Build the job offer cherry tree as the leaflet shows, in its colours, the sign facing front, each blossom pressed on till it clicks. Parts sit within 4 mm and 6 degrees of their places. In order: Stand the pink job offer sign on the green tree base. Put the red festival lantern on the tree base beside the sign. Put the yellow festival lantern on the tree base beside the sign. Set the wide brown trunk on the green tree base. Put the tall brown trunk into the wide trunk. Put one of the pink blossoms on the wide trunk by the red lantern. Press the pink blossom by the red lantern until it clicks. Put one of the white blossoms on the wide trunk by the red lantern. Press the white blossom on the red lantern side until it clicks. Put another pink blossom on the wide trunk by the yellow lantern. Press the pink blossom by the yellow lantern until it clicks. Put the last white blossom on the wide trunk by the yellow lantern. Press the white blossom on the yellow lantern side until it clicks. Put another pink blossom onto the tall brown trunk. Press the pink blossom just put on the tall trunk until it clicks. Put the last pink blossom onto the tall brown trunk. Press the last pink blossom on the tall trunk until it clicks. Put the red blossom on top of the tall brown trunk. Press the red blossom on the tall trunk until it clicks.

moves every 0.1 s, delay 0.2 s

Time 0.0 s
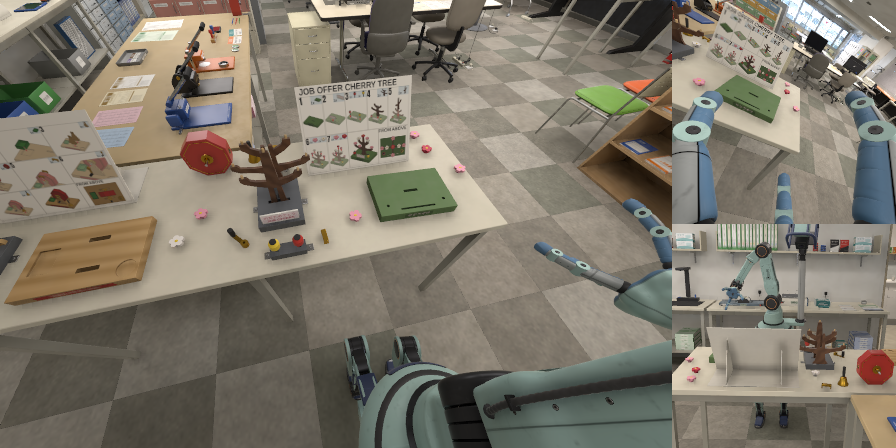C556 R611586298481526594598504519142t500418647i571541647m429541647e566505251

hold
B503502505
B510508517
B520516532
B529524547
B536530559
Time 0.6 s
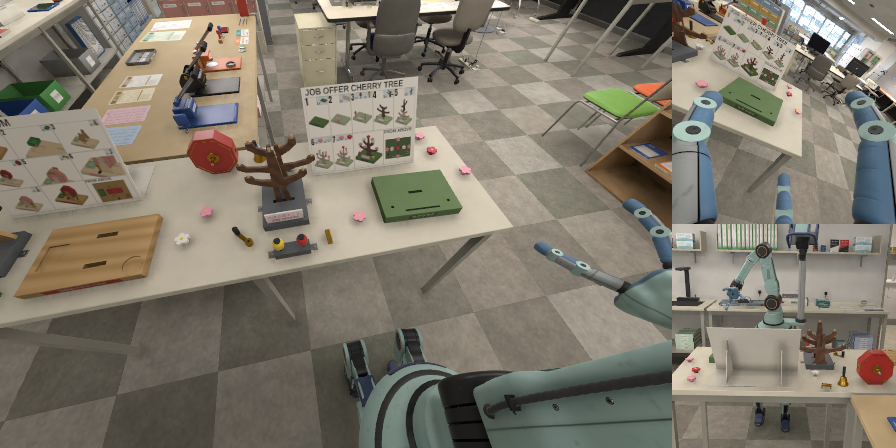C556 R611586299480526595598504519142t500418647i571541647m429541647e565505252

B540533566
B541535569
B539534566
B537531561
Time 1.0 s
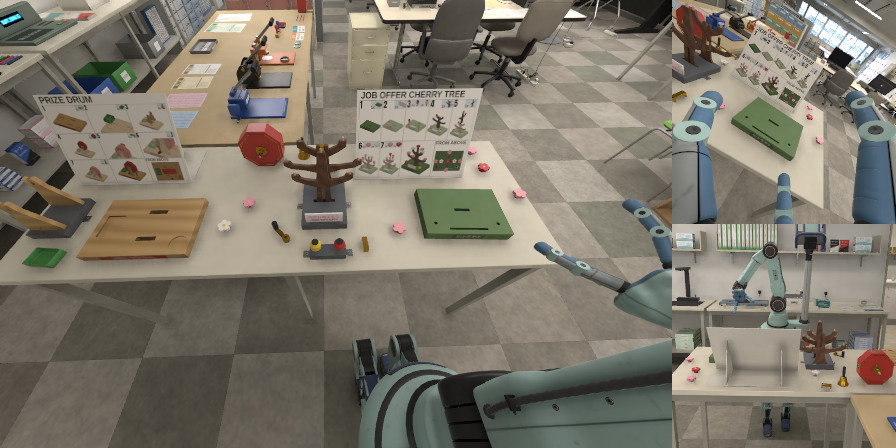C556 R611586299481526594598504519142t500418647i571541647m429541647e568505248

B531525551
B522518538
B513511522
hold
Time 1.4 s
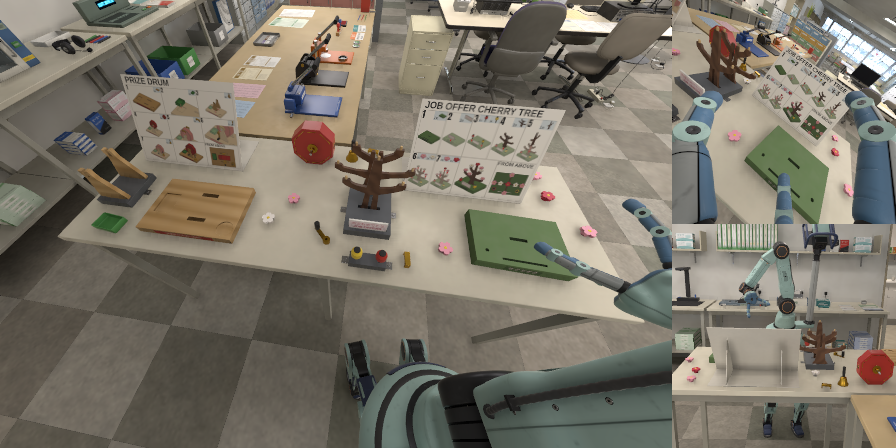C557 R611586298481527594598504519142t500418647i571541647m429541647e566505250

hold
hold
hold
hold
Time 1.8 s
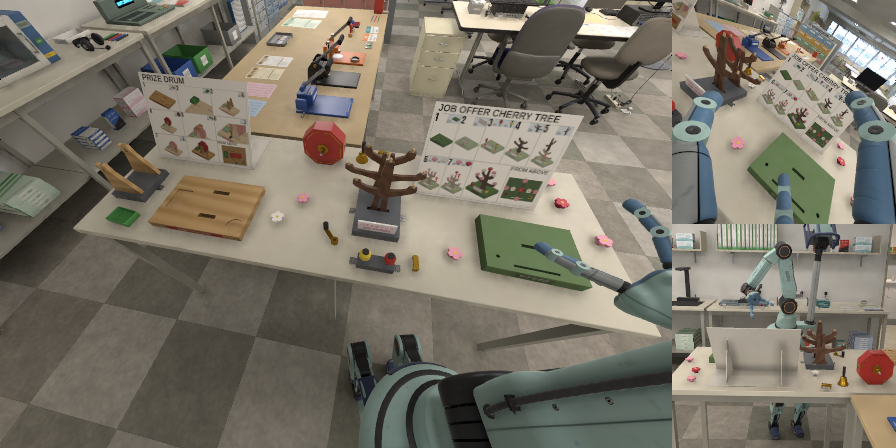C556 R611586299481526594598504519142t500418647i571541647m429541647e565505251

hold
hold
R493506506496496501500t500503500i497498500m503498500
R484514514490491503500t500512500i490494500m510494500
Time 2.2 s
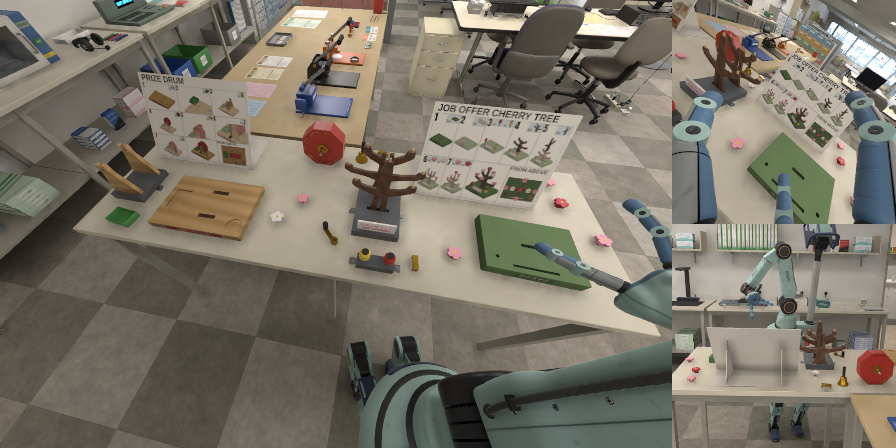C556 R611586298481526594598504519142t500418647i571541647m429541647e566505251

R475521521484487504500i490494500m510494500
R468526524480483503500t500510499i491495499m509495499
R463530524477480501500t500507499i491495499m509495499
R462531522475480499500t500506500i490495500m510495500
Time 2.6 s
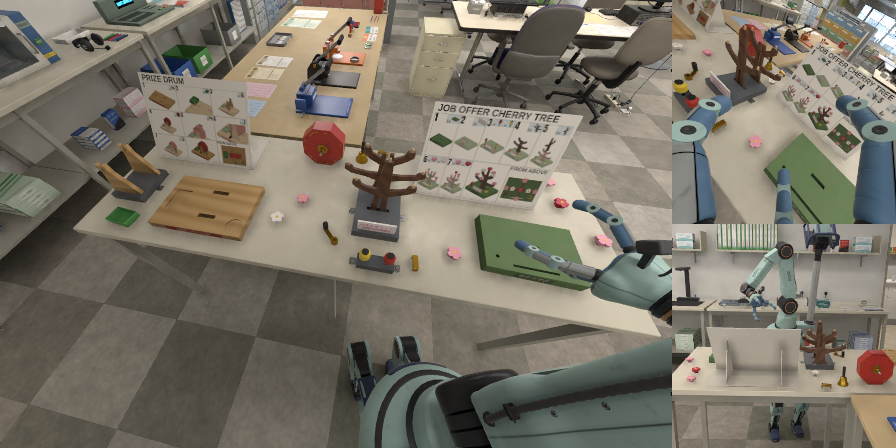C556 R602594305465541585594513532125t500429647i561535647m439535647e564506253

R463530519475480496500t500506500i489494500m511494500
R465529517477479493500t500506500i489494500m511494500
R467528516479478490500t500507500i490494500m510494500
R469526516481478488500t500508500i490494500m510494500
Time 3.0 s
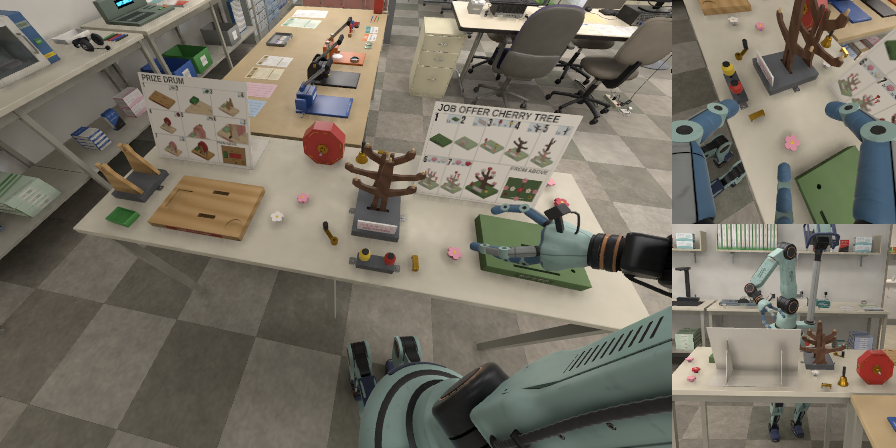C556 R584610315445570546579527555099t500438646i548528647m452528647e561506258

R470524518483478486500t500508500i490494500m510494500
R470521520486477484500t500509500i490494500m510494500
R467517523489476482500t500509500i490494500m510494500
R463513526493476481500t500511500i490494500m510494500
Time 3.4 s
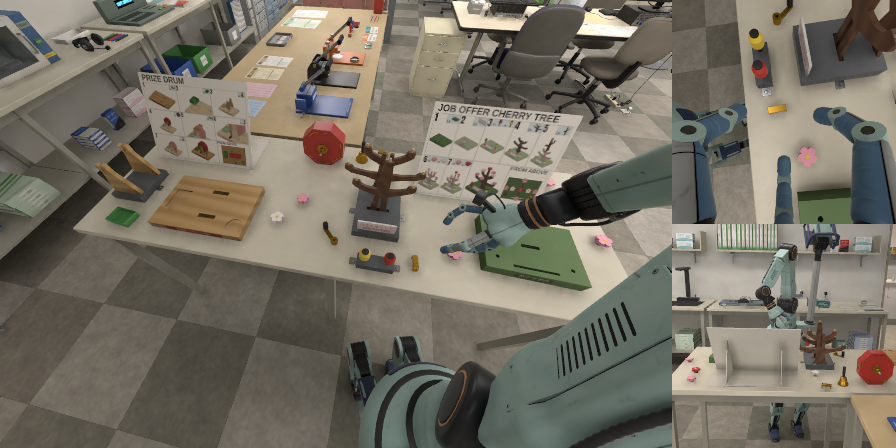C556 R572620320450586511566529569078t500446646i538522647m462522647e560508263

R458505529498477481500t500512500i490494500m510494500
R452499531502477482500t500512500i490494500m510494500
R447494530506479484500t500512500i496497500m504497500
R447494527509482487500t500512500i495497500m505497500
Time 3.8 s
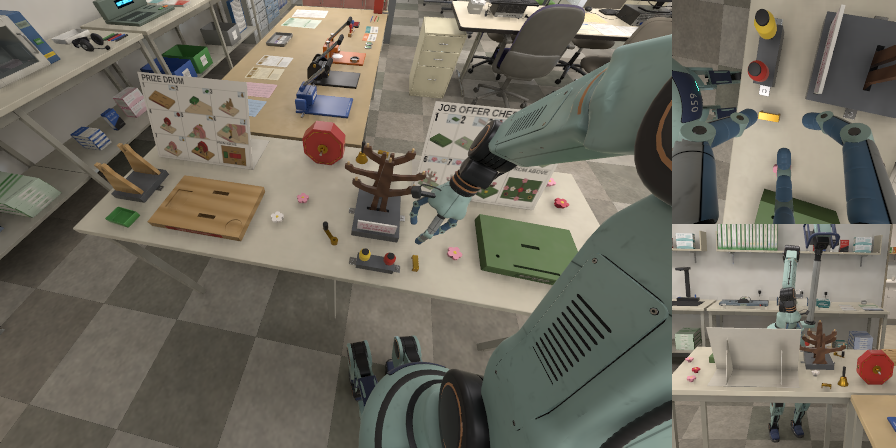C556 R556624332478597489545520587052t500460646i527515647m473515647e555510271

R452502521509486491500t500512500
R463512514507490494500t500505498i490494496m510494496
R478517507505494497500t500503500i498499500m502499500
R491517502t500507498i490495496m510495496
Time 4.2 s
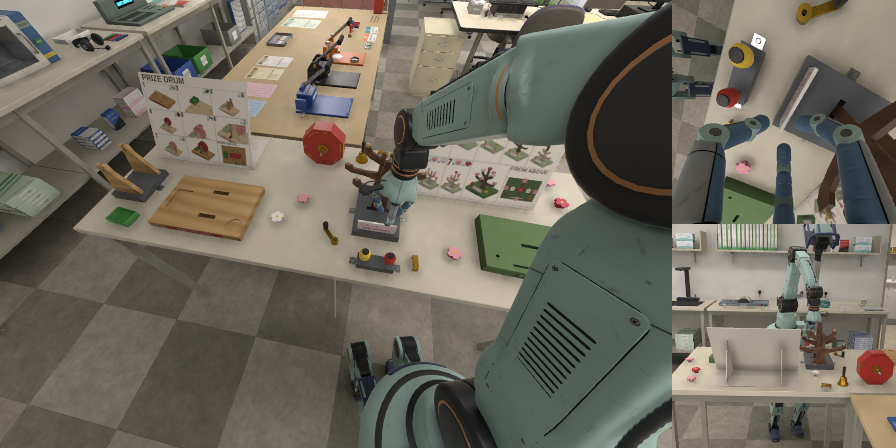C556 R535624343498600497524504597033t500474647i521512647m479512647e548512274

R499510499t500516494i483490491m517490491
Rt500501500i499500500m501499500
R500500500t500495503i509505504m491505504
Ri513508506m487508506
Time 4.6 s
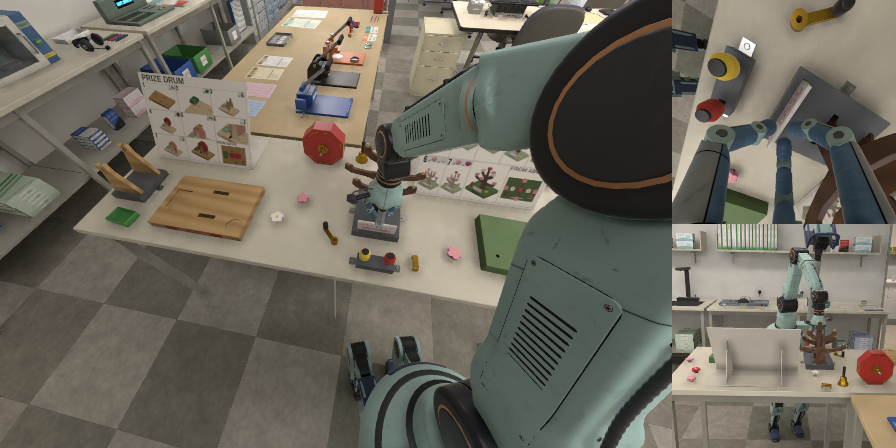C556 R531630344500600500520500598006t500485643i508504641m492504641e545513277

hold
Rt500499500
hold
hold
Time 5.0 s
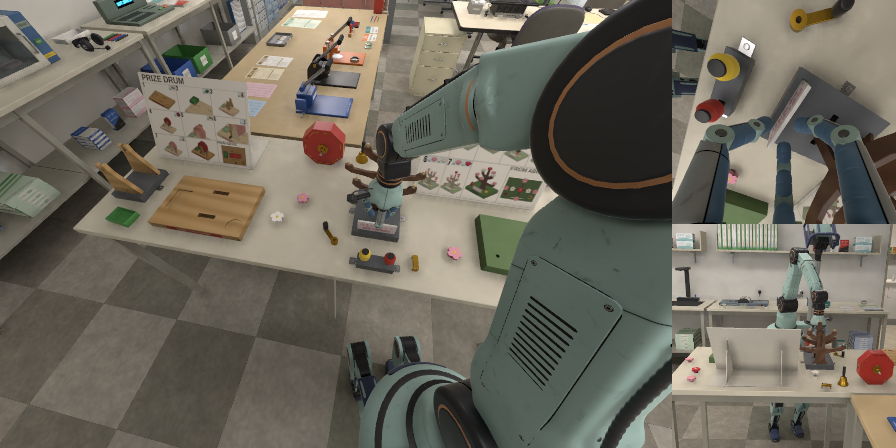C556 R531630344500600500520500598029t500477647i520511646m480511646e545513277

R503509504499499501500
R504518507497499502500
R503523506
R502523502
R501519500
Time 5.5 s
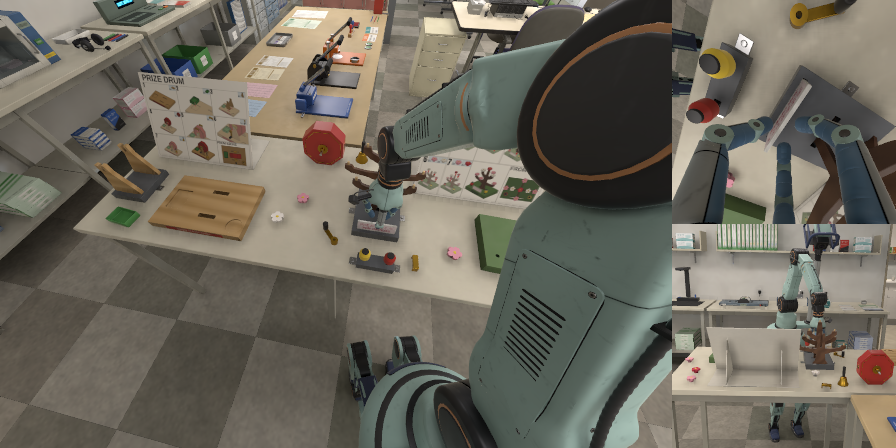C556 R532635346498600497520503598030t500477646i520511646m480511646e545517283

R500515500
R500509500
hold
hold
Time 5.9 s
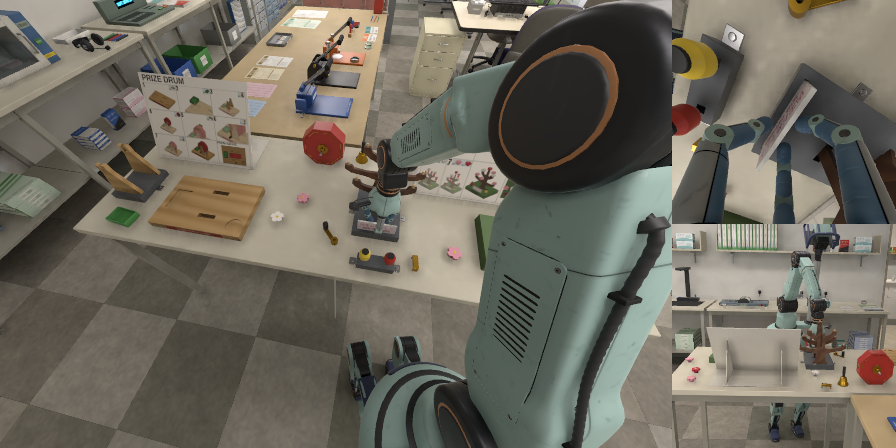C556 R532643346498600497520503598030t500477646i520511646m480511646e544519287

hold
Rt500505500i496498500m504498500
hold
Rt500505500i496498500m504498500
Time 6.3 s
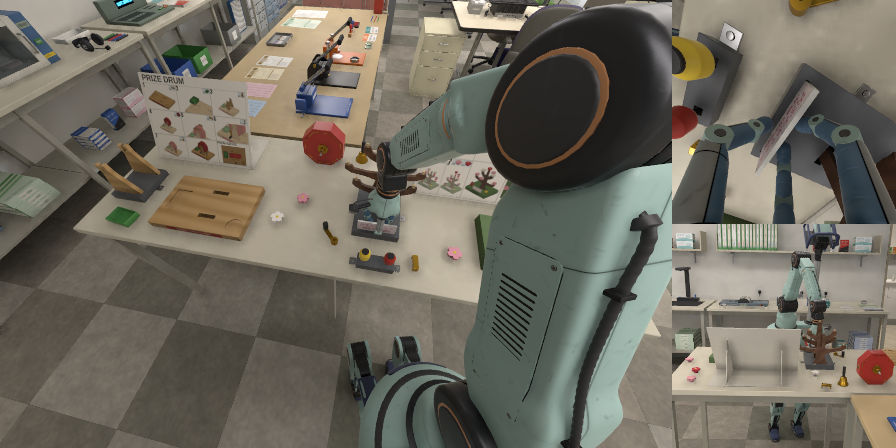C556 R532643346498600497520503598030t500477646i520511646m480511646e544519287

Rt500505500i496497500m504497500
Rt500505500i496497500m504497500
Rt500505500i496497500m504497500
Rt500505500i495498500m505498500
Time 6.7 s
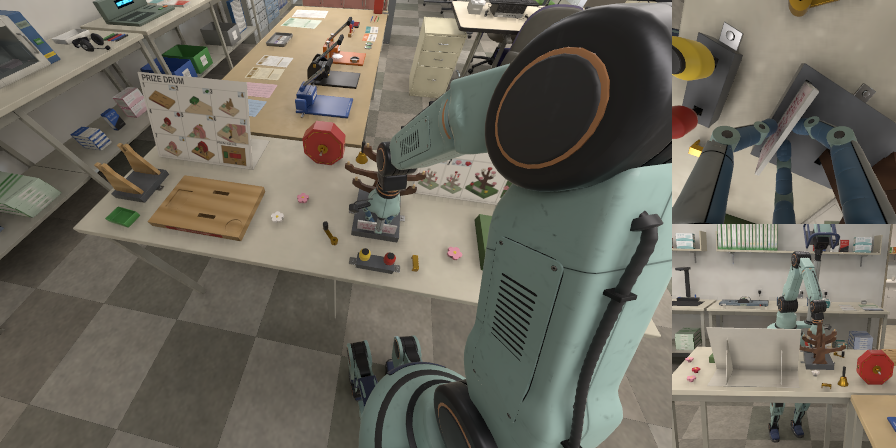C556 R532643346498600497520503598017t500485647i515508647m485508647e544519287

Rt500505500i495498500m505498500
Rt500499500i495497500m501500500
Ri495496499
Rt500499499i494496499
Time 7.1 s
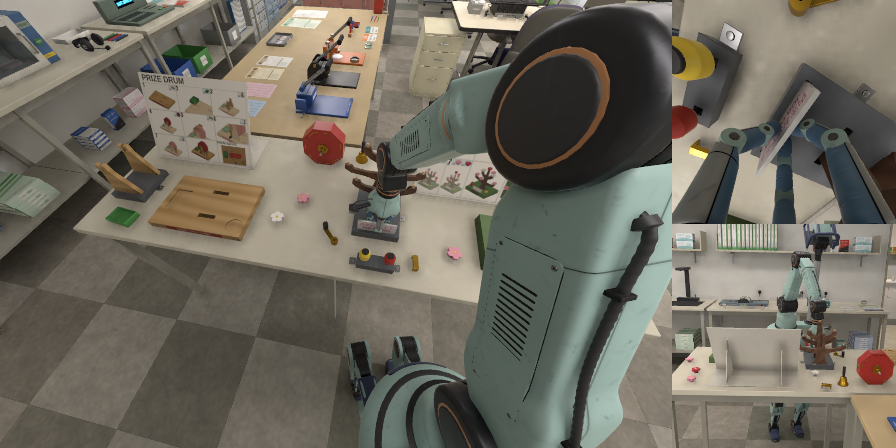C556 R532643346498600497520503598009t500488647i510507648m489507647e544519287

Rt500502499i498498499m501499499
Rt500513494i488492492m514491492
Rt500523487i477485480m526485481
Rt500529481i469480470m531481473
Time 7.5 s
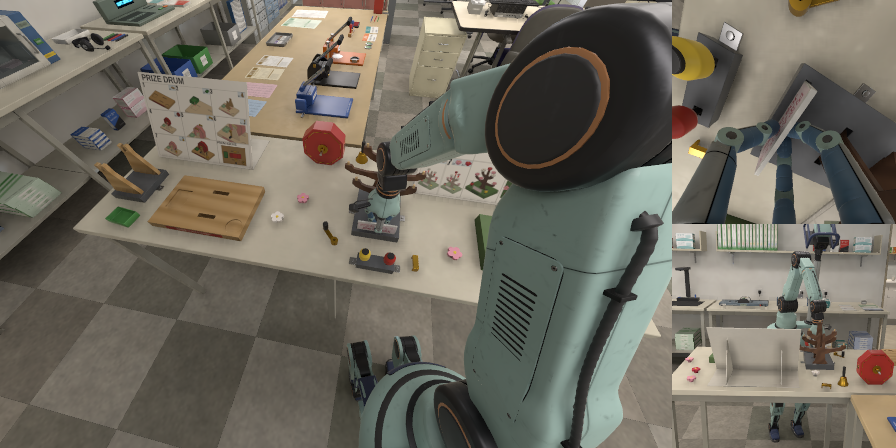C556 R532643346498600497520503598008t500486647i507505647m489507647e544519287

Ri471481472m527483476
Rt500526482i470481471m527482474
hold
Rt500526483
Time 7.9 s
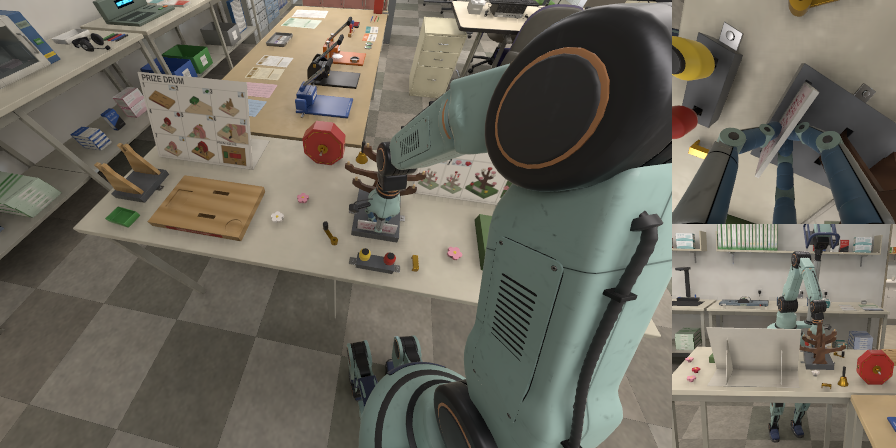C556 R532643346498600497520503598001t500489646i505505645m495505644e544519287

hold
hold
R500490500
R501480500
R510479496
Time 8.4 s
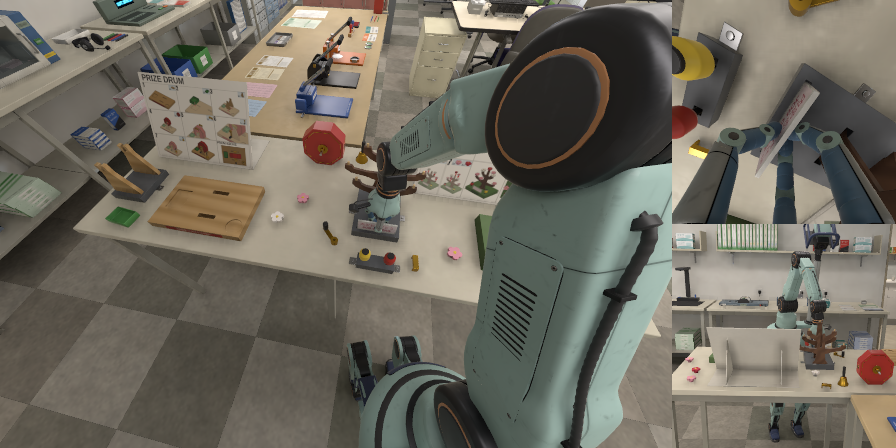C556 R532641346498600497520503598001t500489646i505505645m495505644e544518286

R522485493
R539489488501500499500
R552492484503501499500
R558494481506501498500
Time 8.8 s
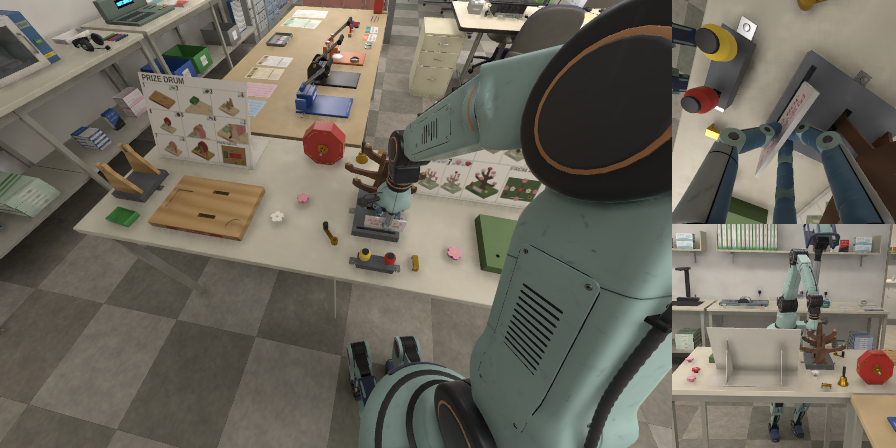C556 R542634343498600498519502598001t500489646i505505645m495505644e548514279

R561497480508501497500
R562498480509501496500
R561499480509501495500
R561499480505502494500
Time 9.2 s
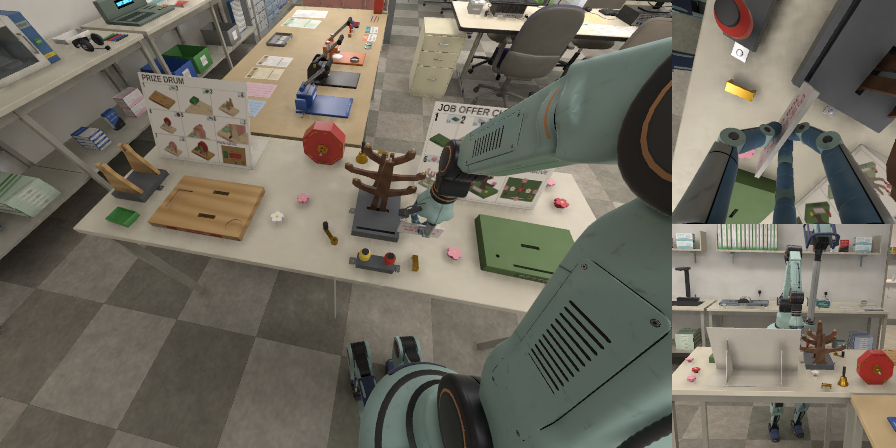C556 R564632336500600508521492598001t500489646i505505645m495505644e552510271

R562498481500502495500i471481472
R562498482495501496500
R562498482492501498500
R561498482491502499500
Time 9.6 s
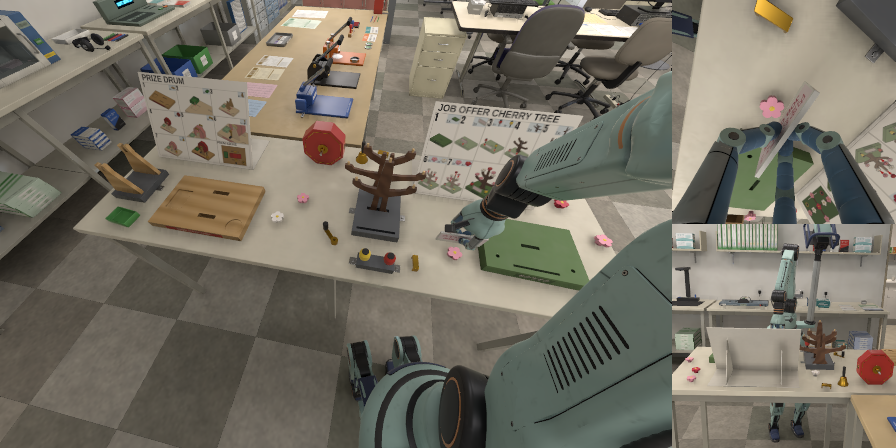C556 R591631327506599513522486597001t500489646i505505645m495505644e556508265

R562498482491502500500
R563498482494501500500
R561498482496501499500
R555501483
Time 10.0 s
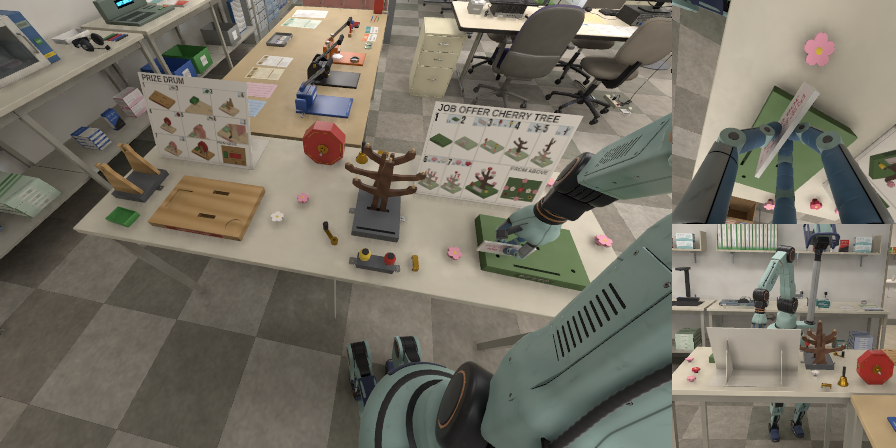C556 R618630319506600501524498597001t500489646i505505645m495505644e566511270

R546504486
R531509491
R518512495
R507508498
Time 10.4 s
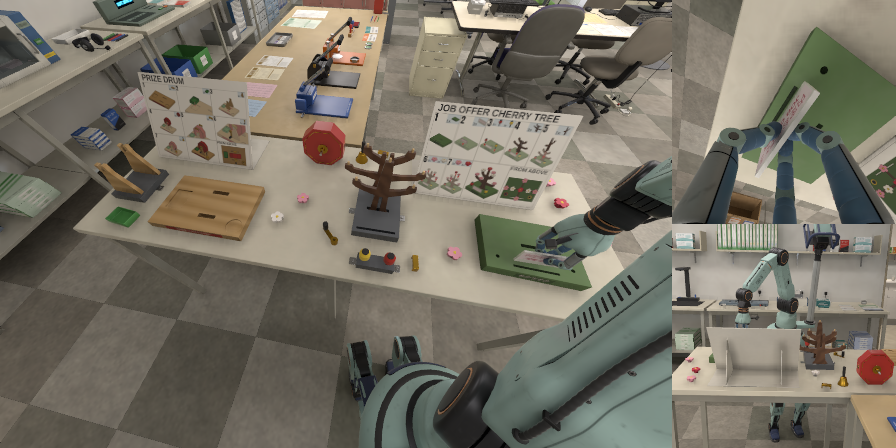C556 R640632311506600499525500597001t500489646i505505645m495505644e579516274

R502503500
hold
hold
hold
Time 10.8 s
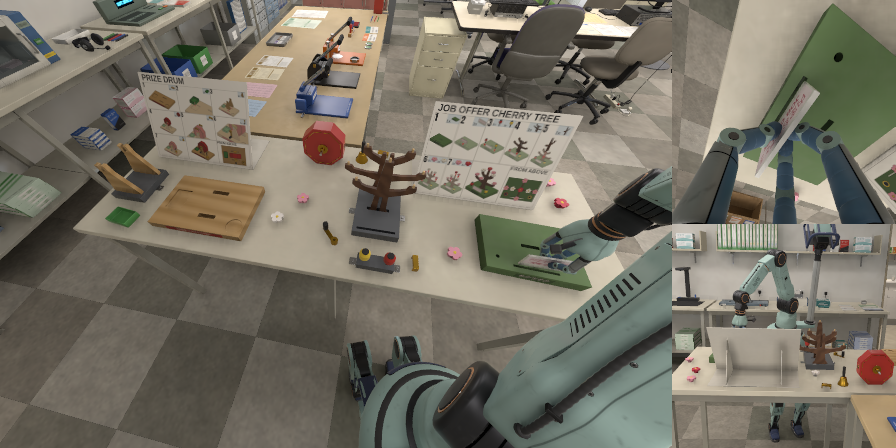C556 R642634311507600498525500597001t500489646i505505645m495505644e581517275

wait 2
R500501500
R500503499499500501500
R500505499499500502500
R500506500499500502500
R500506500499500502500
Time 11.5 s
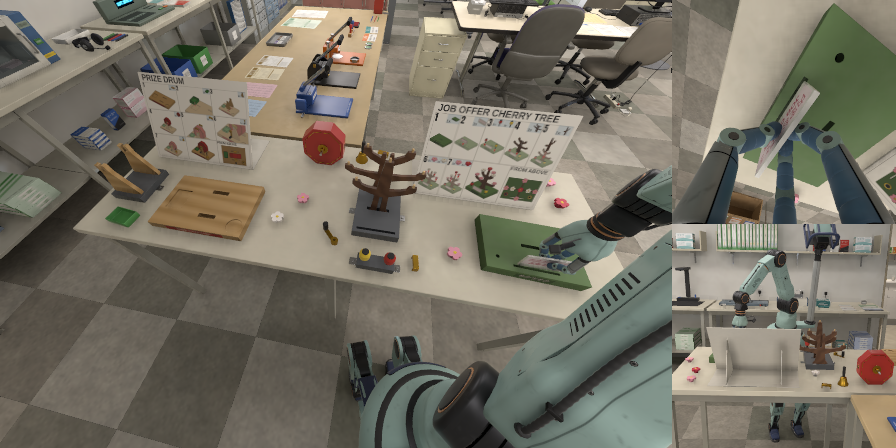C556 R642635311506600498525501597001t500489646i505505645m495505644e582518275

R500506500
R500505500
R499504500
R497504500
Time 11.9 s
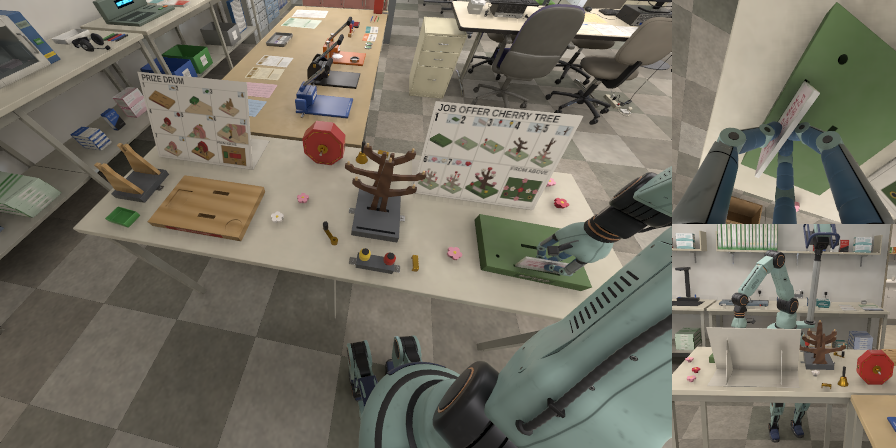C556 R642638311504600497524502597001t500489646i505505645m495505644e584519277

R498504500500500501500
R500505500501500503500
R501506500501500504500
R501507500501500504500
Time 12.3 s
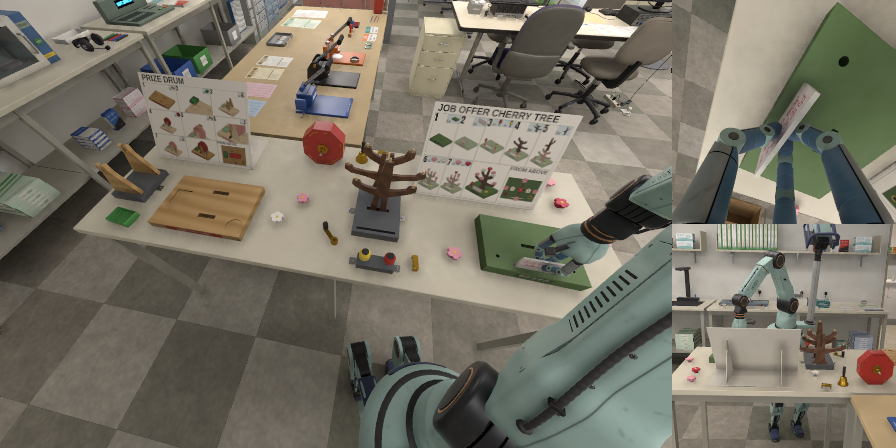C556 R642639311502600497524502597001t500489645i505505645m495505644e585520277

R501506500501500503500
R501505499500500502500
R500503499500500501500
Rm527482475
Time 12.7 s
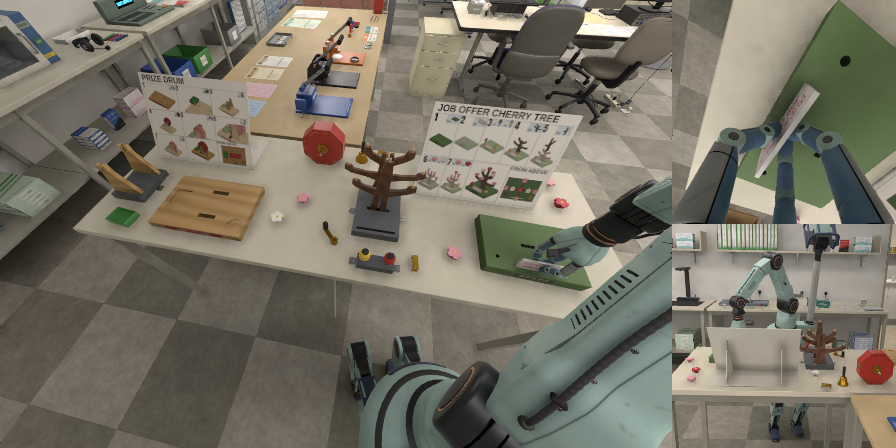C556 R642642311498600498524502597001t500489646i505505645m495505644e587522278

hold
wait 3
R501500499
hold
hold
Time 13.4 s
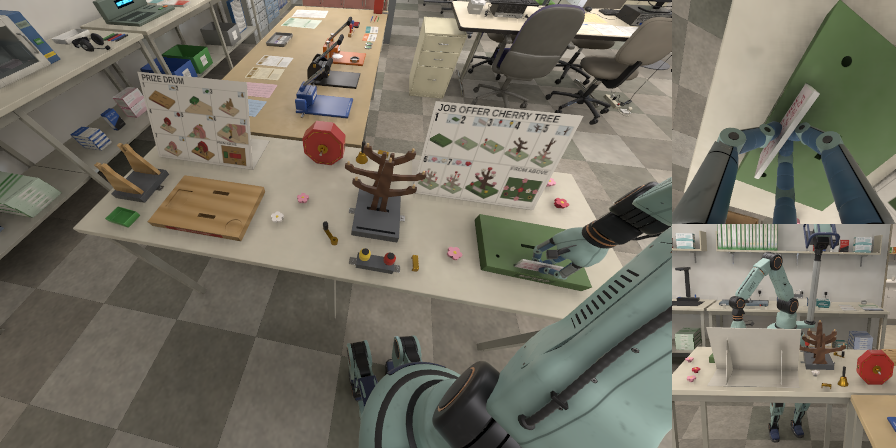C556 R642642311497600499524502597000t500489645i505505645m495505644e588522278

hold
R500500499t500516491i481487485m517488487
Rt500503499i496498498m503498498
Rt500498500i501501500m499501500
Rt500497500i503502500m497502500
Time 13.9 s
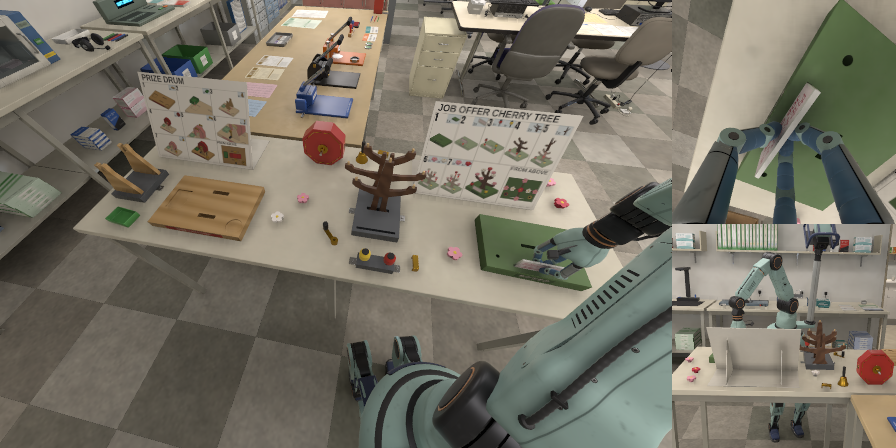C556 R643642310497600499524502597001t500489646i505505645m495505644e588522278

Rt500492499i509504500m493503500
Rt500491500i510504500m492503501
Rt500494501i509503501m492503502
Rt500498501m494502502
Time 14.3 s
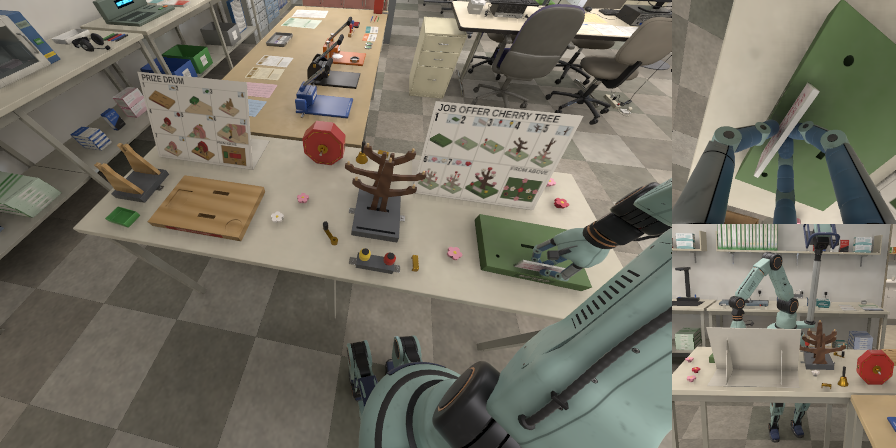C556 R643642310497600498524502597012t500483646i510508646m490508644e588522278

R500498500
R500490500
R499481500t500495500i506503500m494503500
R494479500t500488500i512506500m488506500
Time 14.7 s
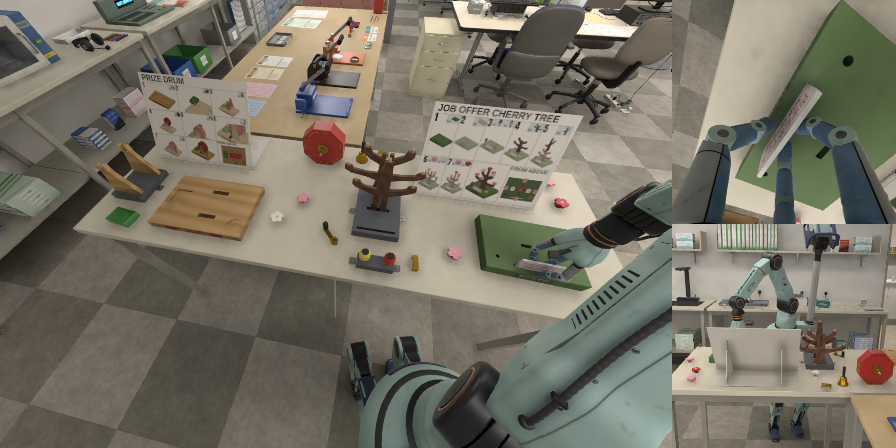C556 R642641310497600498524502597024t500479647i517511647m483510646e588522278

R487482501501501499500
R470486502502502498500
R454488502503503496500
R445490502504504495500
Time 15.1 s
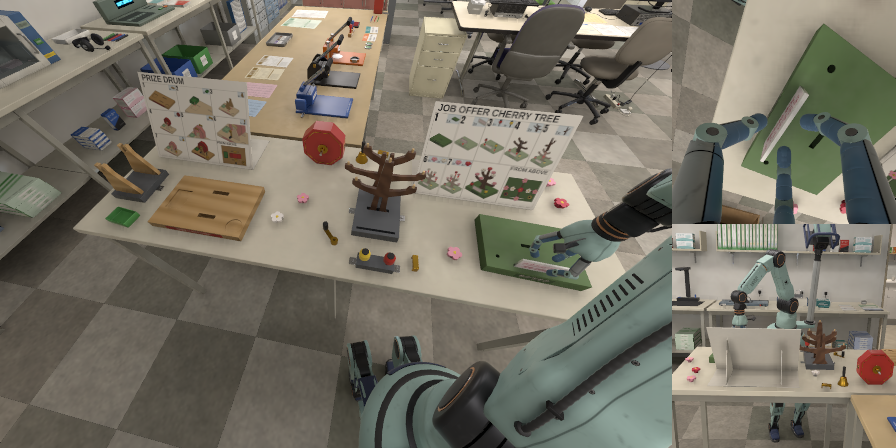C556 R636633311499600500526500597048t500468647i527516647m473516647e579516273

R440492502507504494500
R438494502510505493500
R438496502511506494500
R439496502509506497500
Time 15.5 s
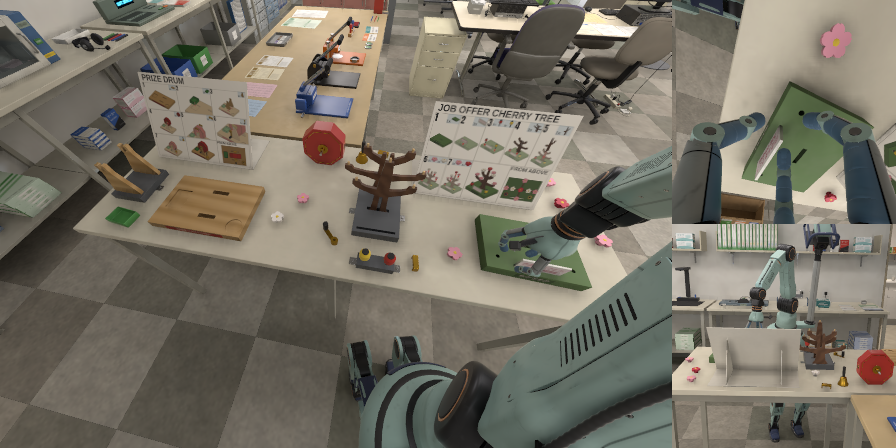C556 R614629312508599508530490595050t500467647i529517647m472516647e564509266

R438496503506506499500
R438497504502506500500
R439497504499506501500
R439497504497506500500
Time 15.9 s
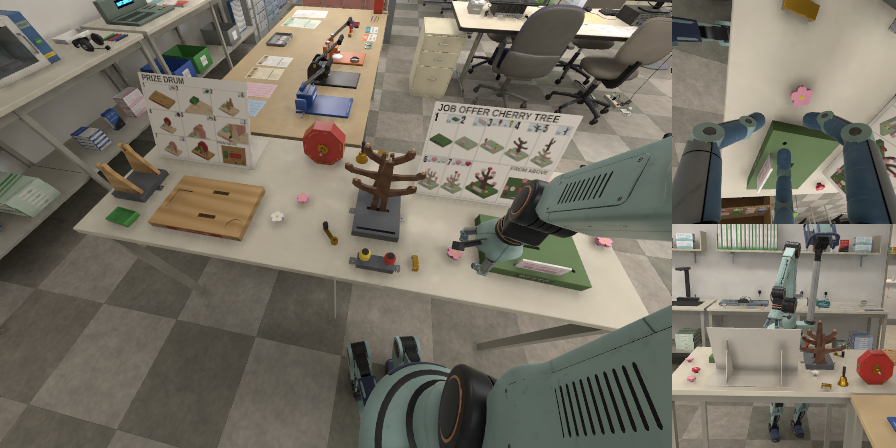C556 R587627314516597518538477590050t500467647i529517647m471516647e550504251

R438498504497506498500
R438500505498505497500
R440502504500504498500
R447504504500502499500
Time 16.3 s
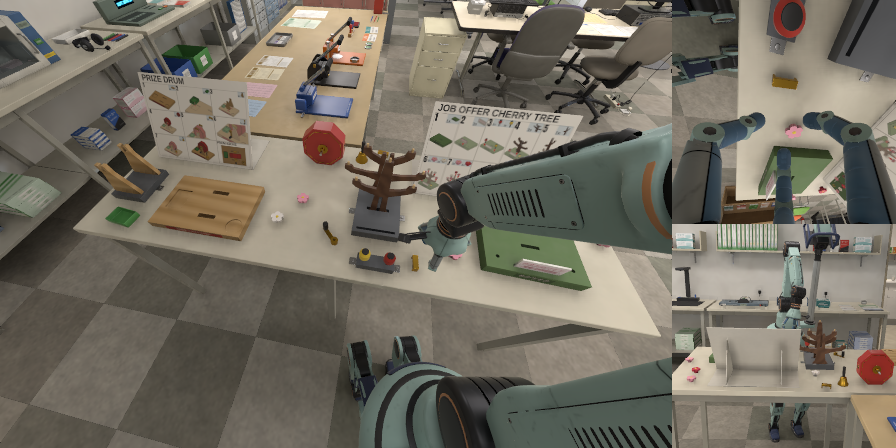C556 R561626315520597513546479586050t500467647i529517647m471516647e550504246

R457507503500501500500
R471511502
R485512502
R494508501
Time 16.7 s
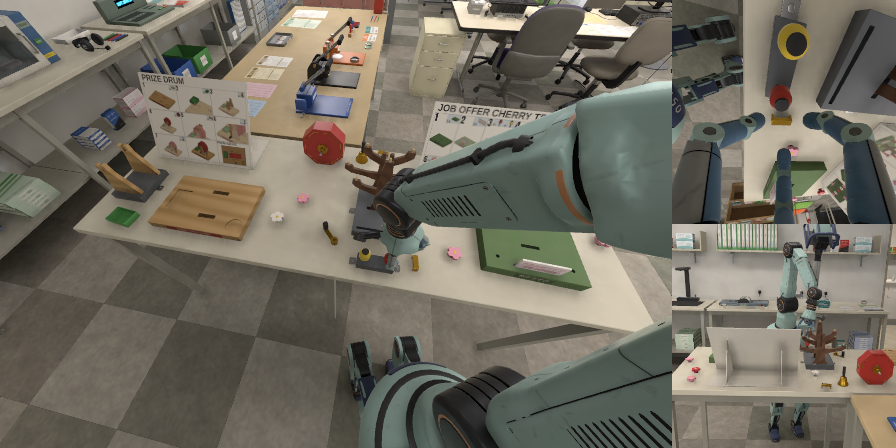C556 R539629317523596513548477585050t500467647i529517647m471516647e549505255

R498503500
hold
hold
hold
hold
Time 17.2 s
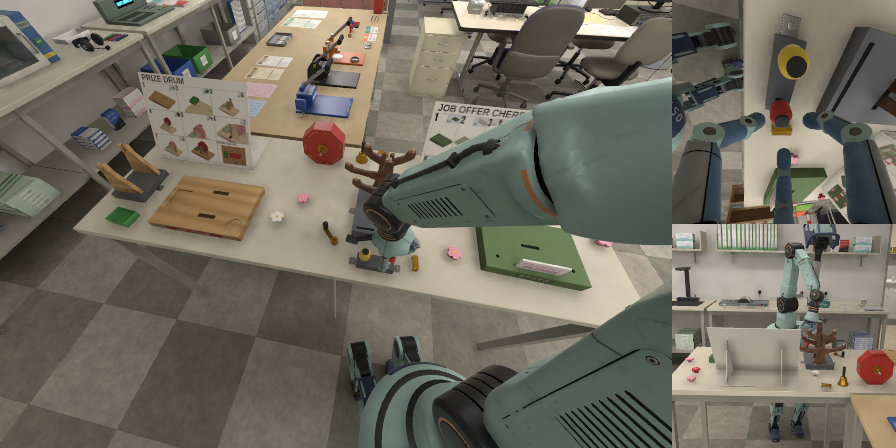C556 R537631317522597513548478585050t500467647i529517647m471516647e548506257

hold
R500500501
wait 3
R501511500
R502522500
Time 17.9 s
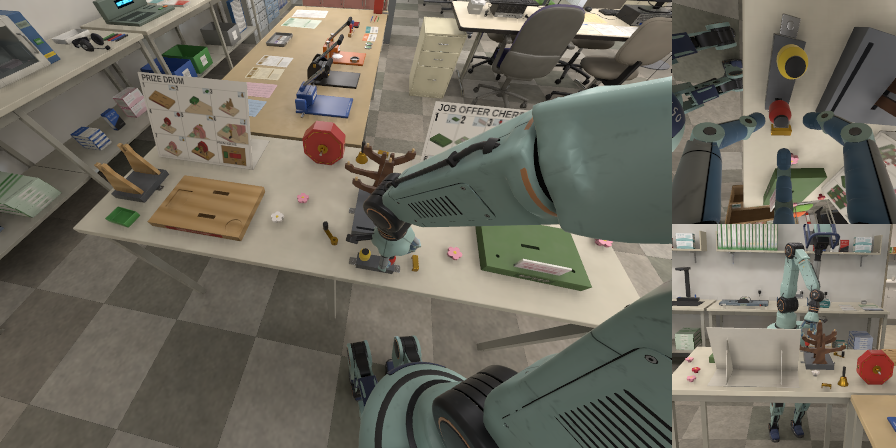C556 R537631317522597513548478585050t500467647i529517647m471516647e548506257

R501525501
R500519501
R500511499500500500500
hold
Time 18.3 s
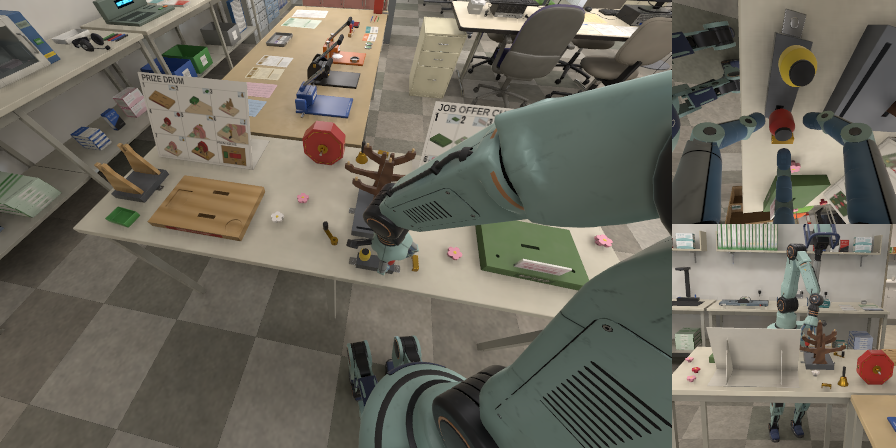C556 R538639317523597513548478585050t500467647i529517647m471516647e545508263

hold
hold
Rt500512500i490494500m510494500
hold
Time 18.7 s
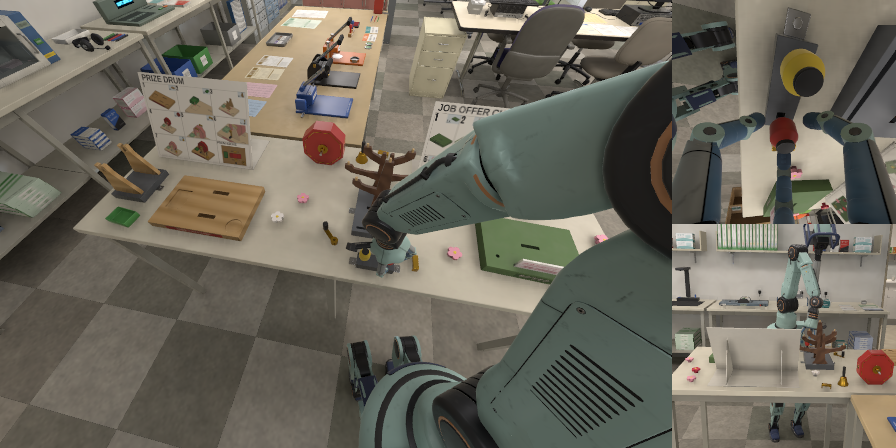C556 R538641317523597513548478585050t500467647i529517647m471516647e544509266

Rt500506500i495497500m505497500
Rt500508497i489494496m511494496
Rt500516492i480488489m520489489
Rt500524487i471483481m529484481
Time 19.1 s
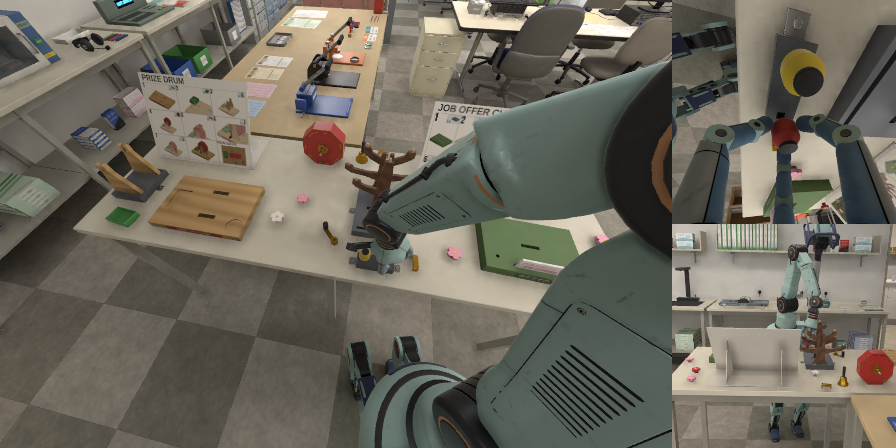C556 R538641317523597513548478585031t500477647i521512647m479512647e544509266

Rt500525487i470483479m529483480
Rt500525486i469482478m530483479
Rt500526486i468482477m530483479
hold
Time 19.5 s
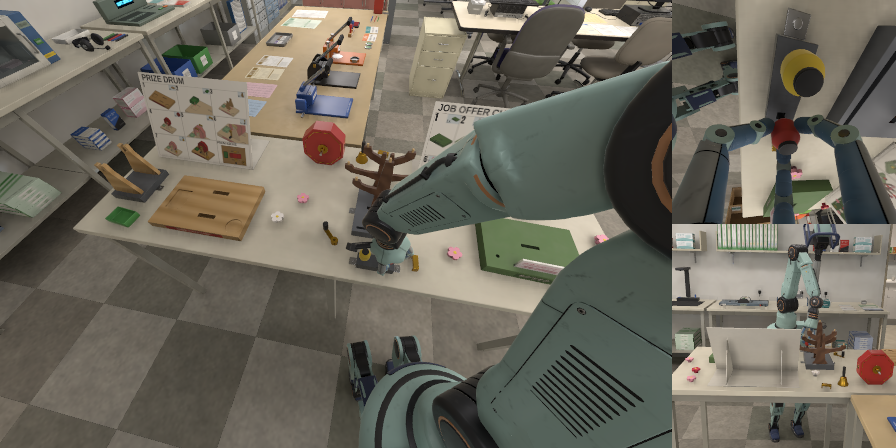C556 R538642317522597513548478585025t500479645i519511645m482510645e544509266

Rt500525486i469482478m530484479
R500494501
R500484501
R502477501
R506475501
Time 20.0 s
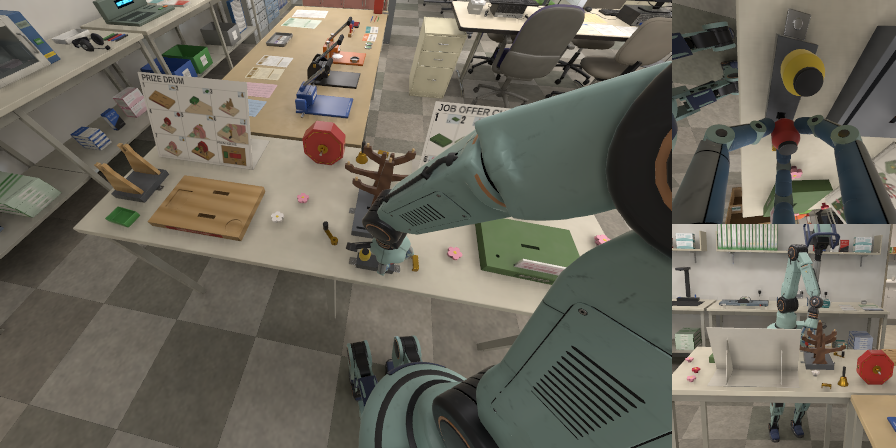C556 R538641317522597512548478585025t500480645i519511645m482510645e545508265

R514470501500499500500
R526464501501497500500
R537462502501496500500
R545465502502495501500
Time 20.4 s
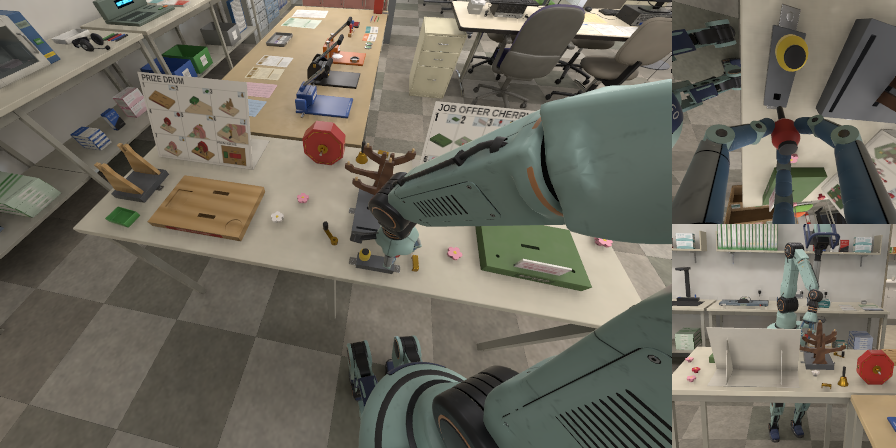C556 R542627318522597513547478585025t500480645i518511645m482510645e551504250

R550476503503493501500
R554492503504491500500t500524487m529484480
R557505503503489499500
R559511503501488497500
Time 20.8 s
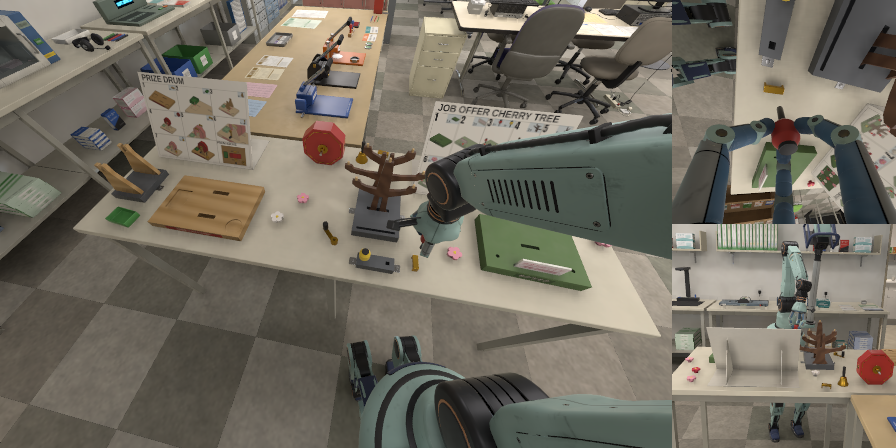C556 R559615318518597518541476588025t500480645i518511645m482510645e551503238

R560513503499489496500
R561512504497490496500
R561512504496491497500
R560513503497492498500
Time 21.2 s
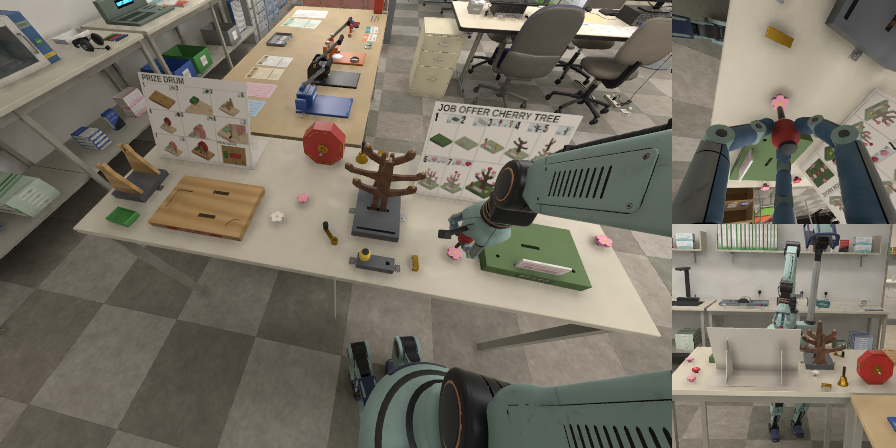C556 R587619320516596522523474594025t500480645i518511645m482510645e548504248

R556515502498495499500
R548517502499497499500
R534518502
R519517501
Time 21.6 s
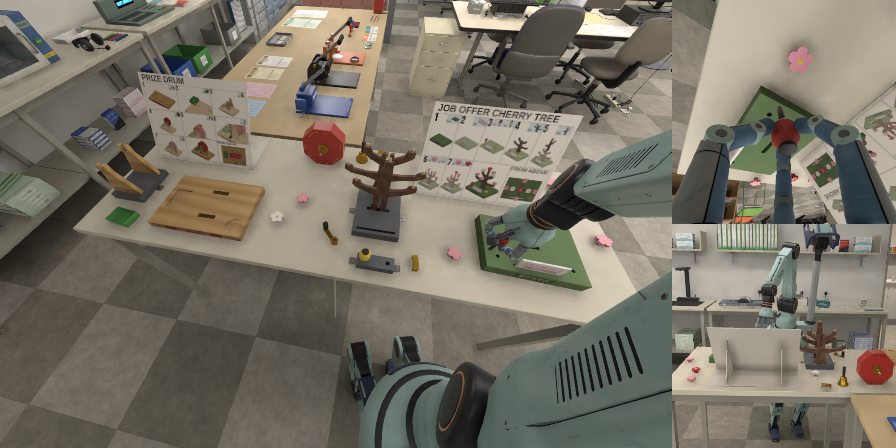C556 R609624321515597520513478597025t500480645i518511645m482510645e556506259

R508513500i470481478m530485480
R503506500
hold
hold
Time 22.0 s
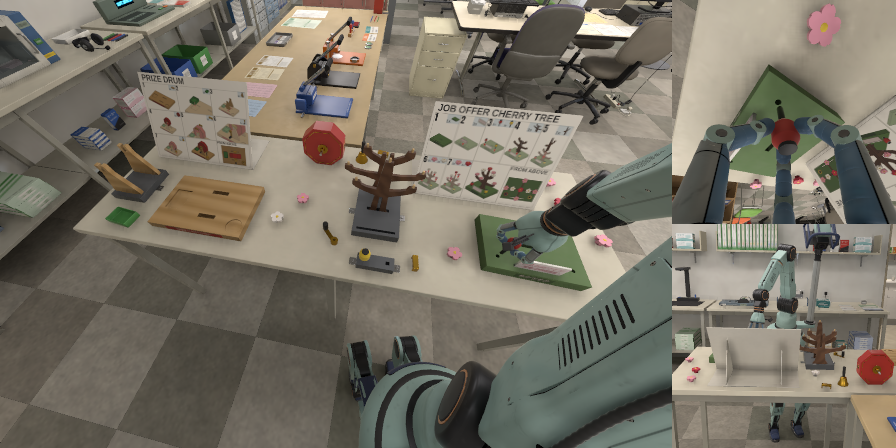C556 R619630321515597520512478597025t500480645i518511645m482510645e563509266

hold
hold
R500502500
R501504499500500501500
R501505499501500502500
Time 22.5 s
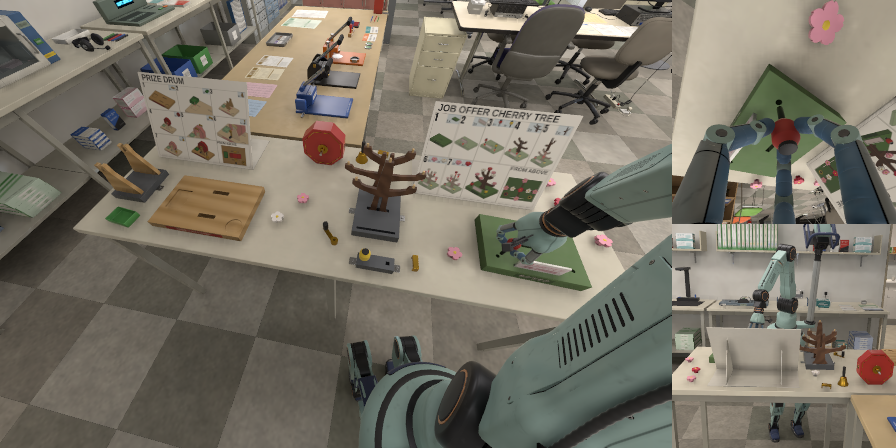C556 R619631321516597520512478597025t500480645i519510645m483510645e564509267

R501505500501500503500
R500506500
R500506500
R500505500
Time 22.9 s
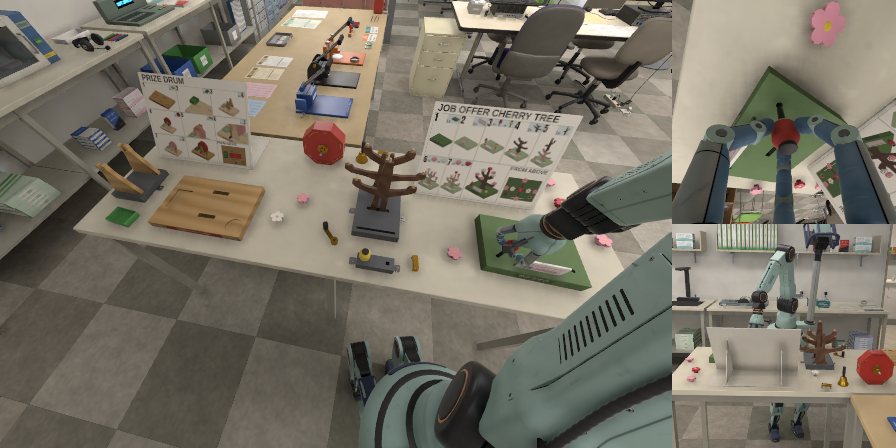C556 R619634321513597521513477597025t500480645i519510645m483510645e566510268

R500505500
R500506500
R500506500
R500506500
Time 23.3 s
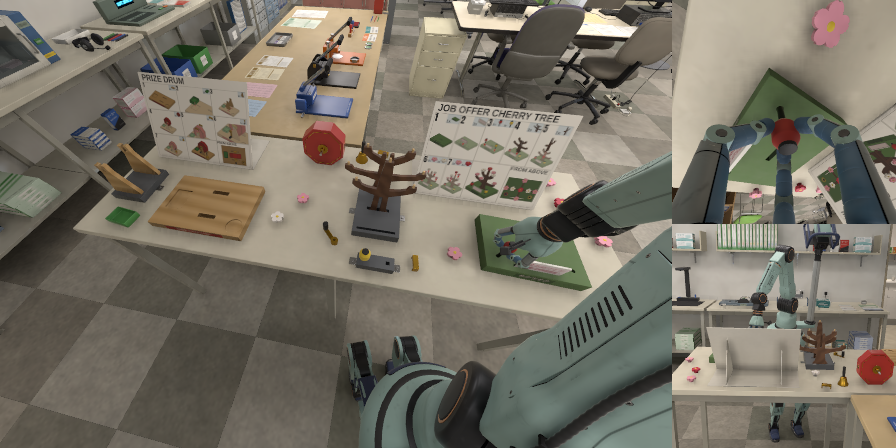C556 R619636321513597521513477597025t500480645i519510645m483510645e567511269

R500506500
R500506500
R500506500
R500505499
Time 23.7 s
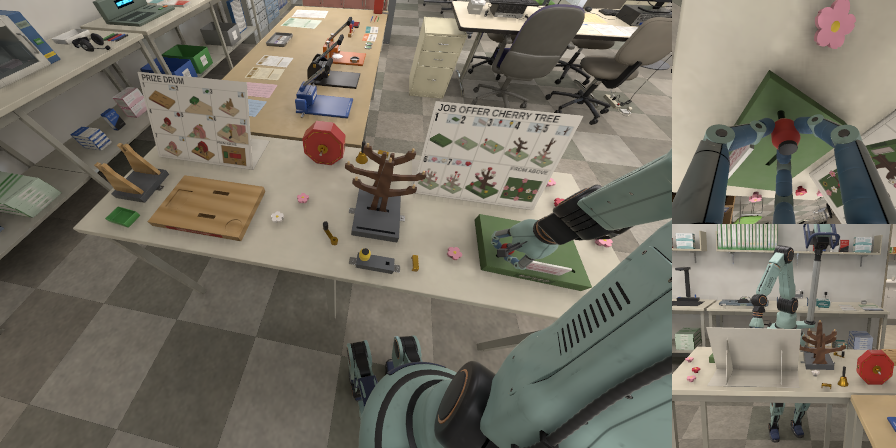C556 R619638321513597521513477597025t500480645i519510645m483510645e568512271

R500504499
hold
hold
Rt500520491i474485484m524487486
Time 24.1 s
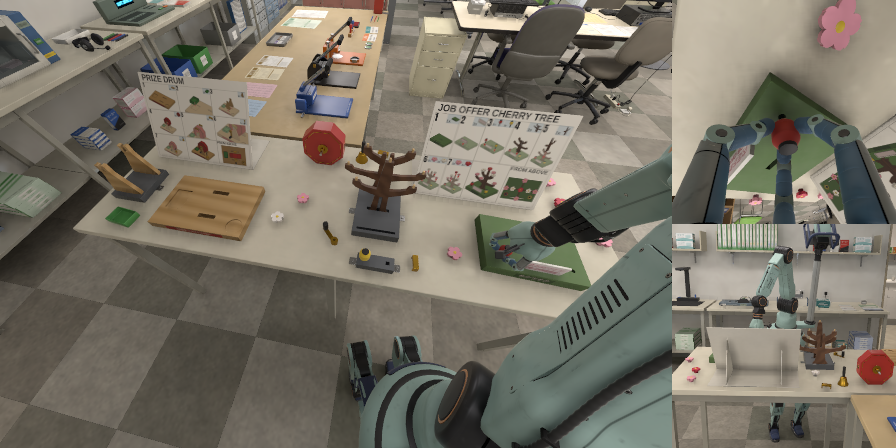C556 R619640321513597521513477597025t500480645i519510645m483510645e569512272

Rt500508497i489494495m510495496
Rt500499500i501500500m499500500
Rt500497500i502501500m498501500
Rt500495500i504502500m497502500
hold
Rt500498500m498501500
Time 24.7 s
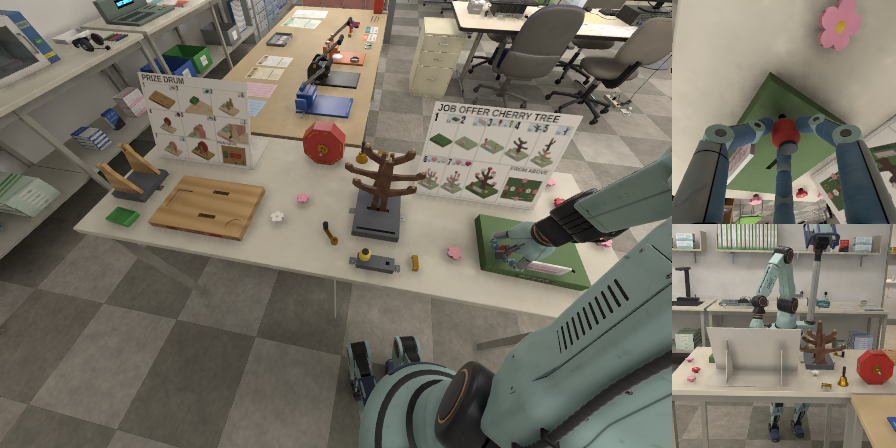C556 R619640321513597521513477597030t500478646i521512646m481511646e569512272

Rt500499500m497502500
R500498500t500498501i501501501m497502501
R500489500i501501501m497502501
R500481500t500494501i505503501m494503501
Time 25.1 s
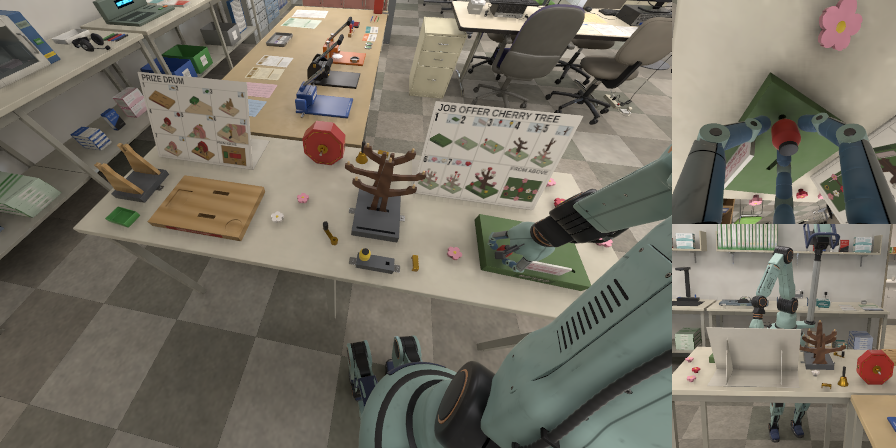C556 R619640321513597521513477597036t500474646i523513646m478513645e569512272

R498478500t500494500
R493480500
R480483501500501499500
R465486500501502499500
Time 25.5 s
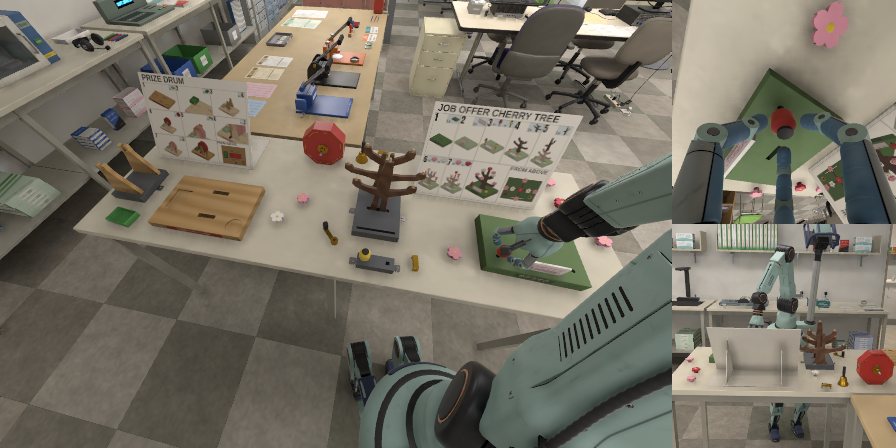C556 R619632321513597521513477596048t500468647i527516647m472516647e564509266

R451489499502502499500
R443491499502503500500
R440492499503504501500
R441494499504504502500
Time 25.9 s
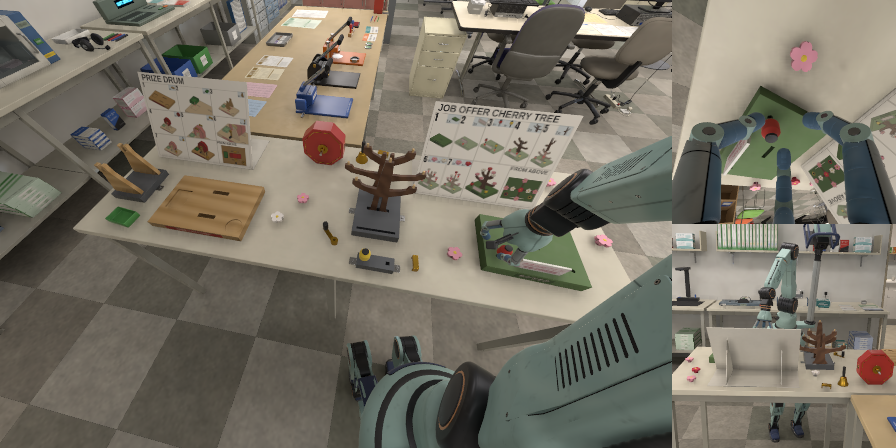C556 R605627321515596522515476596050t500467646i528516647m471516647e556506259

R440497499504504503500
R439498499502504503500
R439499500499504503500
R438501500497504502500
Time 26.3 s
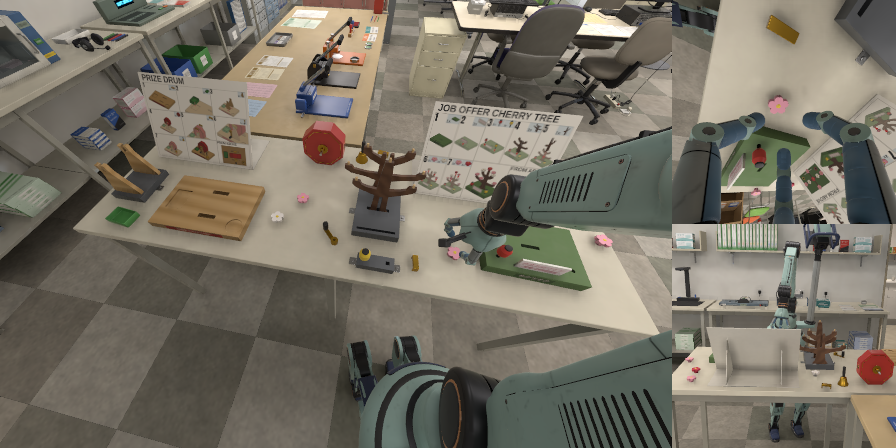C556 R579624321516595526521471593050t500467646i528516647m471516647e549504246

R439503500495505500500
R438504500495505499500
R439505500496504499500
R441507500497503499500
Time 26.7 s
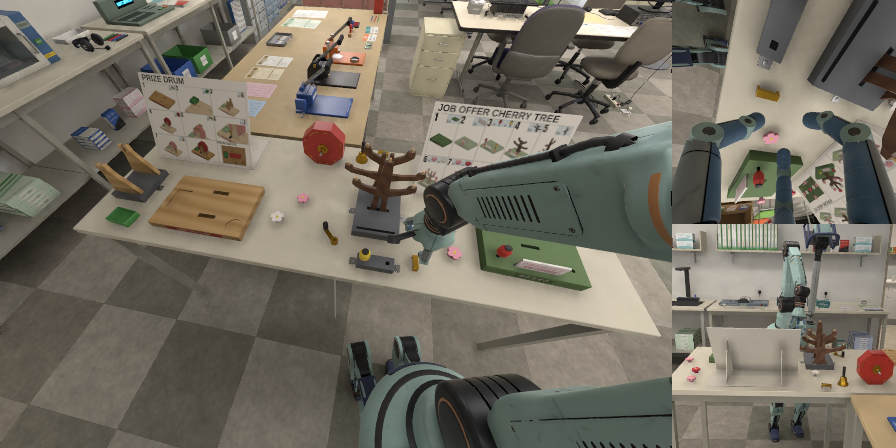C556 R553624321517596522528474592050t500467646i528516647m471516647e551503245

R448509500498502500500
R458512499
R473514499
R485514500499500501500
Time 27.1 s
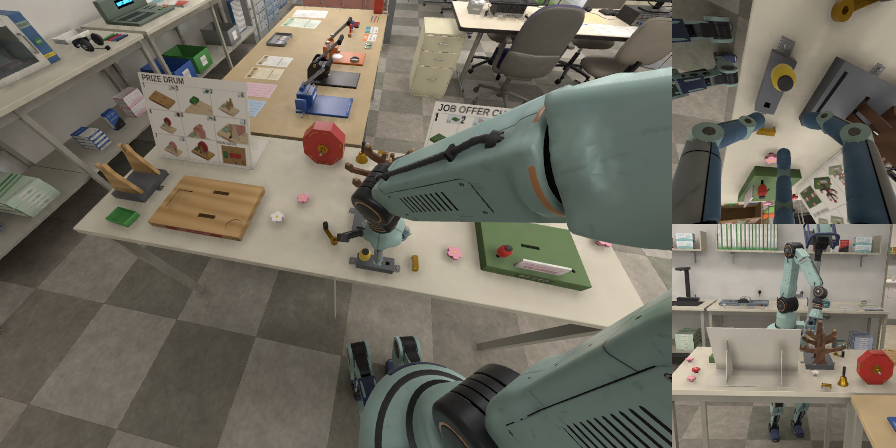C556 R527627321521596517532476592050t500467646i528516647m471516647e546506259

R494508500
R498503500
hold
hold
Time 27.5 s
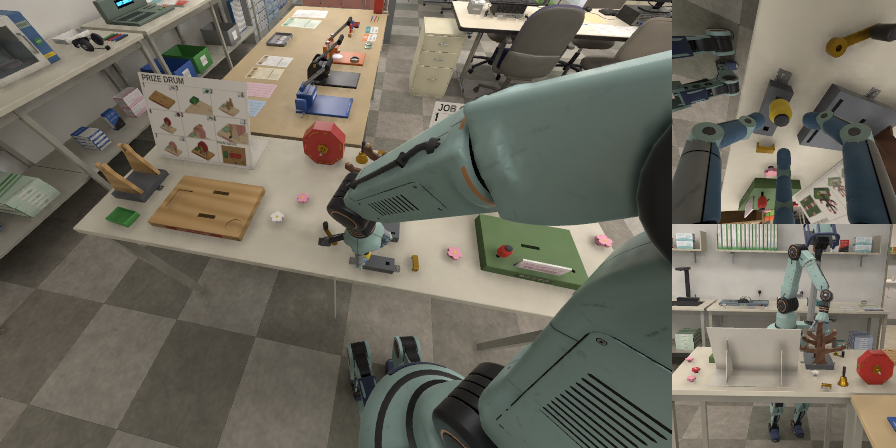C556 R521632321521596517532477592050t500467646i528516647m471516647e543508262

hold
R501511500
R501521500500501500500
R500523500
R500519500
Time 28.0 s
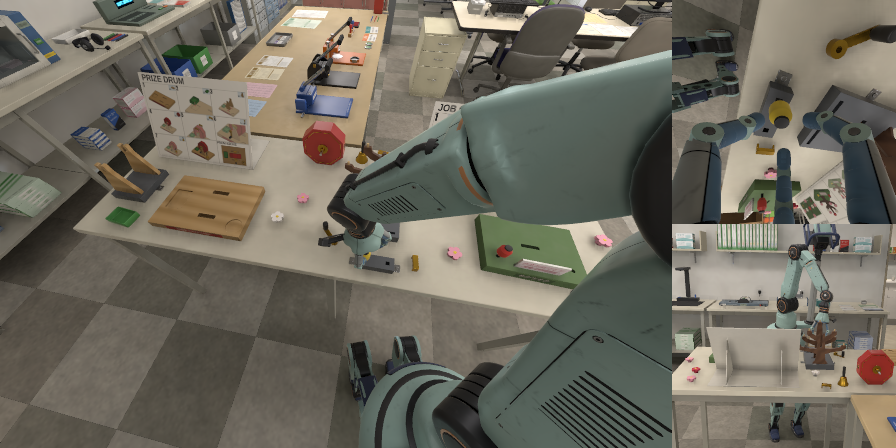C556 R521634321520597517532477592050t500467646i528516647m471516647e542508264

R500511500
R500503500
hold
hold
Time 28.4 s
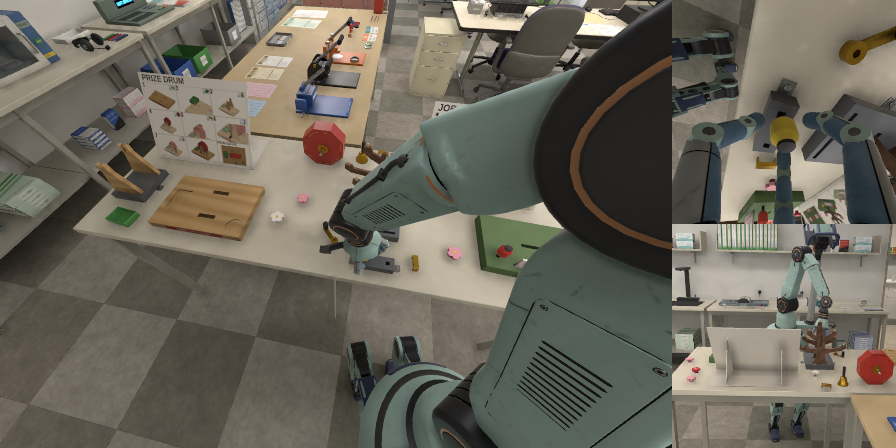C556 R521642321520597516533477592050t500467646i528516647m471516647e538511270

Rt500506500i494497500m505497500
Rt500512500i489494500m511494500
Rt500512500
Rt500507498i490494496m509495497
Rt500501500i497498499m503498500
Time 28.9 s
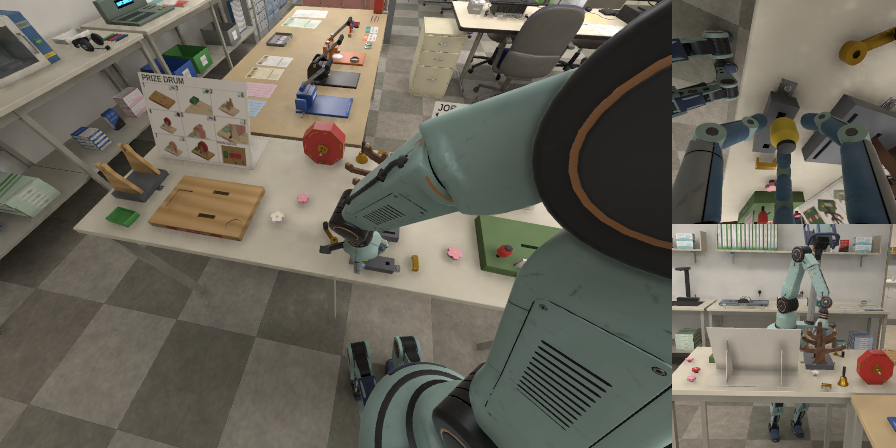C556 R521642321520597516533477592040t500472647i524514647m475514647e539511270

Rt500509496i487493494m512493494
Rt500519492i477487488m522488488
Rt500526486i469482479m531483479
Rt500524488i471484481m528485482
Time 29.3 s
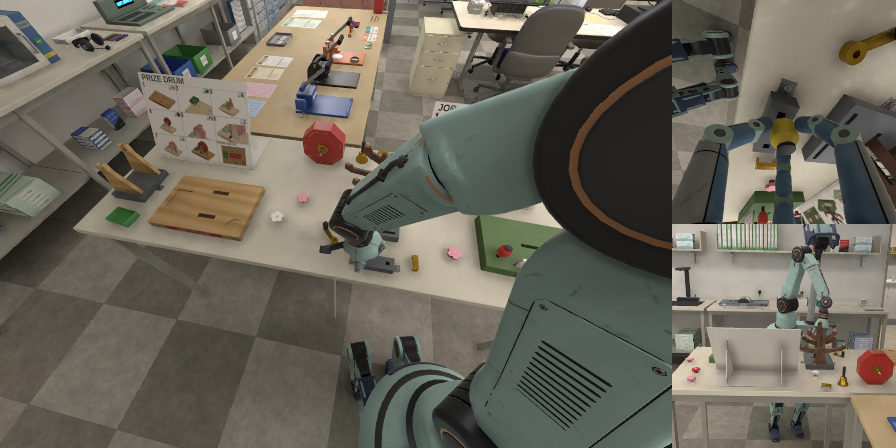C556 R521642321520597516533477592028t500478646i519511646m481510646e539511270

Rt500521489i473485483m525486484
Rt500519491i475486485m523487486
Rt500514494i481489490m517491491
Rt500512495i483490492m515492493
R501498500i484490492m514492493
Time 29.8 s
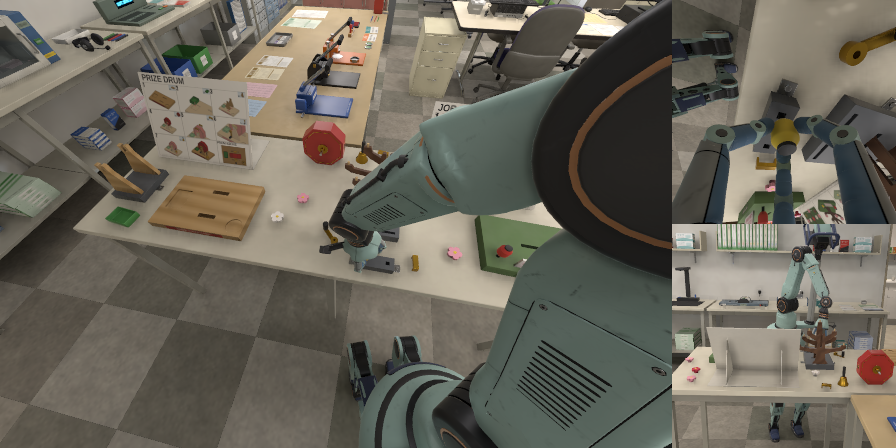C556 R521642321520597516533478592026t500479646i518511646m482510646e539511270

R501490500i484491492m514493493
R501481500t500512495m513493493
R504476500t500511495i485491492
R511476500i485491493m513493494
R524474499
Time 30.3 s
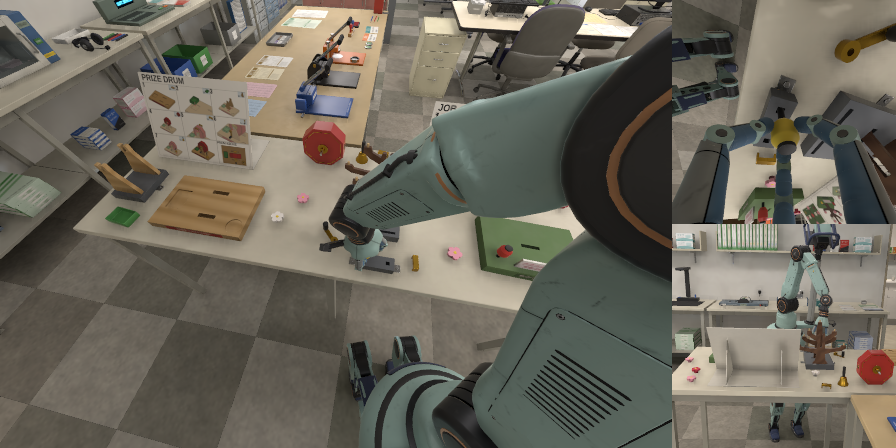C556 R521637321520597516533478592027t500478646i519510647m482510646e541509266

R537472497500501500500
R547471497t500512495i484491492m514492493
R552473497500501500500t500514494i482489490m516491492
R555476496500502499500t500515493i480488489m518490490
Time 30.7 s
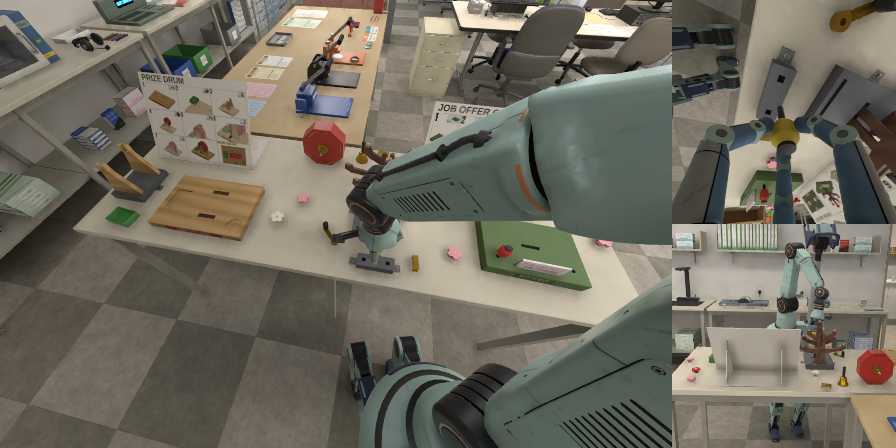C556 R531626320520597517533478592027t500478646i519511647m482510646e549505254

R556480496t500516493
R558486497500502499500
R559492497
R560497497500502499500
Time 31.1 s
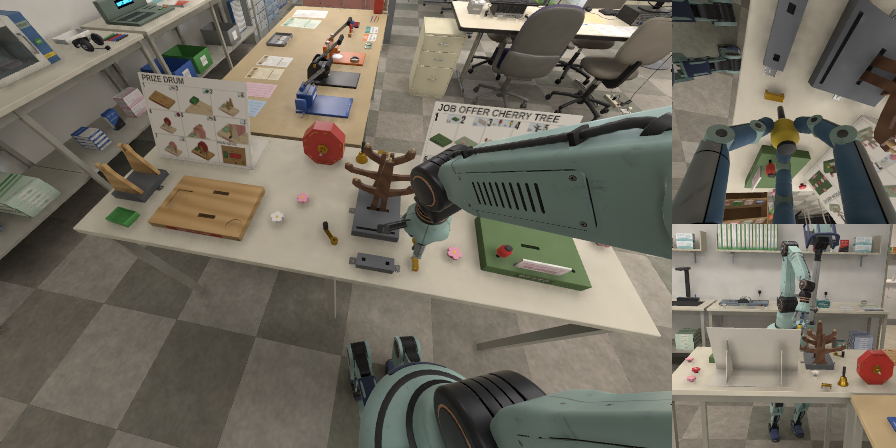C556 R554615318519597516535478591026t500479646i519510647m482510646e552503239

R561500496
R562502496500502498500
R562503496499502498500
R562503496499502498500
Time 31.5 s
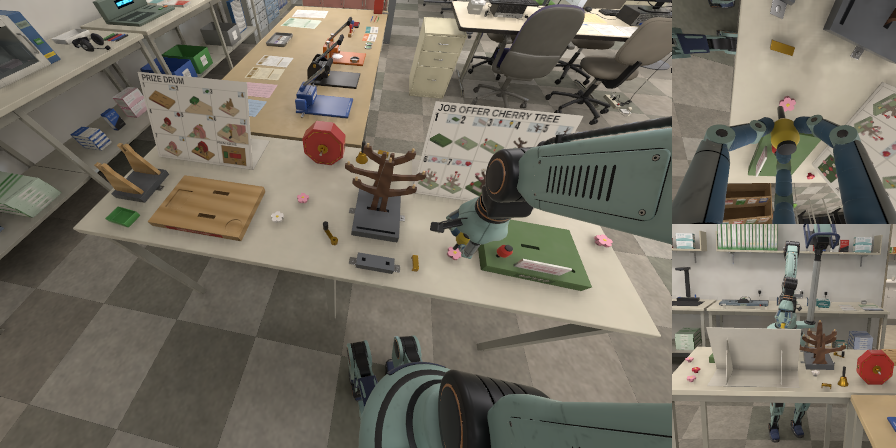C556 R580613316519597516537478590026t500479646i519510647m482510646e546503238

R562502496500503499500
R562502496
R562503496500502498500
R563502496500502498500
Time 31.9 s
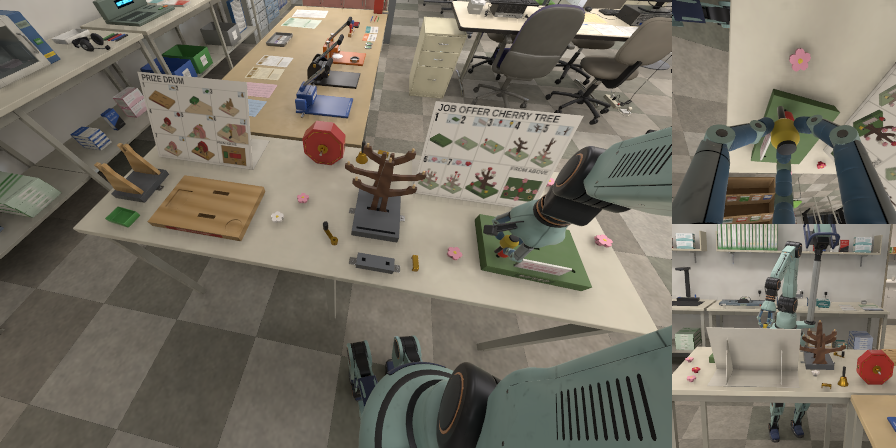C556 R606614314520597515540478589026t500479646i519510647m482510646e549504249

R562500496
R561503496499502499500
R561508496t500515493m517490491
R559516496
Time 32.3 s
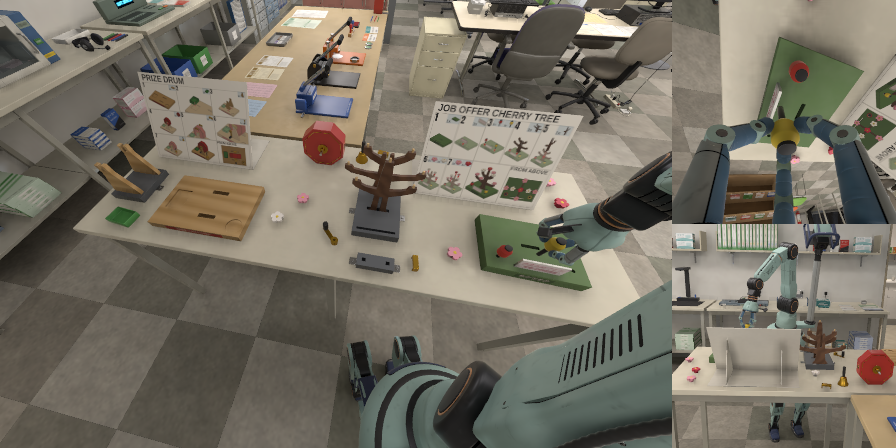C556 R636614311520597515542478588026t500479646i519510647m482510646e565508262

R554524496500501499500
R545529497
R533529498
R521525499
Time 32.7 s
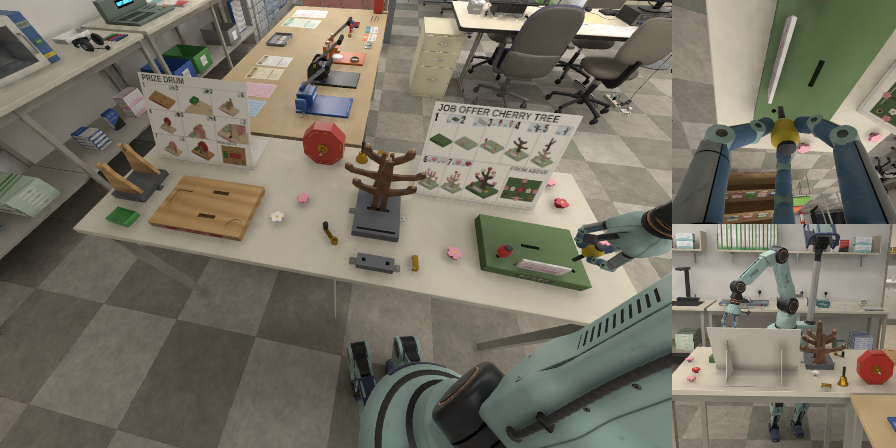C556 R658620310520597514543478588026t500479646i519510647m482510646e579513268

R510519500
R504510500
R501504500
hold
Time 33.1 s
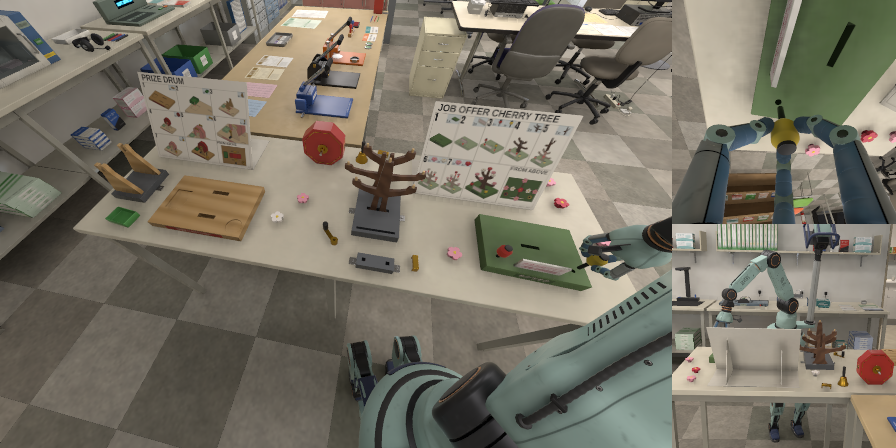C556 R668631309521597514543478587026t500479646i519510647m482510646e590520272

hold
hold
R500501500
R500503500500500501500
R499505500
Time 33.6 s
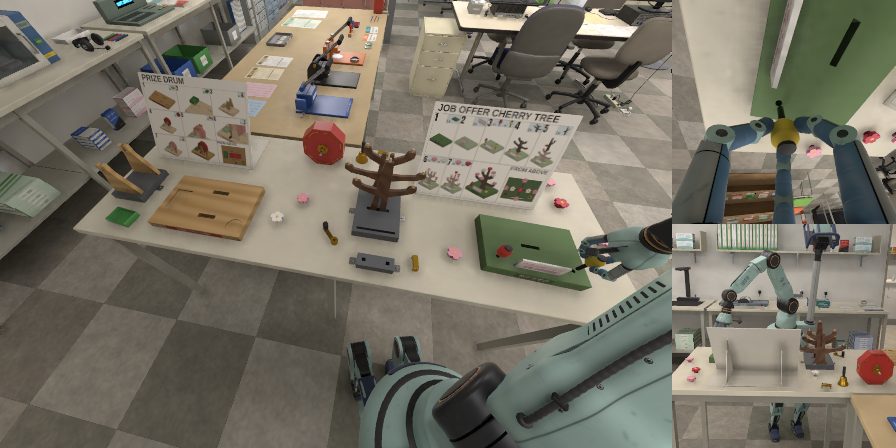C556 R668632309521597514543478587026t500479646i519510647m482510646e590520272

R499506500499500501500
R500506500
R500506500500500501500
R500506500
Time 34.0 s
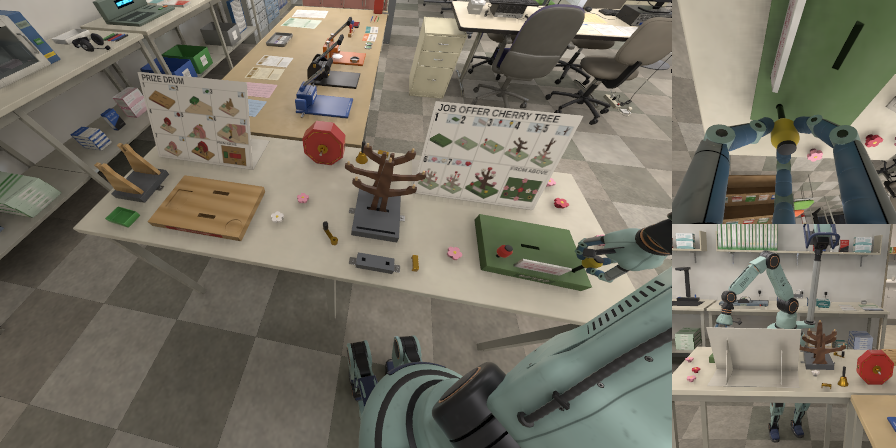C556 R668634309520597513544479588026t500479646i519510647m482510646e591521273

R500506500
R500506500
R500506500
R500506500
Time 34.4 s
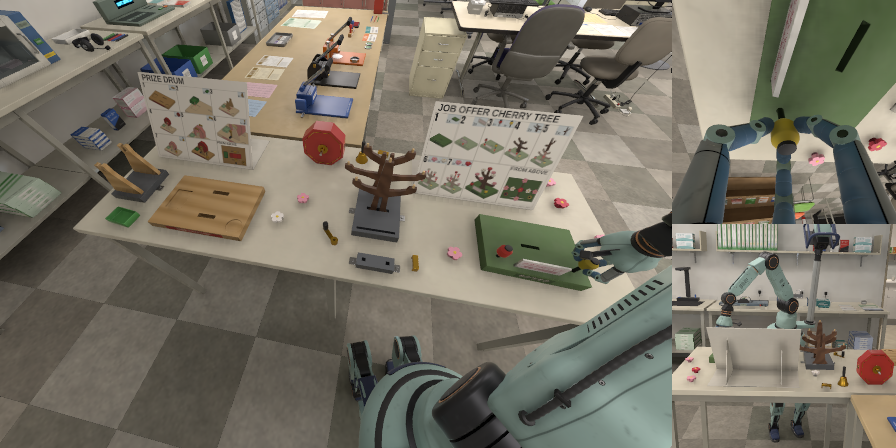C556 R668637309519597513544479588026t500479646i519510647m482510646e593522273

R500506500
R500505500
R500505500
R500504500
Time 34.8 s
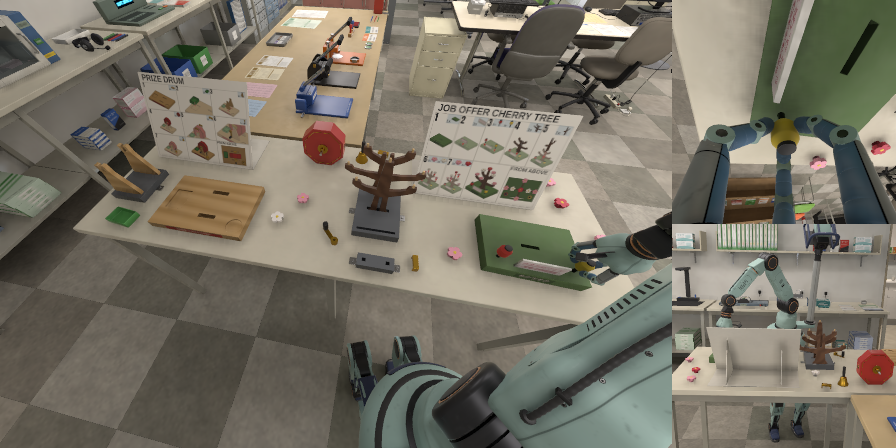C556 R668639309519597513544479588026t500479646i519510647m482510646e594523274

hold
R500502500
hold
Rt501516492i480487488
Rt500509497i489492495m510495496
R500501500t500501500i499499500m501499500
R500500501t500498500i502501500m498501500
Rt500496500i503502500m497502500
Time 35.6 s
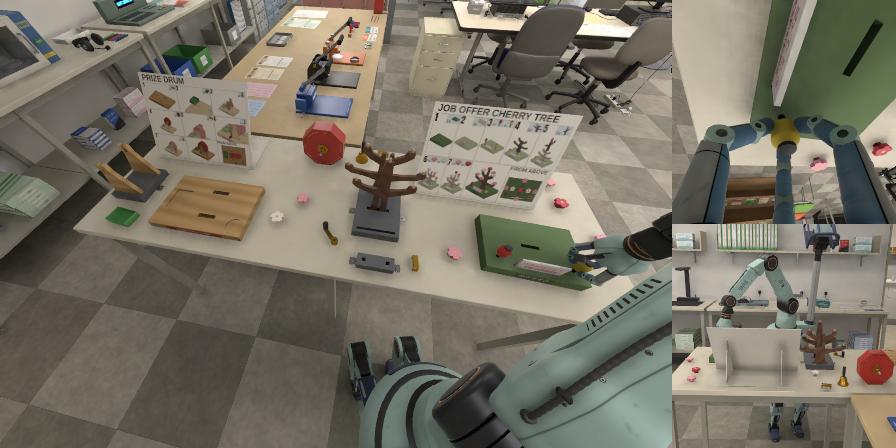C556 R668640309519597514544479587027t500479646i519511647m482510646e594523274

Rt500494500i506503500m495503500
Rt500493500i505503500m495503500
Rt500496500
Rt500499500
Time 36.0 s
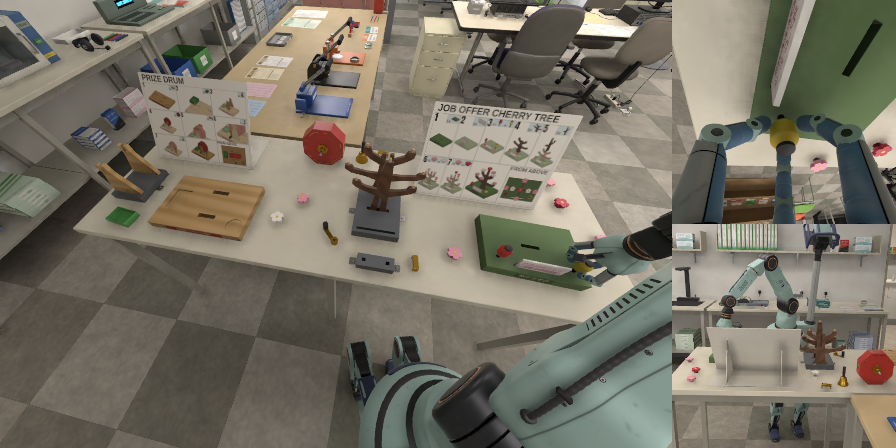C556 R668640309519597514544479588036t500473646i523513647m478512646e594523274

hold
hold
R500489500
R500479500i498499499
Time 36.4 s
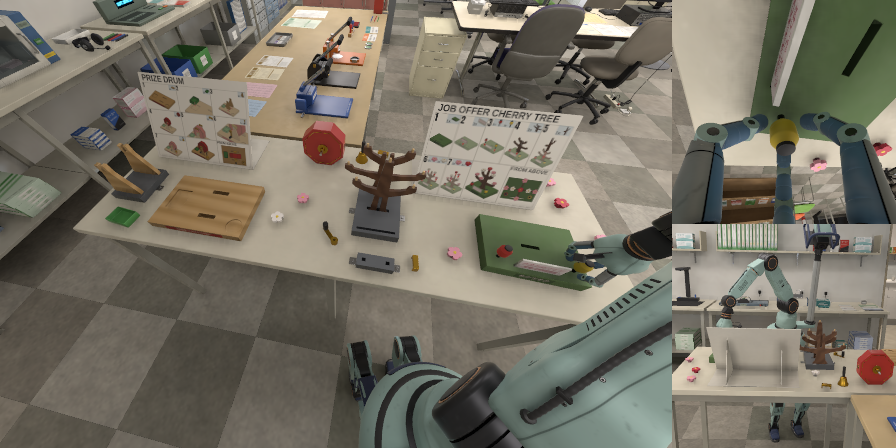C556 R668640309519597514544479587042t500471646i526514647m475514646e594523274

R497476501t500506498i492495497m507496498
R492478504t500501500i499499500m501500500
R479478513500499500500t500508498i490495497m510495497
R465478521500498499500t500498501i502501501m499501501
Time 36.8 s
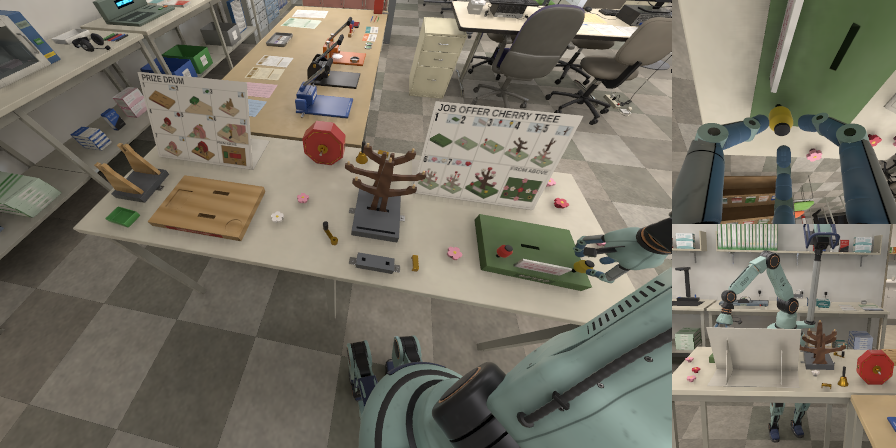C556 R666631310519597514544479587034t500474645i521512645m478512645e589519272

R455479527500498498500t500499501i502502501m498501501
R451480529501498498500i505503502
R448481530503497498500
R448483530505496498500
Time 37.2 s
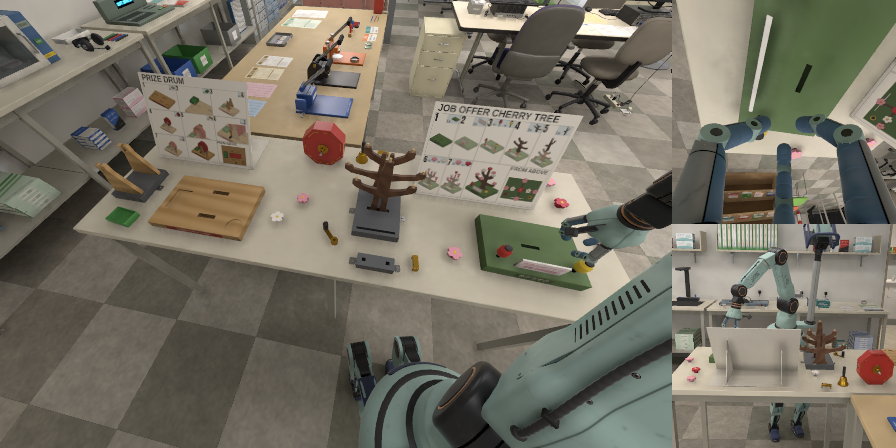C556 R651622319522597514541478588035t500474646i522512646m479512646e579515271

R448483530507496498500
R449482530510495499500
R449481530511494501500
R450480530510494503500
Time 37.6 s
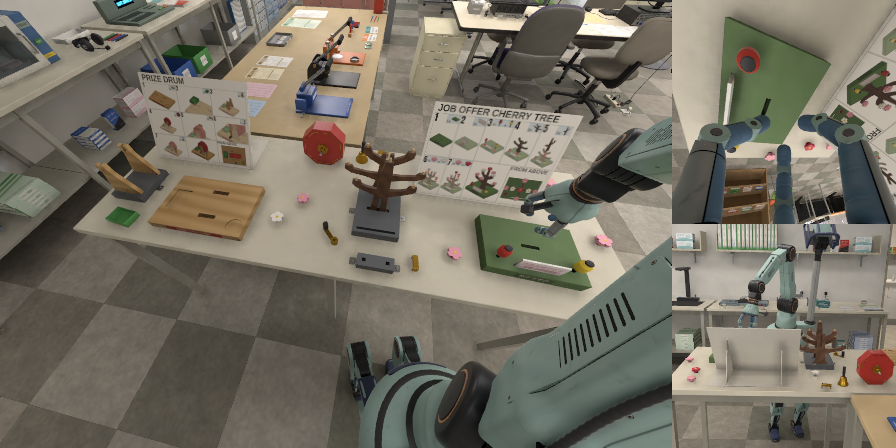C556 R626613334524593526534467588037t500473647i523513647m477513646e561508264

R450481531507495504500
R449481531503495504500
R449481532498495504500
R448480533493496503500
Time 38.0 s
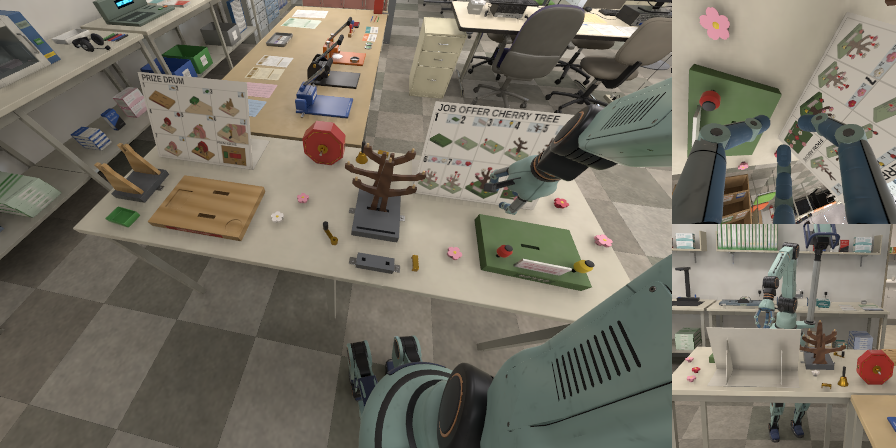C556 R607606346520591536530459586037t500473647i523513647m477513646e555506260

R448481534488497501500
R449482534484497499500
R449483534483497497500
R448485534483498496500
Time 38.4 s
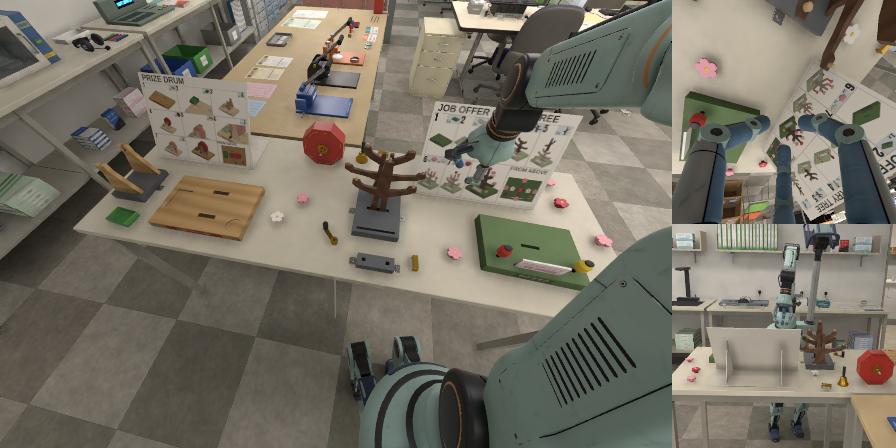C556 R584598360516596525526472592037t500473647i523513647m477513646e554507264

R447490534485499496500
R446496535488498497500
R446502534491498498500
R447507533494498498500
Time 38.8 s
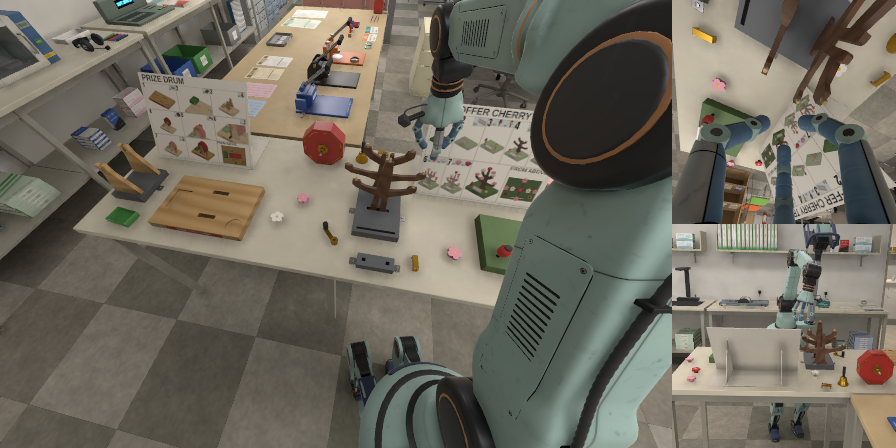C556 R559591376522598501522494597037t500473647i523513647m477513646e549520289

R454512529
R463516523
R476518515
R487516508
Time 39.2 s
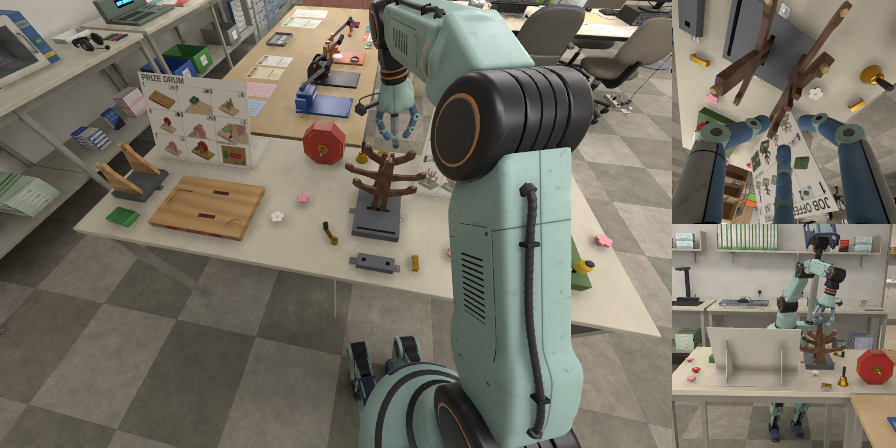C556 R541595387524597496520499598037t500473647i523513647m477513646e542533302

R495510503
hold
hold
hold
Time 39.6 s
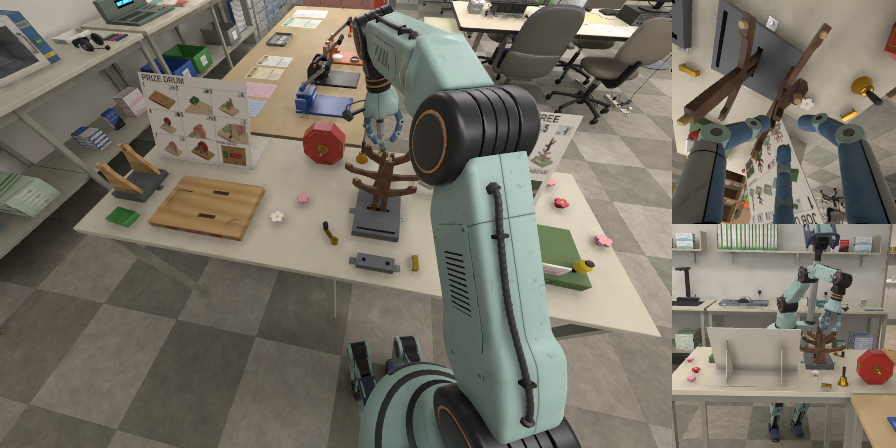C556 R535600390524597496520499598037t500473647i523513647m477513646e538540308

hold
R500509498
R500518496499500501500
R500523496
R500524499
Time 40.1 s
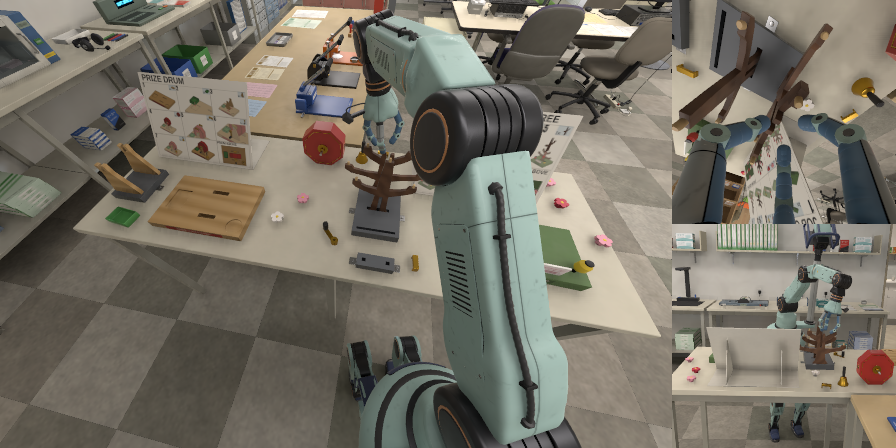C556 R535603390523597496520499598037t500473647i523513647m477513646e538539307

R500520500
R500515500
R500508499
hold
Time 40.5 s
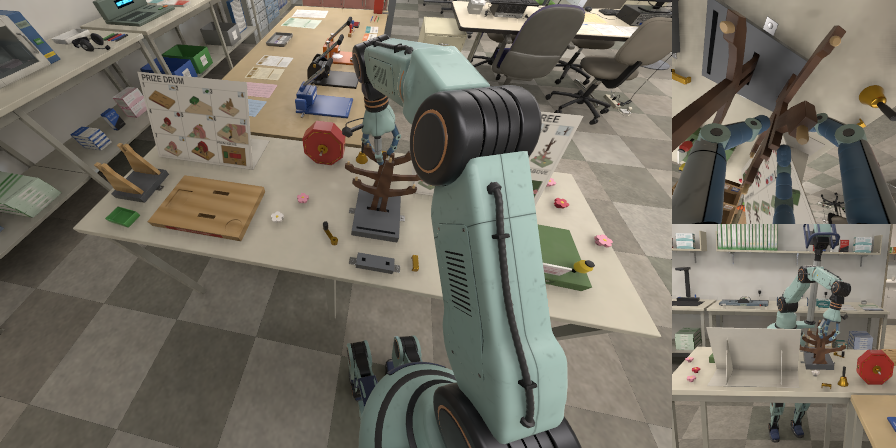C556 R535613389523597495520500598037t500473647i523513647m477513646e538540308

R500500500
hold
Rt500506500i495497500m505497500
Rt500512500i489494500m510494500
Rt500512500i489494500
Rt500510500i490494500m510494500
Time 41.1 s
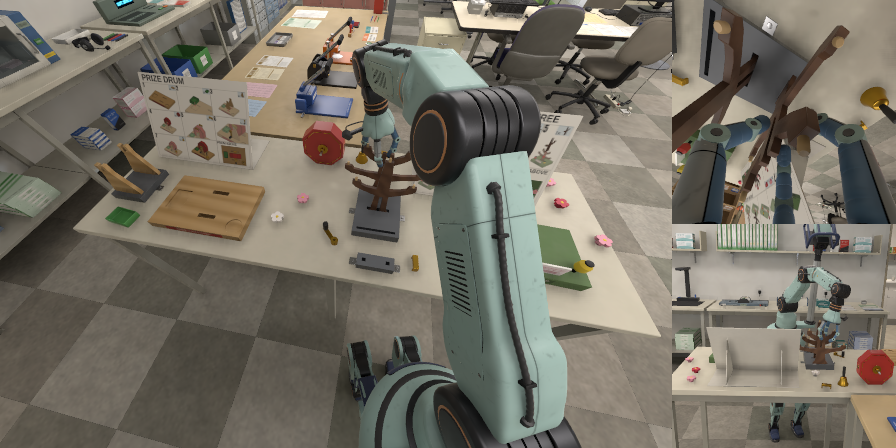C556 R535613389523597495520500598036t500474647i523513647m478513646e538540308

Rt500507497i490494495m509495496
Rt500516490i480488486m520488486
Rt500525483i472482476m528483476
Rt500526483i478483480m523483480
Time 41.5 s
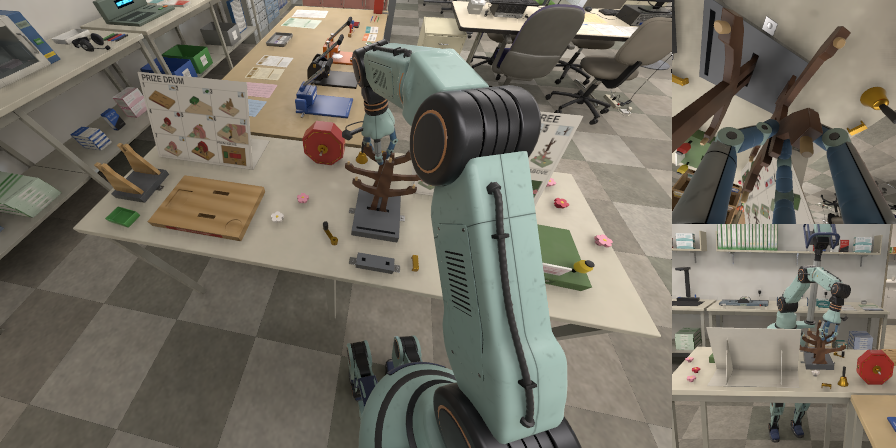C556 R535613389523597495520500598011t500485647i510507646m489508646e538540308

Rt500526483i483483484m516483485
Ri479484480m520484482
Rt500525484m520484481
R500498500
R500489500
R500480500
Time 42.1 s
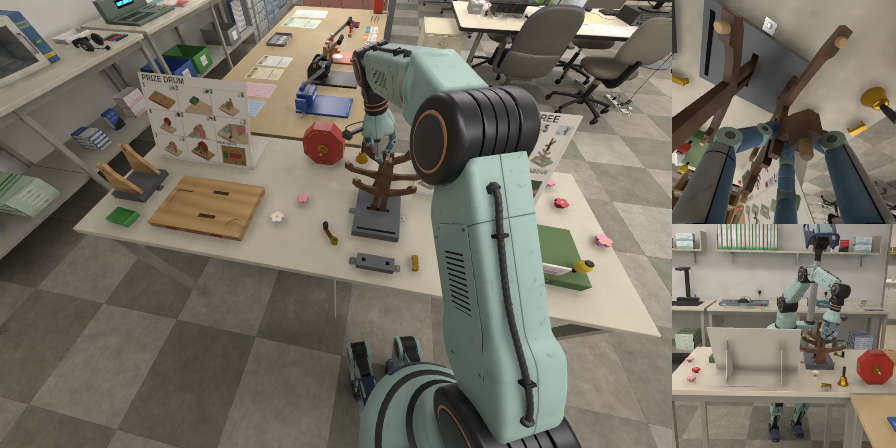C556 R535613389523597495520500598003t500487645i504507642m496507641e538540308

R502476499
R507477496
R521478489501501500500
R534480481503501501500
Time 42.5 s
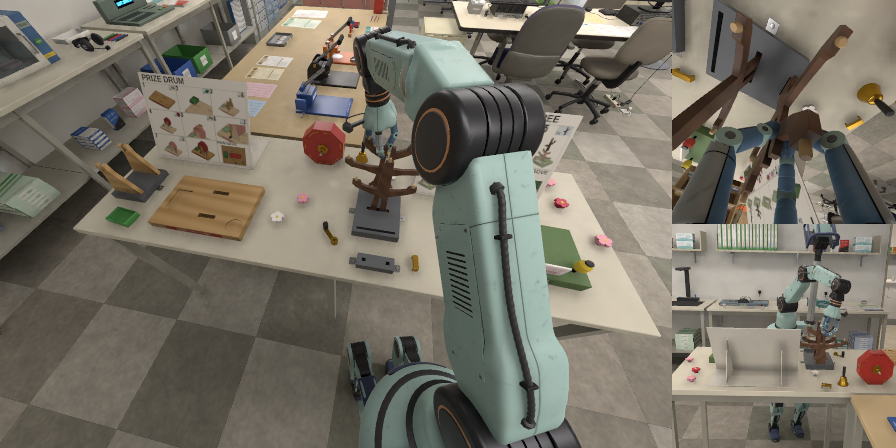C556 R536605388523597495520500598003t500487645i504507642m496507641e539537306

R545483474508500503500
R551488471512499504500
R549494471516499506500
R546499473519499506500
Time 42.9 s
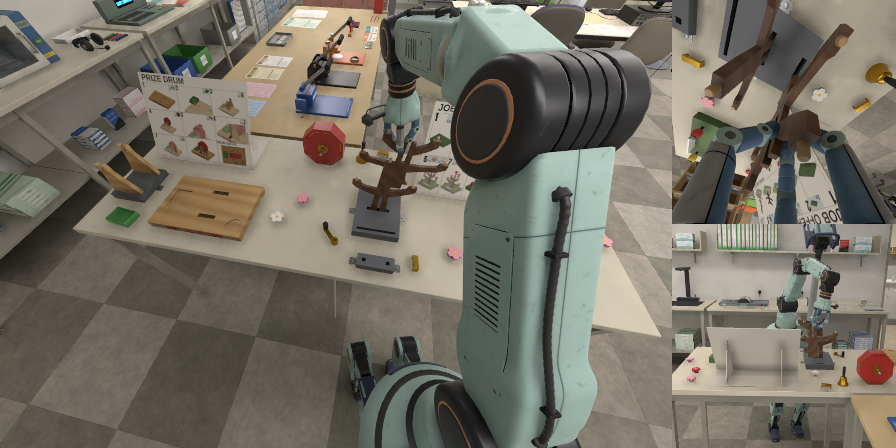C556 R552598380520598504520492598003t500487645i504506642m496507641e548521289

R545502473520499506500
R546503473518499505500
R550502472512500501500
R552501472503501496500
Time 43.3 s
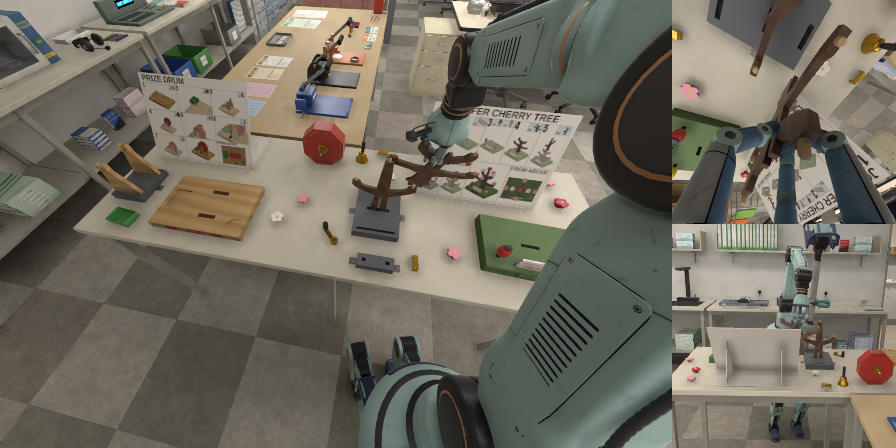C556 R572598369510594531521467592003t500487645i504506642m496507641e553508266

R549501474493503493500
R544502477485504492500
R540502481481504491500
R539501482480504491500
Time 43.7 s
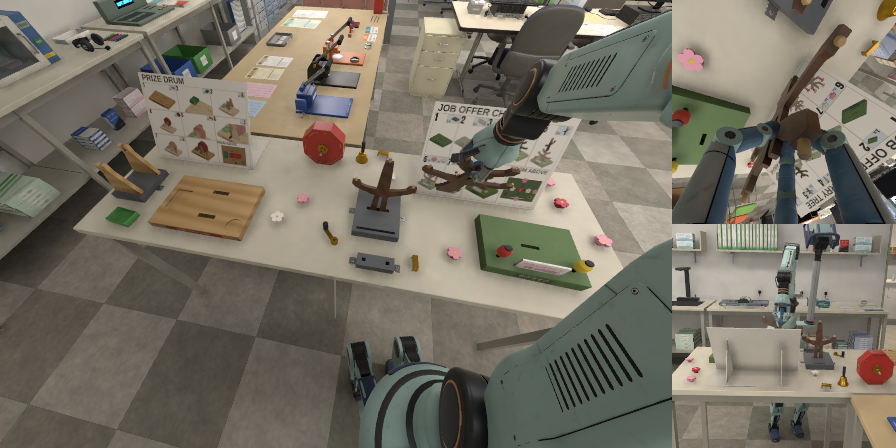C556 R591598358515593534520463591003t500487645i504507642m496507641e554507261

R542501480480504491500
R547501476481504492500
R552501474486503494500
R552502474491502496500
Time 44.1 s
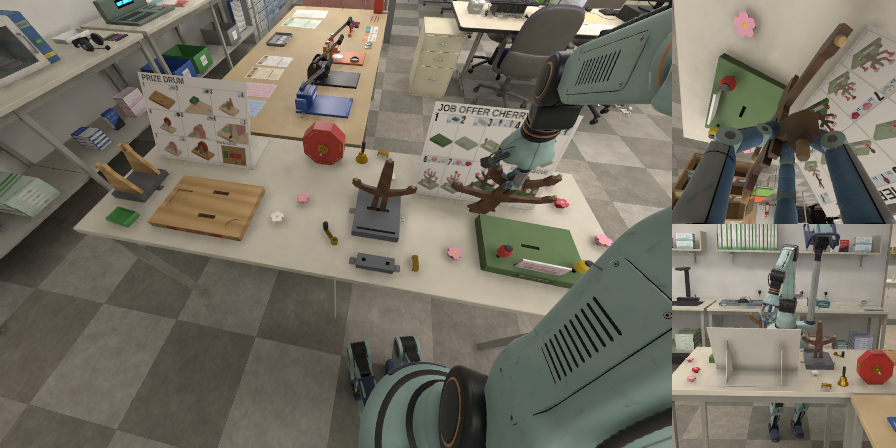C556 R612599347528596503523490597003t500487645i504507642m496507641e560511271

R547504475495502497500
R540506479497501498500
R526509487
R514511494
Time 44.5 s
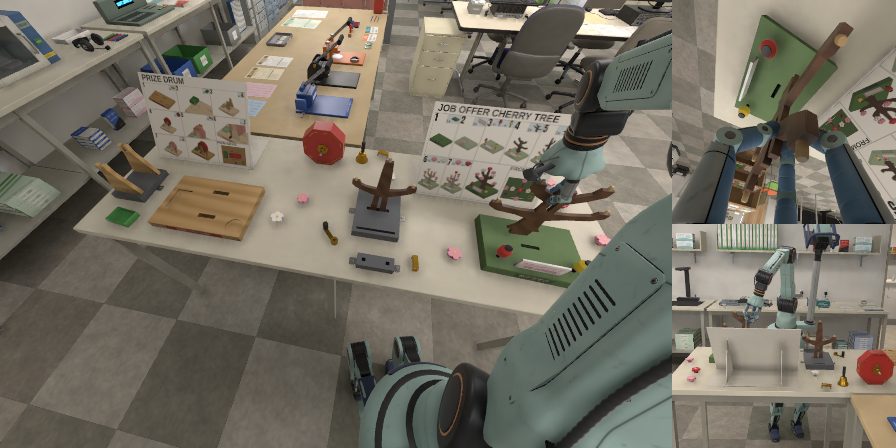C556 R630600336531595492525499597003t500487645i504507642m497507641e565512273

R505508497
hold
hold
hold
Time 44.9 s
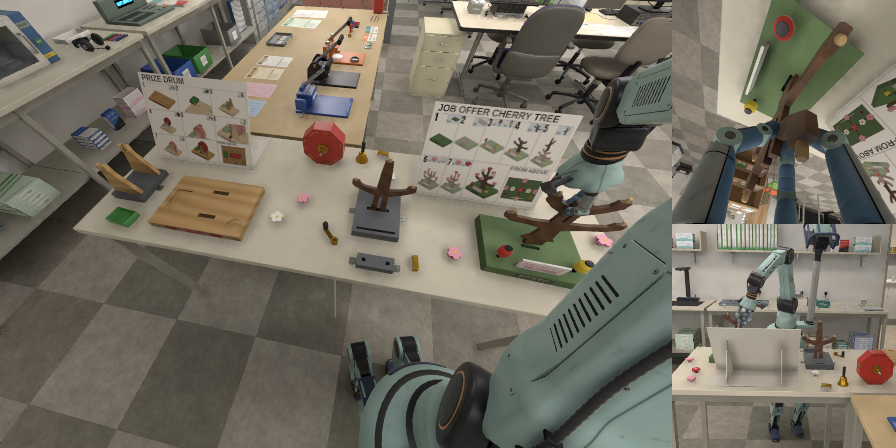C556 R638604332532594491525500597003t500487645i504507642m497507641e568513274

hold
hold
hold
R500501500
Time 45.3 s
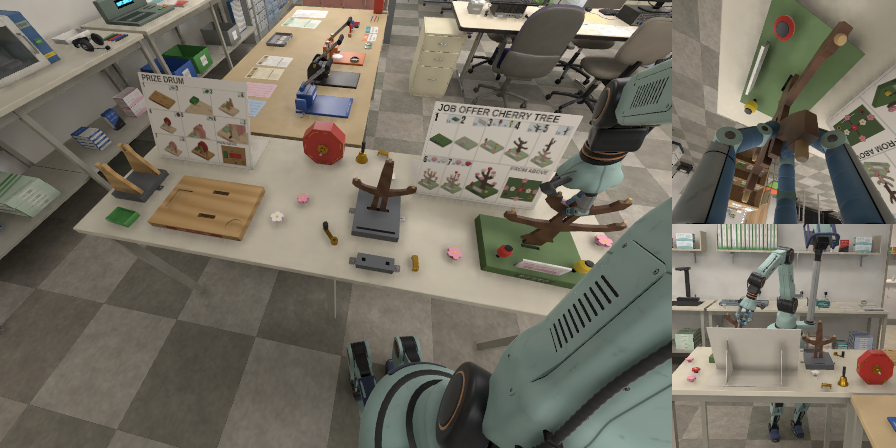C556 R638604332532594491525500597003t500487645i504506642m497507641e568513274

R501503500499501498500
R501505500498502497500
R501506500498502498500
R501506500
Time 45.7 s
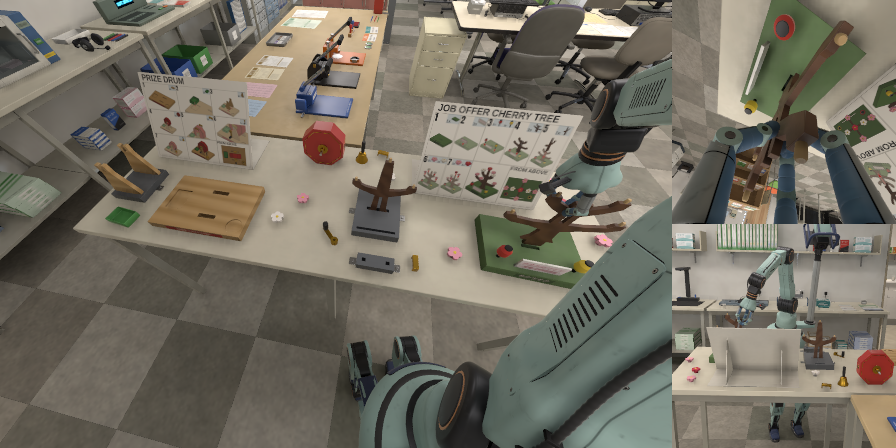C556 R638605332533594490526501597003t500487645i505506642m496507641e568513275

R501505500
R499504500
R497504500
R499504500
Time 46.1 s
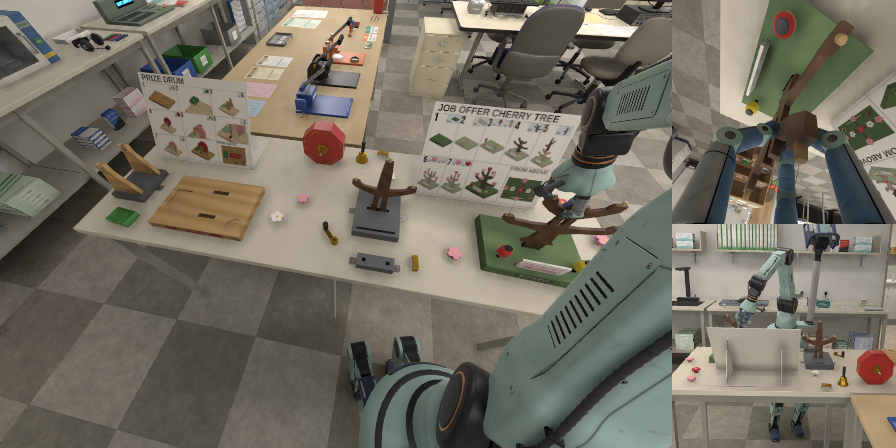C556 R639607332535593488528502596003t500487645i505506642m496507641e568514276

R503504500500500502500
R506505499501500504500
R507505498501500504500m520484482
R499500501499500499500
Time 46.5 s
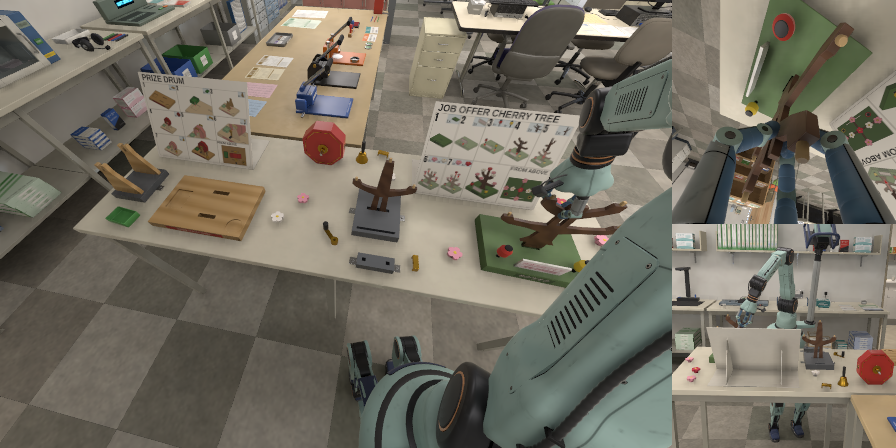C556 R639607332534593488528502596003t500487645i504507642m496507641e569514276

hold
hold
Rt500524484
hold
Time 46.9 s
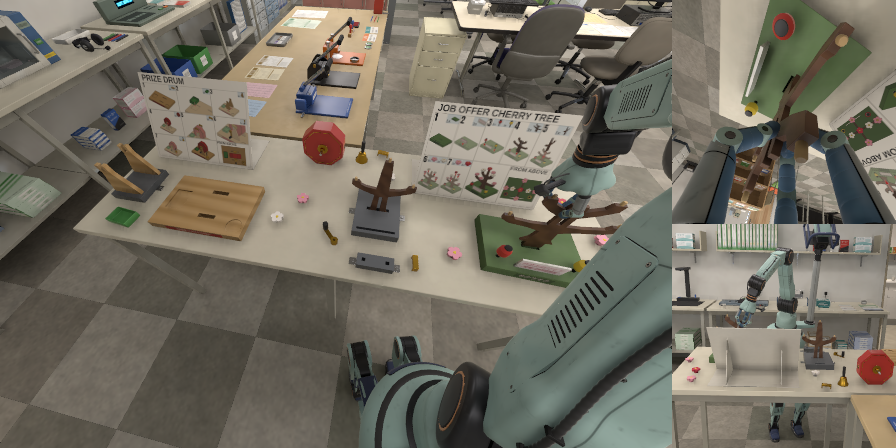C556 R639607332533593488528502596003t500487645i504507642m497507641e569515276

hold
R500497500
R500494500
R500494500
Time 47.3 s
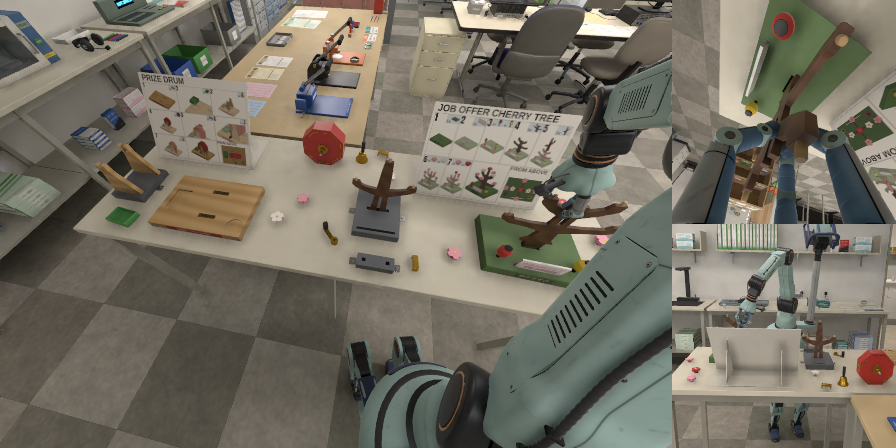C556 R639607332533594488528502596003t500487645i504507642m497507641e569514276

hold
hold
R500500500
hold
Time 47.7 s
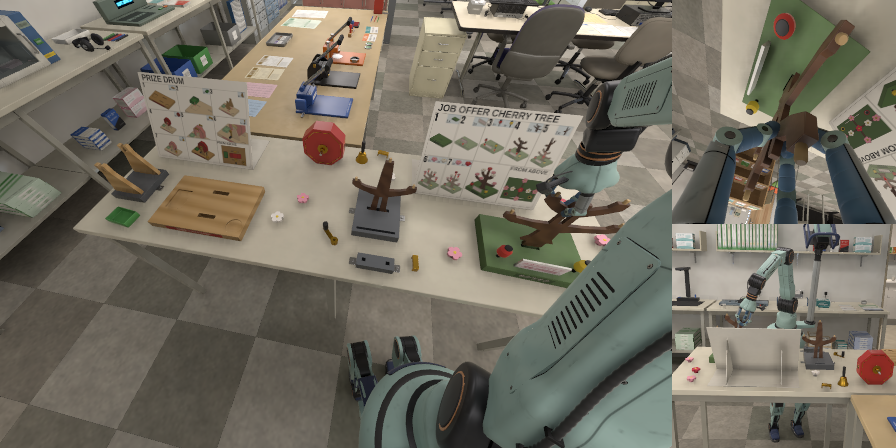C556 R639605332533594488528502596003t500487645i505507642m496507641e569514276

hold
hold
R500501500500500499500
R499503499500501497500
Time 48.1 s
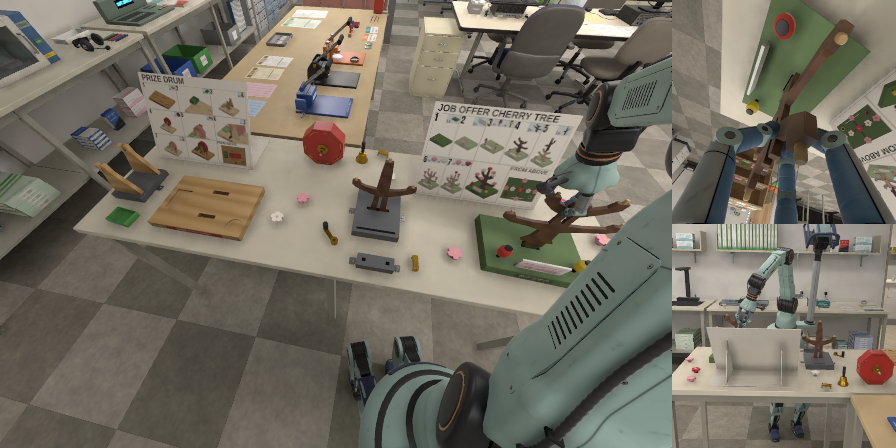C556 R639605332533594488528502596003t500487645i505507642m497507641e569514276

R499504498501501497500
R499505499
R499504500500500499500
R498504501
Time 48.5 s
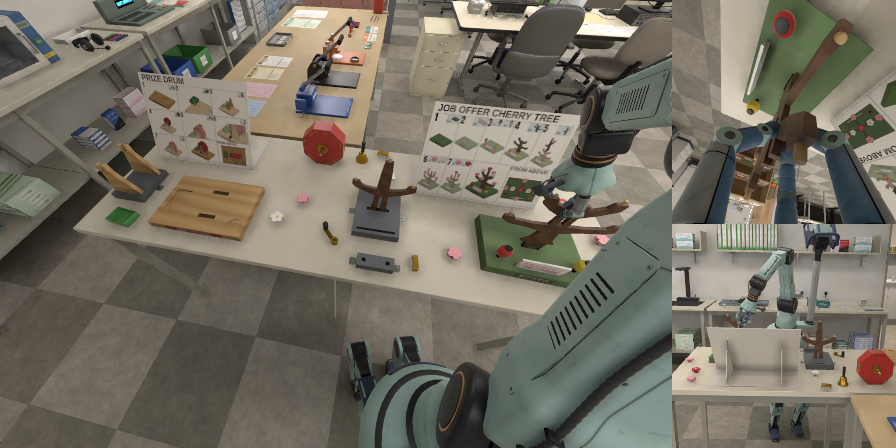C556 R639607332536593489529501596003t500487645i505507642m497507641e568514275

R498504500500500501500
R501504499500500502500
R505504499500500503500
R507505499501500504500
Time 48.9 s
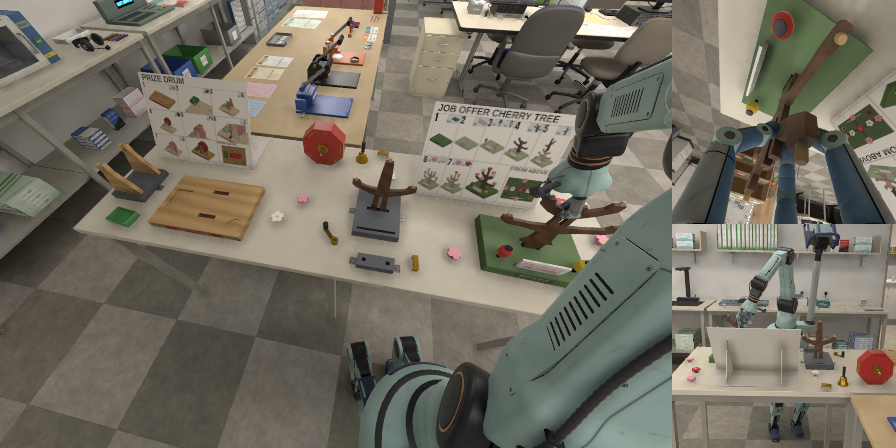C556 R638607332536593489529500596003t500487645i504507642m497507641e568514276

R500500500500500500500
hold
hold
hold
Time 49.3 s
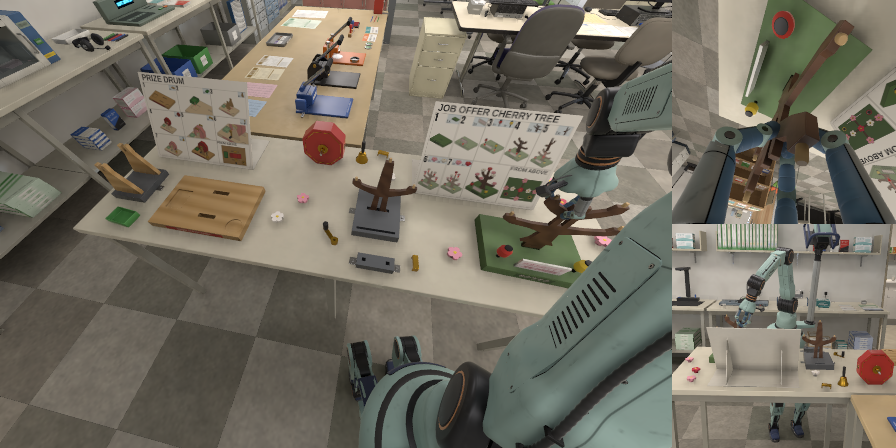C556 R639607332534593489529501596004t500487645i505507642m496507641e568514276

hold
hold
R500496501
R500492501
R500493500
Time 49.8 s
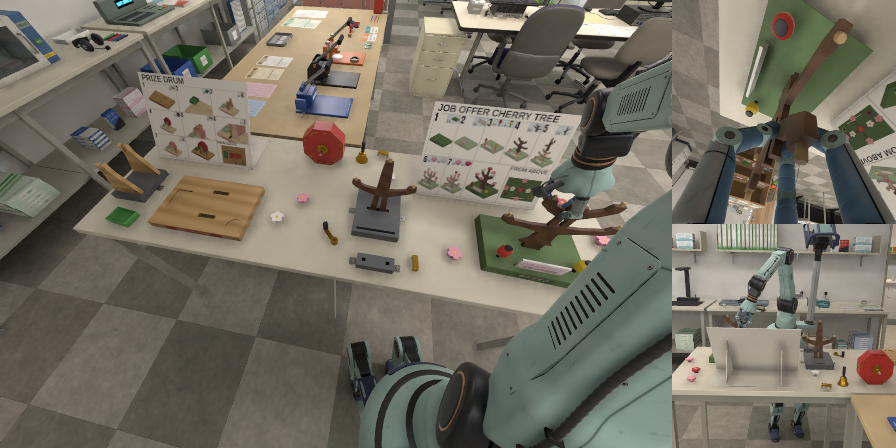C556 R638607332535593489529501596003t500487645i505507642m497507641e568514275

hold
hold
hold
hold
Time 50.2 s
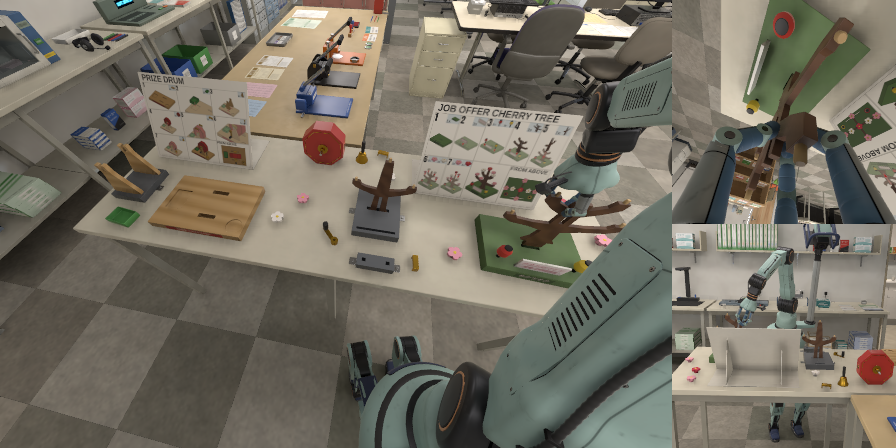C556 R638605332535593489529501596003t500487645i505507642m497507641e568514275

hold
hold
R500501500500501499500
R499503499500501497500
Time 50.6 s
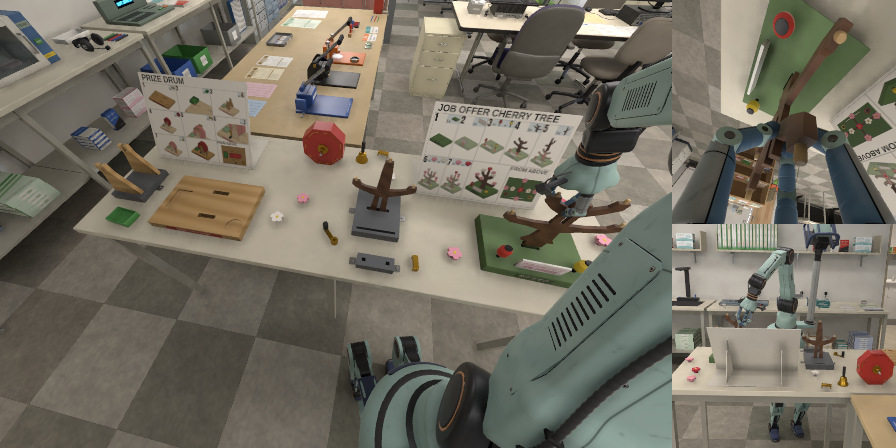C556 R638605332535593489529501596003t500487645i505507642m497507641e568514275

R499505499500501497500
R499505500
R499505500
R498504501
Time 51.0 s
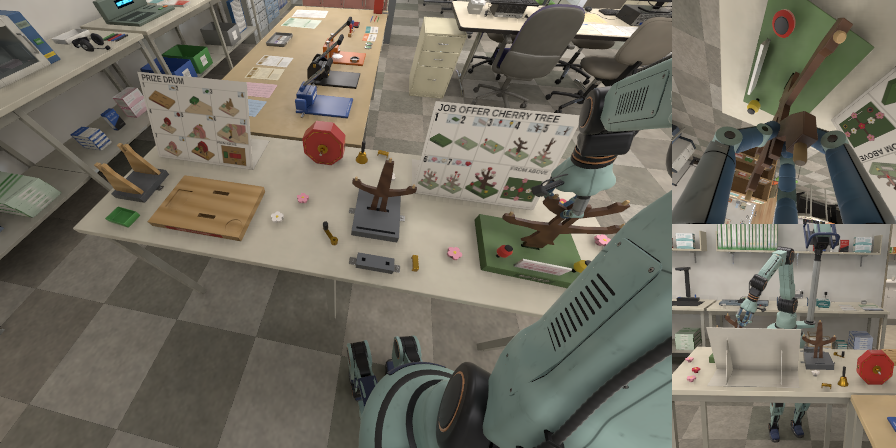C556 R638606332537592488530500595003t500487645i505507642m497507641e567514275

R498502501500500501500
R501501500501500502500
R505500498501500503500
R506501498501500504500t500524485
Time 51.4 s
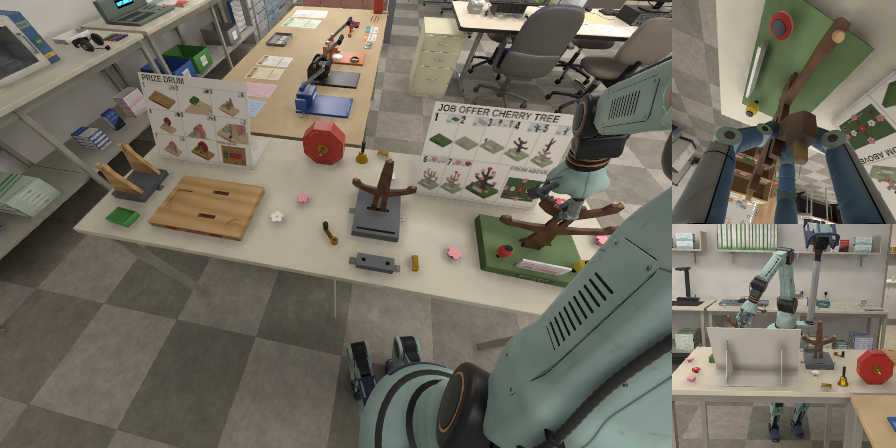C556 R638608332537592488530500595003t500487645i505507642m497507641e568514276

R506501498501500504500
R505501499501500503500
R503503499501500502500
R502505499
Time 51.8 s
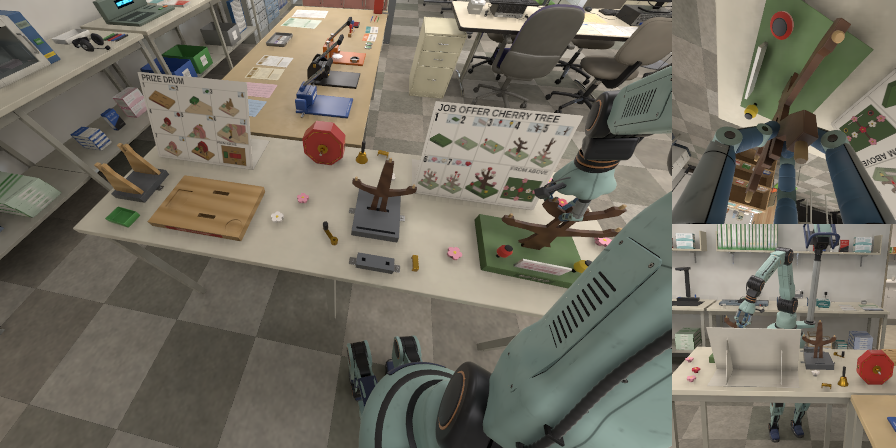C556 R640609331531594490530500595004t500487645i505506643m497507641e570515276

R502505500500500501500
R502505500
R502506499500500501500
R501506499
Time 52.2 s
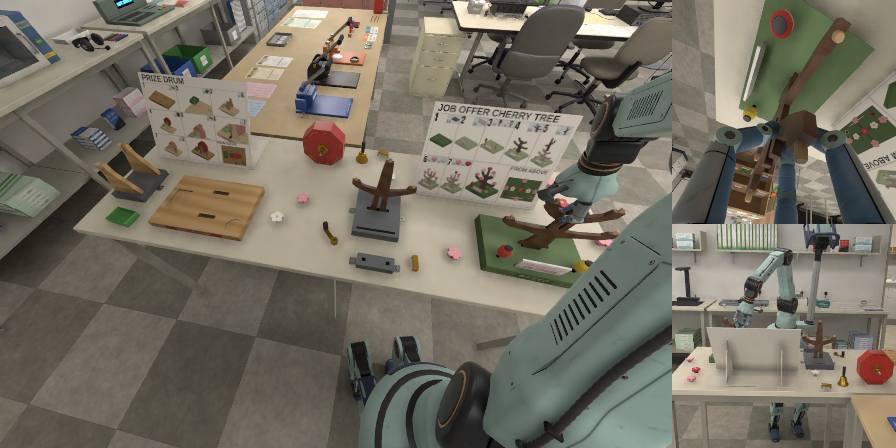C556 R641611331529595491530500595003t500487645i505506642m497507641e571515277

R501505500i477484479
R501503500
hold
hold
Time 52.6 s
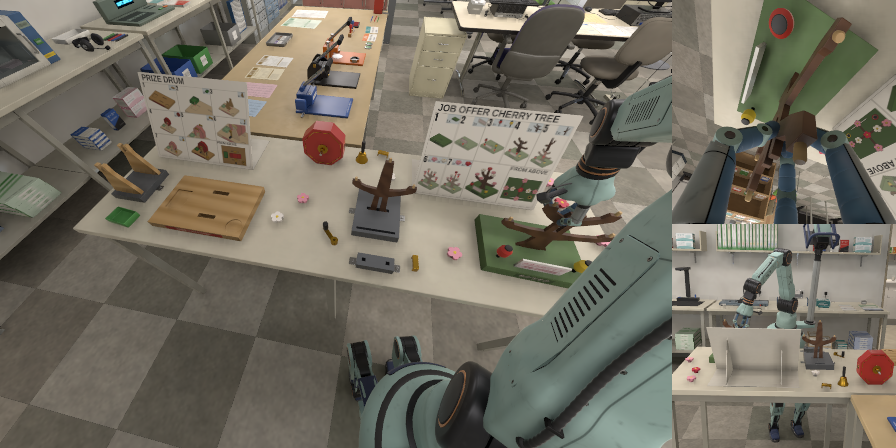C556 R642613331529595491530500595003t500487645i505507642m497507641e572516277

R500501500t500522486i479485482m518486484
Rt500511495i490493493m509493494
Rt500499500i499500500m501500500
Rt500497500i503501500m498501500
Rt500496500i504502500m496502500
Rt500493500i508504501m491503502
Rt500491500i509504502m489503503
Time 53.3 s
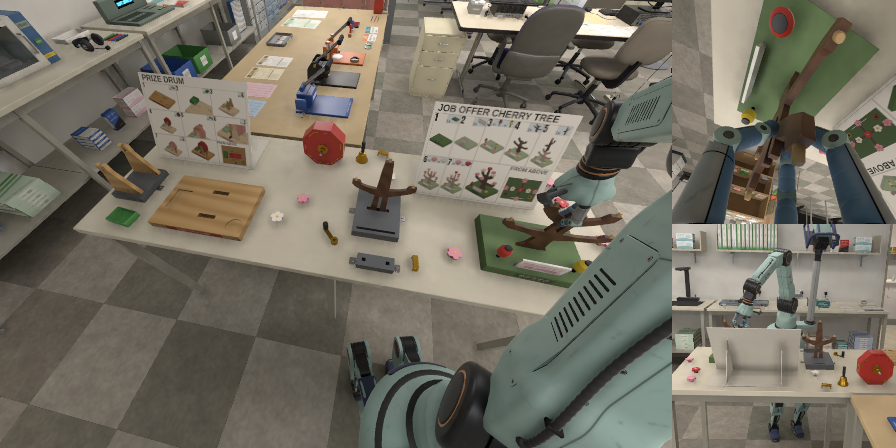C556 R642613331529595491530500595008t500484646i507507644m495508642e572516277

Rt500494501i509503503m489503504
R500498500t500498501i507502502m492502503
R500489500m495501502
R500479500t500497500i505502501m494502501
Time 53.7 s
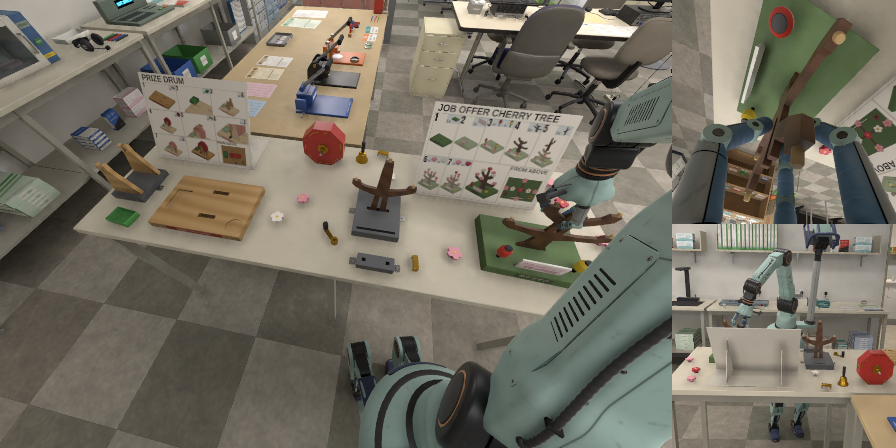C556 R642613331529595491530500595027t500476646i517511645m484511645e572516277

R500475500t500497500
R498474500
R489474504501500501500i502501500
R477474508502500503500
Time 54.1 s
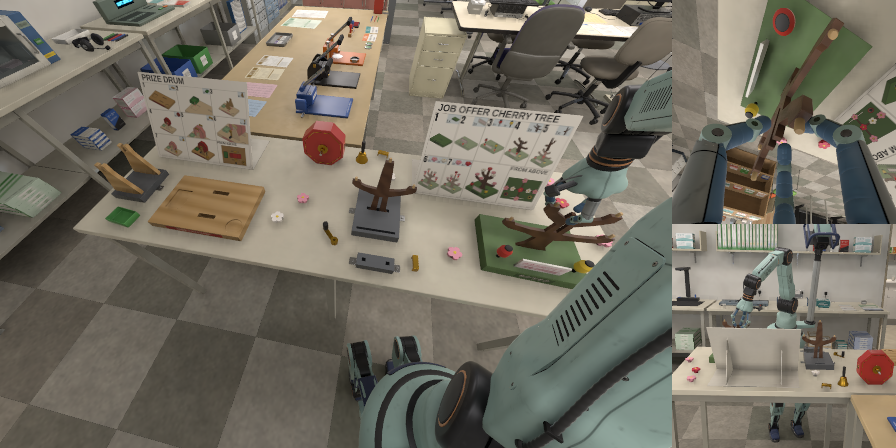C556 R642606331529595491530500595035t500474646i521513646m479513646e571514275

R463474512504499504500i501500500
R453475515507498505500
R450482515513497506500
R451490514518496506500
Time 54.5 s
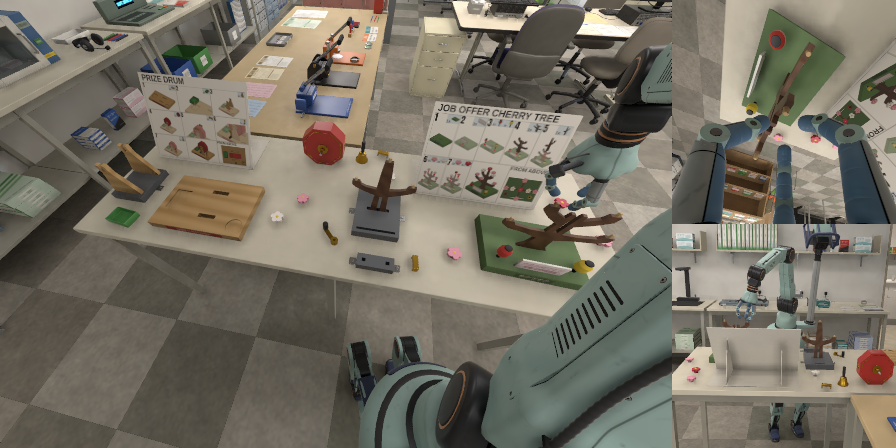C556 R632594334526596495529498596038t500473647i523514647m477514646e565511271

R453496513520496505500
R454500513520496504500
R451500514518496503500
R448499516514496504500
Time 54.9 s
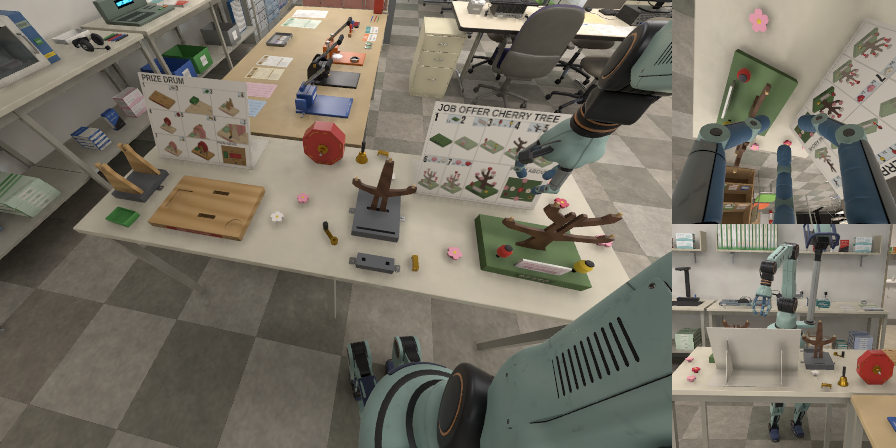C556 R608589342518596522525474593038t500473647i523513647m477514646e552505255

R446499518504497507500
R447499519493497510500
R453499519487496512500
R457499517484496513500
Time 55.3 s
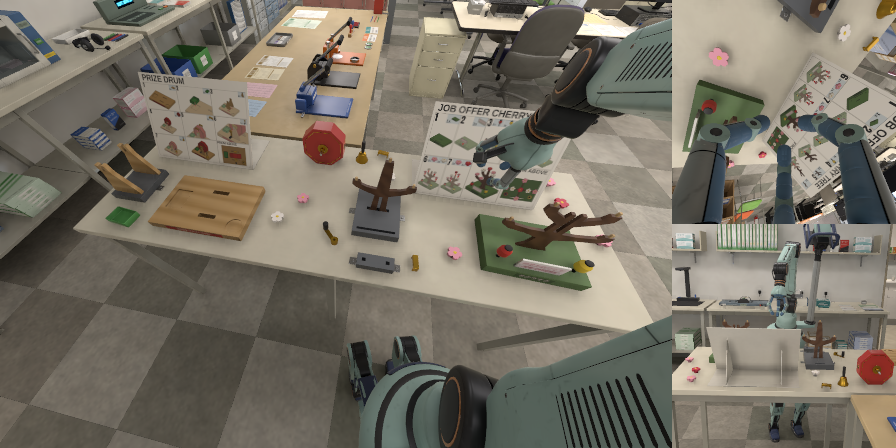C556 R586588350510593535523464590038t500473647i523513647m477514646e550504252

R456499517484497515500
R453499519485497516500
R448499520489497514500
R446499520494498511500
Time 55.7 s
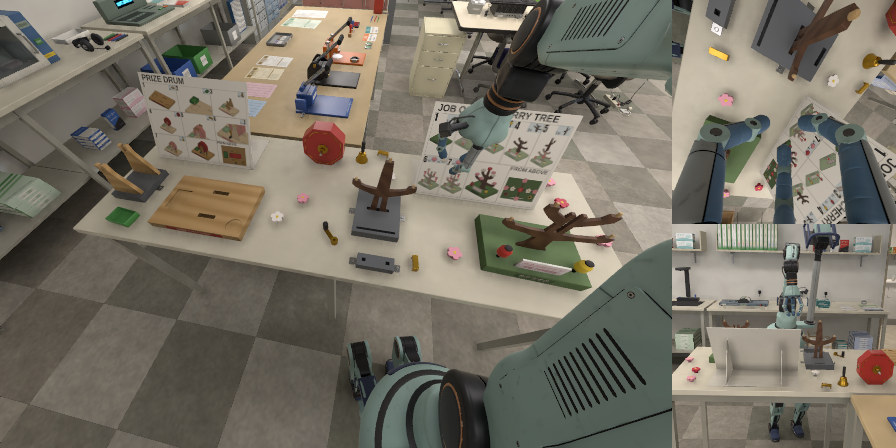C556 R568587356493598516523486596038t500473647i523513647m477514646e553507263

R448501517498498507500
R457504514500499504500
R472508510
R486511505
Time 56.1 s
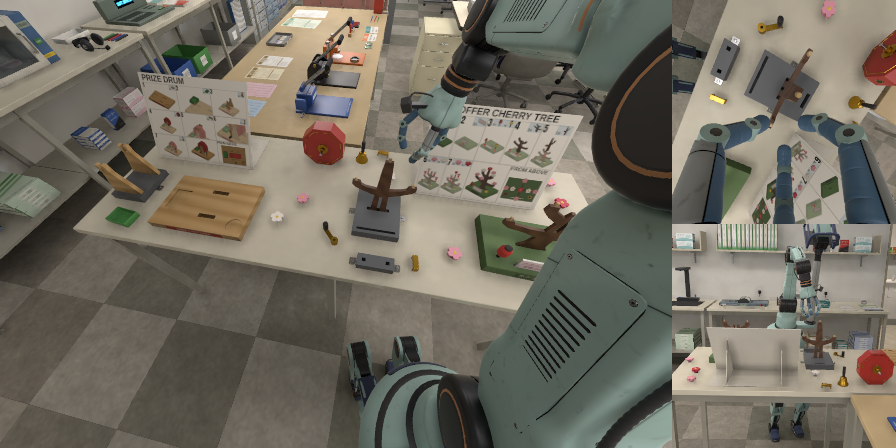C556 R545587364478597505521500598038t500473647i523513647m477514646e552512275

R494508502
hold
hold
hold
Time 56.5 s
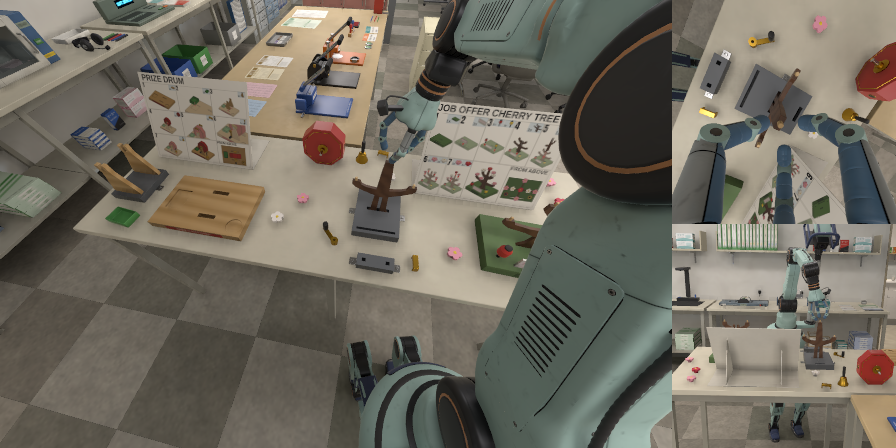C556 R537590367476597505520500598038t500473647i523513647m477514646e551514278

hold
R499511501
R498522501
R499527501499499501500
R500526500
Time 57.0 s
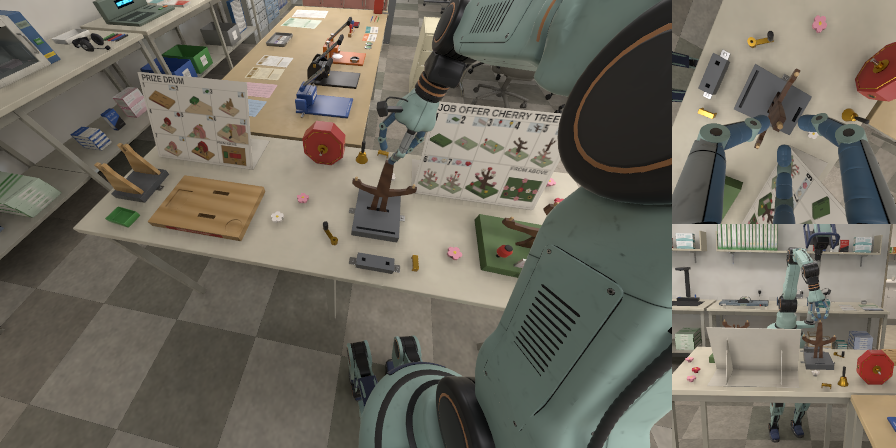C556 R537592367476597505521500598038t500473647i523513647m477514646e551514279

R500523500500500500500
R500518499
R500510499
R500503500
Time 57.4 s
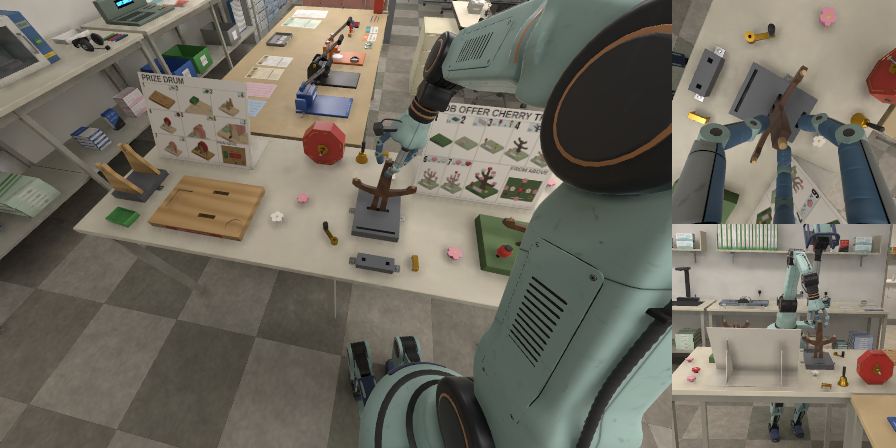C556 R537603367475597504520501598038t500473647i523513647m477514646e551516282

hold
hold
Rt500506500i495497500m505497500
Rt500512500i490494500m510494500
Rt500512500i490494500m510494500
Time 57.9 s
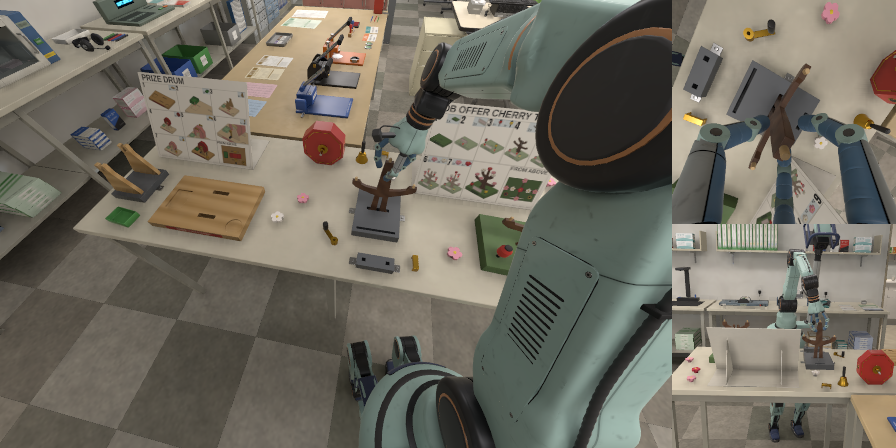C556 R537606367476597504520501598038t500473647i523513647m477514646e551516282

Rt500511500i490494500m510494500
Rt500507497i490495496m509494496
Rt500516490i480488486m520488486
Rt500525483i472482475m528482475
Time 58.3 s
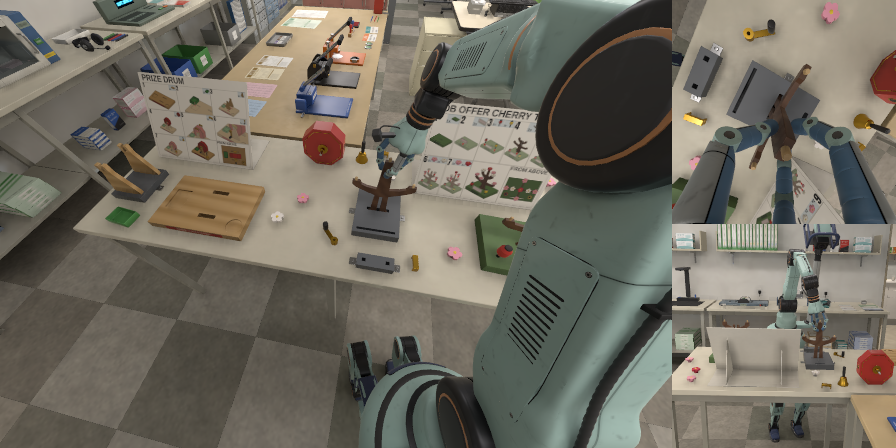C556 R537606367476597504520501598014t500485647i513508647m487508647e551516282

Rt500526483i477483479m523483479
Rt500526483i477483479m523484479
Rt500525484
Rt500524484m523483479
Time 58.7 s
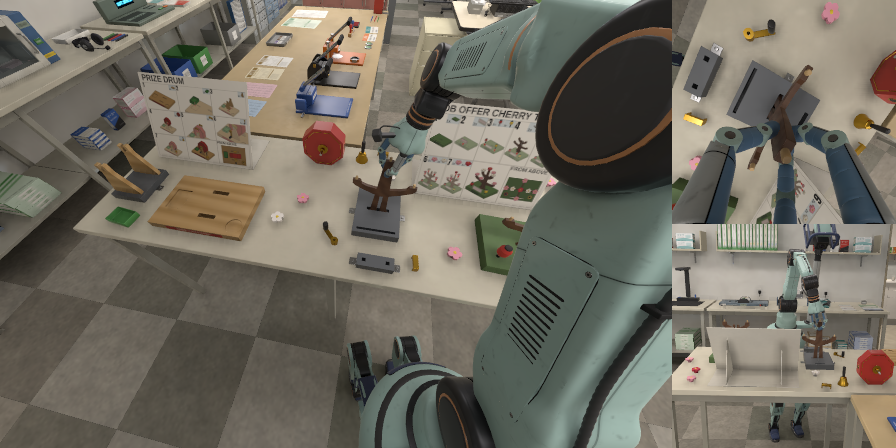C556 R537606367476597504520501598004t500487645i505507642m494507642e551516282

R500498500
R500490500
R501480500
R503476499500501500500
R508477497500503499500
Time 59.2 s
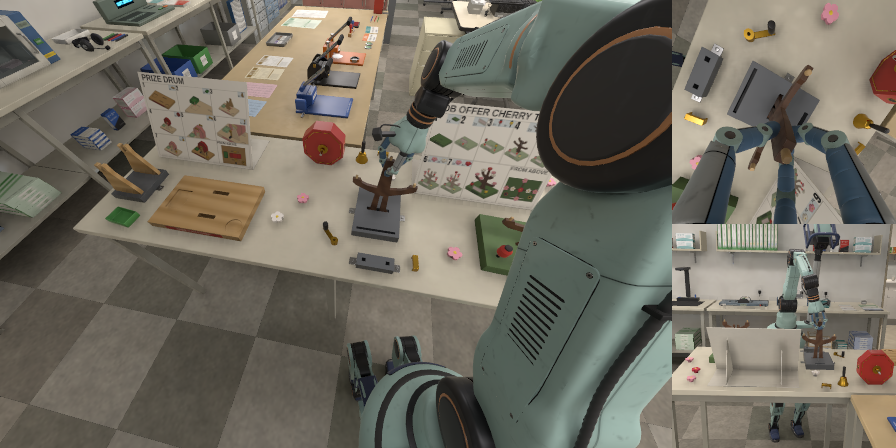C556 R536604367476597504520501598004t500487645i505507642m495507642e551516282

R520475493500507498500
R533471489501511498500
R542470484503515496500
R545471483505517494500
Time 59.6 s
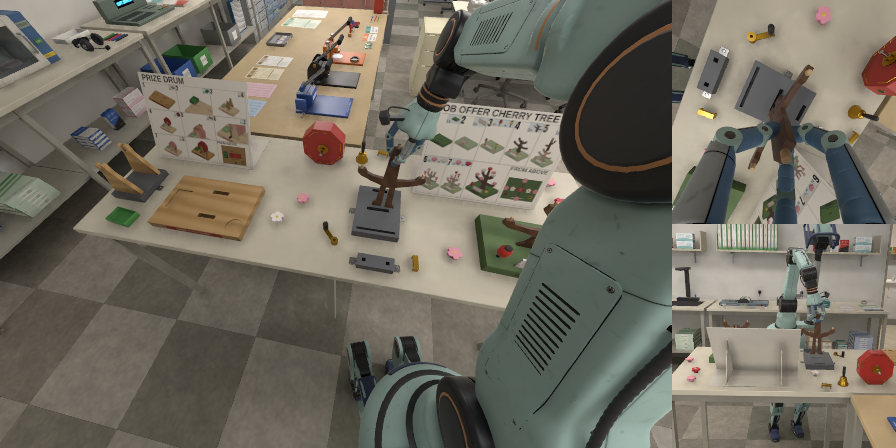C556 R541594365477597506525500597004t500487645i505507642m495507642e551513277

R544473484508519493500
R540476485510520493500
R538478485511520493500
R536480486511520493500
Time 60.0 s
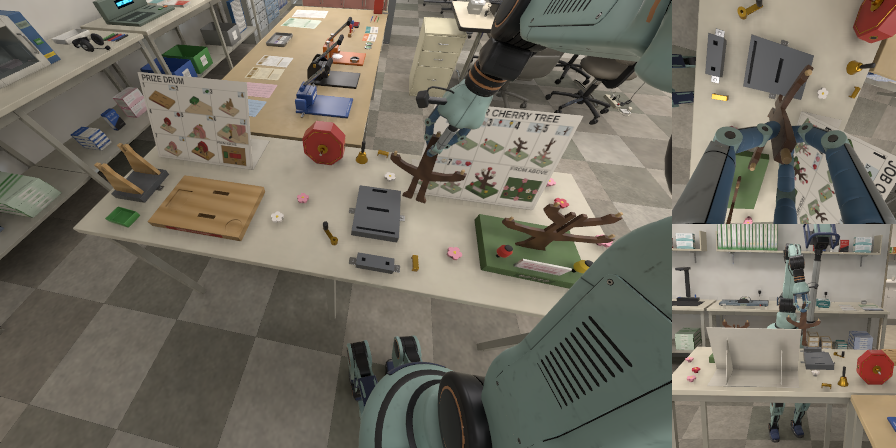C556 R562580358489597521551488585004t500487645i505507642m495507642e552506259

R537479486511522495500
R540478486510523497500
R544475485506525500500
R548472484502527504500
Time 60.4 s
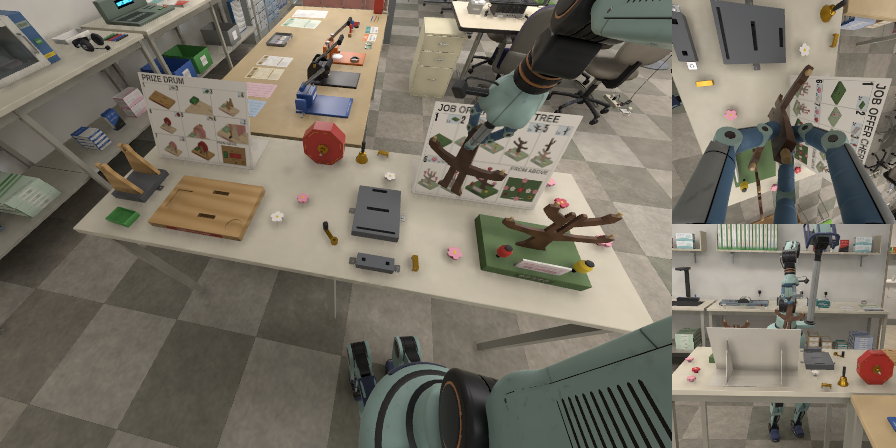C556 R579570352505593537573471562004t500487645i505507642m495507642e548504246

R550471484498527508500
R550472485495526510500
R551472485493525512500
R552473485493524512500
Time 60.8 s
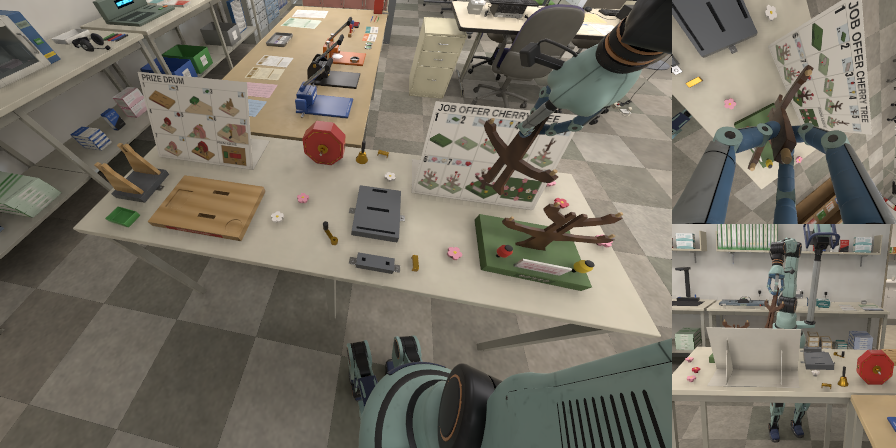C556 R600558345512593535593478528004t500487645i505507642m495507642e549504250

R553476484495523510500
R554481483496522508500
R554491482498519506500
R555501482500516504500
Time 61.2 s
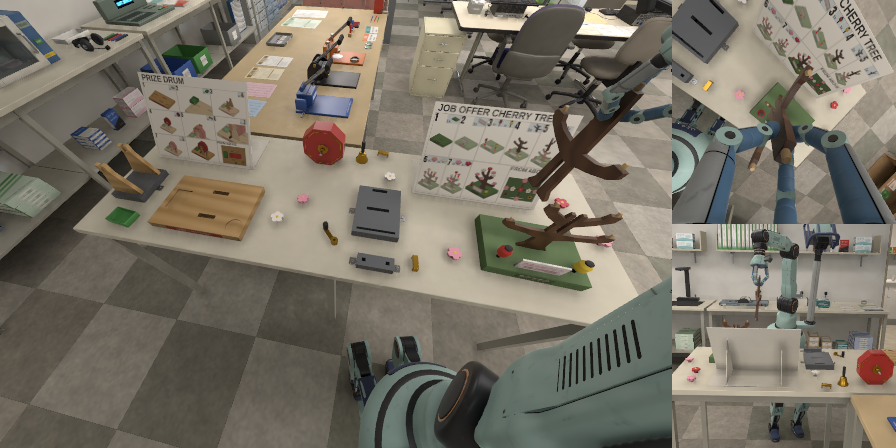C556 R619548338506597525600494499004t500487645i505507642m495507642e558506259

R547510485501510501500
R537516488501505500500
R523517493
R512515496
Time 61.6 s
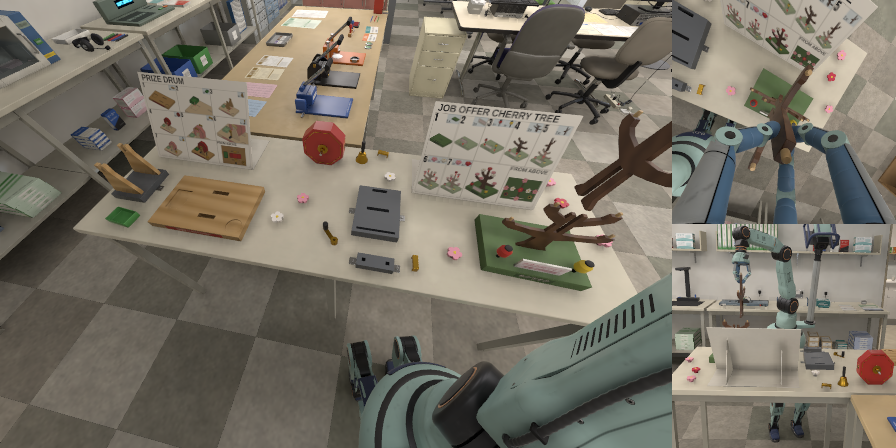C556 R643549330505597523597501475004t500487645i505507642m495507642e573511265

R504509499
hold
hold
hold
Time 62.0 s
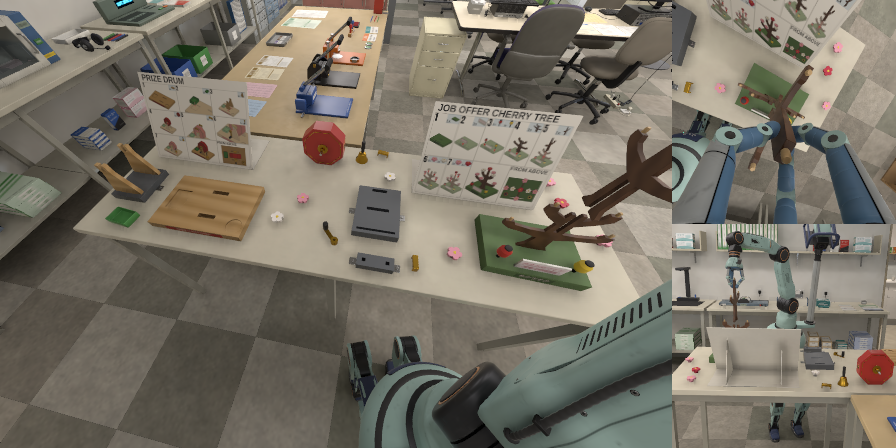C556 R648554328506597524597501475004t500487645i505507642m495507642e574511265

hold
R500501499
R499503499500499500500
R499505499
R499505500500499500500
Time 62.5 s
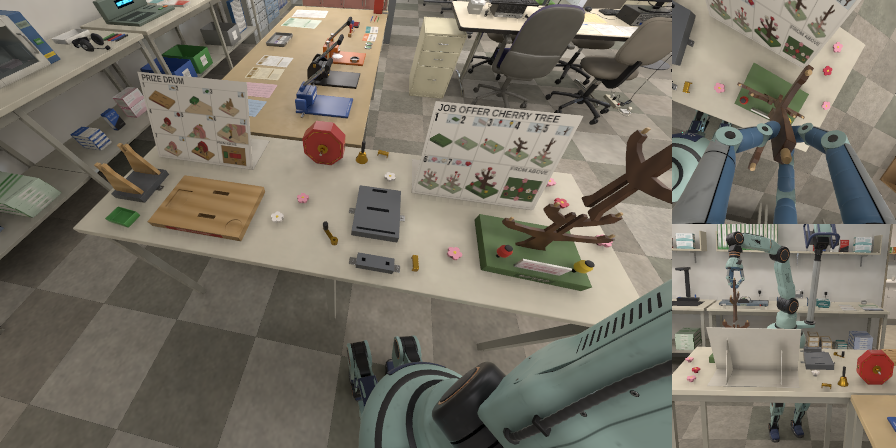C556 R648554328506597524597500475004t500487645i505507642m495507642e574511265

R499505500500498500500
R499505499
R499505499500499500500
R499505499
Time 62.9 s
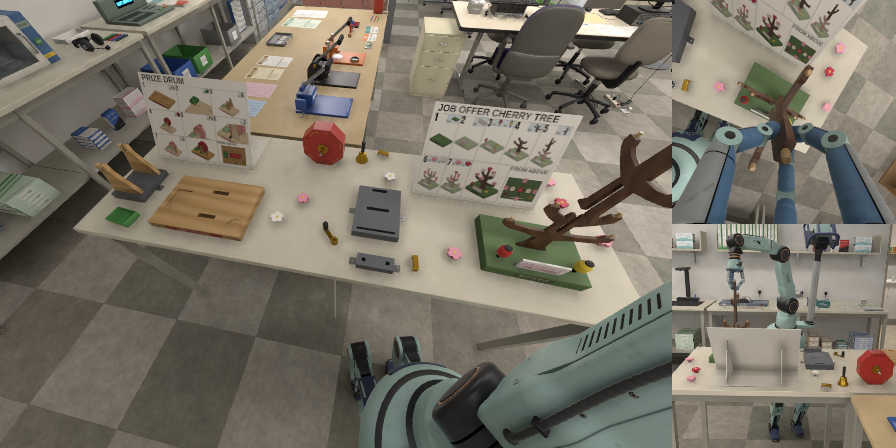C556 R647557328505597524597500477004t500487645i505507642m495507642e573511265

R500505500
R500505500
R500505500
R500505500
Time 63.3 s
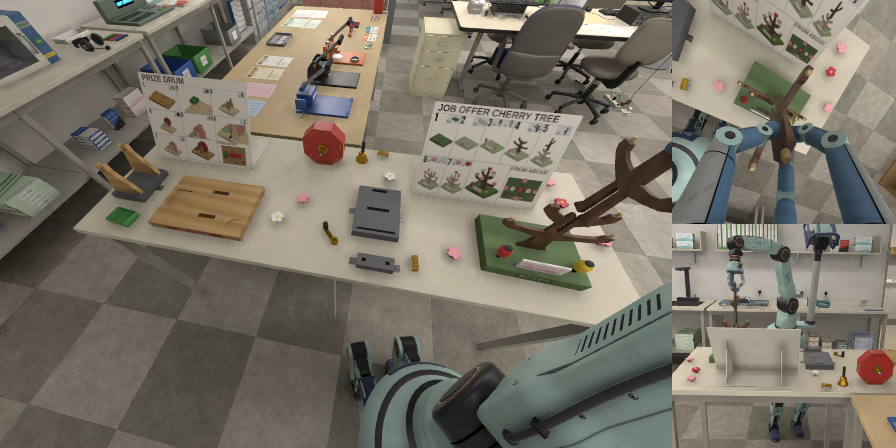C556 R647559328505597524597500478004t500487645i505507642m495507642e573510265

R500504500
hold
hold
hold
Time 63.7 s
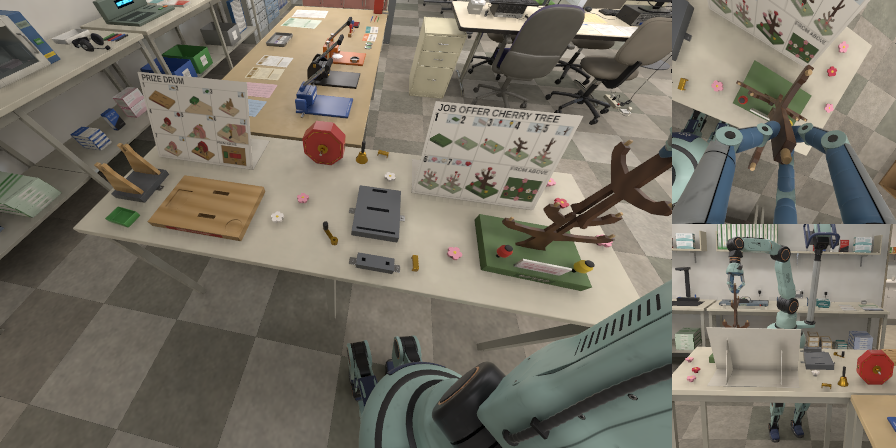C556 R647561328505597524597500478004t500487645i505507642m495507642e572510265

R500510500
R500520500
R500524500
R500524500
R500521500
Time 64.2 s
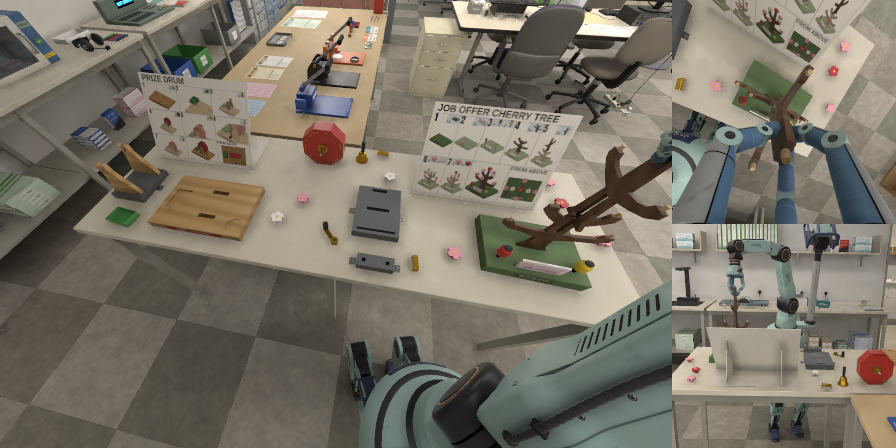C556 R647565328505597524597500478004t500487645i505507642m495507642e572510265

R500516500
R500509500
hold
hold
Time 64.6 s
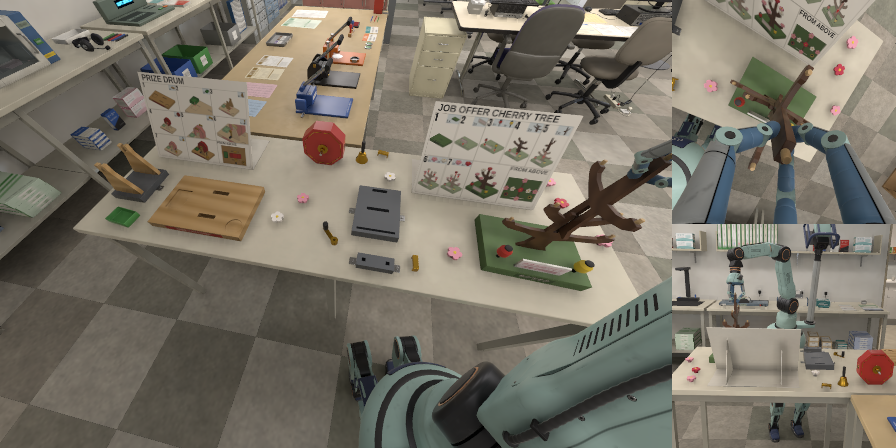C556 R647574328505597524597500478004t500487645i505507642m495507642e572510265

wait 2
R500501500
R500503500501499500500
R499504500
R500505499
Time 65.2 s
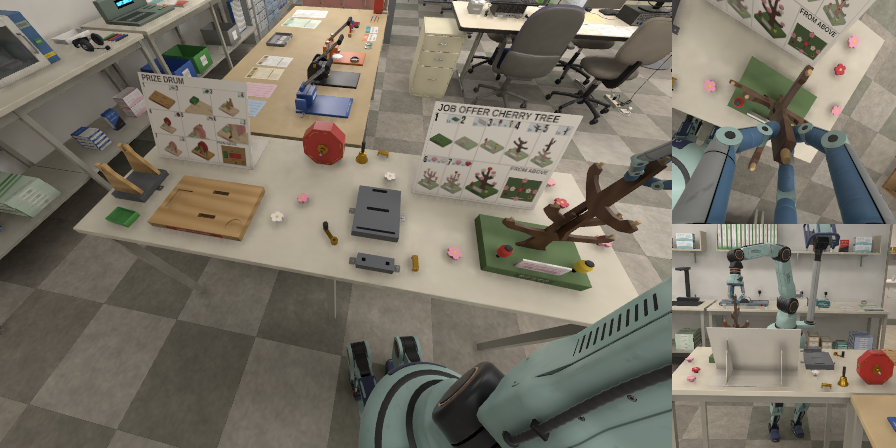C556 R647575328505597524597500478004t500487645i505507642m495507642e572510265

R500505499
R500505500
R500505500
R500505500
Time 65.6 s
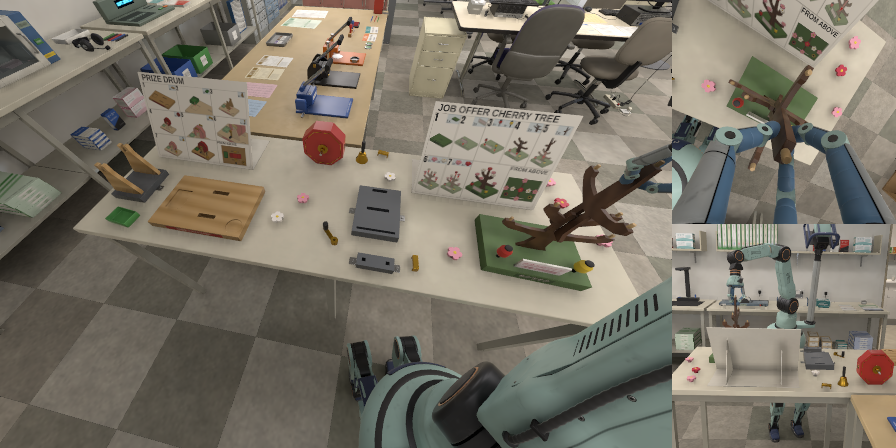C556 R647578328505597525598501478004t500487645i505507642m495507642e572510265

R500505500
R500505500
R500504500
R500504500
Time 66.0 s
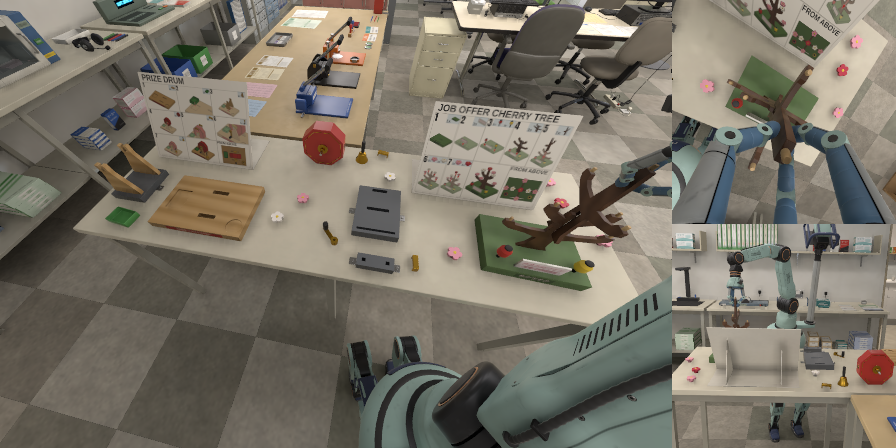C556 R647580328505597525598501479004t500487645i505507642m495507642e572510265

R500505500
R500505500
R499504500
hold
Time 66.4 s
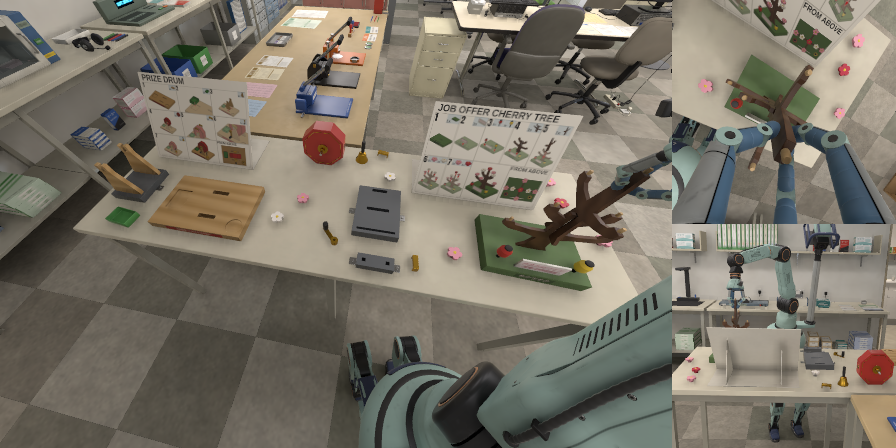C556 R647582328505597525598501479004t500487645i505507642m495507642e572510265

R500500500
hold
hold
R500508500
R500517500
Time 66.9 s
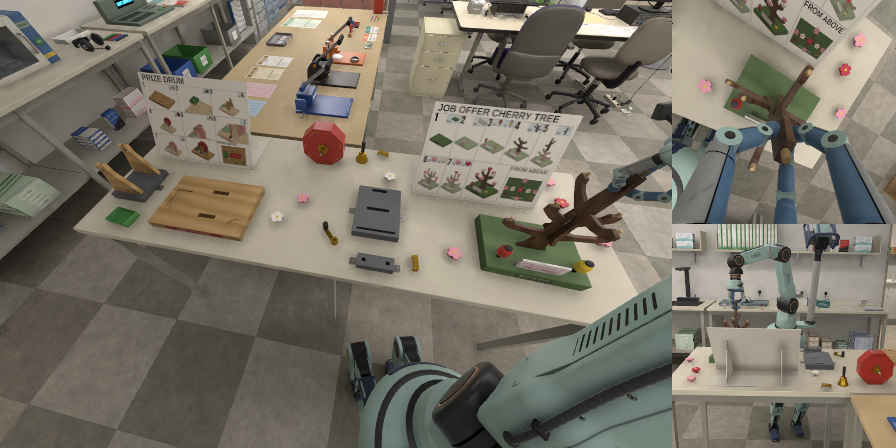C556 R647583328505597525598501479004t500487645i505507642m495507642e572510265

R500521500
R500522500
R499522500
R500520500
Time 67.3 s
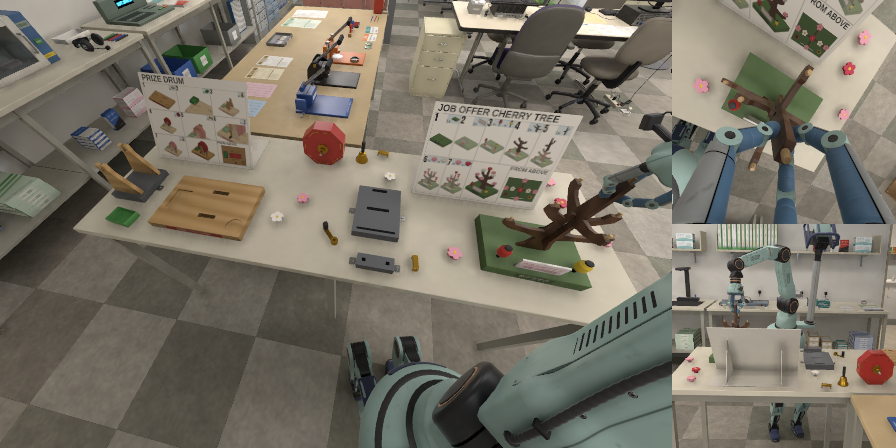C556 R647590328505597525598501479004t500487645i505507642m495507642e573511266

R500516500
R500511500
R499508500
R500506500
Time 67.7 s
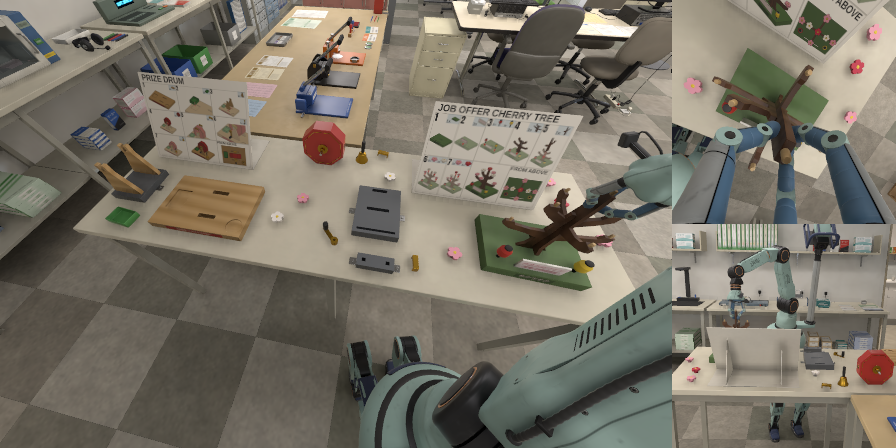C556 R647598328505597525598501478004t500487645i505507642m495507642e574512267

R500503500
hold
hold
R500501500t500513493i488491491m512491491
R500500500t500501500i499500500m501500500
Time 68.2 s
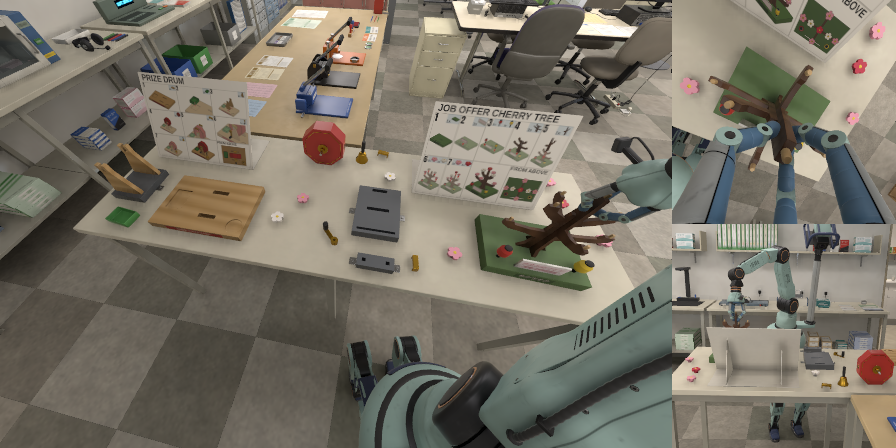C556 R647600328505597525598500478004t500487645i505507642m495507642e575512268

Rt500498500i502501500m498501500
Rt500496500i503502500m497502500
Rt500492500i508503501m492503501
Rt500491500i510503502m490503502
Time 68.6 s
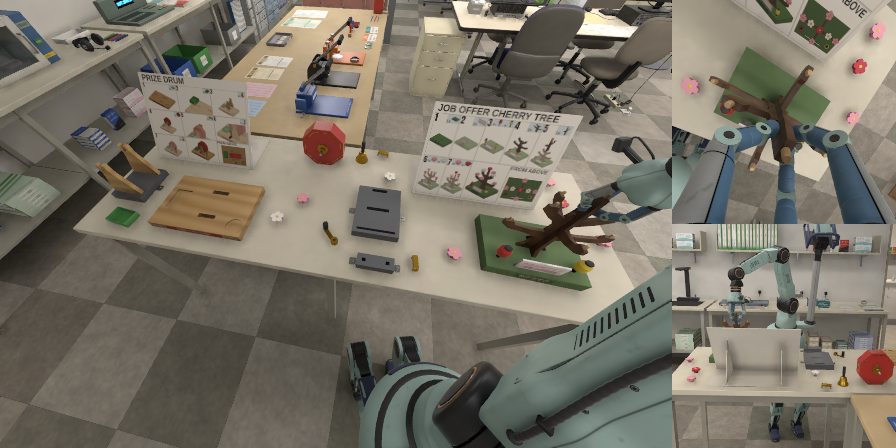C556 R647600328505597525598501478009t500485646i507509643m493508643e575512268

Rt500494501i511502503m490503503
Rm493502502
R500498500i505501502m495501502
R500489500
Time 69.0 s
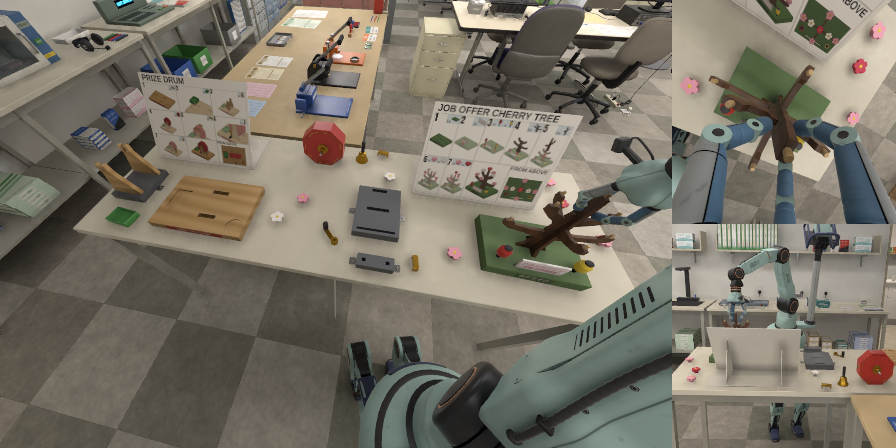C556 R647600328505597525598501478027t500476646i517511645m483511645e575512268

R500479500
R500474500
R499473500t500494500i506503500m494503500
R493478502t500488500i511506500m489506500
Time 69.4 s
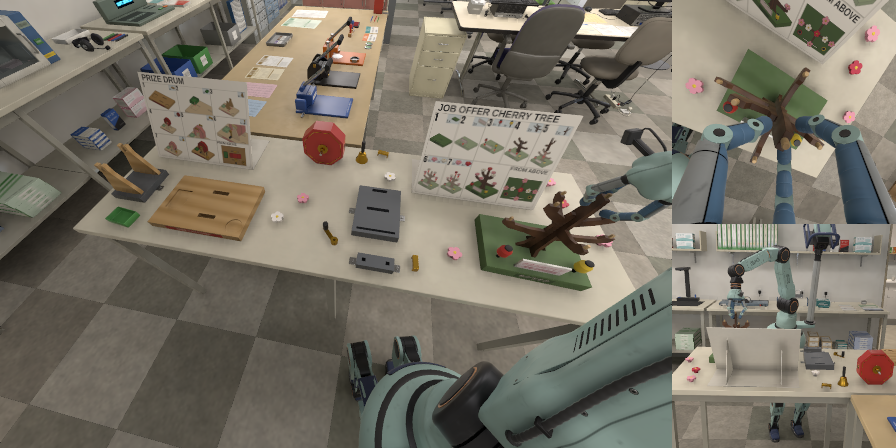C556 R647594328505597525598500479031t500476646i520512647m480512647e574511267

R484485505
R467493510
R453500514499500499500
R444507516
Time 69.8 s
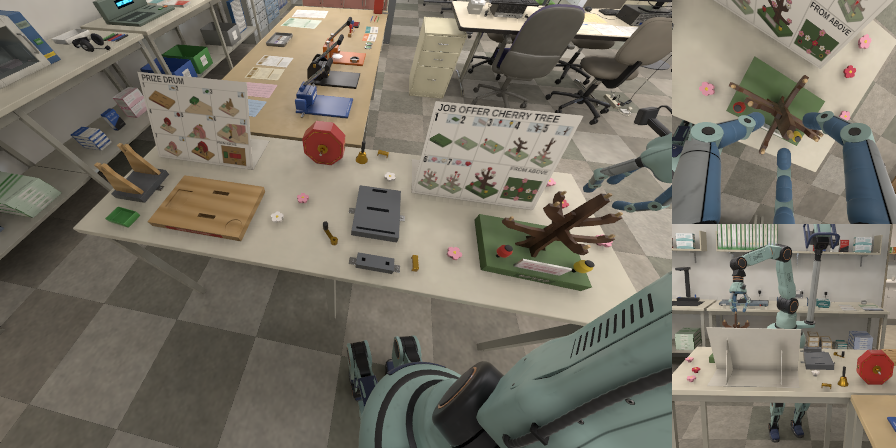C556 R642586329505597525598500478052t500465646i529517647m471517647e570510265

R442513517500501498500
R442517517502501498500
R442519516504501498500
R443520516505501499500
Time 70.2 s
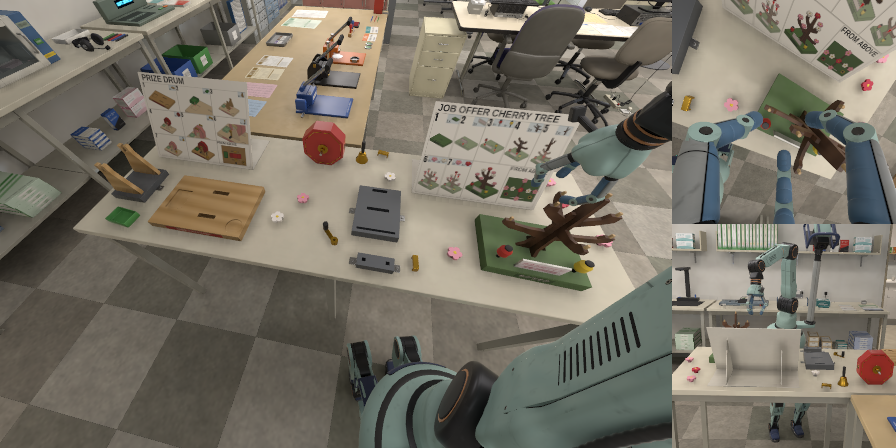C556 R618590337508597524597497477056t500464646i531518647m469518647e558507260

R443520516507501499500
R443519516508500501500
R441518516509500502500
R442518516508500504500
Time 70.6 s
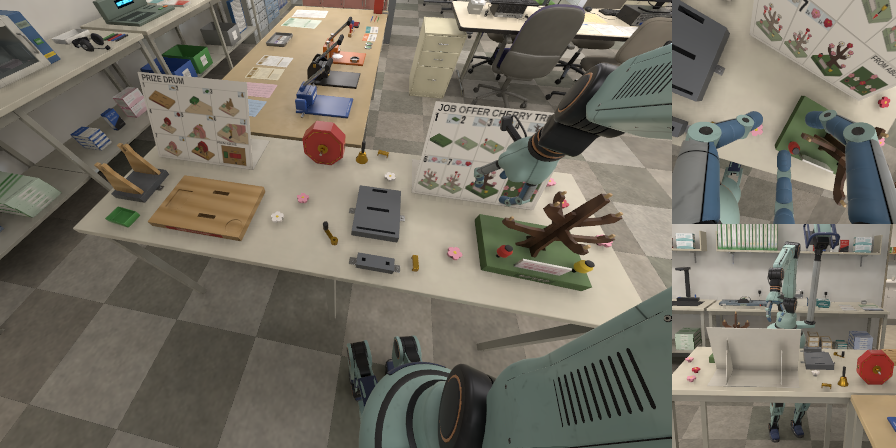C556 R593598344512594532597496475056t500464646i531518647m469518647e551505254

R443518516506499506500
R444518517503499507500
R443518518500500507500
R443518518496500506500
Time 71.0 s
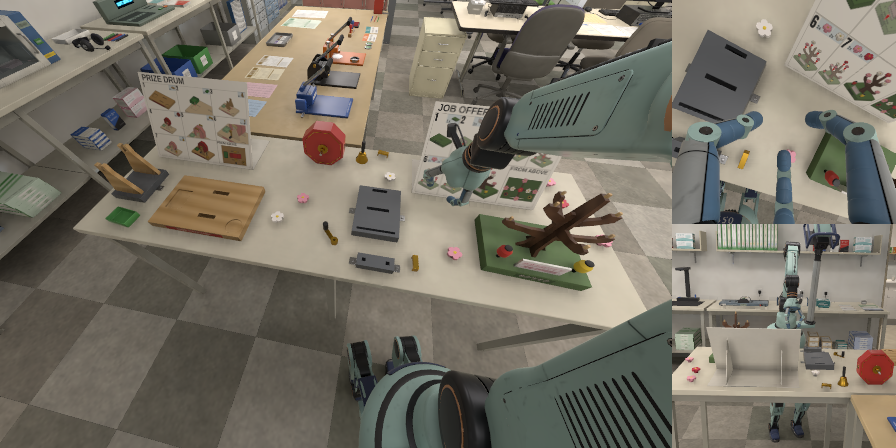C556 R568606352506591541597504476056t500464646i531518647m469518647e550505252

R443518518492500506500
R442519519489500505500
R442519520487500503500
R442519520486500501500
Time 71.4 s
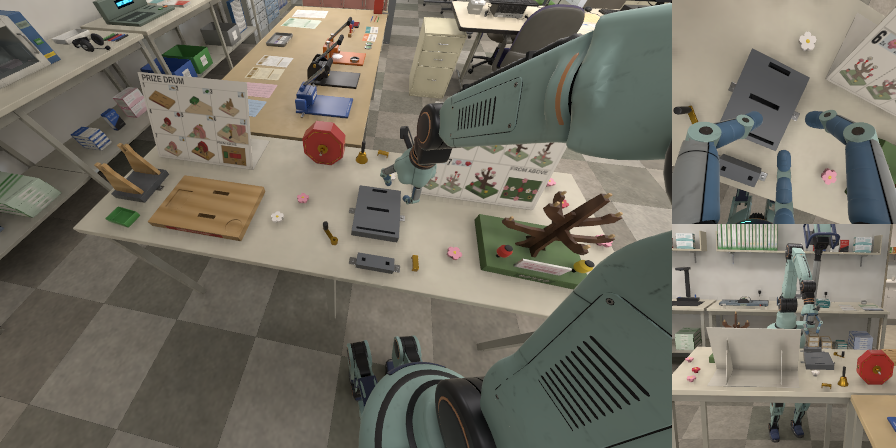C556 R543614360499594533596510474056t500464646i531518647m469518647e549507263

R442519519487501500500
R442519518488501500500
R442518518489501500500
R442518518492500499500
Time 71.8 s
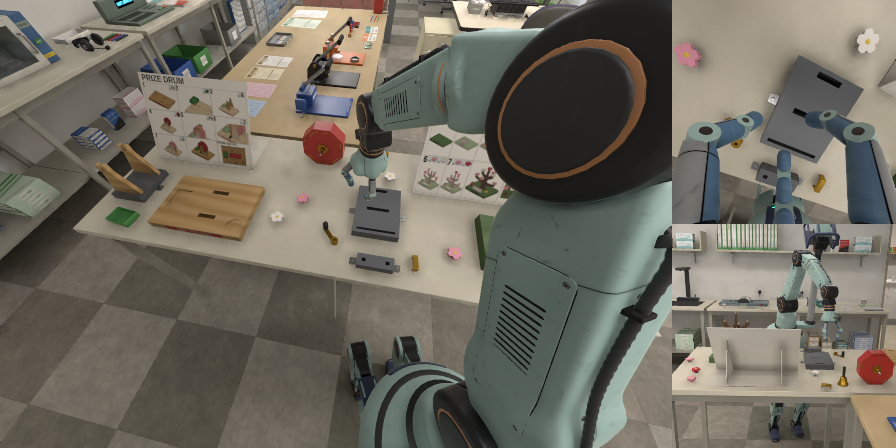C556 R515623368499599512596504472056t500464646i531518647m469518647e539520288

R443518518494500499500
R443519518
R444520517498501501500
R451520515
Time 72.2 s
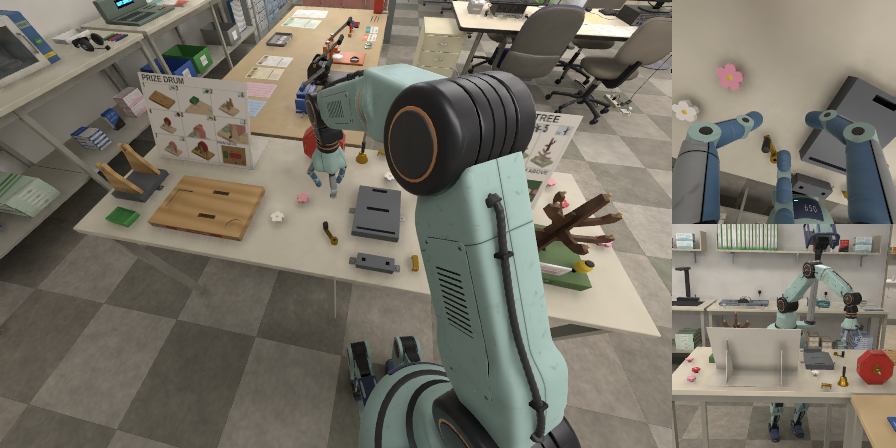C556 R490631376501600501596499471056t500464646i531518647m469518647e525538302

R461520512
R475519508
R486516504
R495509502
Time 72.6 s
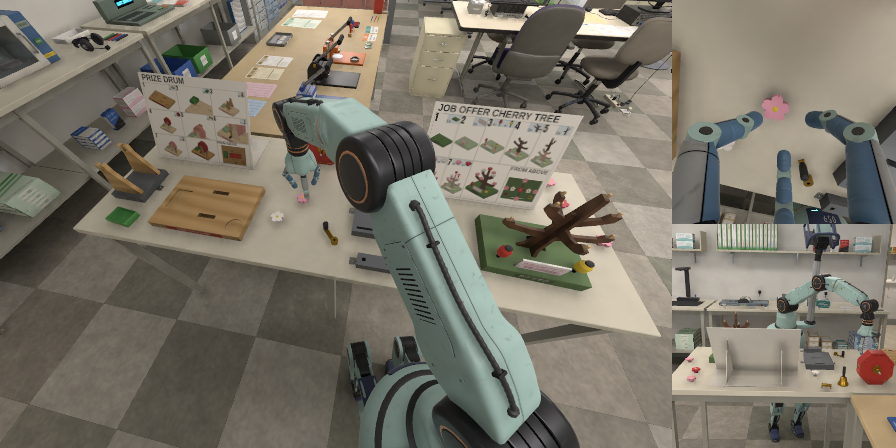C556 R473638381501600500595499470056t500464646i531518647m469518647e516551308

hold
hold
hold
hold
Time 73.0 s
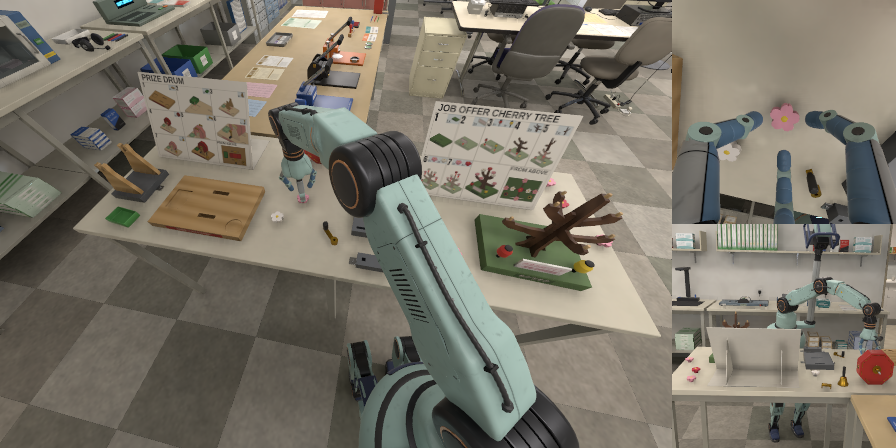C556 R471642382500600500595500470056t500464646i531518647m469518647e513556309

R501511500
R501521500
R500524501
R500519500
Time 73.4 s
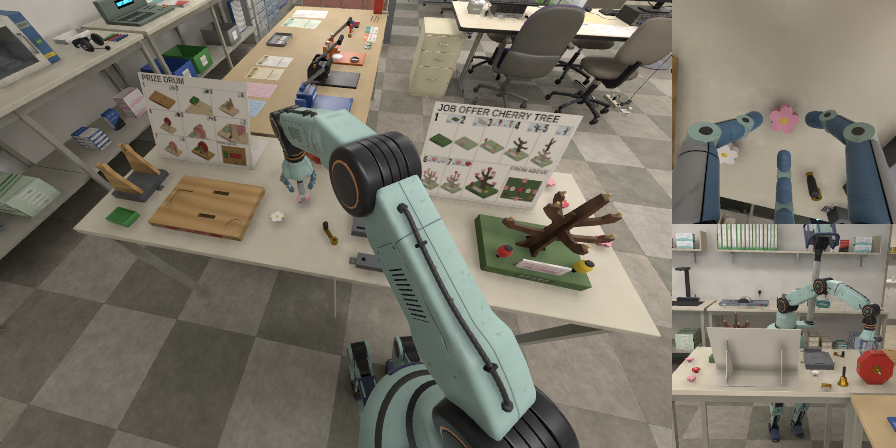C556 R471646382500600500595500470056t500464646i531518647m469518647e513557310

R500511500
hold
hold
hold
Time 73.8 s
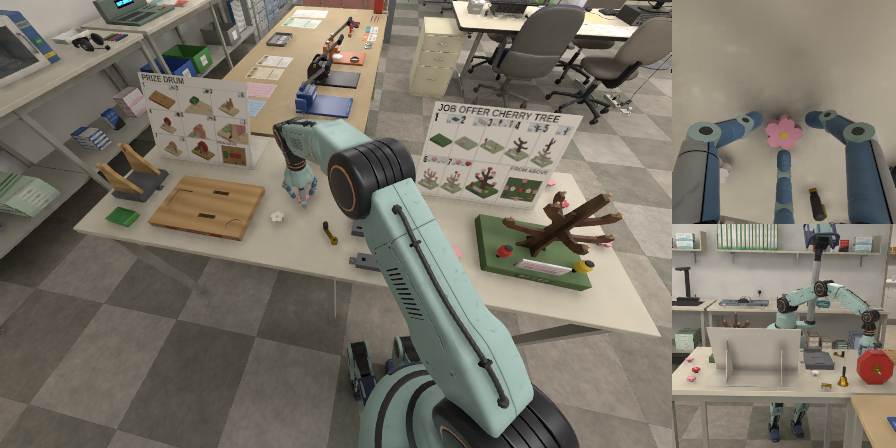C556 R471651382500600500595500470056t500464646i531518647m469518647e512559311

Rt500512500i490494500m510494500
hold
Rt500502499i496498499m504498499
Rt500511496i485491494m515491494
Rt500521491i473485485m527485485
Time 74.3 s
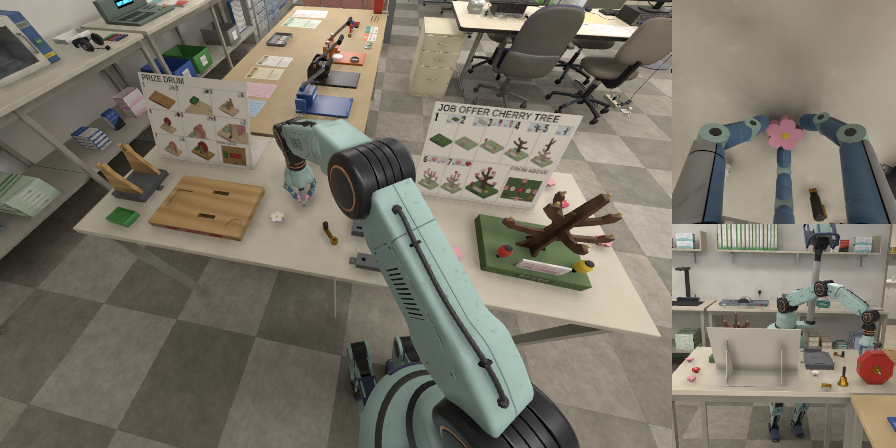C556 R471651382500600500595500470039t500473647i524514647m476514647e512559311

Rt500528486i466480477m534481477
Rt500526487
Rm533481478
Ri466482478
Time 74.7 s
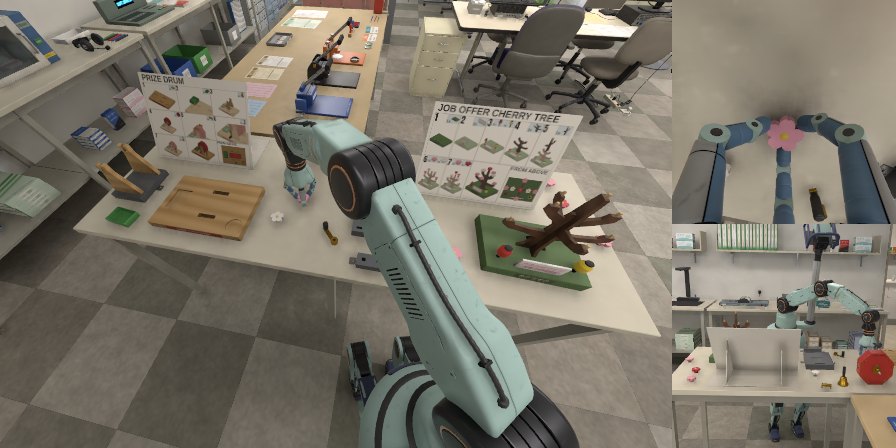C556 R471651382500600500595500470035t500476645i523512646m478513645e512559311

hold
hold
R502492499
R507483498
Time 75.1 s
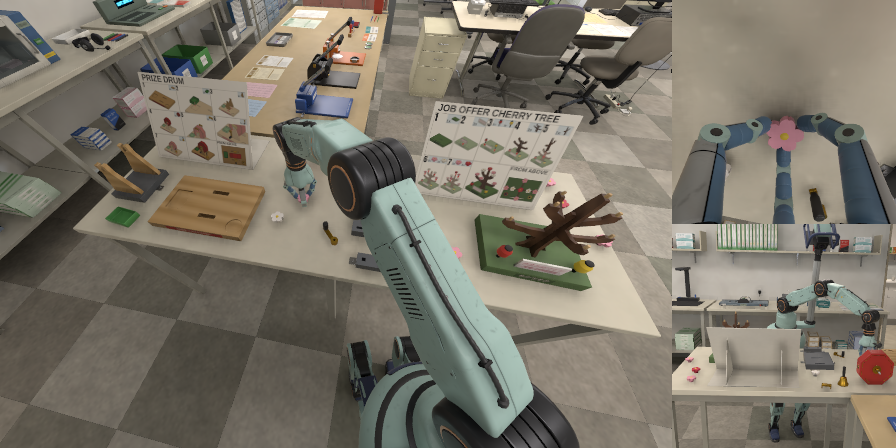C556 R471651382500600500595500470035t500476645i522513646m477512645e512559311

R521479494
R535480489501500501500
R547481485502499501500m534483479
R555481483503499501500
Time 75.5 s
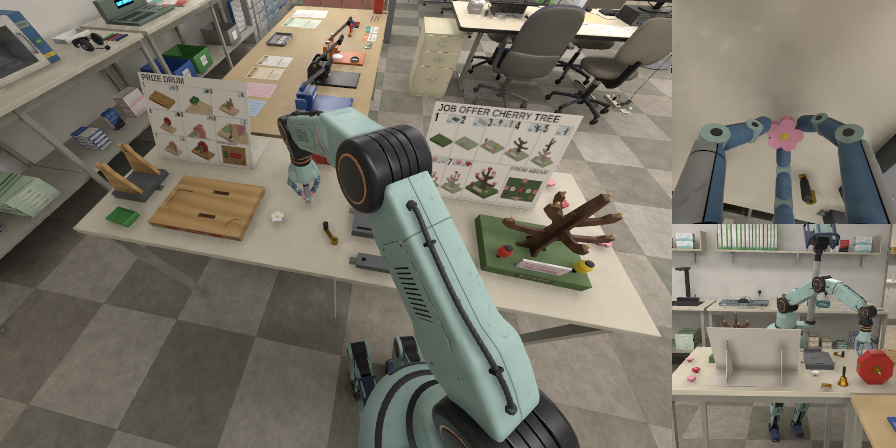C556 R478645380500600501595500470035t500476645i522513646m477512645e516553309

R558483482506500502500
R558485482508500503500
R558486481510499502500
R559486481511499501500
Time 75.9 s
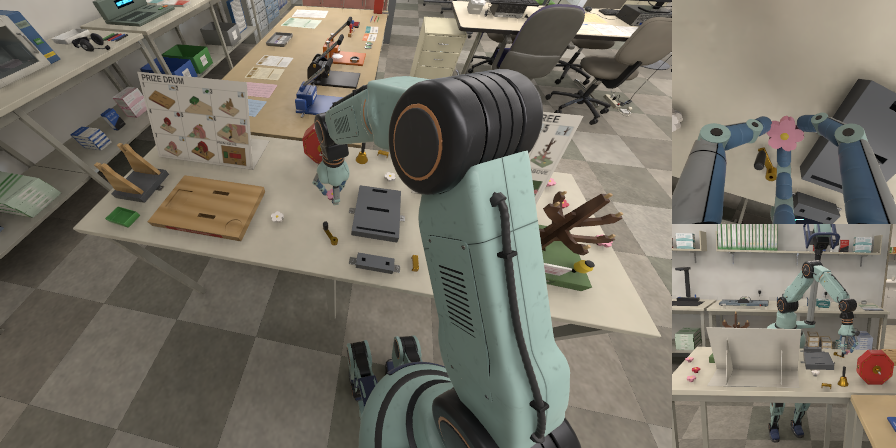C556 R504636372496599511596507471035t500476645i523512646m478513645e533528296

R558485481511500500500
R558485481509500499500i465483477
R558485481506500497500
R557485483502500496500
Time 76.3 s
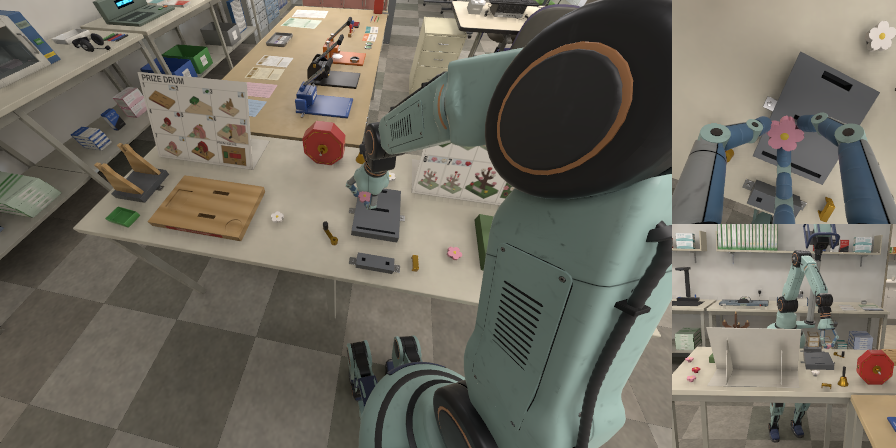C556 R526631365494597525596513473035t500476645i523512646m478513645e542518284

R557485483497500495500
R558485483492500495500
R558485484489500496500
R558485485487500497500
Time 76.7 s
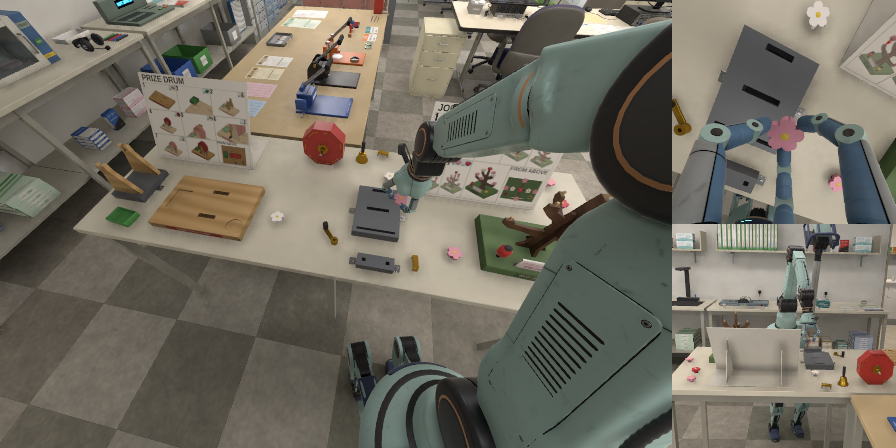C556 R554623356500597525596507474035t500476645i522513646m477513646e551510271

R558486485487500498500
R558486485488500500500
R558485484490500500500
R558484484492500500500
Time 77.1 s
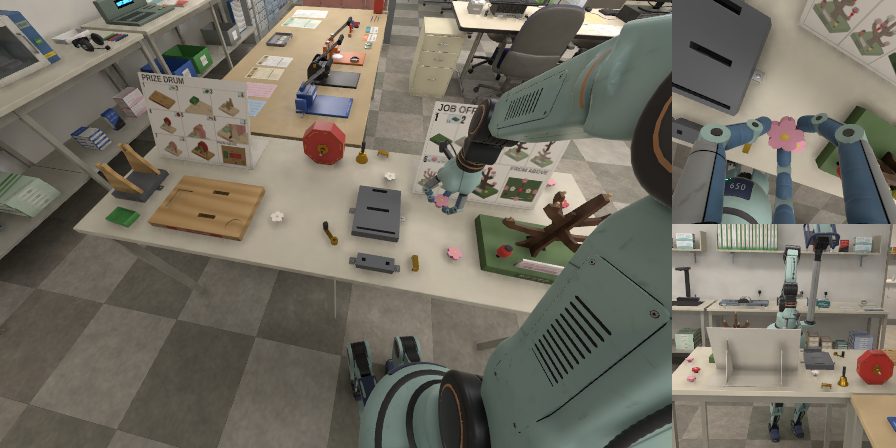C556 R577618349501600510596501474035t500476645i522513646m477513646e555510271

R557484484495500500500
R556483484497499500500
R550485485
R540490488
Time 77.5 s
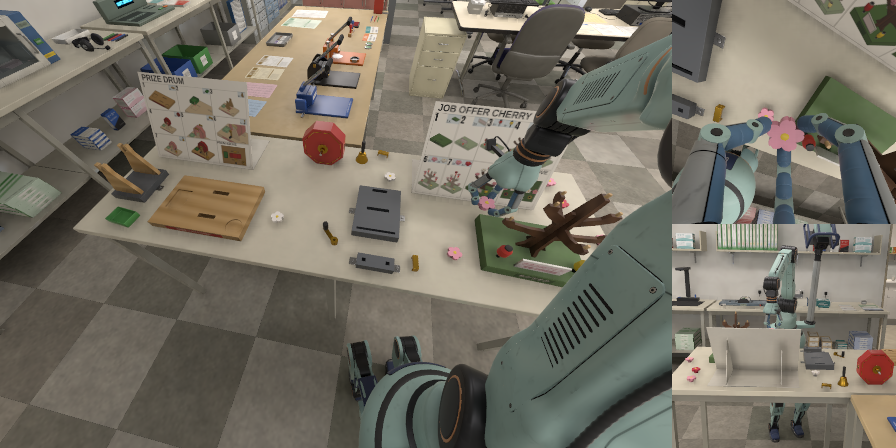C556 R604610340500600501597501474035t500476645i522513646m477513646e563511272

R528498493
R516505496
R507505498
hold
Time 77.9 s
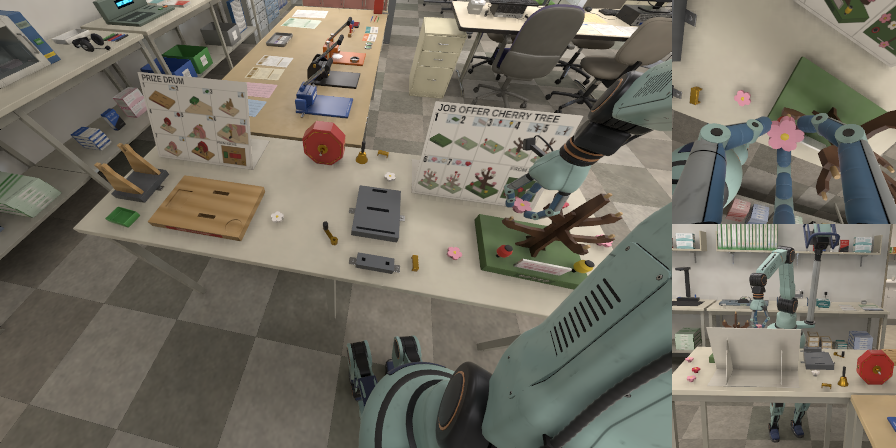C556 R616608336500600500597501475035t500476645i522513646m477513646e566512273

R500500500i465483478m535483478
hold
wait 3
R500508500
R500515500501500501500
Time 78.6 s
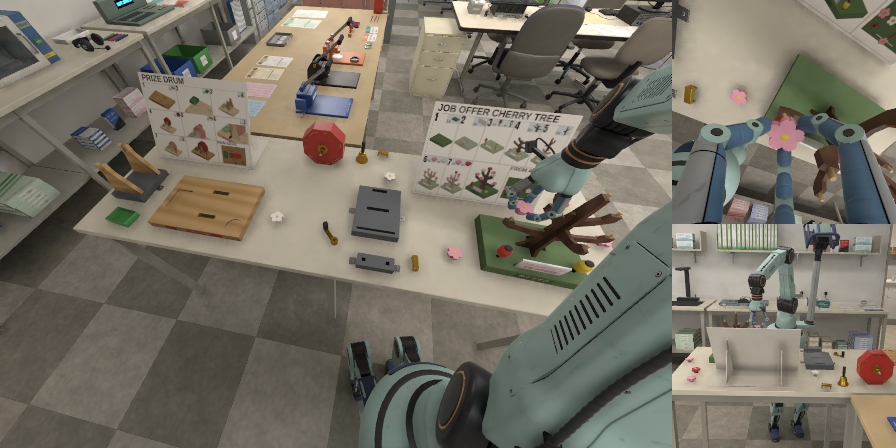C556 R618609336500600500597500475035t500476645i522513646m478513646e567513273

R500514500
R500509500
R500507500
R500507500
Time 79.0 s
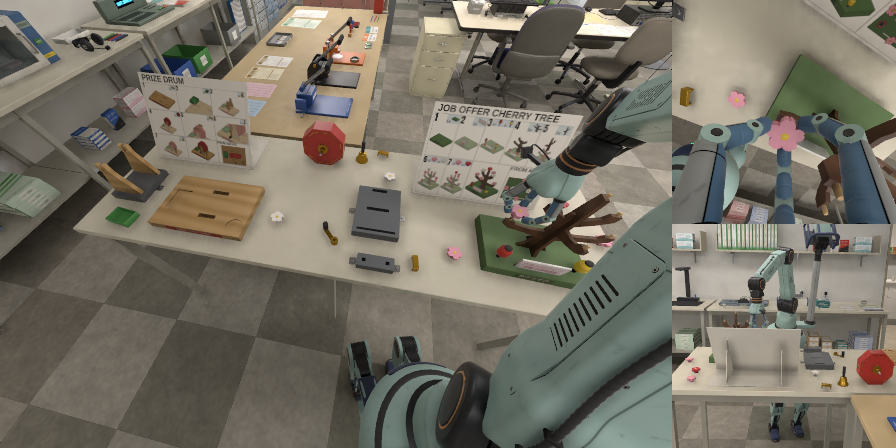C556 R618613336499600501597501475035t500476645i522513646m478513646e568513274

R500506500
R500505500
R500503500
hold
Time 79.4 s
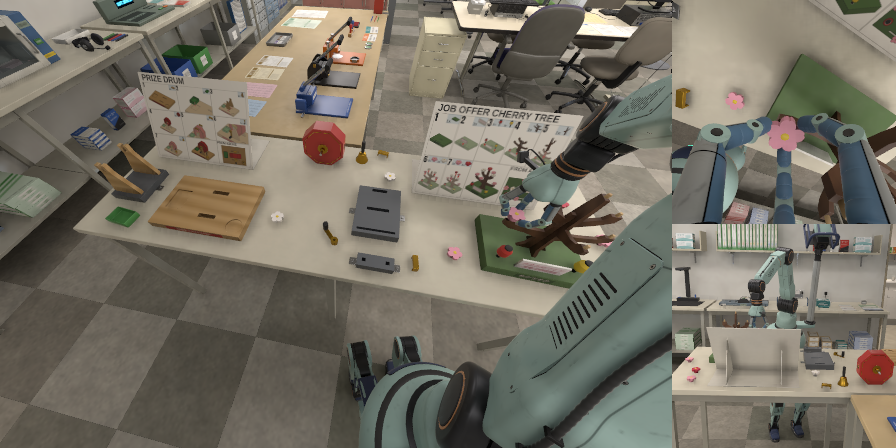C556 R618616336499600501597501475035t500476645i522513646m478513646e569514275

Ri465484477m535484478
hold
Rt500518492i472487485m528487485
Rt500506498i490495497m510495497
R501500499t500499500i501500500m499500500
Rt500497500i503501500m497501500
Rt500496500i504502500m496502500
Rt500497500
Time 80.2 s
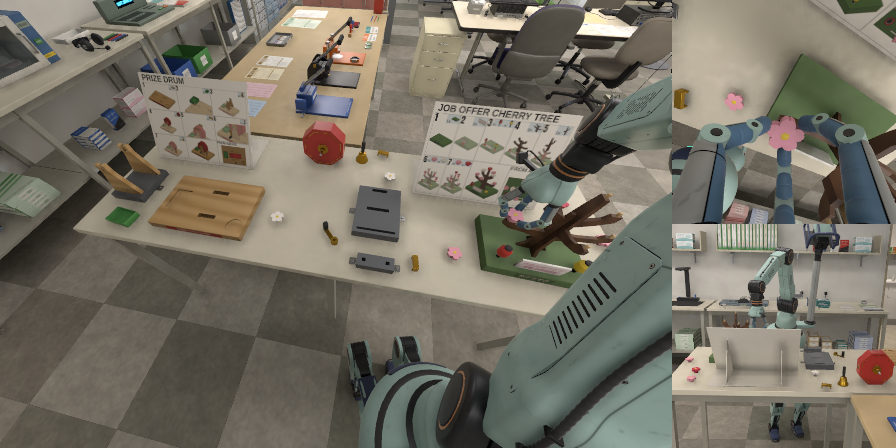C556 R618617336499600501597501475037t500475645i523514646m477514646e569514276

hold
Rt500497500
R500499500t500497501i501501500m499501500
R500492500t500497501i502501500m498501500
R500486500499500500500t500498501
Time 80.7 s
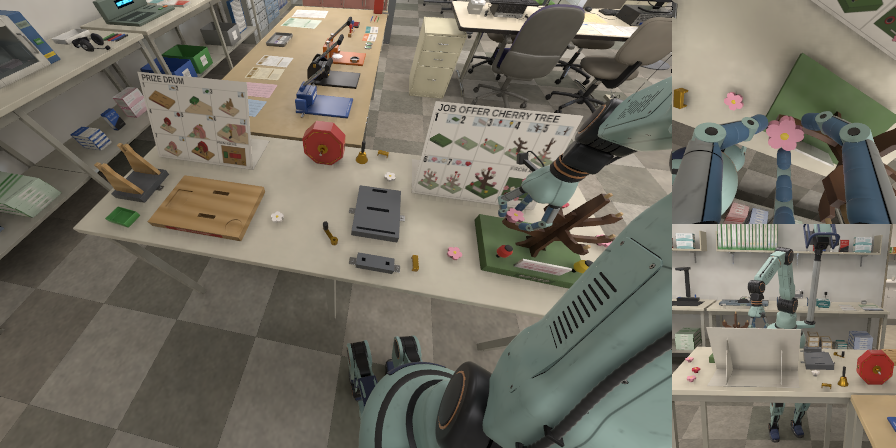C556 R618617336499600501597501475045t500470645i527516646m473516646e569514276

R500490500
R500497500t500499500
hold
hold
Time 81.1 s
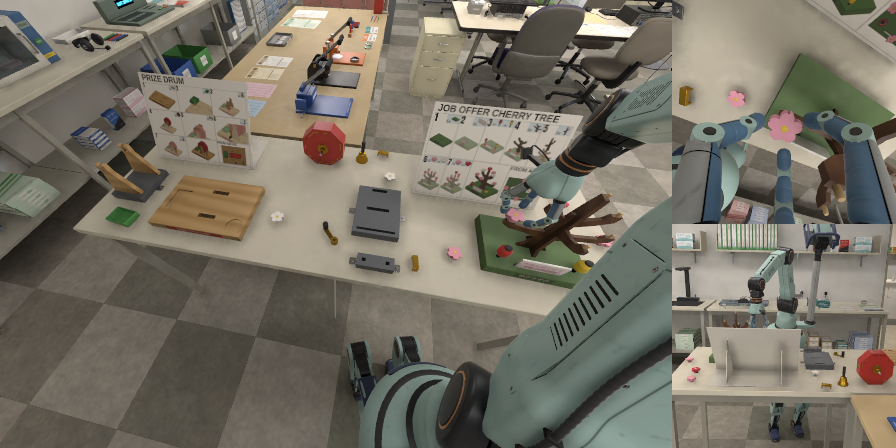C556 R618613336499600500597501475050t500468646i529517646m471517646e568514275

R501500500t500510500i491495500m509495500
Rt500506499i493496498m507496498
Rt500503500i497498500m503499500
Rt500510500i491495500m509495500
hold
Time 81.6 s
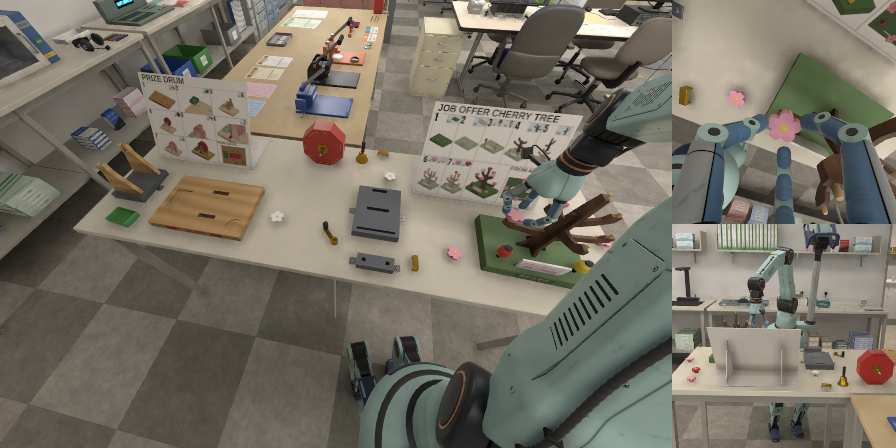C556 R618613336499600500597501475039t500473646i524514646m476514646e569514275

Rt500510500i491495500m509495500
Rt500508496i489494495m510494495
Rt500518491i478487486m522487486
Rt500504499i495497498m505497498
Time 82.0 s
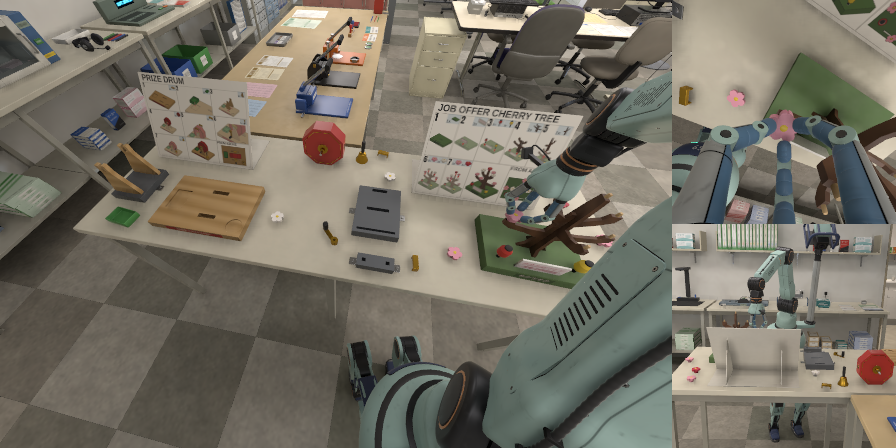C556 R618613336499600500597501475021t500482646i516509646m484510646e569514275

Rt500508497i490494495m510494495
Rt500492504i509506505m491506505
Rt500499501i501501502m499501502
R500503500t500494503i507505504m493504504
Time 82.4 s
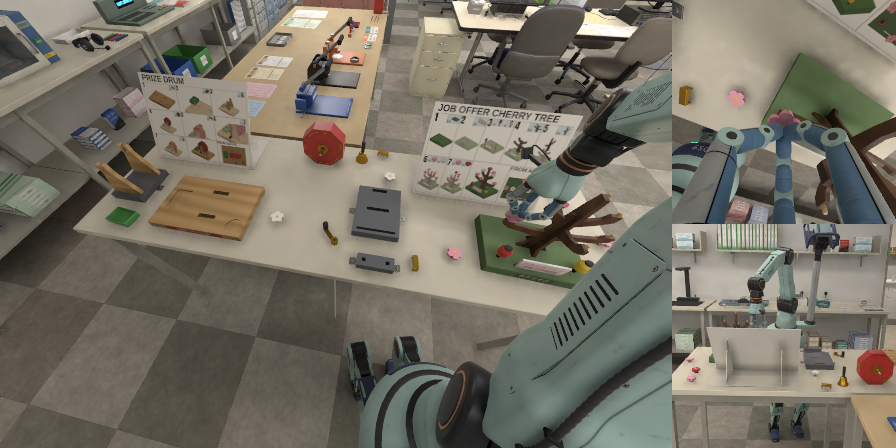C556 R618613336499600500597501475000t500491643i507503642m493504642e569514275

R500506500m497502503
R500508501m497502502
R500510500500501500500t500497502i503502502
R501512500m497503502
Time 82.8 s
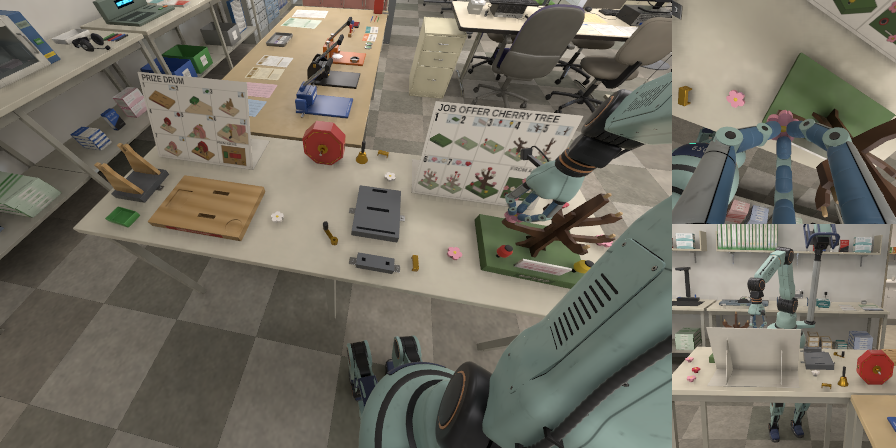C556 R618614336499600500597501475010t500487645i511506645m489506645e569514275

R502514500500500500500t500497502i503503503
Ri504504503m496504503
Rm496505504
Ri505505504m495506504
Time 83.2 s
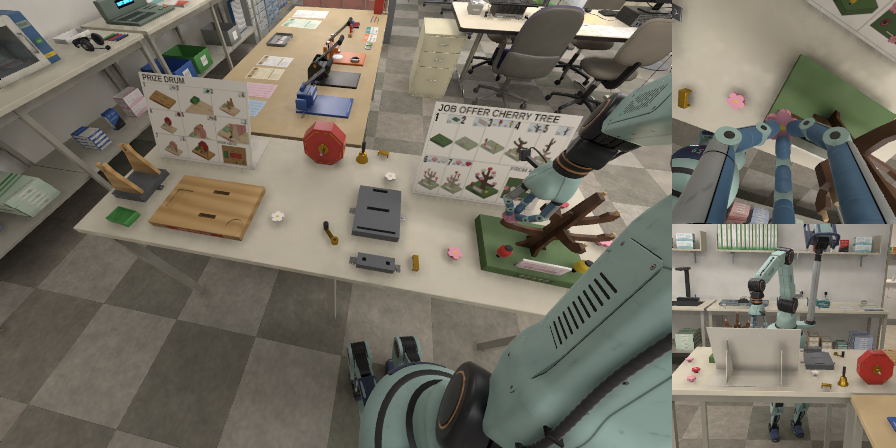C556 R618615336499600501597501474010t500485646i511505645m489505645e570514276

Ri505506504m495507504
R502511499t500498502m494508504
R502502499i506507504
R502493499t500491502i512511504m487513504
R497487500t500478500i525518502m475518502
R487486502t500481499i521512499m480512499
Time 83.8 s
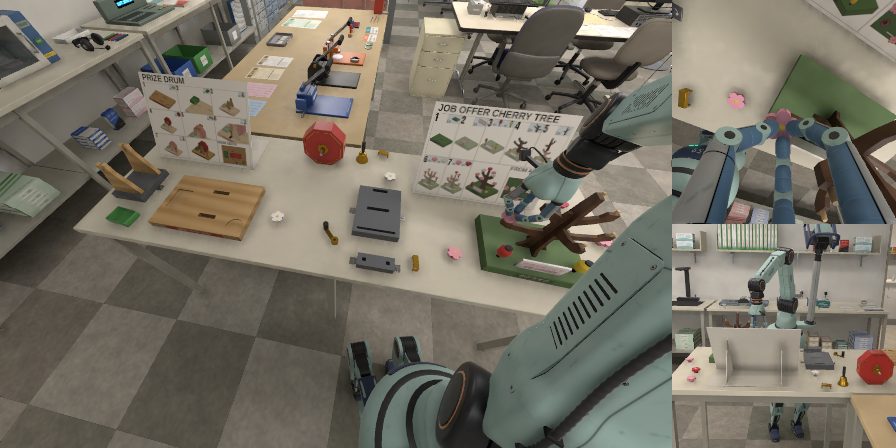C556 R618614336499600501597501474012t500484647i512506646m488506646e569514275

R470490505501500500500i511505498m490504498
R455496507502500499500t500497499i501499498m499498498
R445501508503500499500
R441504508505500499500i498498500
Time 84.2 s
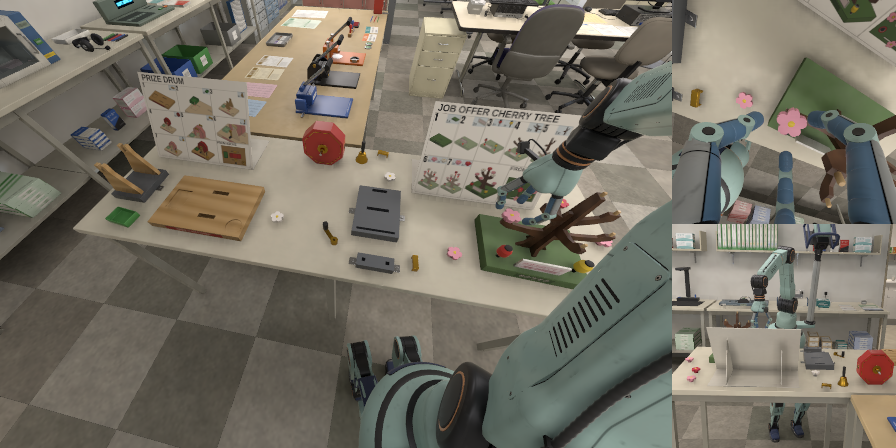C556 R609609337499600501597501474060t500464647i533520647m467521647e562511271

R440506508507500499500m501499500
R439508508509500499500
R439508508510500500500
R439508508511500501500
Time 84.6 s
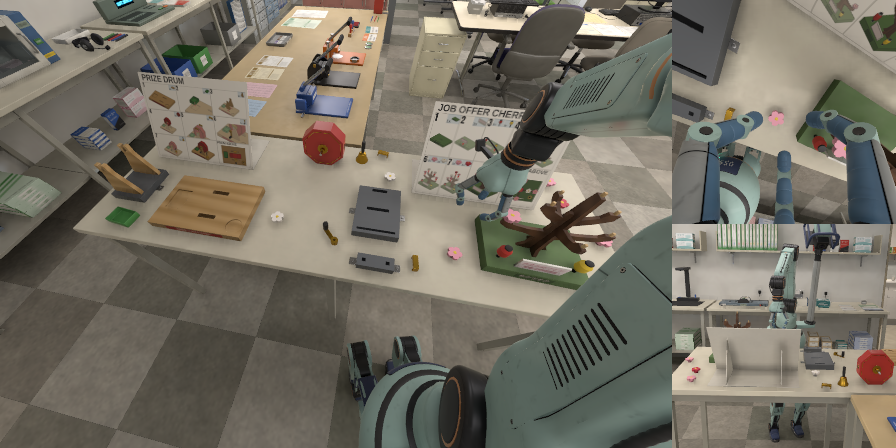C556 R584611341503600510597500474056t500464647i531518647m469518646e554507263

R439508508511500503500
R440507509510500504500
R441507509507500505500
R439507510503500506500
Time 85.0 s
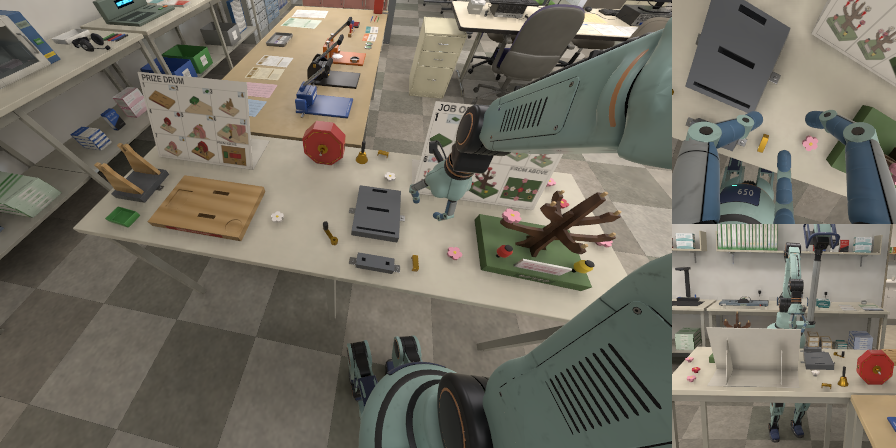C556 R560614345502597523597504474056t500464647i531518647m469518646e551506258

R439508510499499505500
R439508511496499504500
R439507511492500503500
R439506511490500502500
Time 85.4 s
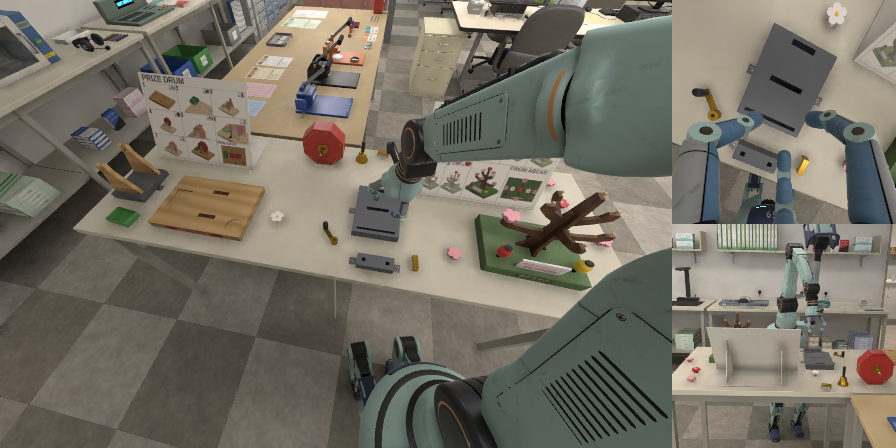C556 R534617350497596528596511475056t500464647i531518647m469518646e548507262

R439507511489500500500
R439509511489500499500
R439511511491500498500
R440513510493500498500
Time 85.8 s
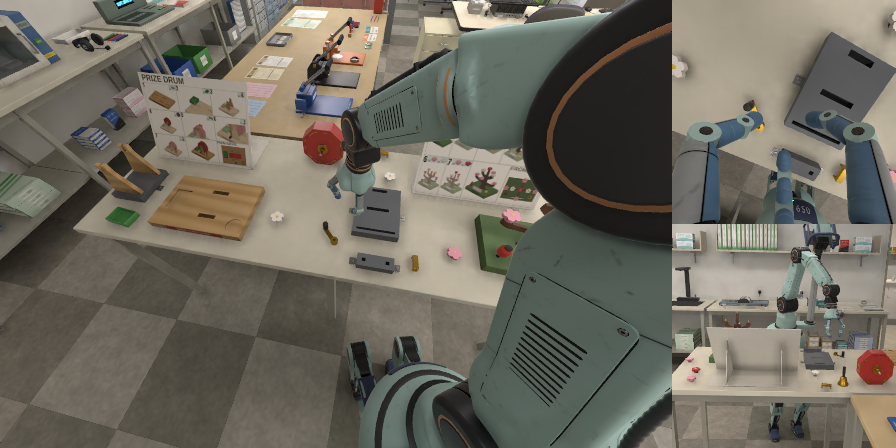C556 R508620354495599515596508473056t500464647i531518647m469518646e540514276

R441515509494500499500
R442518509496500499500
R442520510498500499500
R444521509
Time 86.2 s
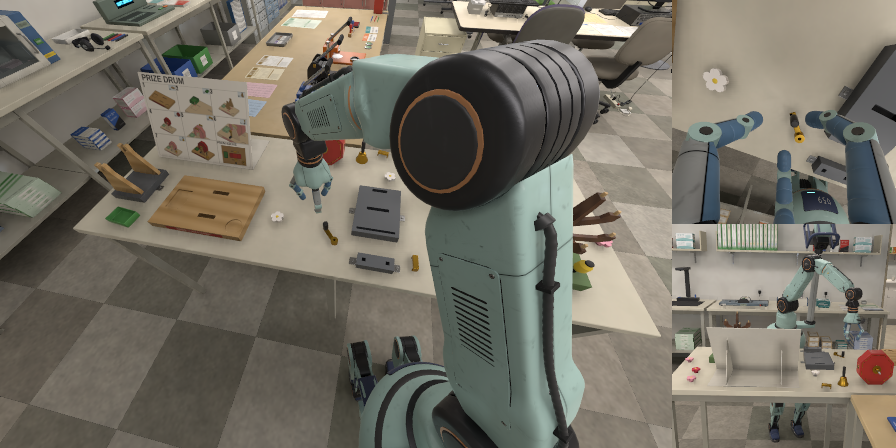C556 R482626358499600502596502472056t500464647i531518647m469518646e525526290

R451521508
R461520506
R475519504
R488516503
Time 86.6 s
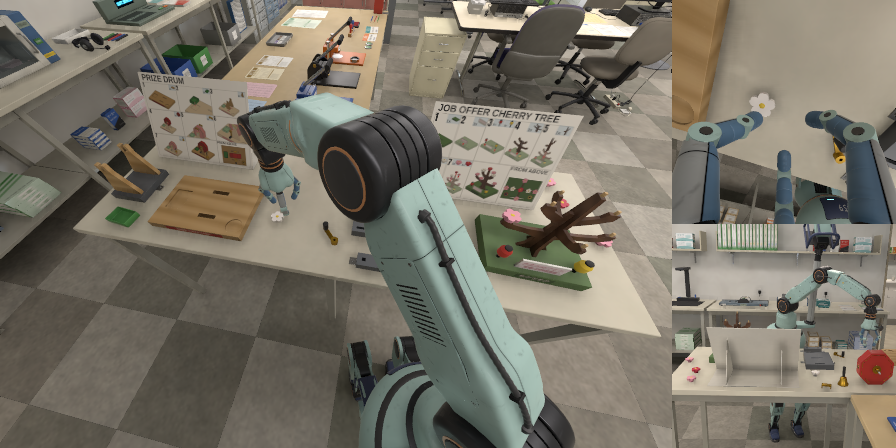C556 R458634362501600500596499472056t500464647i531518647m469518646e510543298

R496509501
R499503500
hold
hold
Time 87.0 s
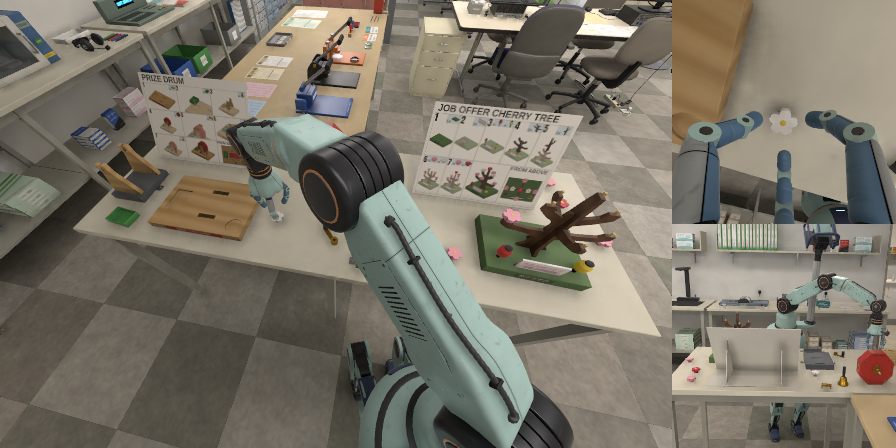C556 R451641363500600500596500472056t500464647i531518647m469518646e504550301

hold
R501506497499500500500
R501513493
R501518494
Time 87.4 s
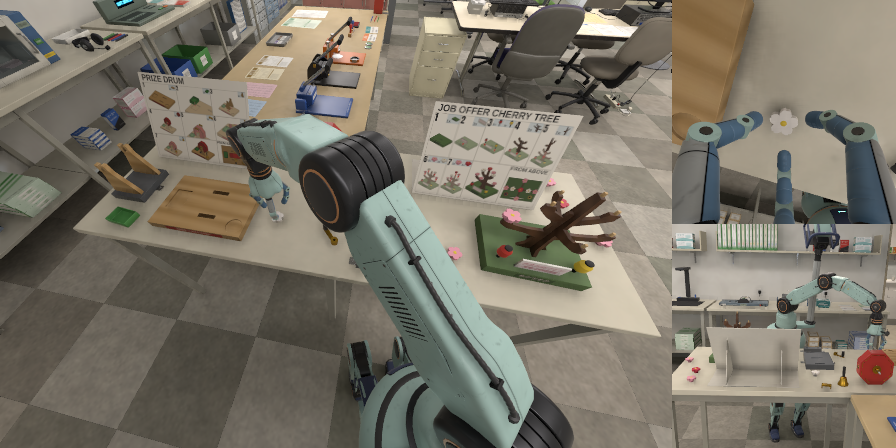C556 R451642363500600500596500472056t500464647i531518647m469518646e504550301

R501519497500499500500
R500517499
R500513500
R500506500
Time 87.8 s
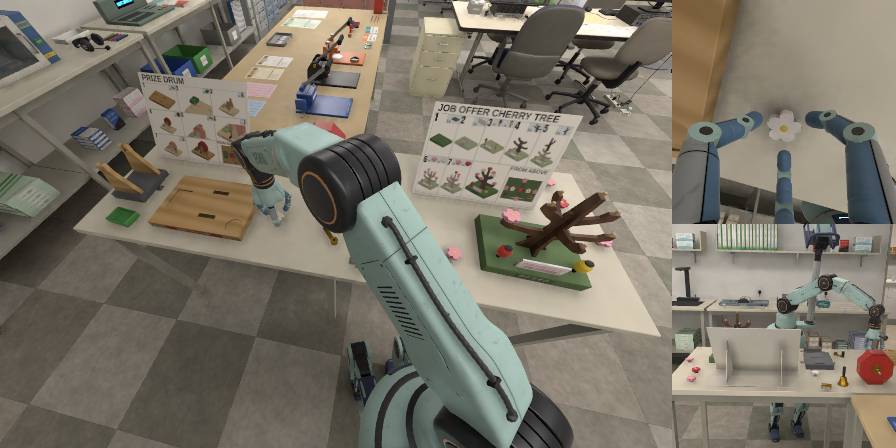C556 R451649361500600500596500473056t500464647i531518647m469518646e504551301

R500502500
hold
hold
Rt500512500i490494500m510494500
hold
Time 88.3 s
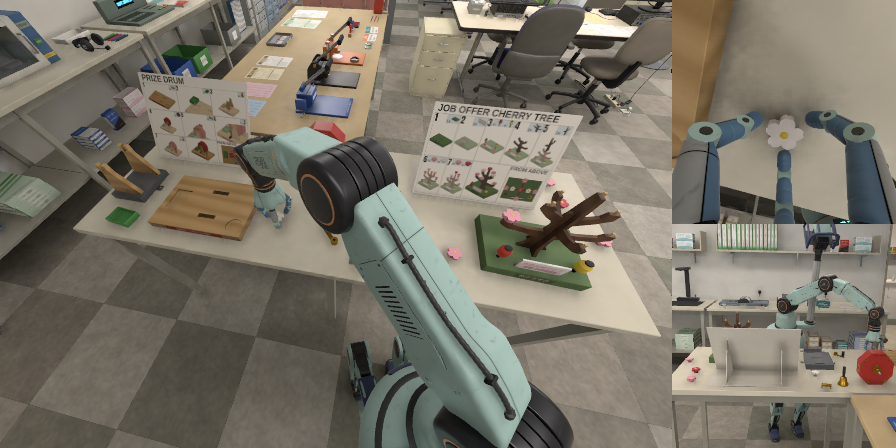C556 R451651361500600500596500473056t500464647i531518647m469518646e503553302

Rt500505500i496498500m504497500
Rt500507498i489494496m510494497
Rt500517492i477487488m522487489
Rt500527486i467481478m533481479
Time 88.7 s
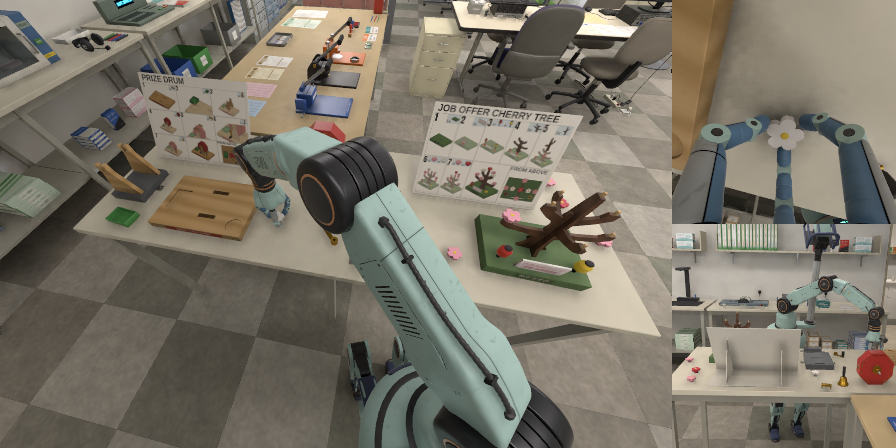C556 R451651361500600500596500473040t500473647i525514647m475514647e503553302

Rt500526486i467481478m533482478
Rt500525487
hold
Ri467481478m533482478
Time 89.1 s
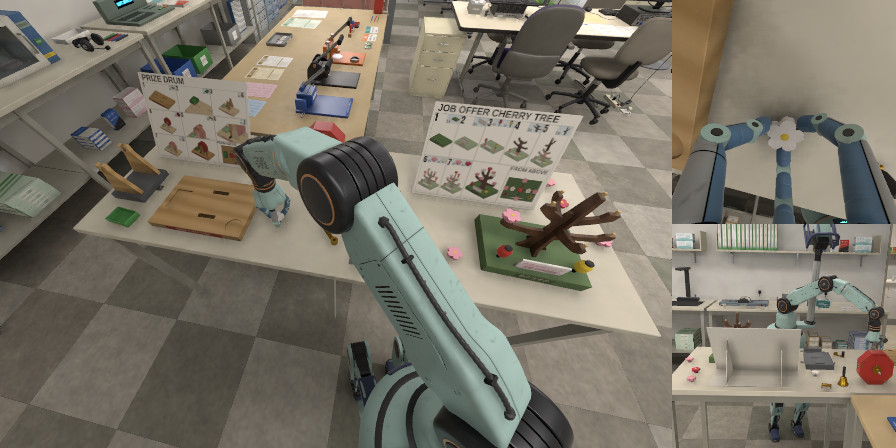C556 R451651361500600500596500473035t500476645i522513646m477513646e503553302

hold
R502495500
R504486499
R514477498
R528471496
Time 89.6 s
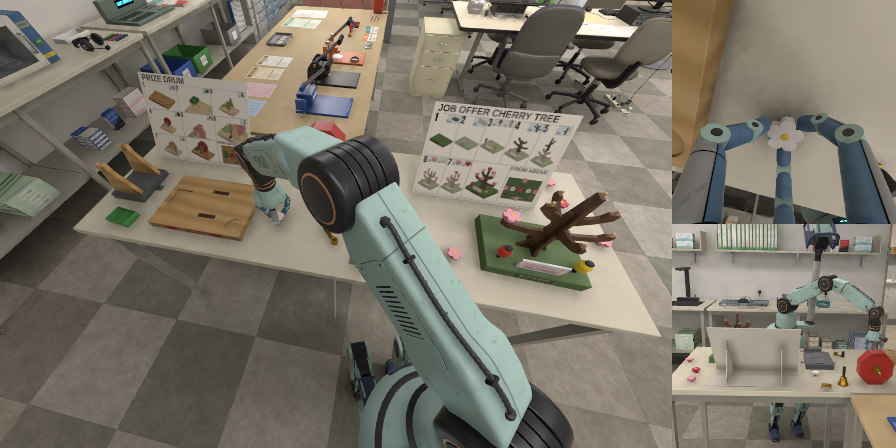C556 R452649361500600500596500473035t500476645i523512646m477513646e504551301

R542468494501500501500
R550467492502500502500
R554468491504500502500
R557469491506500503500
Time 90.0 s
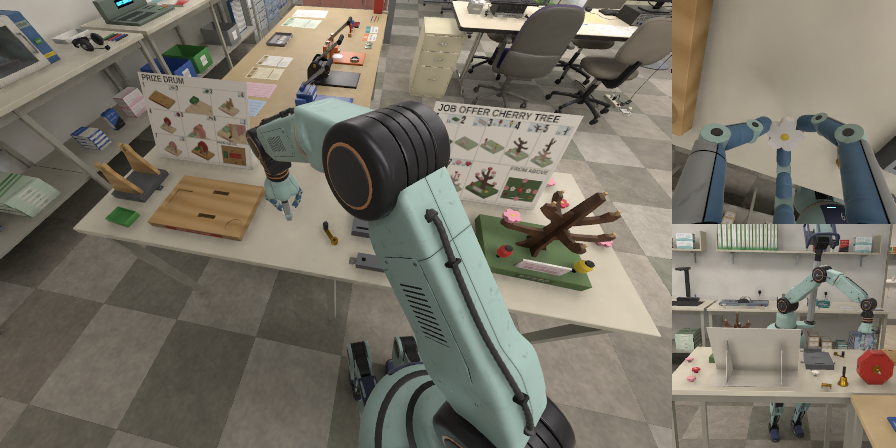C556 R468636358498600502596503473035t500476645i523512646m478513646e516534295

R558472490508499503500i466482478
R560475490511499504500
R560479490513500503500
R561482489514500503500
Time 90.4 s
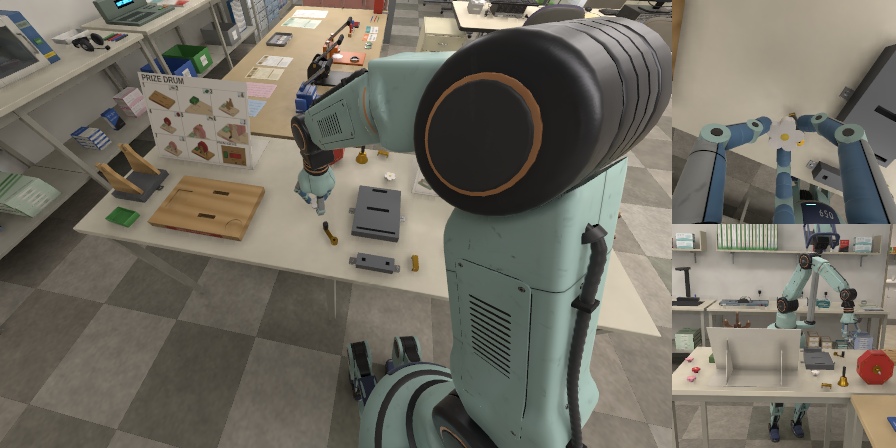C556 R493624354492599515596512475035t500476645i523513646m477513646e534517280

R561484489514500501500
R561485489513501499500
R561485490510501497500
R561485491506501495500
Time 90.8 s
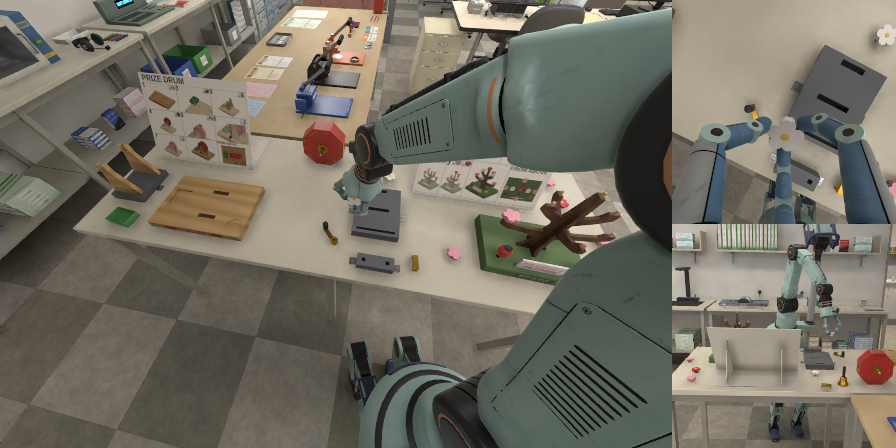C556 R520616350490593535596519478035t500476645i523513646m477513646e547507261

R561485492501501493500
R561485492496501492500
R561485493491500492500
R561484493486500494500
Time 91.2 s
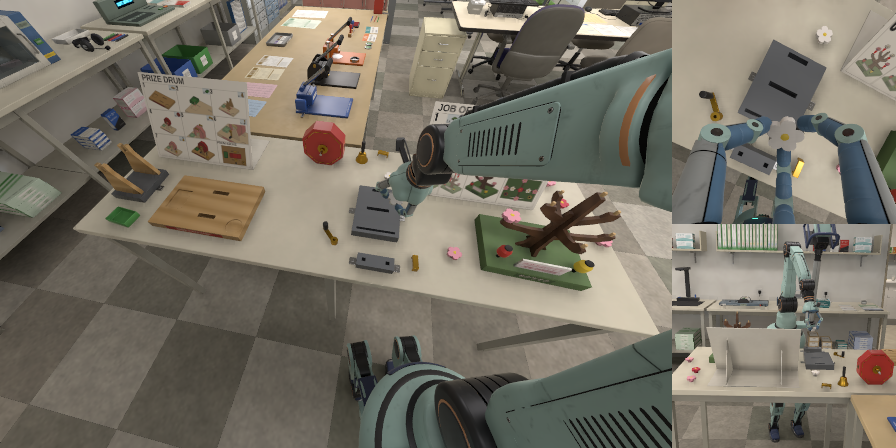C556 R546609345497592538597512477035t500476645i523513646m477513646e550504249

R562484494484501495500
R562484494484501497500
R562485493484500499500
R563485493486500500500
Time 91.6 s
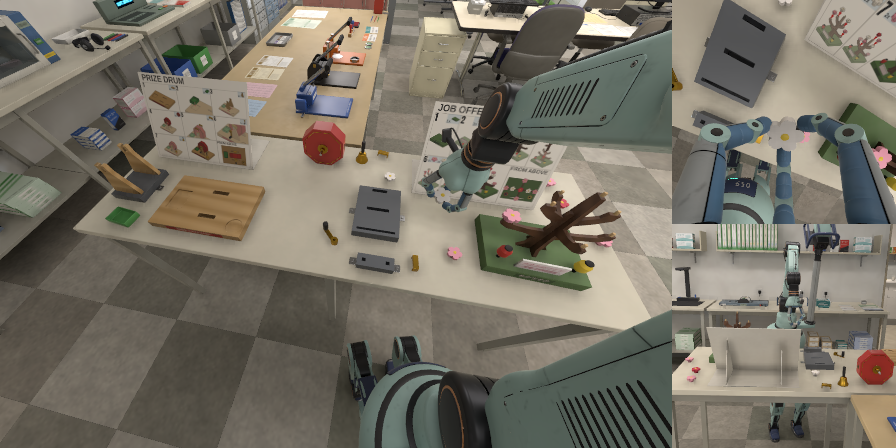C556 R570604342502598522597503476035t500476645i523513646m477513646e550504251

R563485494489500500500i466483478m534483478
R563485493491500501500
R562484492494499501500
R562483492
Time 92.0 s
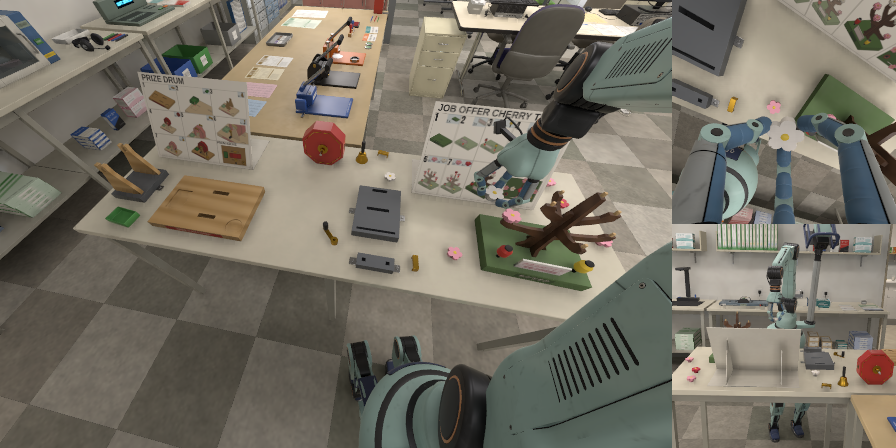C556 R597597337501600504597500477035t500476645i523513646m478513646e555507261

R557483492498500500500
R550486493
R537493495
R524502497
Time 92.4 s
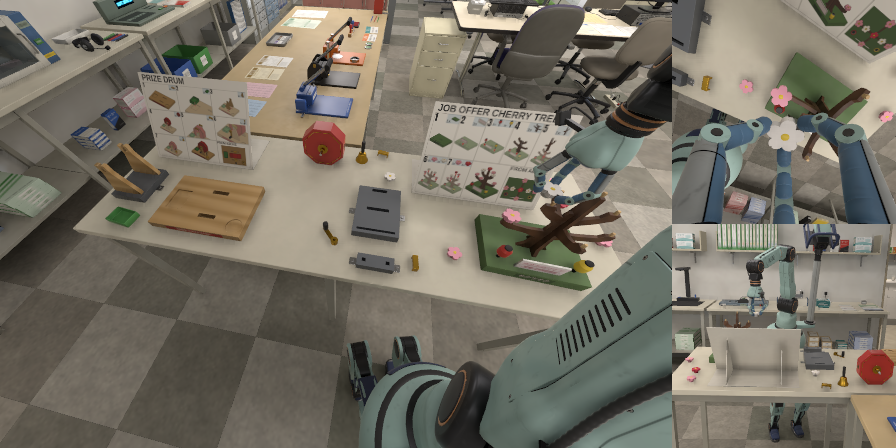C556 R624589333499600500597501477035t500476645i523513646m478513646e567511270

R512506499
R504504500
R501501500500500499500
hold
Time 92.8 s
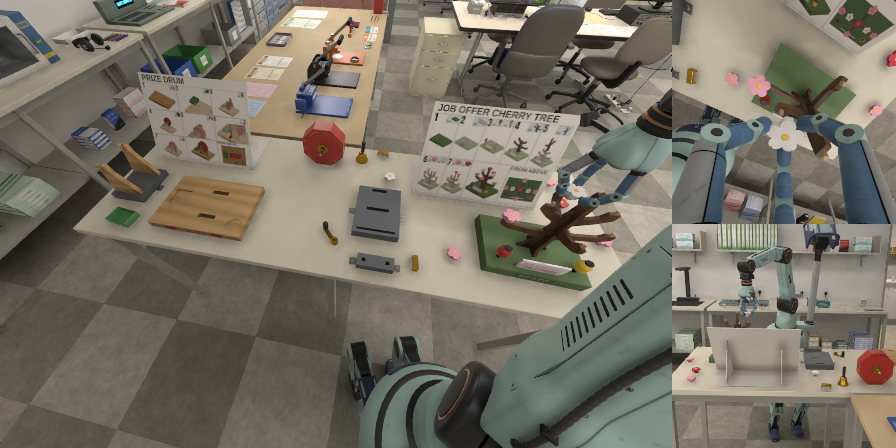C556 R631590332499600500597501477035t500476645i523513646m478513646e571513271

hold
hold
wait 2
R496502501499500498500
R493505503499500496500
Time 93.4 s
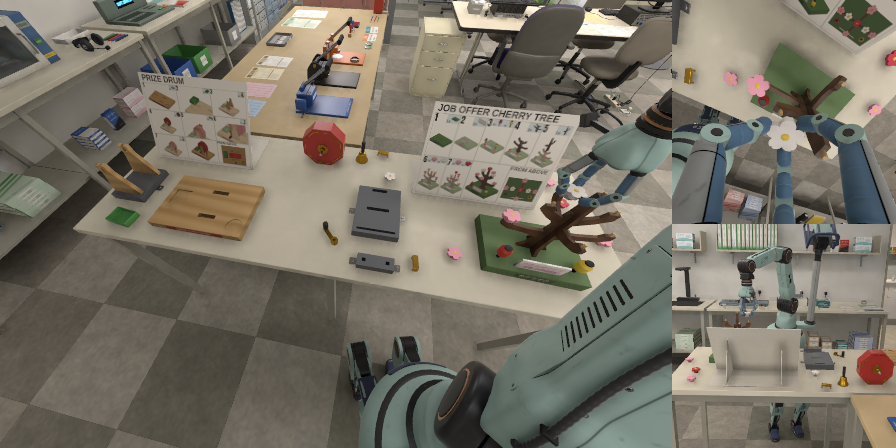C556 R631590332500600500597500477035t500476645i523513646m478513646e571513271

R493507504
R495510502
R498510501t500524488i465484478m534482477
R500508500
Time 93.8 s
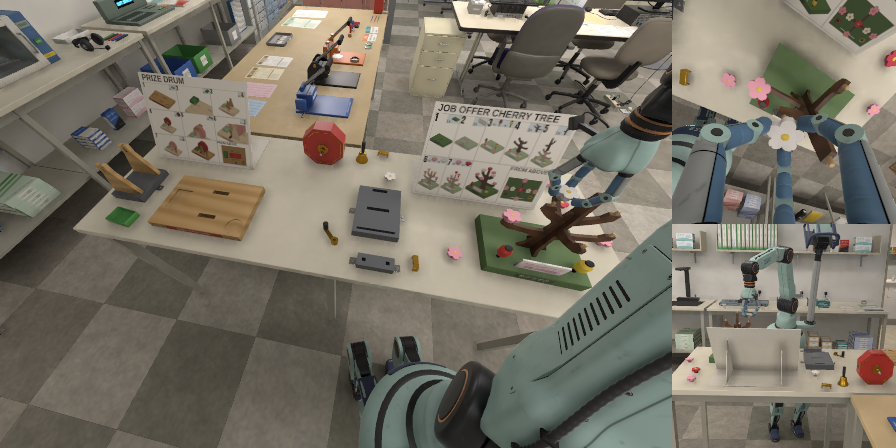C556 R629593333503600499597496477035t500476645i523513646m478513646e569512271

R500507500
R500507500
R500506500
R500506500
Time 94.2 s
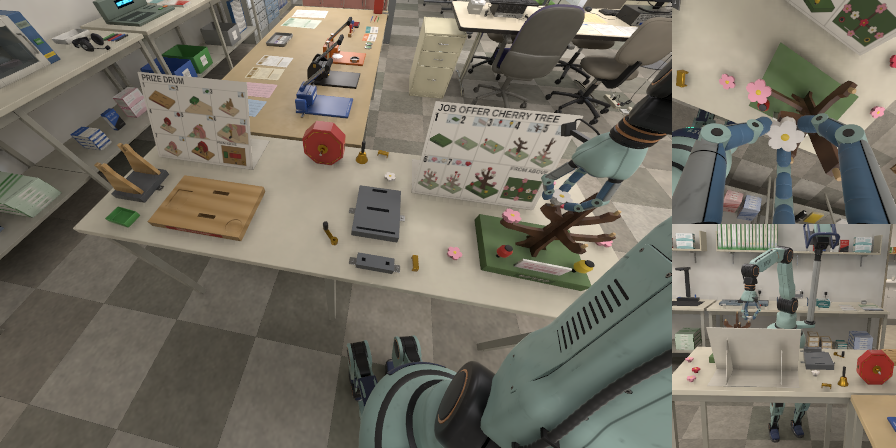C556 R628596333503600499597496477035t500476645i522514646m477513646e569512272

hold
hold
hold
hold
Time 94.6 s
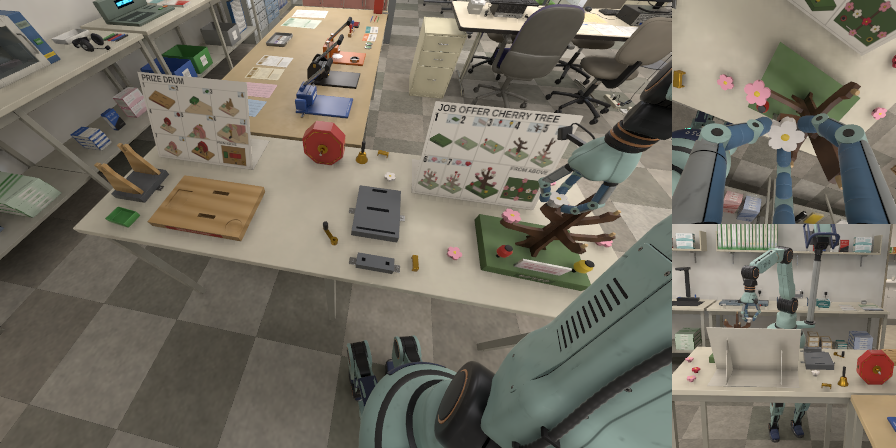C556 R628598333503600499597496477035t500476645i522514646m477513646e569513272

hold
R499500500
hold
Rm535483477
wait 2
R500499499t500512495i481490491m519491491
R501499499t500499500i499500500m500499500
Rt500498500i502501500m498501500
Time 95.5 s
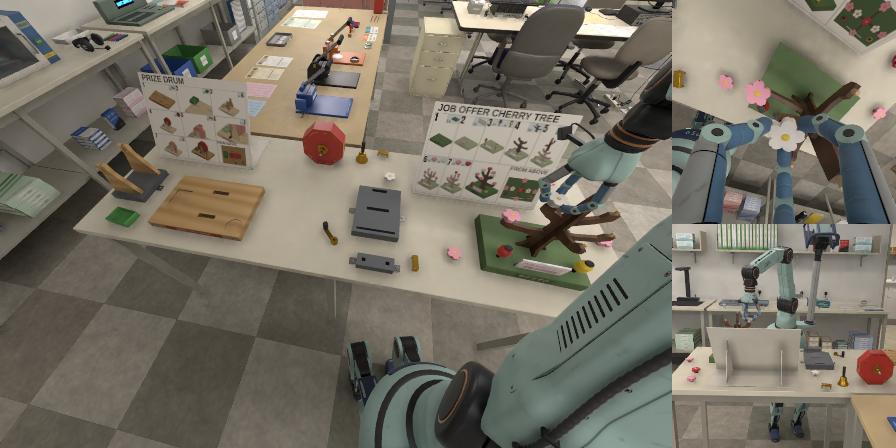C556 R628598333503600499597496477034t500477645i522514646m477513646e569513272

Rt500496500i503502500m497501500
Rt500494500i504502500m496502500
Rt500493501i505502500m496503500
Rt500495501i503501500m497502500
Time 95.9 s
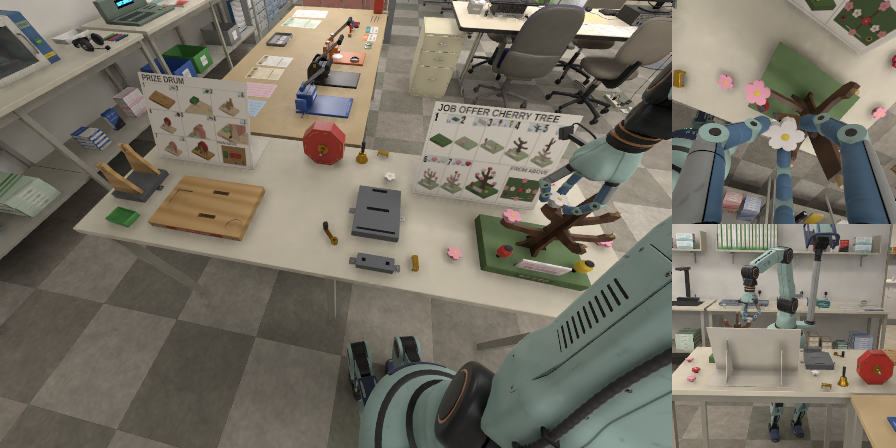C556 R629598333503600499597496477041t500473645i525515646m474515646e569513272

R500499500
R500493500
R500487500
R500490500
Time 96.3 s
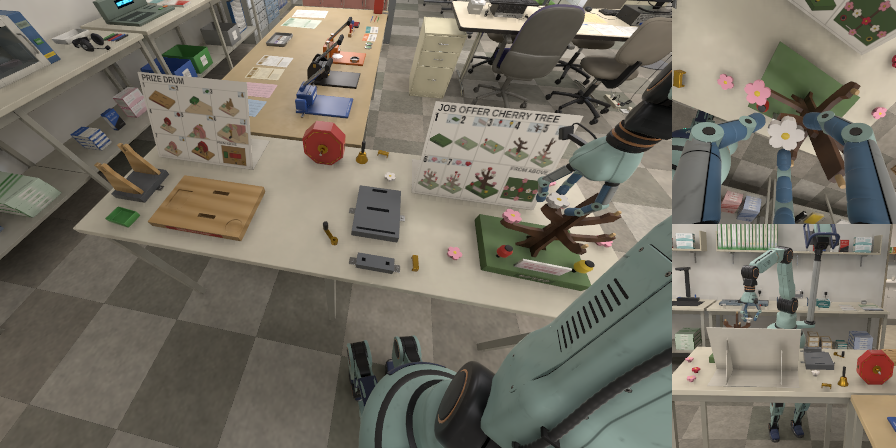C556 R629597333503600499597496477050t500467646i529517646m471517646e569512272

R500497500
hold
hold
Rt500505500i496497500m504497500
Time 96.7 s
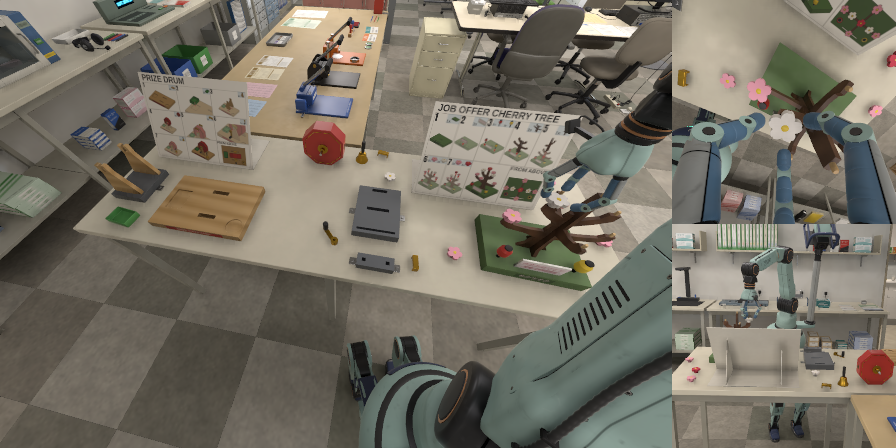C556 R629594333503600499597496477050t500467646i528517646m471517646e569512271

R501501500t500511500i490494500m510494500
Rt500511500
Rt500511500i490494500m510495500
Rt500502500i498499500m502499500
Rt500507497i490494496m509495496
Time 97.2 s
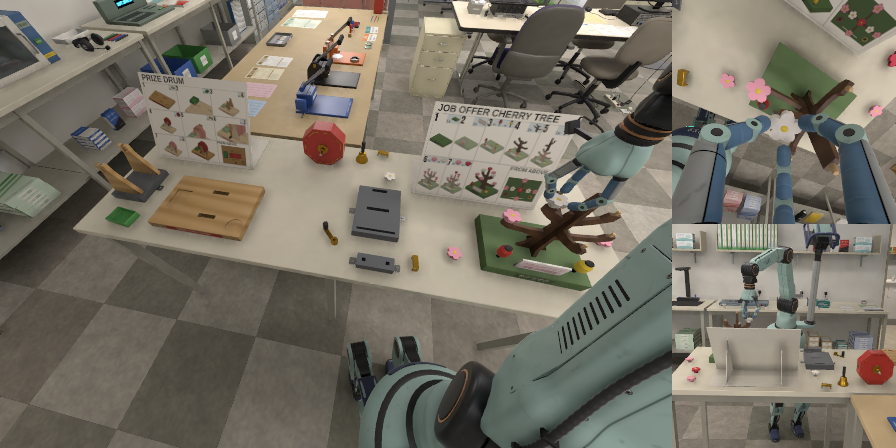C556 R629594333503600499597496477033t500476646i522513647m478512646e569512271

Rt500507497i491495496m509495496
Ri490494495m509495496
Rt500505499i492495496m506497498
Rt500503499i491495496m504498498
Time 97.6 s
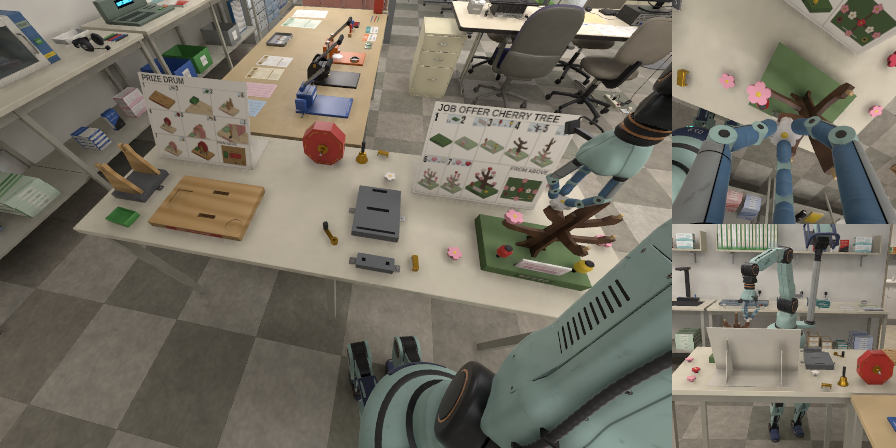C556 R629594333503600499597496477017t500484644i515509645m486508644e569512271

Rt500503499i491495496m504498499
Ri490495495m503498498
Rt500503499i489494494m503498498
Rt500503499i488494494m503498498
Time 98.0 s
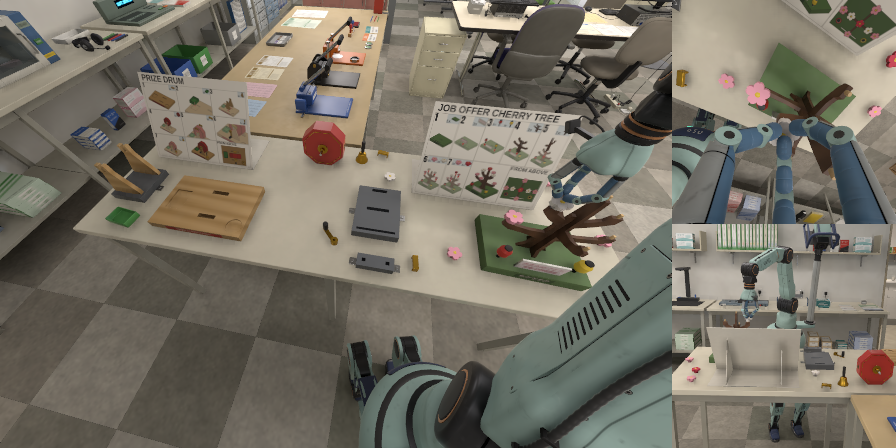C556 R629594333504600499597496477007t500489643i514507645m492505641e569512271

Rt500503498i487493493m504498498
Rt500503498i487493492m504497497
Rt500497501i494497497m497501502
Rt500491504i501502501m490505505
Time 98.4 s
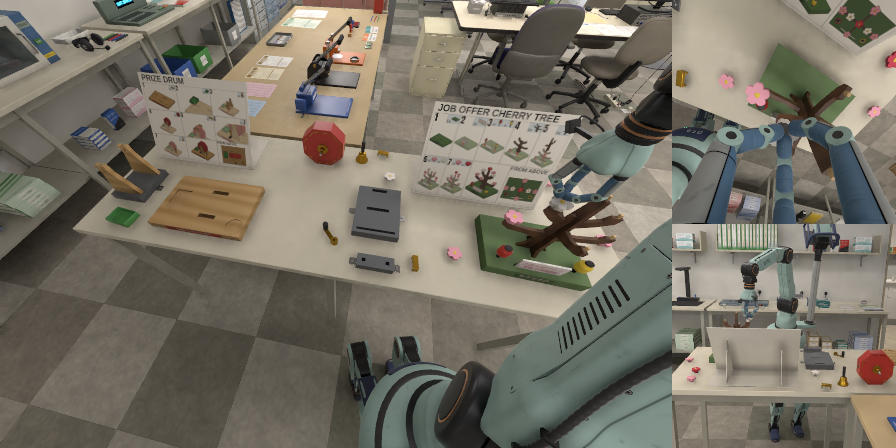C556 R629594333504600499597496477003t500492642i512506644m495504640e569512271

hold
Rt500503499i490495495m503498498
Rt500514493i479489487m516491490
Rt500515492i478488486m517490489
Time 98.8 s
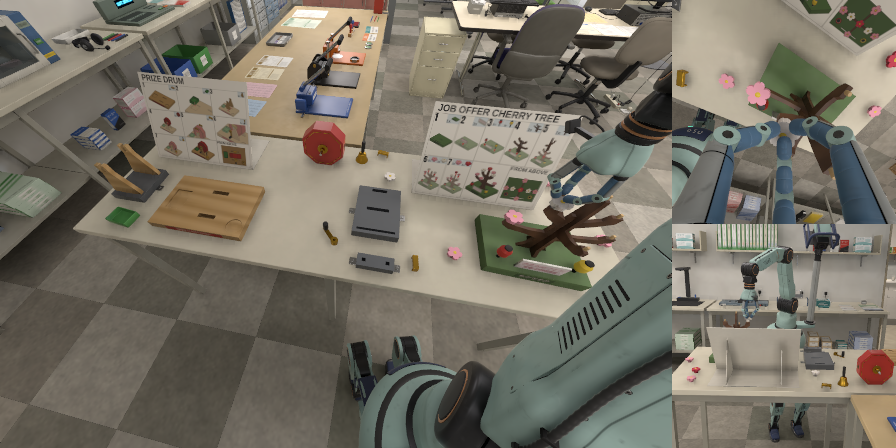C556 R629594333504600499597496477014t500485645i515508646m489507644e569512271

Ri480489486
Rt500501499i488495493m501497499
Rt500494502i497501499m494502503
Rt500501500i490498495m500497500
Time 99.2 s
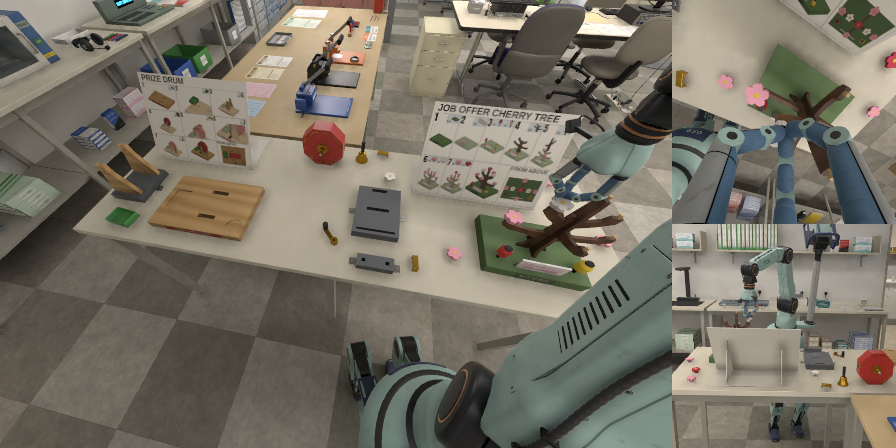C556 R629594333504600499597496477000t500493641i510503643m497504639e569512271

Rt500509495i482493488m510493492
Rt500513492i477490484m515490488
Rm513491489
Rt500509495i480492487m510492492
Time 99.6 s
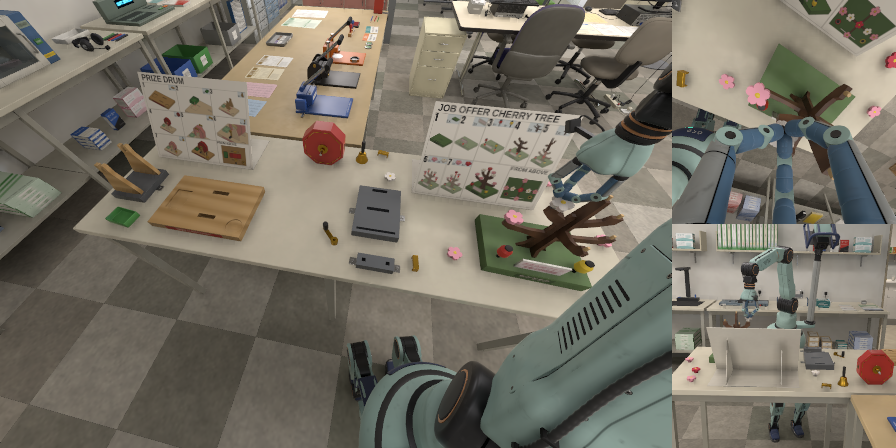C556 R629594333504600499597496477001t500492642i511503643m496503640e569512271

Rt500508495i481493487m509492492
R499500499500500500500m508492493
hold
Ri482493488
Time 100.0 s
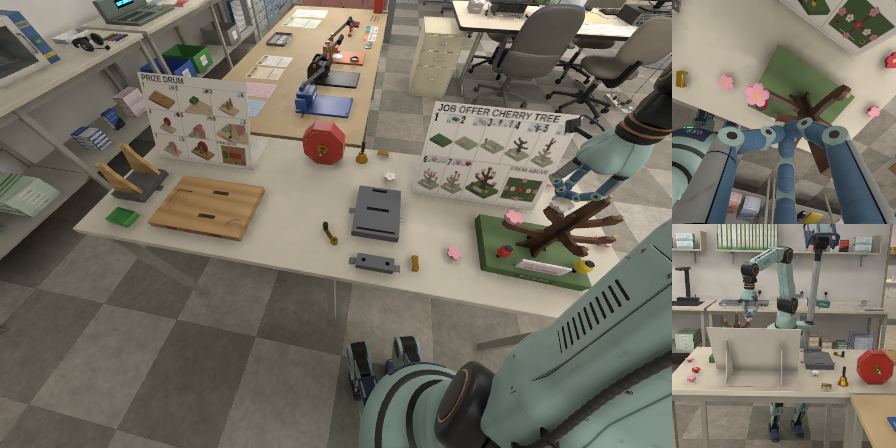C556 R629594333504600499597496477000t500494641i510502642m498504639e569512271

Rm509492493
R500500498
hold
Rt500507496m508492493
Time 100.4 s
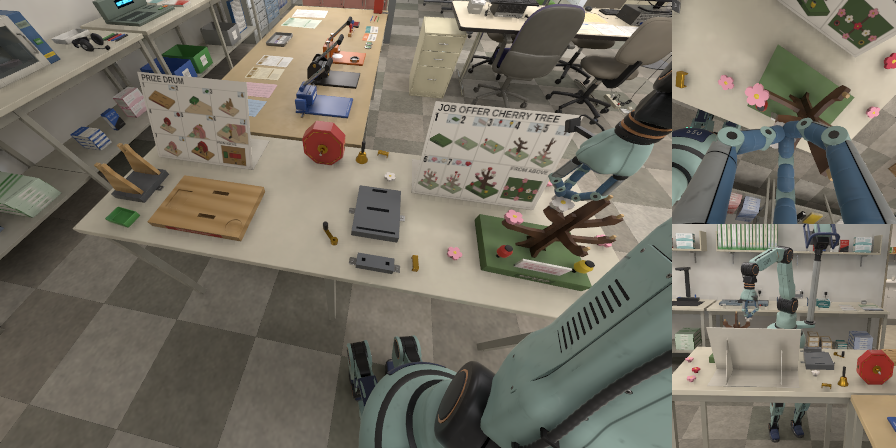C556 R629594334504600500597496477000t500494641i509502642m498504639e569512271

Ri483494489
hold
Rm508493494
Rt500506496i484494489m507493494
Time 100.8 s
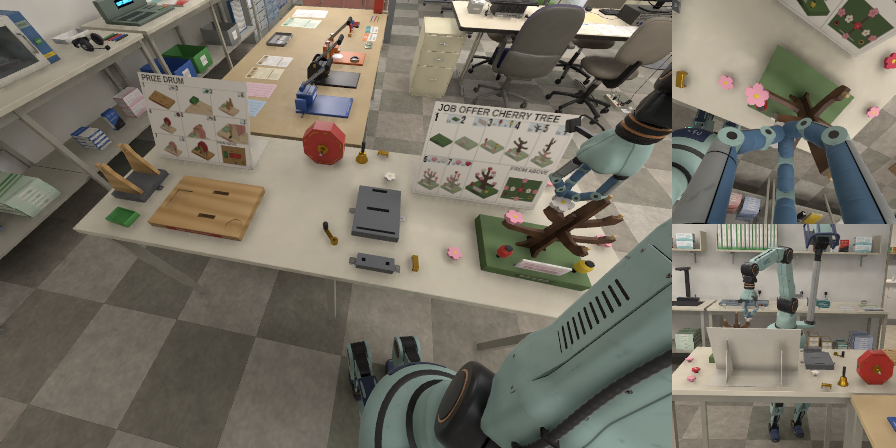C556 R629594334504600500597496477000t500493641i509502642m498504639e569512271

Rt500503498i487496492m504495496
R499499498t500493502i499503499m493501503
R499498498t500482505i512510504m481508507
R499497499t500479505i515513504m478511507
R500497500i517513504
R501497500i509506502m491505502
R502496498500500501500i503502501
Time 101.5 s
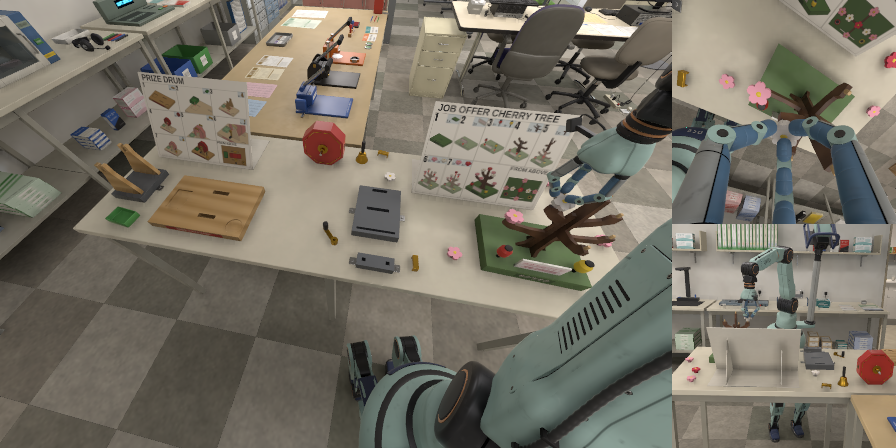C556 R629593333504600500597496477024t500478645i517509645m484509644e569512271

R503495495501500503500
R503497495501500503500
R501499497500500502500
hold
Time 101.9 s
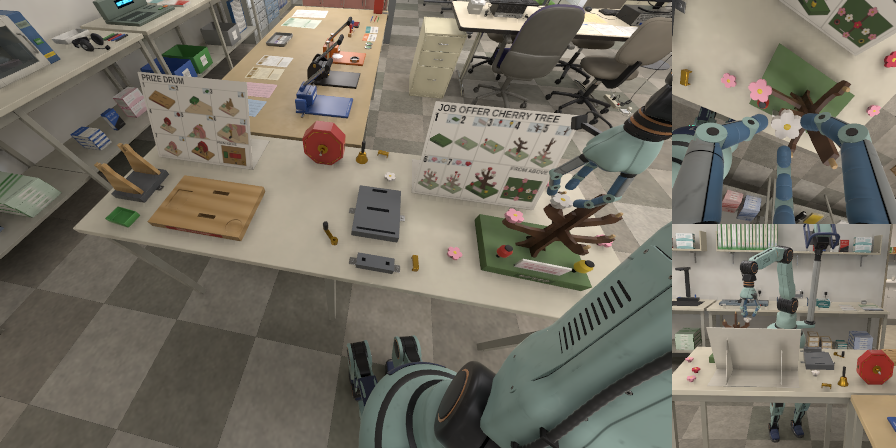C556 R630591332501600500597499477042t500471646i525515647m475514646e570512271

hold
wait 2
Ri499499500m501500500
R502505501t500504500i495497500m504498500
R504510502t500510500i490494500m509495500
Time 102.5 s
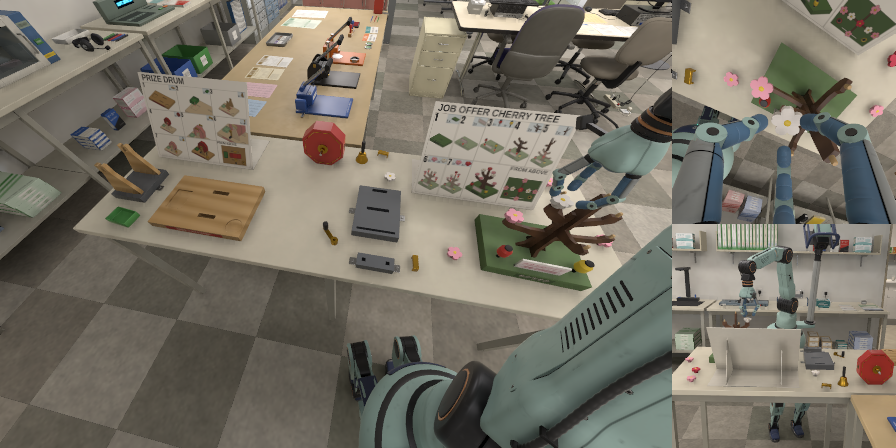C556 R630591332500600500597500477042t500471646i525515647m475514646e570512271

R503508501t500511500i489494500m510494500
Rt500510500i495497499m506496500
Rt500502501i496497500m500499500
Rt500509496i488493493m512492493
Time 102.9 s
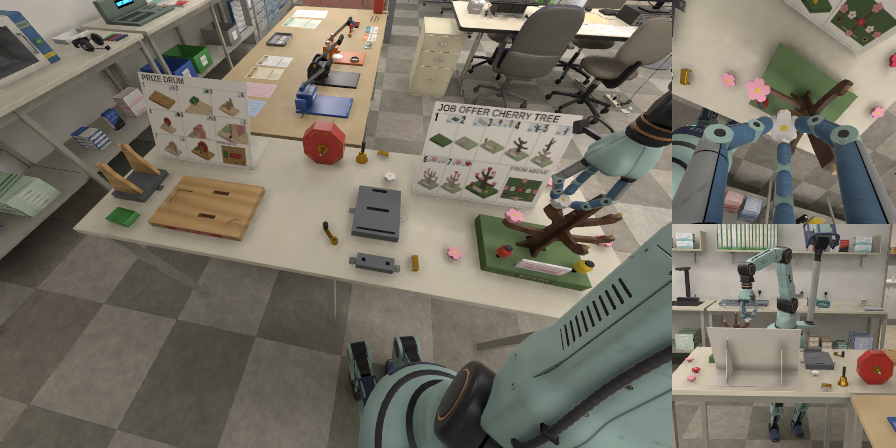C556 R631594332500600500597500477026t500479646i518510647m482511647e571513272

Rt500518489i476486484m525485483
Rt500521487i475486481m527484481
R500503500t500511494i488493492m514492491
R501506500t500509495i488495492m513495492
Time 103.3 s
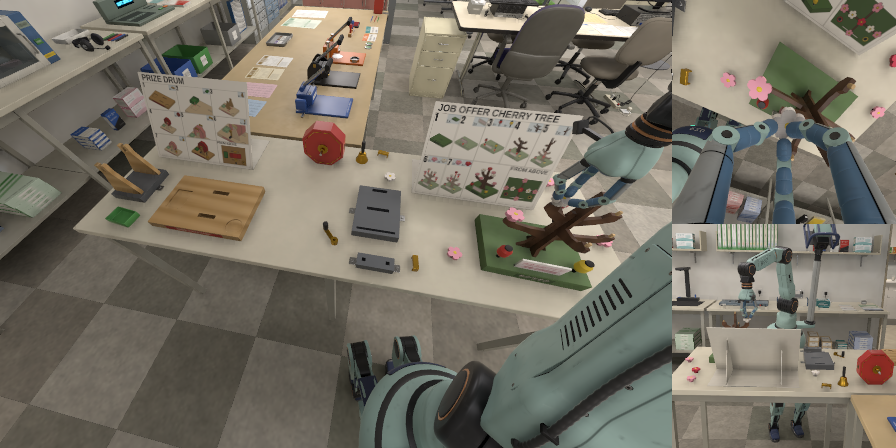C556 R631594332500600500597500477000t500489642i504501640m493502640e571513272

R502506500t500490505i510508507m491508507
R501500500t500498502i501503503m500502502
Rt500508496i489496494m512496493
Rt500522487i476487481m524487481
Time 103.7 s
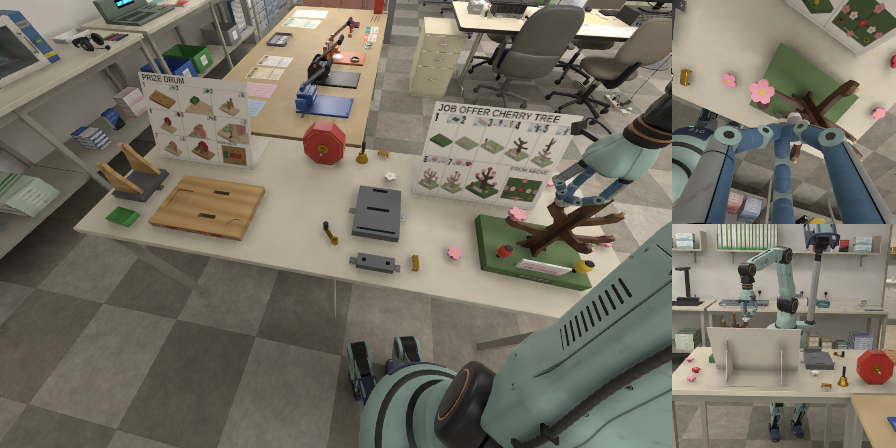C556 R631595332500600500597500478000t500489643i505501640m493502641e571513272

Rt500519488
Rt500515491i480490484m520491485
Rt500514491i481491484m518491485
Rt500510494i486494489m513494490
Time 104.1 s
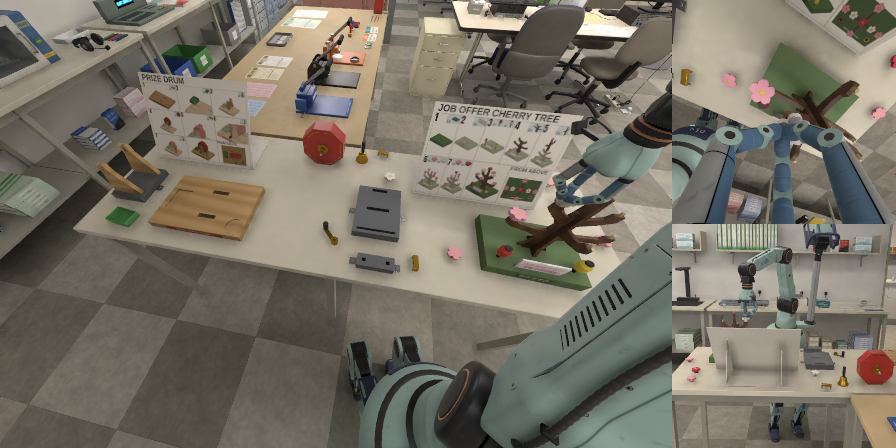C556 R630594332500600500597500477000t500490642i505500641m495501641e571513272

R501500500t500497500i501502499m499502499
R501499500t500485504i516510505m484511505
R501497500t500483504i520512506m481512506
R500495500t500485504
R500494500t500494501i509506502m492505502
R501493500
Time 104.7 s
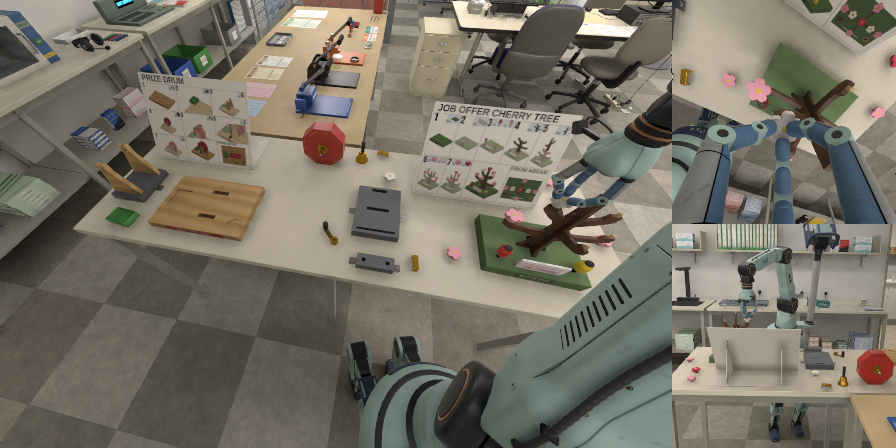C556 R631594332500600500597500477022t500479645i516507644m484508644e571513272

R502493501t500501500i500501500m500501500
R502495501
Ri499500500
Rm501500500
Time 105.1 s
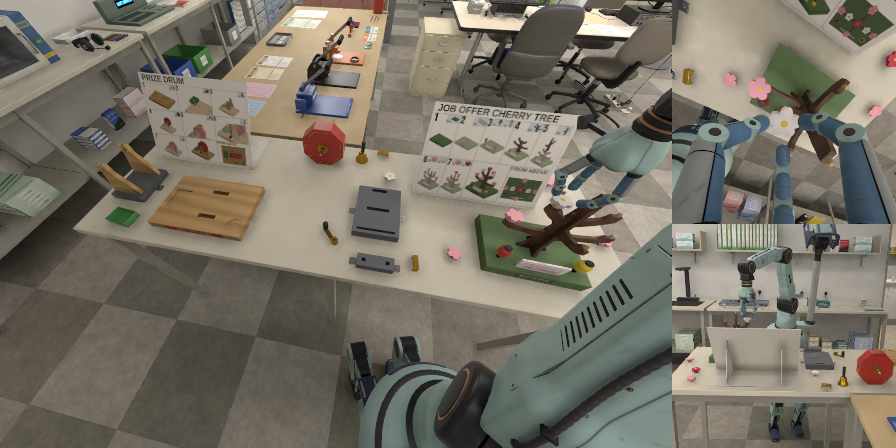C556 R631591332500600500597500477039t500473646i524513647m476513646e571513272

Rt500501500i499500500
Ri499500500
hold
Rt500502500i498499500m502499500
R500502500t500504499i494497498m505497498
R499504499t500501500i499500500m501500500
Rt500504500i496498500m508496500
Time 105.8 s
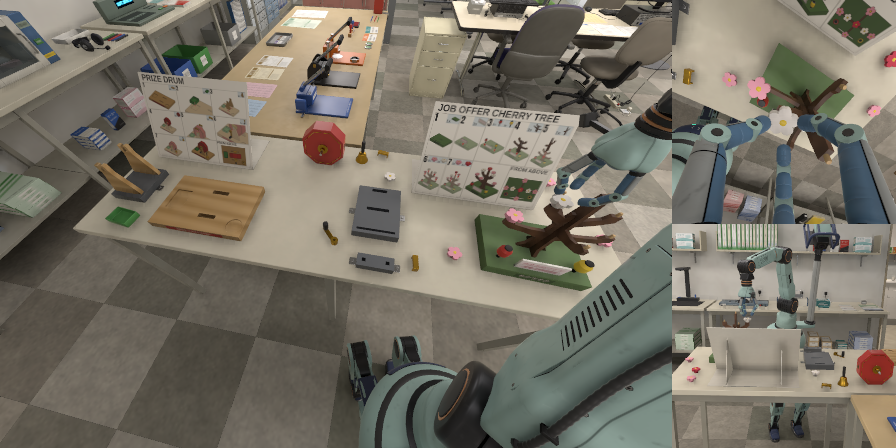C556 R631590332500600500597500477036t500475646i523513646m477513646e571513272

hold
Rt500504501m503498501
Rt500504500i496498500m503498500
Rt500505500i496498500
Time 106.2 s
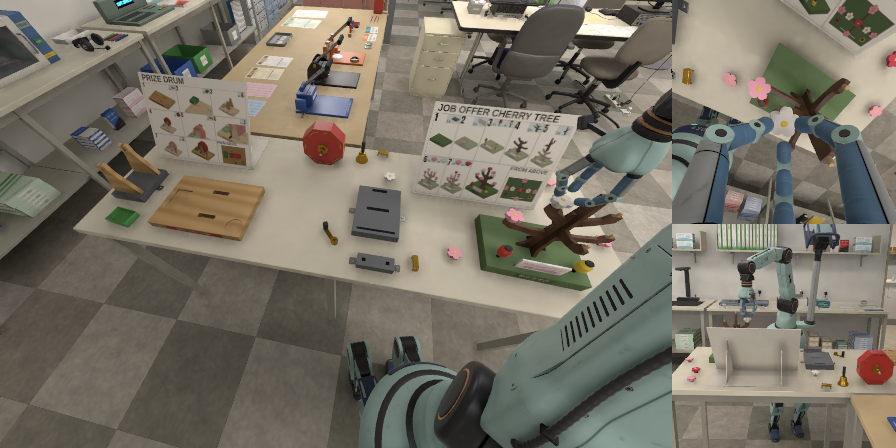C556 R631591332500600500597500477026t500479646i519511646m483510646e571513272

Rm502499500
Rt500506497i493496496m508495496
Rt500501500i499500500m501500500
R500504500t500505498i494497497m506497497
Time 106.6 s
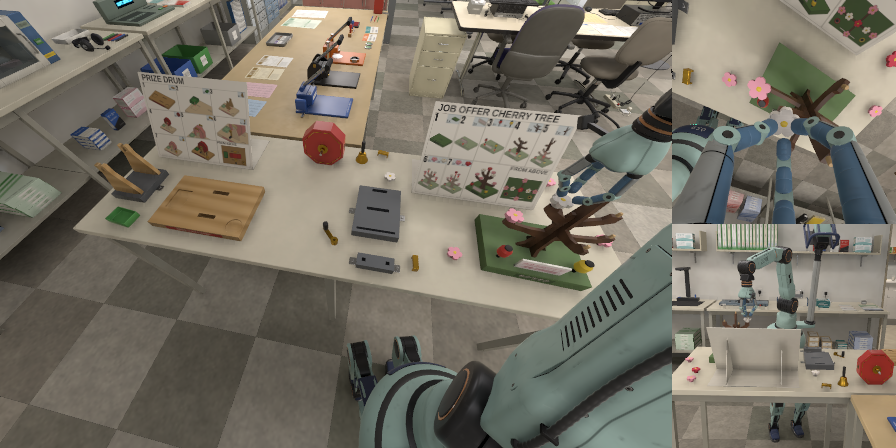C556 R631591332500600500597500477016t500484646i515509646m486508646e571513272

R500508500t500509496i489493494m511494494
R500509500t500498501i501500501m497501501
R500508500i505502503m494503503
R500508500i506504504
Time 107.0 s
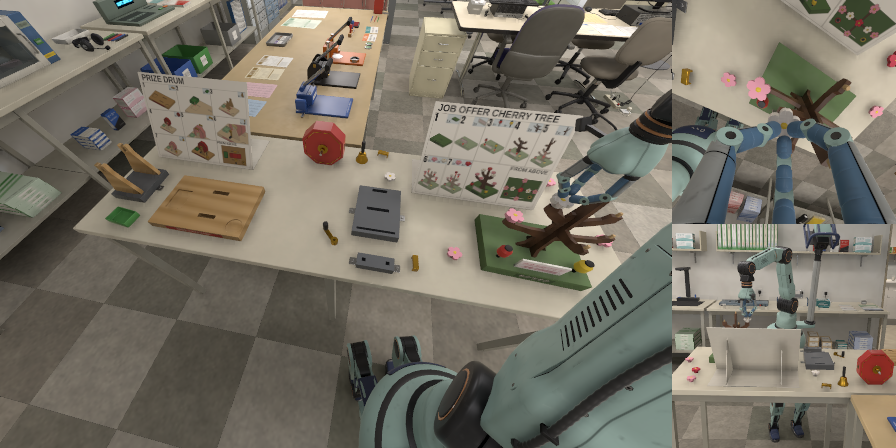C556 R631594332500600500597500477000t500491643i507504642m494504643e571513272

R500508500
R500511501t500496502i503502502m496503502
R500513501t500495503i504503503
R500513500m495503503
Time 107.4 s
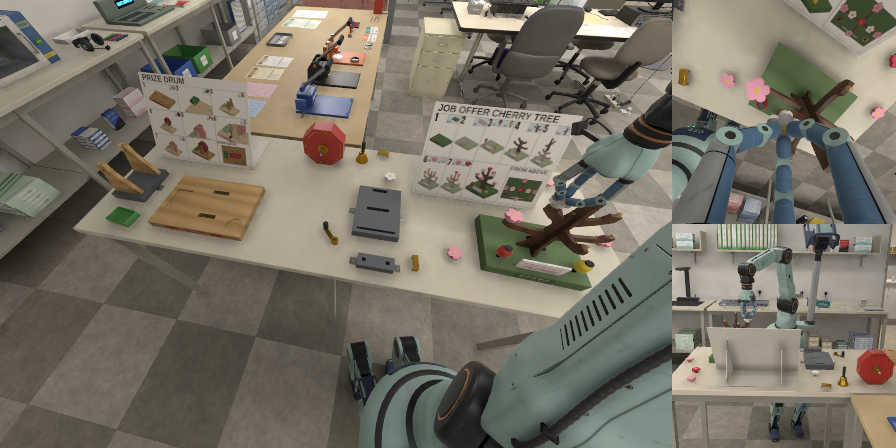C556 R631595332500600500597500477008t500488645i511506645m490506645e571513272

R501513500t500494503i505503503m494504503
Rt500493504m494504504
Rt500492504i506504504m493504504
Ri507504504m493505504
R501506500t500491505m492505505
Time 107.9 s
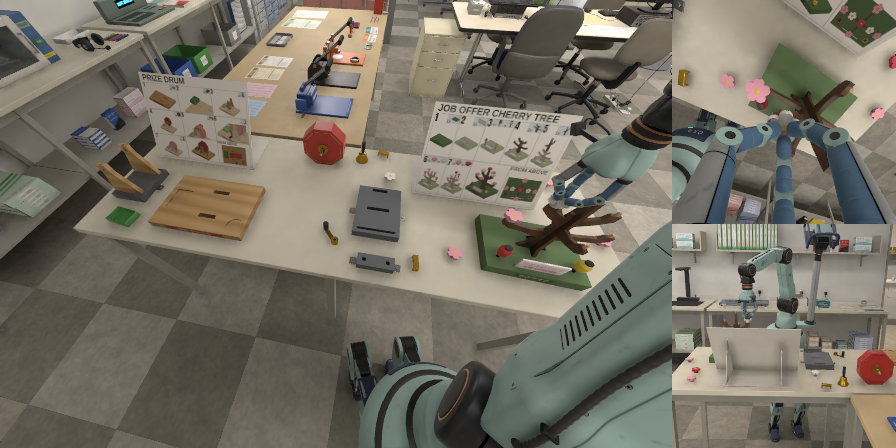C556 R631595333500600501597500478008t500488645i511506645m490506645e572513272

R501497500t500487505i511507505m489507505
R496489500500501500500t500473503i523514503m477514503
R489484498500503500500t500470500i526516500m472517500
R475486495501507499500t500486498i513508498m486508498
R461494493503511498500t500499498i503501498m497501498
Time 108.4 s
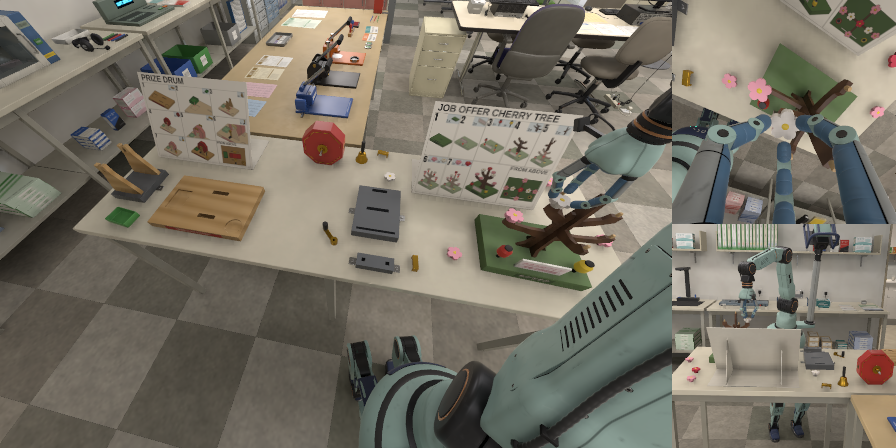C556 R629592332500600500597500476043t500469649i525514649m475514649e570513271

R454508492503514498500t500506499i496497499m504497499
R455523492502516500500m504498499
R460536493500515502500
R466543494498513503500
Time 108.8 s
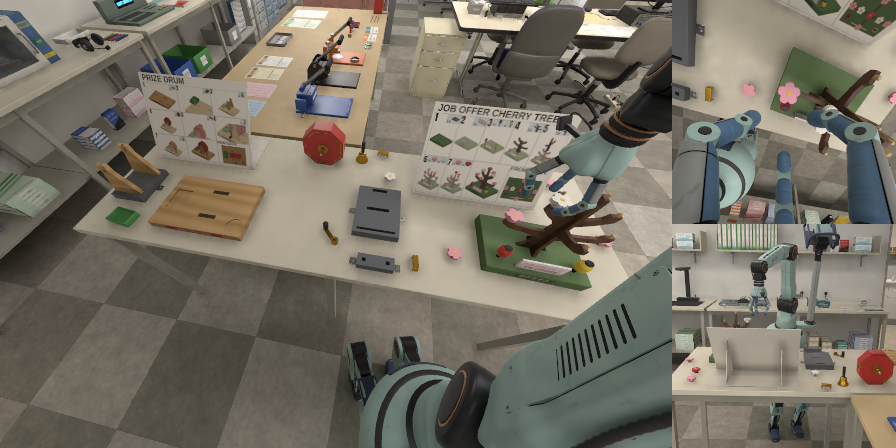C556 R613592330503600504591499460059t500462647i532519647m467519647e560508263

R470547495498510502500
R472549496498507502500t500501499
R475551496499505501500
R480551496500503501500
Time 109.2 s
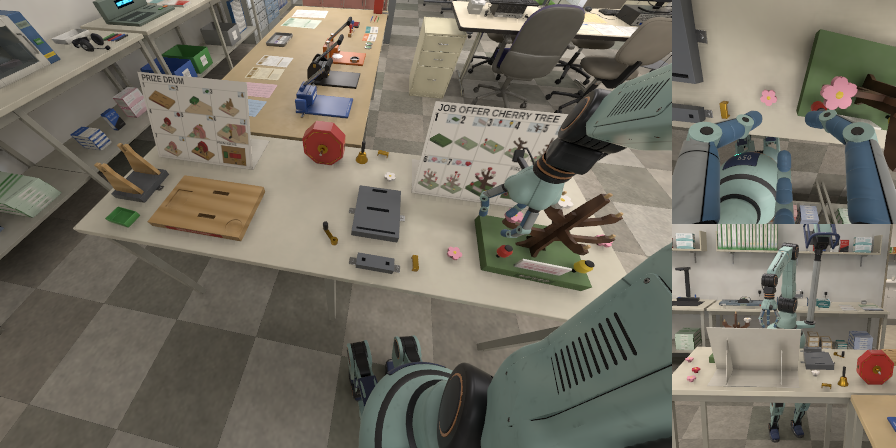C556 R598612327501600501583500444057t500463647i531518647m469518646e556507262

R486548497
R493541499
R497532499
R499522499
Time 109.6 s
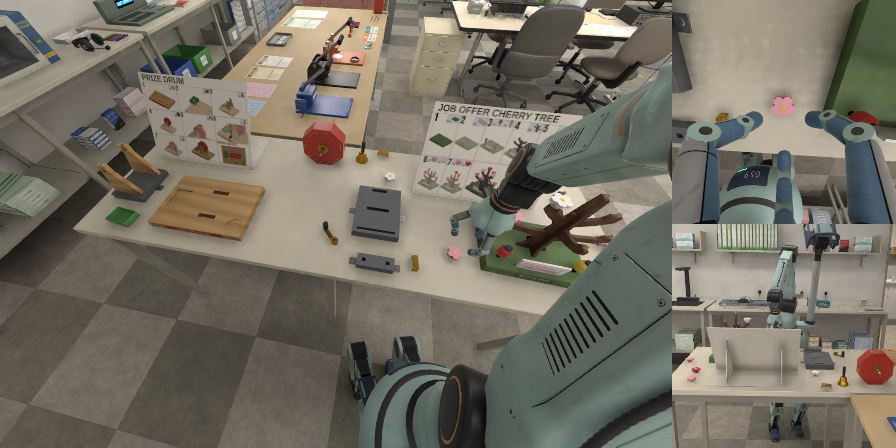C556 R590633326500600500580500441056t500464646i531518647m469518646e559510270

R499512500
hold
hold
hold
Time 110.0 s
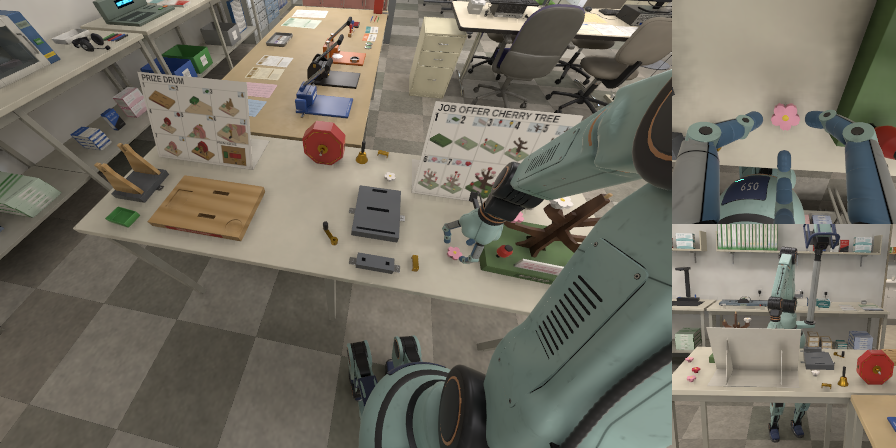C556 R590642326500600500580500441056t500464646i531518647m469518646e562513276

hold
R501511500500501499500
R502522499
R502524500
R501520500
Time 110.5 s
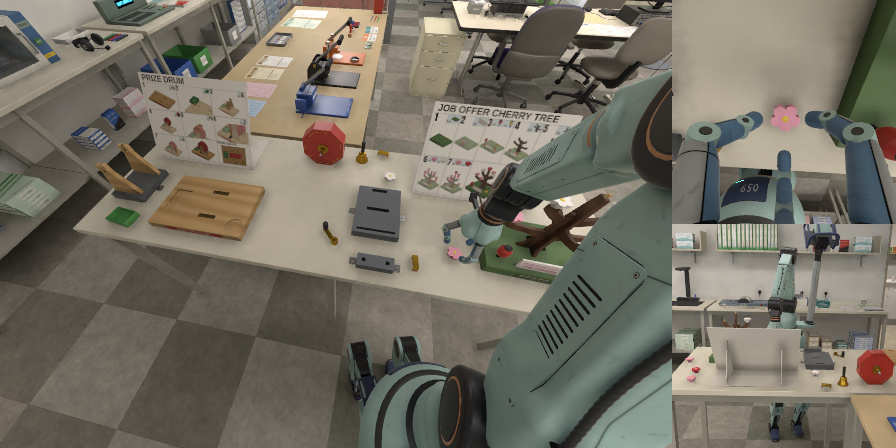C556 R590645326500600500580500440056t500464646i531518647m469518646e563515279

R500511500
R500503500500500500500
hold
hold
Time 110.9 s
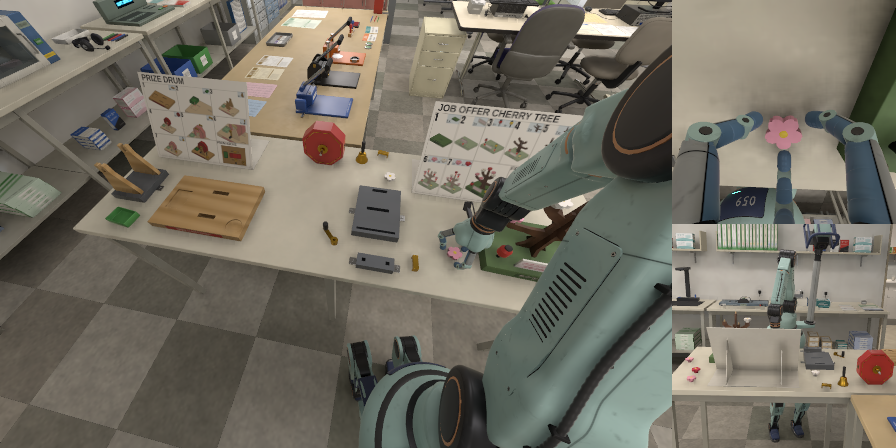C556 R591651326500600500580500440056t500464646i531518647m469518646e565517283

Rt500505500i494497499m505497500
Rt500511500i490494499m510494500
Rt500511500m510494500
Rt500506498i491495497m508495497
Rt500515493i480488490m519489490
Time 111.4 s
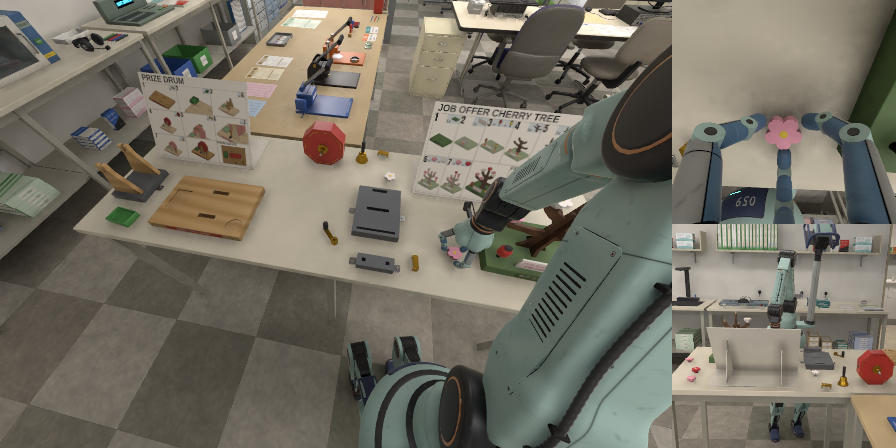C556 R591651326500600500580500440042t500471646i525514646m474515647e565517283

Rt500524487i468481480m530483481
Rt500527486i467481478m531482480
Rt500526487m530483481
Ri468480478
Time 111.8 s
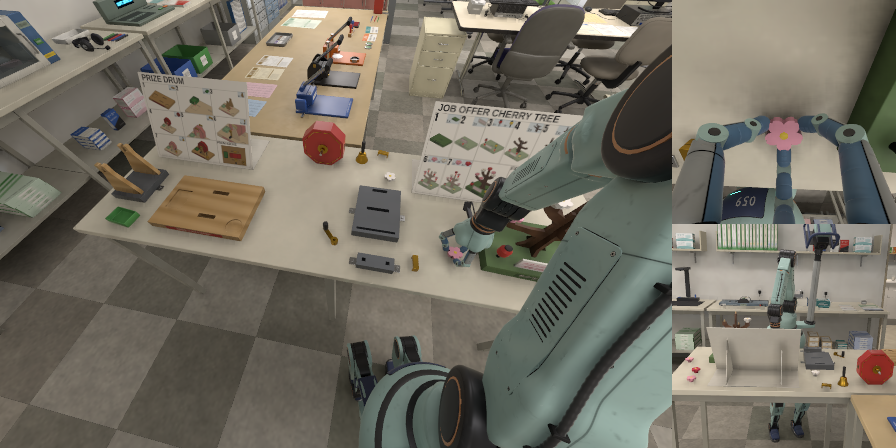C556 R591651326500600500580500440035t500474645i522513645m479512645e565517283

hold
hold
R500488500
R501473500
R503458498
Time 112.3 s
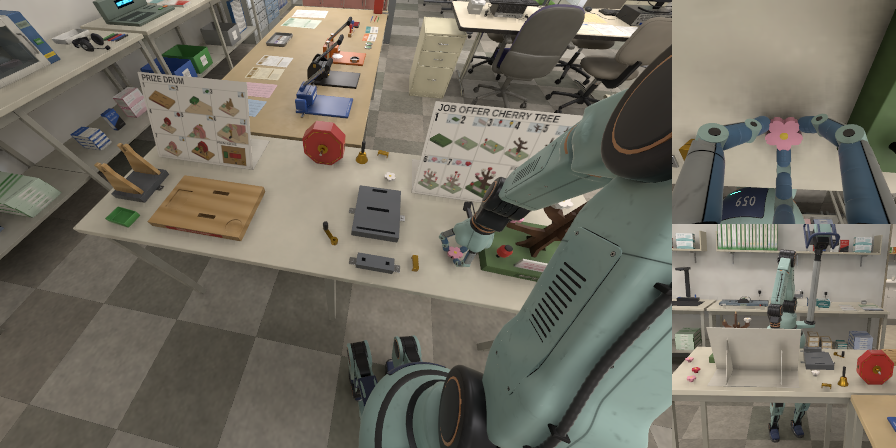C556 R590651326500600500580500440035t500474645i522514645m478512645e565517283

R506448496i469479478m530484481
R512444492500502500500
R519447487501503500500
R530453480502503498500
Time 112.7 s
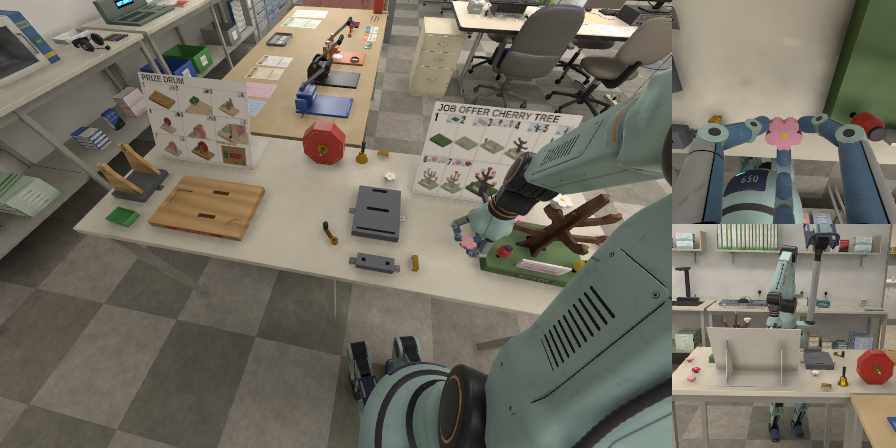C556 R593629324501600501579500439035t500474645i522513645m479512645e559509267

R539462474504504496500
R545470472508506493500
R547475473511508491500
R549476478512509489500
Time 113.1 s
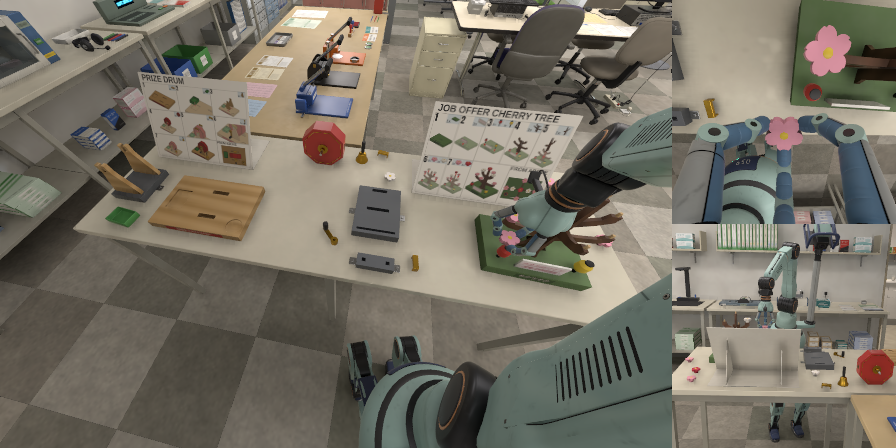C556 R606613315505600507576501435035t500474645i522513645m479512645e554506257

R551476483510510488500
R553475490503511495500
R555475498496511503500
R556478507490511510500i469478478m529484482
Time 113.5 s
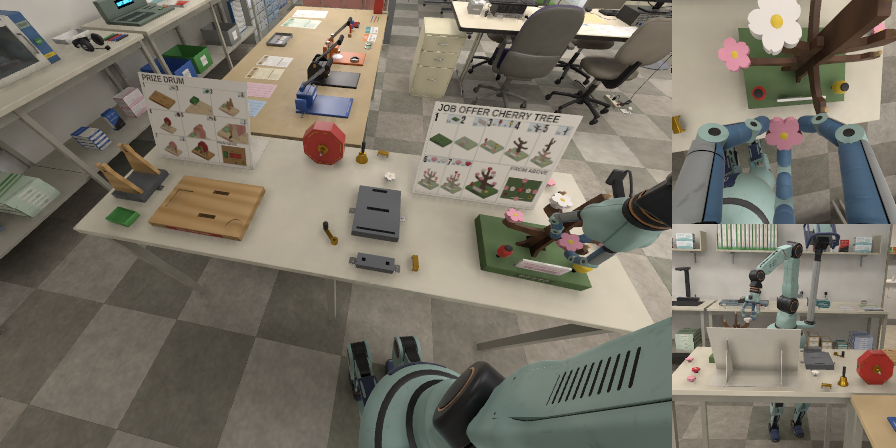C556 R631600307520596520565502424035t500474645i522513645m479512645e551504252

R555481513488510513500
R556487518490508512500
R556496522493507509500
R552510524496505505500
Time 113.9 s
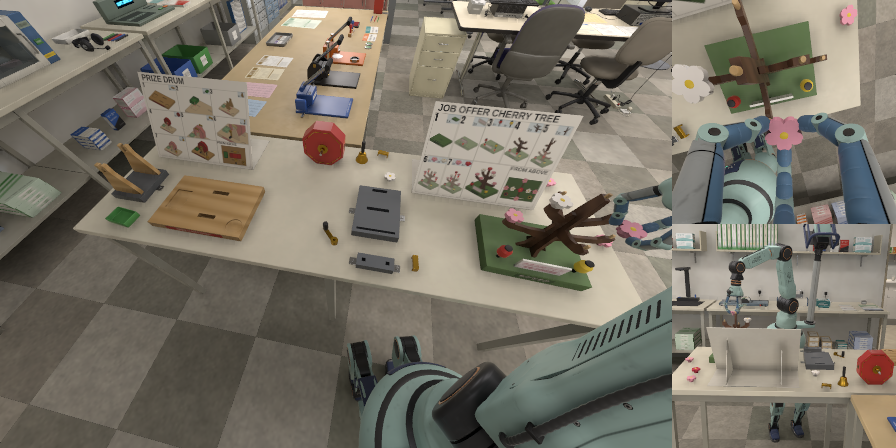C556 R651592309507600505555500416035t500474645i523512645m479513645e569509262

R545522524499503502500
R533532519500502500500
R519537512
R509532506
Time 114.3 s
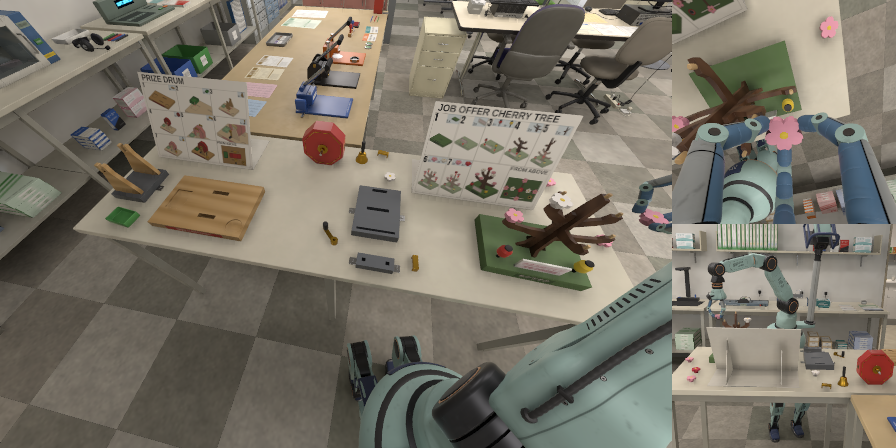C556 R673599319499600499549500413035t500474645i523512645m479513645e598527276

R503522502
R501511501
R500504500
hold
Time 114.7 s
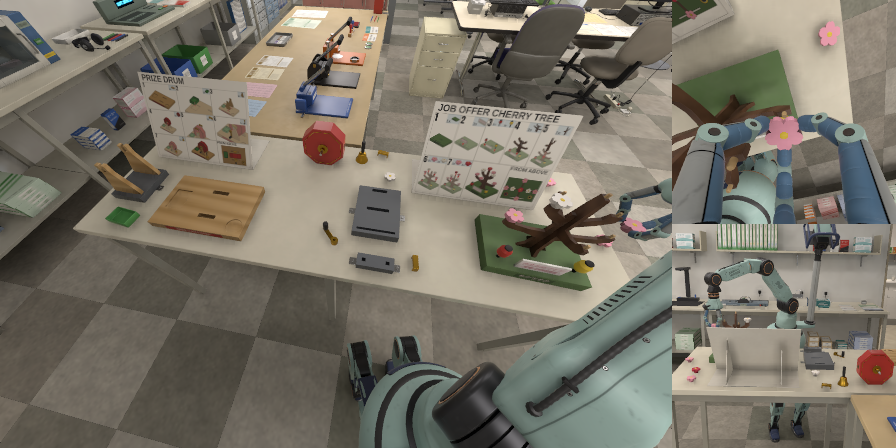C556 R675609321500600500548500413035t500474645i523512645m479513645e601530278

Rm528483483
hold
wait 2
R500506500
R500512500501500499500
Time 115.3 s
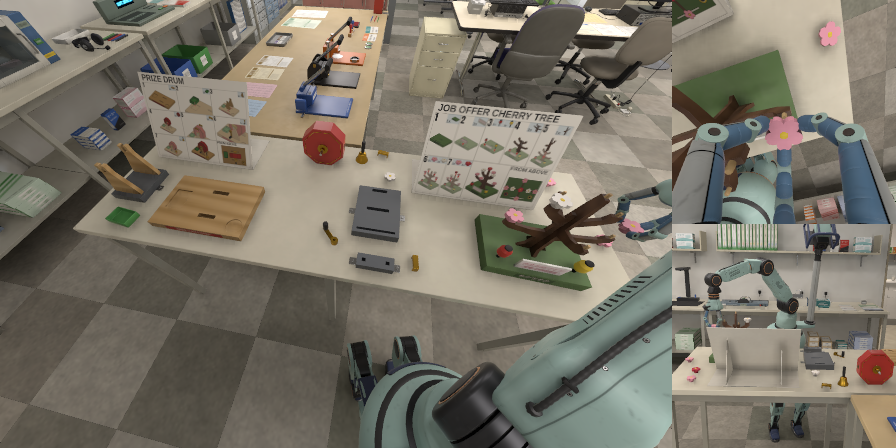C556 R675609321500600500549500413035t500474645i523512645m479512645e601530278

R500512500
R500509500
R500508500
R500507500
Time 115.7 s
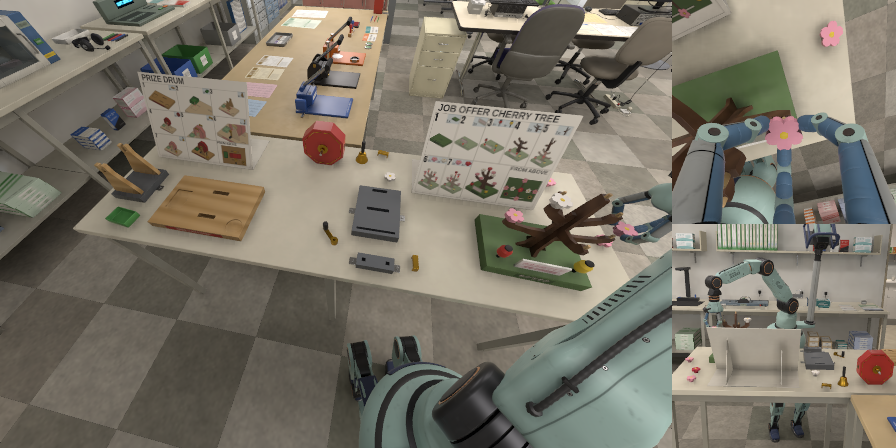C556 R675613321501600501549500413035t500474645i523512645m479512645e601530278

R500506500
R500505500
R500503500
hold
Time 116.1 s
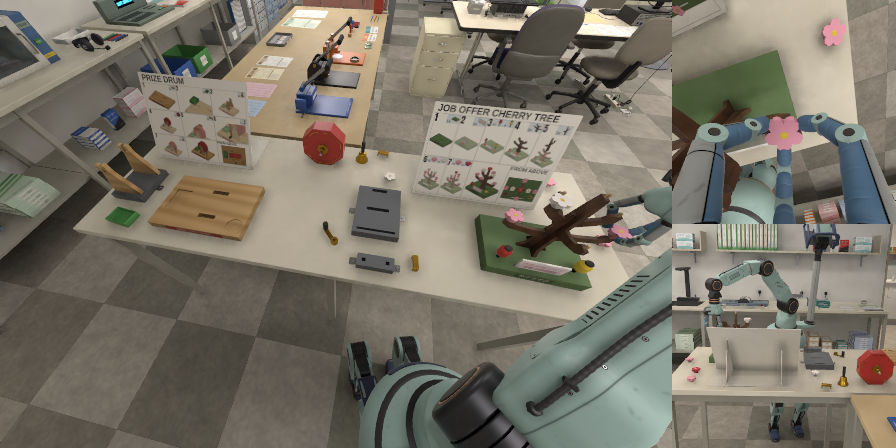C556 R675616321501600501549500413035t500474645i523512645m479512645e602531279

Ri468478477m527483483
hold
Rt500520491i475482484m521487488
Rt500507497i491493496m508495497
Rt500499500i501500500m499501500
Rt500497500i502502500m498502500
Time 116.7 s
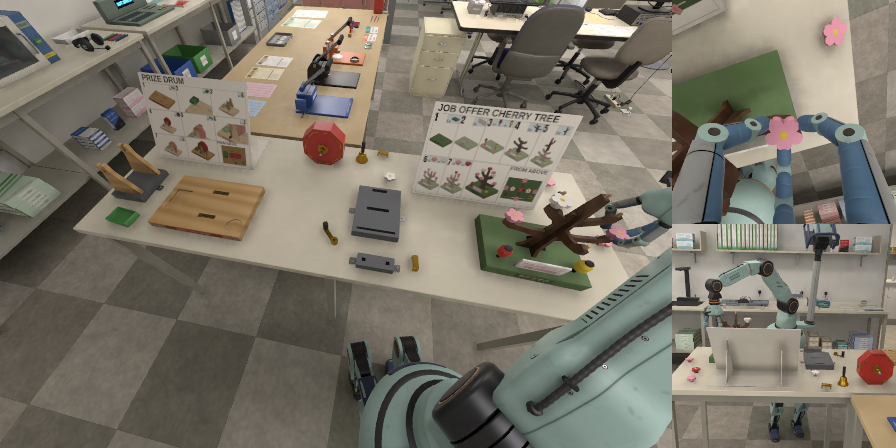C556 R675617321501600501549500413035t500473645i523512645m479512645e602531279

Rt500497500i503502500m497502500
hold
hold
Ri502501500m497502500
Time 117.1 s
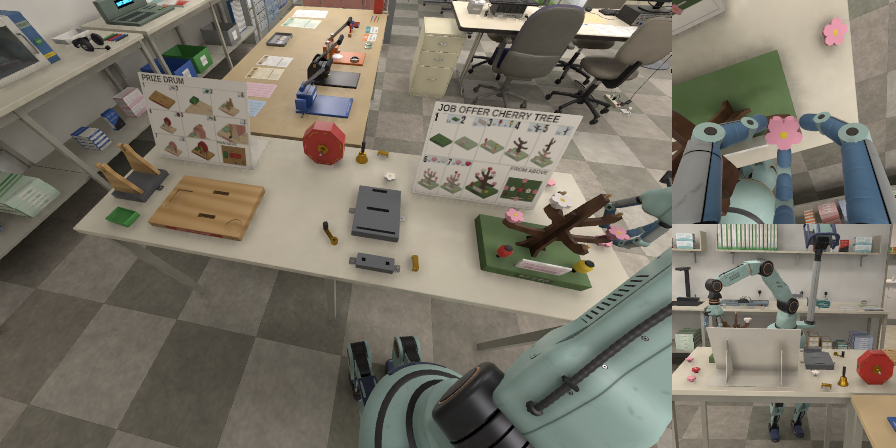C556 R675617321501600501549500413042t500470645i526514646m476514645e602531279

R500499500t500498501i502502501m496502501
R500490500
R500482500t500498501
R500486500500500501500i501501500
Rt500499500m499500500
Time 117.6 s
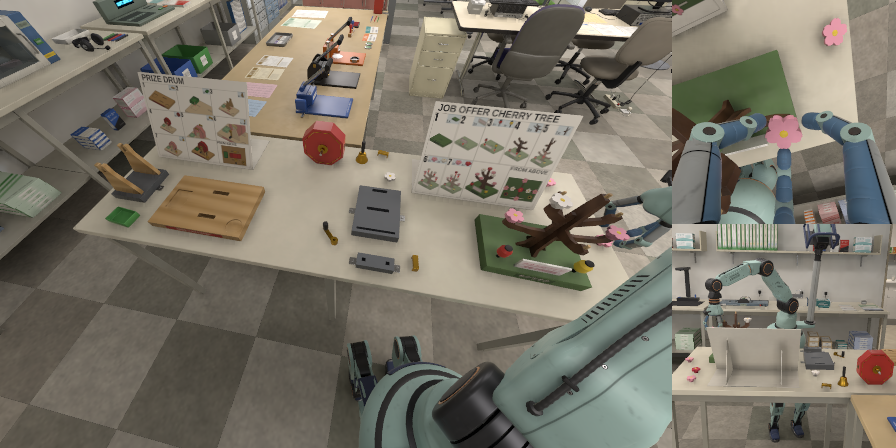C556 R675615321501600501549500413048t500468646i528516646m473516646e602531279

hold
hold
R499497499t500505500i495497500m504498500
R499495499t500502499i497498499m503498499
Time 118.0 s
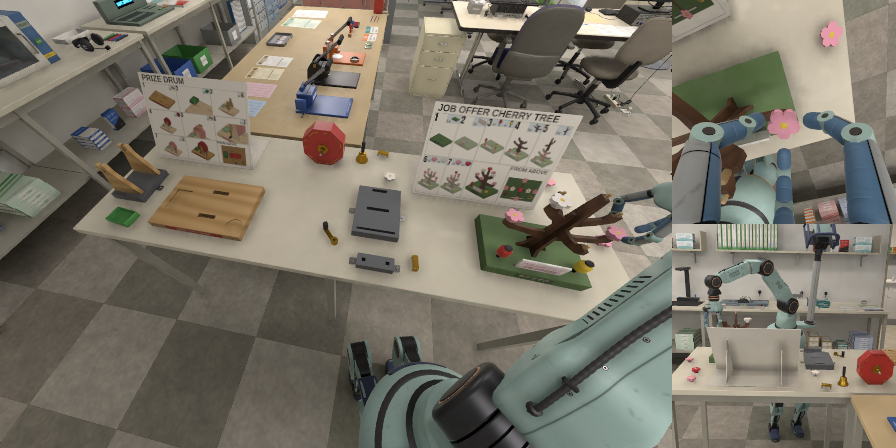C556 R675612321500600501549501413050t500467646i529517646m472516646e602530278

Rt500511497i485491495m515492495
Rt500508500i493496500m507496500
R500500500499500500500t500509501i492496501m508496501
Rt500507502i495497503m505497503
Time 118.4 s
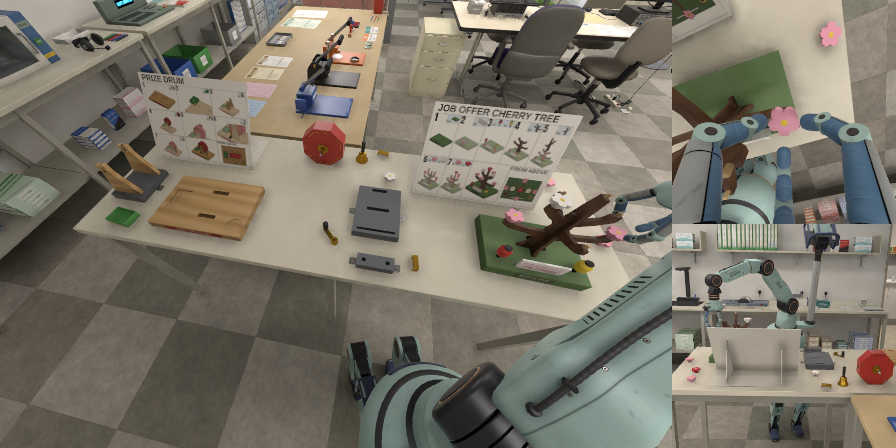C556 R675610321500600501549501413033t500474645i521512644m479512644e601530278

Rt500503499i495497498m504497499
Rt500515493i481489489m519489489
Rt500503499i496498498m504498498
Rt500511496i487493494m513493494
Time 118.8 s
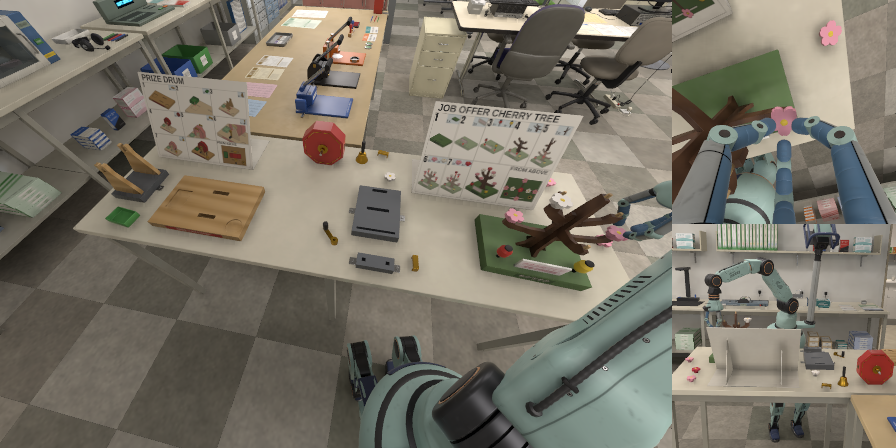C556 R675610321500600500549500413018t500482646i514508645m485508645e601530278

Rt500496505i507504506m493504506
Rt500502500i496498499m504498499
Rt500494503i506504504m494504504
R500501500t500497502i505503503
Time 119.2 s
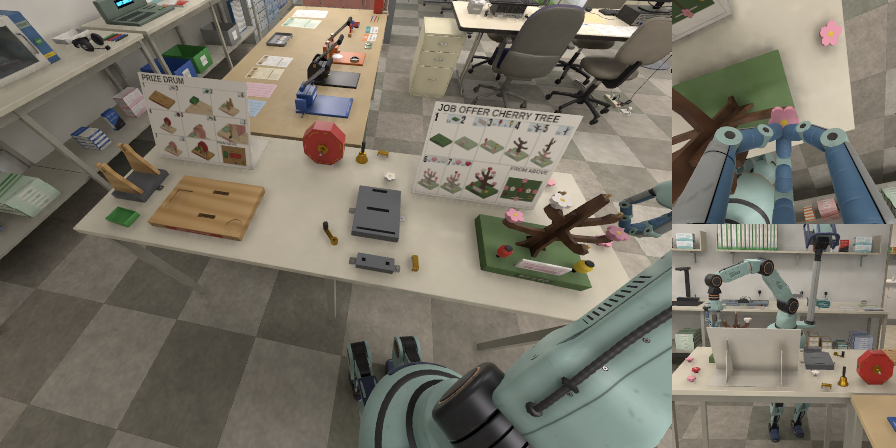C556 R675610321500600500549500413001t500490643i507503642m493503642e601530278

R500505500i506504503
R500509500t500499501
R500509500
R500508500
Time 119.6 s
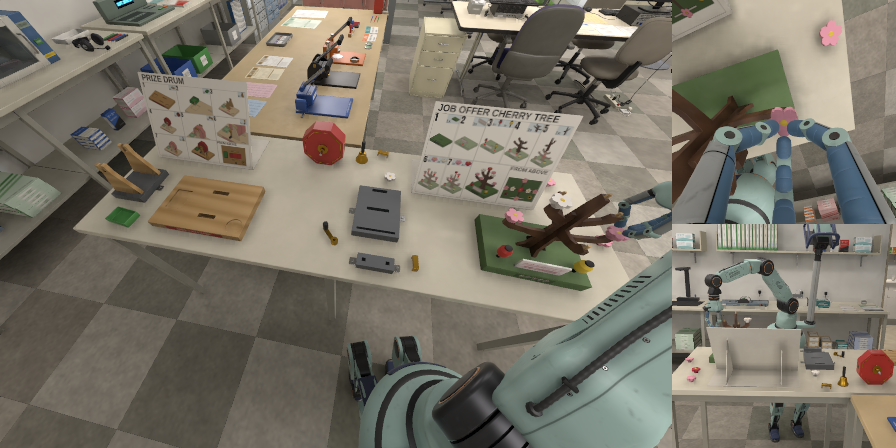C556 R675611321500600500549500413013t500485647i512507646m488507646e601530278

R500508500
R500509500
R499512500t500498501m499500501
R499513500i500499501
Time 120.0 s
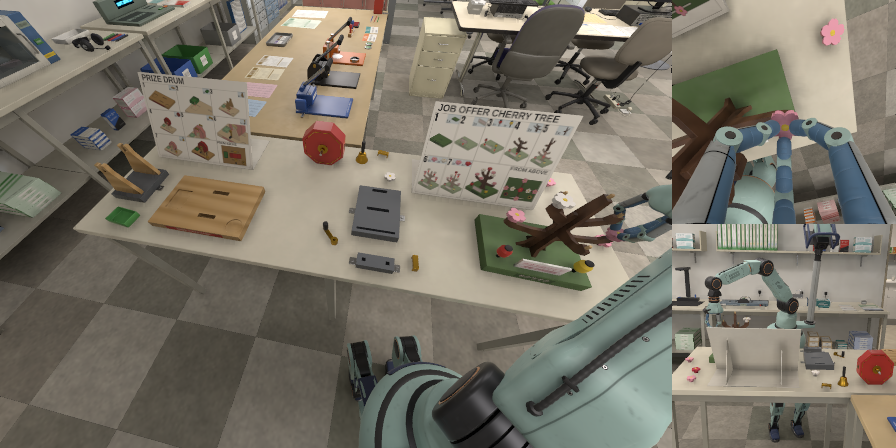C556 R676614321501600500549500413013t500486646i513508646m488508646e602531279

R498512501t500497501m498500501
Rt500496502m497500502
hold
Rt500495502m496500502
R498511501
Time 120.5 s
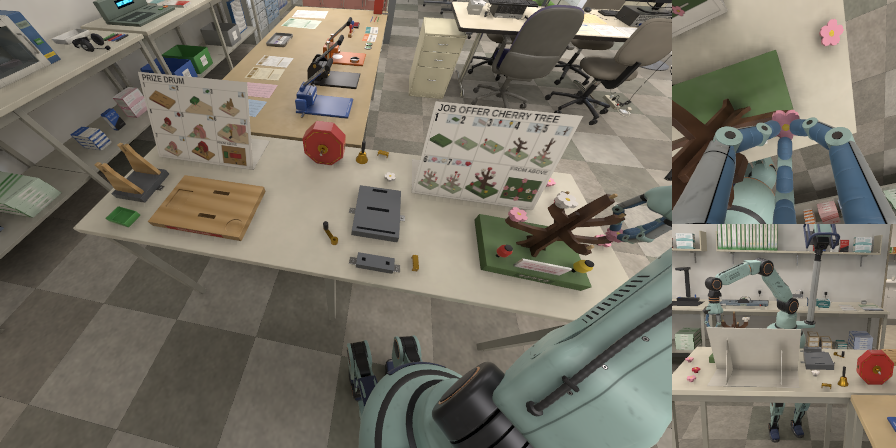C556 R676614321501600500549500413013t500487646i514508646m488508646e602531279

R498501501i500498501
R497489501500500501500t500487502i506502501m489503502
R494474505t500474501i518509500m477511501
R489461508t500480500i517511500m481511500
R481453513501499500500t500490499m489508499
R473449519501499499500m498503499
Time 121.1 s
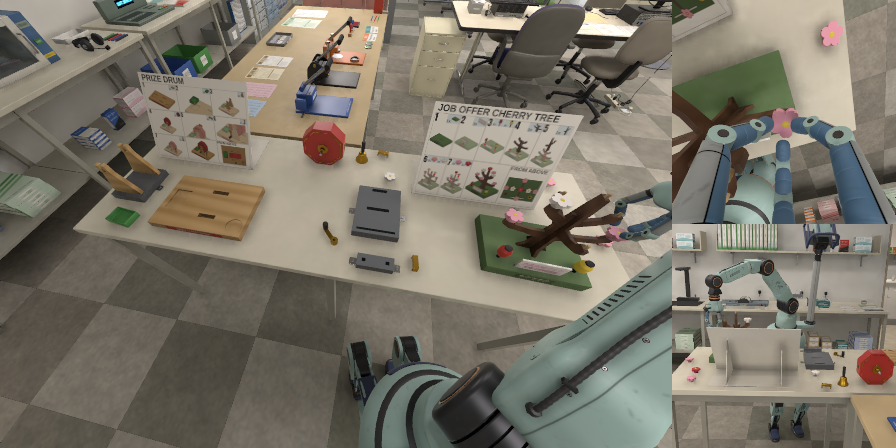C556 R674607322501600500548500413042t500468648i523512647m474513648e599528278

R467452523502499498500
R463458526504500497500t500501500
R457470530506499495500
R451484533509499493500i500500499
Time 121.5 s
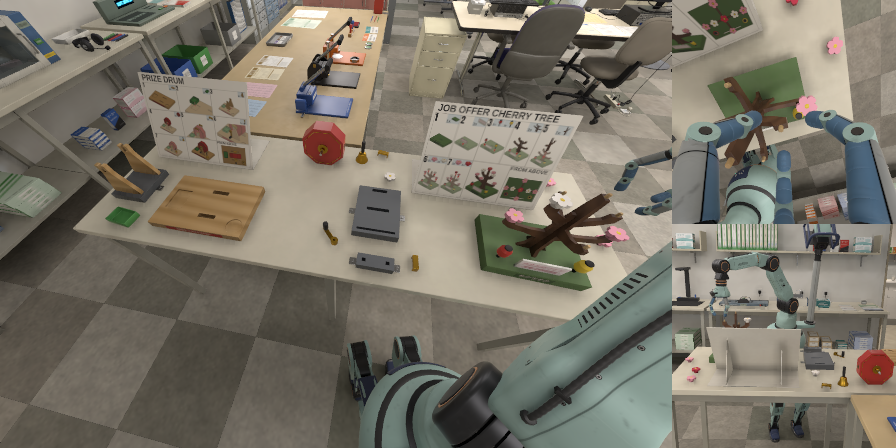C556 R662586331504600503550501413057t500463647i531518647m468518647e588521277

R448499534513499492500
R449511533515498492500
R451520533515498493500
R451524533514498494500
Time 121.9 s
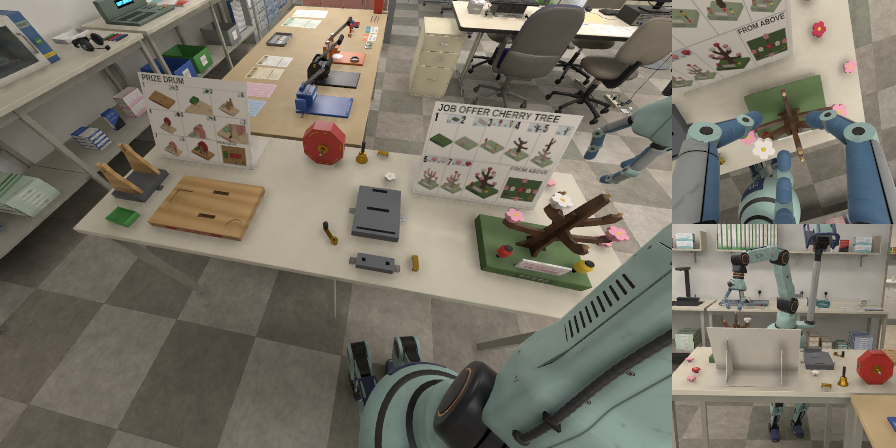C556 R644581344513598515551507414056t500464647i531518646m469518647e574514273

R452524533510497498500
R453523533506497502500
R453524534500497505500
R452524535495497507500
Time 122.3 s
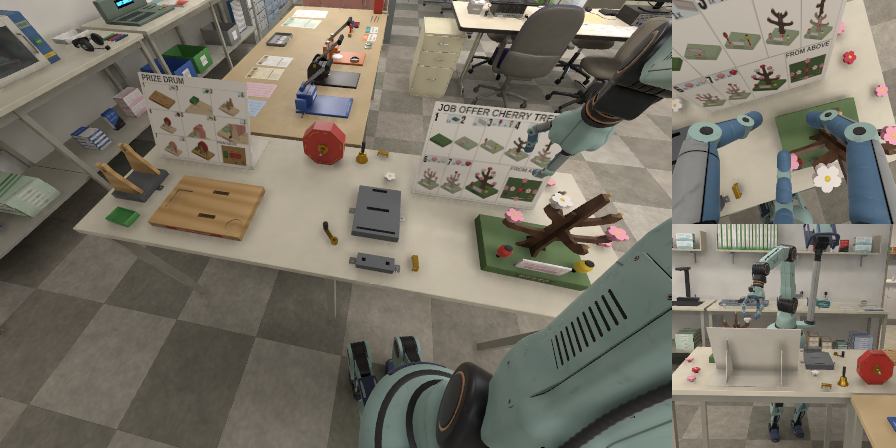C556 R620591361520592535555519419056t500464647i531518646m469518647e562510270

R453523536491498508500
R453523536488498509500
R453523536487498508500
R453523536487498507500
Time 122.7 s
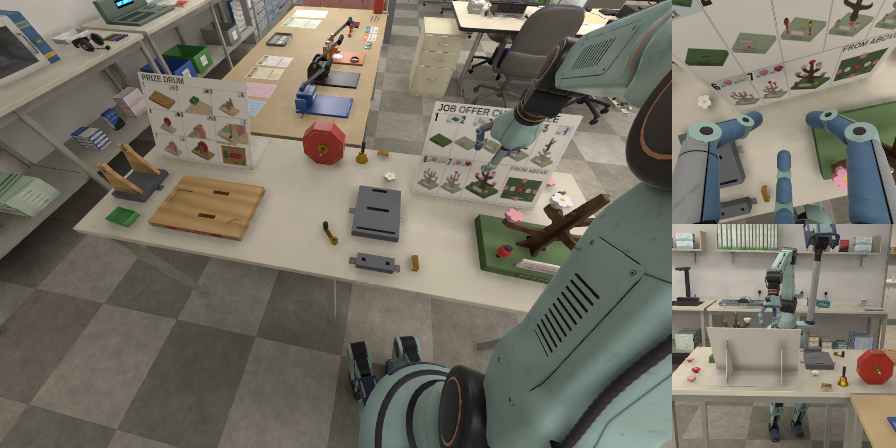C556 R602599374511595529556518419056t500464647i531518646m469518647e562515279

R452523535489498505500
R452523535493498503500
R452524535496499502500
R454527533498499501500
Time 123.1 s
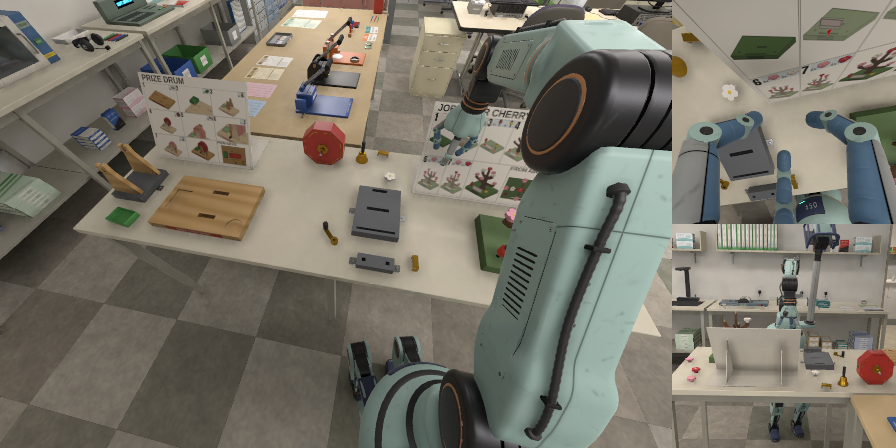C556 R581609389501600510557508418056t500464647i531518646m469518647e562530299

R458535530
R463541526
R475544518
R486543511
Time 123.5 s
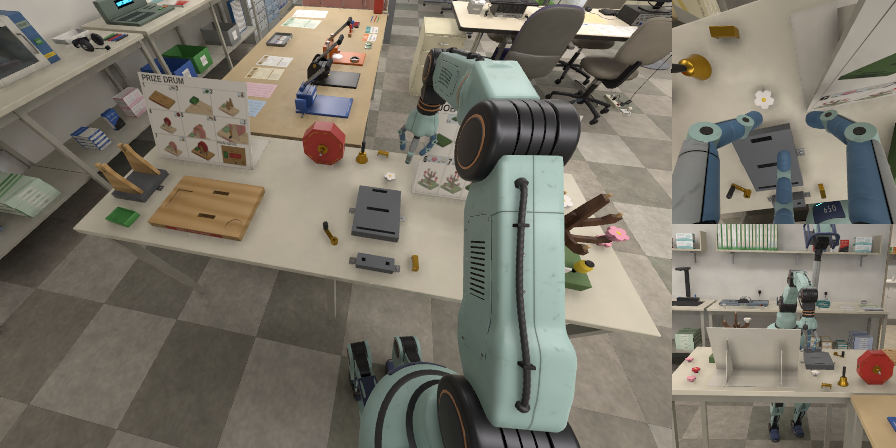C556 R559624405500600505558504419056t500464647i531518646m469518647e554552317

R493533505501500501500
R498522502
R500511500
hold
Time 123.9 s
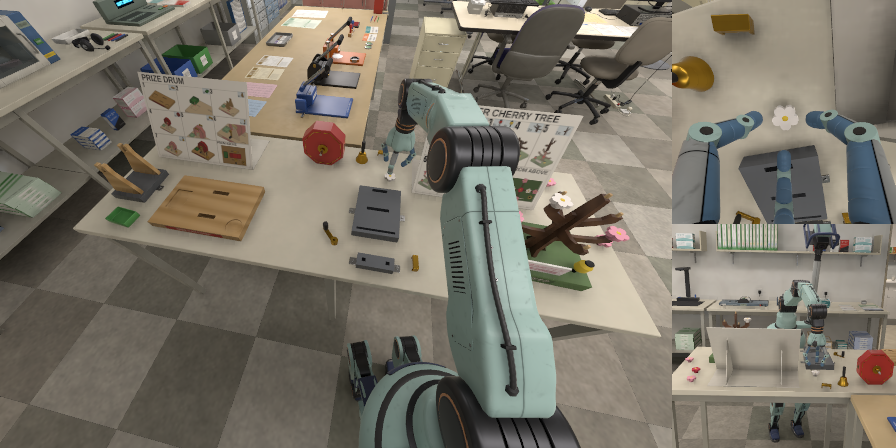C556 R553639409499600505558505419056t500464647i531518646m469518647e552559320

hold
hold
hold
R500510497
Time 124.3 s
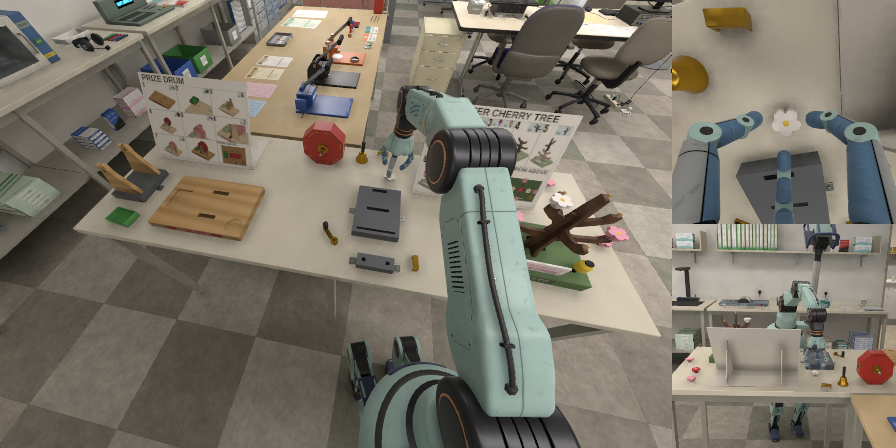C556 R553642409499600506558505419056t500464647i531518646m469518647e552560321

R500520495
R500523496
R500519498
R500511500
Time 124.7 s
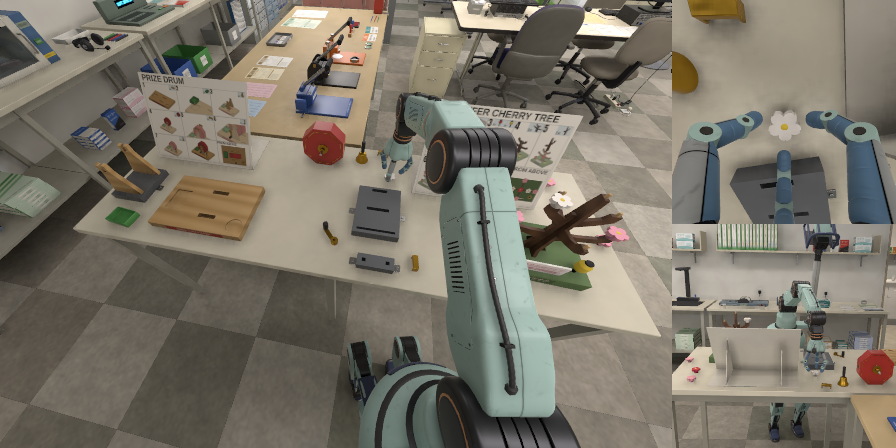C556 R553647408499600506558505419056t500464647i531518646m469518647e552560321

hold
hold
hold
Rt500512500i490494500m510494500
hold
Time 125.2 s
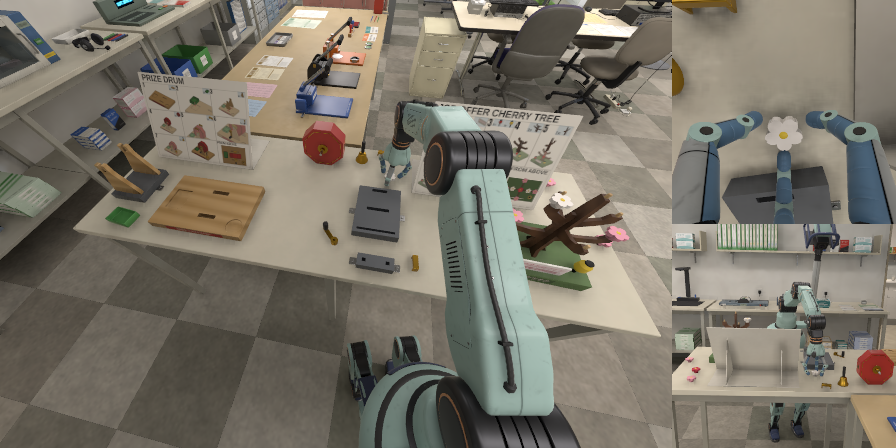C556 R553651408499600506558505419056t500464647i531518646m469518647e552562321

Rt500506500i491494500m509495500
Rt500504500i496498500
Rt500511496i488493495m513493494
Rt500522490i476487487m524486486
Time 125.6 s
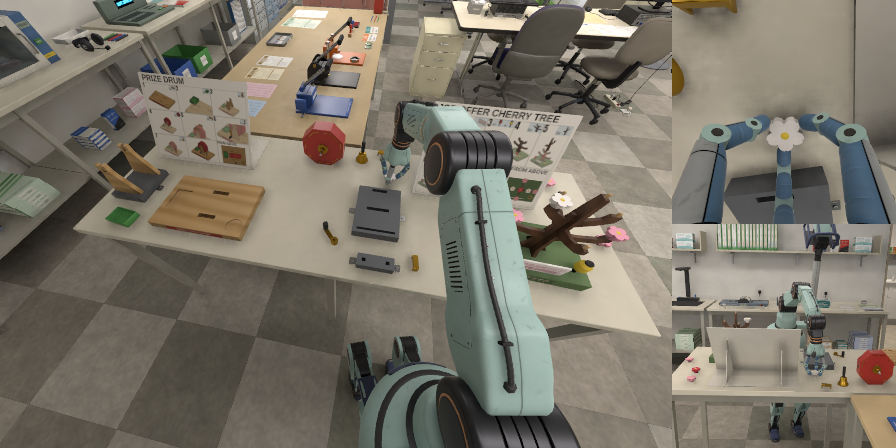C556 R553651408499600506558505419039t500472647i524514647m476514647e552562321

Rt500524488i472484483m529483483
Rt500521490i474485485m525485486
Ri475484486
Rt500514494i482488491m518490491
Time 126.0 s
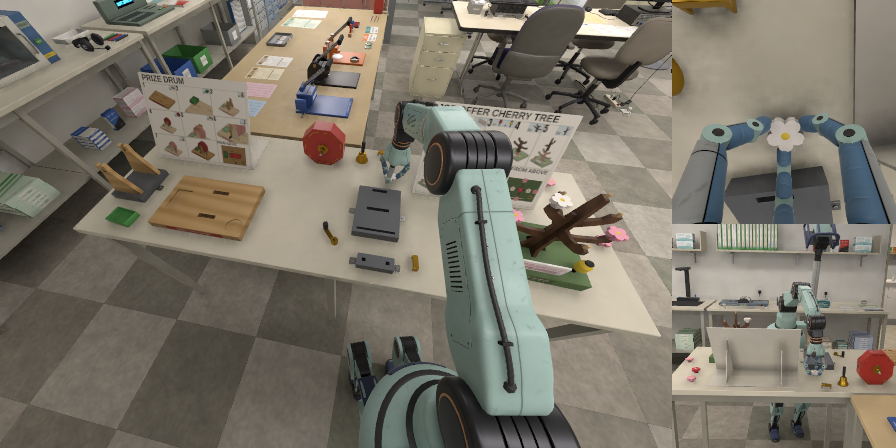C556 R553651408499600506558505419035t500476646i523514646m478513646e552562321

Ri483488491
R500493500
R500480500t500515494i482488491m519490491
R503465497i481487490
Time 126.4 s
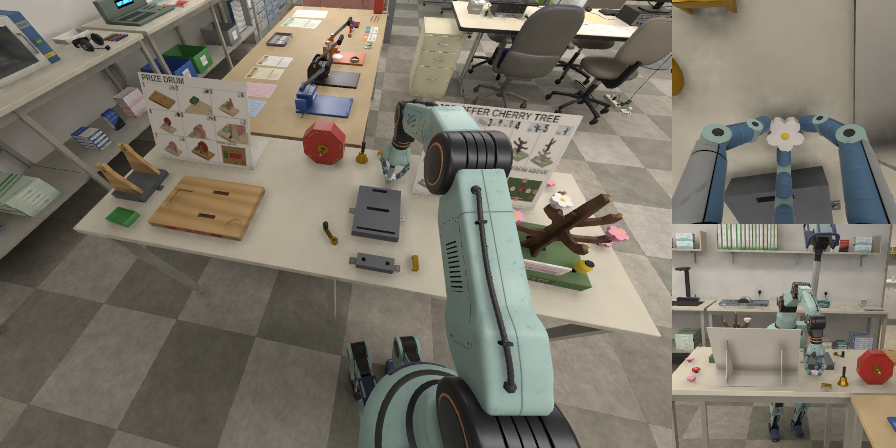C556 R553651408499600506558505419036t500475646i523514646m478513646e552562321

R508451493t500516493m519489490
R517447486501501500500
R528452479502501500500t500517493i479487489m520488490
R537459471504500499500t500519491i476485486m523487487
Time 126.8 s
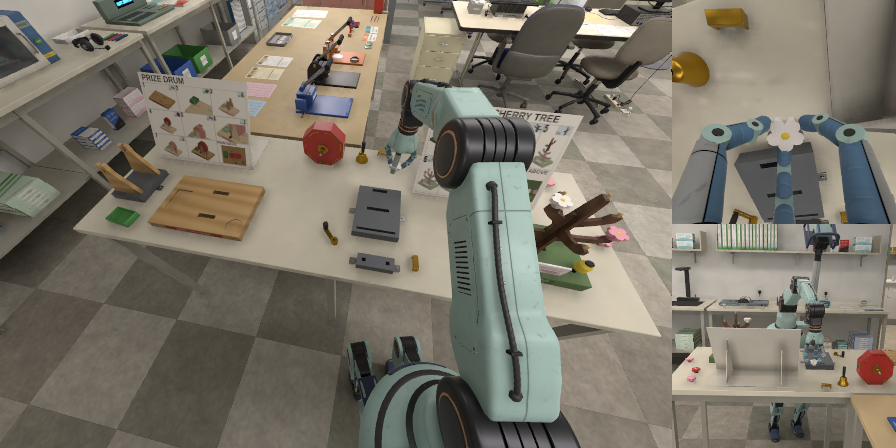C556 R556634406499600506558506419036t500475646i523514646m478513646e553554318

R543467466507500498500t500522490i473483484m526485485
R546473464510501497500t500523489i472483483m527485484
R547475463512501496500
R546476462513501494500
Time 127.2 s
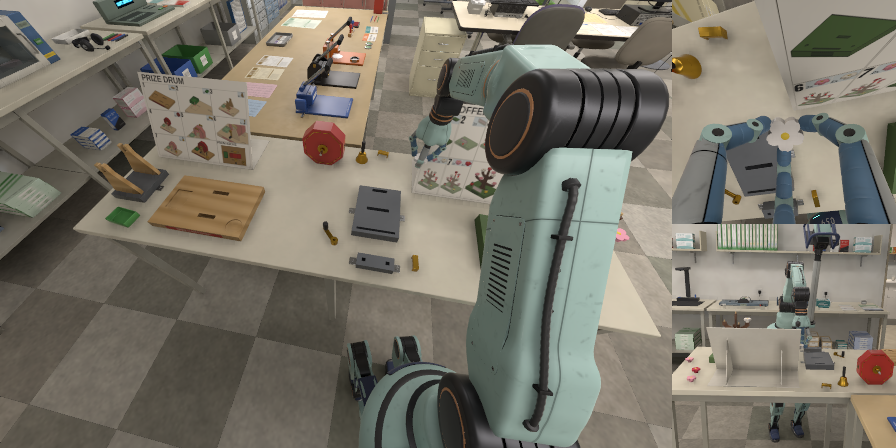C556 R572618393501599516557512419035t500475646i523514646m478513646e558534304

R545476463514501493500i473482483
R546476464511501493500
R546476464506502493500
R546475465501502495500
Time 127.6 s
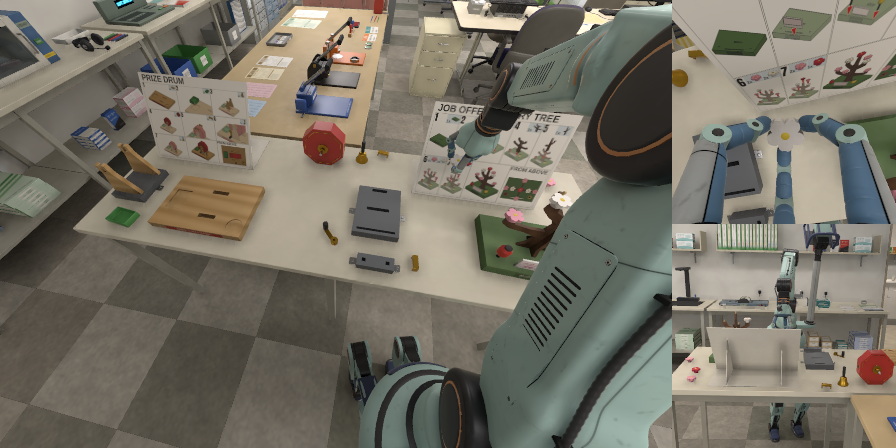C556 R592607377509593535558524422035t500475646i523514646m478513646e560516282

R546475466495502497500
R548476466489501500500
R548476467485501504500
R547475467484501506500
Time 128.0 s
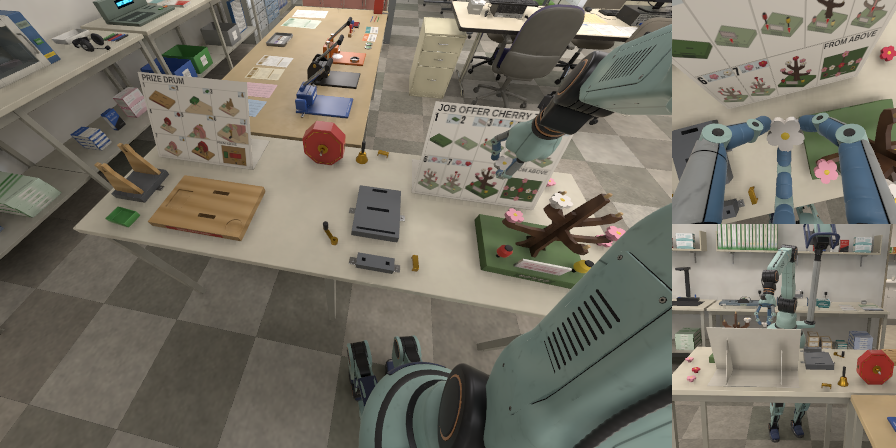C556 R615595359515594532557518420035t500475646i523514646m478513646e562510270

R547472467485501507500
R546472468487501507500
R547473467489501507500
R548482465492501505500
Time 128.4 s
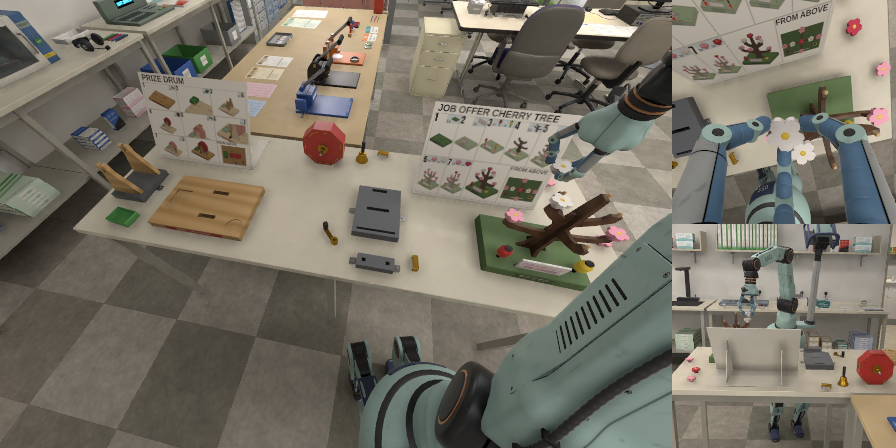C556 R632585346507599515555509417035t500475646i523514646m478513646e569512272

R549495464495500503500
R545509467497500502500
R536522474
R524526482
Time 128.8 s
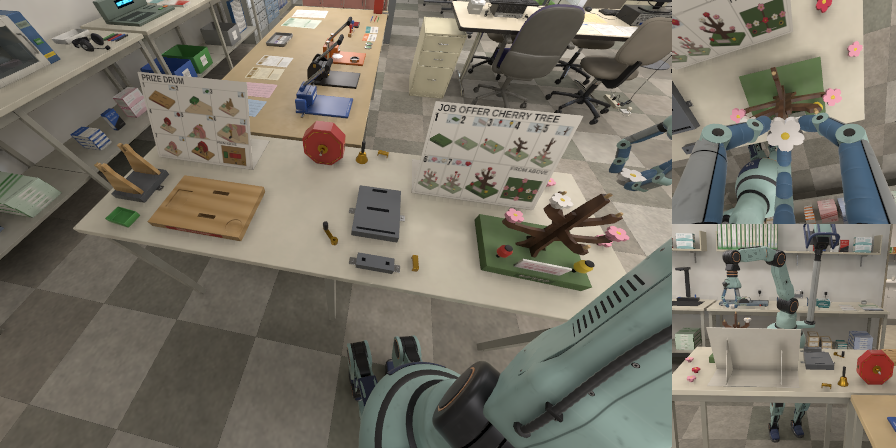C556 R655580329499600505554505416035t500475646i523514646m478513646e585518274

R512523491
R504515497
R501506499
hold
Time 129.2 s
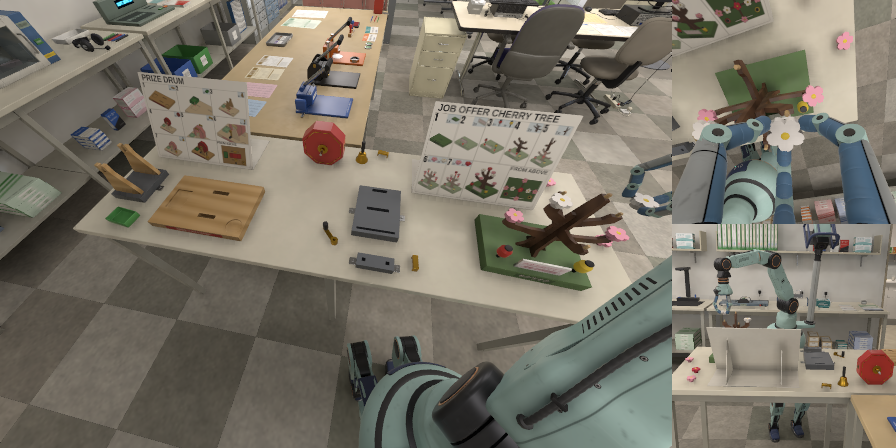C556 R661589324499600505554504416035t500475646i523514646m478513646e589520274

R500500500
hold
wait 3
R501506502
R501512503
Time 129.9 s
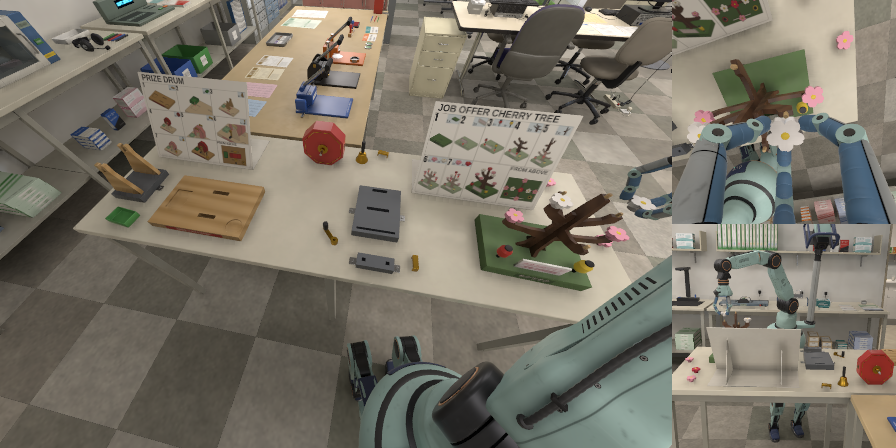C556 R661590323500600505554504416035t500475646i523514646m478513646e589520274

R501512502
R500509501
R500507500
R500507500
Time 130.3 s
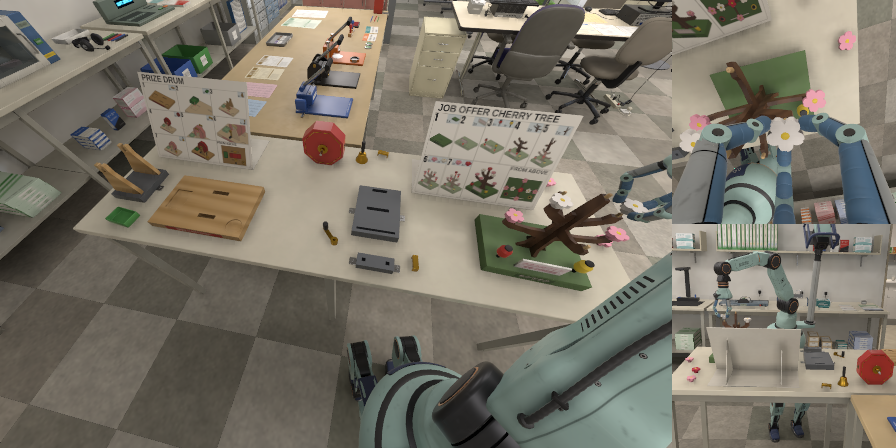C556 R662594324500600505554504416035t500475646i523514646m478513646e590521275

R500506500i472481482m526485485
R500506500
hold
hold
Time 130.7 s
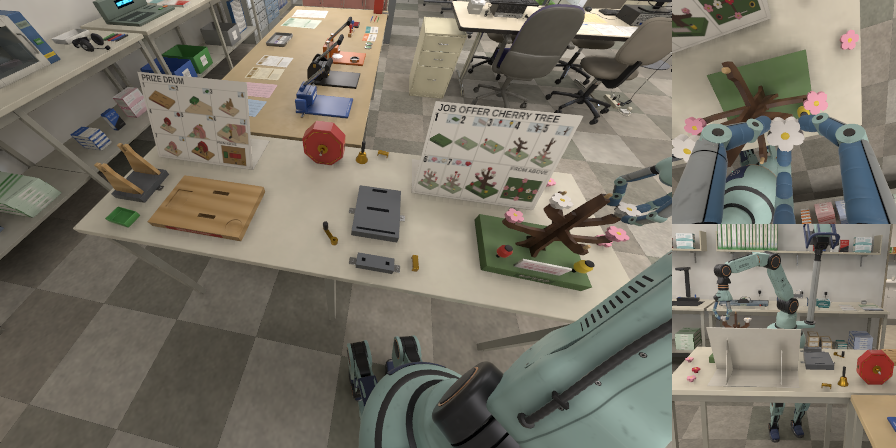C556 R662597324500600505554504416035t500475646i523513646m478513646e590521275

hold
Rt500512495i485490493m514492494
R501500499t500500499i499500500m501500500
Rt500498500i502501500m498501500
Rt500496500i503502500m497502500
Rt500494500i505503500m495503500
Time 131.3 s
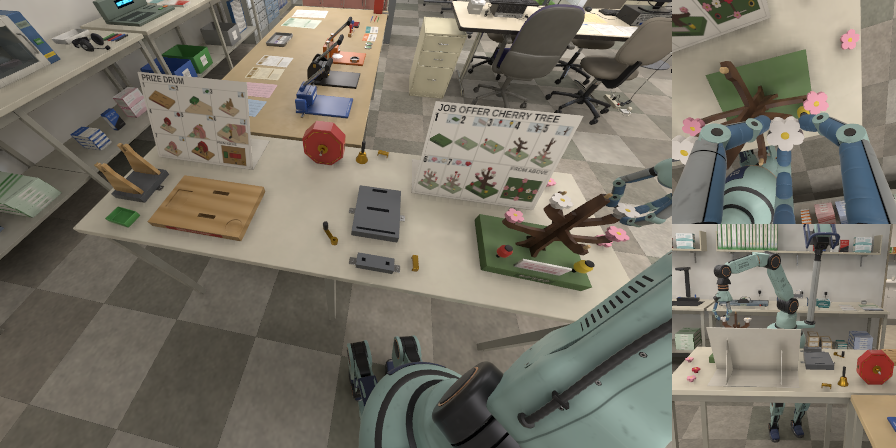C556 R662598324500600505554504416038t500474646i524514646m477513646e590521275

Rt500493500i505503500m495503500
Rt500496500i502501500
R500498500
R500490500498500500500
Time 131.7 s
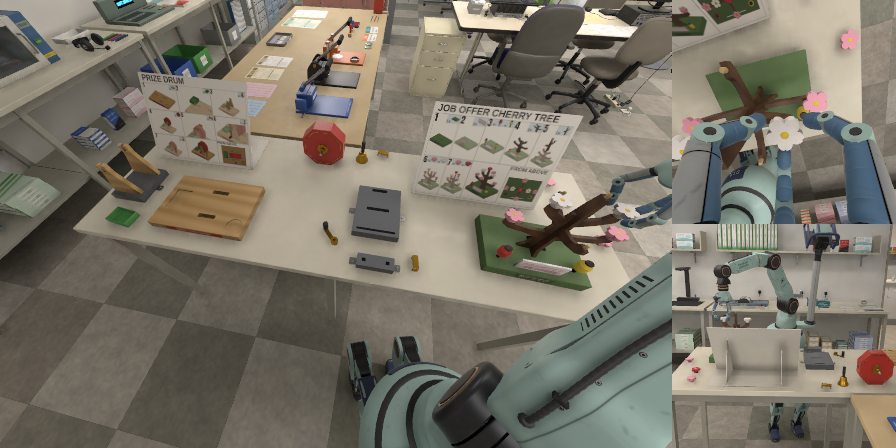C556 R662598324500600505554504416050t500467646i529517646m472516646e590521275

R500482501496500499500
R500487501496500499500
R500495501
R500500500
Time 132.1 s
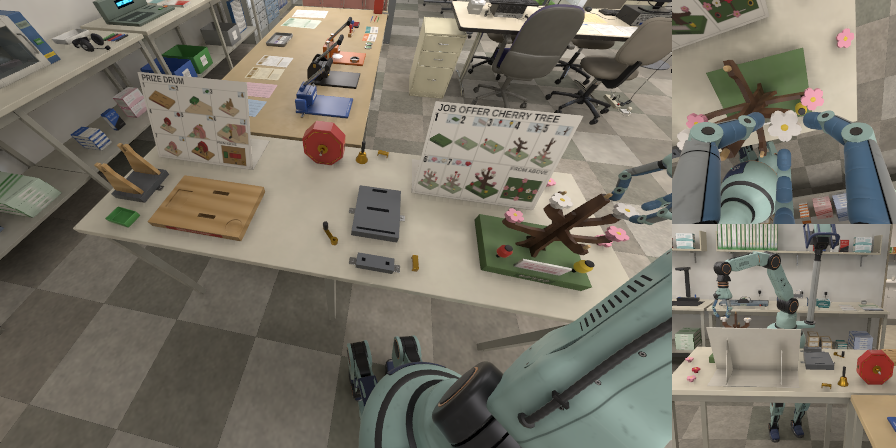C556 R662593324500600501554501416051t500466646i529517646m471517646e590521275

R500500500
Rt500505500i495497500m504497500
R500497500501500500500t500502500i497498500m502498500
R500496500t500510497i488493496m512493496
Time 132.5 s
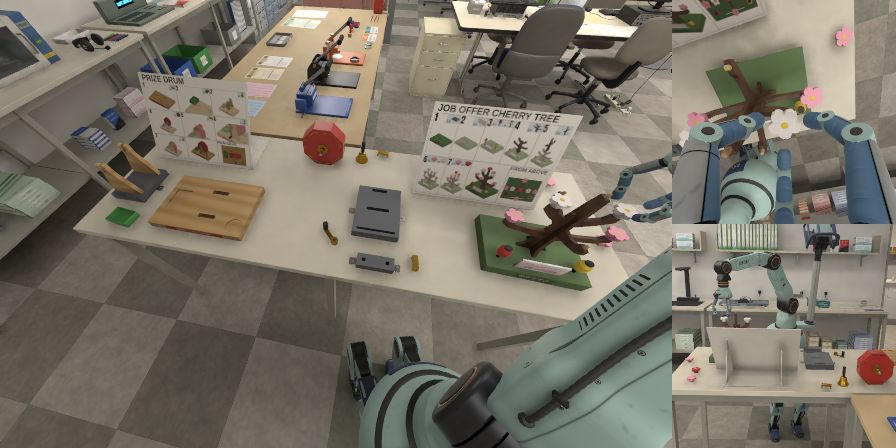C556 R662592324500600500554500416051t500466646i529517646m471517646e590522276

R500497500t500508500i493496500m507496500
Rt500510501i491495501m509495501
Rt500508502i493496502m506496502
Rt500503499i495497498m505497498
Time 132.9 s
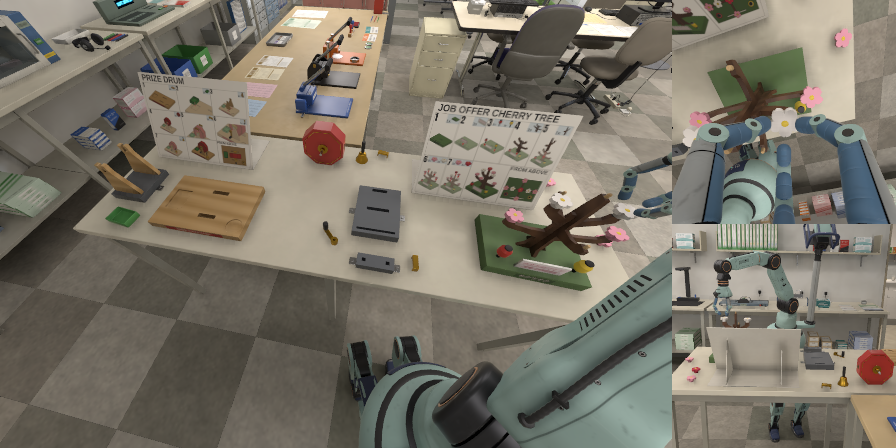C556 R662591324500600501554500416031t500476645i520511645m480512645e590521275

Rt500515493i481489489m519489490
Rt500504498i495497498m505497498
Rt500513495i486492493m514492493
Rt500516491i481490486m519490486
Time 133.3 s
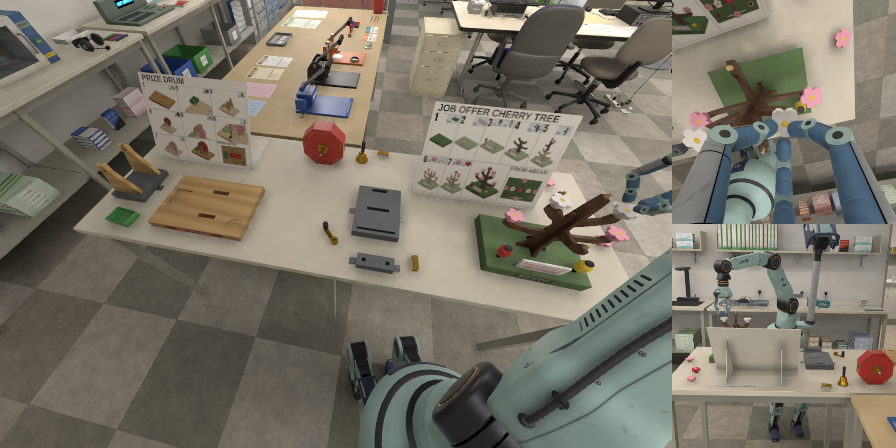C556 R662591324500600501554500416005t500487643i508504642m491505642e590521275

Rt500497502i502502502m498502502
Rt500498502i499500501m501501501
R500504500t500493504i507504504m494504504
R500508500t500500501i499500500m501500500
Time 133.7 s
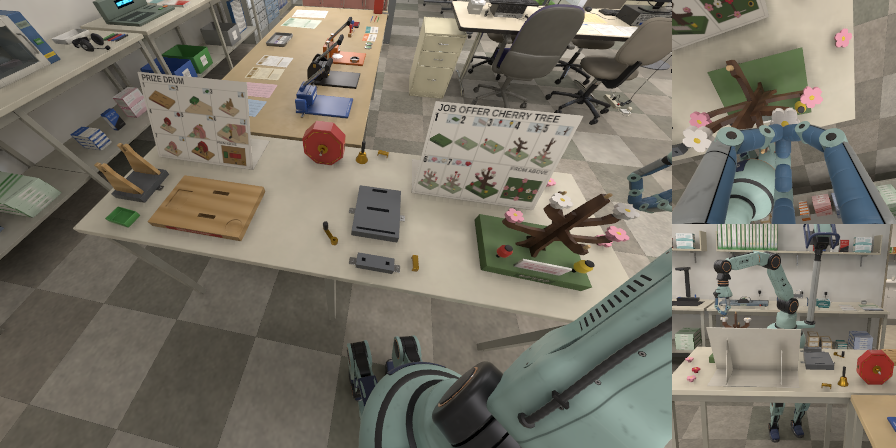C556 R662591324500600501554500416000t500490643i506503642m493503642e590521275

R500509500t500496502i506504503m494504503
R500508500
R500507500
R500508500i503502502
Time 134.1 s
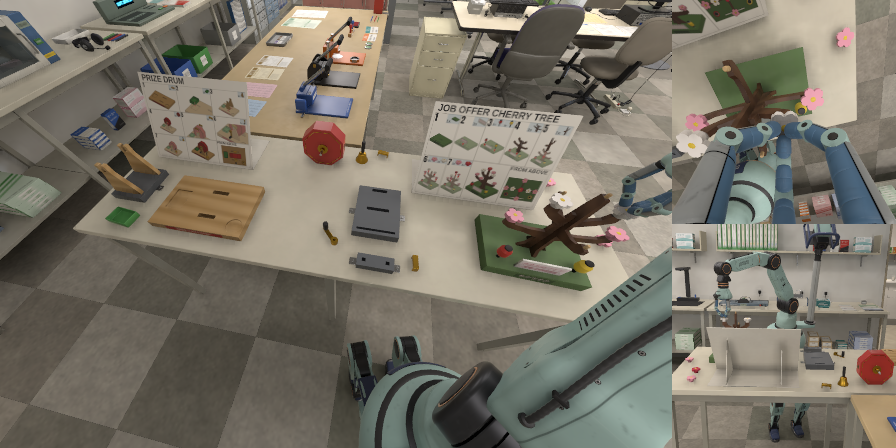C556 R662594324500600501554500416009t500487645i511506645m489506645e590522276

R500510500500500501500t500497502i504502502m497501502
R500511501t500496502
R500511501t500495503i505502503m496501503
Rm496502503
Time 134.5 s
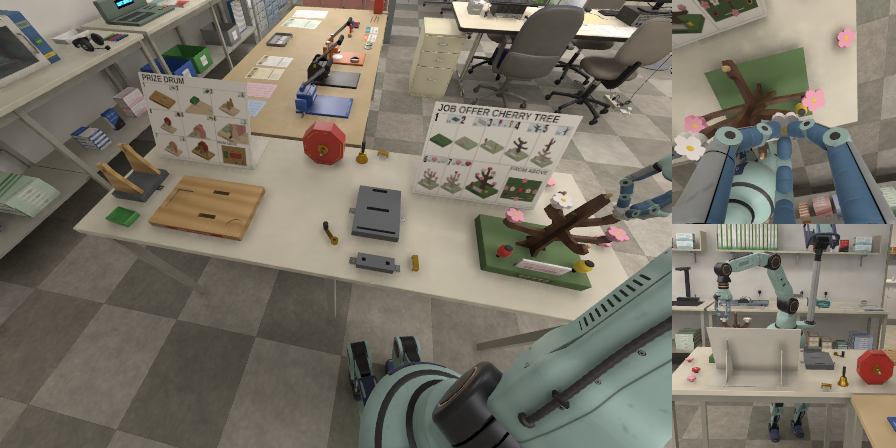C556 R662595324500600501554501416010t500487645i511507645m489507645e591522276

R500511500t500494503i506503503
Rt500494503m495502503
R500510500t500493504i507503504m494502504
R500502500t500492504i507504504
R500494500t500485504i514507504m487506504
R500492500501500498500t500472501i525514501m475513502
R500493500503500496500t500478499i520512499m480512499
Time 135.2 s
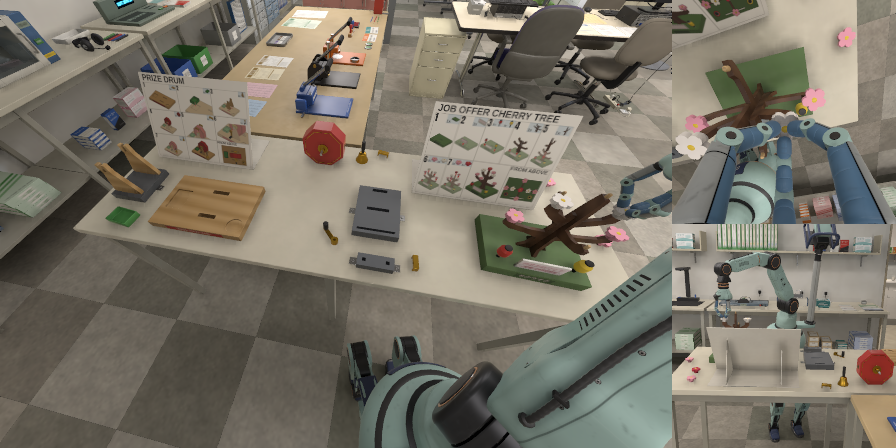C556 R662594324500600501554501416012t500486647i513507646m488507646e591522276

R499495499506500493500t500490498i510506498m490507498
R499494499509500490500t500501498i501501498m499502498
R499485499509500489500i497499499m502499499
R499477499507500491500
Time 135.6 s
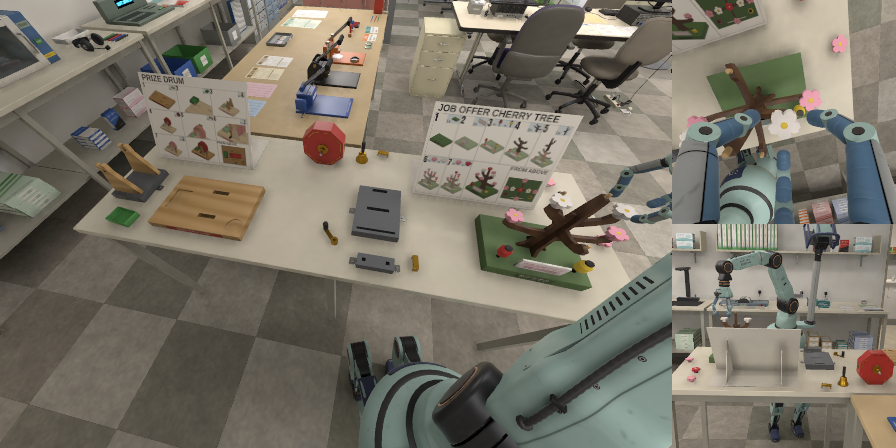C556 R662592324508599507554502416061t500461647i534519647m467519647e584517272

R500477499504500495500t500501500
R500481500502500497500
R500489500
hold
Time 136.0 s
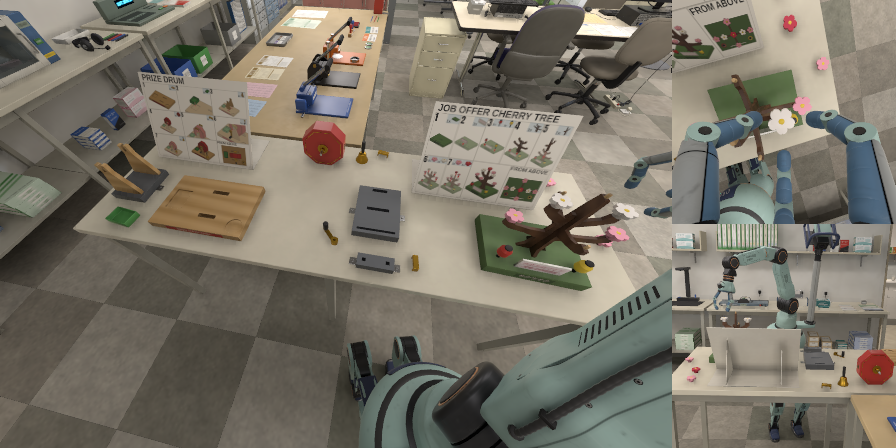C556 R662584324518597516555503416057t500464646i531518646m468518647e578513268

hold
hold
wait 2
B500498500
B500494500
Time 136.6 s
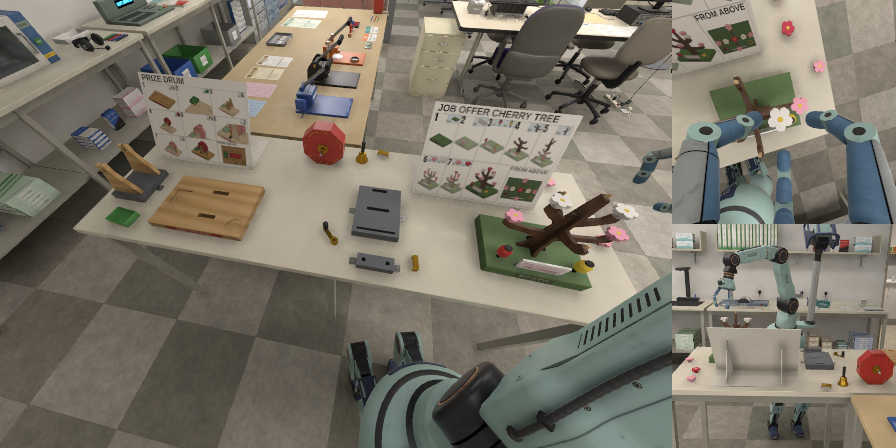C556 R662581324519597516555503416056t500464646i531518646m469518647e577513267

B500490500
B500485500
B500481500
B500478500
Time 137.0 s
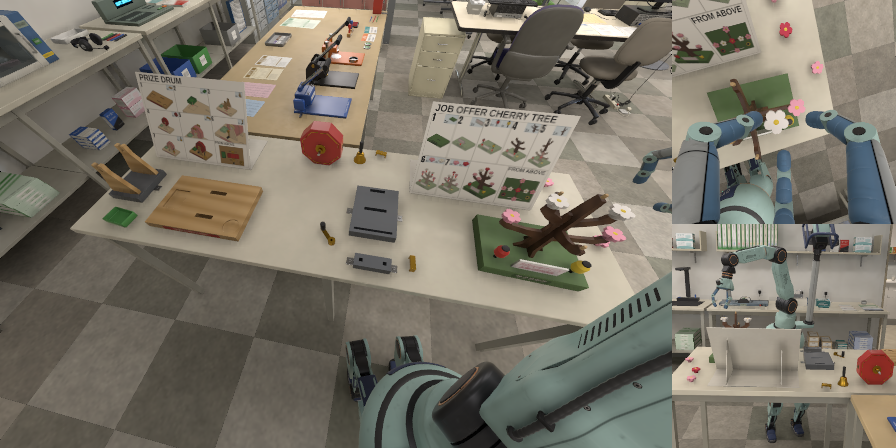C556 R662581324519597516555503416056t500464646i531518646m469518647e576513267

B500475500
B500472500
B500469501
B500466501
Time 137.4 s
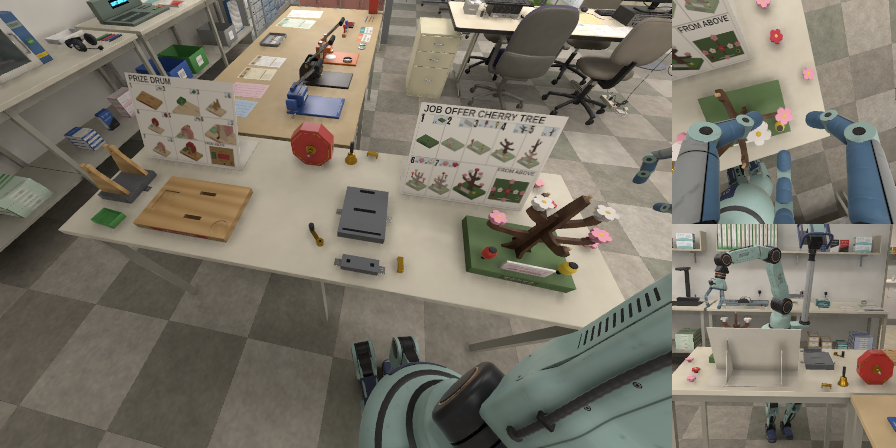C556 R662581324519597516555503416056t500464646i531518646m469518647e577512267

B499464500
B499464500
B500463500
B500462500
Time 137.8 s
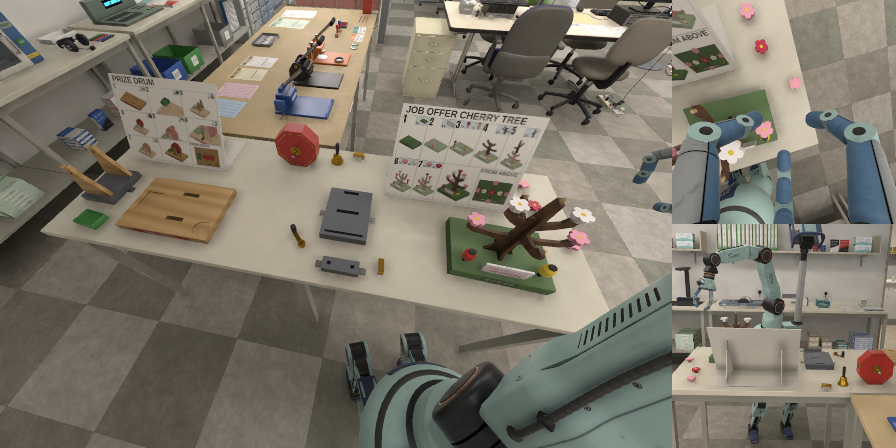C556 R662581324519597516555503416056t500464646i531518646m469518647e575513267

B500462500
B500463500
B500464500
B500465500
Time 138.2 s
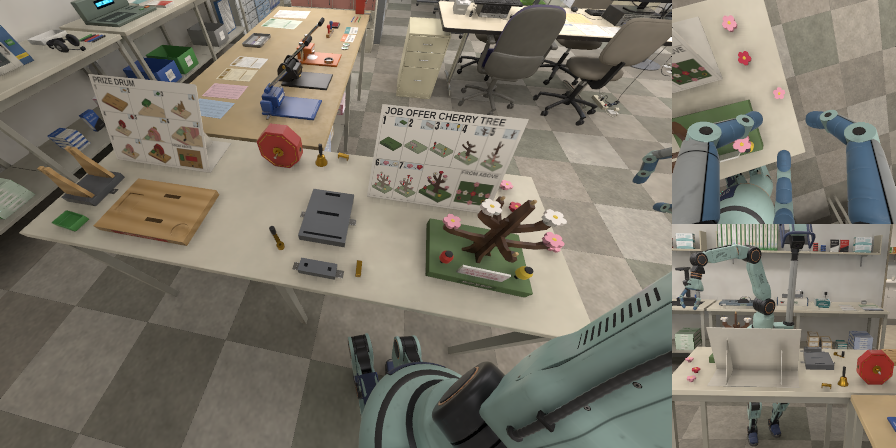C556 R662581324519597516555503416056t500464646i531518646m469518647e575513267

B500467501
B500469501
B499473500
B499476500
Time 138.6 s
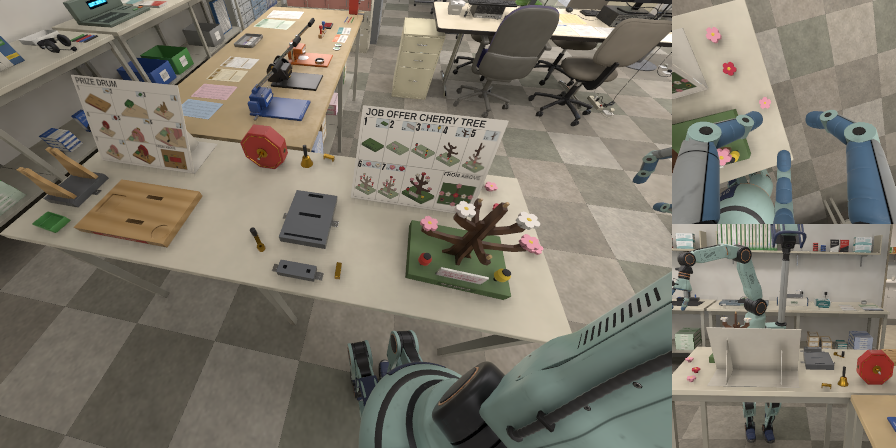C556 R662581324519597516555503416056t500464646i531518646m469518647e575513267

B500479500
B500482500
B500486500
B500491500
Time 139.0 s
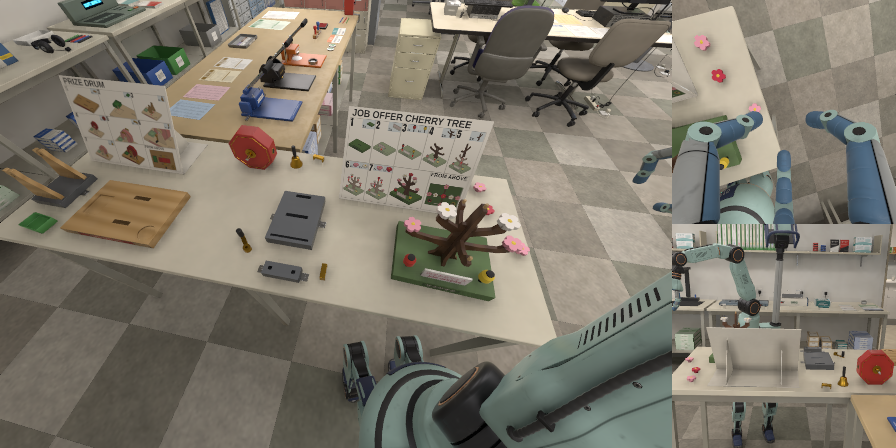C556 R662581324519597516555503416056t500464646i531518646m469518647e577513267

B500495500
hold
hold
R500500500
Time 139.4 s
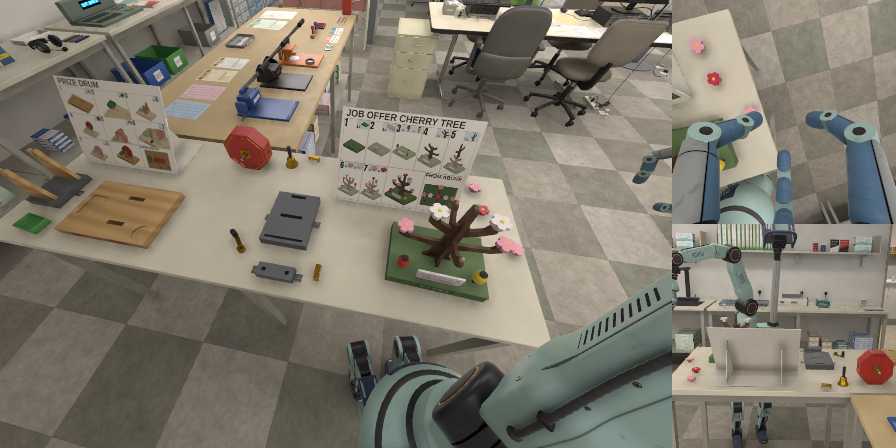C556 R662581324519597516555503416056t500464646i531518646m469518647e577513267

hold
hold
R498507500499497500500
R495517501497493501500
R492531502496490501500
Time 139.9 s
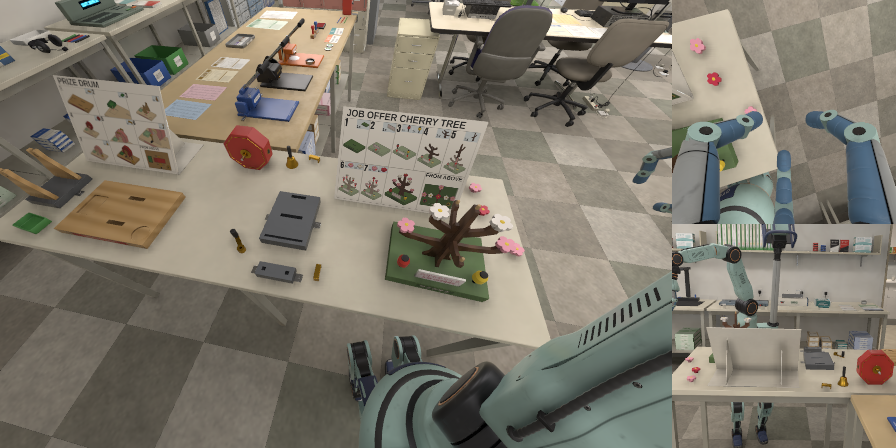C556 R662581324519597516555503417056t500464646i531518646m469518647e577513267

R489544503495487501500
R486553503495484501500
R483557504494482502500
R479555504493478503500
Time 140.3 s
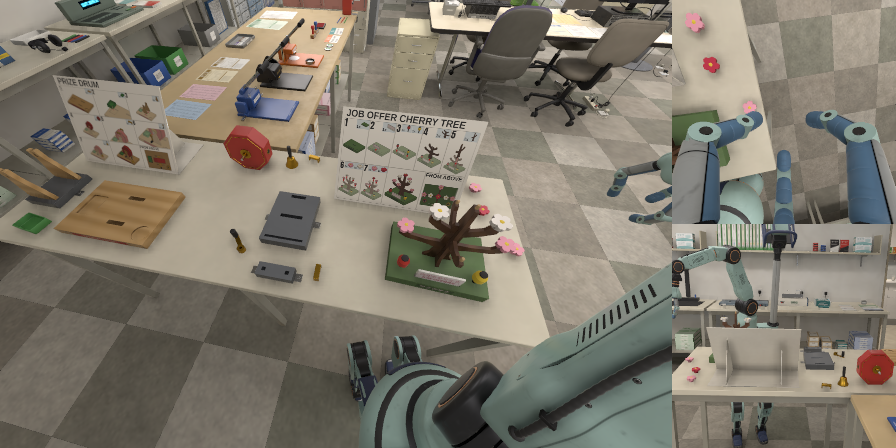C556 R659594325516598513566500425056t500464646i531518646m469518647e578514270

R476552505492474504500
R474547506493472504500
R473545506493473505500
R476542505495477505500
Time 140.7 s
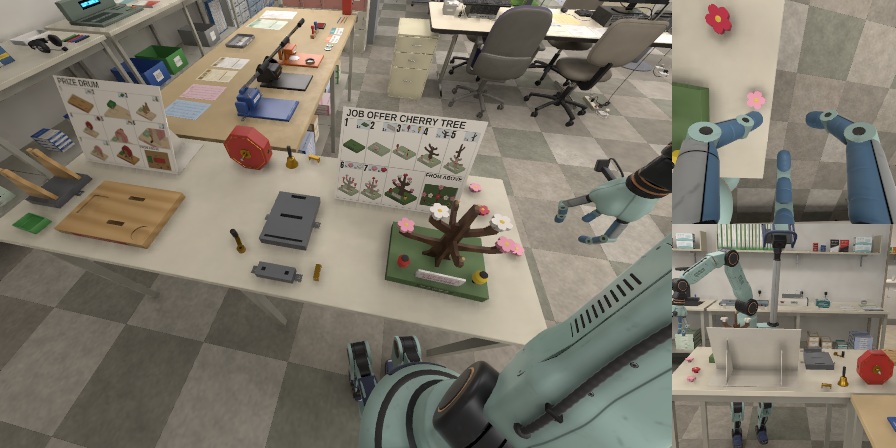C556 R649620327507600506589496455056t500464646i531518646m469518647e582519277

R482538504497483504500
R490529502498491502500
R495520501
R498510500
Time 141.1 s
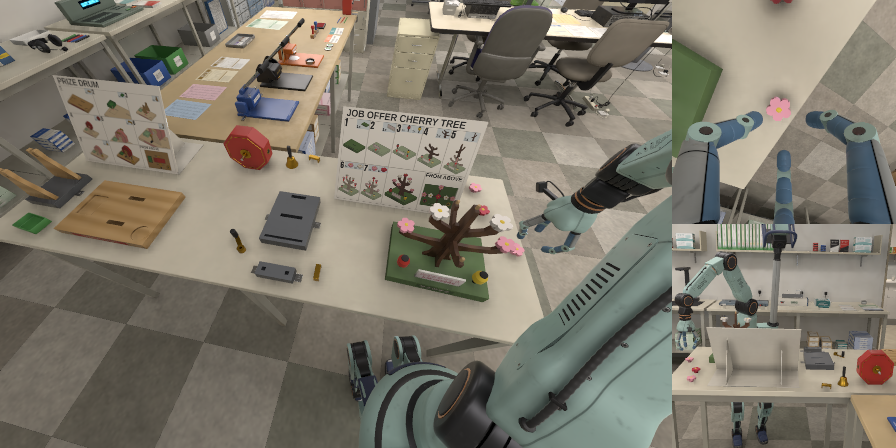C556 R640636329501600501599499483056t500464646i531518646m469518647e585524283

hold
hold
hold
hold
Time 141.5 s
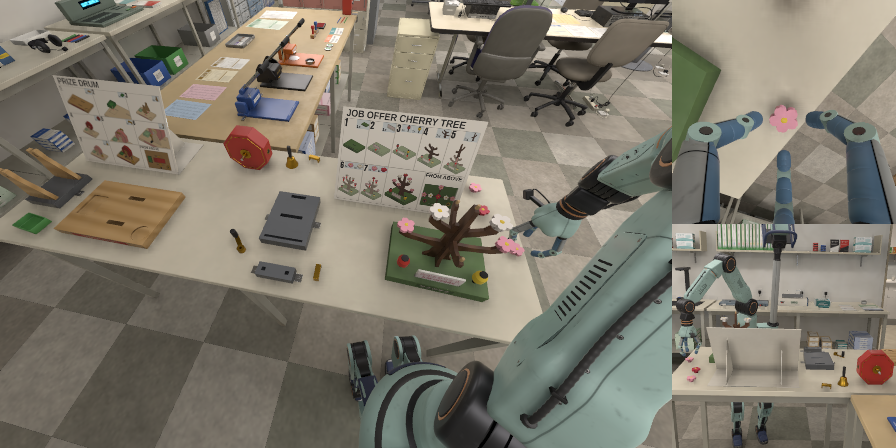C556 R639641329500600500599500486056t500464646i531518646m469518647e586525285

R501511498
R502522497501501500500
R501524498
R500519500
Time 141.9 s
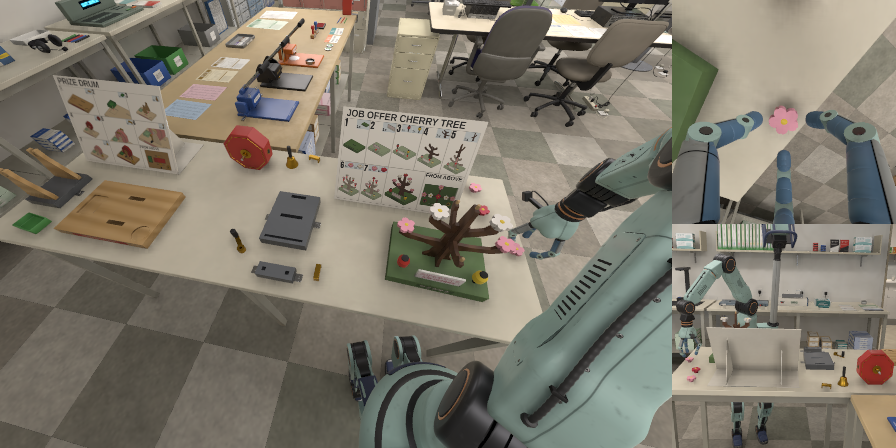C556 R639645329500600500599500485056t500464646i531518646m469518647e587526285

R500511500
hold
hold
hold
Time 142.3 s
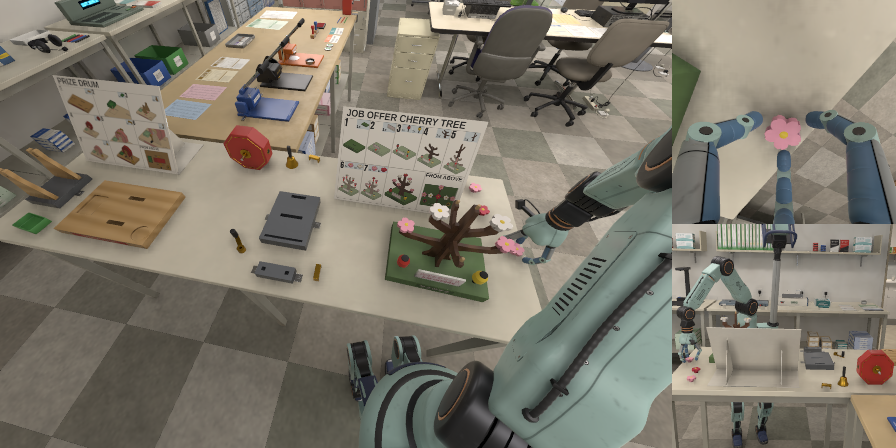C556 R639651328500600501599500485056t500464646i531518646m469518647e590530288

Rt500512500i490494500m511494500
hold
Rt500505500i496497500m504498500
Rt500507497i490494496m510494496
Rt500517492i478487488m522487488
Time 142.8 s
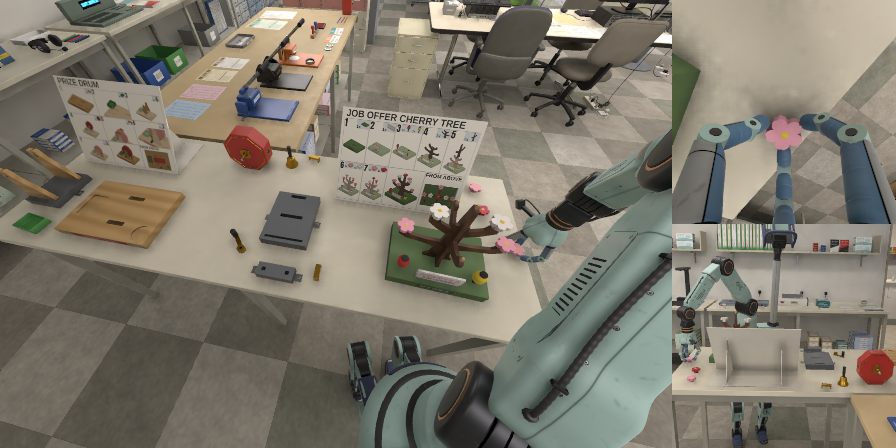C556 R639651328500600501599500485039t500473647i524514647m476514647e590529288

Rt500527487i467481480m533481479
Rt500527487i467481479m533482478
Rt500526487m533482478
hold
hold
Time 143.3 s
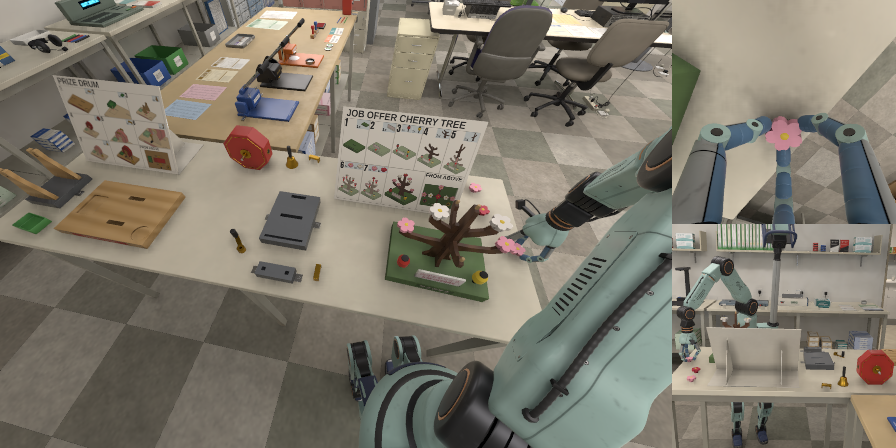C556 R639651328500600501599500485035t500476645i523513645m478512646e590529288

R498489499500499500500
R495476498
R488463495500497500500
R481454492500495499500
R476448491501493499500
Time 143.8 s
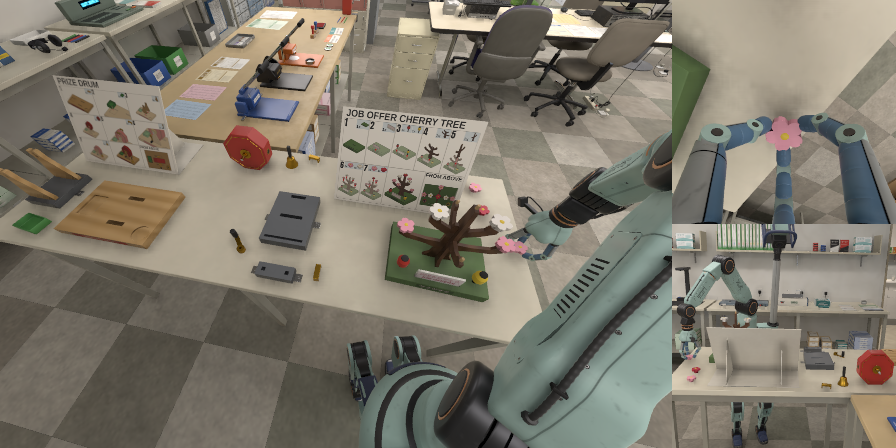C556 R638646328500600501599500486035t500476645i523513645m478512646e587527286

R473445490502492498500
R472445489503492497500
R471445488504491496500
R471445488506489495500
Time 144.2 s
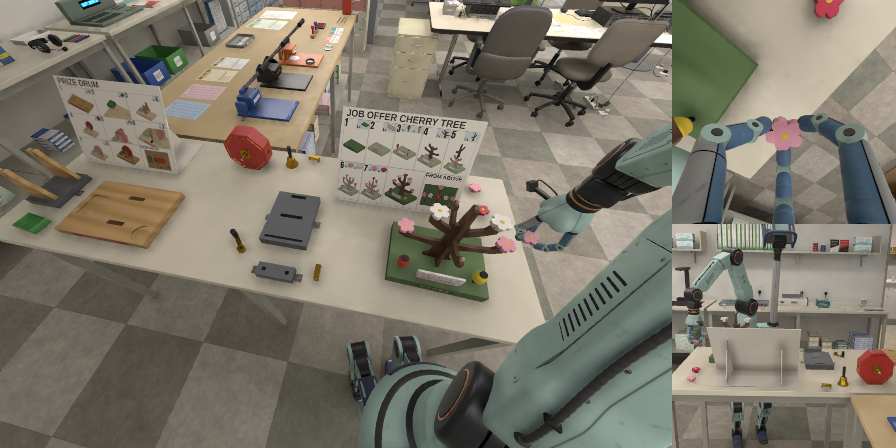C556 R627622324503600504600497497035t500476645i523513645m478512646e568511270

R469445487507487494500
R465449485507482492500
R467460486506482493500
R481479492503489496500
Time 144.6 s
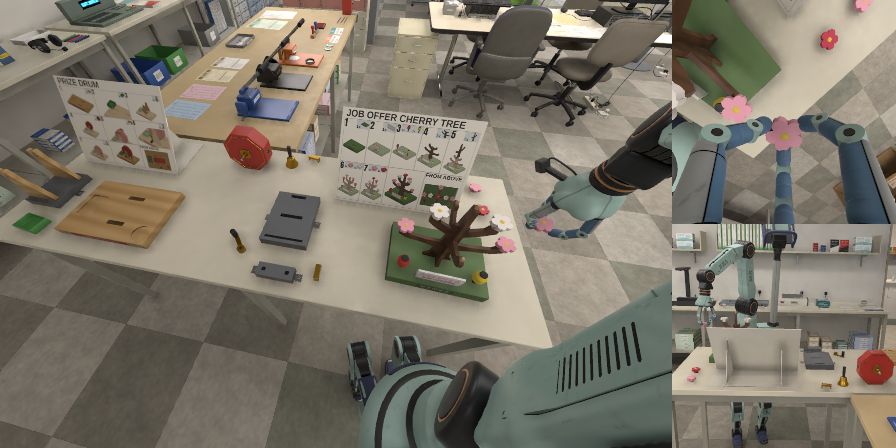C556 R614598319511598515598487513035t500476645i523513645m478512646e548504249

R495494499
Ri467483479m534483478
hold
R498499500500499501500
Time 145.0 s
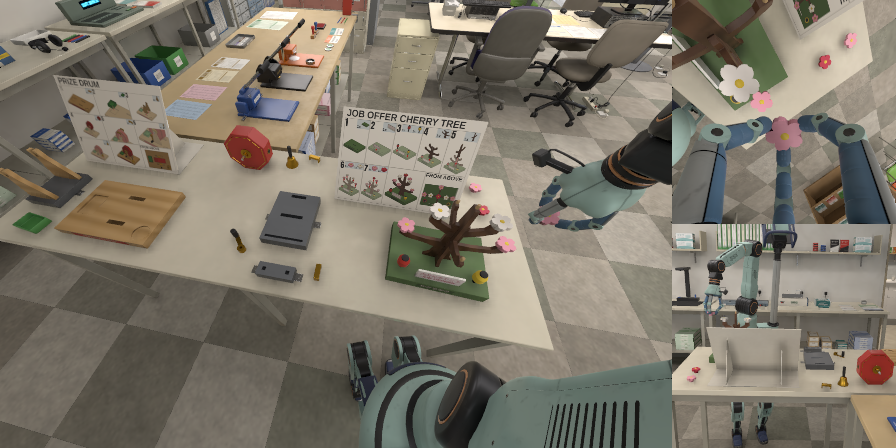C556 R607590316515597521594480526035t500476645i523513645m478512646e542504242

R491491505497493501500
R482483511494487501500
R468478519493483502500
R456476522492480503500
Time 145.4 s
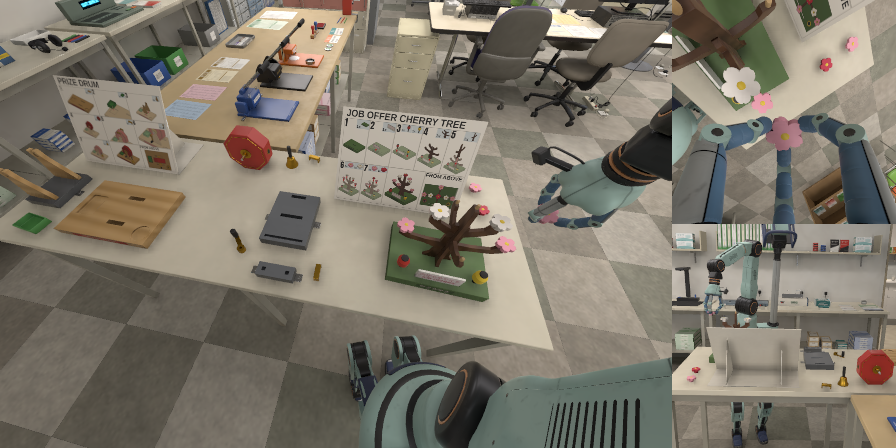C556 R606588317513597519593482531035t500476645i523513645m478513646e542504242

R450477515491481504500
R451482503490483505500
R458490486491487505500
R466501471494490504500
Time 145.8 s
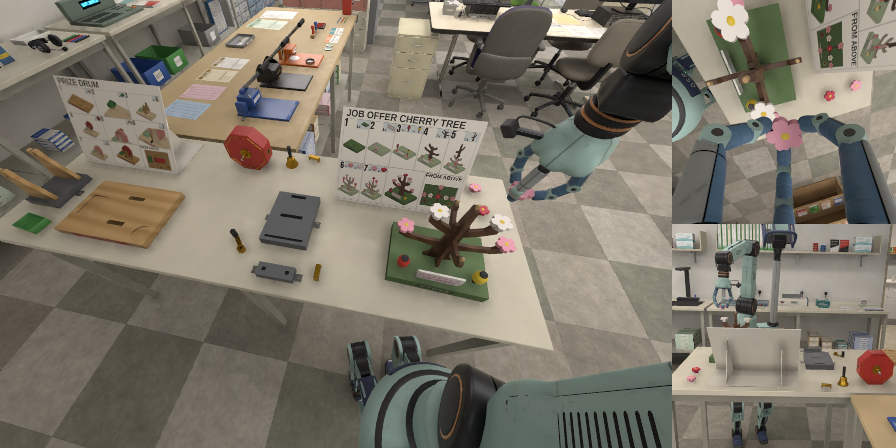C556 R588579324505599510582490556035t500476645i523513645m478513646e545503242

R474517459497494503500
R481531454
R488539463
R492540475
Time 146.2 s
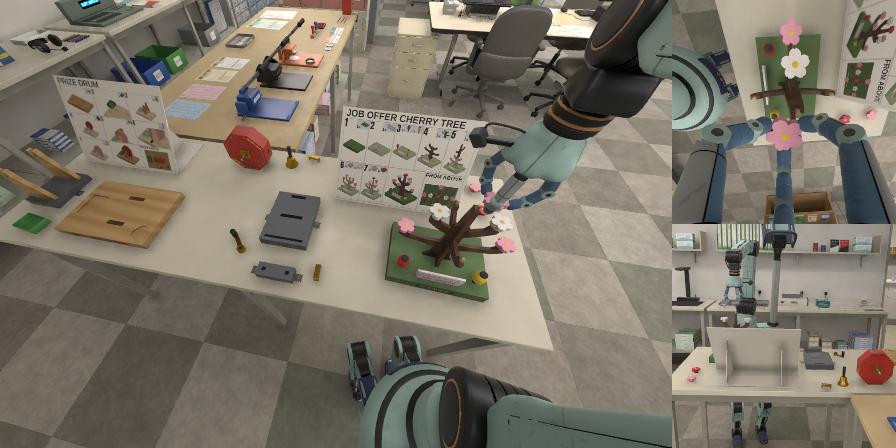C556 R572581311500600501572499569035t500476645i523513645m478513646e542504228

R496532487
R498522494
R499511498
hold
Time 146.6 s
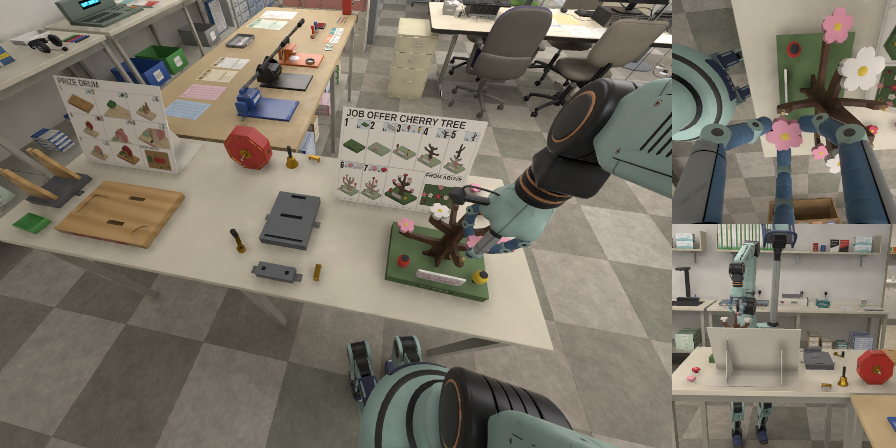C556 R569596301499600501573500569035t500476645i523513645m478513646e541504224

hold
hold
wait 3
R501507500
R501514501499500499500
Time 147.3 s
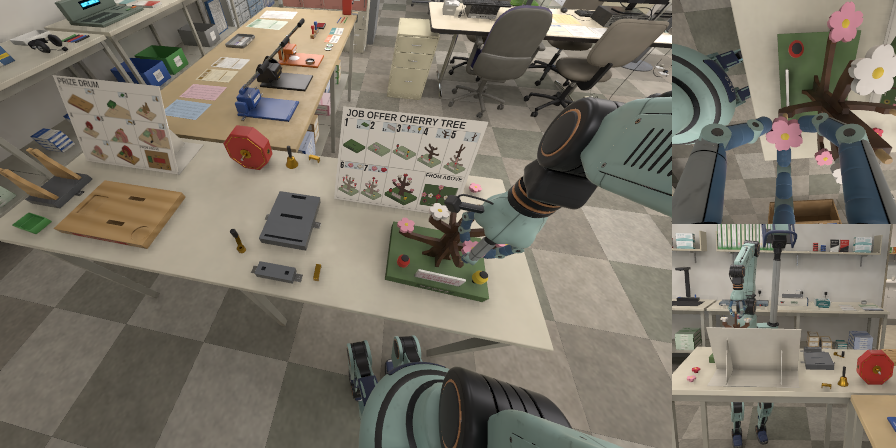C556 R568598301499600501573500569035t500476645i523513645m478513646e541504225

R500514501
R500509501
R500507499
R500507499
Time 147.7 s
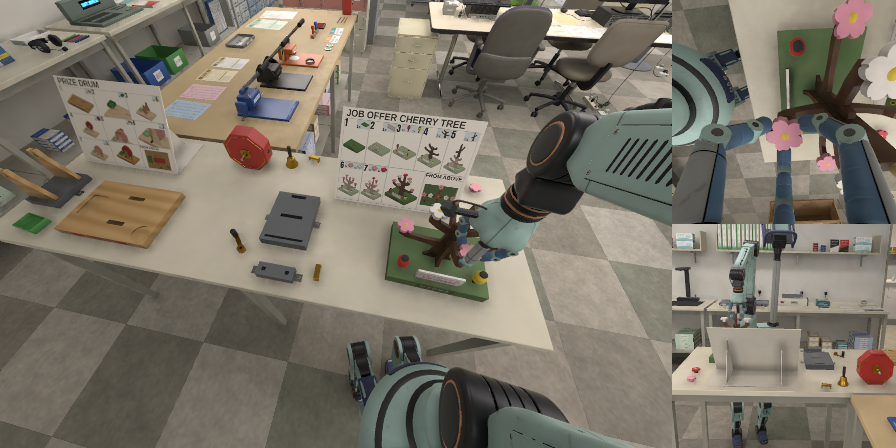C556 R569603301500600500573500569035t500476645i523513645m478513646e542504227

R500506500
R500505500
R500503500
hold
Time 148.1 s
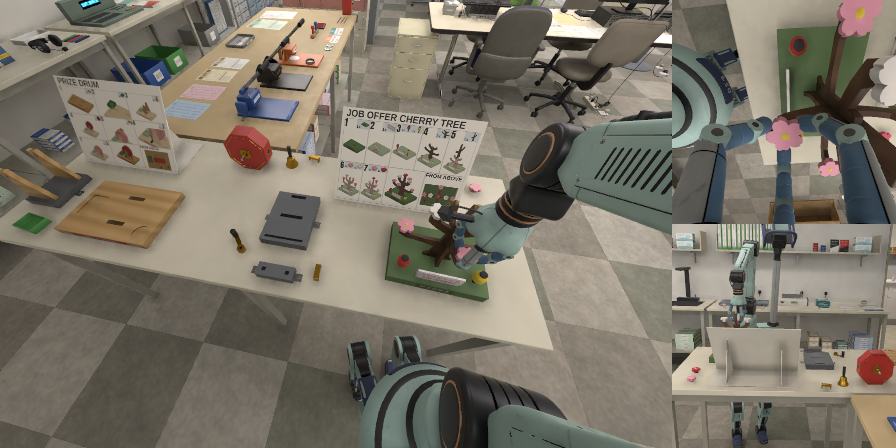C556 R569605301500600500573500569035t500476645i523513645m478513646e543503228

hold
Rt500513495i481491492m519491492
R501500501t500499500i499500500m501500500
Rt500498500i502501500m498501500
Rt500496500i503502500m497502500
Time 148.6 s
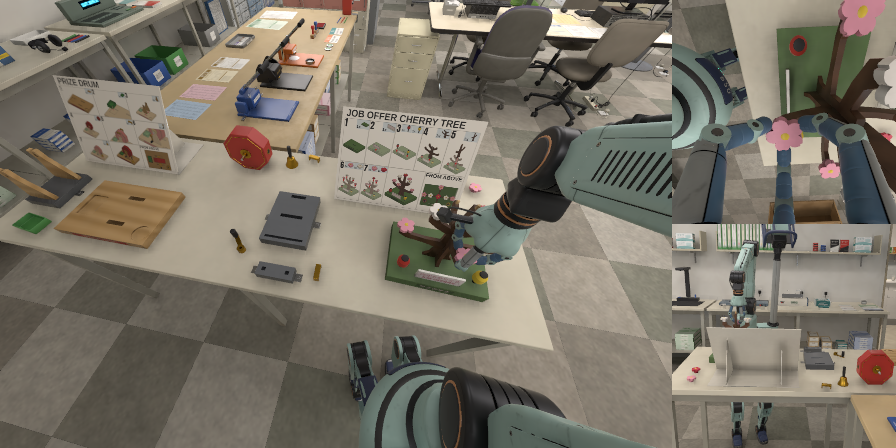C556 R569606301500600500573500569035t500476645i523513645m478513646e543503229

Rt500495500i504503500m496503500
Rt500493500i505503500m495503500
Ri503501500m497502500
R500499500t500497500
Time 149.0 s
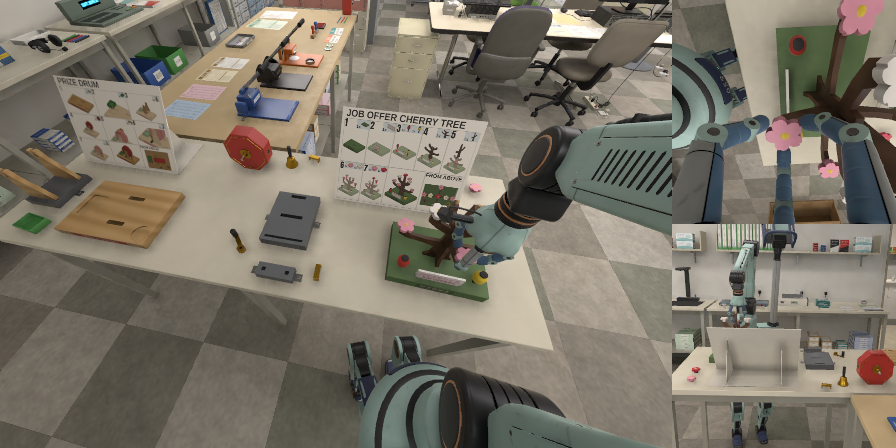C556 R569606301500600500573500569045t500470646i527516646m474515646e543503229

R500490500t500500501i500500501
R500482500t500500501
R500486500
hold
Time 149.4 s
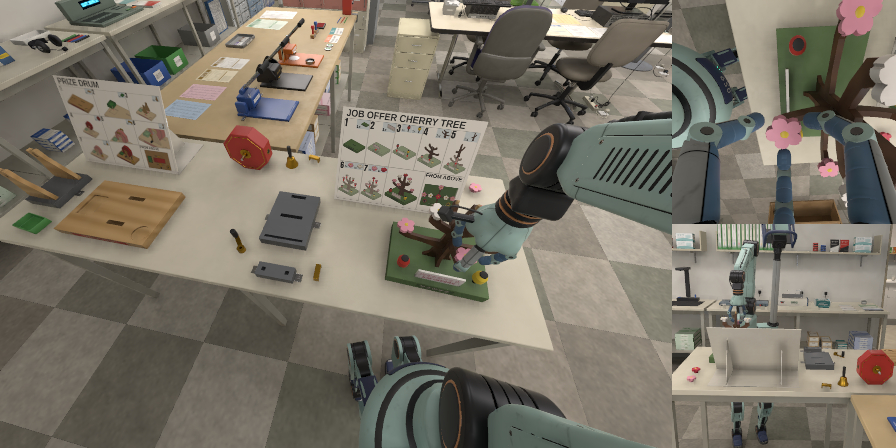C556 R569603301500600500573500569051t500467646i529517646m471517646e542504227

hold
hold
R500498499t500506500i495497500m505497500
R499496499t500512500i490494500m510494500
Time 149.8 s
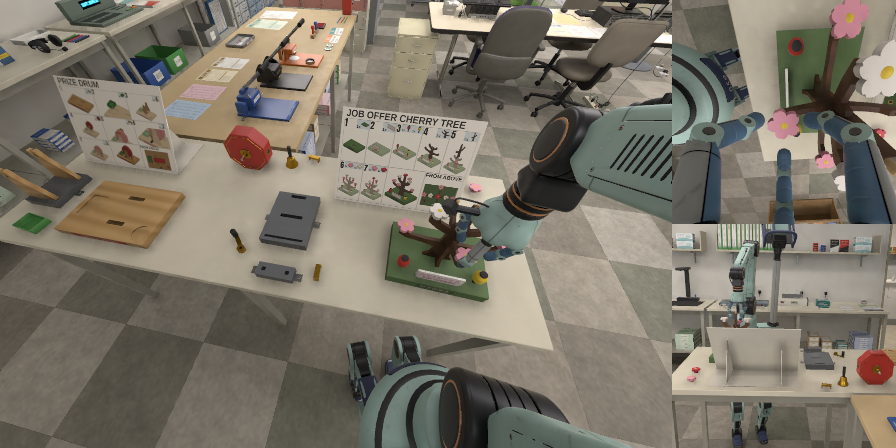C556 R569601302500600500573500569051t500466647i529517647m471517646e542504227

Rt500512500i489493500
R500499500t500513500i489493500m510494500
Rt500503499i495497498m504498499
Rt500512495i484491492m515491493
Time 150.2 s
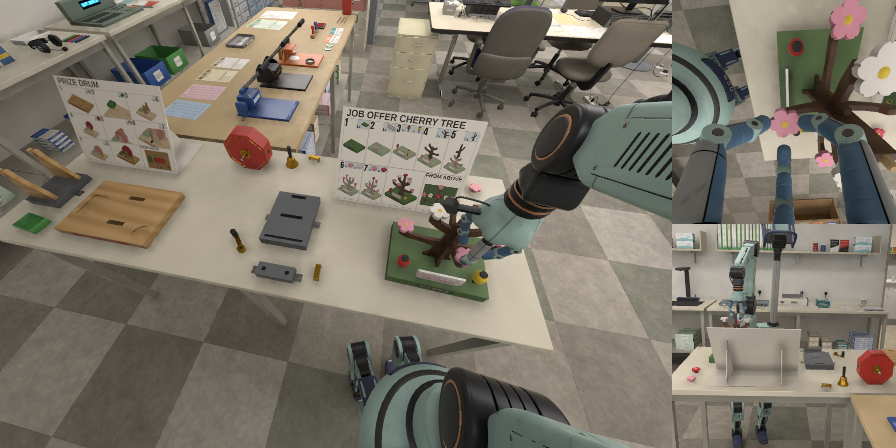C556 R569600301500600500573500569033t500476647i522512647m479513647e542504226

Rt500503499i496498498m502499499
Rt500512495i486492493m513492493
Rt500498503i504503504m497502504
Rt500504499i495497498m506496498
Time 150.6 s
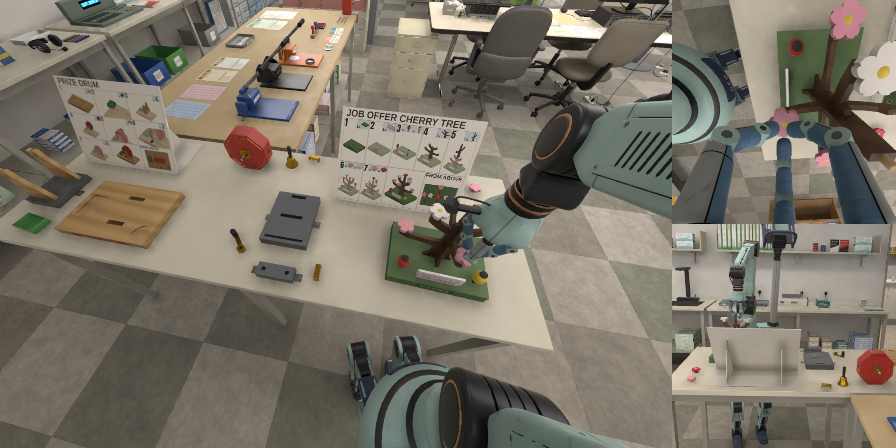C556 R569600301500600500573500569008t500487644i509505643m489506643e542504226

Rt500494503i507504504m495503504
Ri505503503
R500504500m495503503
R500509500
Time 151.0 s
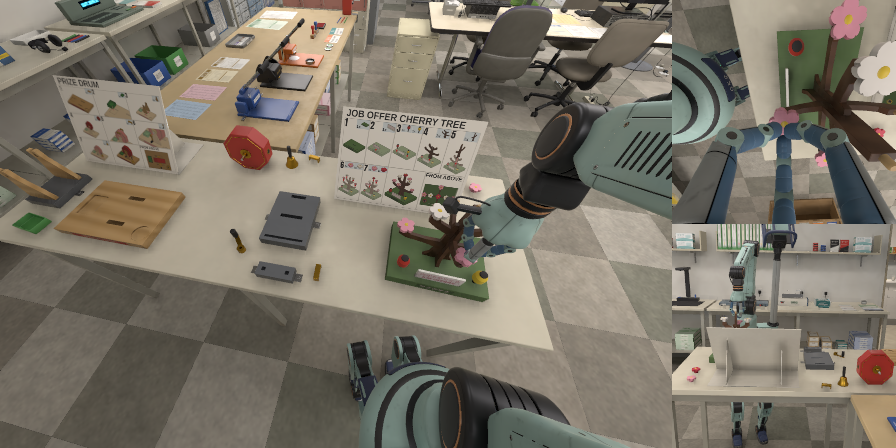C556 R569600301500600500573500569006t500487645i509505644m490505644e542504226

R500509500
R500508500
R500508500
R500510500
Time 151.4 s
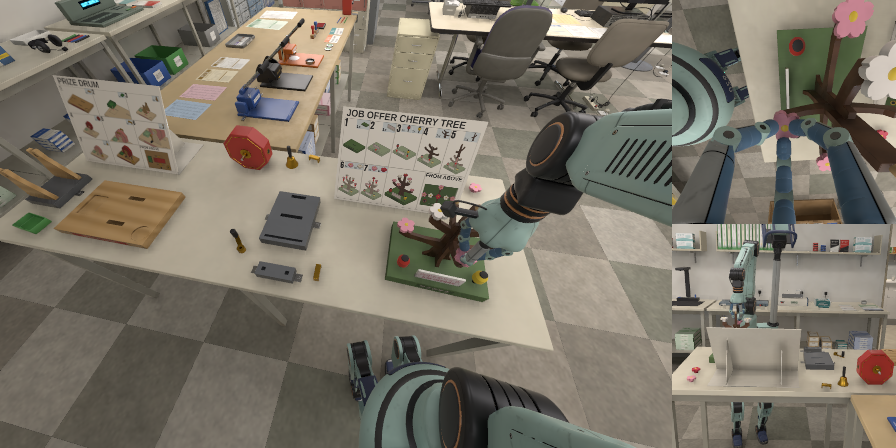C556 R569603301500600500573500569015t500484646i513508647m487507646e542504227

R500512501t500500501m500502501
R500513501t500500501i503503502
Rt500501500i498501500m503501500
R501513502t500504498i493498497m508498497
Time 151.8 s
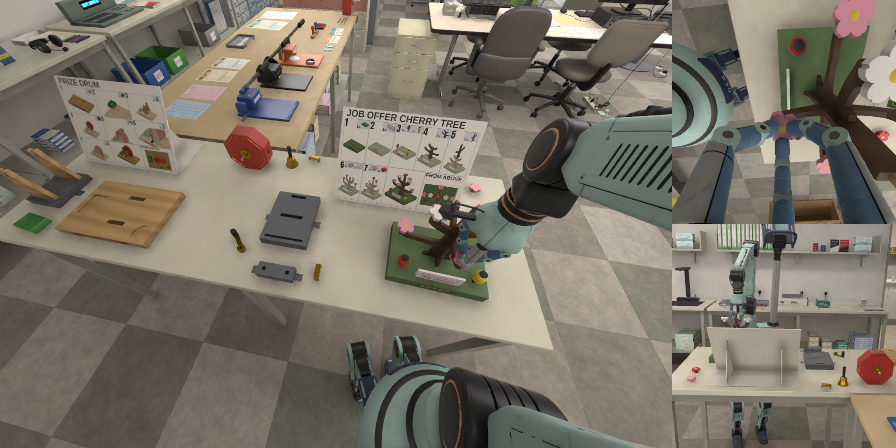C556 R569604301500600500573500569011t500486645i511505645m487505645e543503228

Rt500508496i488495494m512495494
Ri488495494m513495494
Rt500508497i489494493m511494493
hold
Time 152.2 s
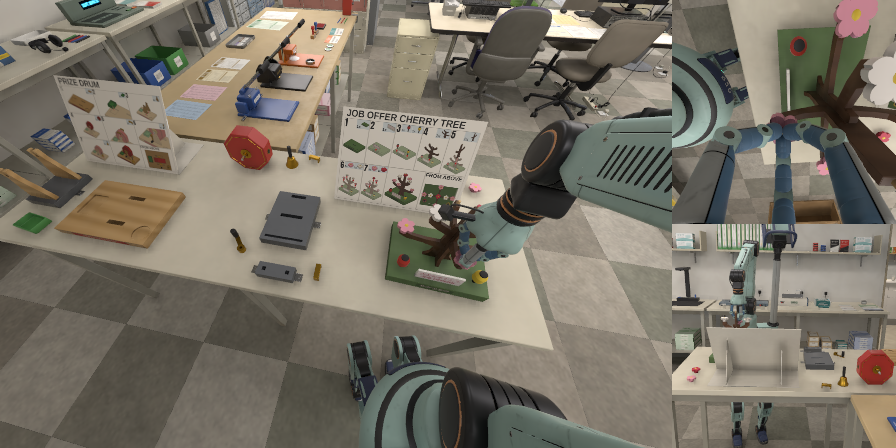C556 R569605301500600500573500569000t500491642i505503642m493502642e543503229

Rm510496495
R501507501t500505499i491495495
R501497501
R501486502t500504499i492496496m509497496
R502471504500500499500t500496501i500501499m500502499
R505461509500501499500t500482503i515510503m485510503
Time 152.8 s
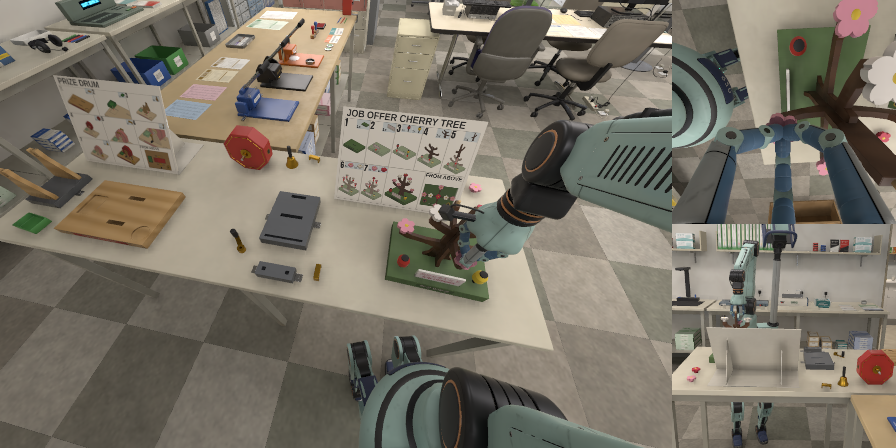C556 R569604301500600500573501569000t500491643i505502642m494502642e543503228

R513457520501503499500t500475504i525515504m476515504
R520457530503506499500t500478503m477514504
R526466539507508498500
R529478543511509497500
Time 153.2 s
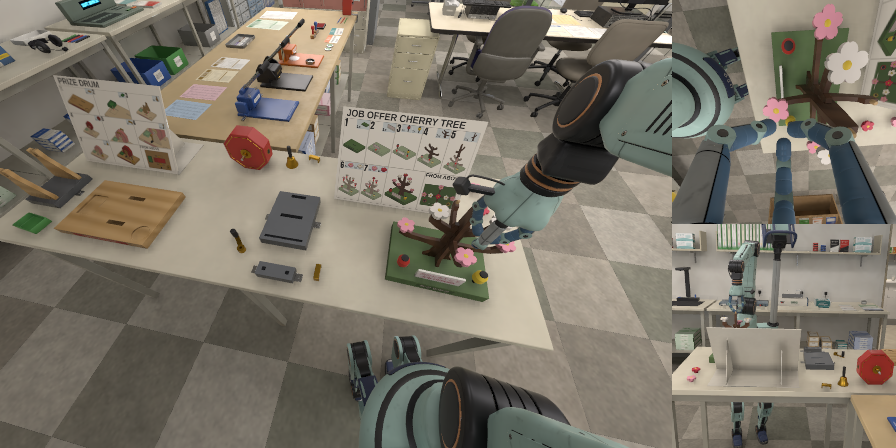C556 R573586308501600501575499567035t500472646i521512646m479512646e542503229

R529494543515510496500
R527506541518512495500i501501500
R527513540520513495500
R528516542519513496500
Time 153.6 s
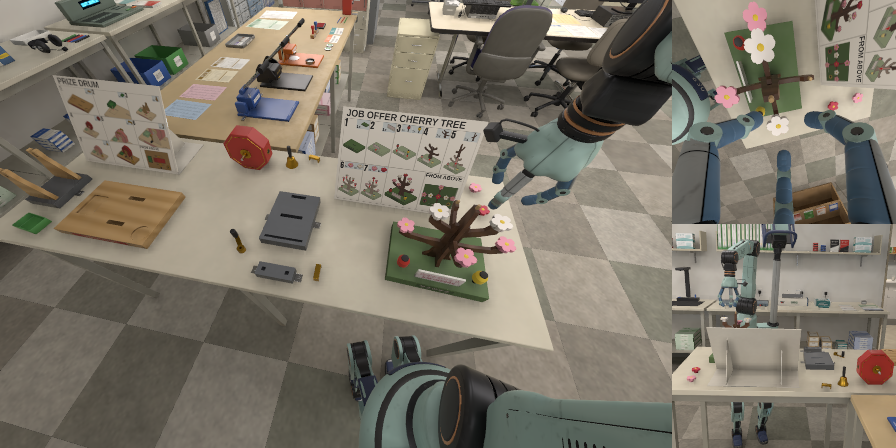C556 R583579323505599515582487556055t500464647i530517647m469518647e543503237

R531517546512514500500
R533518550505516504500
R532518549495515507500
R531516548488514509500
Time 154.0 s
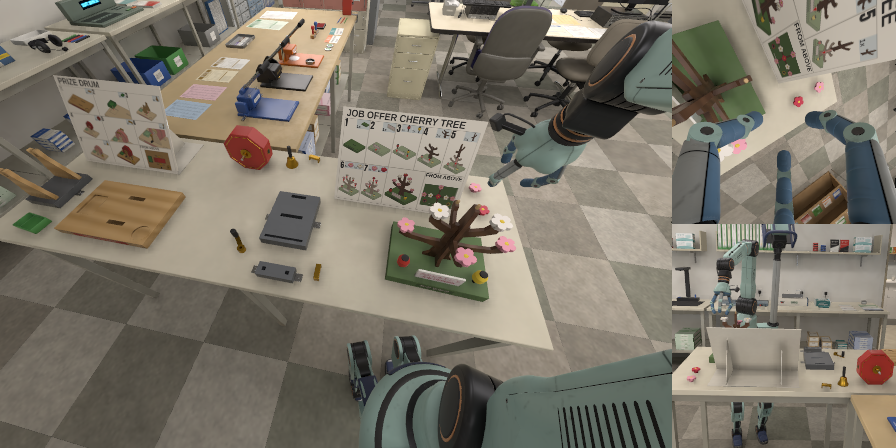C556 R596585342514593535590473534056t500464647i531518647m469518647e548504247

R531516549486514509500
R532517549486513508500
R532515548489512507500
R532515548493510505500
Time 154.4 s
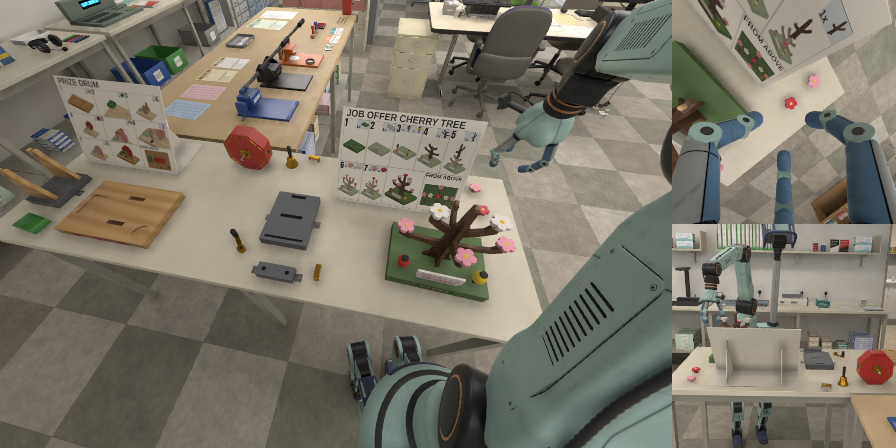C556 R611593365507599515599491514056t500464647i531518647m469518647e569519284

R528518543497507502500
R524525537500505500500
R519538528
R514552519501501500500
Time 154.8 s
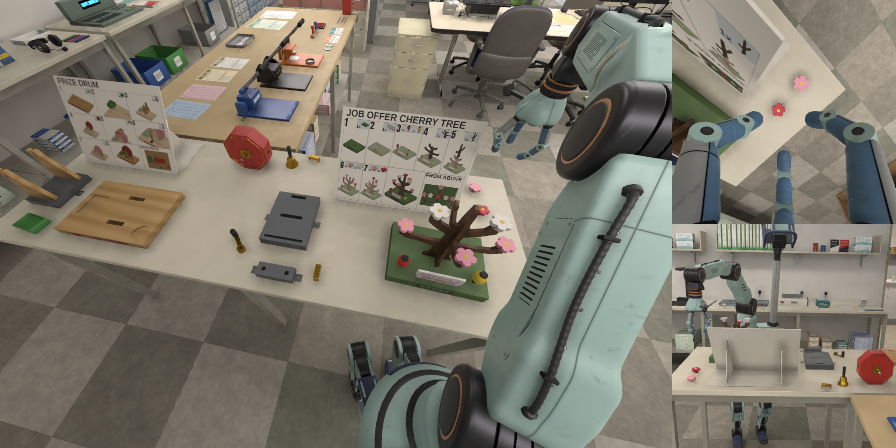C556 R623599382502600505600498502056t500464647i531518647m469518647e581539302

R508558512
R505559508
R503552504
R501544502
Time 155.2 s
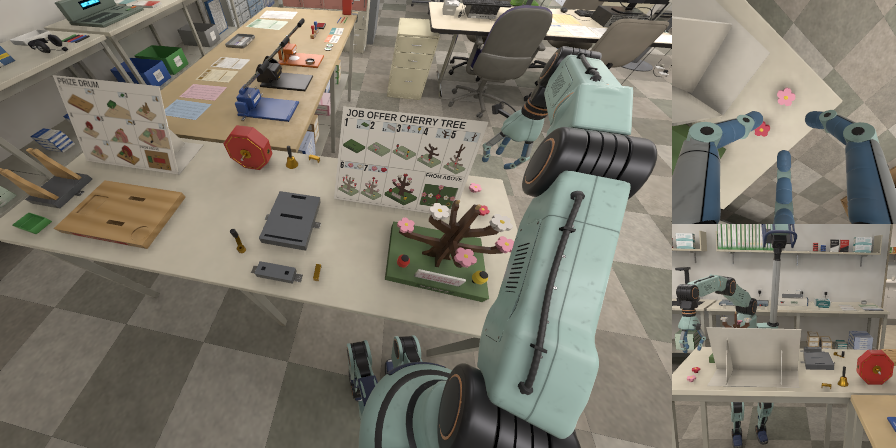C556 R629619391501600505600499499056t500464647i531518647m469518647e587556311

R500533500
R500522500
R500511500
hold
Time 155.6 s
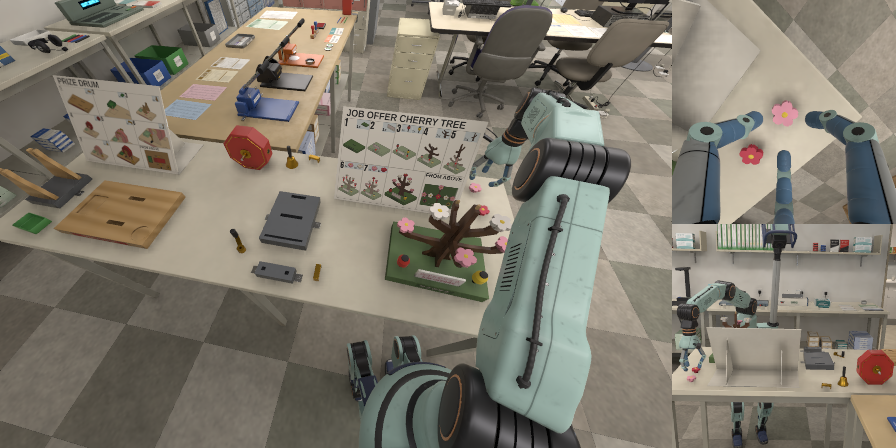C556 R630640392502600505600498499056t500464647i531518647m469518647e588562313

hold
hold
hold
R502511501
R503521502
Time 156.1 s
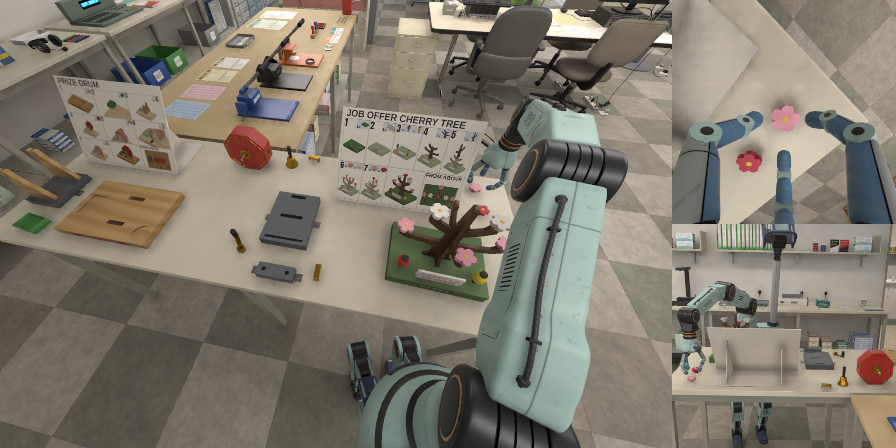C556 R630642392502600505600498500056t500464647i531518647m469518647e588562314

R502523501
R500519500
R500511500
hold
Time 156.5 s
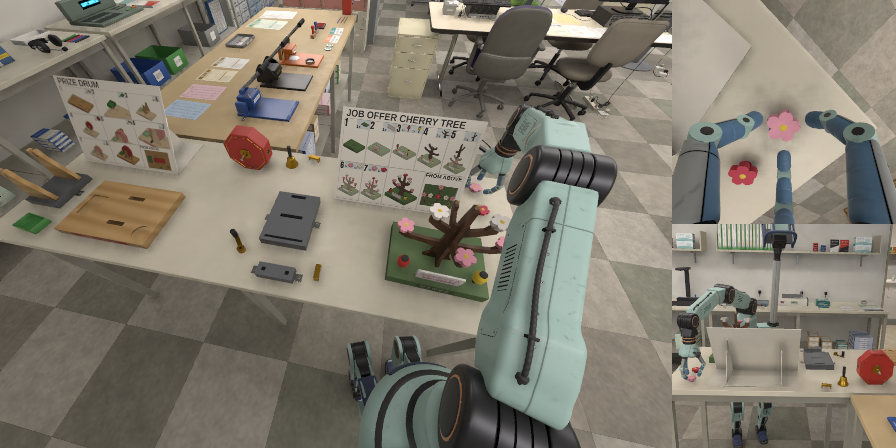C556 R630649392502600505600498500056t500464647i531518647m469518647e589567315

R500500500
hold
Rt500507500i495497500m505497500
Rt500512500i490494500m510494500
Rt500506500i496497500m505497500
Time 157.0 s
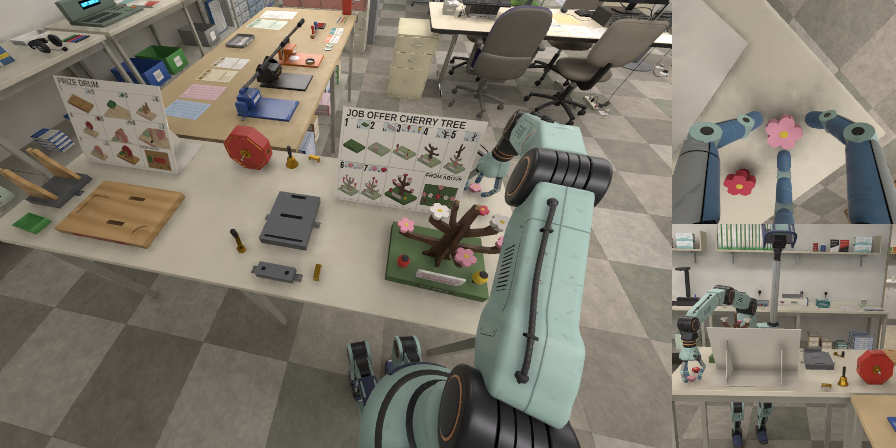C556 R630651393502600505600498500056t500464647i531518647m469518647e589567315

Rt500508497i489494496m511494496
Rt500517492i478487489m522487489
Rt500527486i467481479m533481479
Rt500527486i467481478m533481478
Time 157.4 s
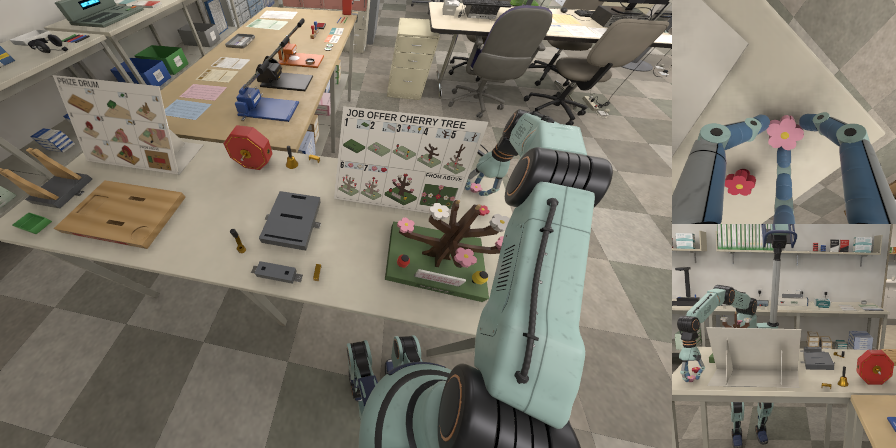C556 R630651393502600505600498500039t500473647i524514646m476514646e589567315

Rm533482479
Ri467482479
hold
Rt500525487
R500498500
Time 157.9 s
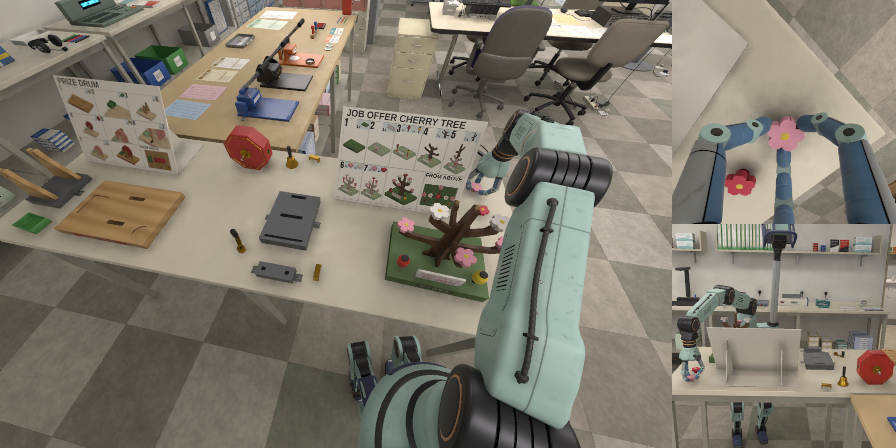C556 R630651393502600505600498500035t500476645i523512645m477513645e589567315

R500487500
R500474500
R500458499
R500446497
R499441494
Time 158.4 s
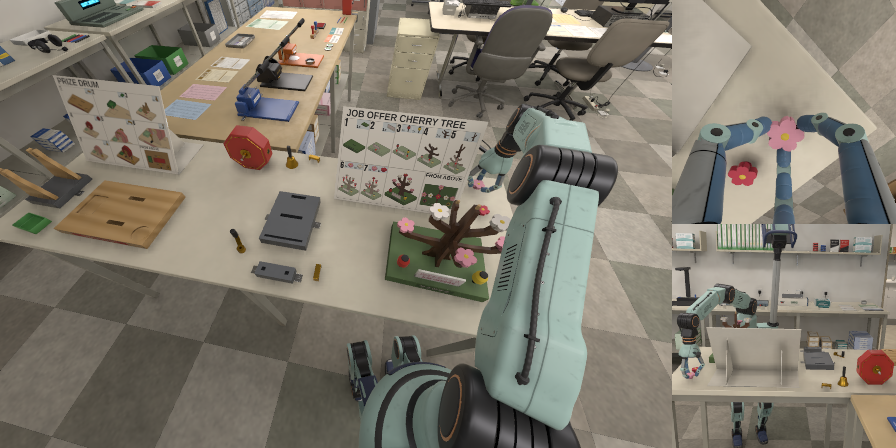C556 R630646393502600506600498500035t500476645i523512645m477513645e589564314

R499440491
R498442484500500500500
R496449477501501500500
R494463466502501499500
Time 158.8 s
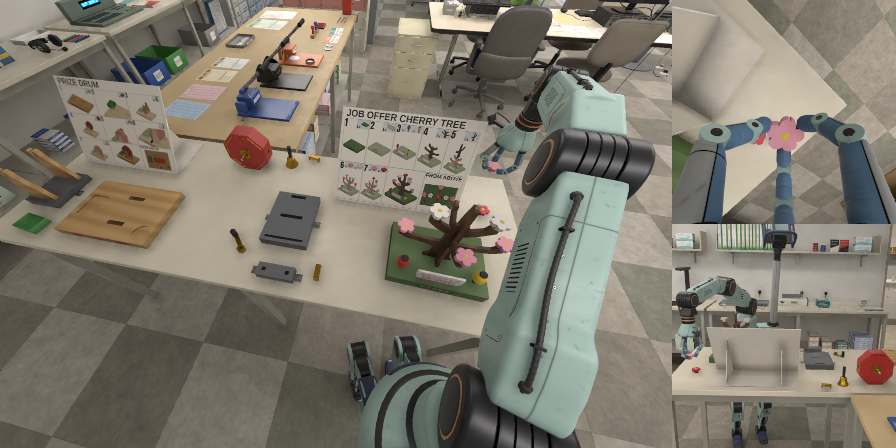C556 R630618389502600506600498500035t500476645i523512645m477513645e587550308

R491479457503501498500
R487490451506501496500
R482495449510501494500
R475495449508502496500
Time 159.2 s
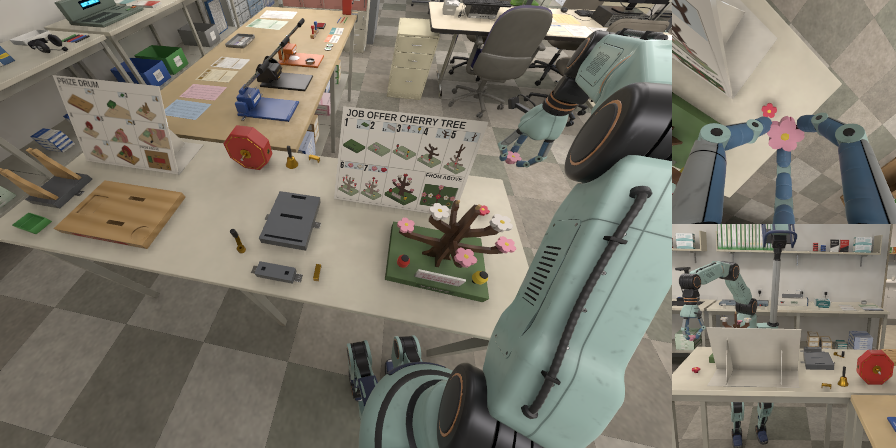C556 R628605376504599510600496498035t500476645i523512645m477513645e580532296

R467493451503503499500i466483478
R460492460495502503500
R454491470488502507500
R449491478486502507500
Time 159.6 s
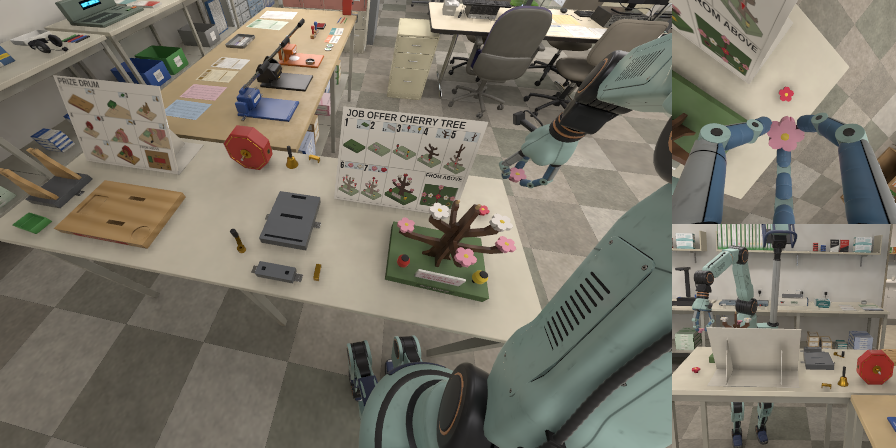C556 R617602356511597521599490495035t500476645i523513645m477513645e565513274

R445490483490502505500
R446491487494501503500
R452495490
R465502495498500502500
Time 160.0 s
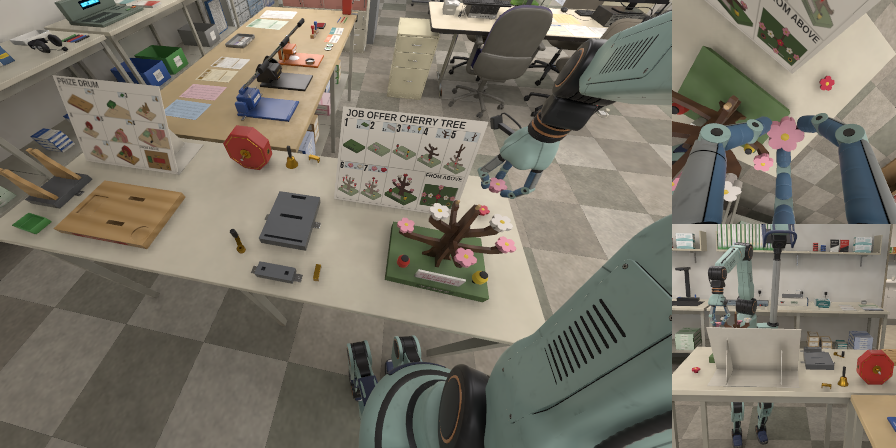C556 R592597344503600506600497493035t500476645i522513645m477513645e555507263

R479507498m534483479
R490507499
R496503500
R499501500
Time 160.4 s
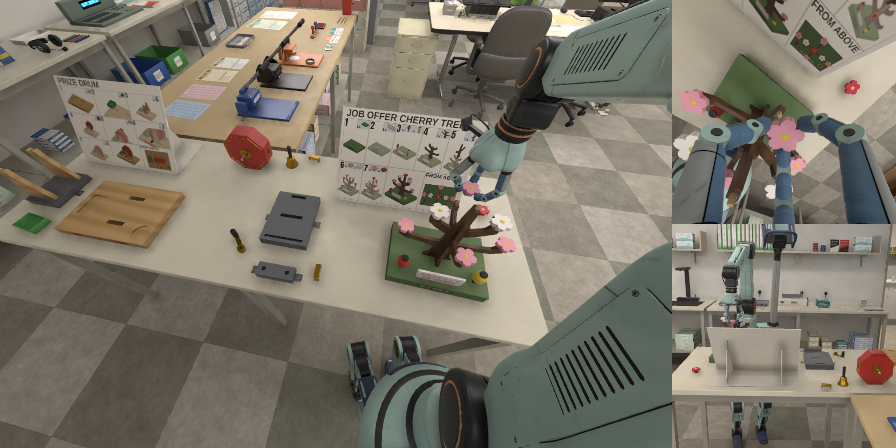C556 R579598341502600504600498493034t500476645i522513645m477513645e553507261

hold
hold
hold
hold
R500506501
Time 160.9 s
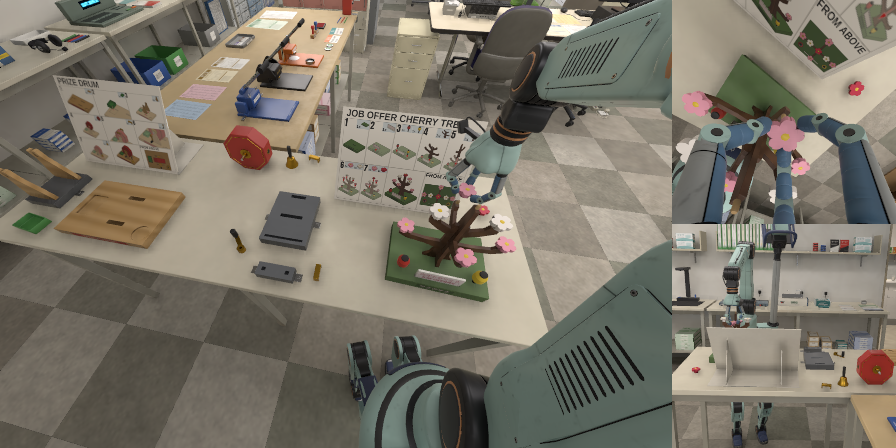C556 R579599341502600504600499493034t500476645i522513645m477513645e553507261

R499512501
R499512501
R500509500
R500507500
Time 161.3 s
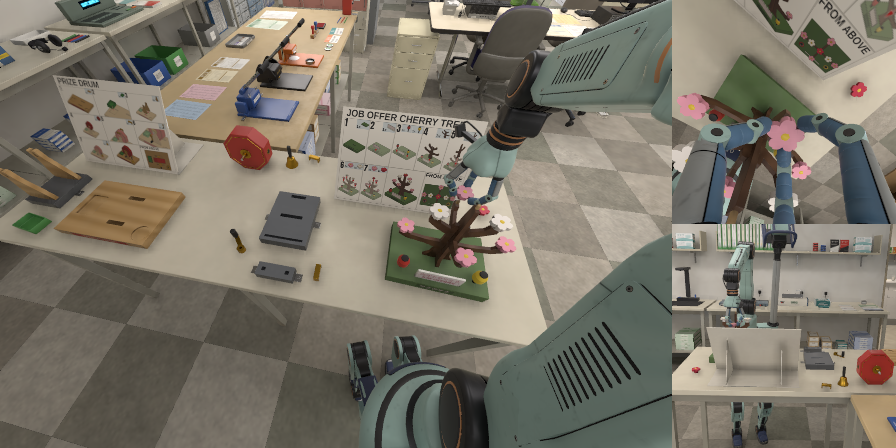C556 R579602342501600504600499493034t500476645i522513645m477513645e553507262

R500506500
R500506500
R500506500
R500504500
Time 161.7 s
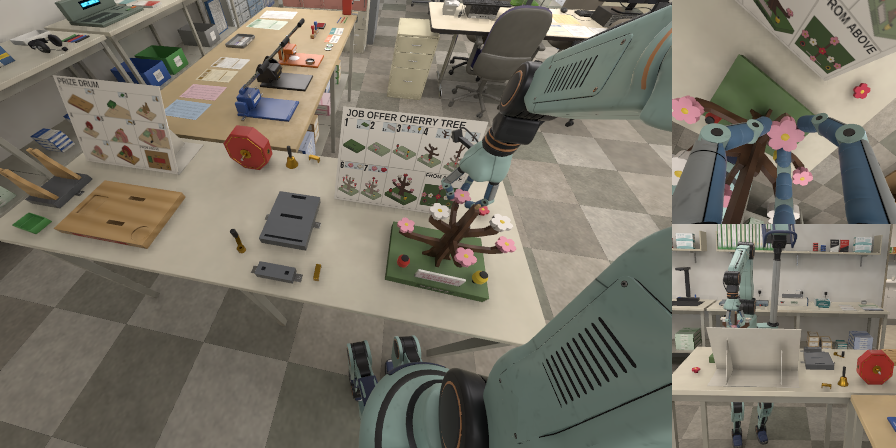C556 R579605342502600504600499493034t500476645i522513645m477513645e554507264

hold
hold
R501500499t500519492i473486485m527487485
R502500499t500506498i490495497m510495497
Rt500499500i501500500m499500500
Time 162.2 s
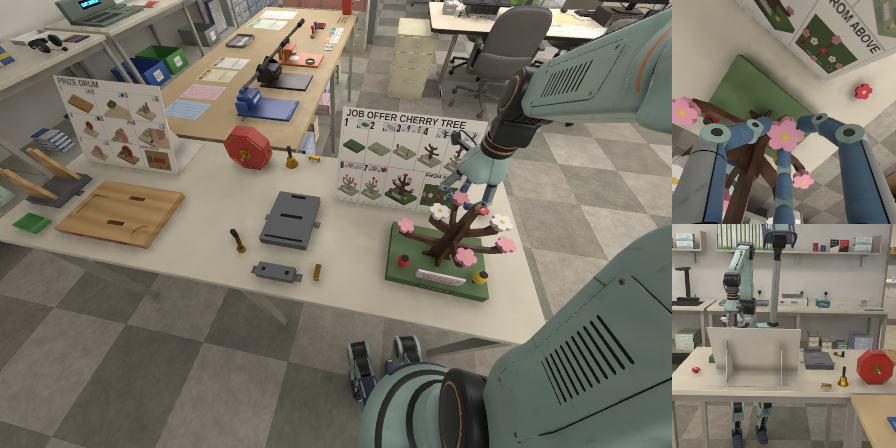C556 R579606342502600504600499493035t500476645i523513645m477513645e554508264

Rt500497500i502502500m497501500
Rt500496500i503502500m496502500
hold
Ri502501500
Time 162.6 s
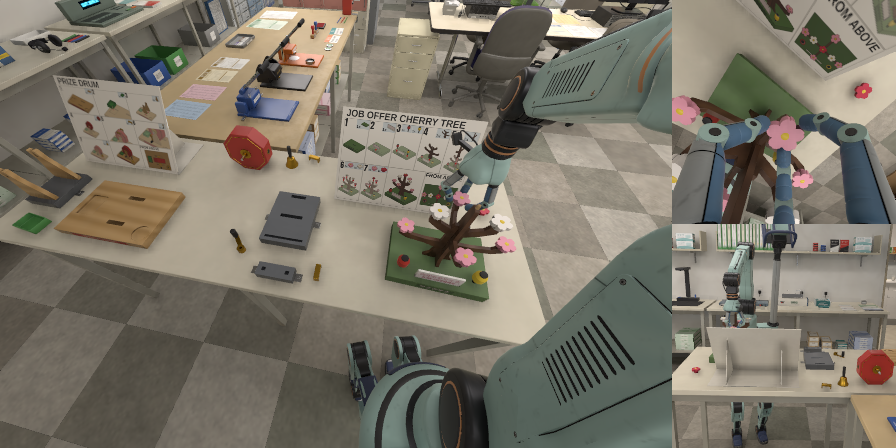C556 R579606342502600504600499493041t500473645i525514646m474514646e554508264

Rt500497500i502501500m499501500
Rt500497500i502501500m499501500
R500498500499500500500t500497501
R500489500497500501500t500498501m499501501
R500482501496500502500t500498501i501501501
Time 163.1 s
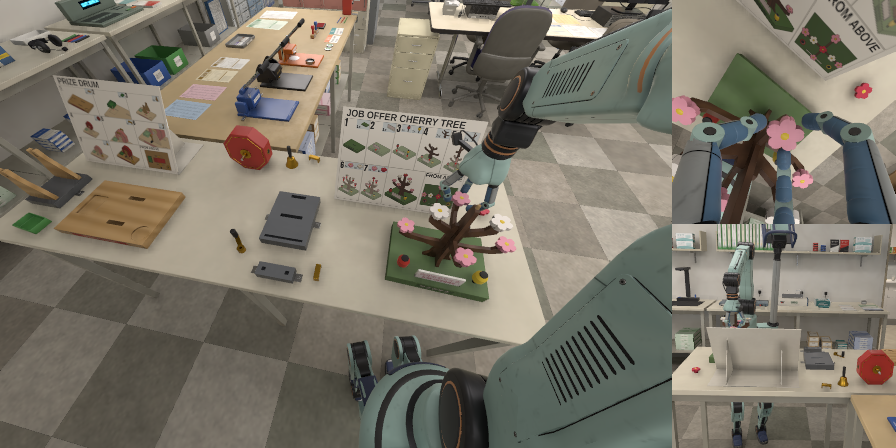C556 R579606342502600504600499493047t500469646i528516646m472516646e554508264

R500487501
R500496500
hold
hold
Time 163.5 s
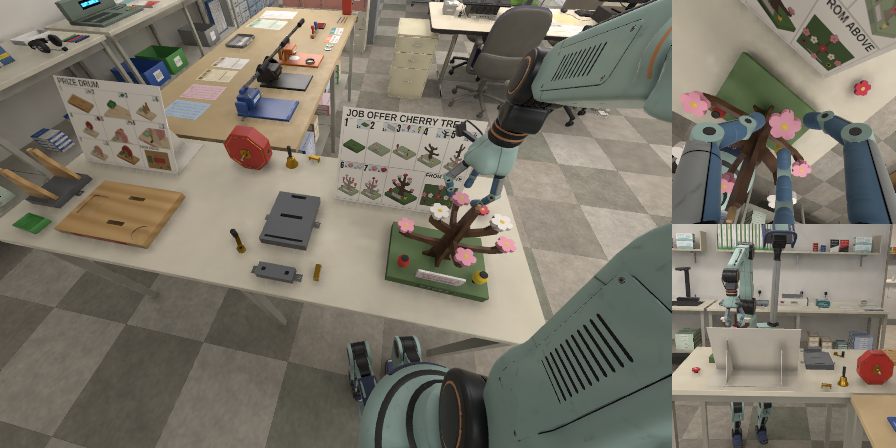C556 R579601342500600500600500493051t500467647i529517647m471517647e554508264

R501498500t500506500i495497500m505497500
R501495500t500512500i490494500m510494500
Rt500512500i489493500m511494500
Rt500512500i489493500m511493500
Rt500504498i494496497m506496497
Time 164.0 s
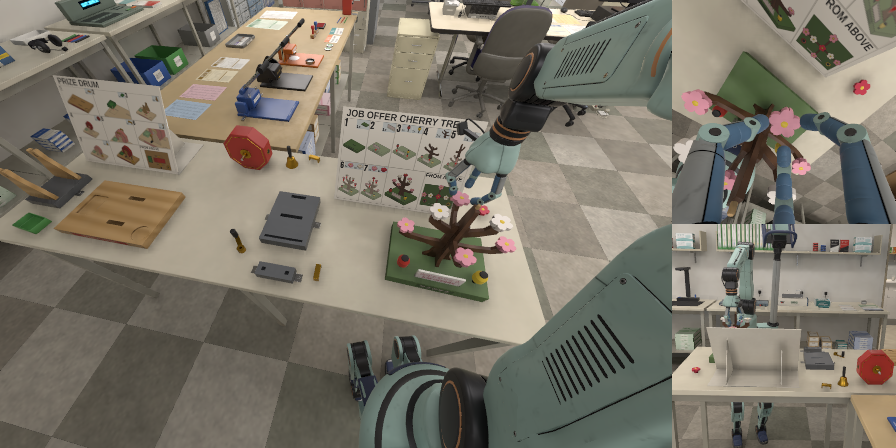C556 R579600342500600500600500493033t500477647i522513647m479512647e554508264

Rt500513494i483490491m517490491
Rt500504498i494497497m506497497
Rt500513495i485492492m515492492
Rt500517491i480489486m520489486
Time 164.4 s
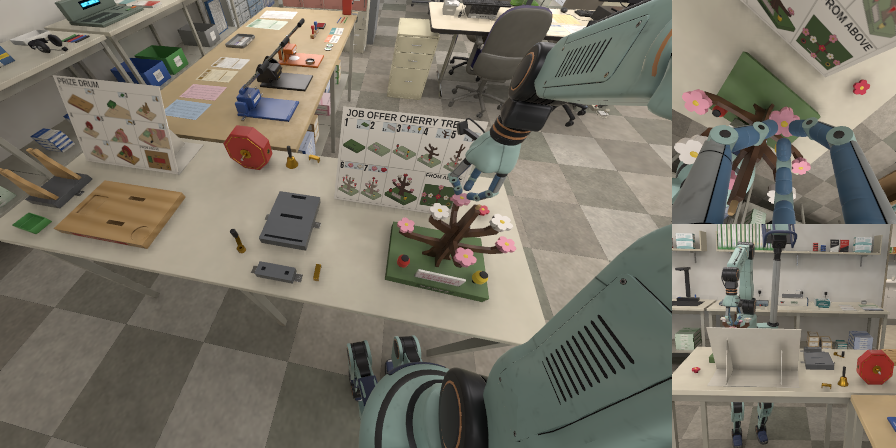C556 R579600342500600500600500493008t500486643i510505643m490505643e554508264

Rt500497502i503502503m497502503
Rt500498501i499500501m501500501
Rt500493503i506504504m494504504
R500504500t500495503i506504504m494504504
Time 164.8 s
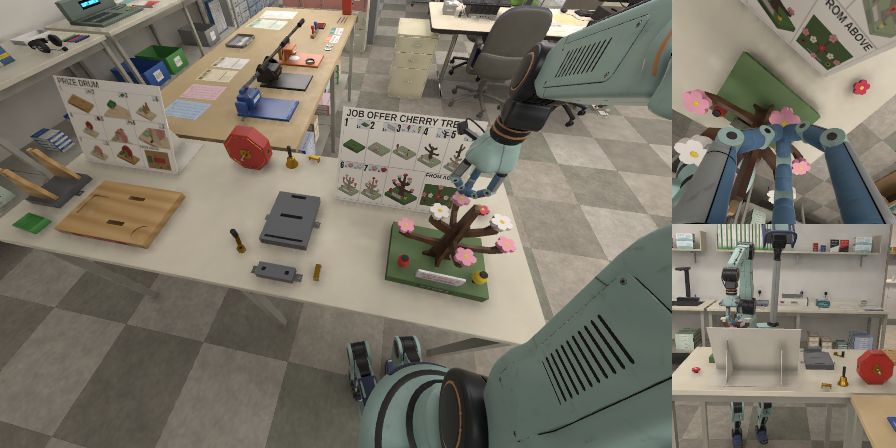C556 R579600342500600500600500493000t500490643i507503642m493503642e554508264

R500509500t500496503
R500510500
R500508500
R500507500
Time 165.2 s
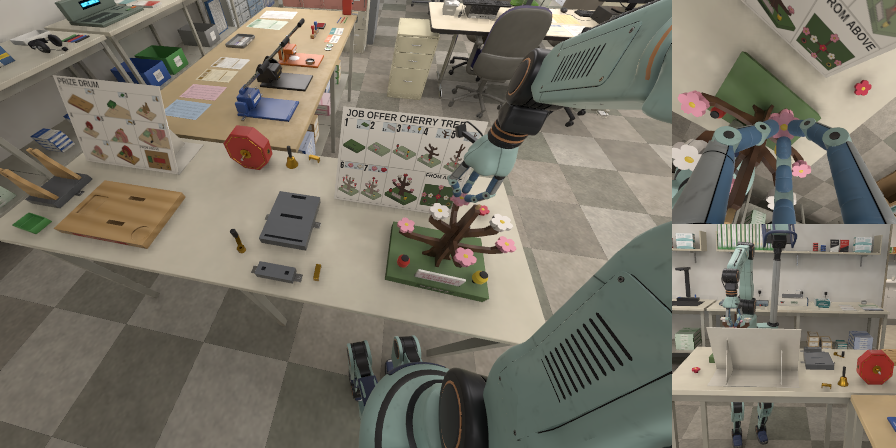C556 R579602342500600500600500493013t500485646i513507646m488507646e554508264

R500510499m499501500
R500512499i500501500
R500514498m498501501
Rm497500501
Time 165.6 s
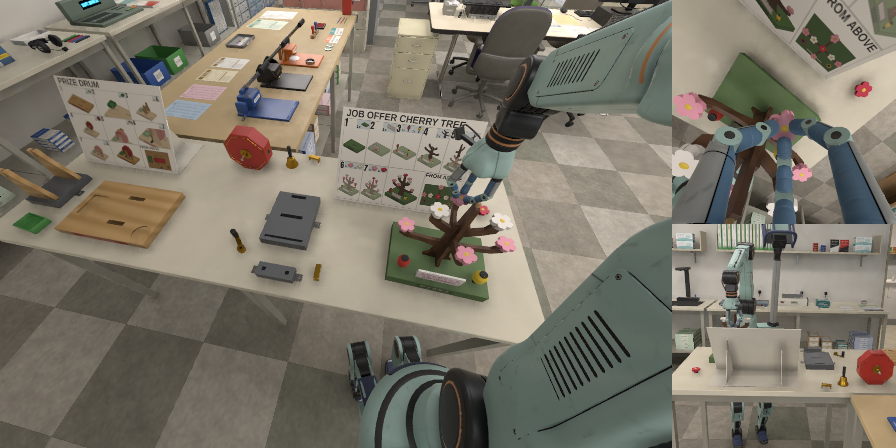C556 R579603342500600501600500493013t500485646i514507646m488508646e555508265

Rm498500501
Rt500503499i494497497m504496498
Rt500507497i489493494m510493495
R500512497498500500500t500512494i483490490m515490491
R501502498t500510495i485491491m514491491
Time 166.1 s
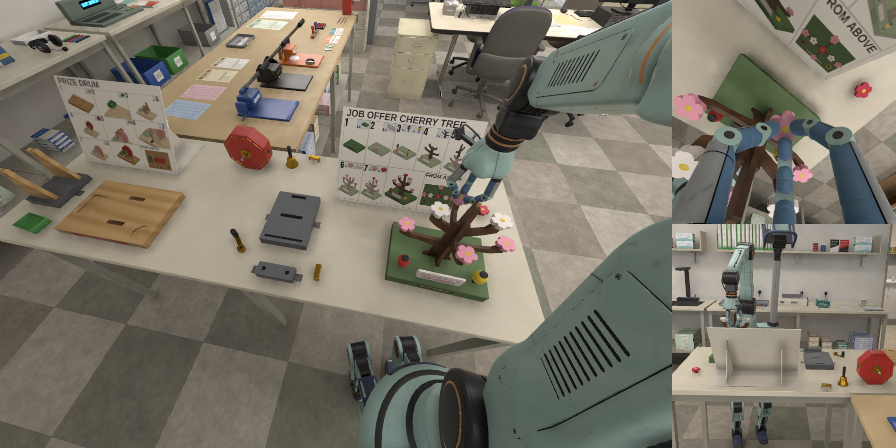C556 R579604342500600501600500492011t500487645i512508645m489508645e555508265

R502490499t500506498i489494494m510493494
R505483502t500498501i497499498m502499498
R510482505t500483504i513508503m486508503
R522488512502500499500t500478504i523514504m476514504
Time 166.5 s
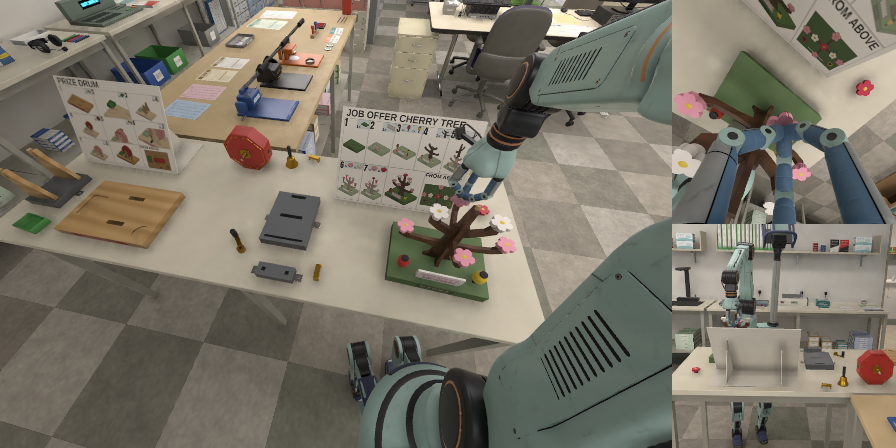C556 R580602342500600500600500493000t500493642i506503642m495503642e554508265

R535496519505500498500t500475503i523514504m476514504
R542509522508500497500
R543521522508500496500m493504501
R541531522503499498500
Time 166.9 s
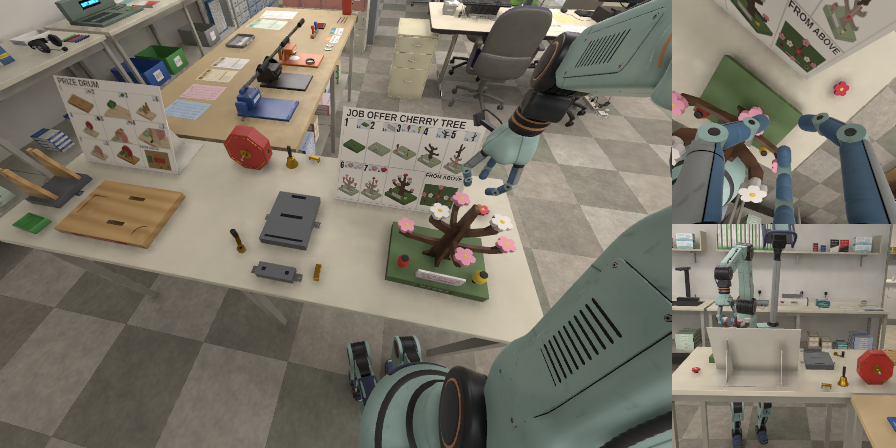C556 R591598348501600505600499492046t500469646i527515646m473516646e557509268

R538539521498499500500
R536544520495500501500
R533544519494500502500
R532545518495500502500
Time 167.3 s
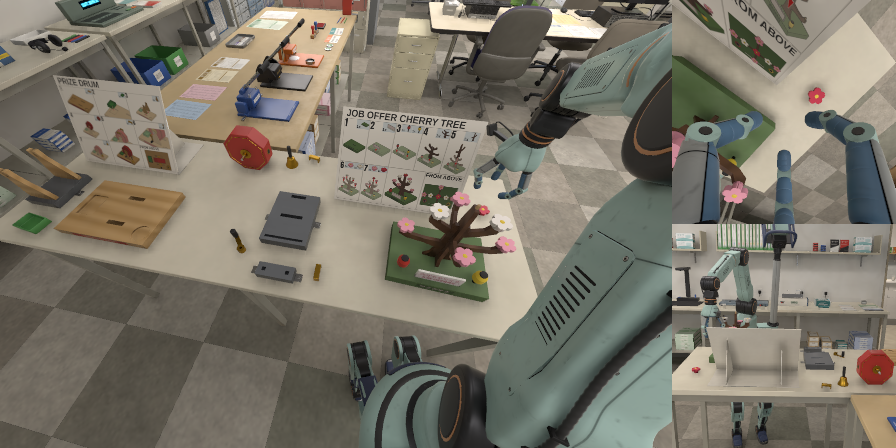C556 R609612357502600506600498493056t500464646i531518646m469518647e566516280

R531544516497500501500
R526541514
R519534510
R511526506
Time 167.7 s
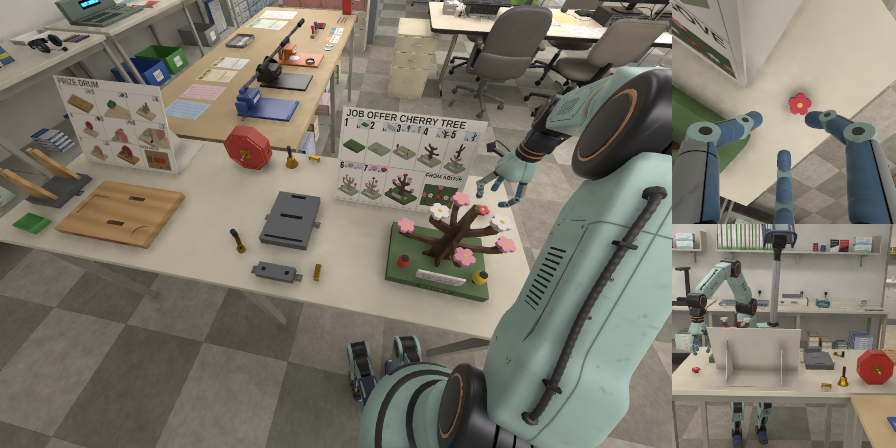C556 R622631364499600499600501494056t500464646i531518646m469518647e579532296

R505518503
R502509502
R500503501
hold
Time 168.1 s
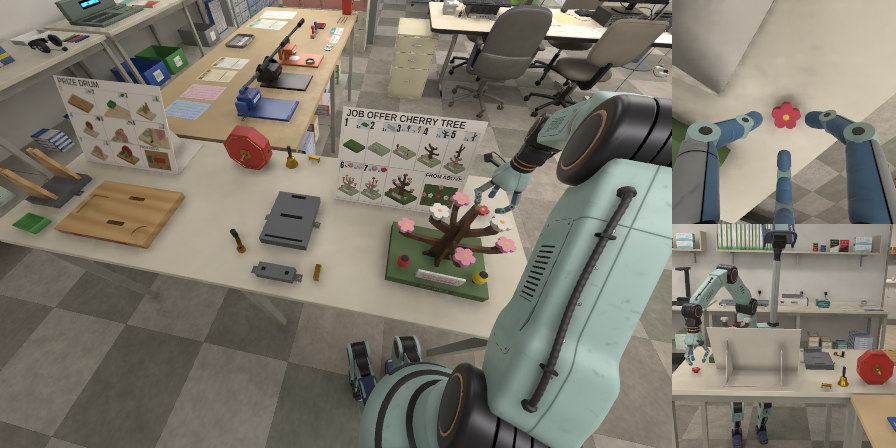C556 R627641366500600499600500493056t500464646i531518646m469518647e584540302

hold
hold
R501511500
R501521500
R501524500500499500500
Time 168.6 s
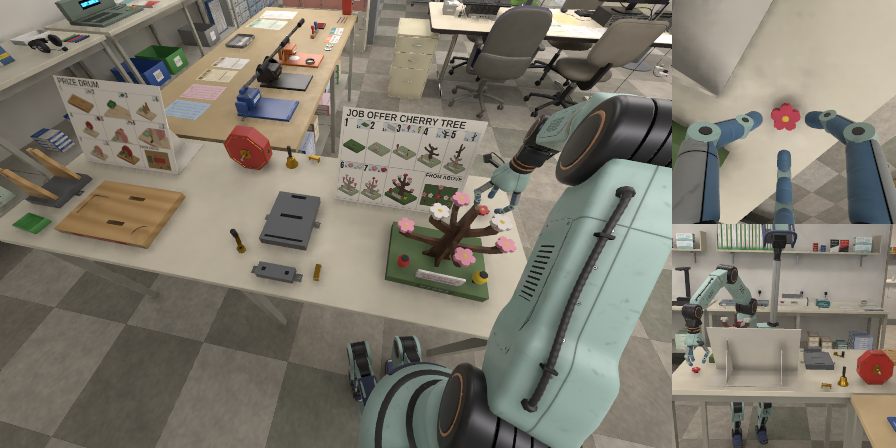C556 R627642367500600500600500494056t500464646i531518646m469518647e584541302

R500519500
R500511500
hold
hold
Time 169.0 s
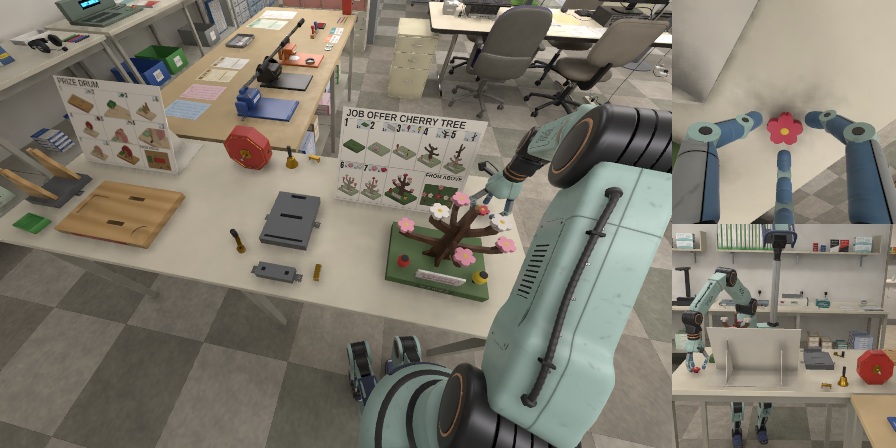C556 R627650366500600500600500494056t500464646i531518646m469518647e586544304

hold
Rt500511500i490494500m510494500
hold
Rt500505500i496498500m504498500
Rt500507498i490494496m510494496
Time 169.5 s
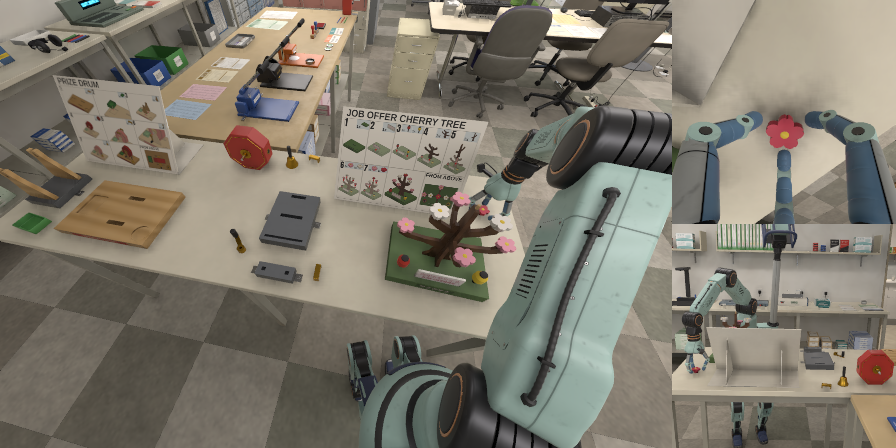C556 R627651367500600500600500494047t500469647i527516647m473516647e586544304

Rt500517492i478487488m522487488
Rt500527486i467481479m533481478
Rt500527486i467481478m533481478
hold
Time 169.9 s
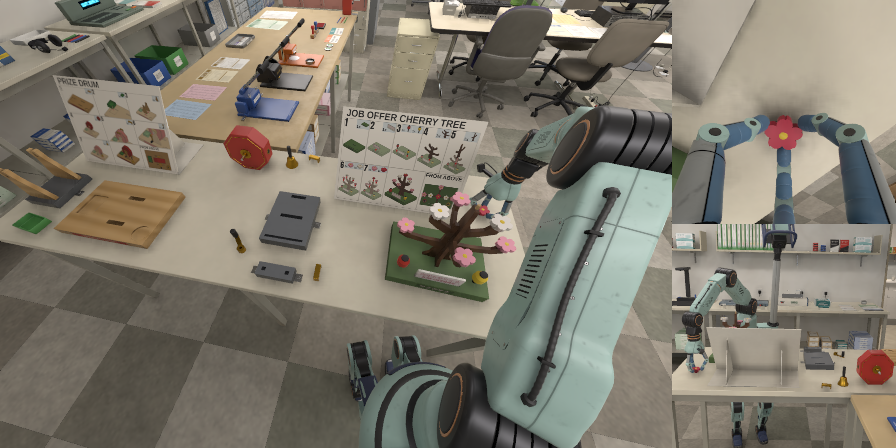C556 R627651367500600500600500494036t500474646i523513646m478513646e586544304

Rm532482479
hold
hold
R499488499
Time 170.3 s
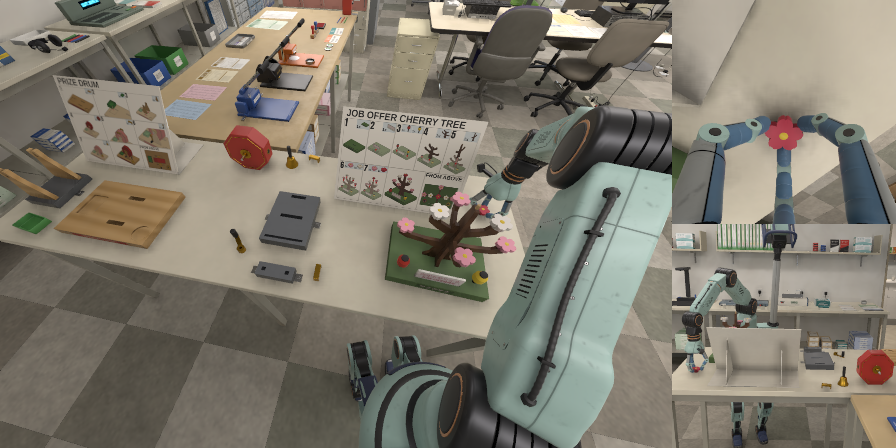C556 R627651367500600500600500494035t500474645i522513645m478513645e586544304

R498474498
R492461493501500500500
R485454487502501499500
R478451481503501498500
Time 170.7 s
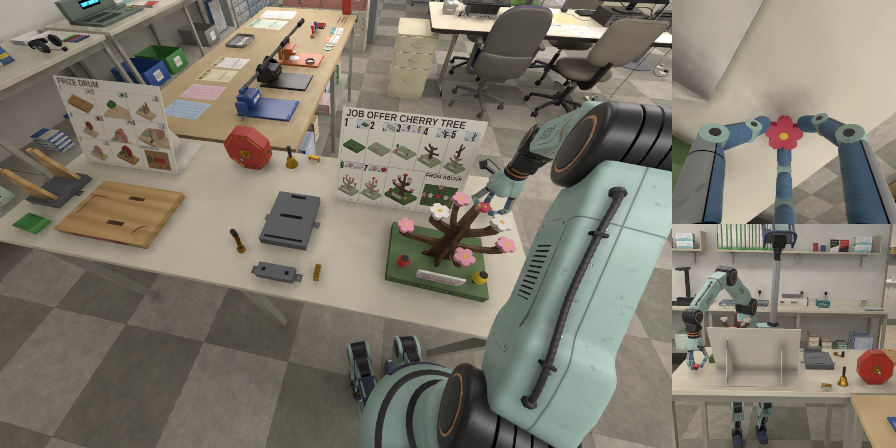C556 R627646366500600500600500494035t500474645i522513645m479513645e585541303

R473453476504500498500
R470455473507500497500
R468456472510500496500
R467458471510500496500
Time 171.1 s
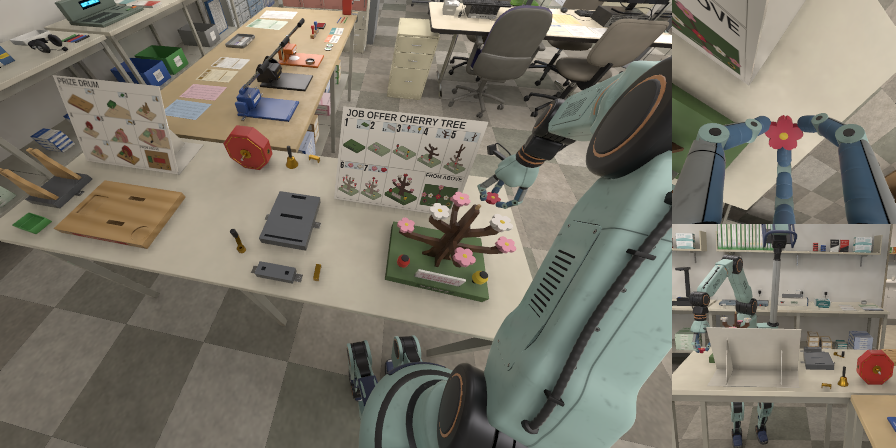C556 R616623357503600507600497494035t500474645i522513645m479513645e570520284

R467459471508501497500
R467459472501501500500
R468460472494500504500
R467460473489500506500
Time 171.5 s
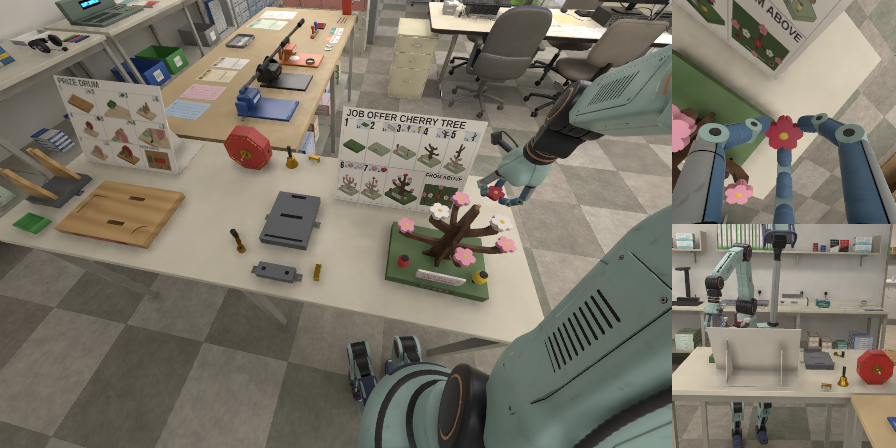C556 R604607347509598520599492492035t500474645i522513645m479513645e559509267

R467461473487501506500
R467462472488501505500
R468465473492500503500
R471471476495500502500i468480478m530481480
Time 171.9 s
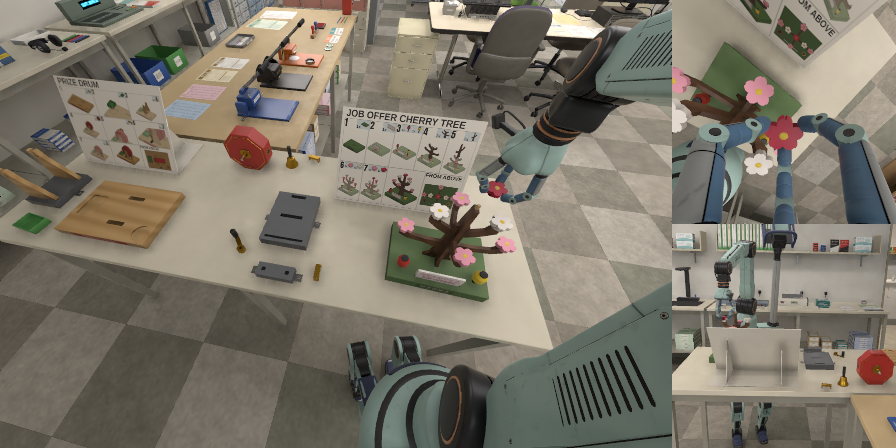C556 R587588333503600506600498492035t500474645i522513645m479513645e550504251

R476480480
R484492486
R490501492
hold
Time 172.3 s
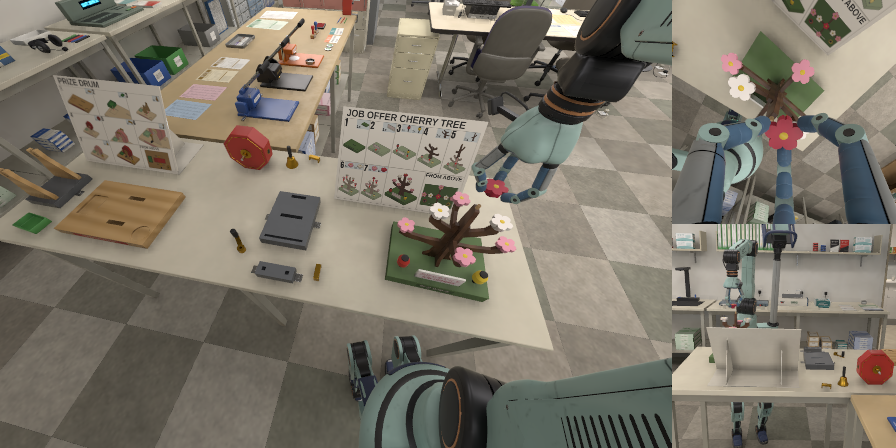C556 R577578324501600501600499492035t500474645i522513645m479513645e547503242

R499501499499500501500
hold
hold
hold
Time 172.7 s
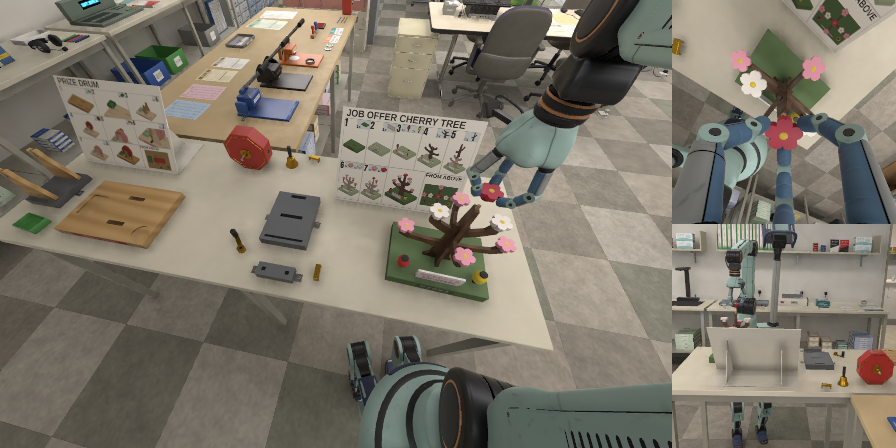C556 R574578321500600500600500492035t500474645i523513645m479513645e546503240

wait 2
R500507501
R500514501
R500514500
R500509500
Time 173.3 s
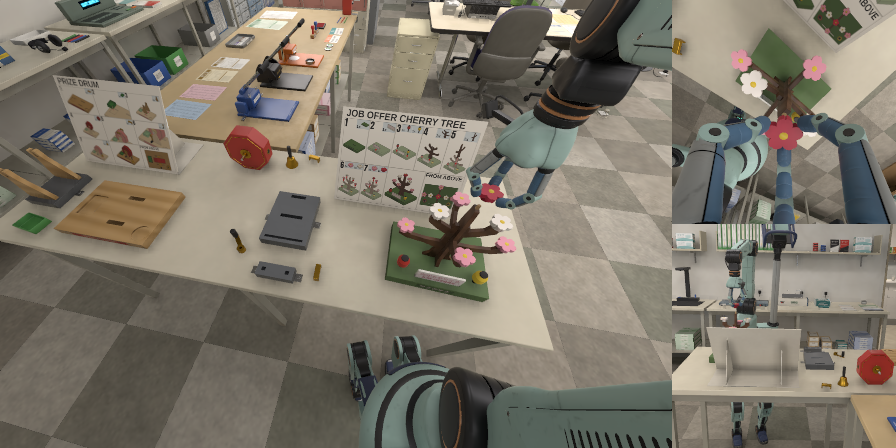C556 R574580322500600500600500492035t500474645i523513645m479513645e547503241

R500507500
R500507500
R500506500
R500505500
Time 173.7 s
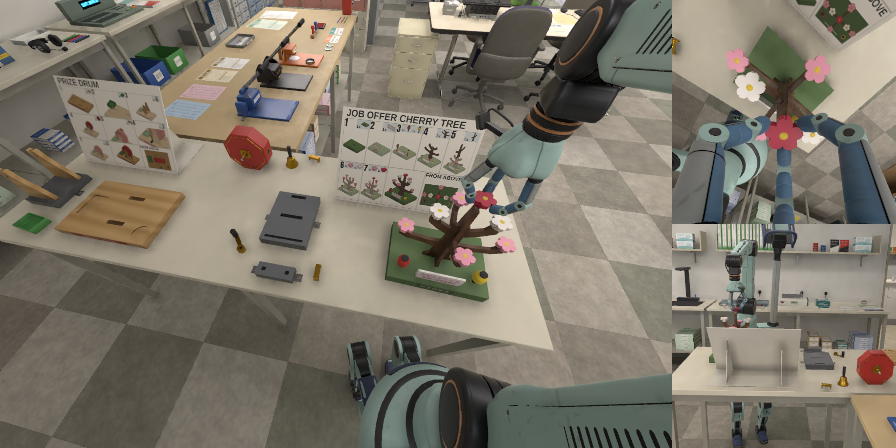C556 R574584322500600500600500492035t500474645i523513645m479513645e547503241

R500503500
hold
hold
Rt500514494i483488491m517490492
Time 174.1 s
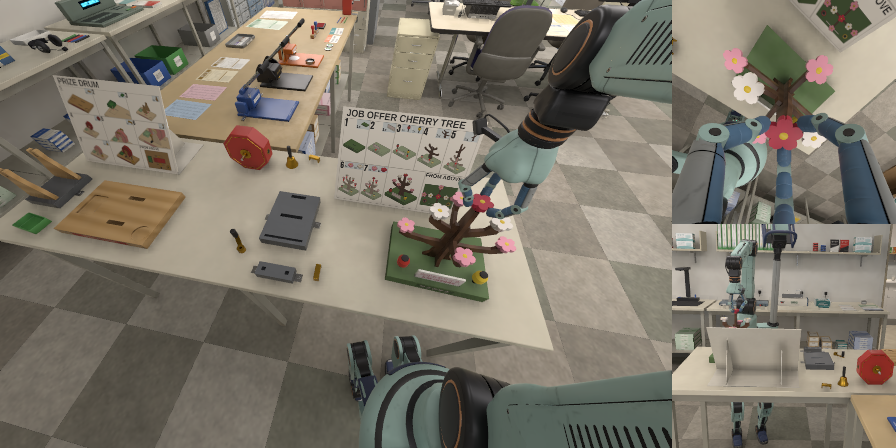C556 R574586322500600500600500492035t500474645i523513645m479513645e547503242

Rt500501500i499500500m501500500
Rt500498500i502501500m498501500
Rt500496500i503502500m497502500
Rm497501500
Ri502501500m498501500
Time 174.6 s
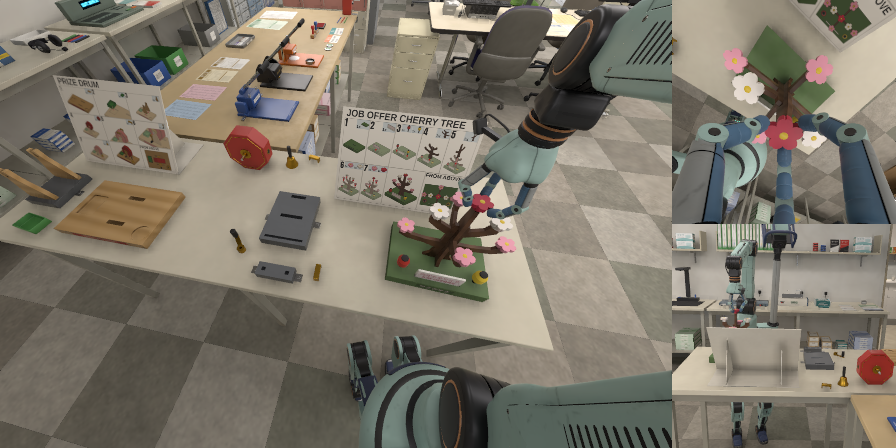C556 R574586322500600500600500492039t500473646i524514646m477514646e547503241

Rt500499500i502501500m497501500
R500498500t500498501i502501501
R500490500t500498501i502501501m497501501
R500483500t500498501m498501501
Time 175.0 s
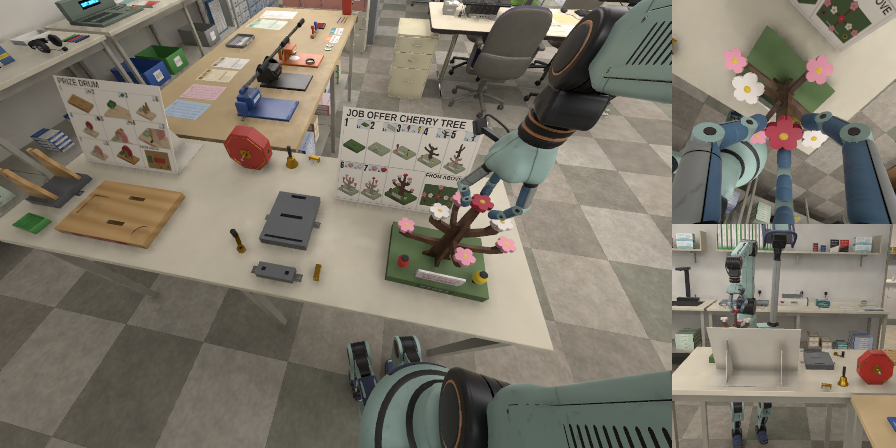C556 R574586322500600500600500492045t500470645i527515646m474515646e547503241

R500487499t500498500i501501500
R500495500m499501500
Rt500499500
hold
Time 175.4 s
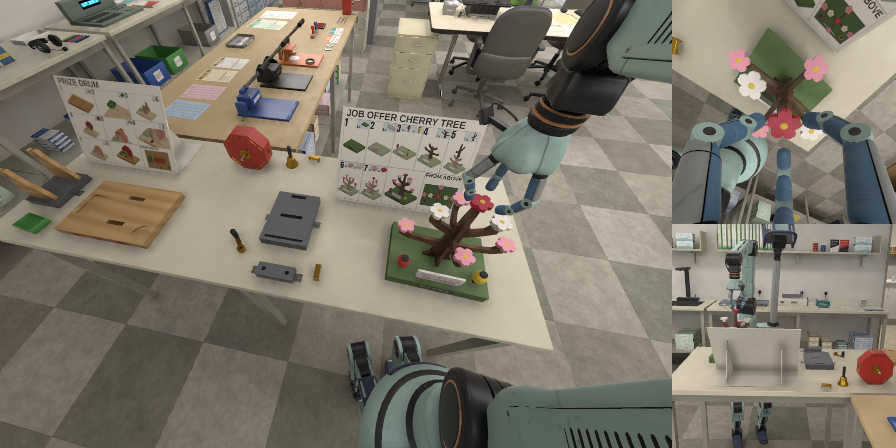C556 R574581321500600500600500492050t500467646i529516647m472516647e546503240

Rt500505500i495497500m505497500
R499497499t500502499i497498499m503498499
R499496499t500510497i487493495m513492495
R500497500t500509500i492496500m508496500
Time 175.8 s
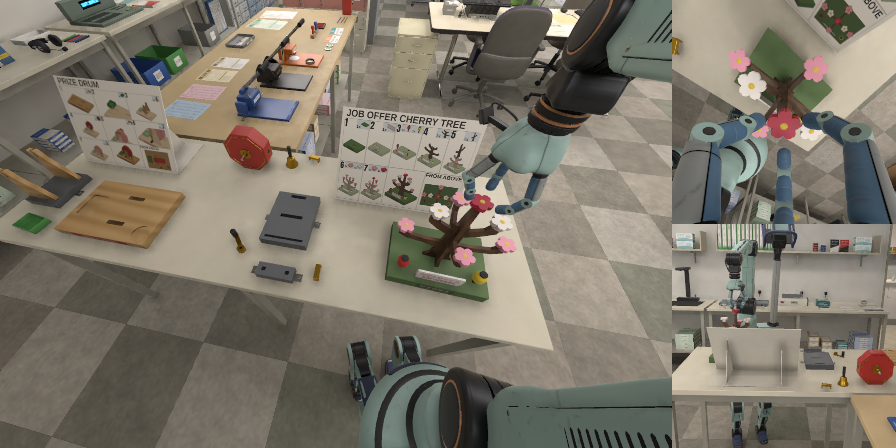C556 R574580321500600500600500492045t500469646i526515646m474515646e546503240

Rt500509501i492495501m508495501
Rt500507502i494497503m506497503
Rt500503499i496497498m504497498
Rt500515494i482489490m518489490
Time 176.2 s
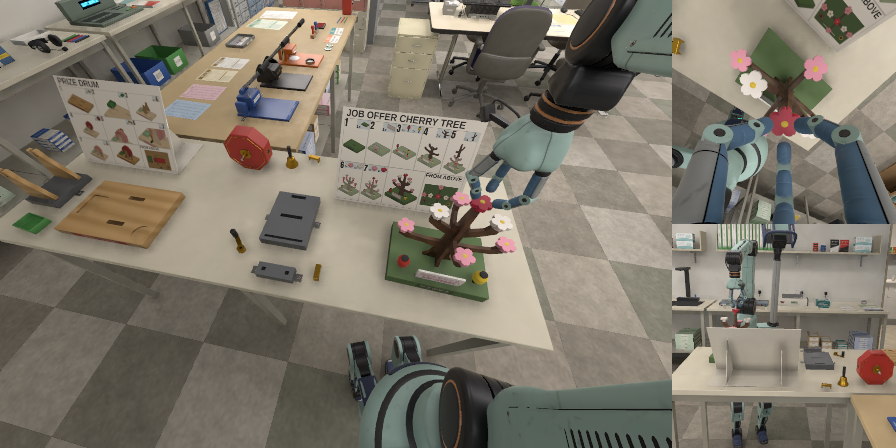C556 R574580321500600500600500492026t500478646i518510646m482510646e546503240

Rt500503499i496498498m504498498
Rt500511496i487493494m513493494
Rt500496504i506504506m493504506
Rt500503499i496498499m504498499
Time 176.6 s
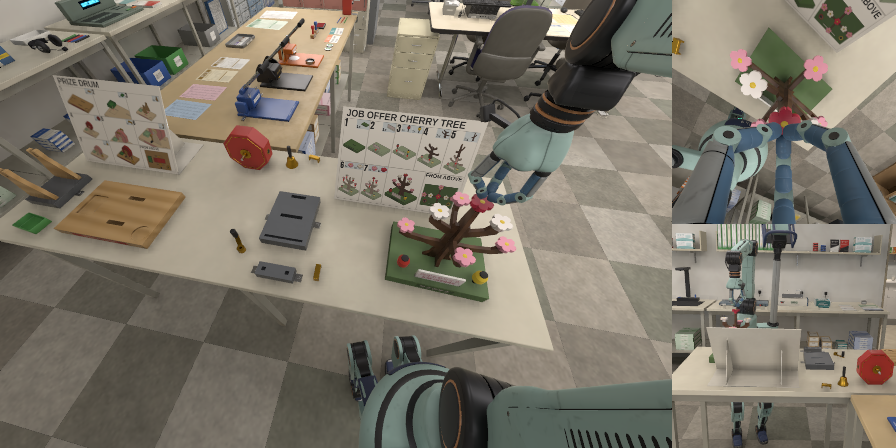C556 R574580321500600500600500492004t500488643i508504642m492504642e546503240

Rt500494503i506504504m494504504
R500504500t500497502i505503502
R500509500m494504503
R500509500
R500508499
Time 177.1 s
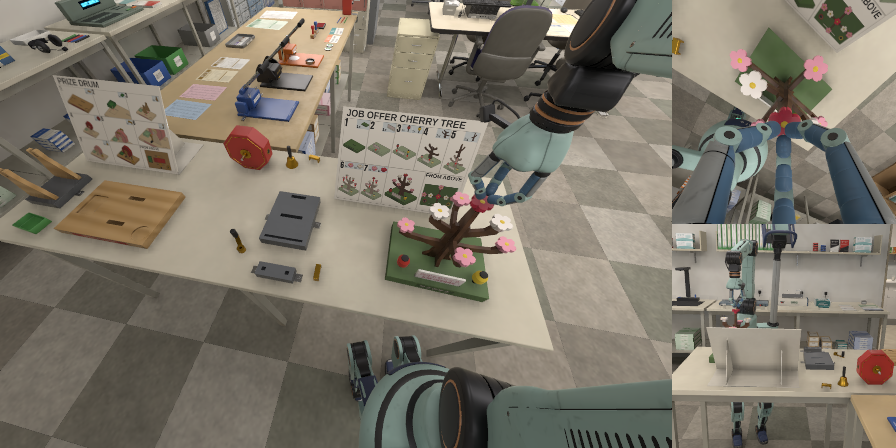C556 R574580321500600500600500492009t500486646i510506645m490506645e546503240

R500507499
R501510499
R501512499
R501513499t500498501i501500501
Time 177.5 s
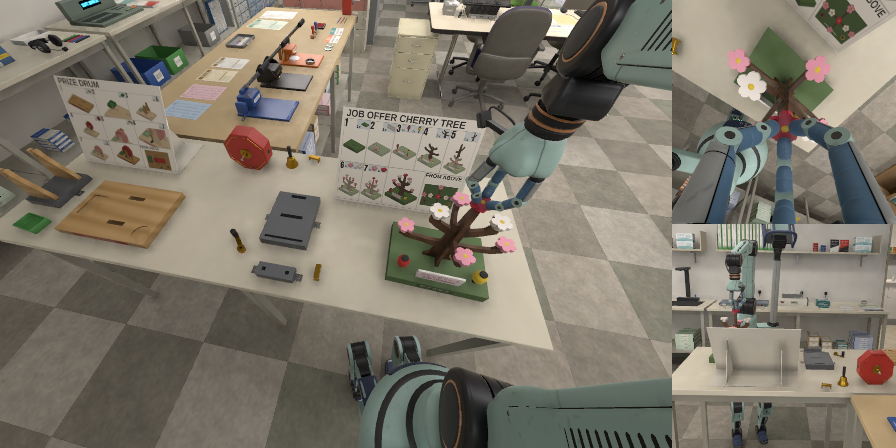C556 R574582321500600500600500492014t500485646i513508646m487508646e547503241

hold
Rt500501500i498499500m502498500
R500513500t500506498i493496497m507495497
Rt500510495i487493493m513492493
Rt500512494i485491491m515491491
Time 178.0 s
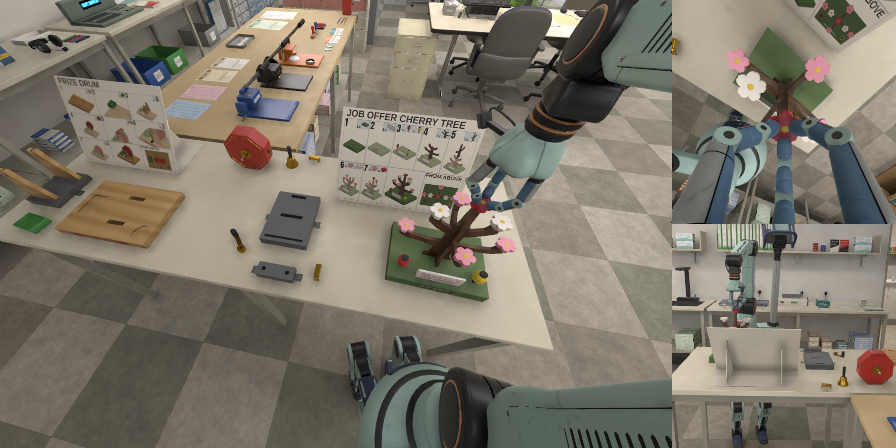C556 R574583322500600501600500492014t500485646i513508645m487508646e547503241

Rt500506498i491494495m509494495
Rt500503500i494496497m506496497
R502508499
R502500499
R501492498500500499500i495497497m505497497
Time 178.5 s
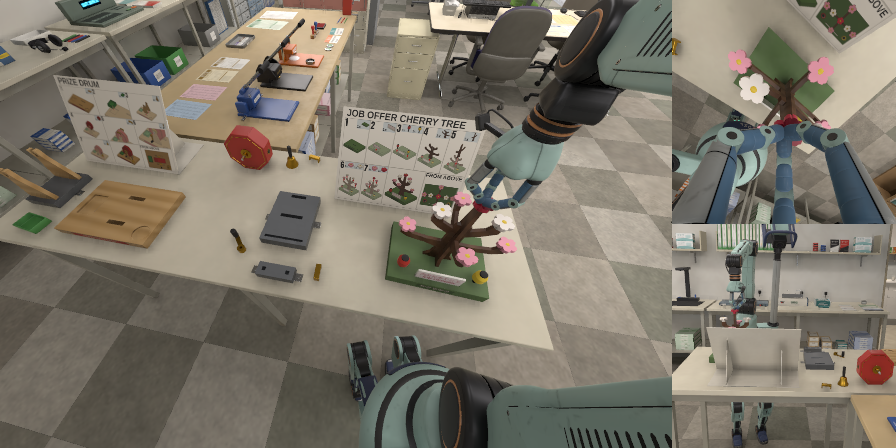C556 R574584321499600501600501492000t500493642i506504642m494503642e547503241

R499483492504500498500t500494501i503502500m497502500
R496476484507500498500t500478504i519511504m481511504
R494473477510500498500t500469504i529517504m471517504
R494471473513500497500t500472502i527516503m473516503
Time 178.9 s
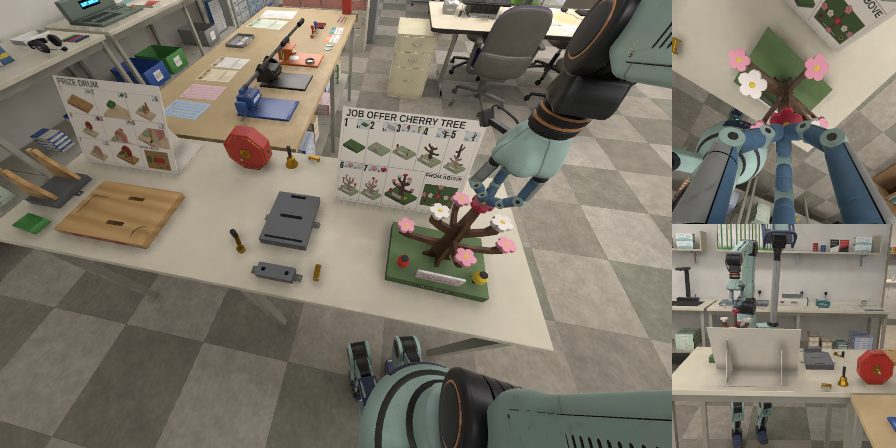C556 R573579319501600504600499492002t500490643i508504642m493504643e544503232

R494473473513500497500t500483500i517510501
R494476476511500497500
R496482483507500498500m497502500
R497488489505500499500
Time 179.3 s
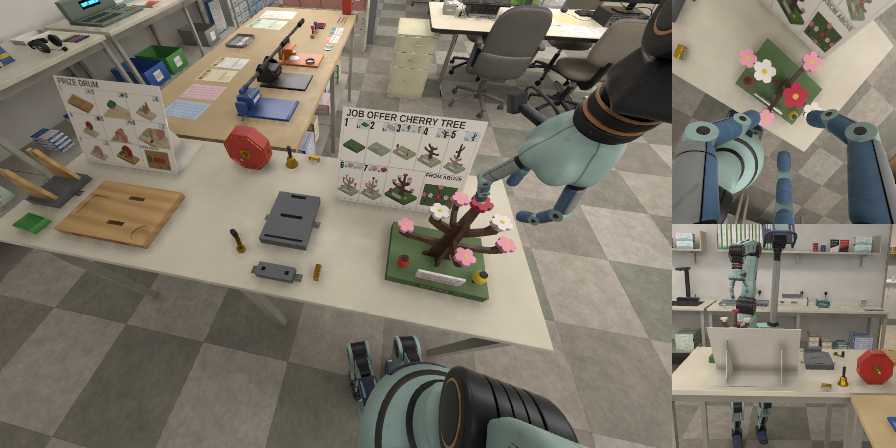C556 R571568310505598521600497492064t500459646i534520646m466520646e536506216

R498495495
R499499498
hold
hold
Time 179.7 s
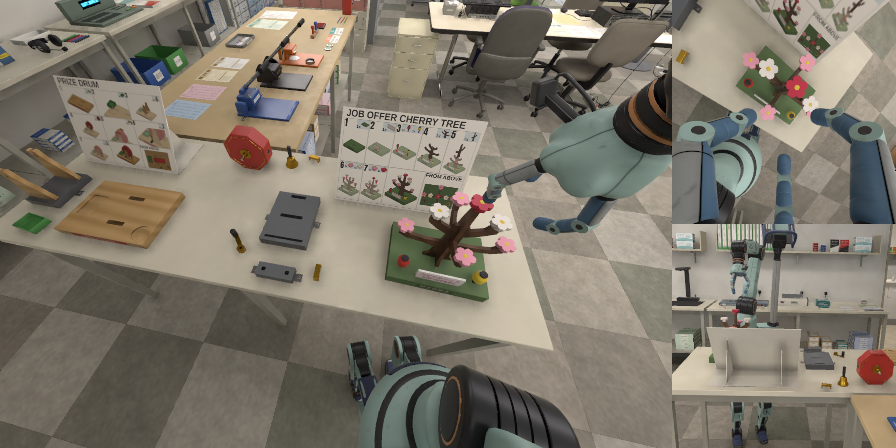C556 R569562304507595529600495491069t500457646i537521647m463521646e531509206

hold
hold
hold
hold
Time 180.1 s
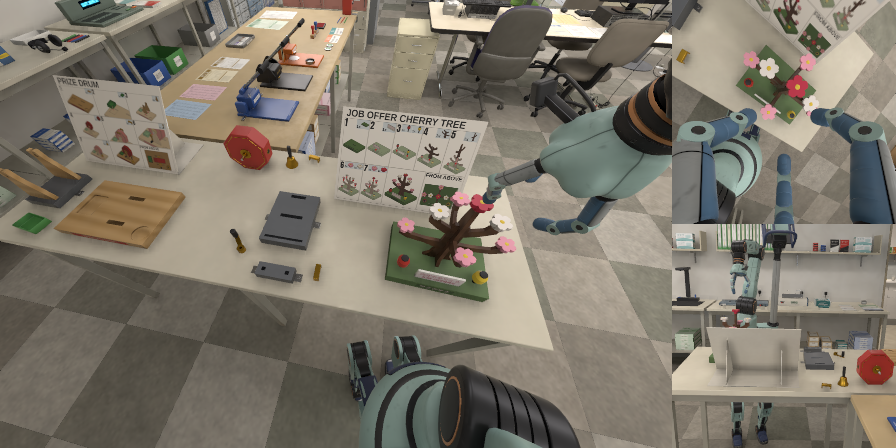C556 R569562304507596529600495491069t500457646i537521647m463521646e531509206

hold
hold
hold
hold
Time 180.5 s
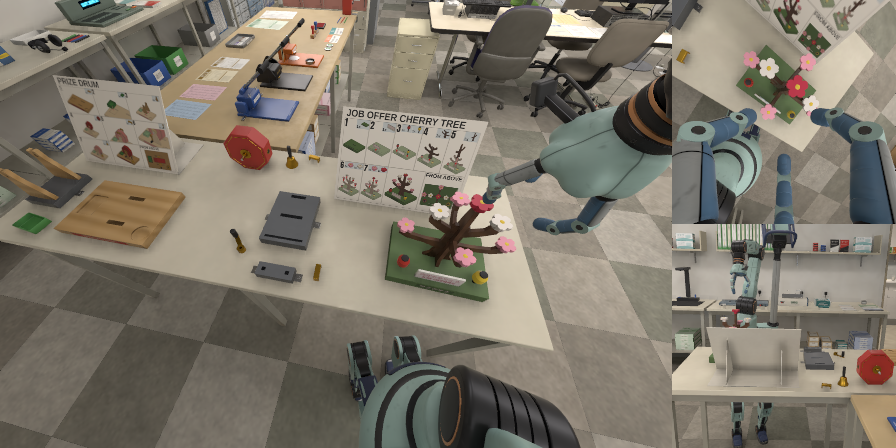C556 R569562304507596529600495491069t500457646i537521647m463521646e531509206

hold
hold
hold
hold
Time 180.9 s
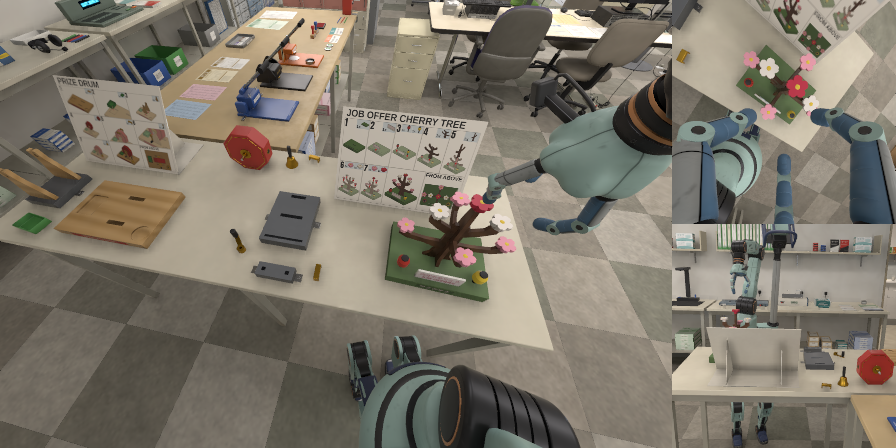C556 R569562304507596529600495491069t500457646i537521647m463521646e531509206

done
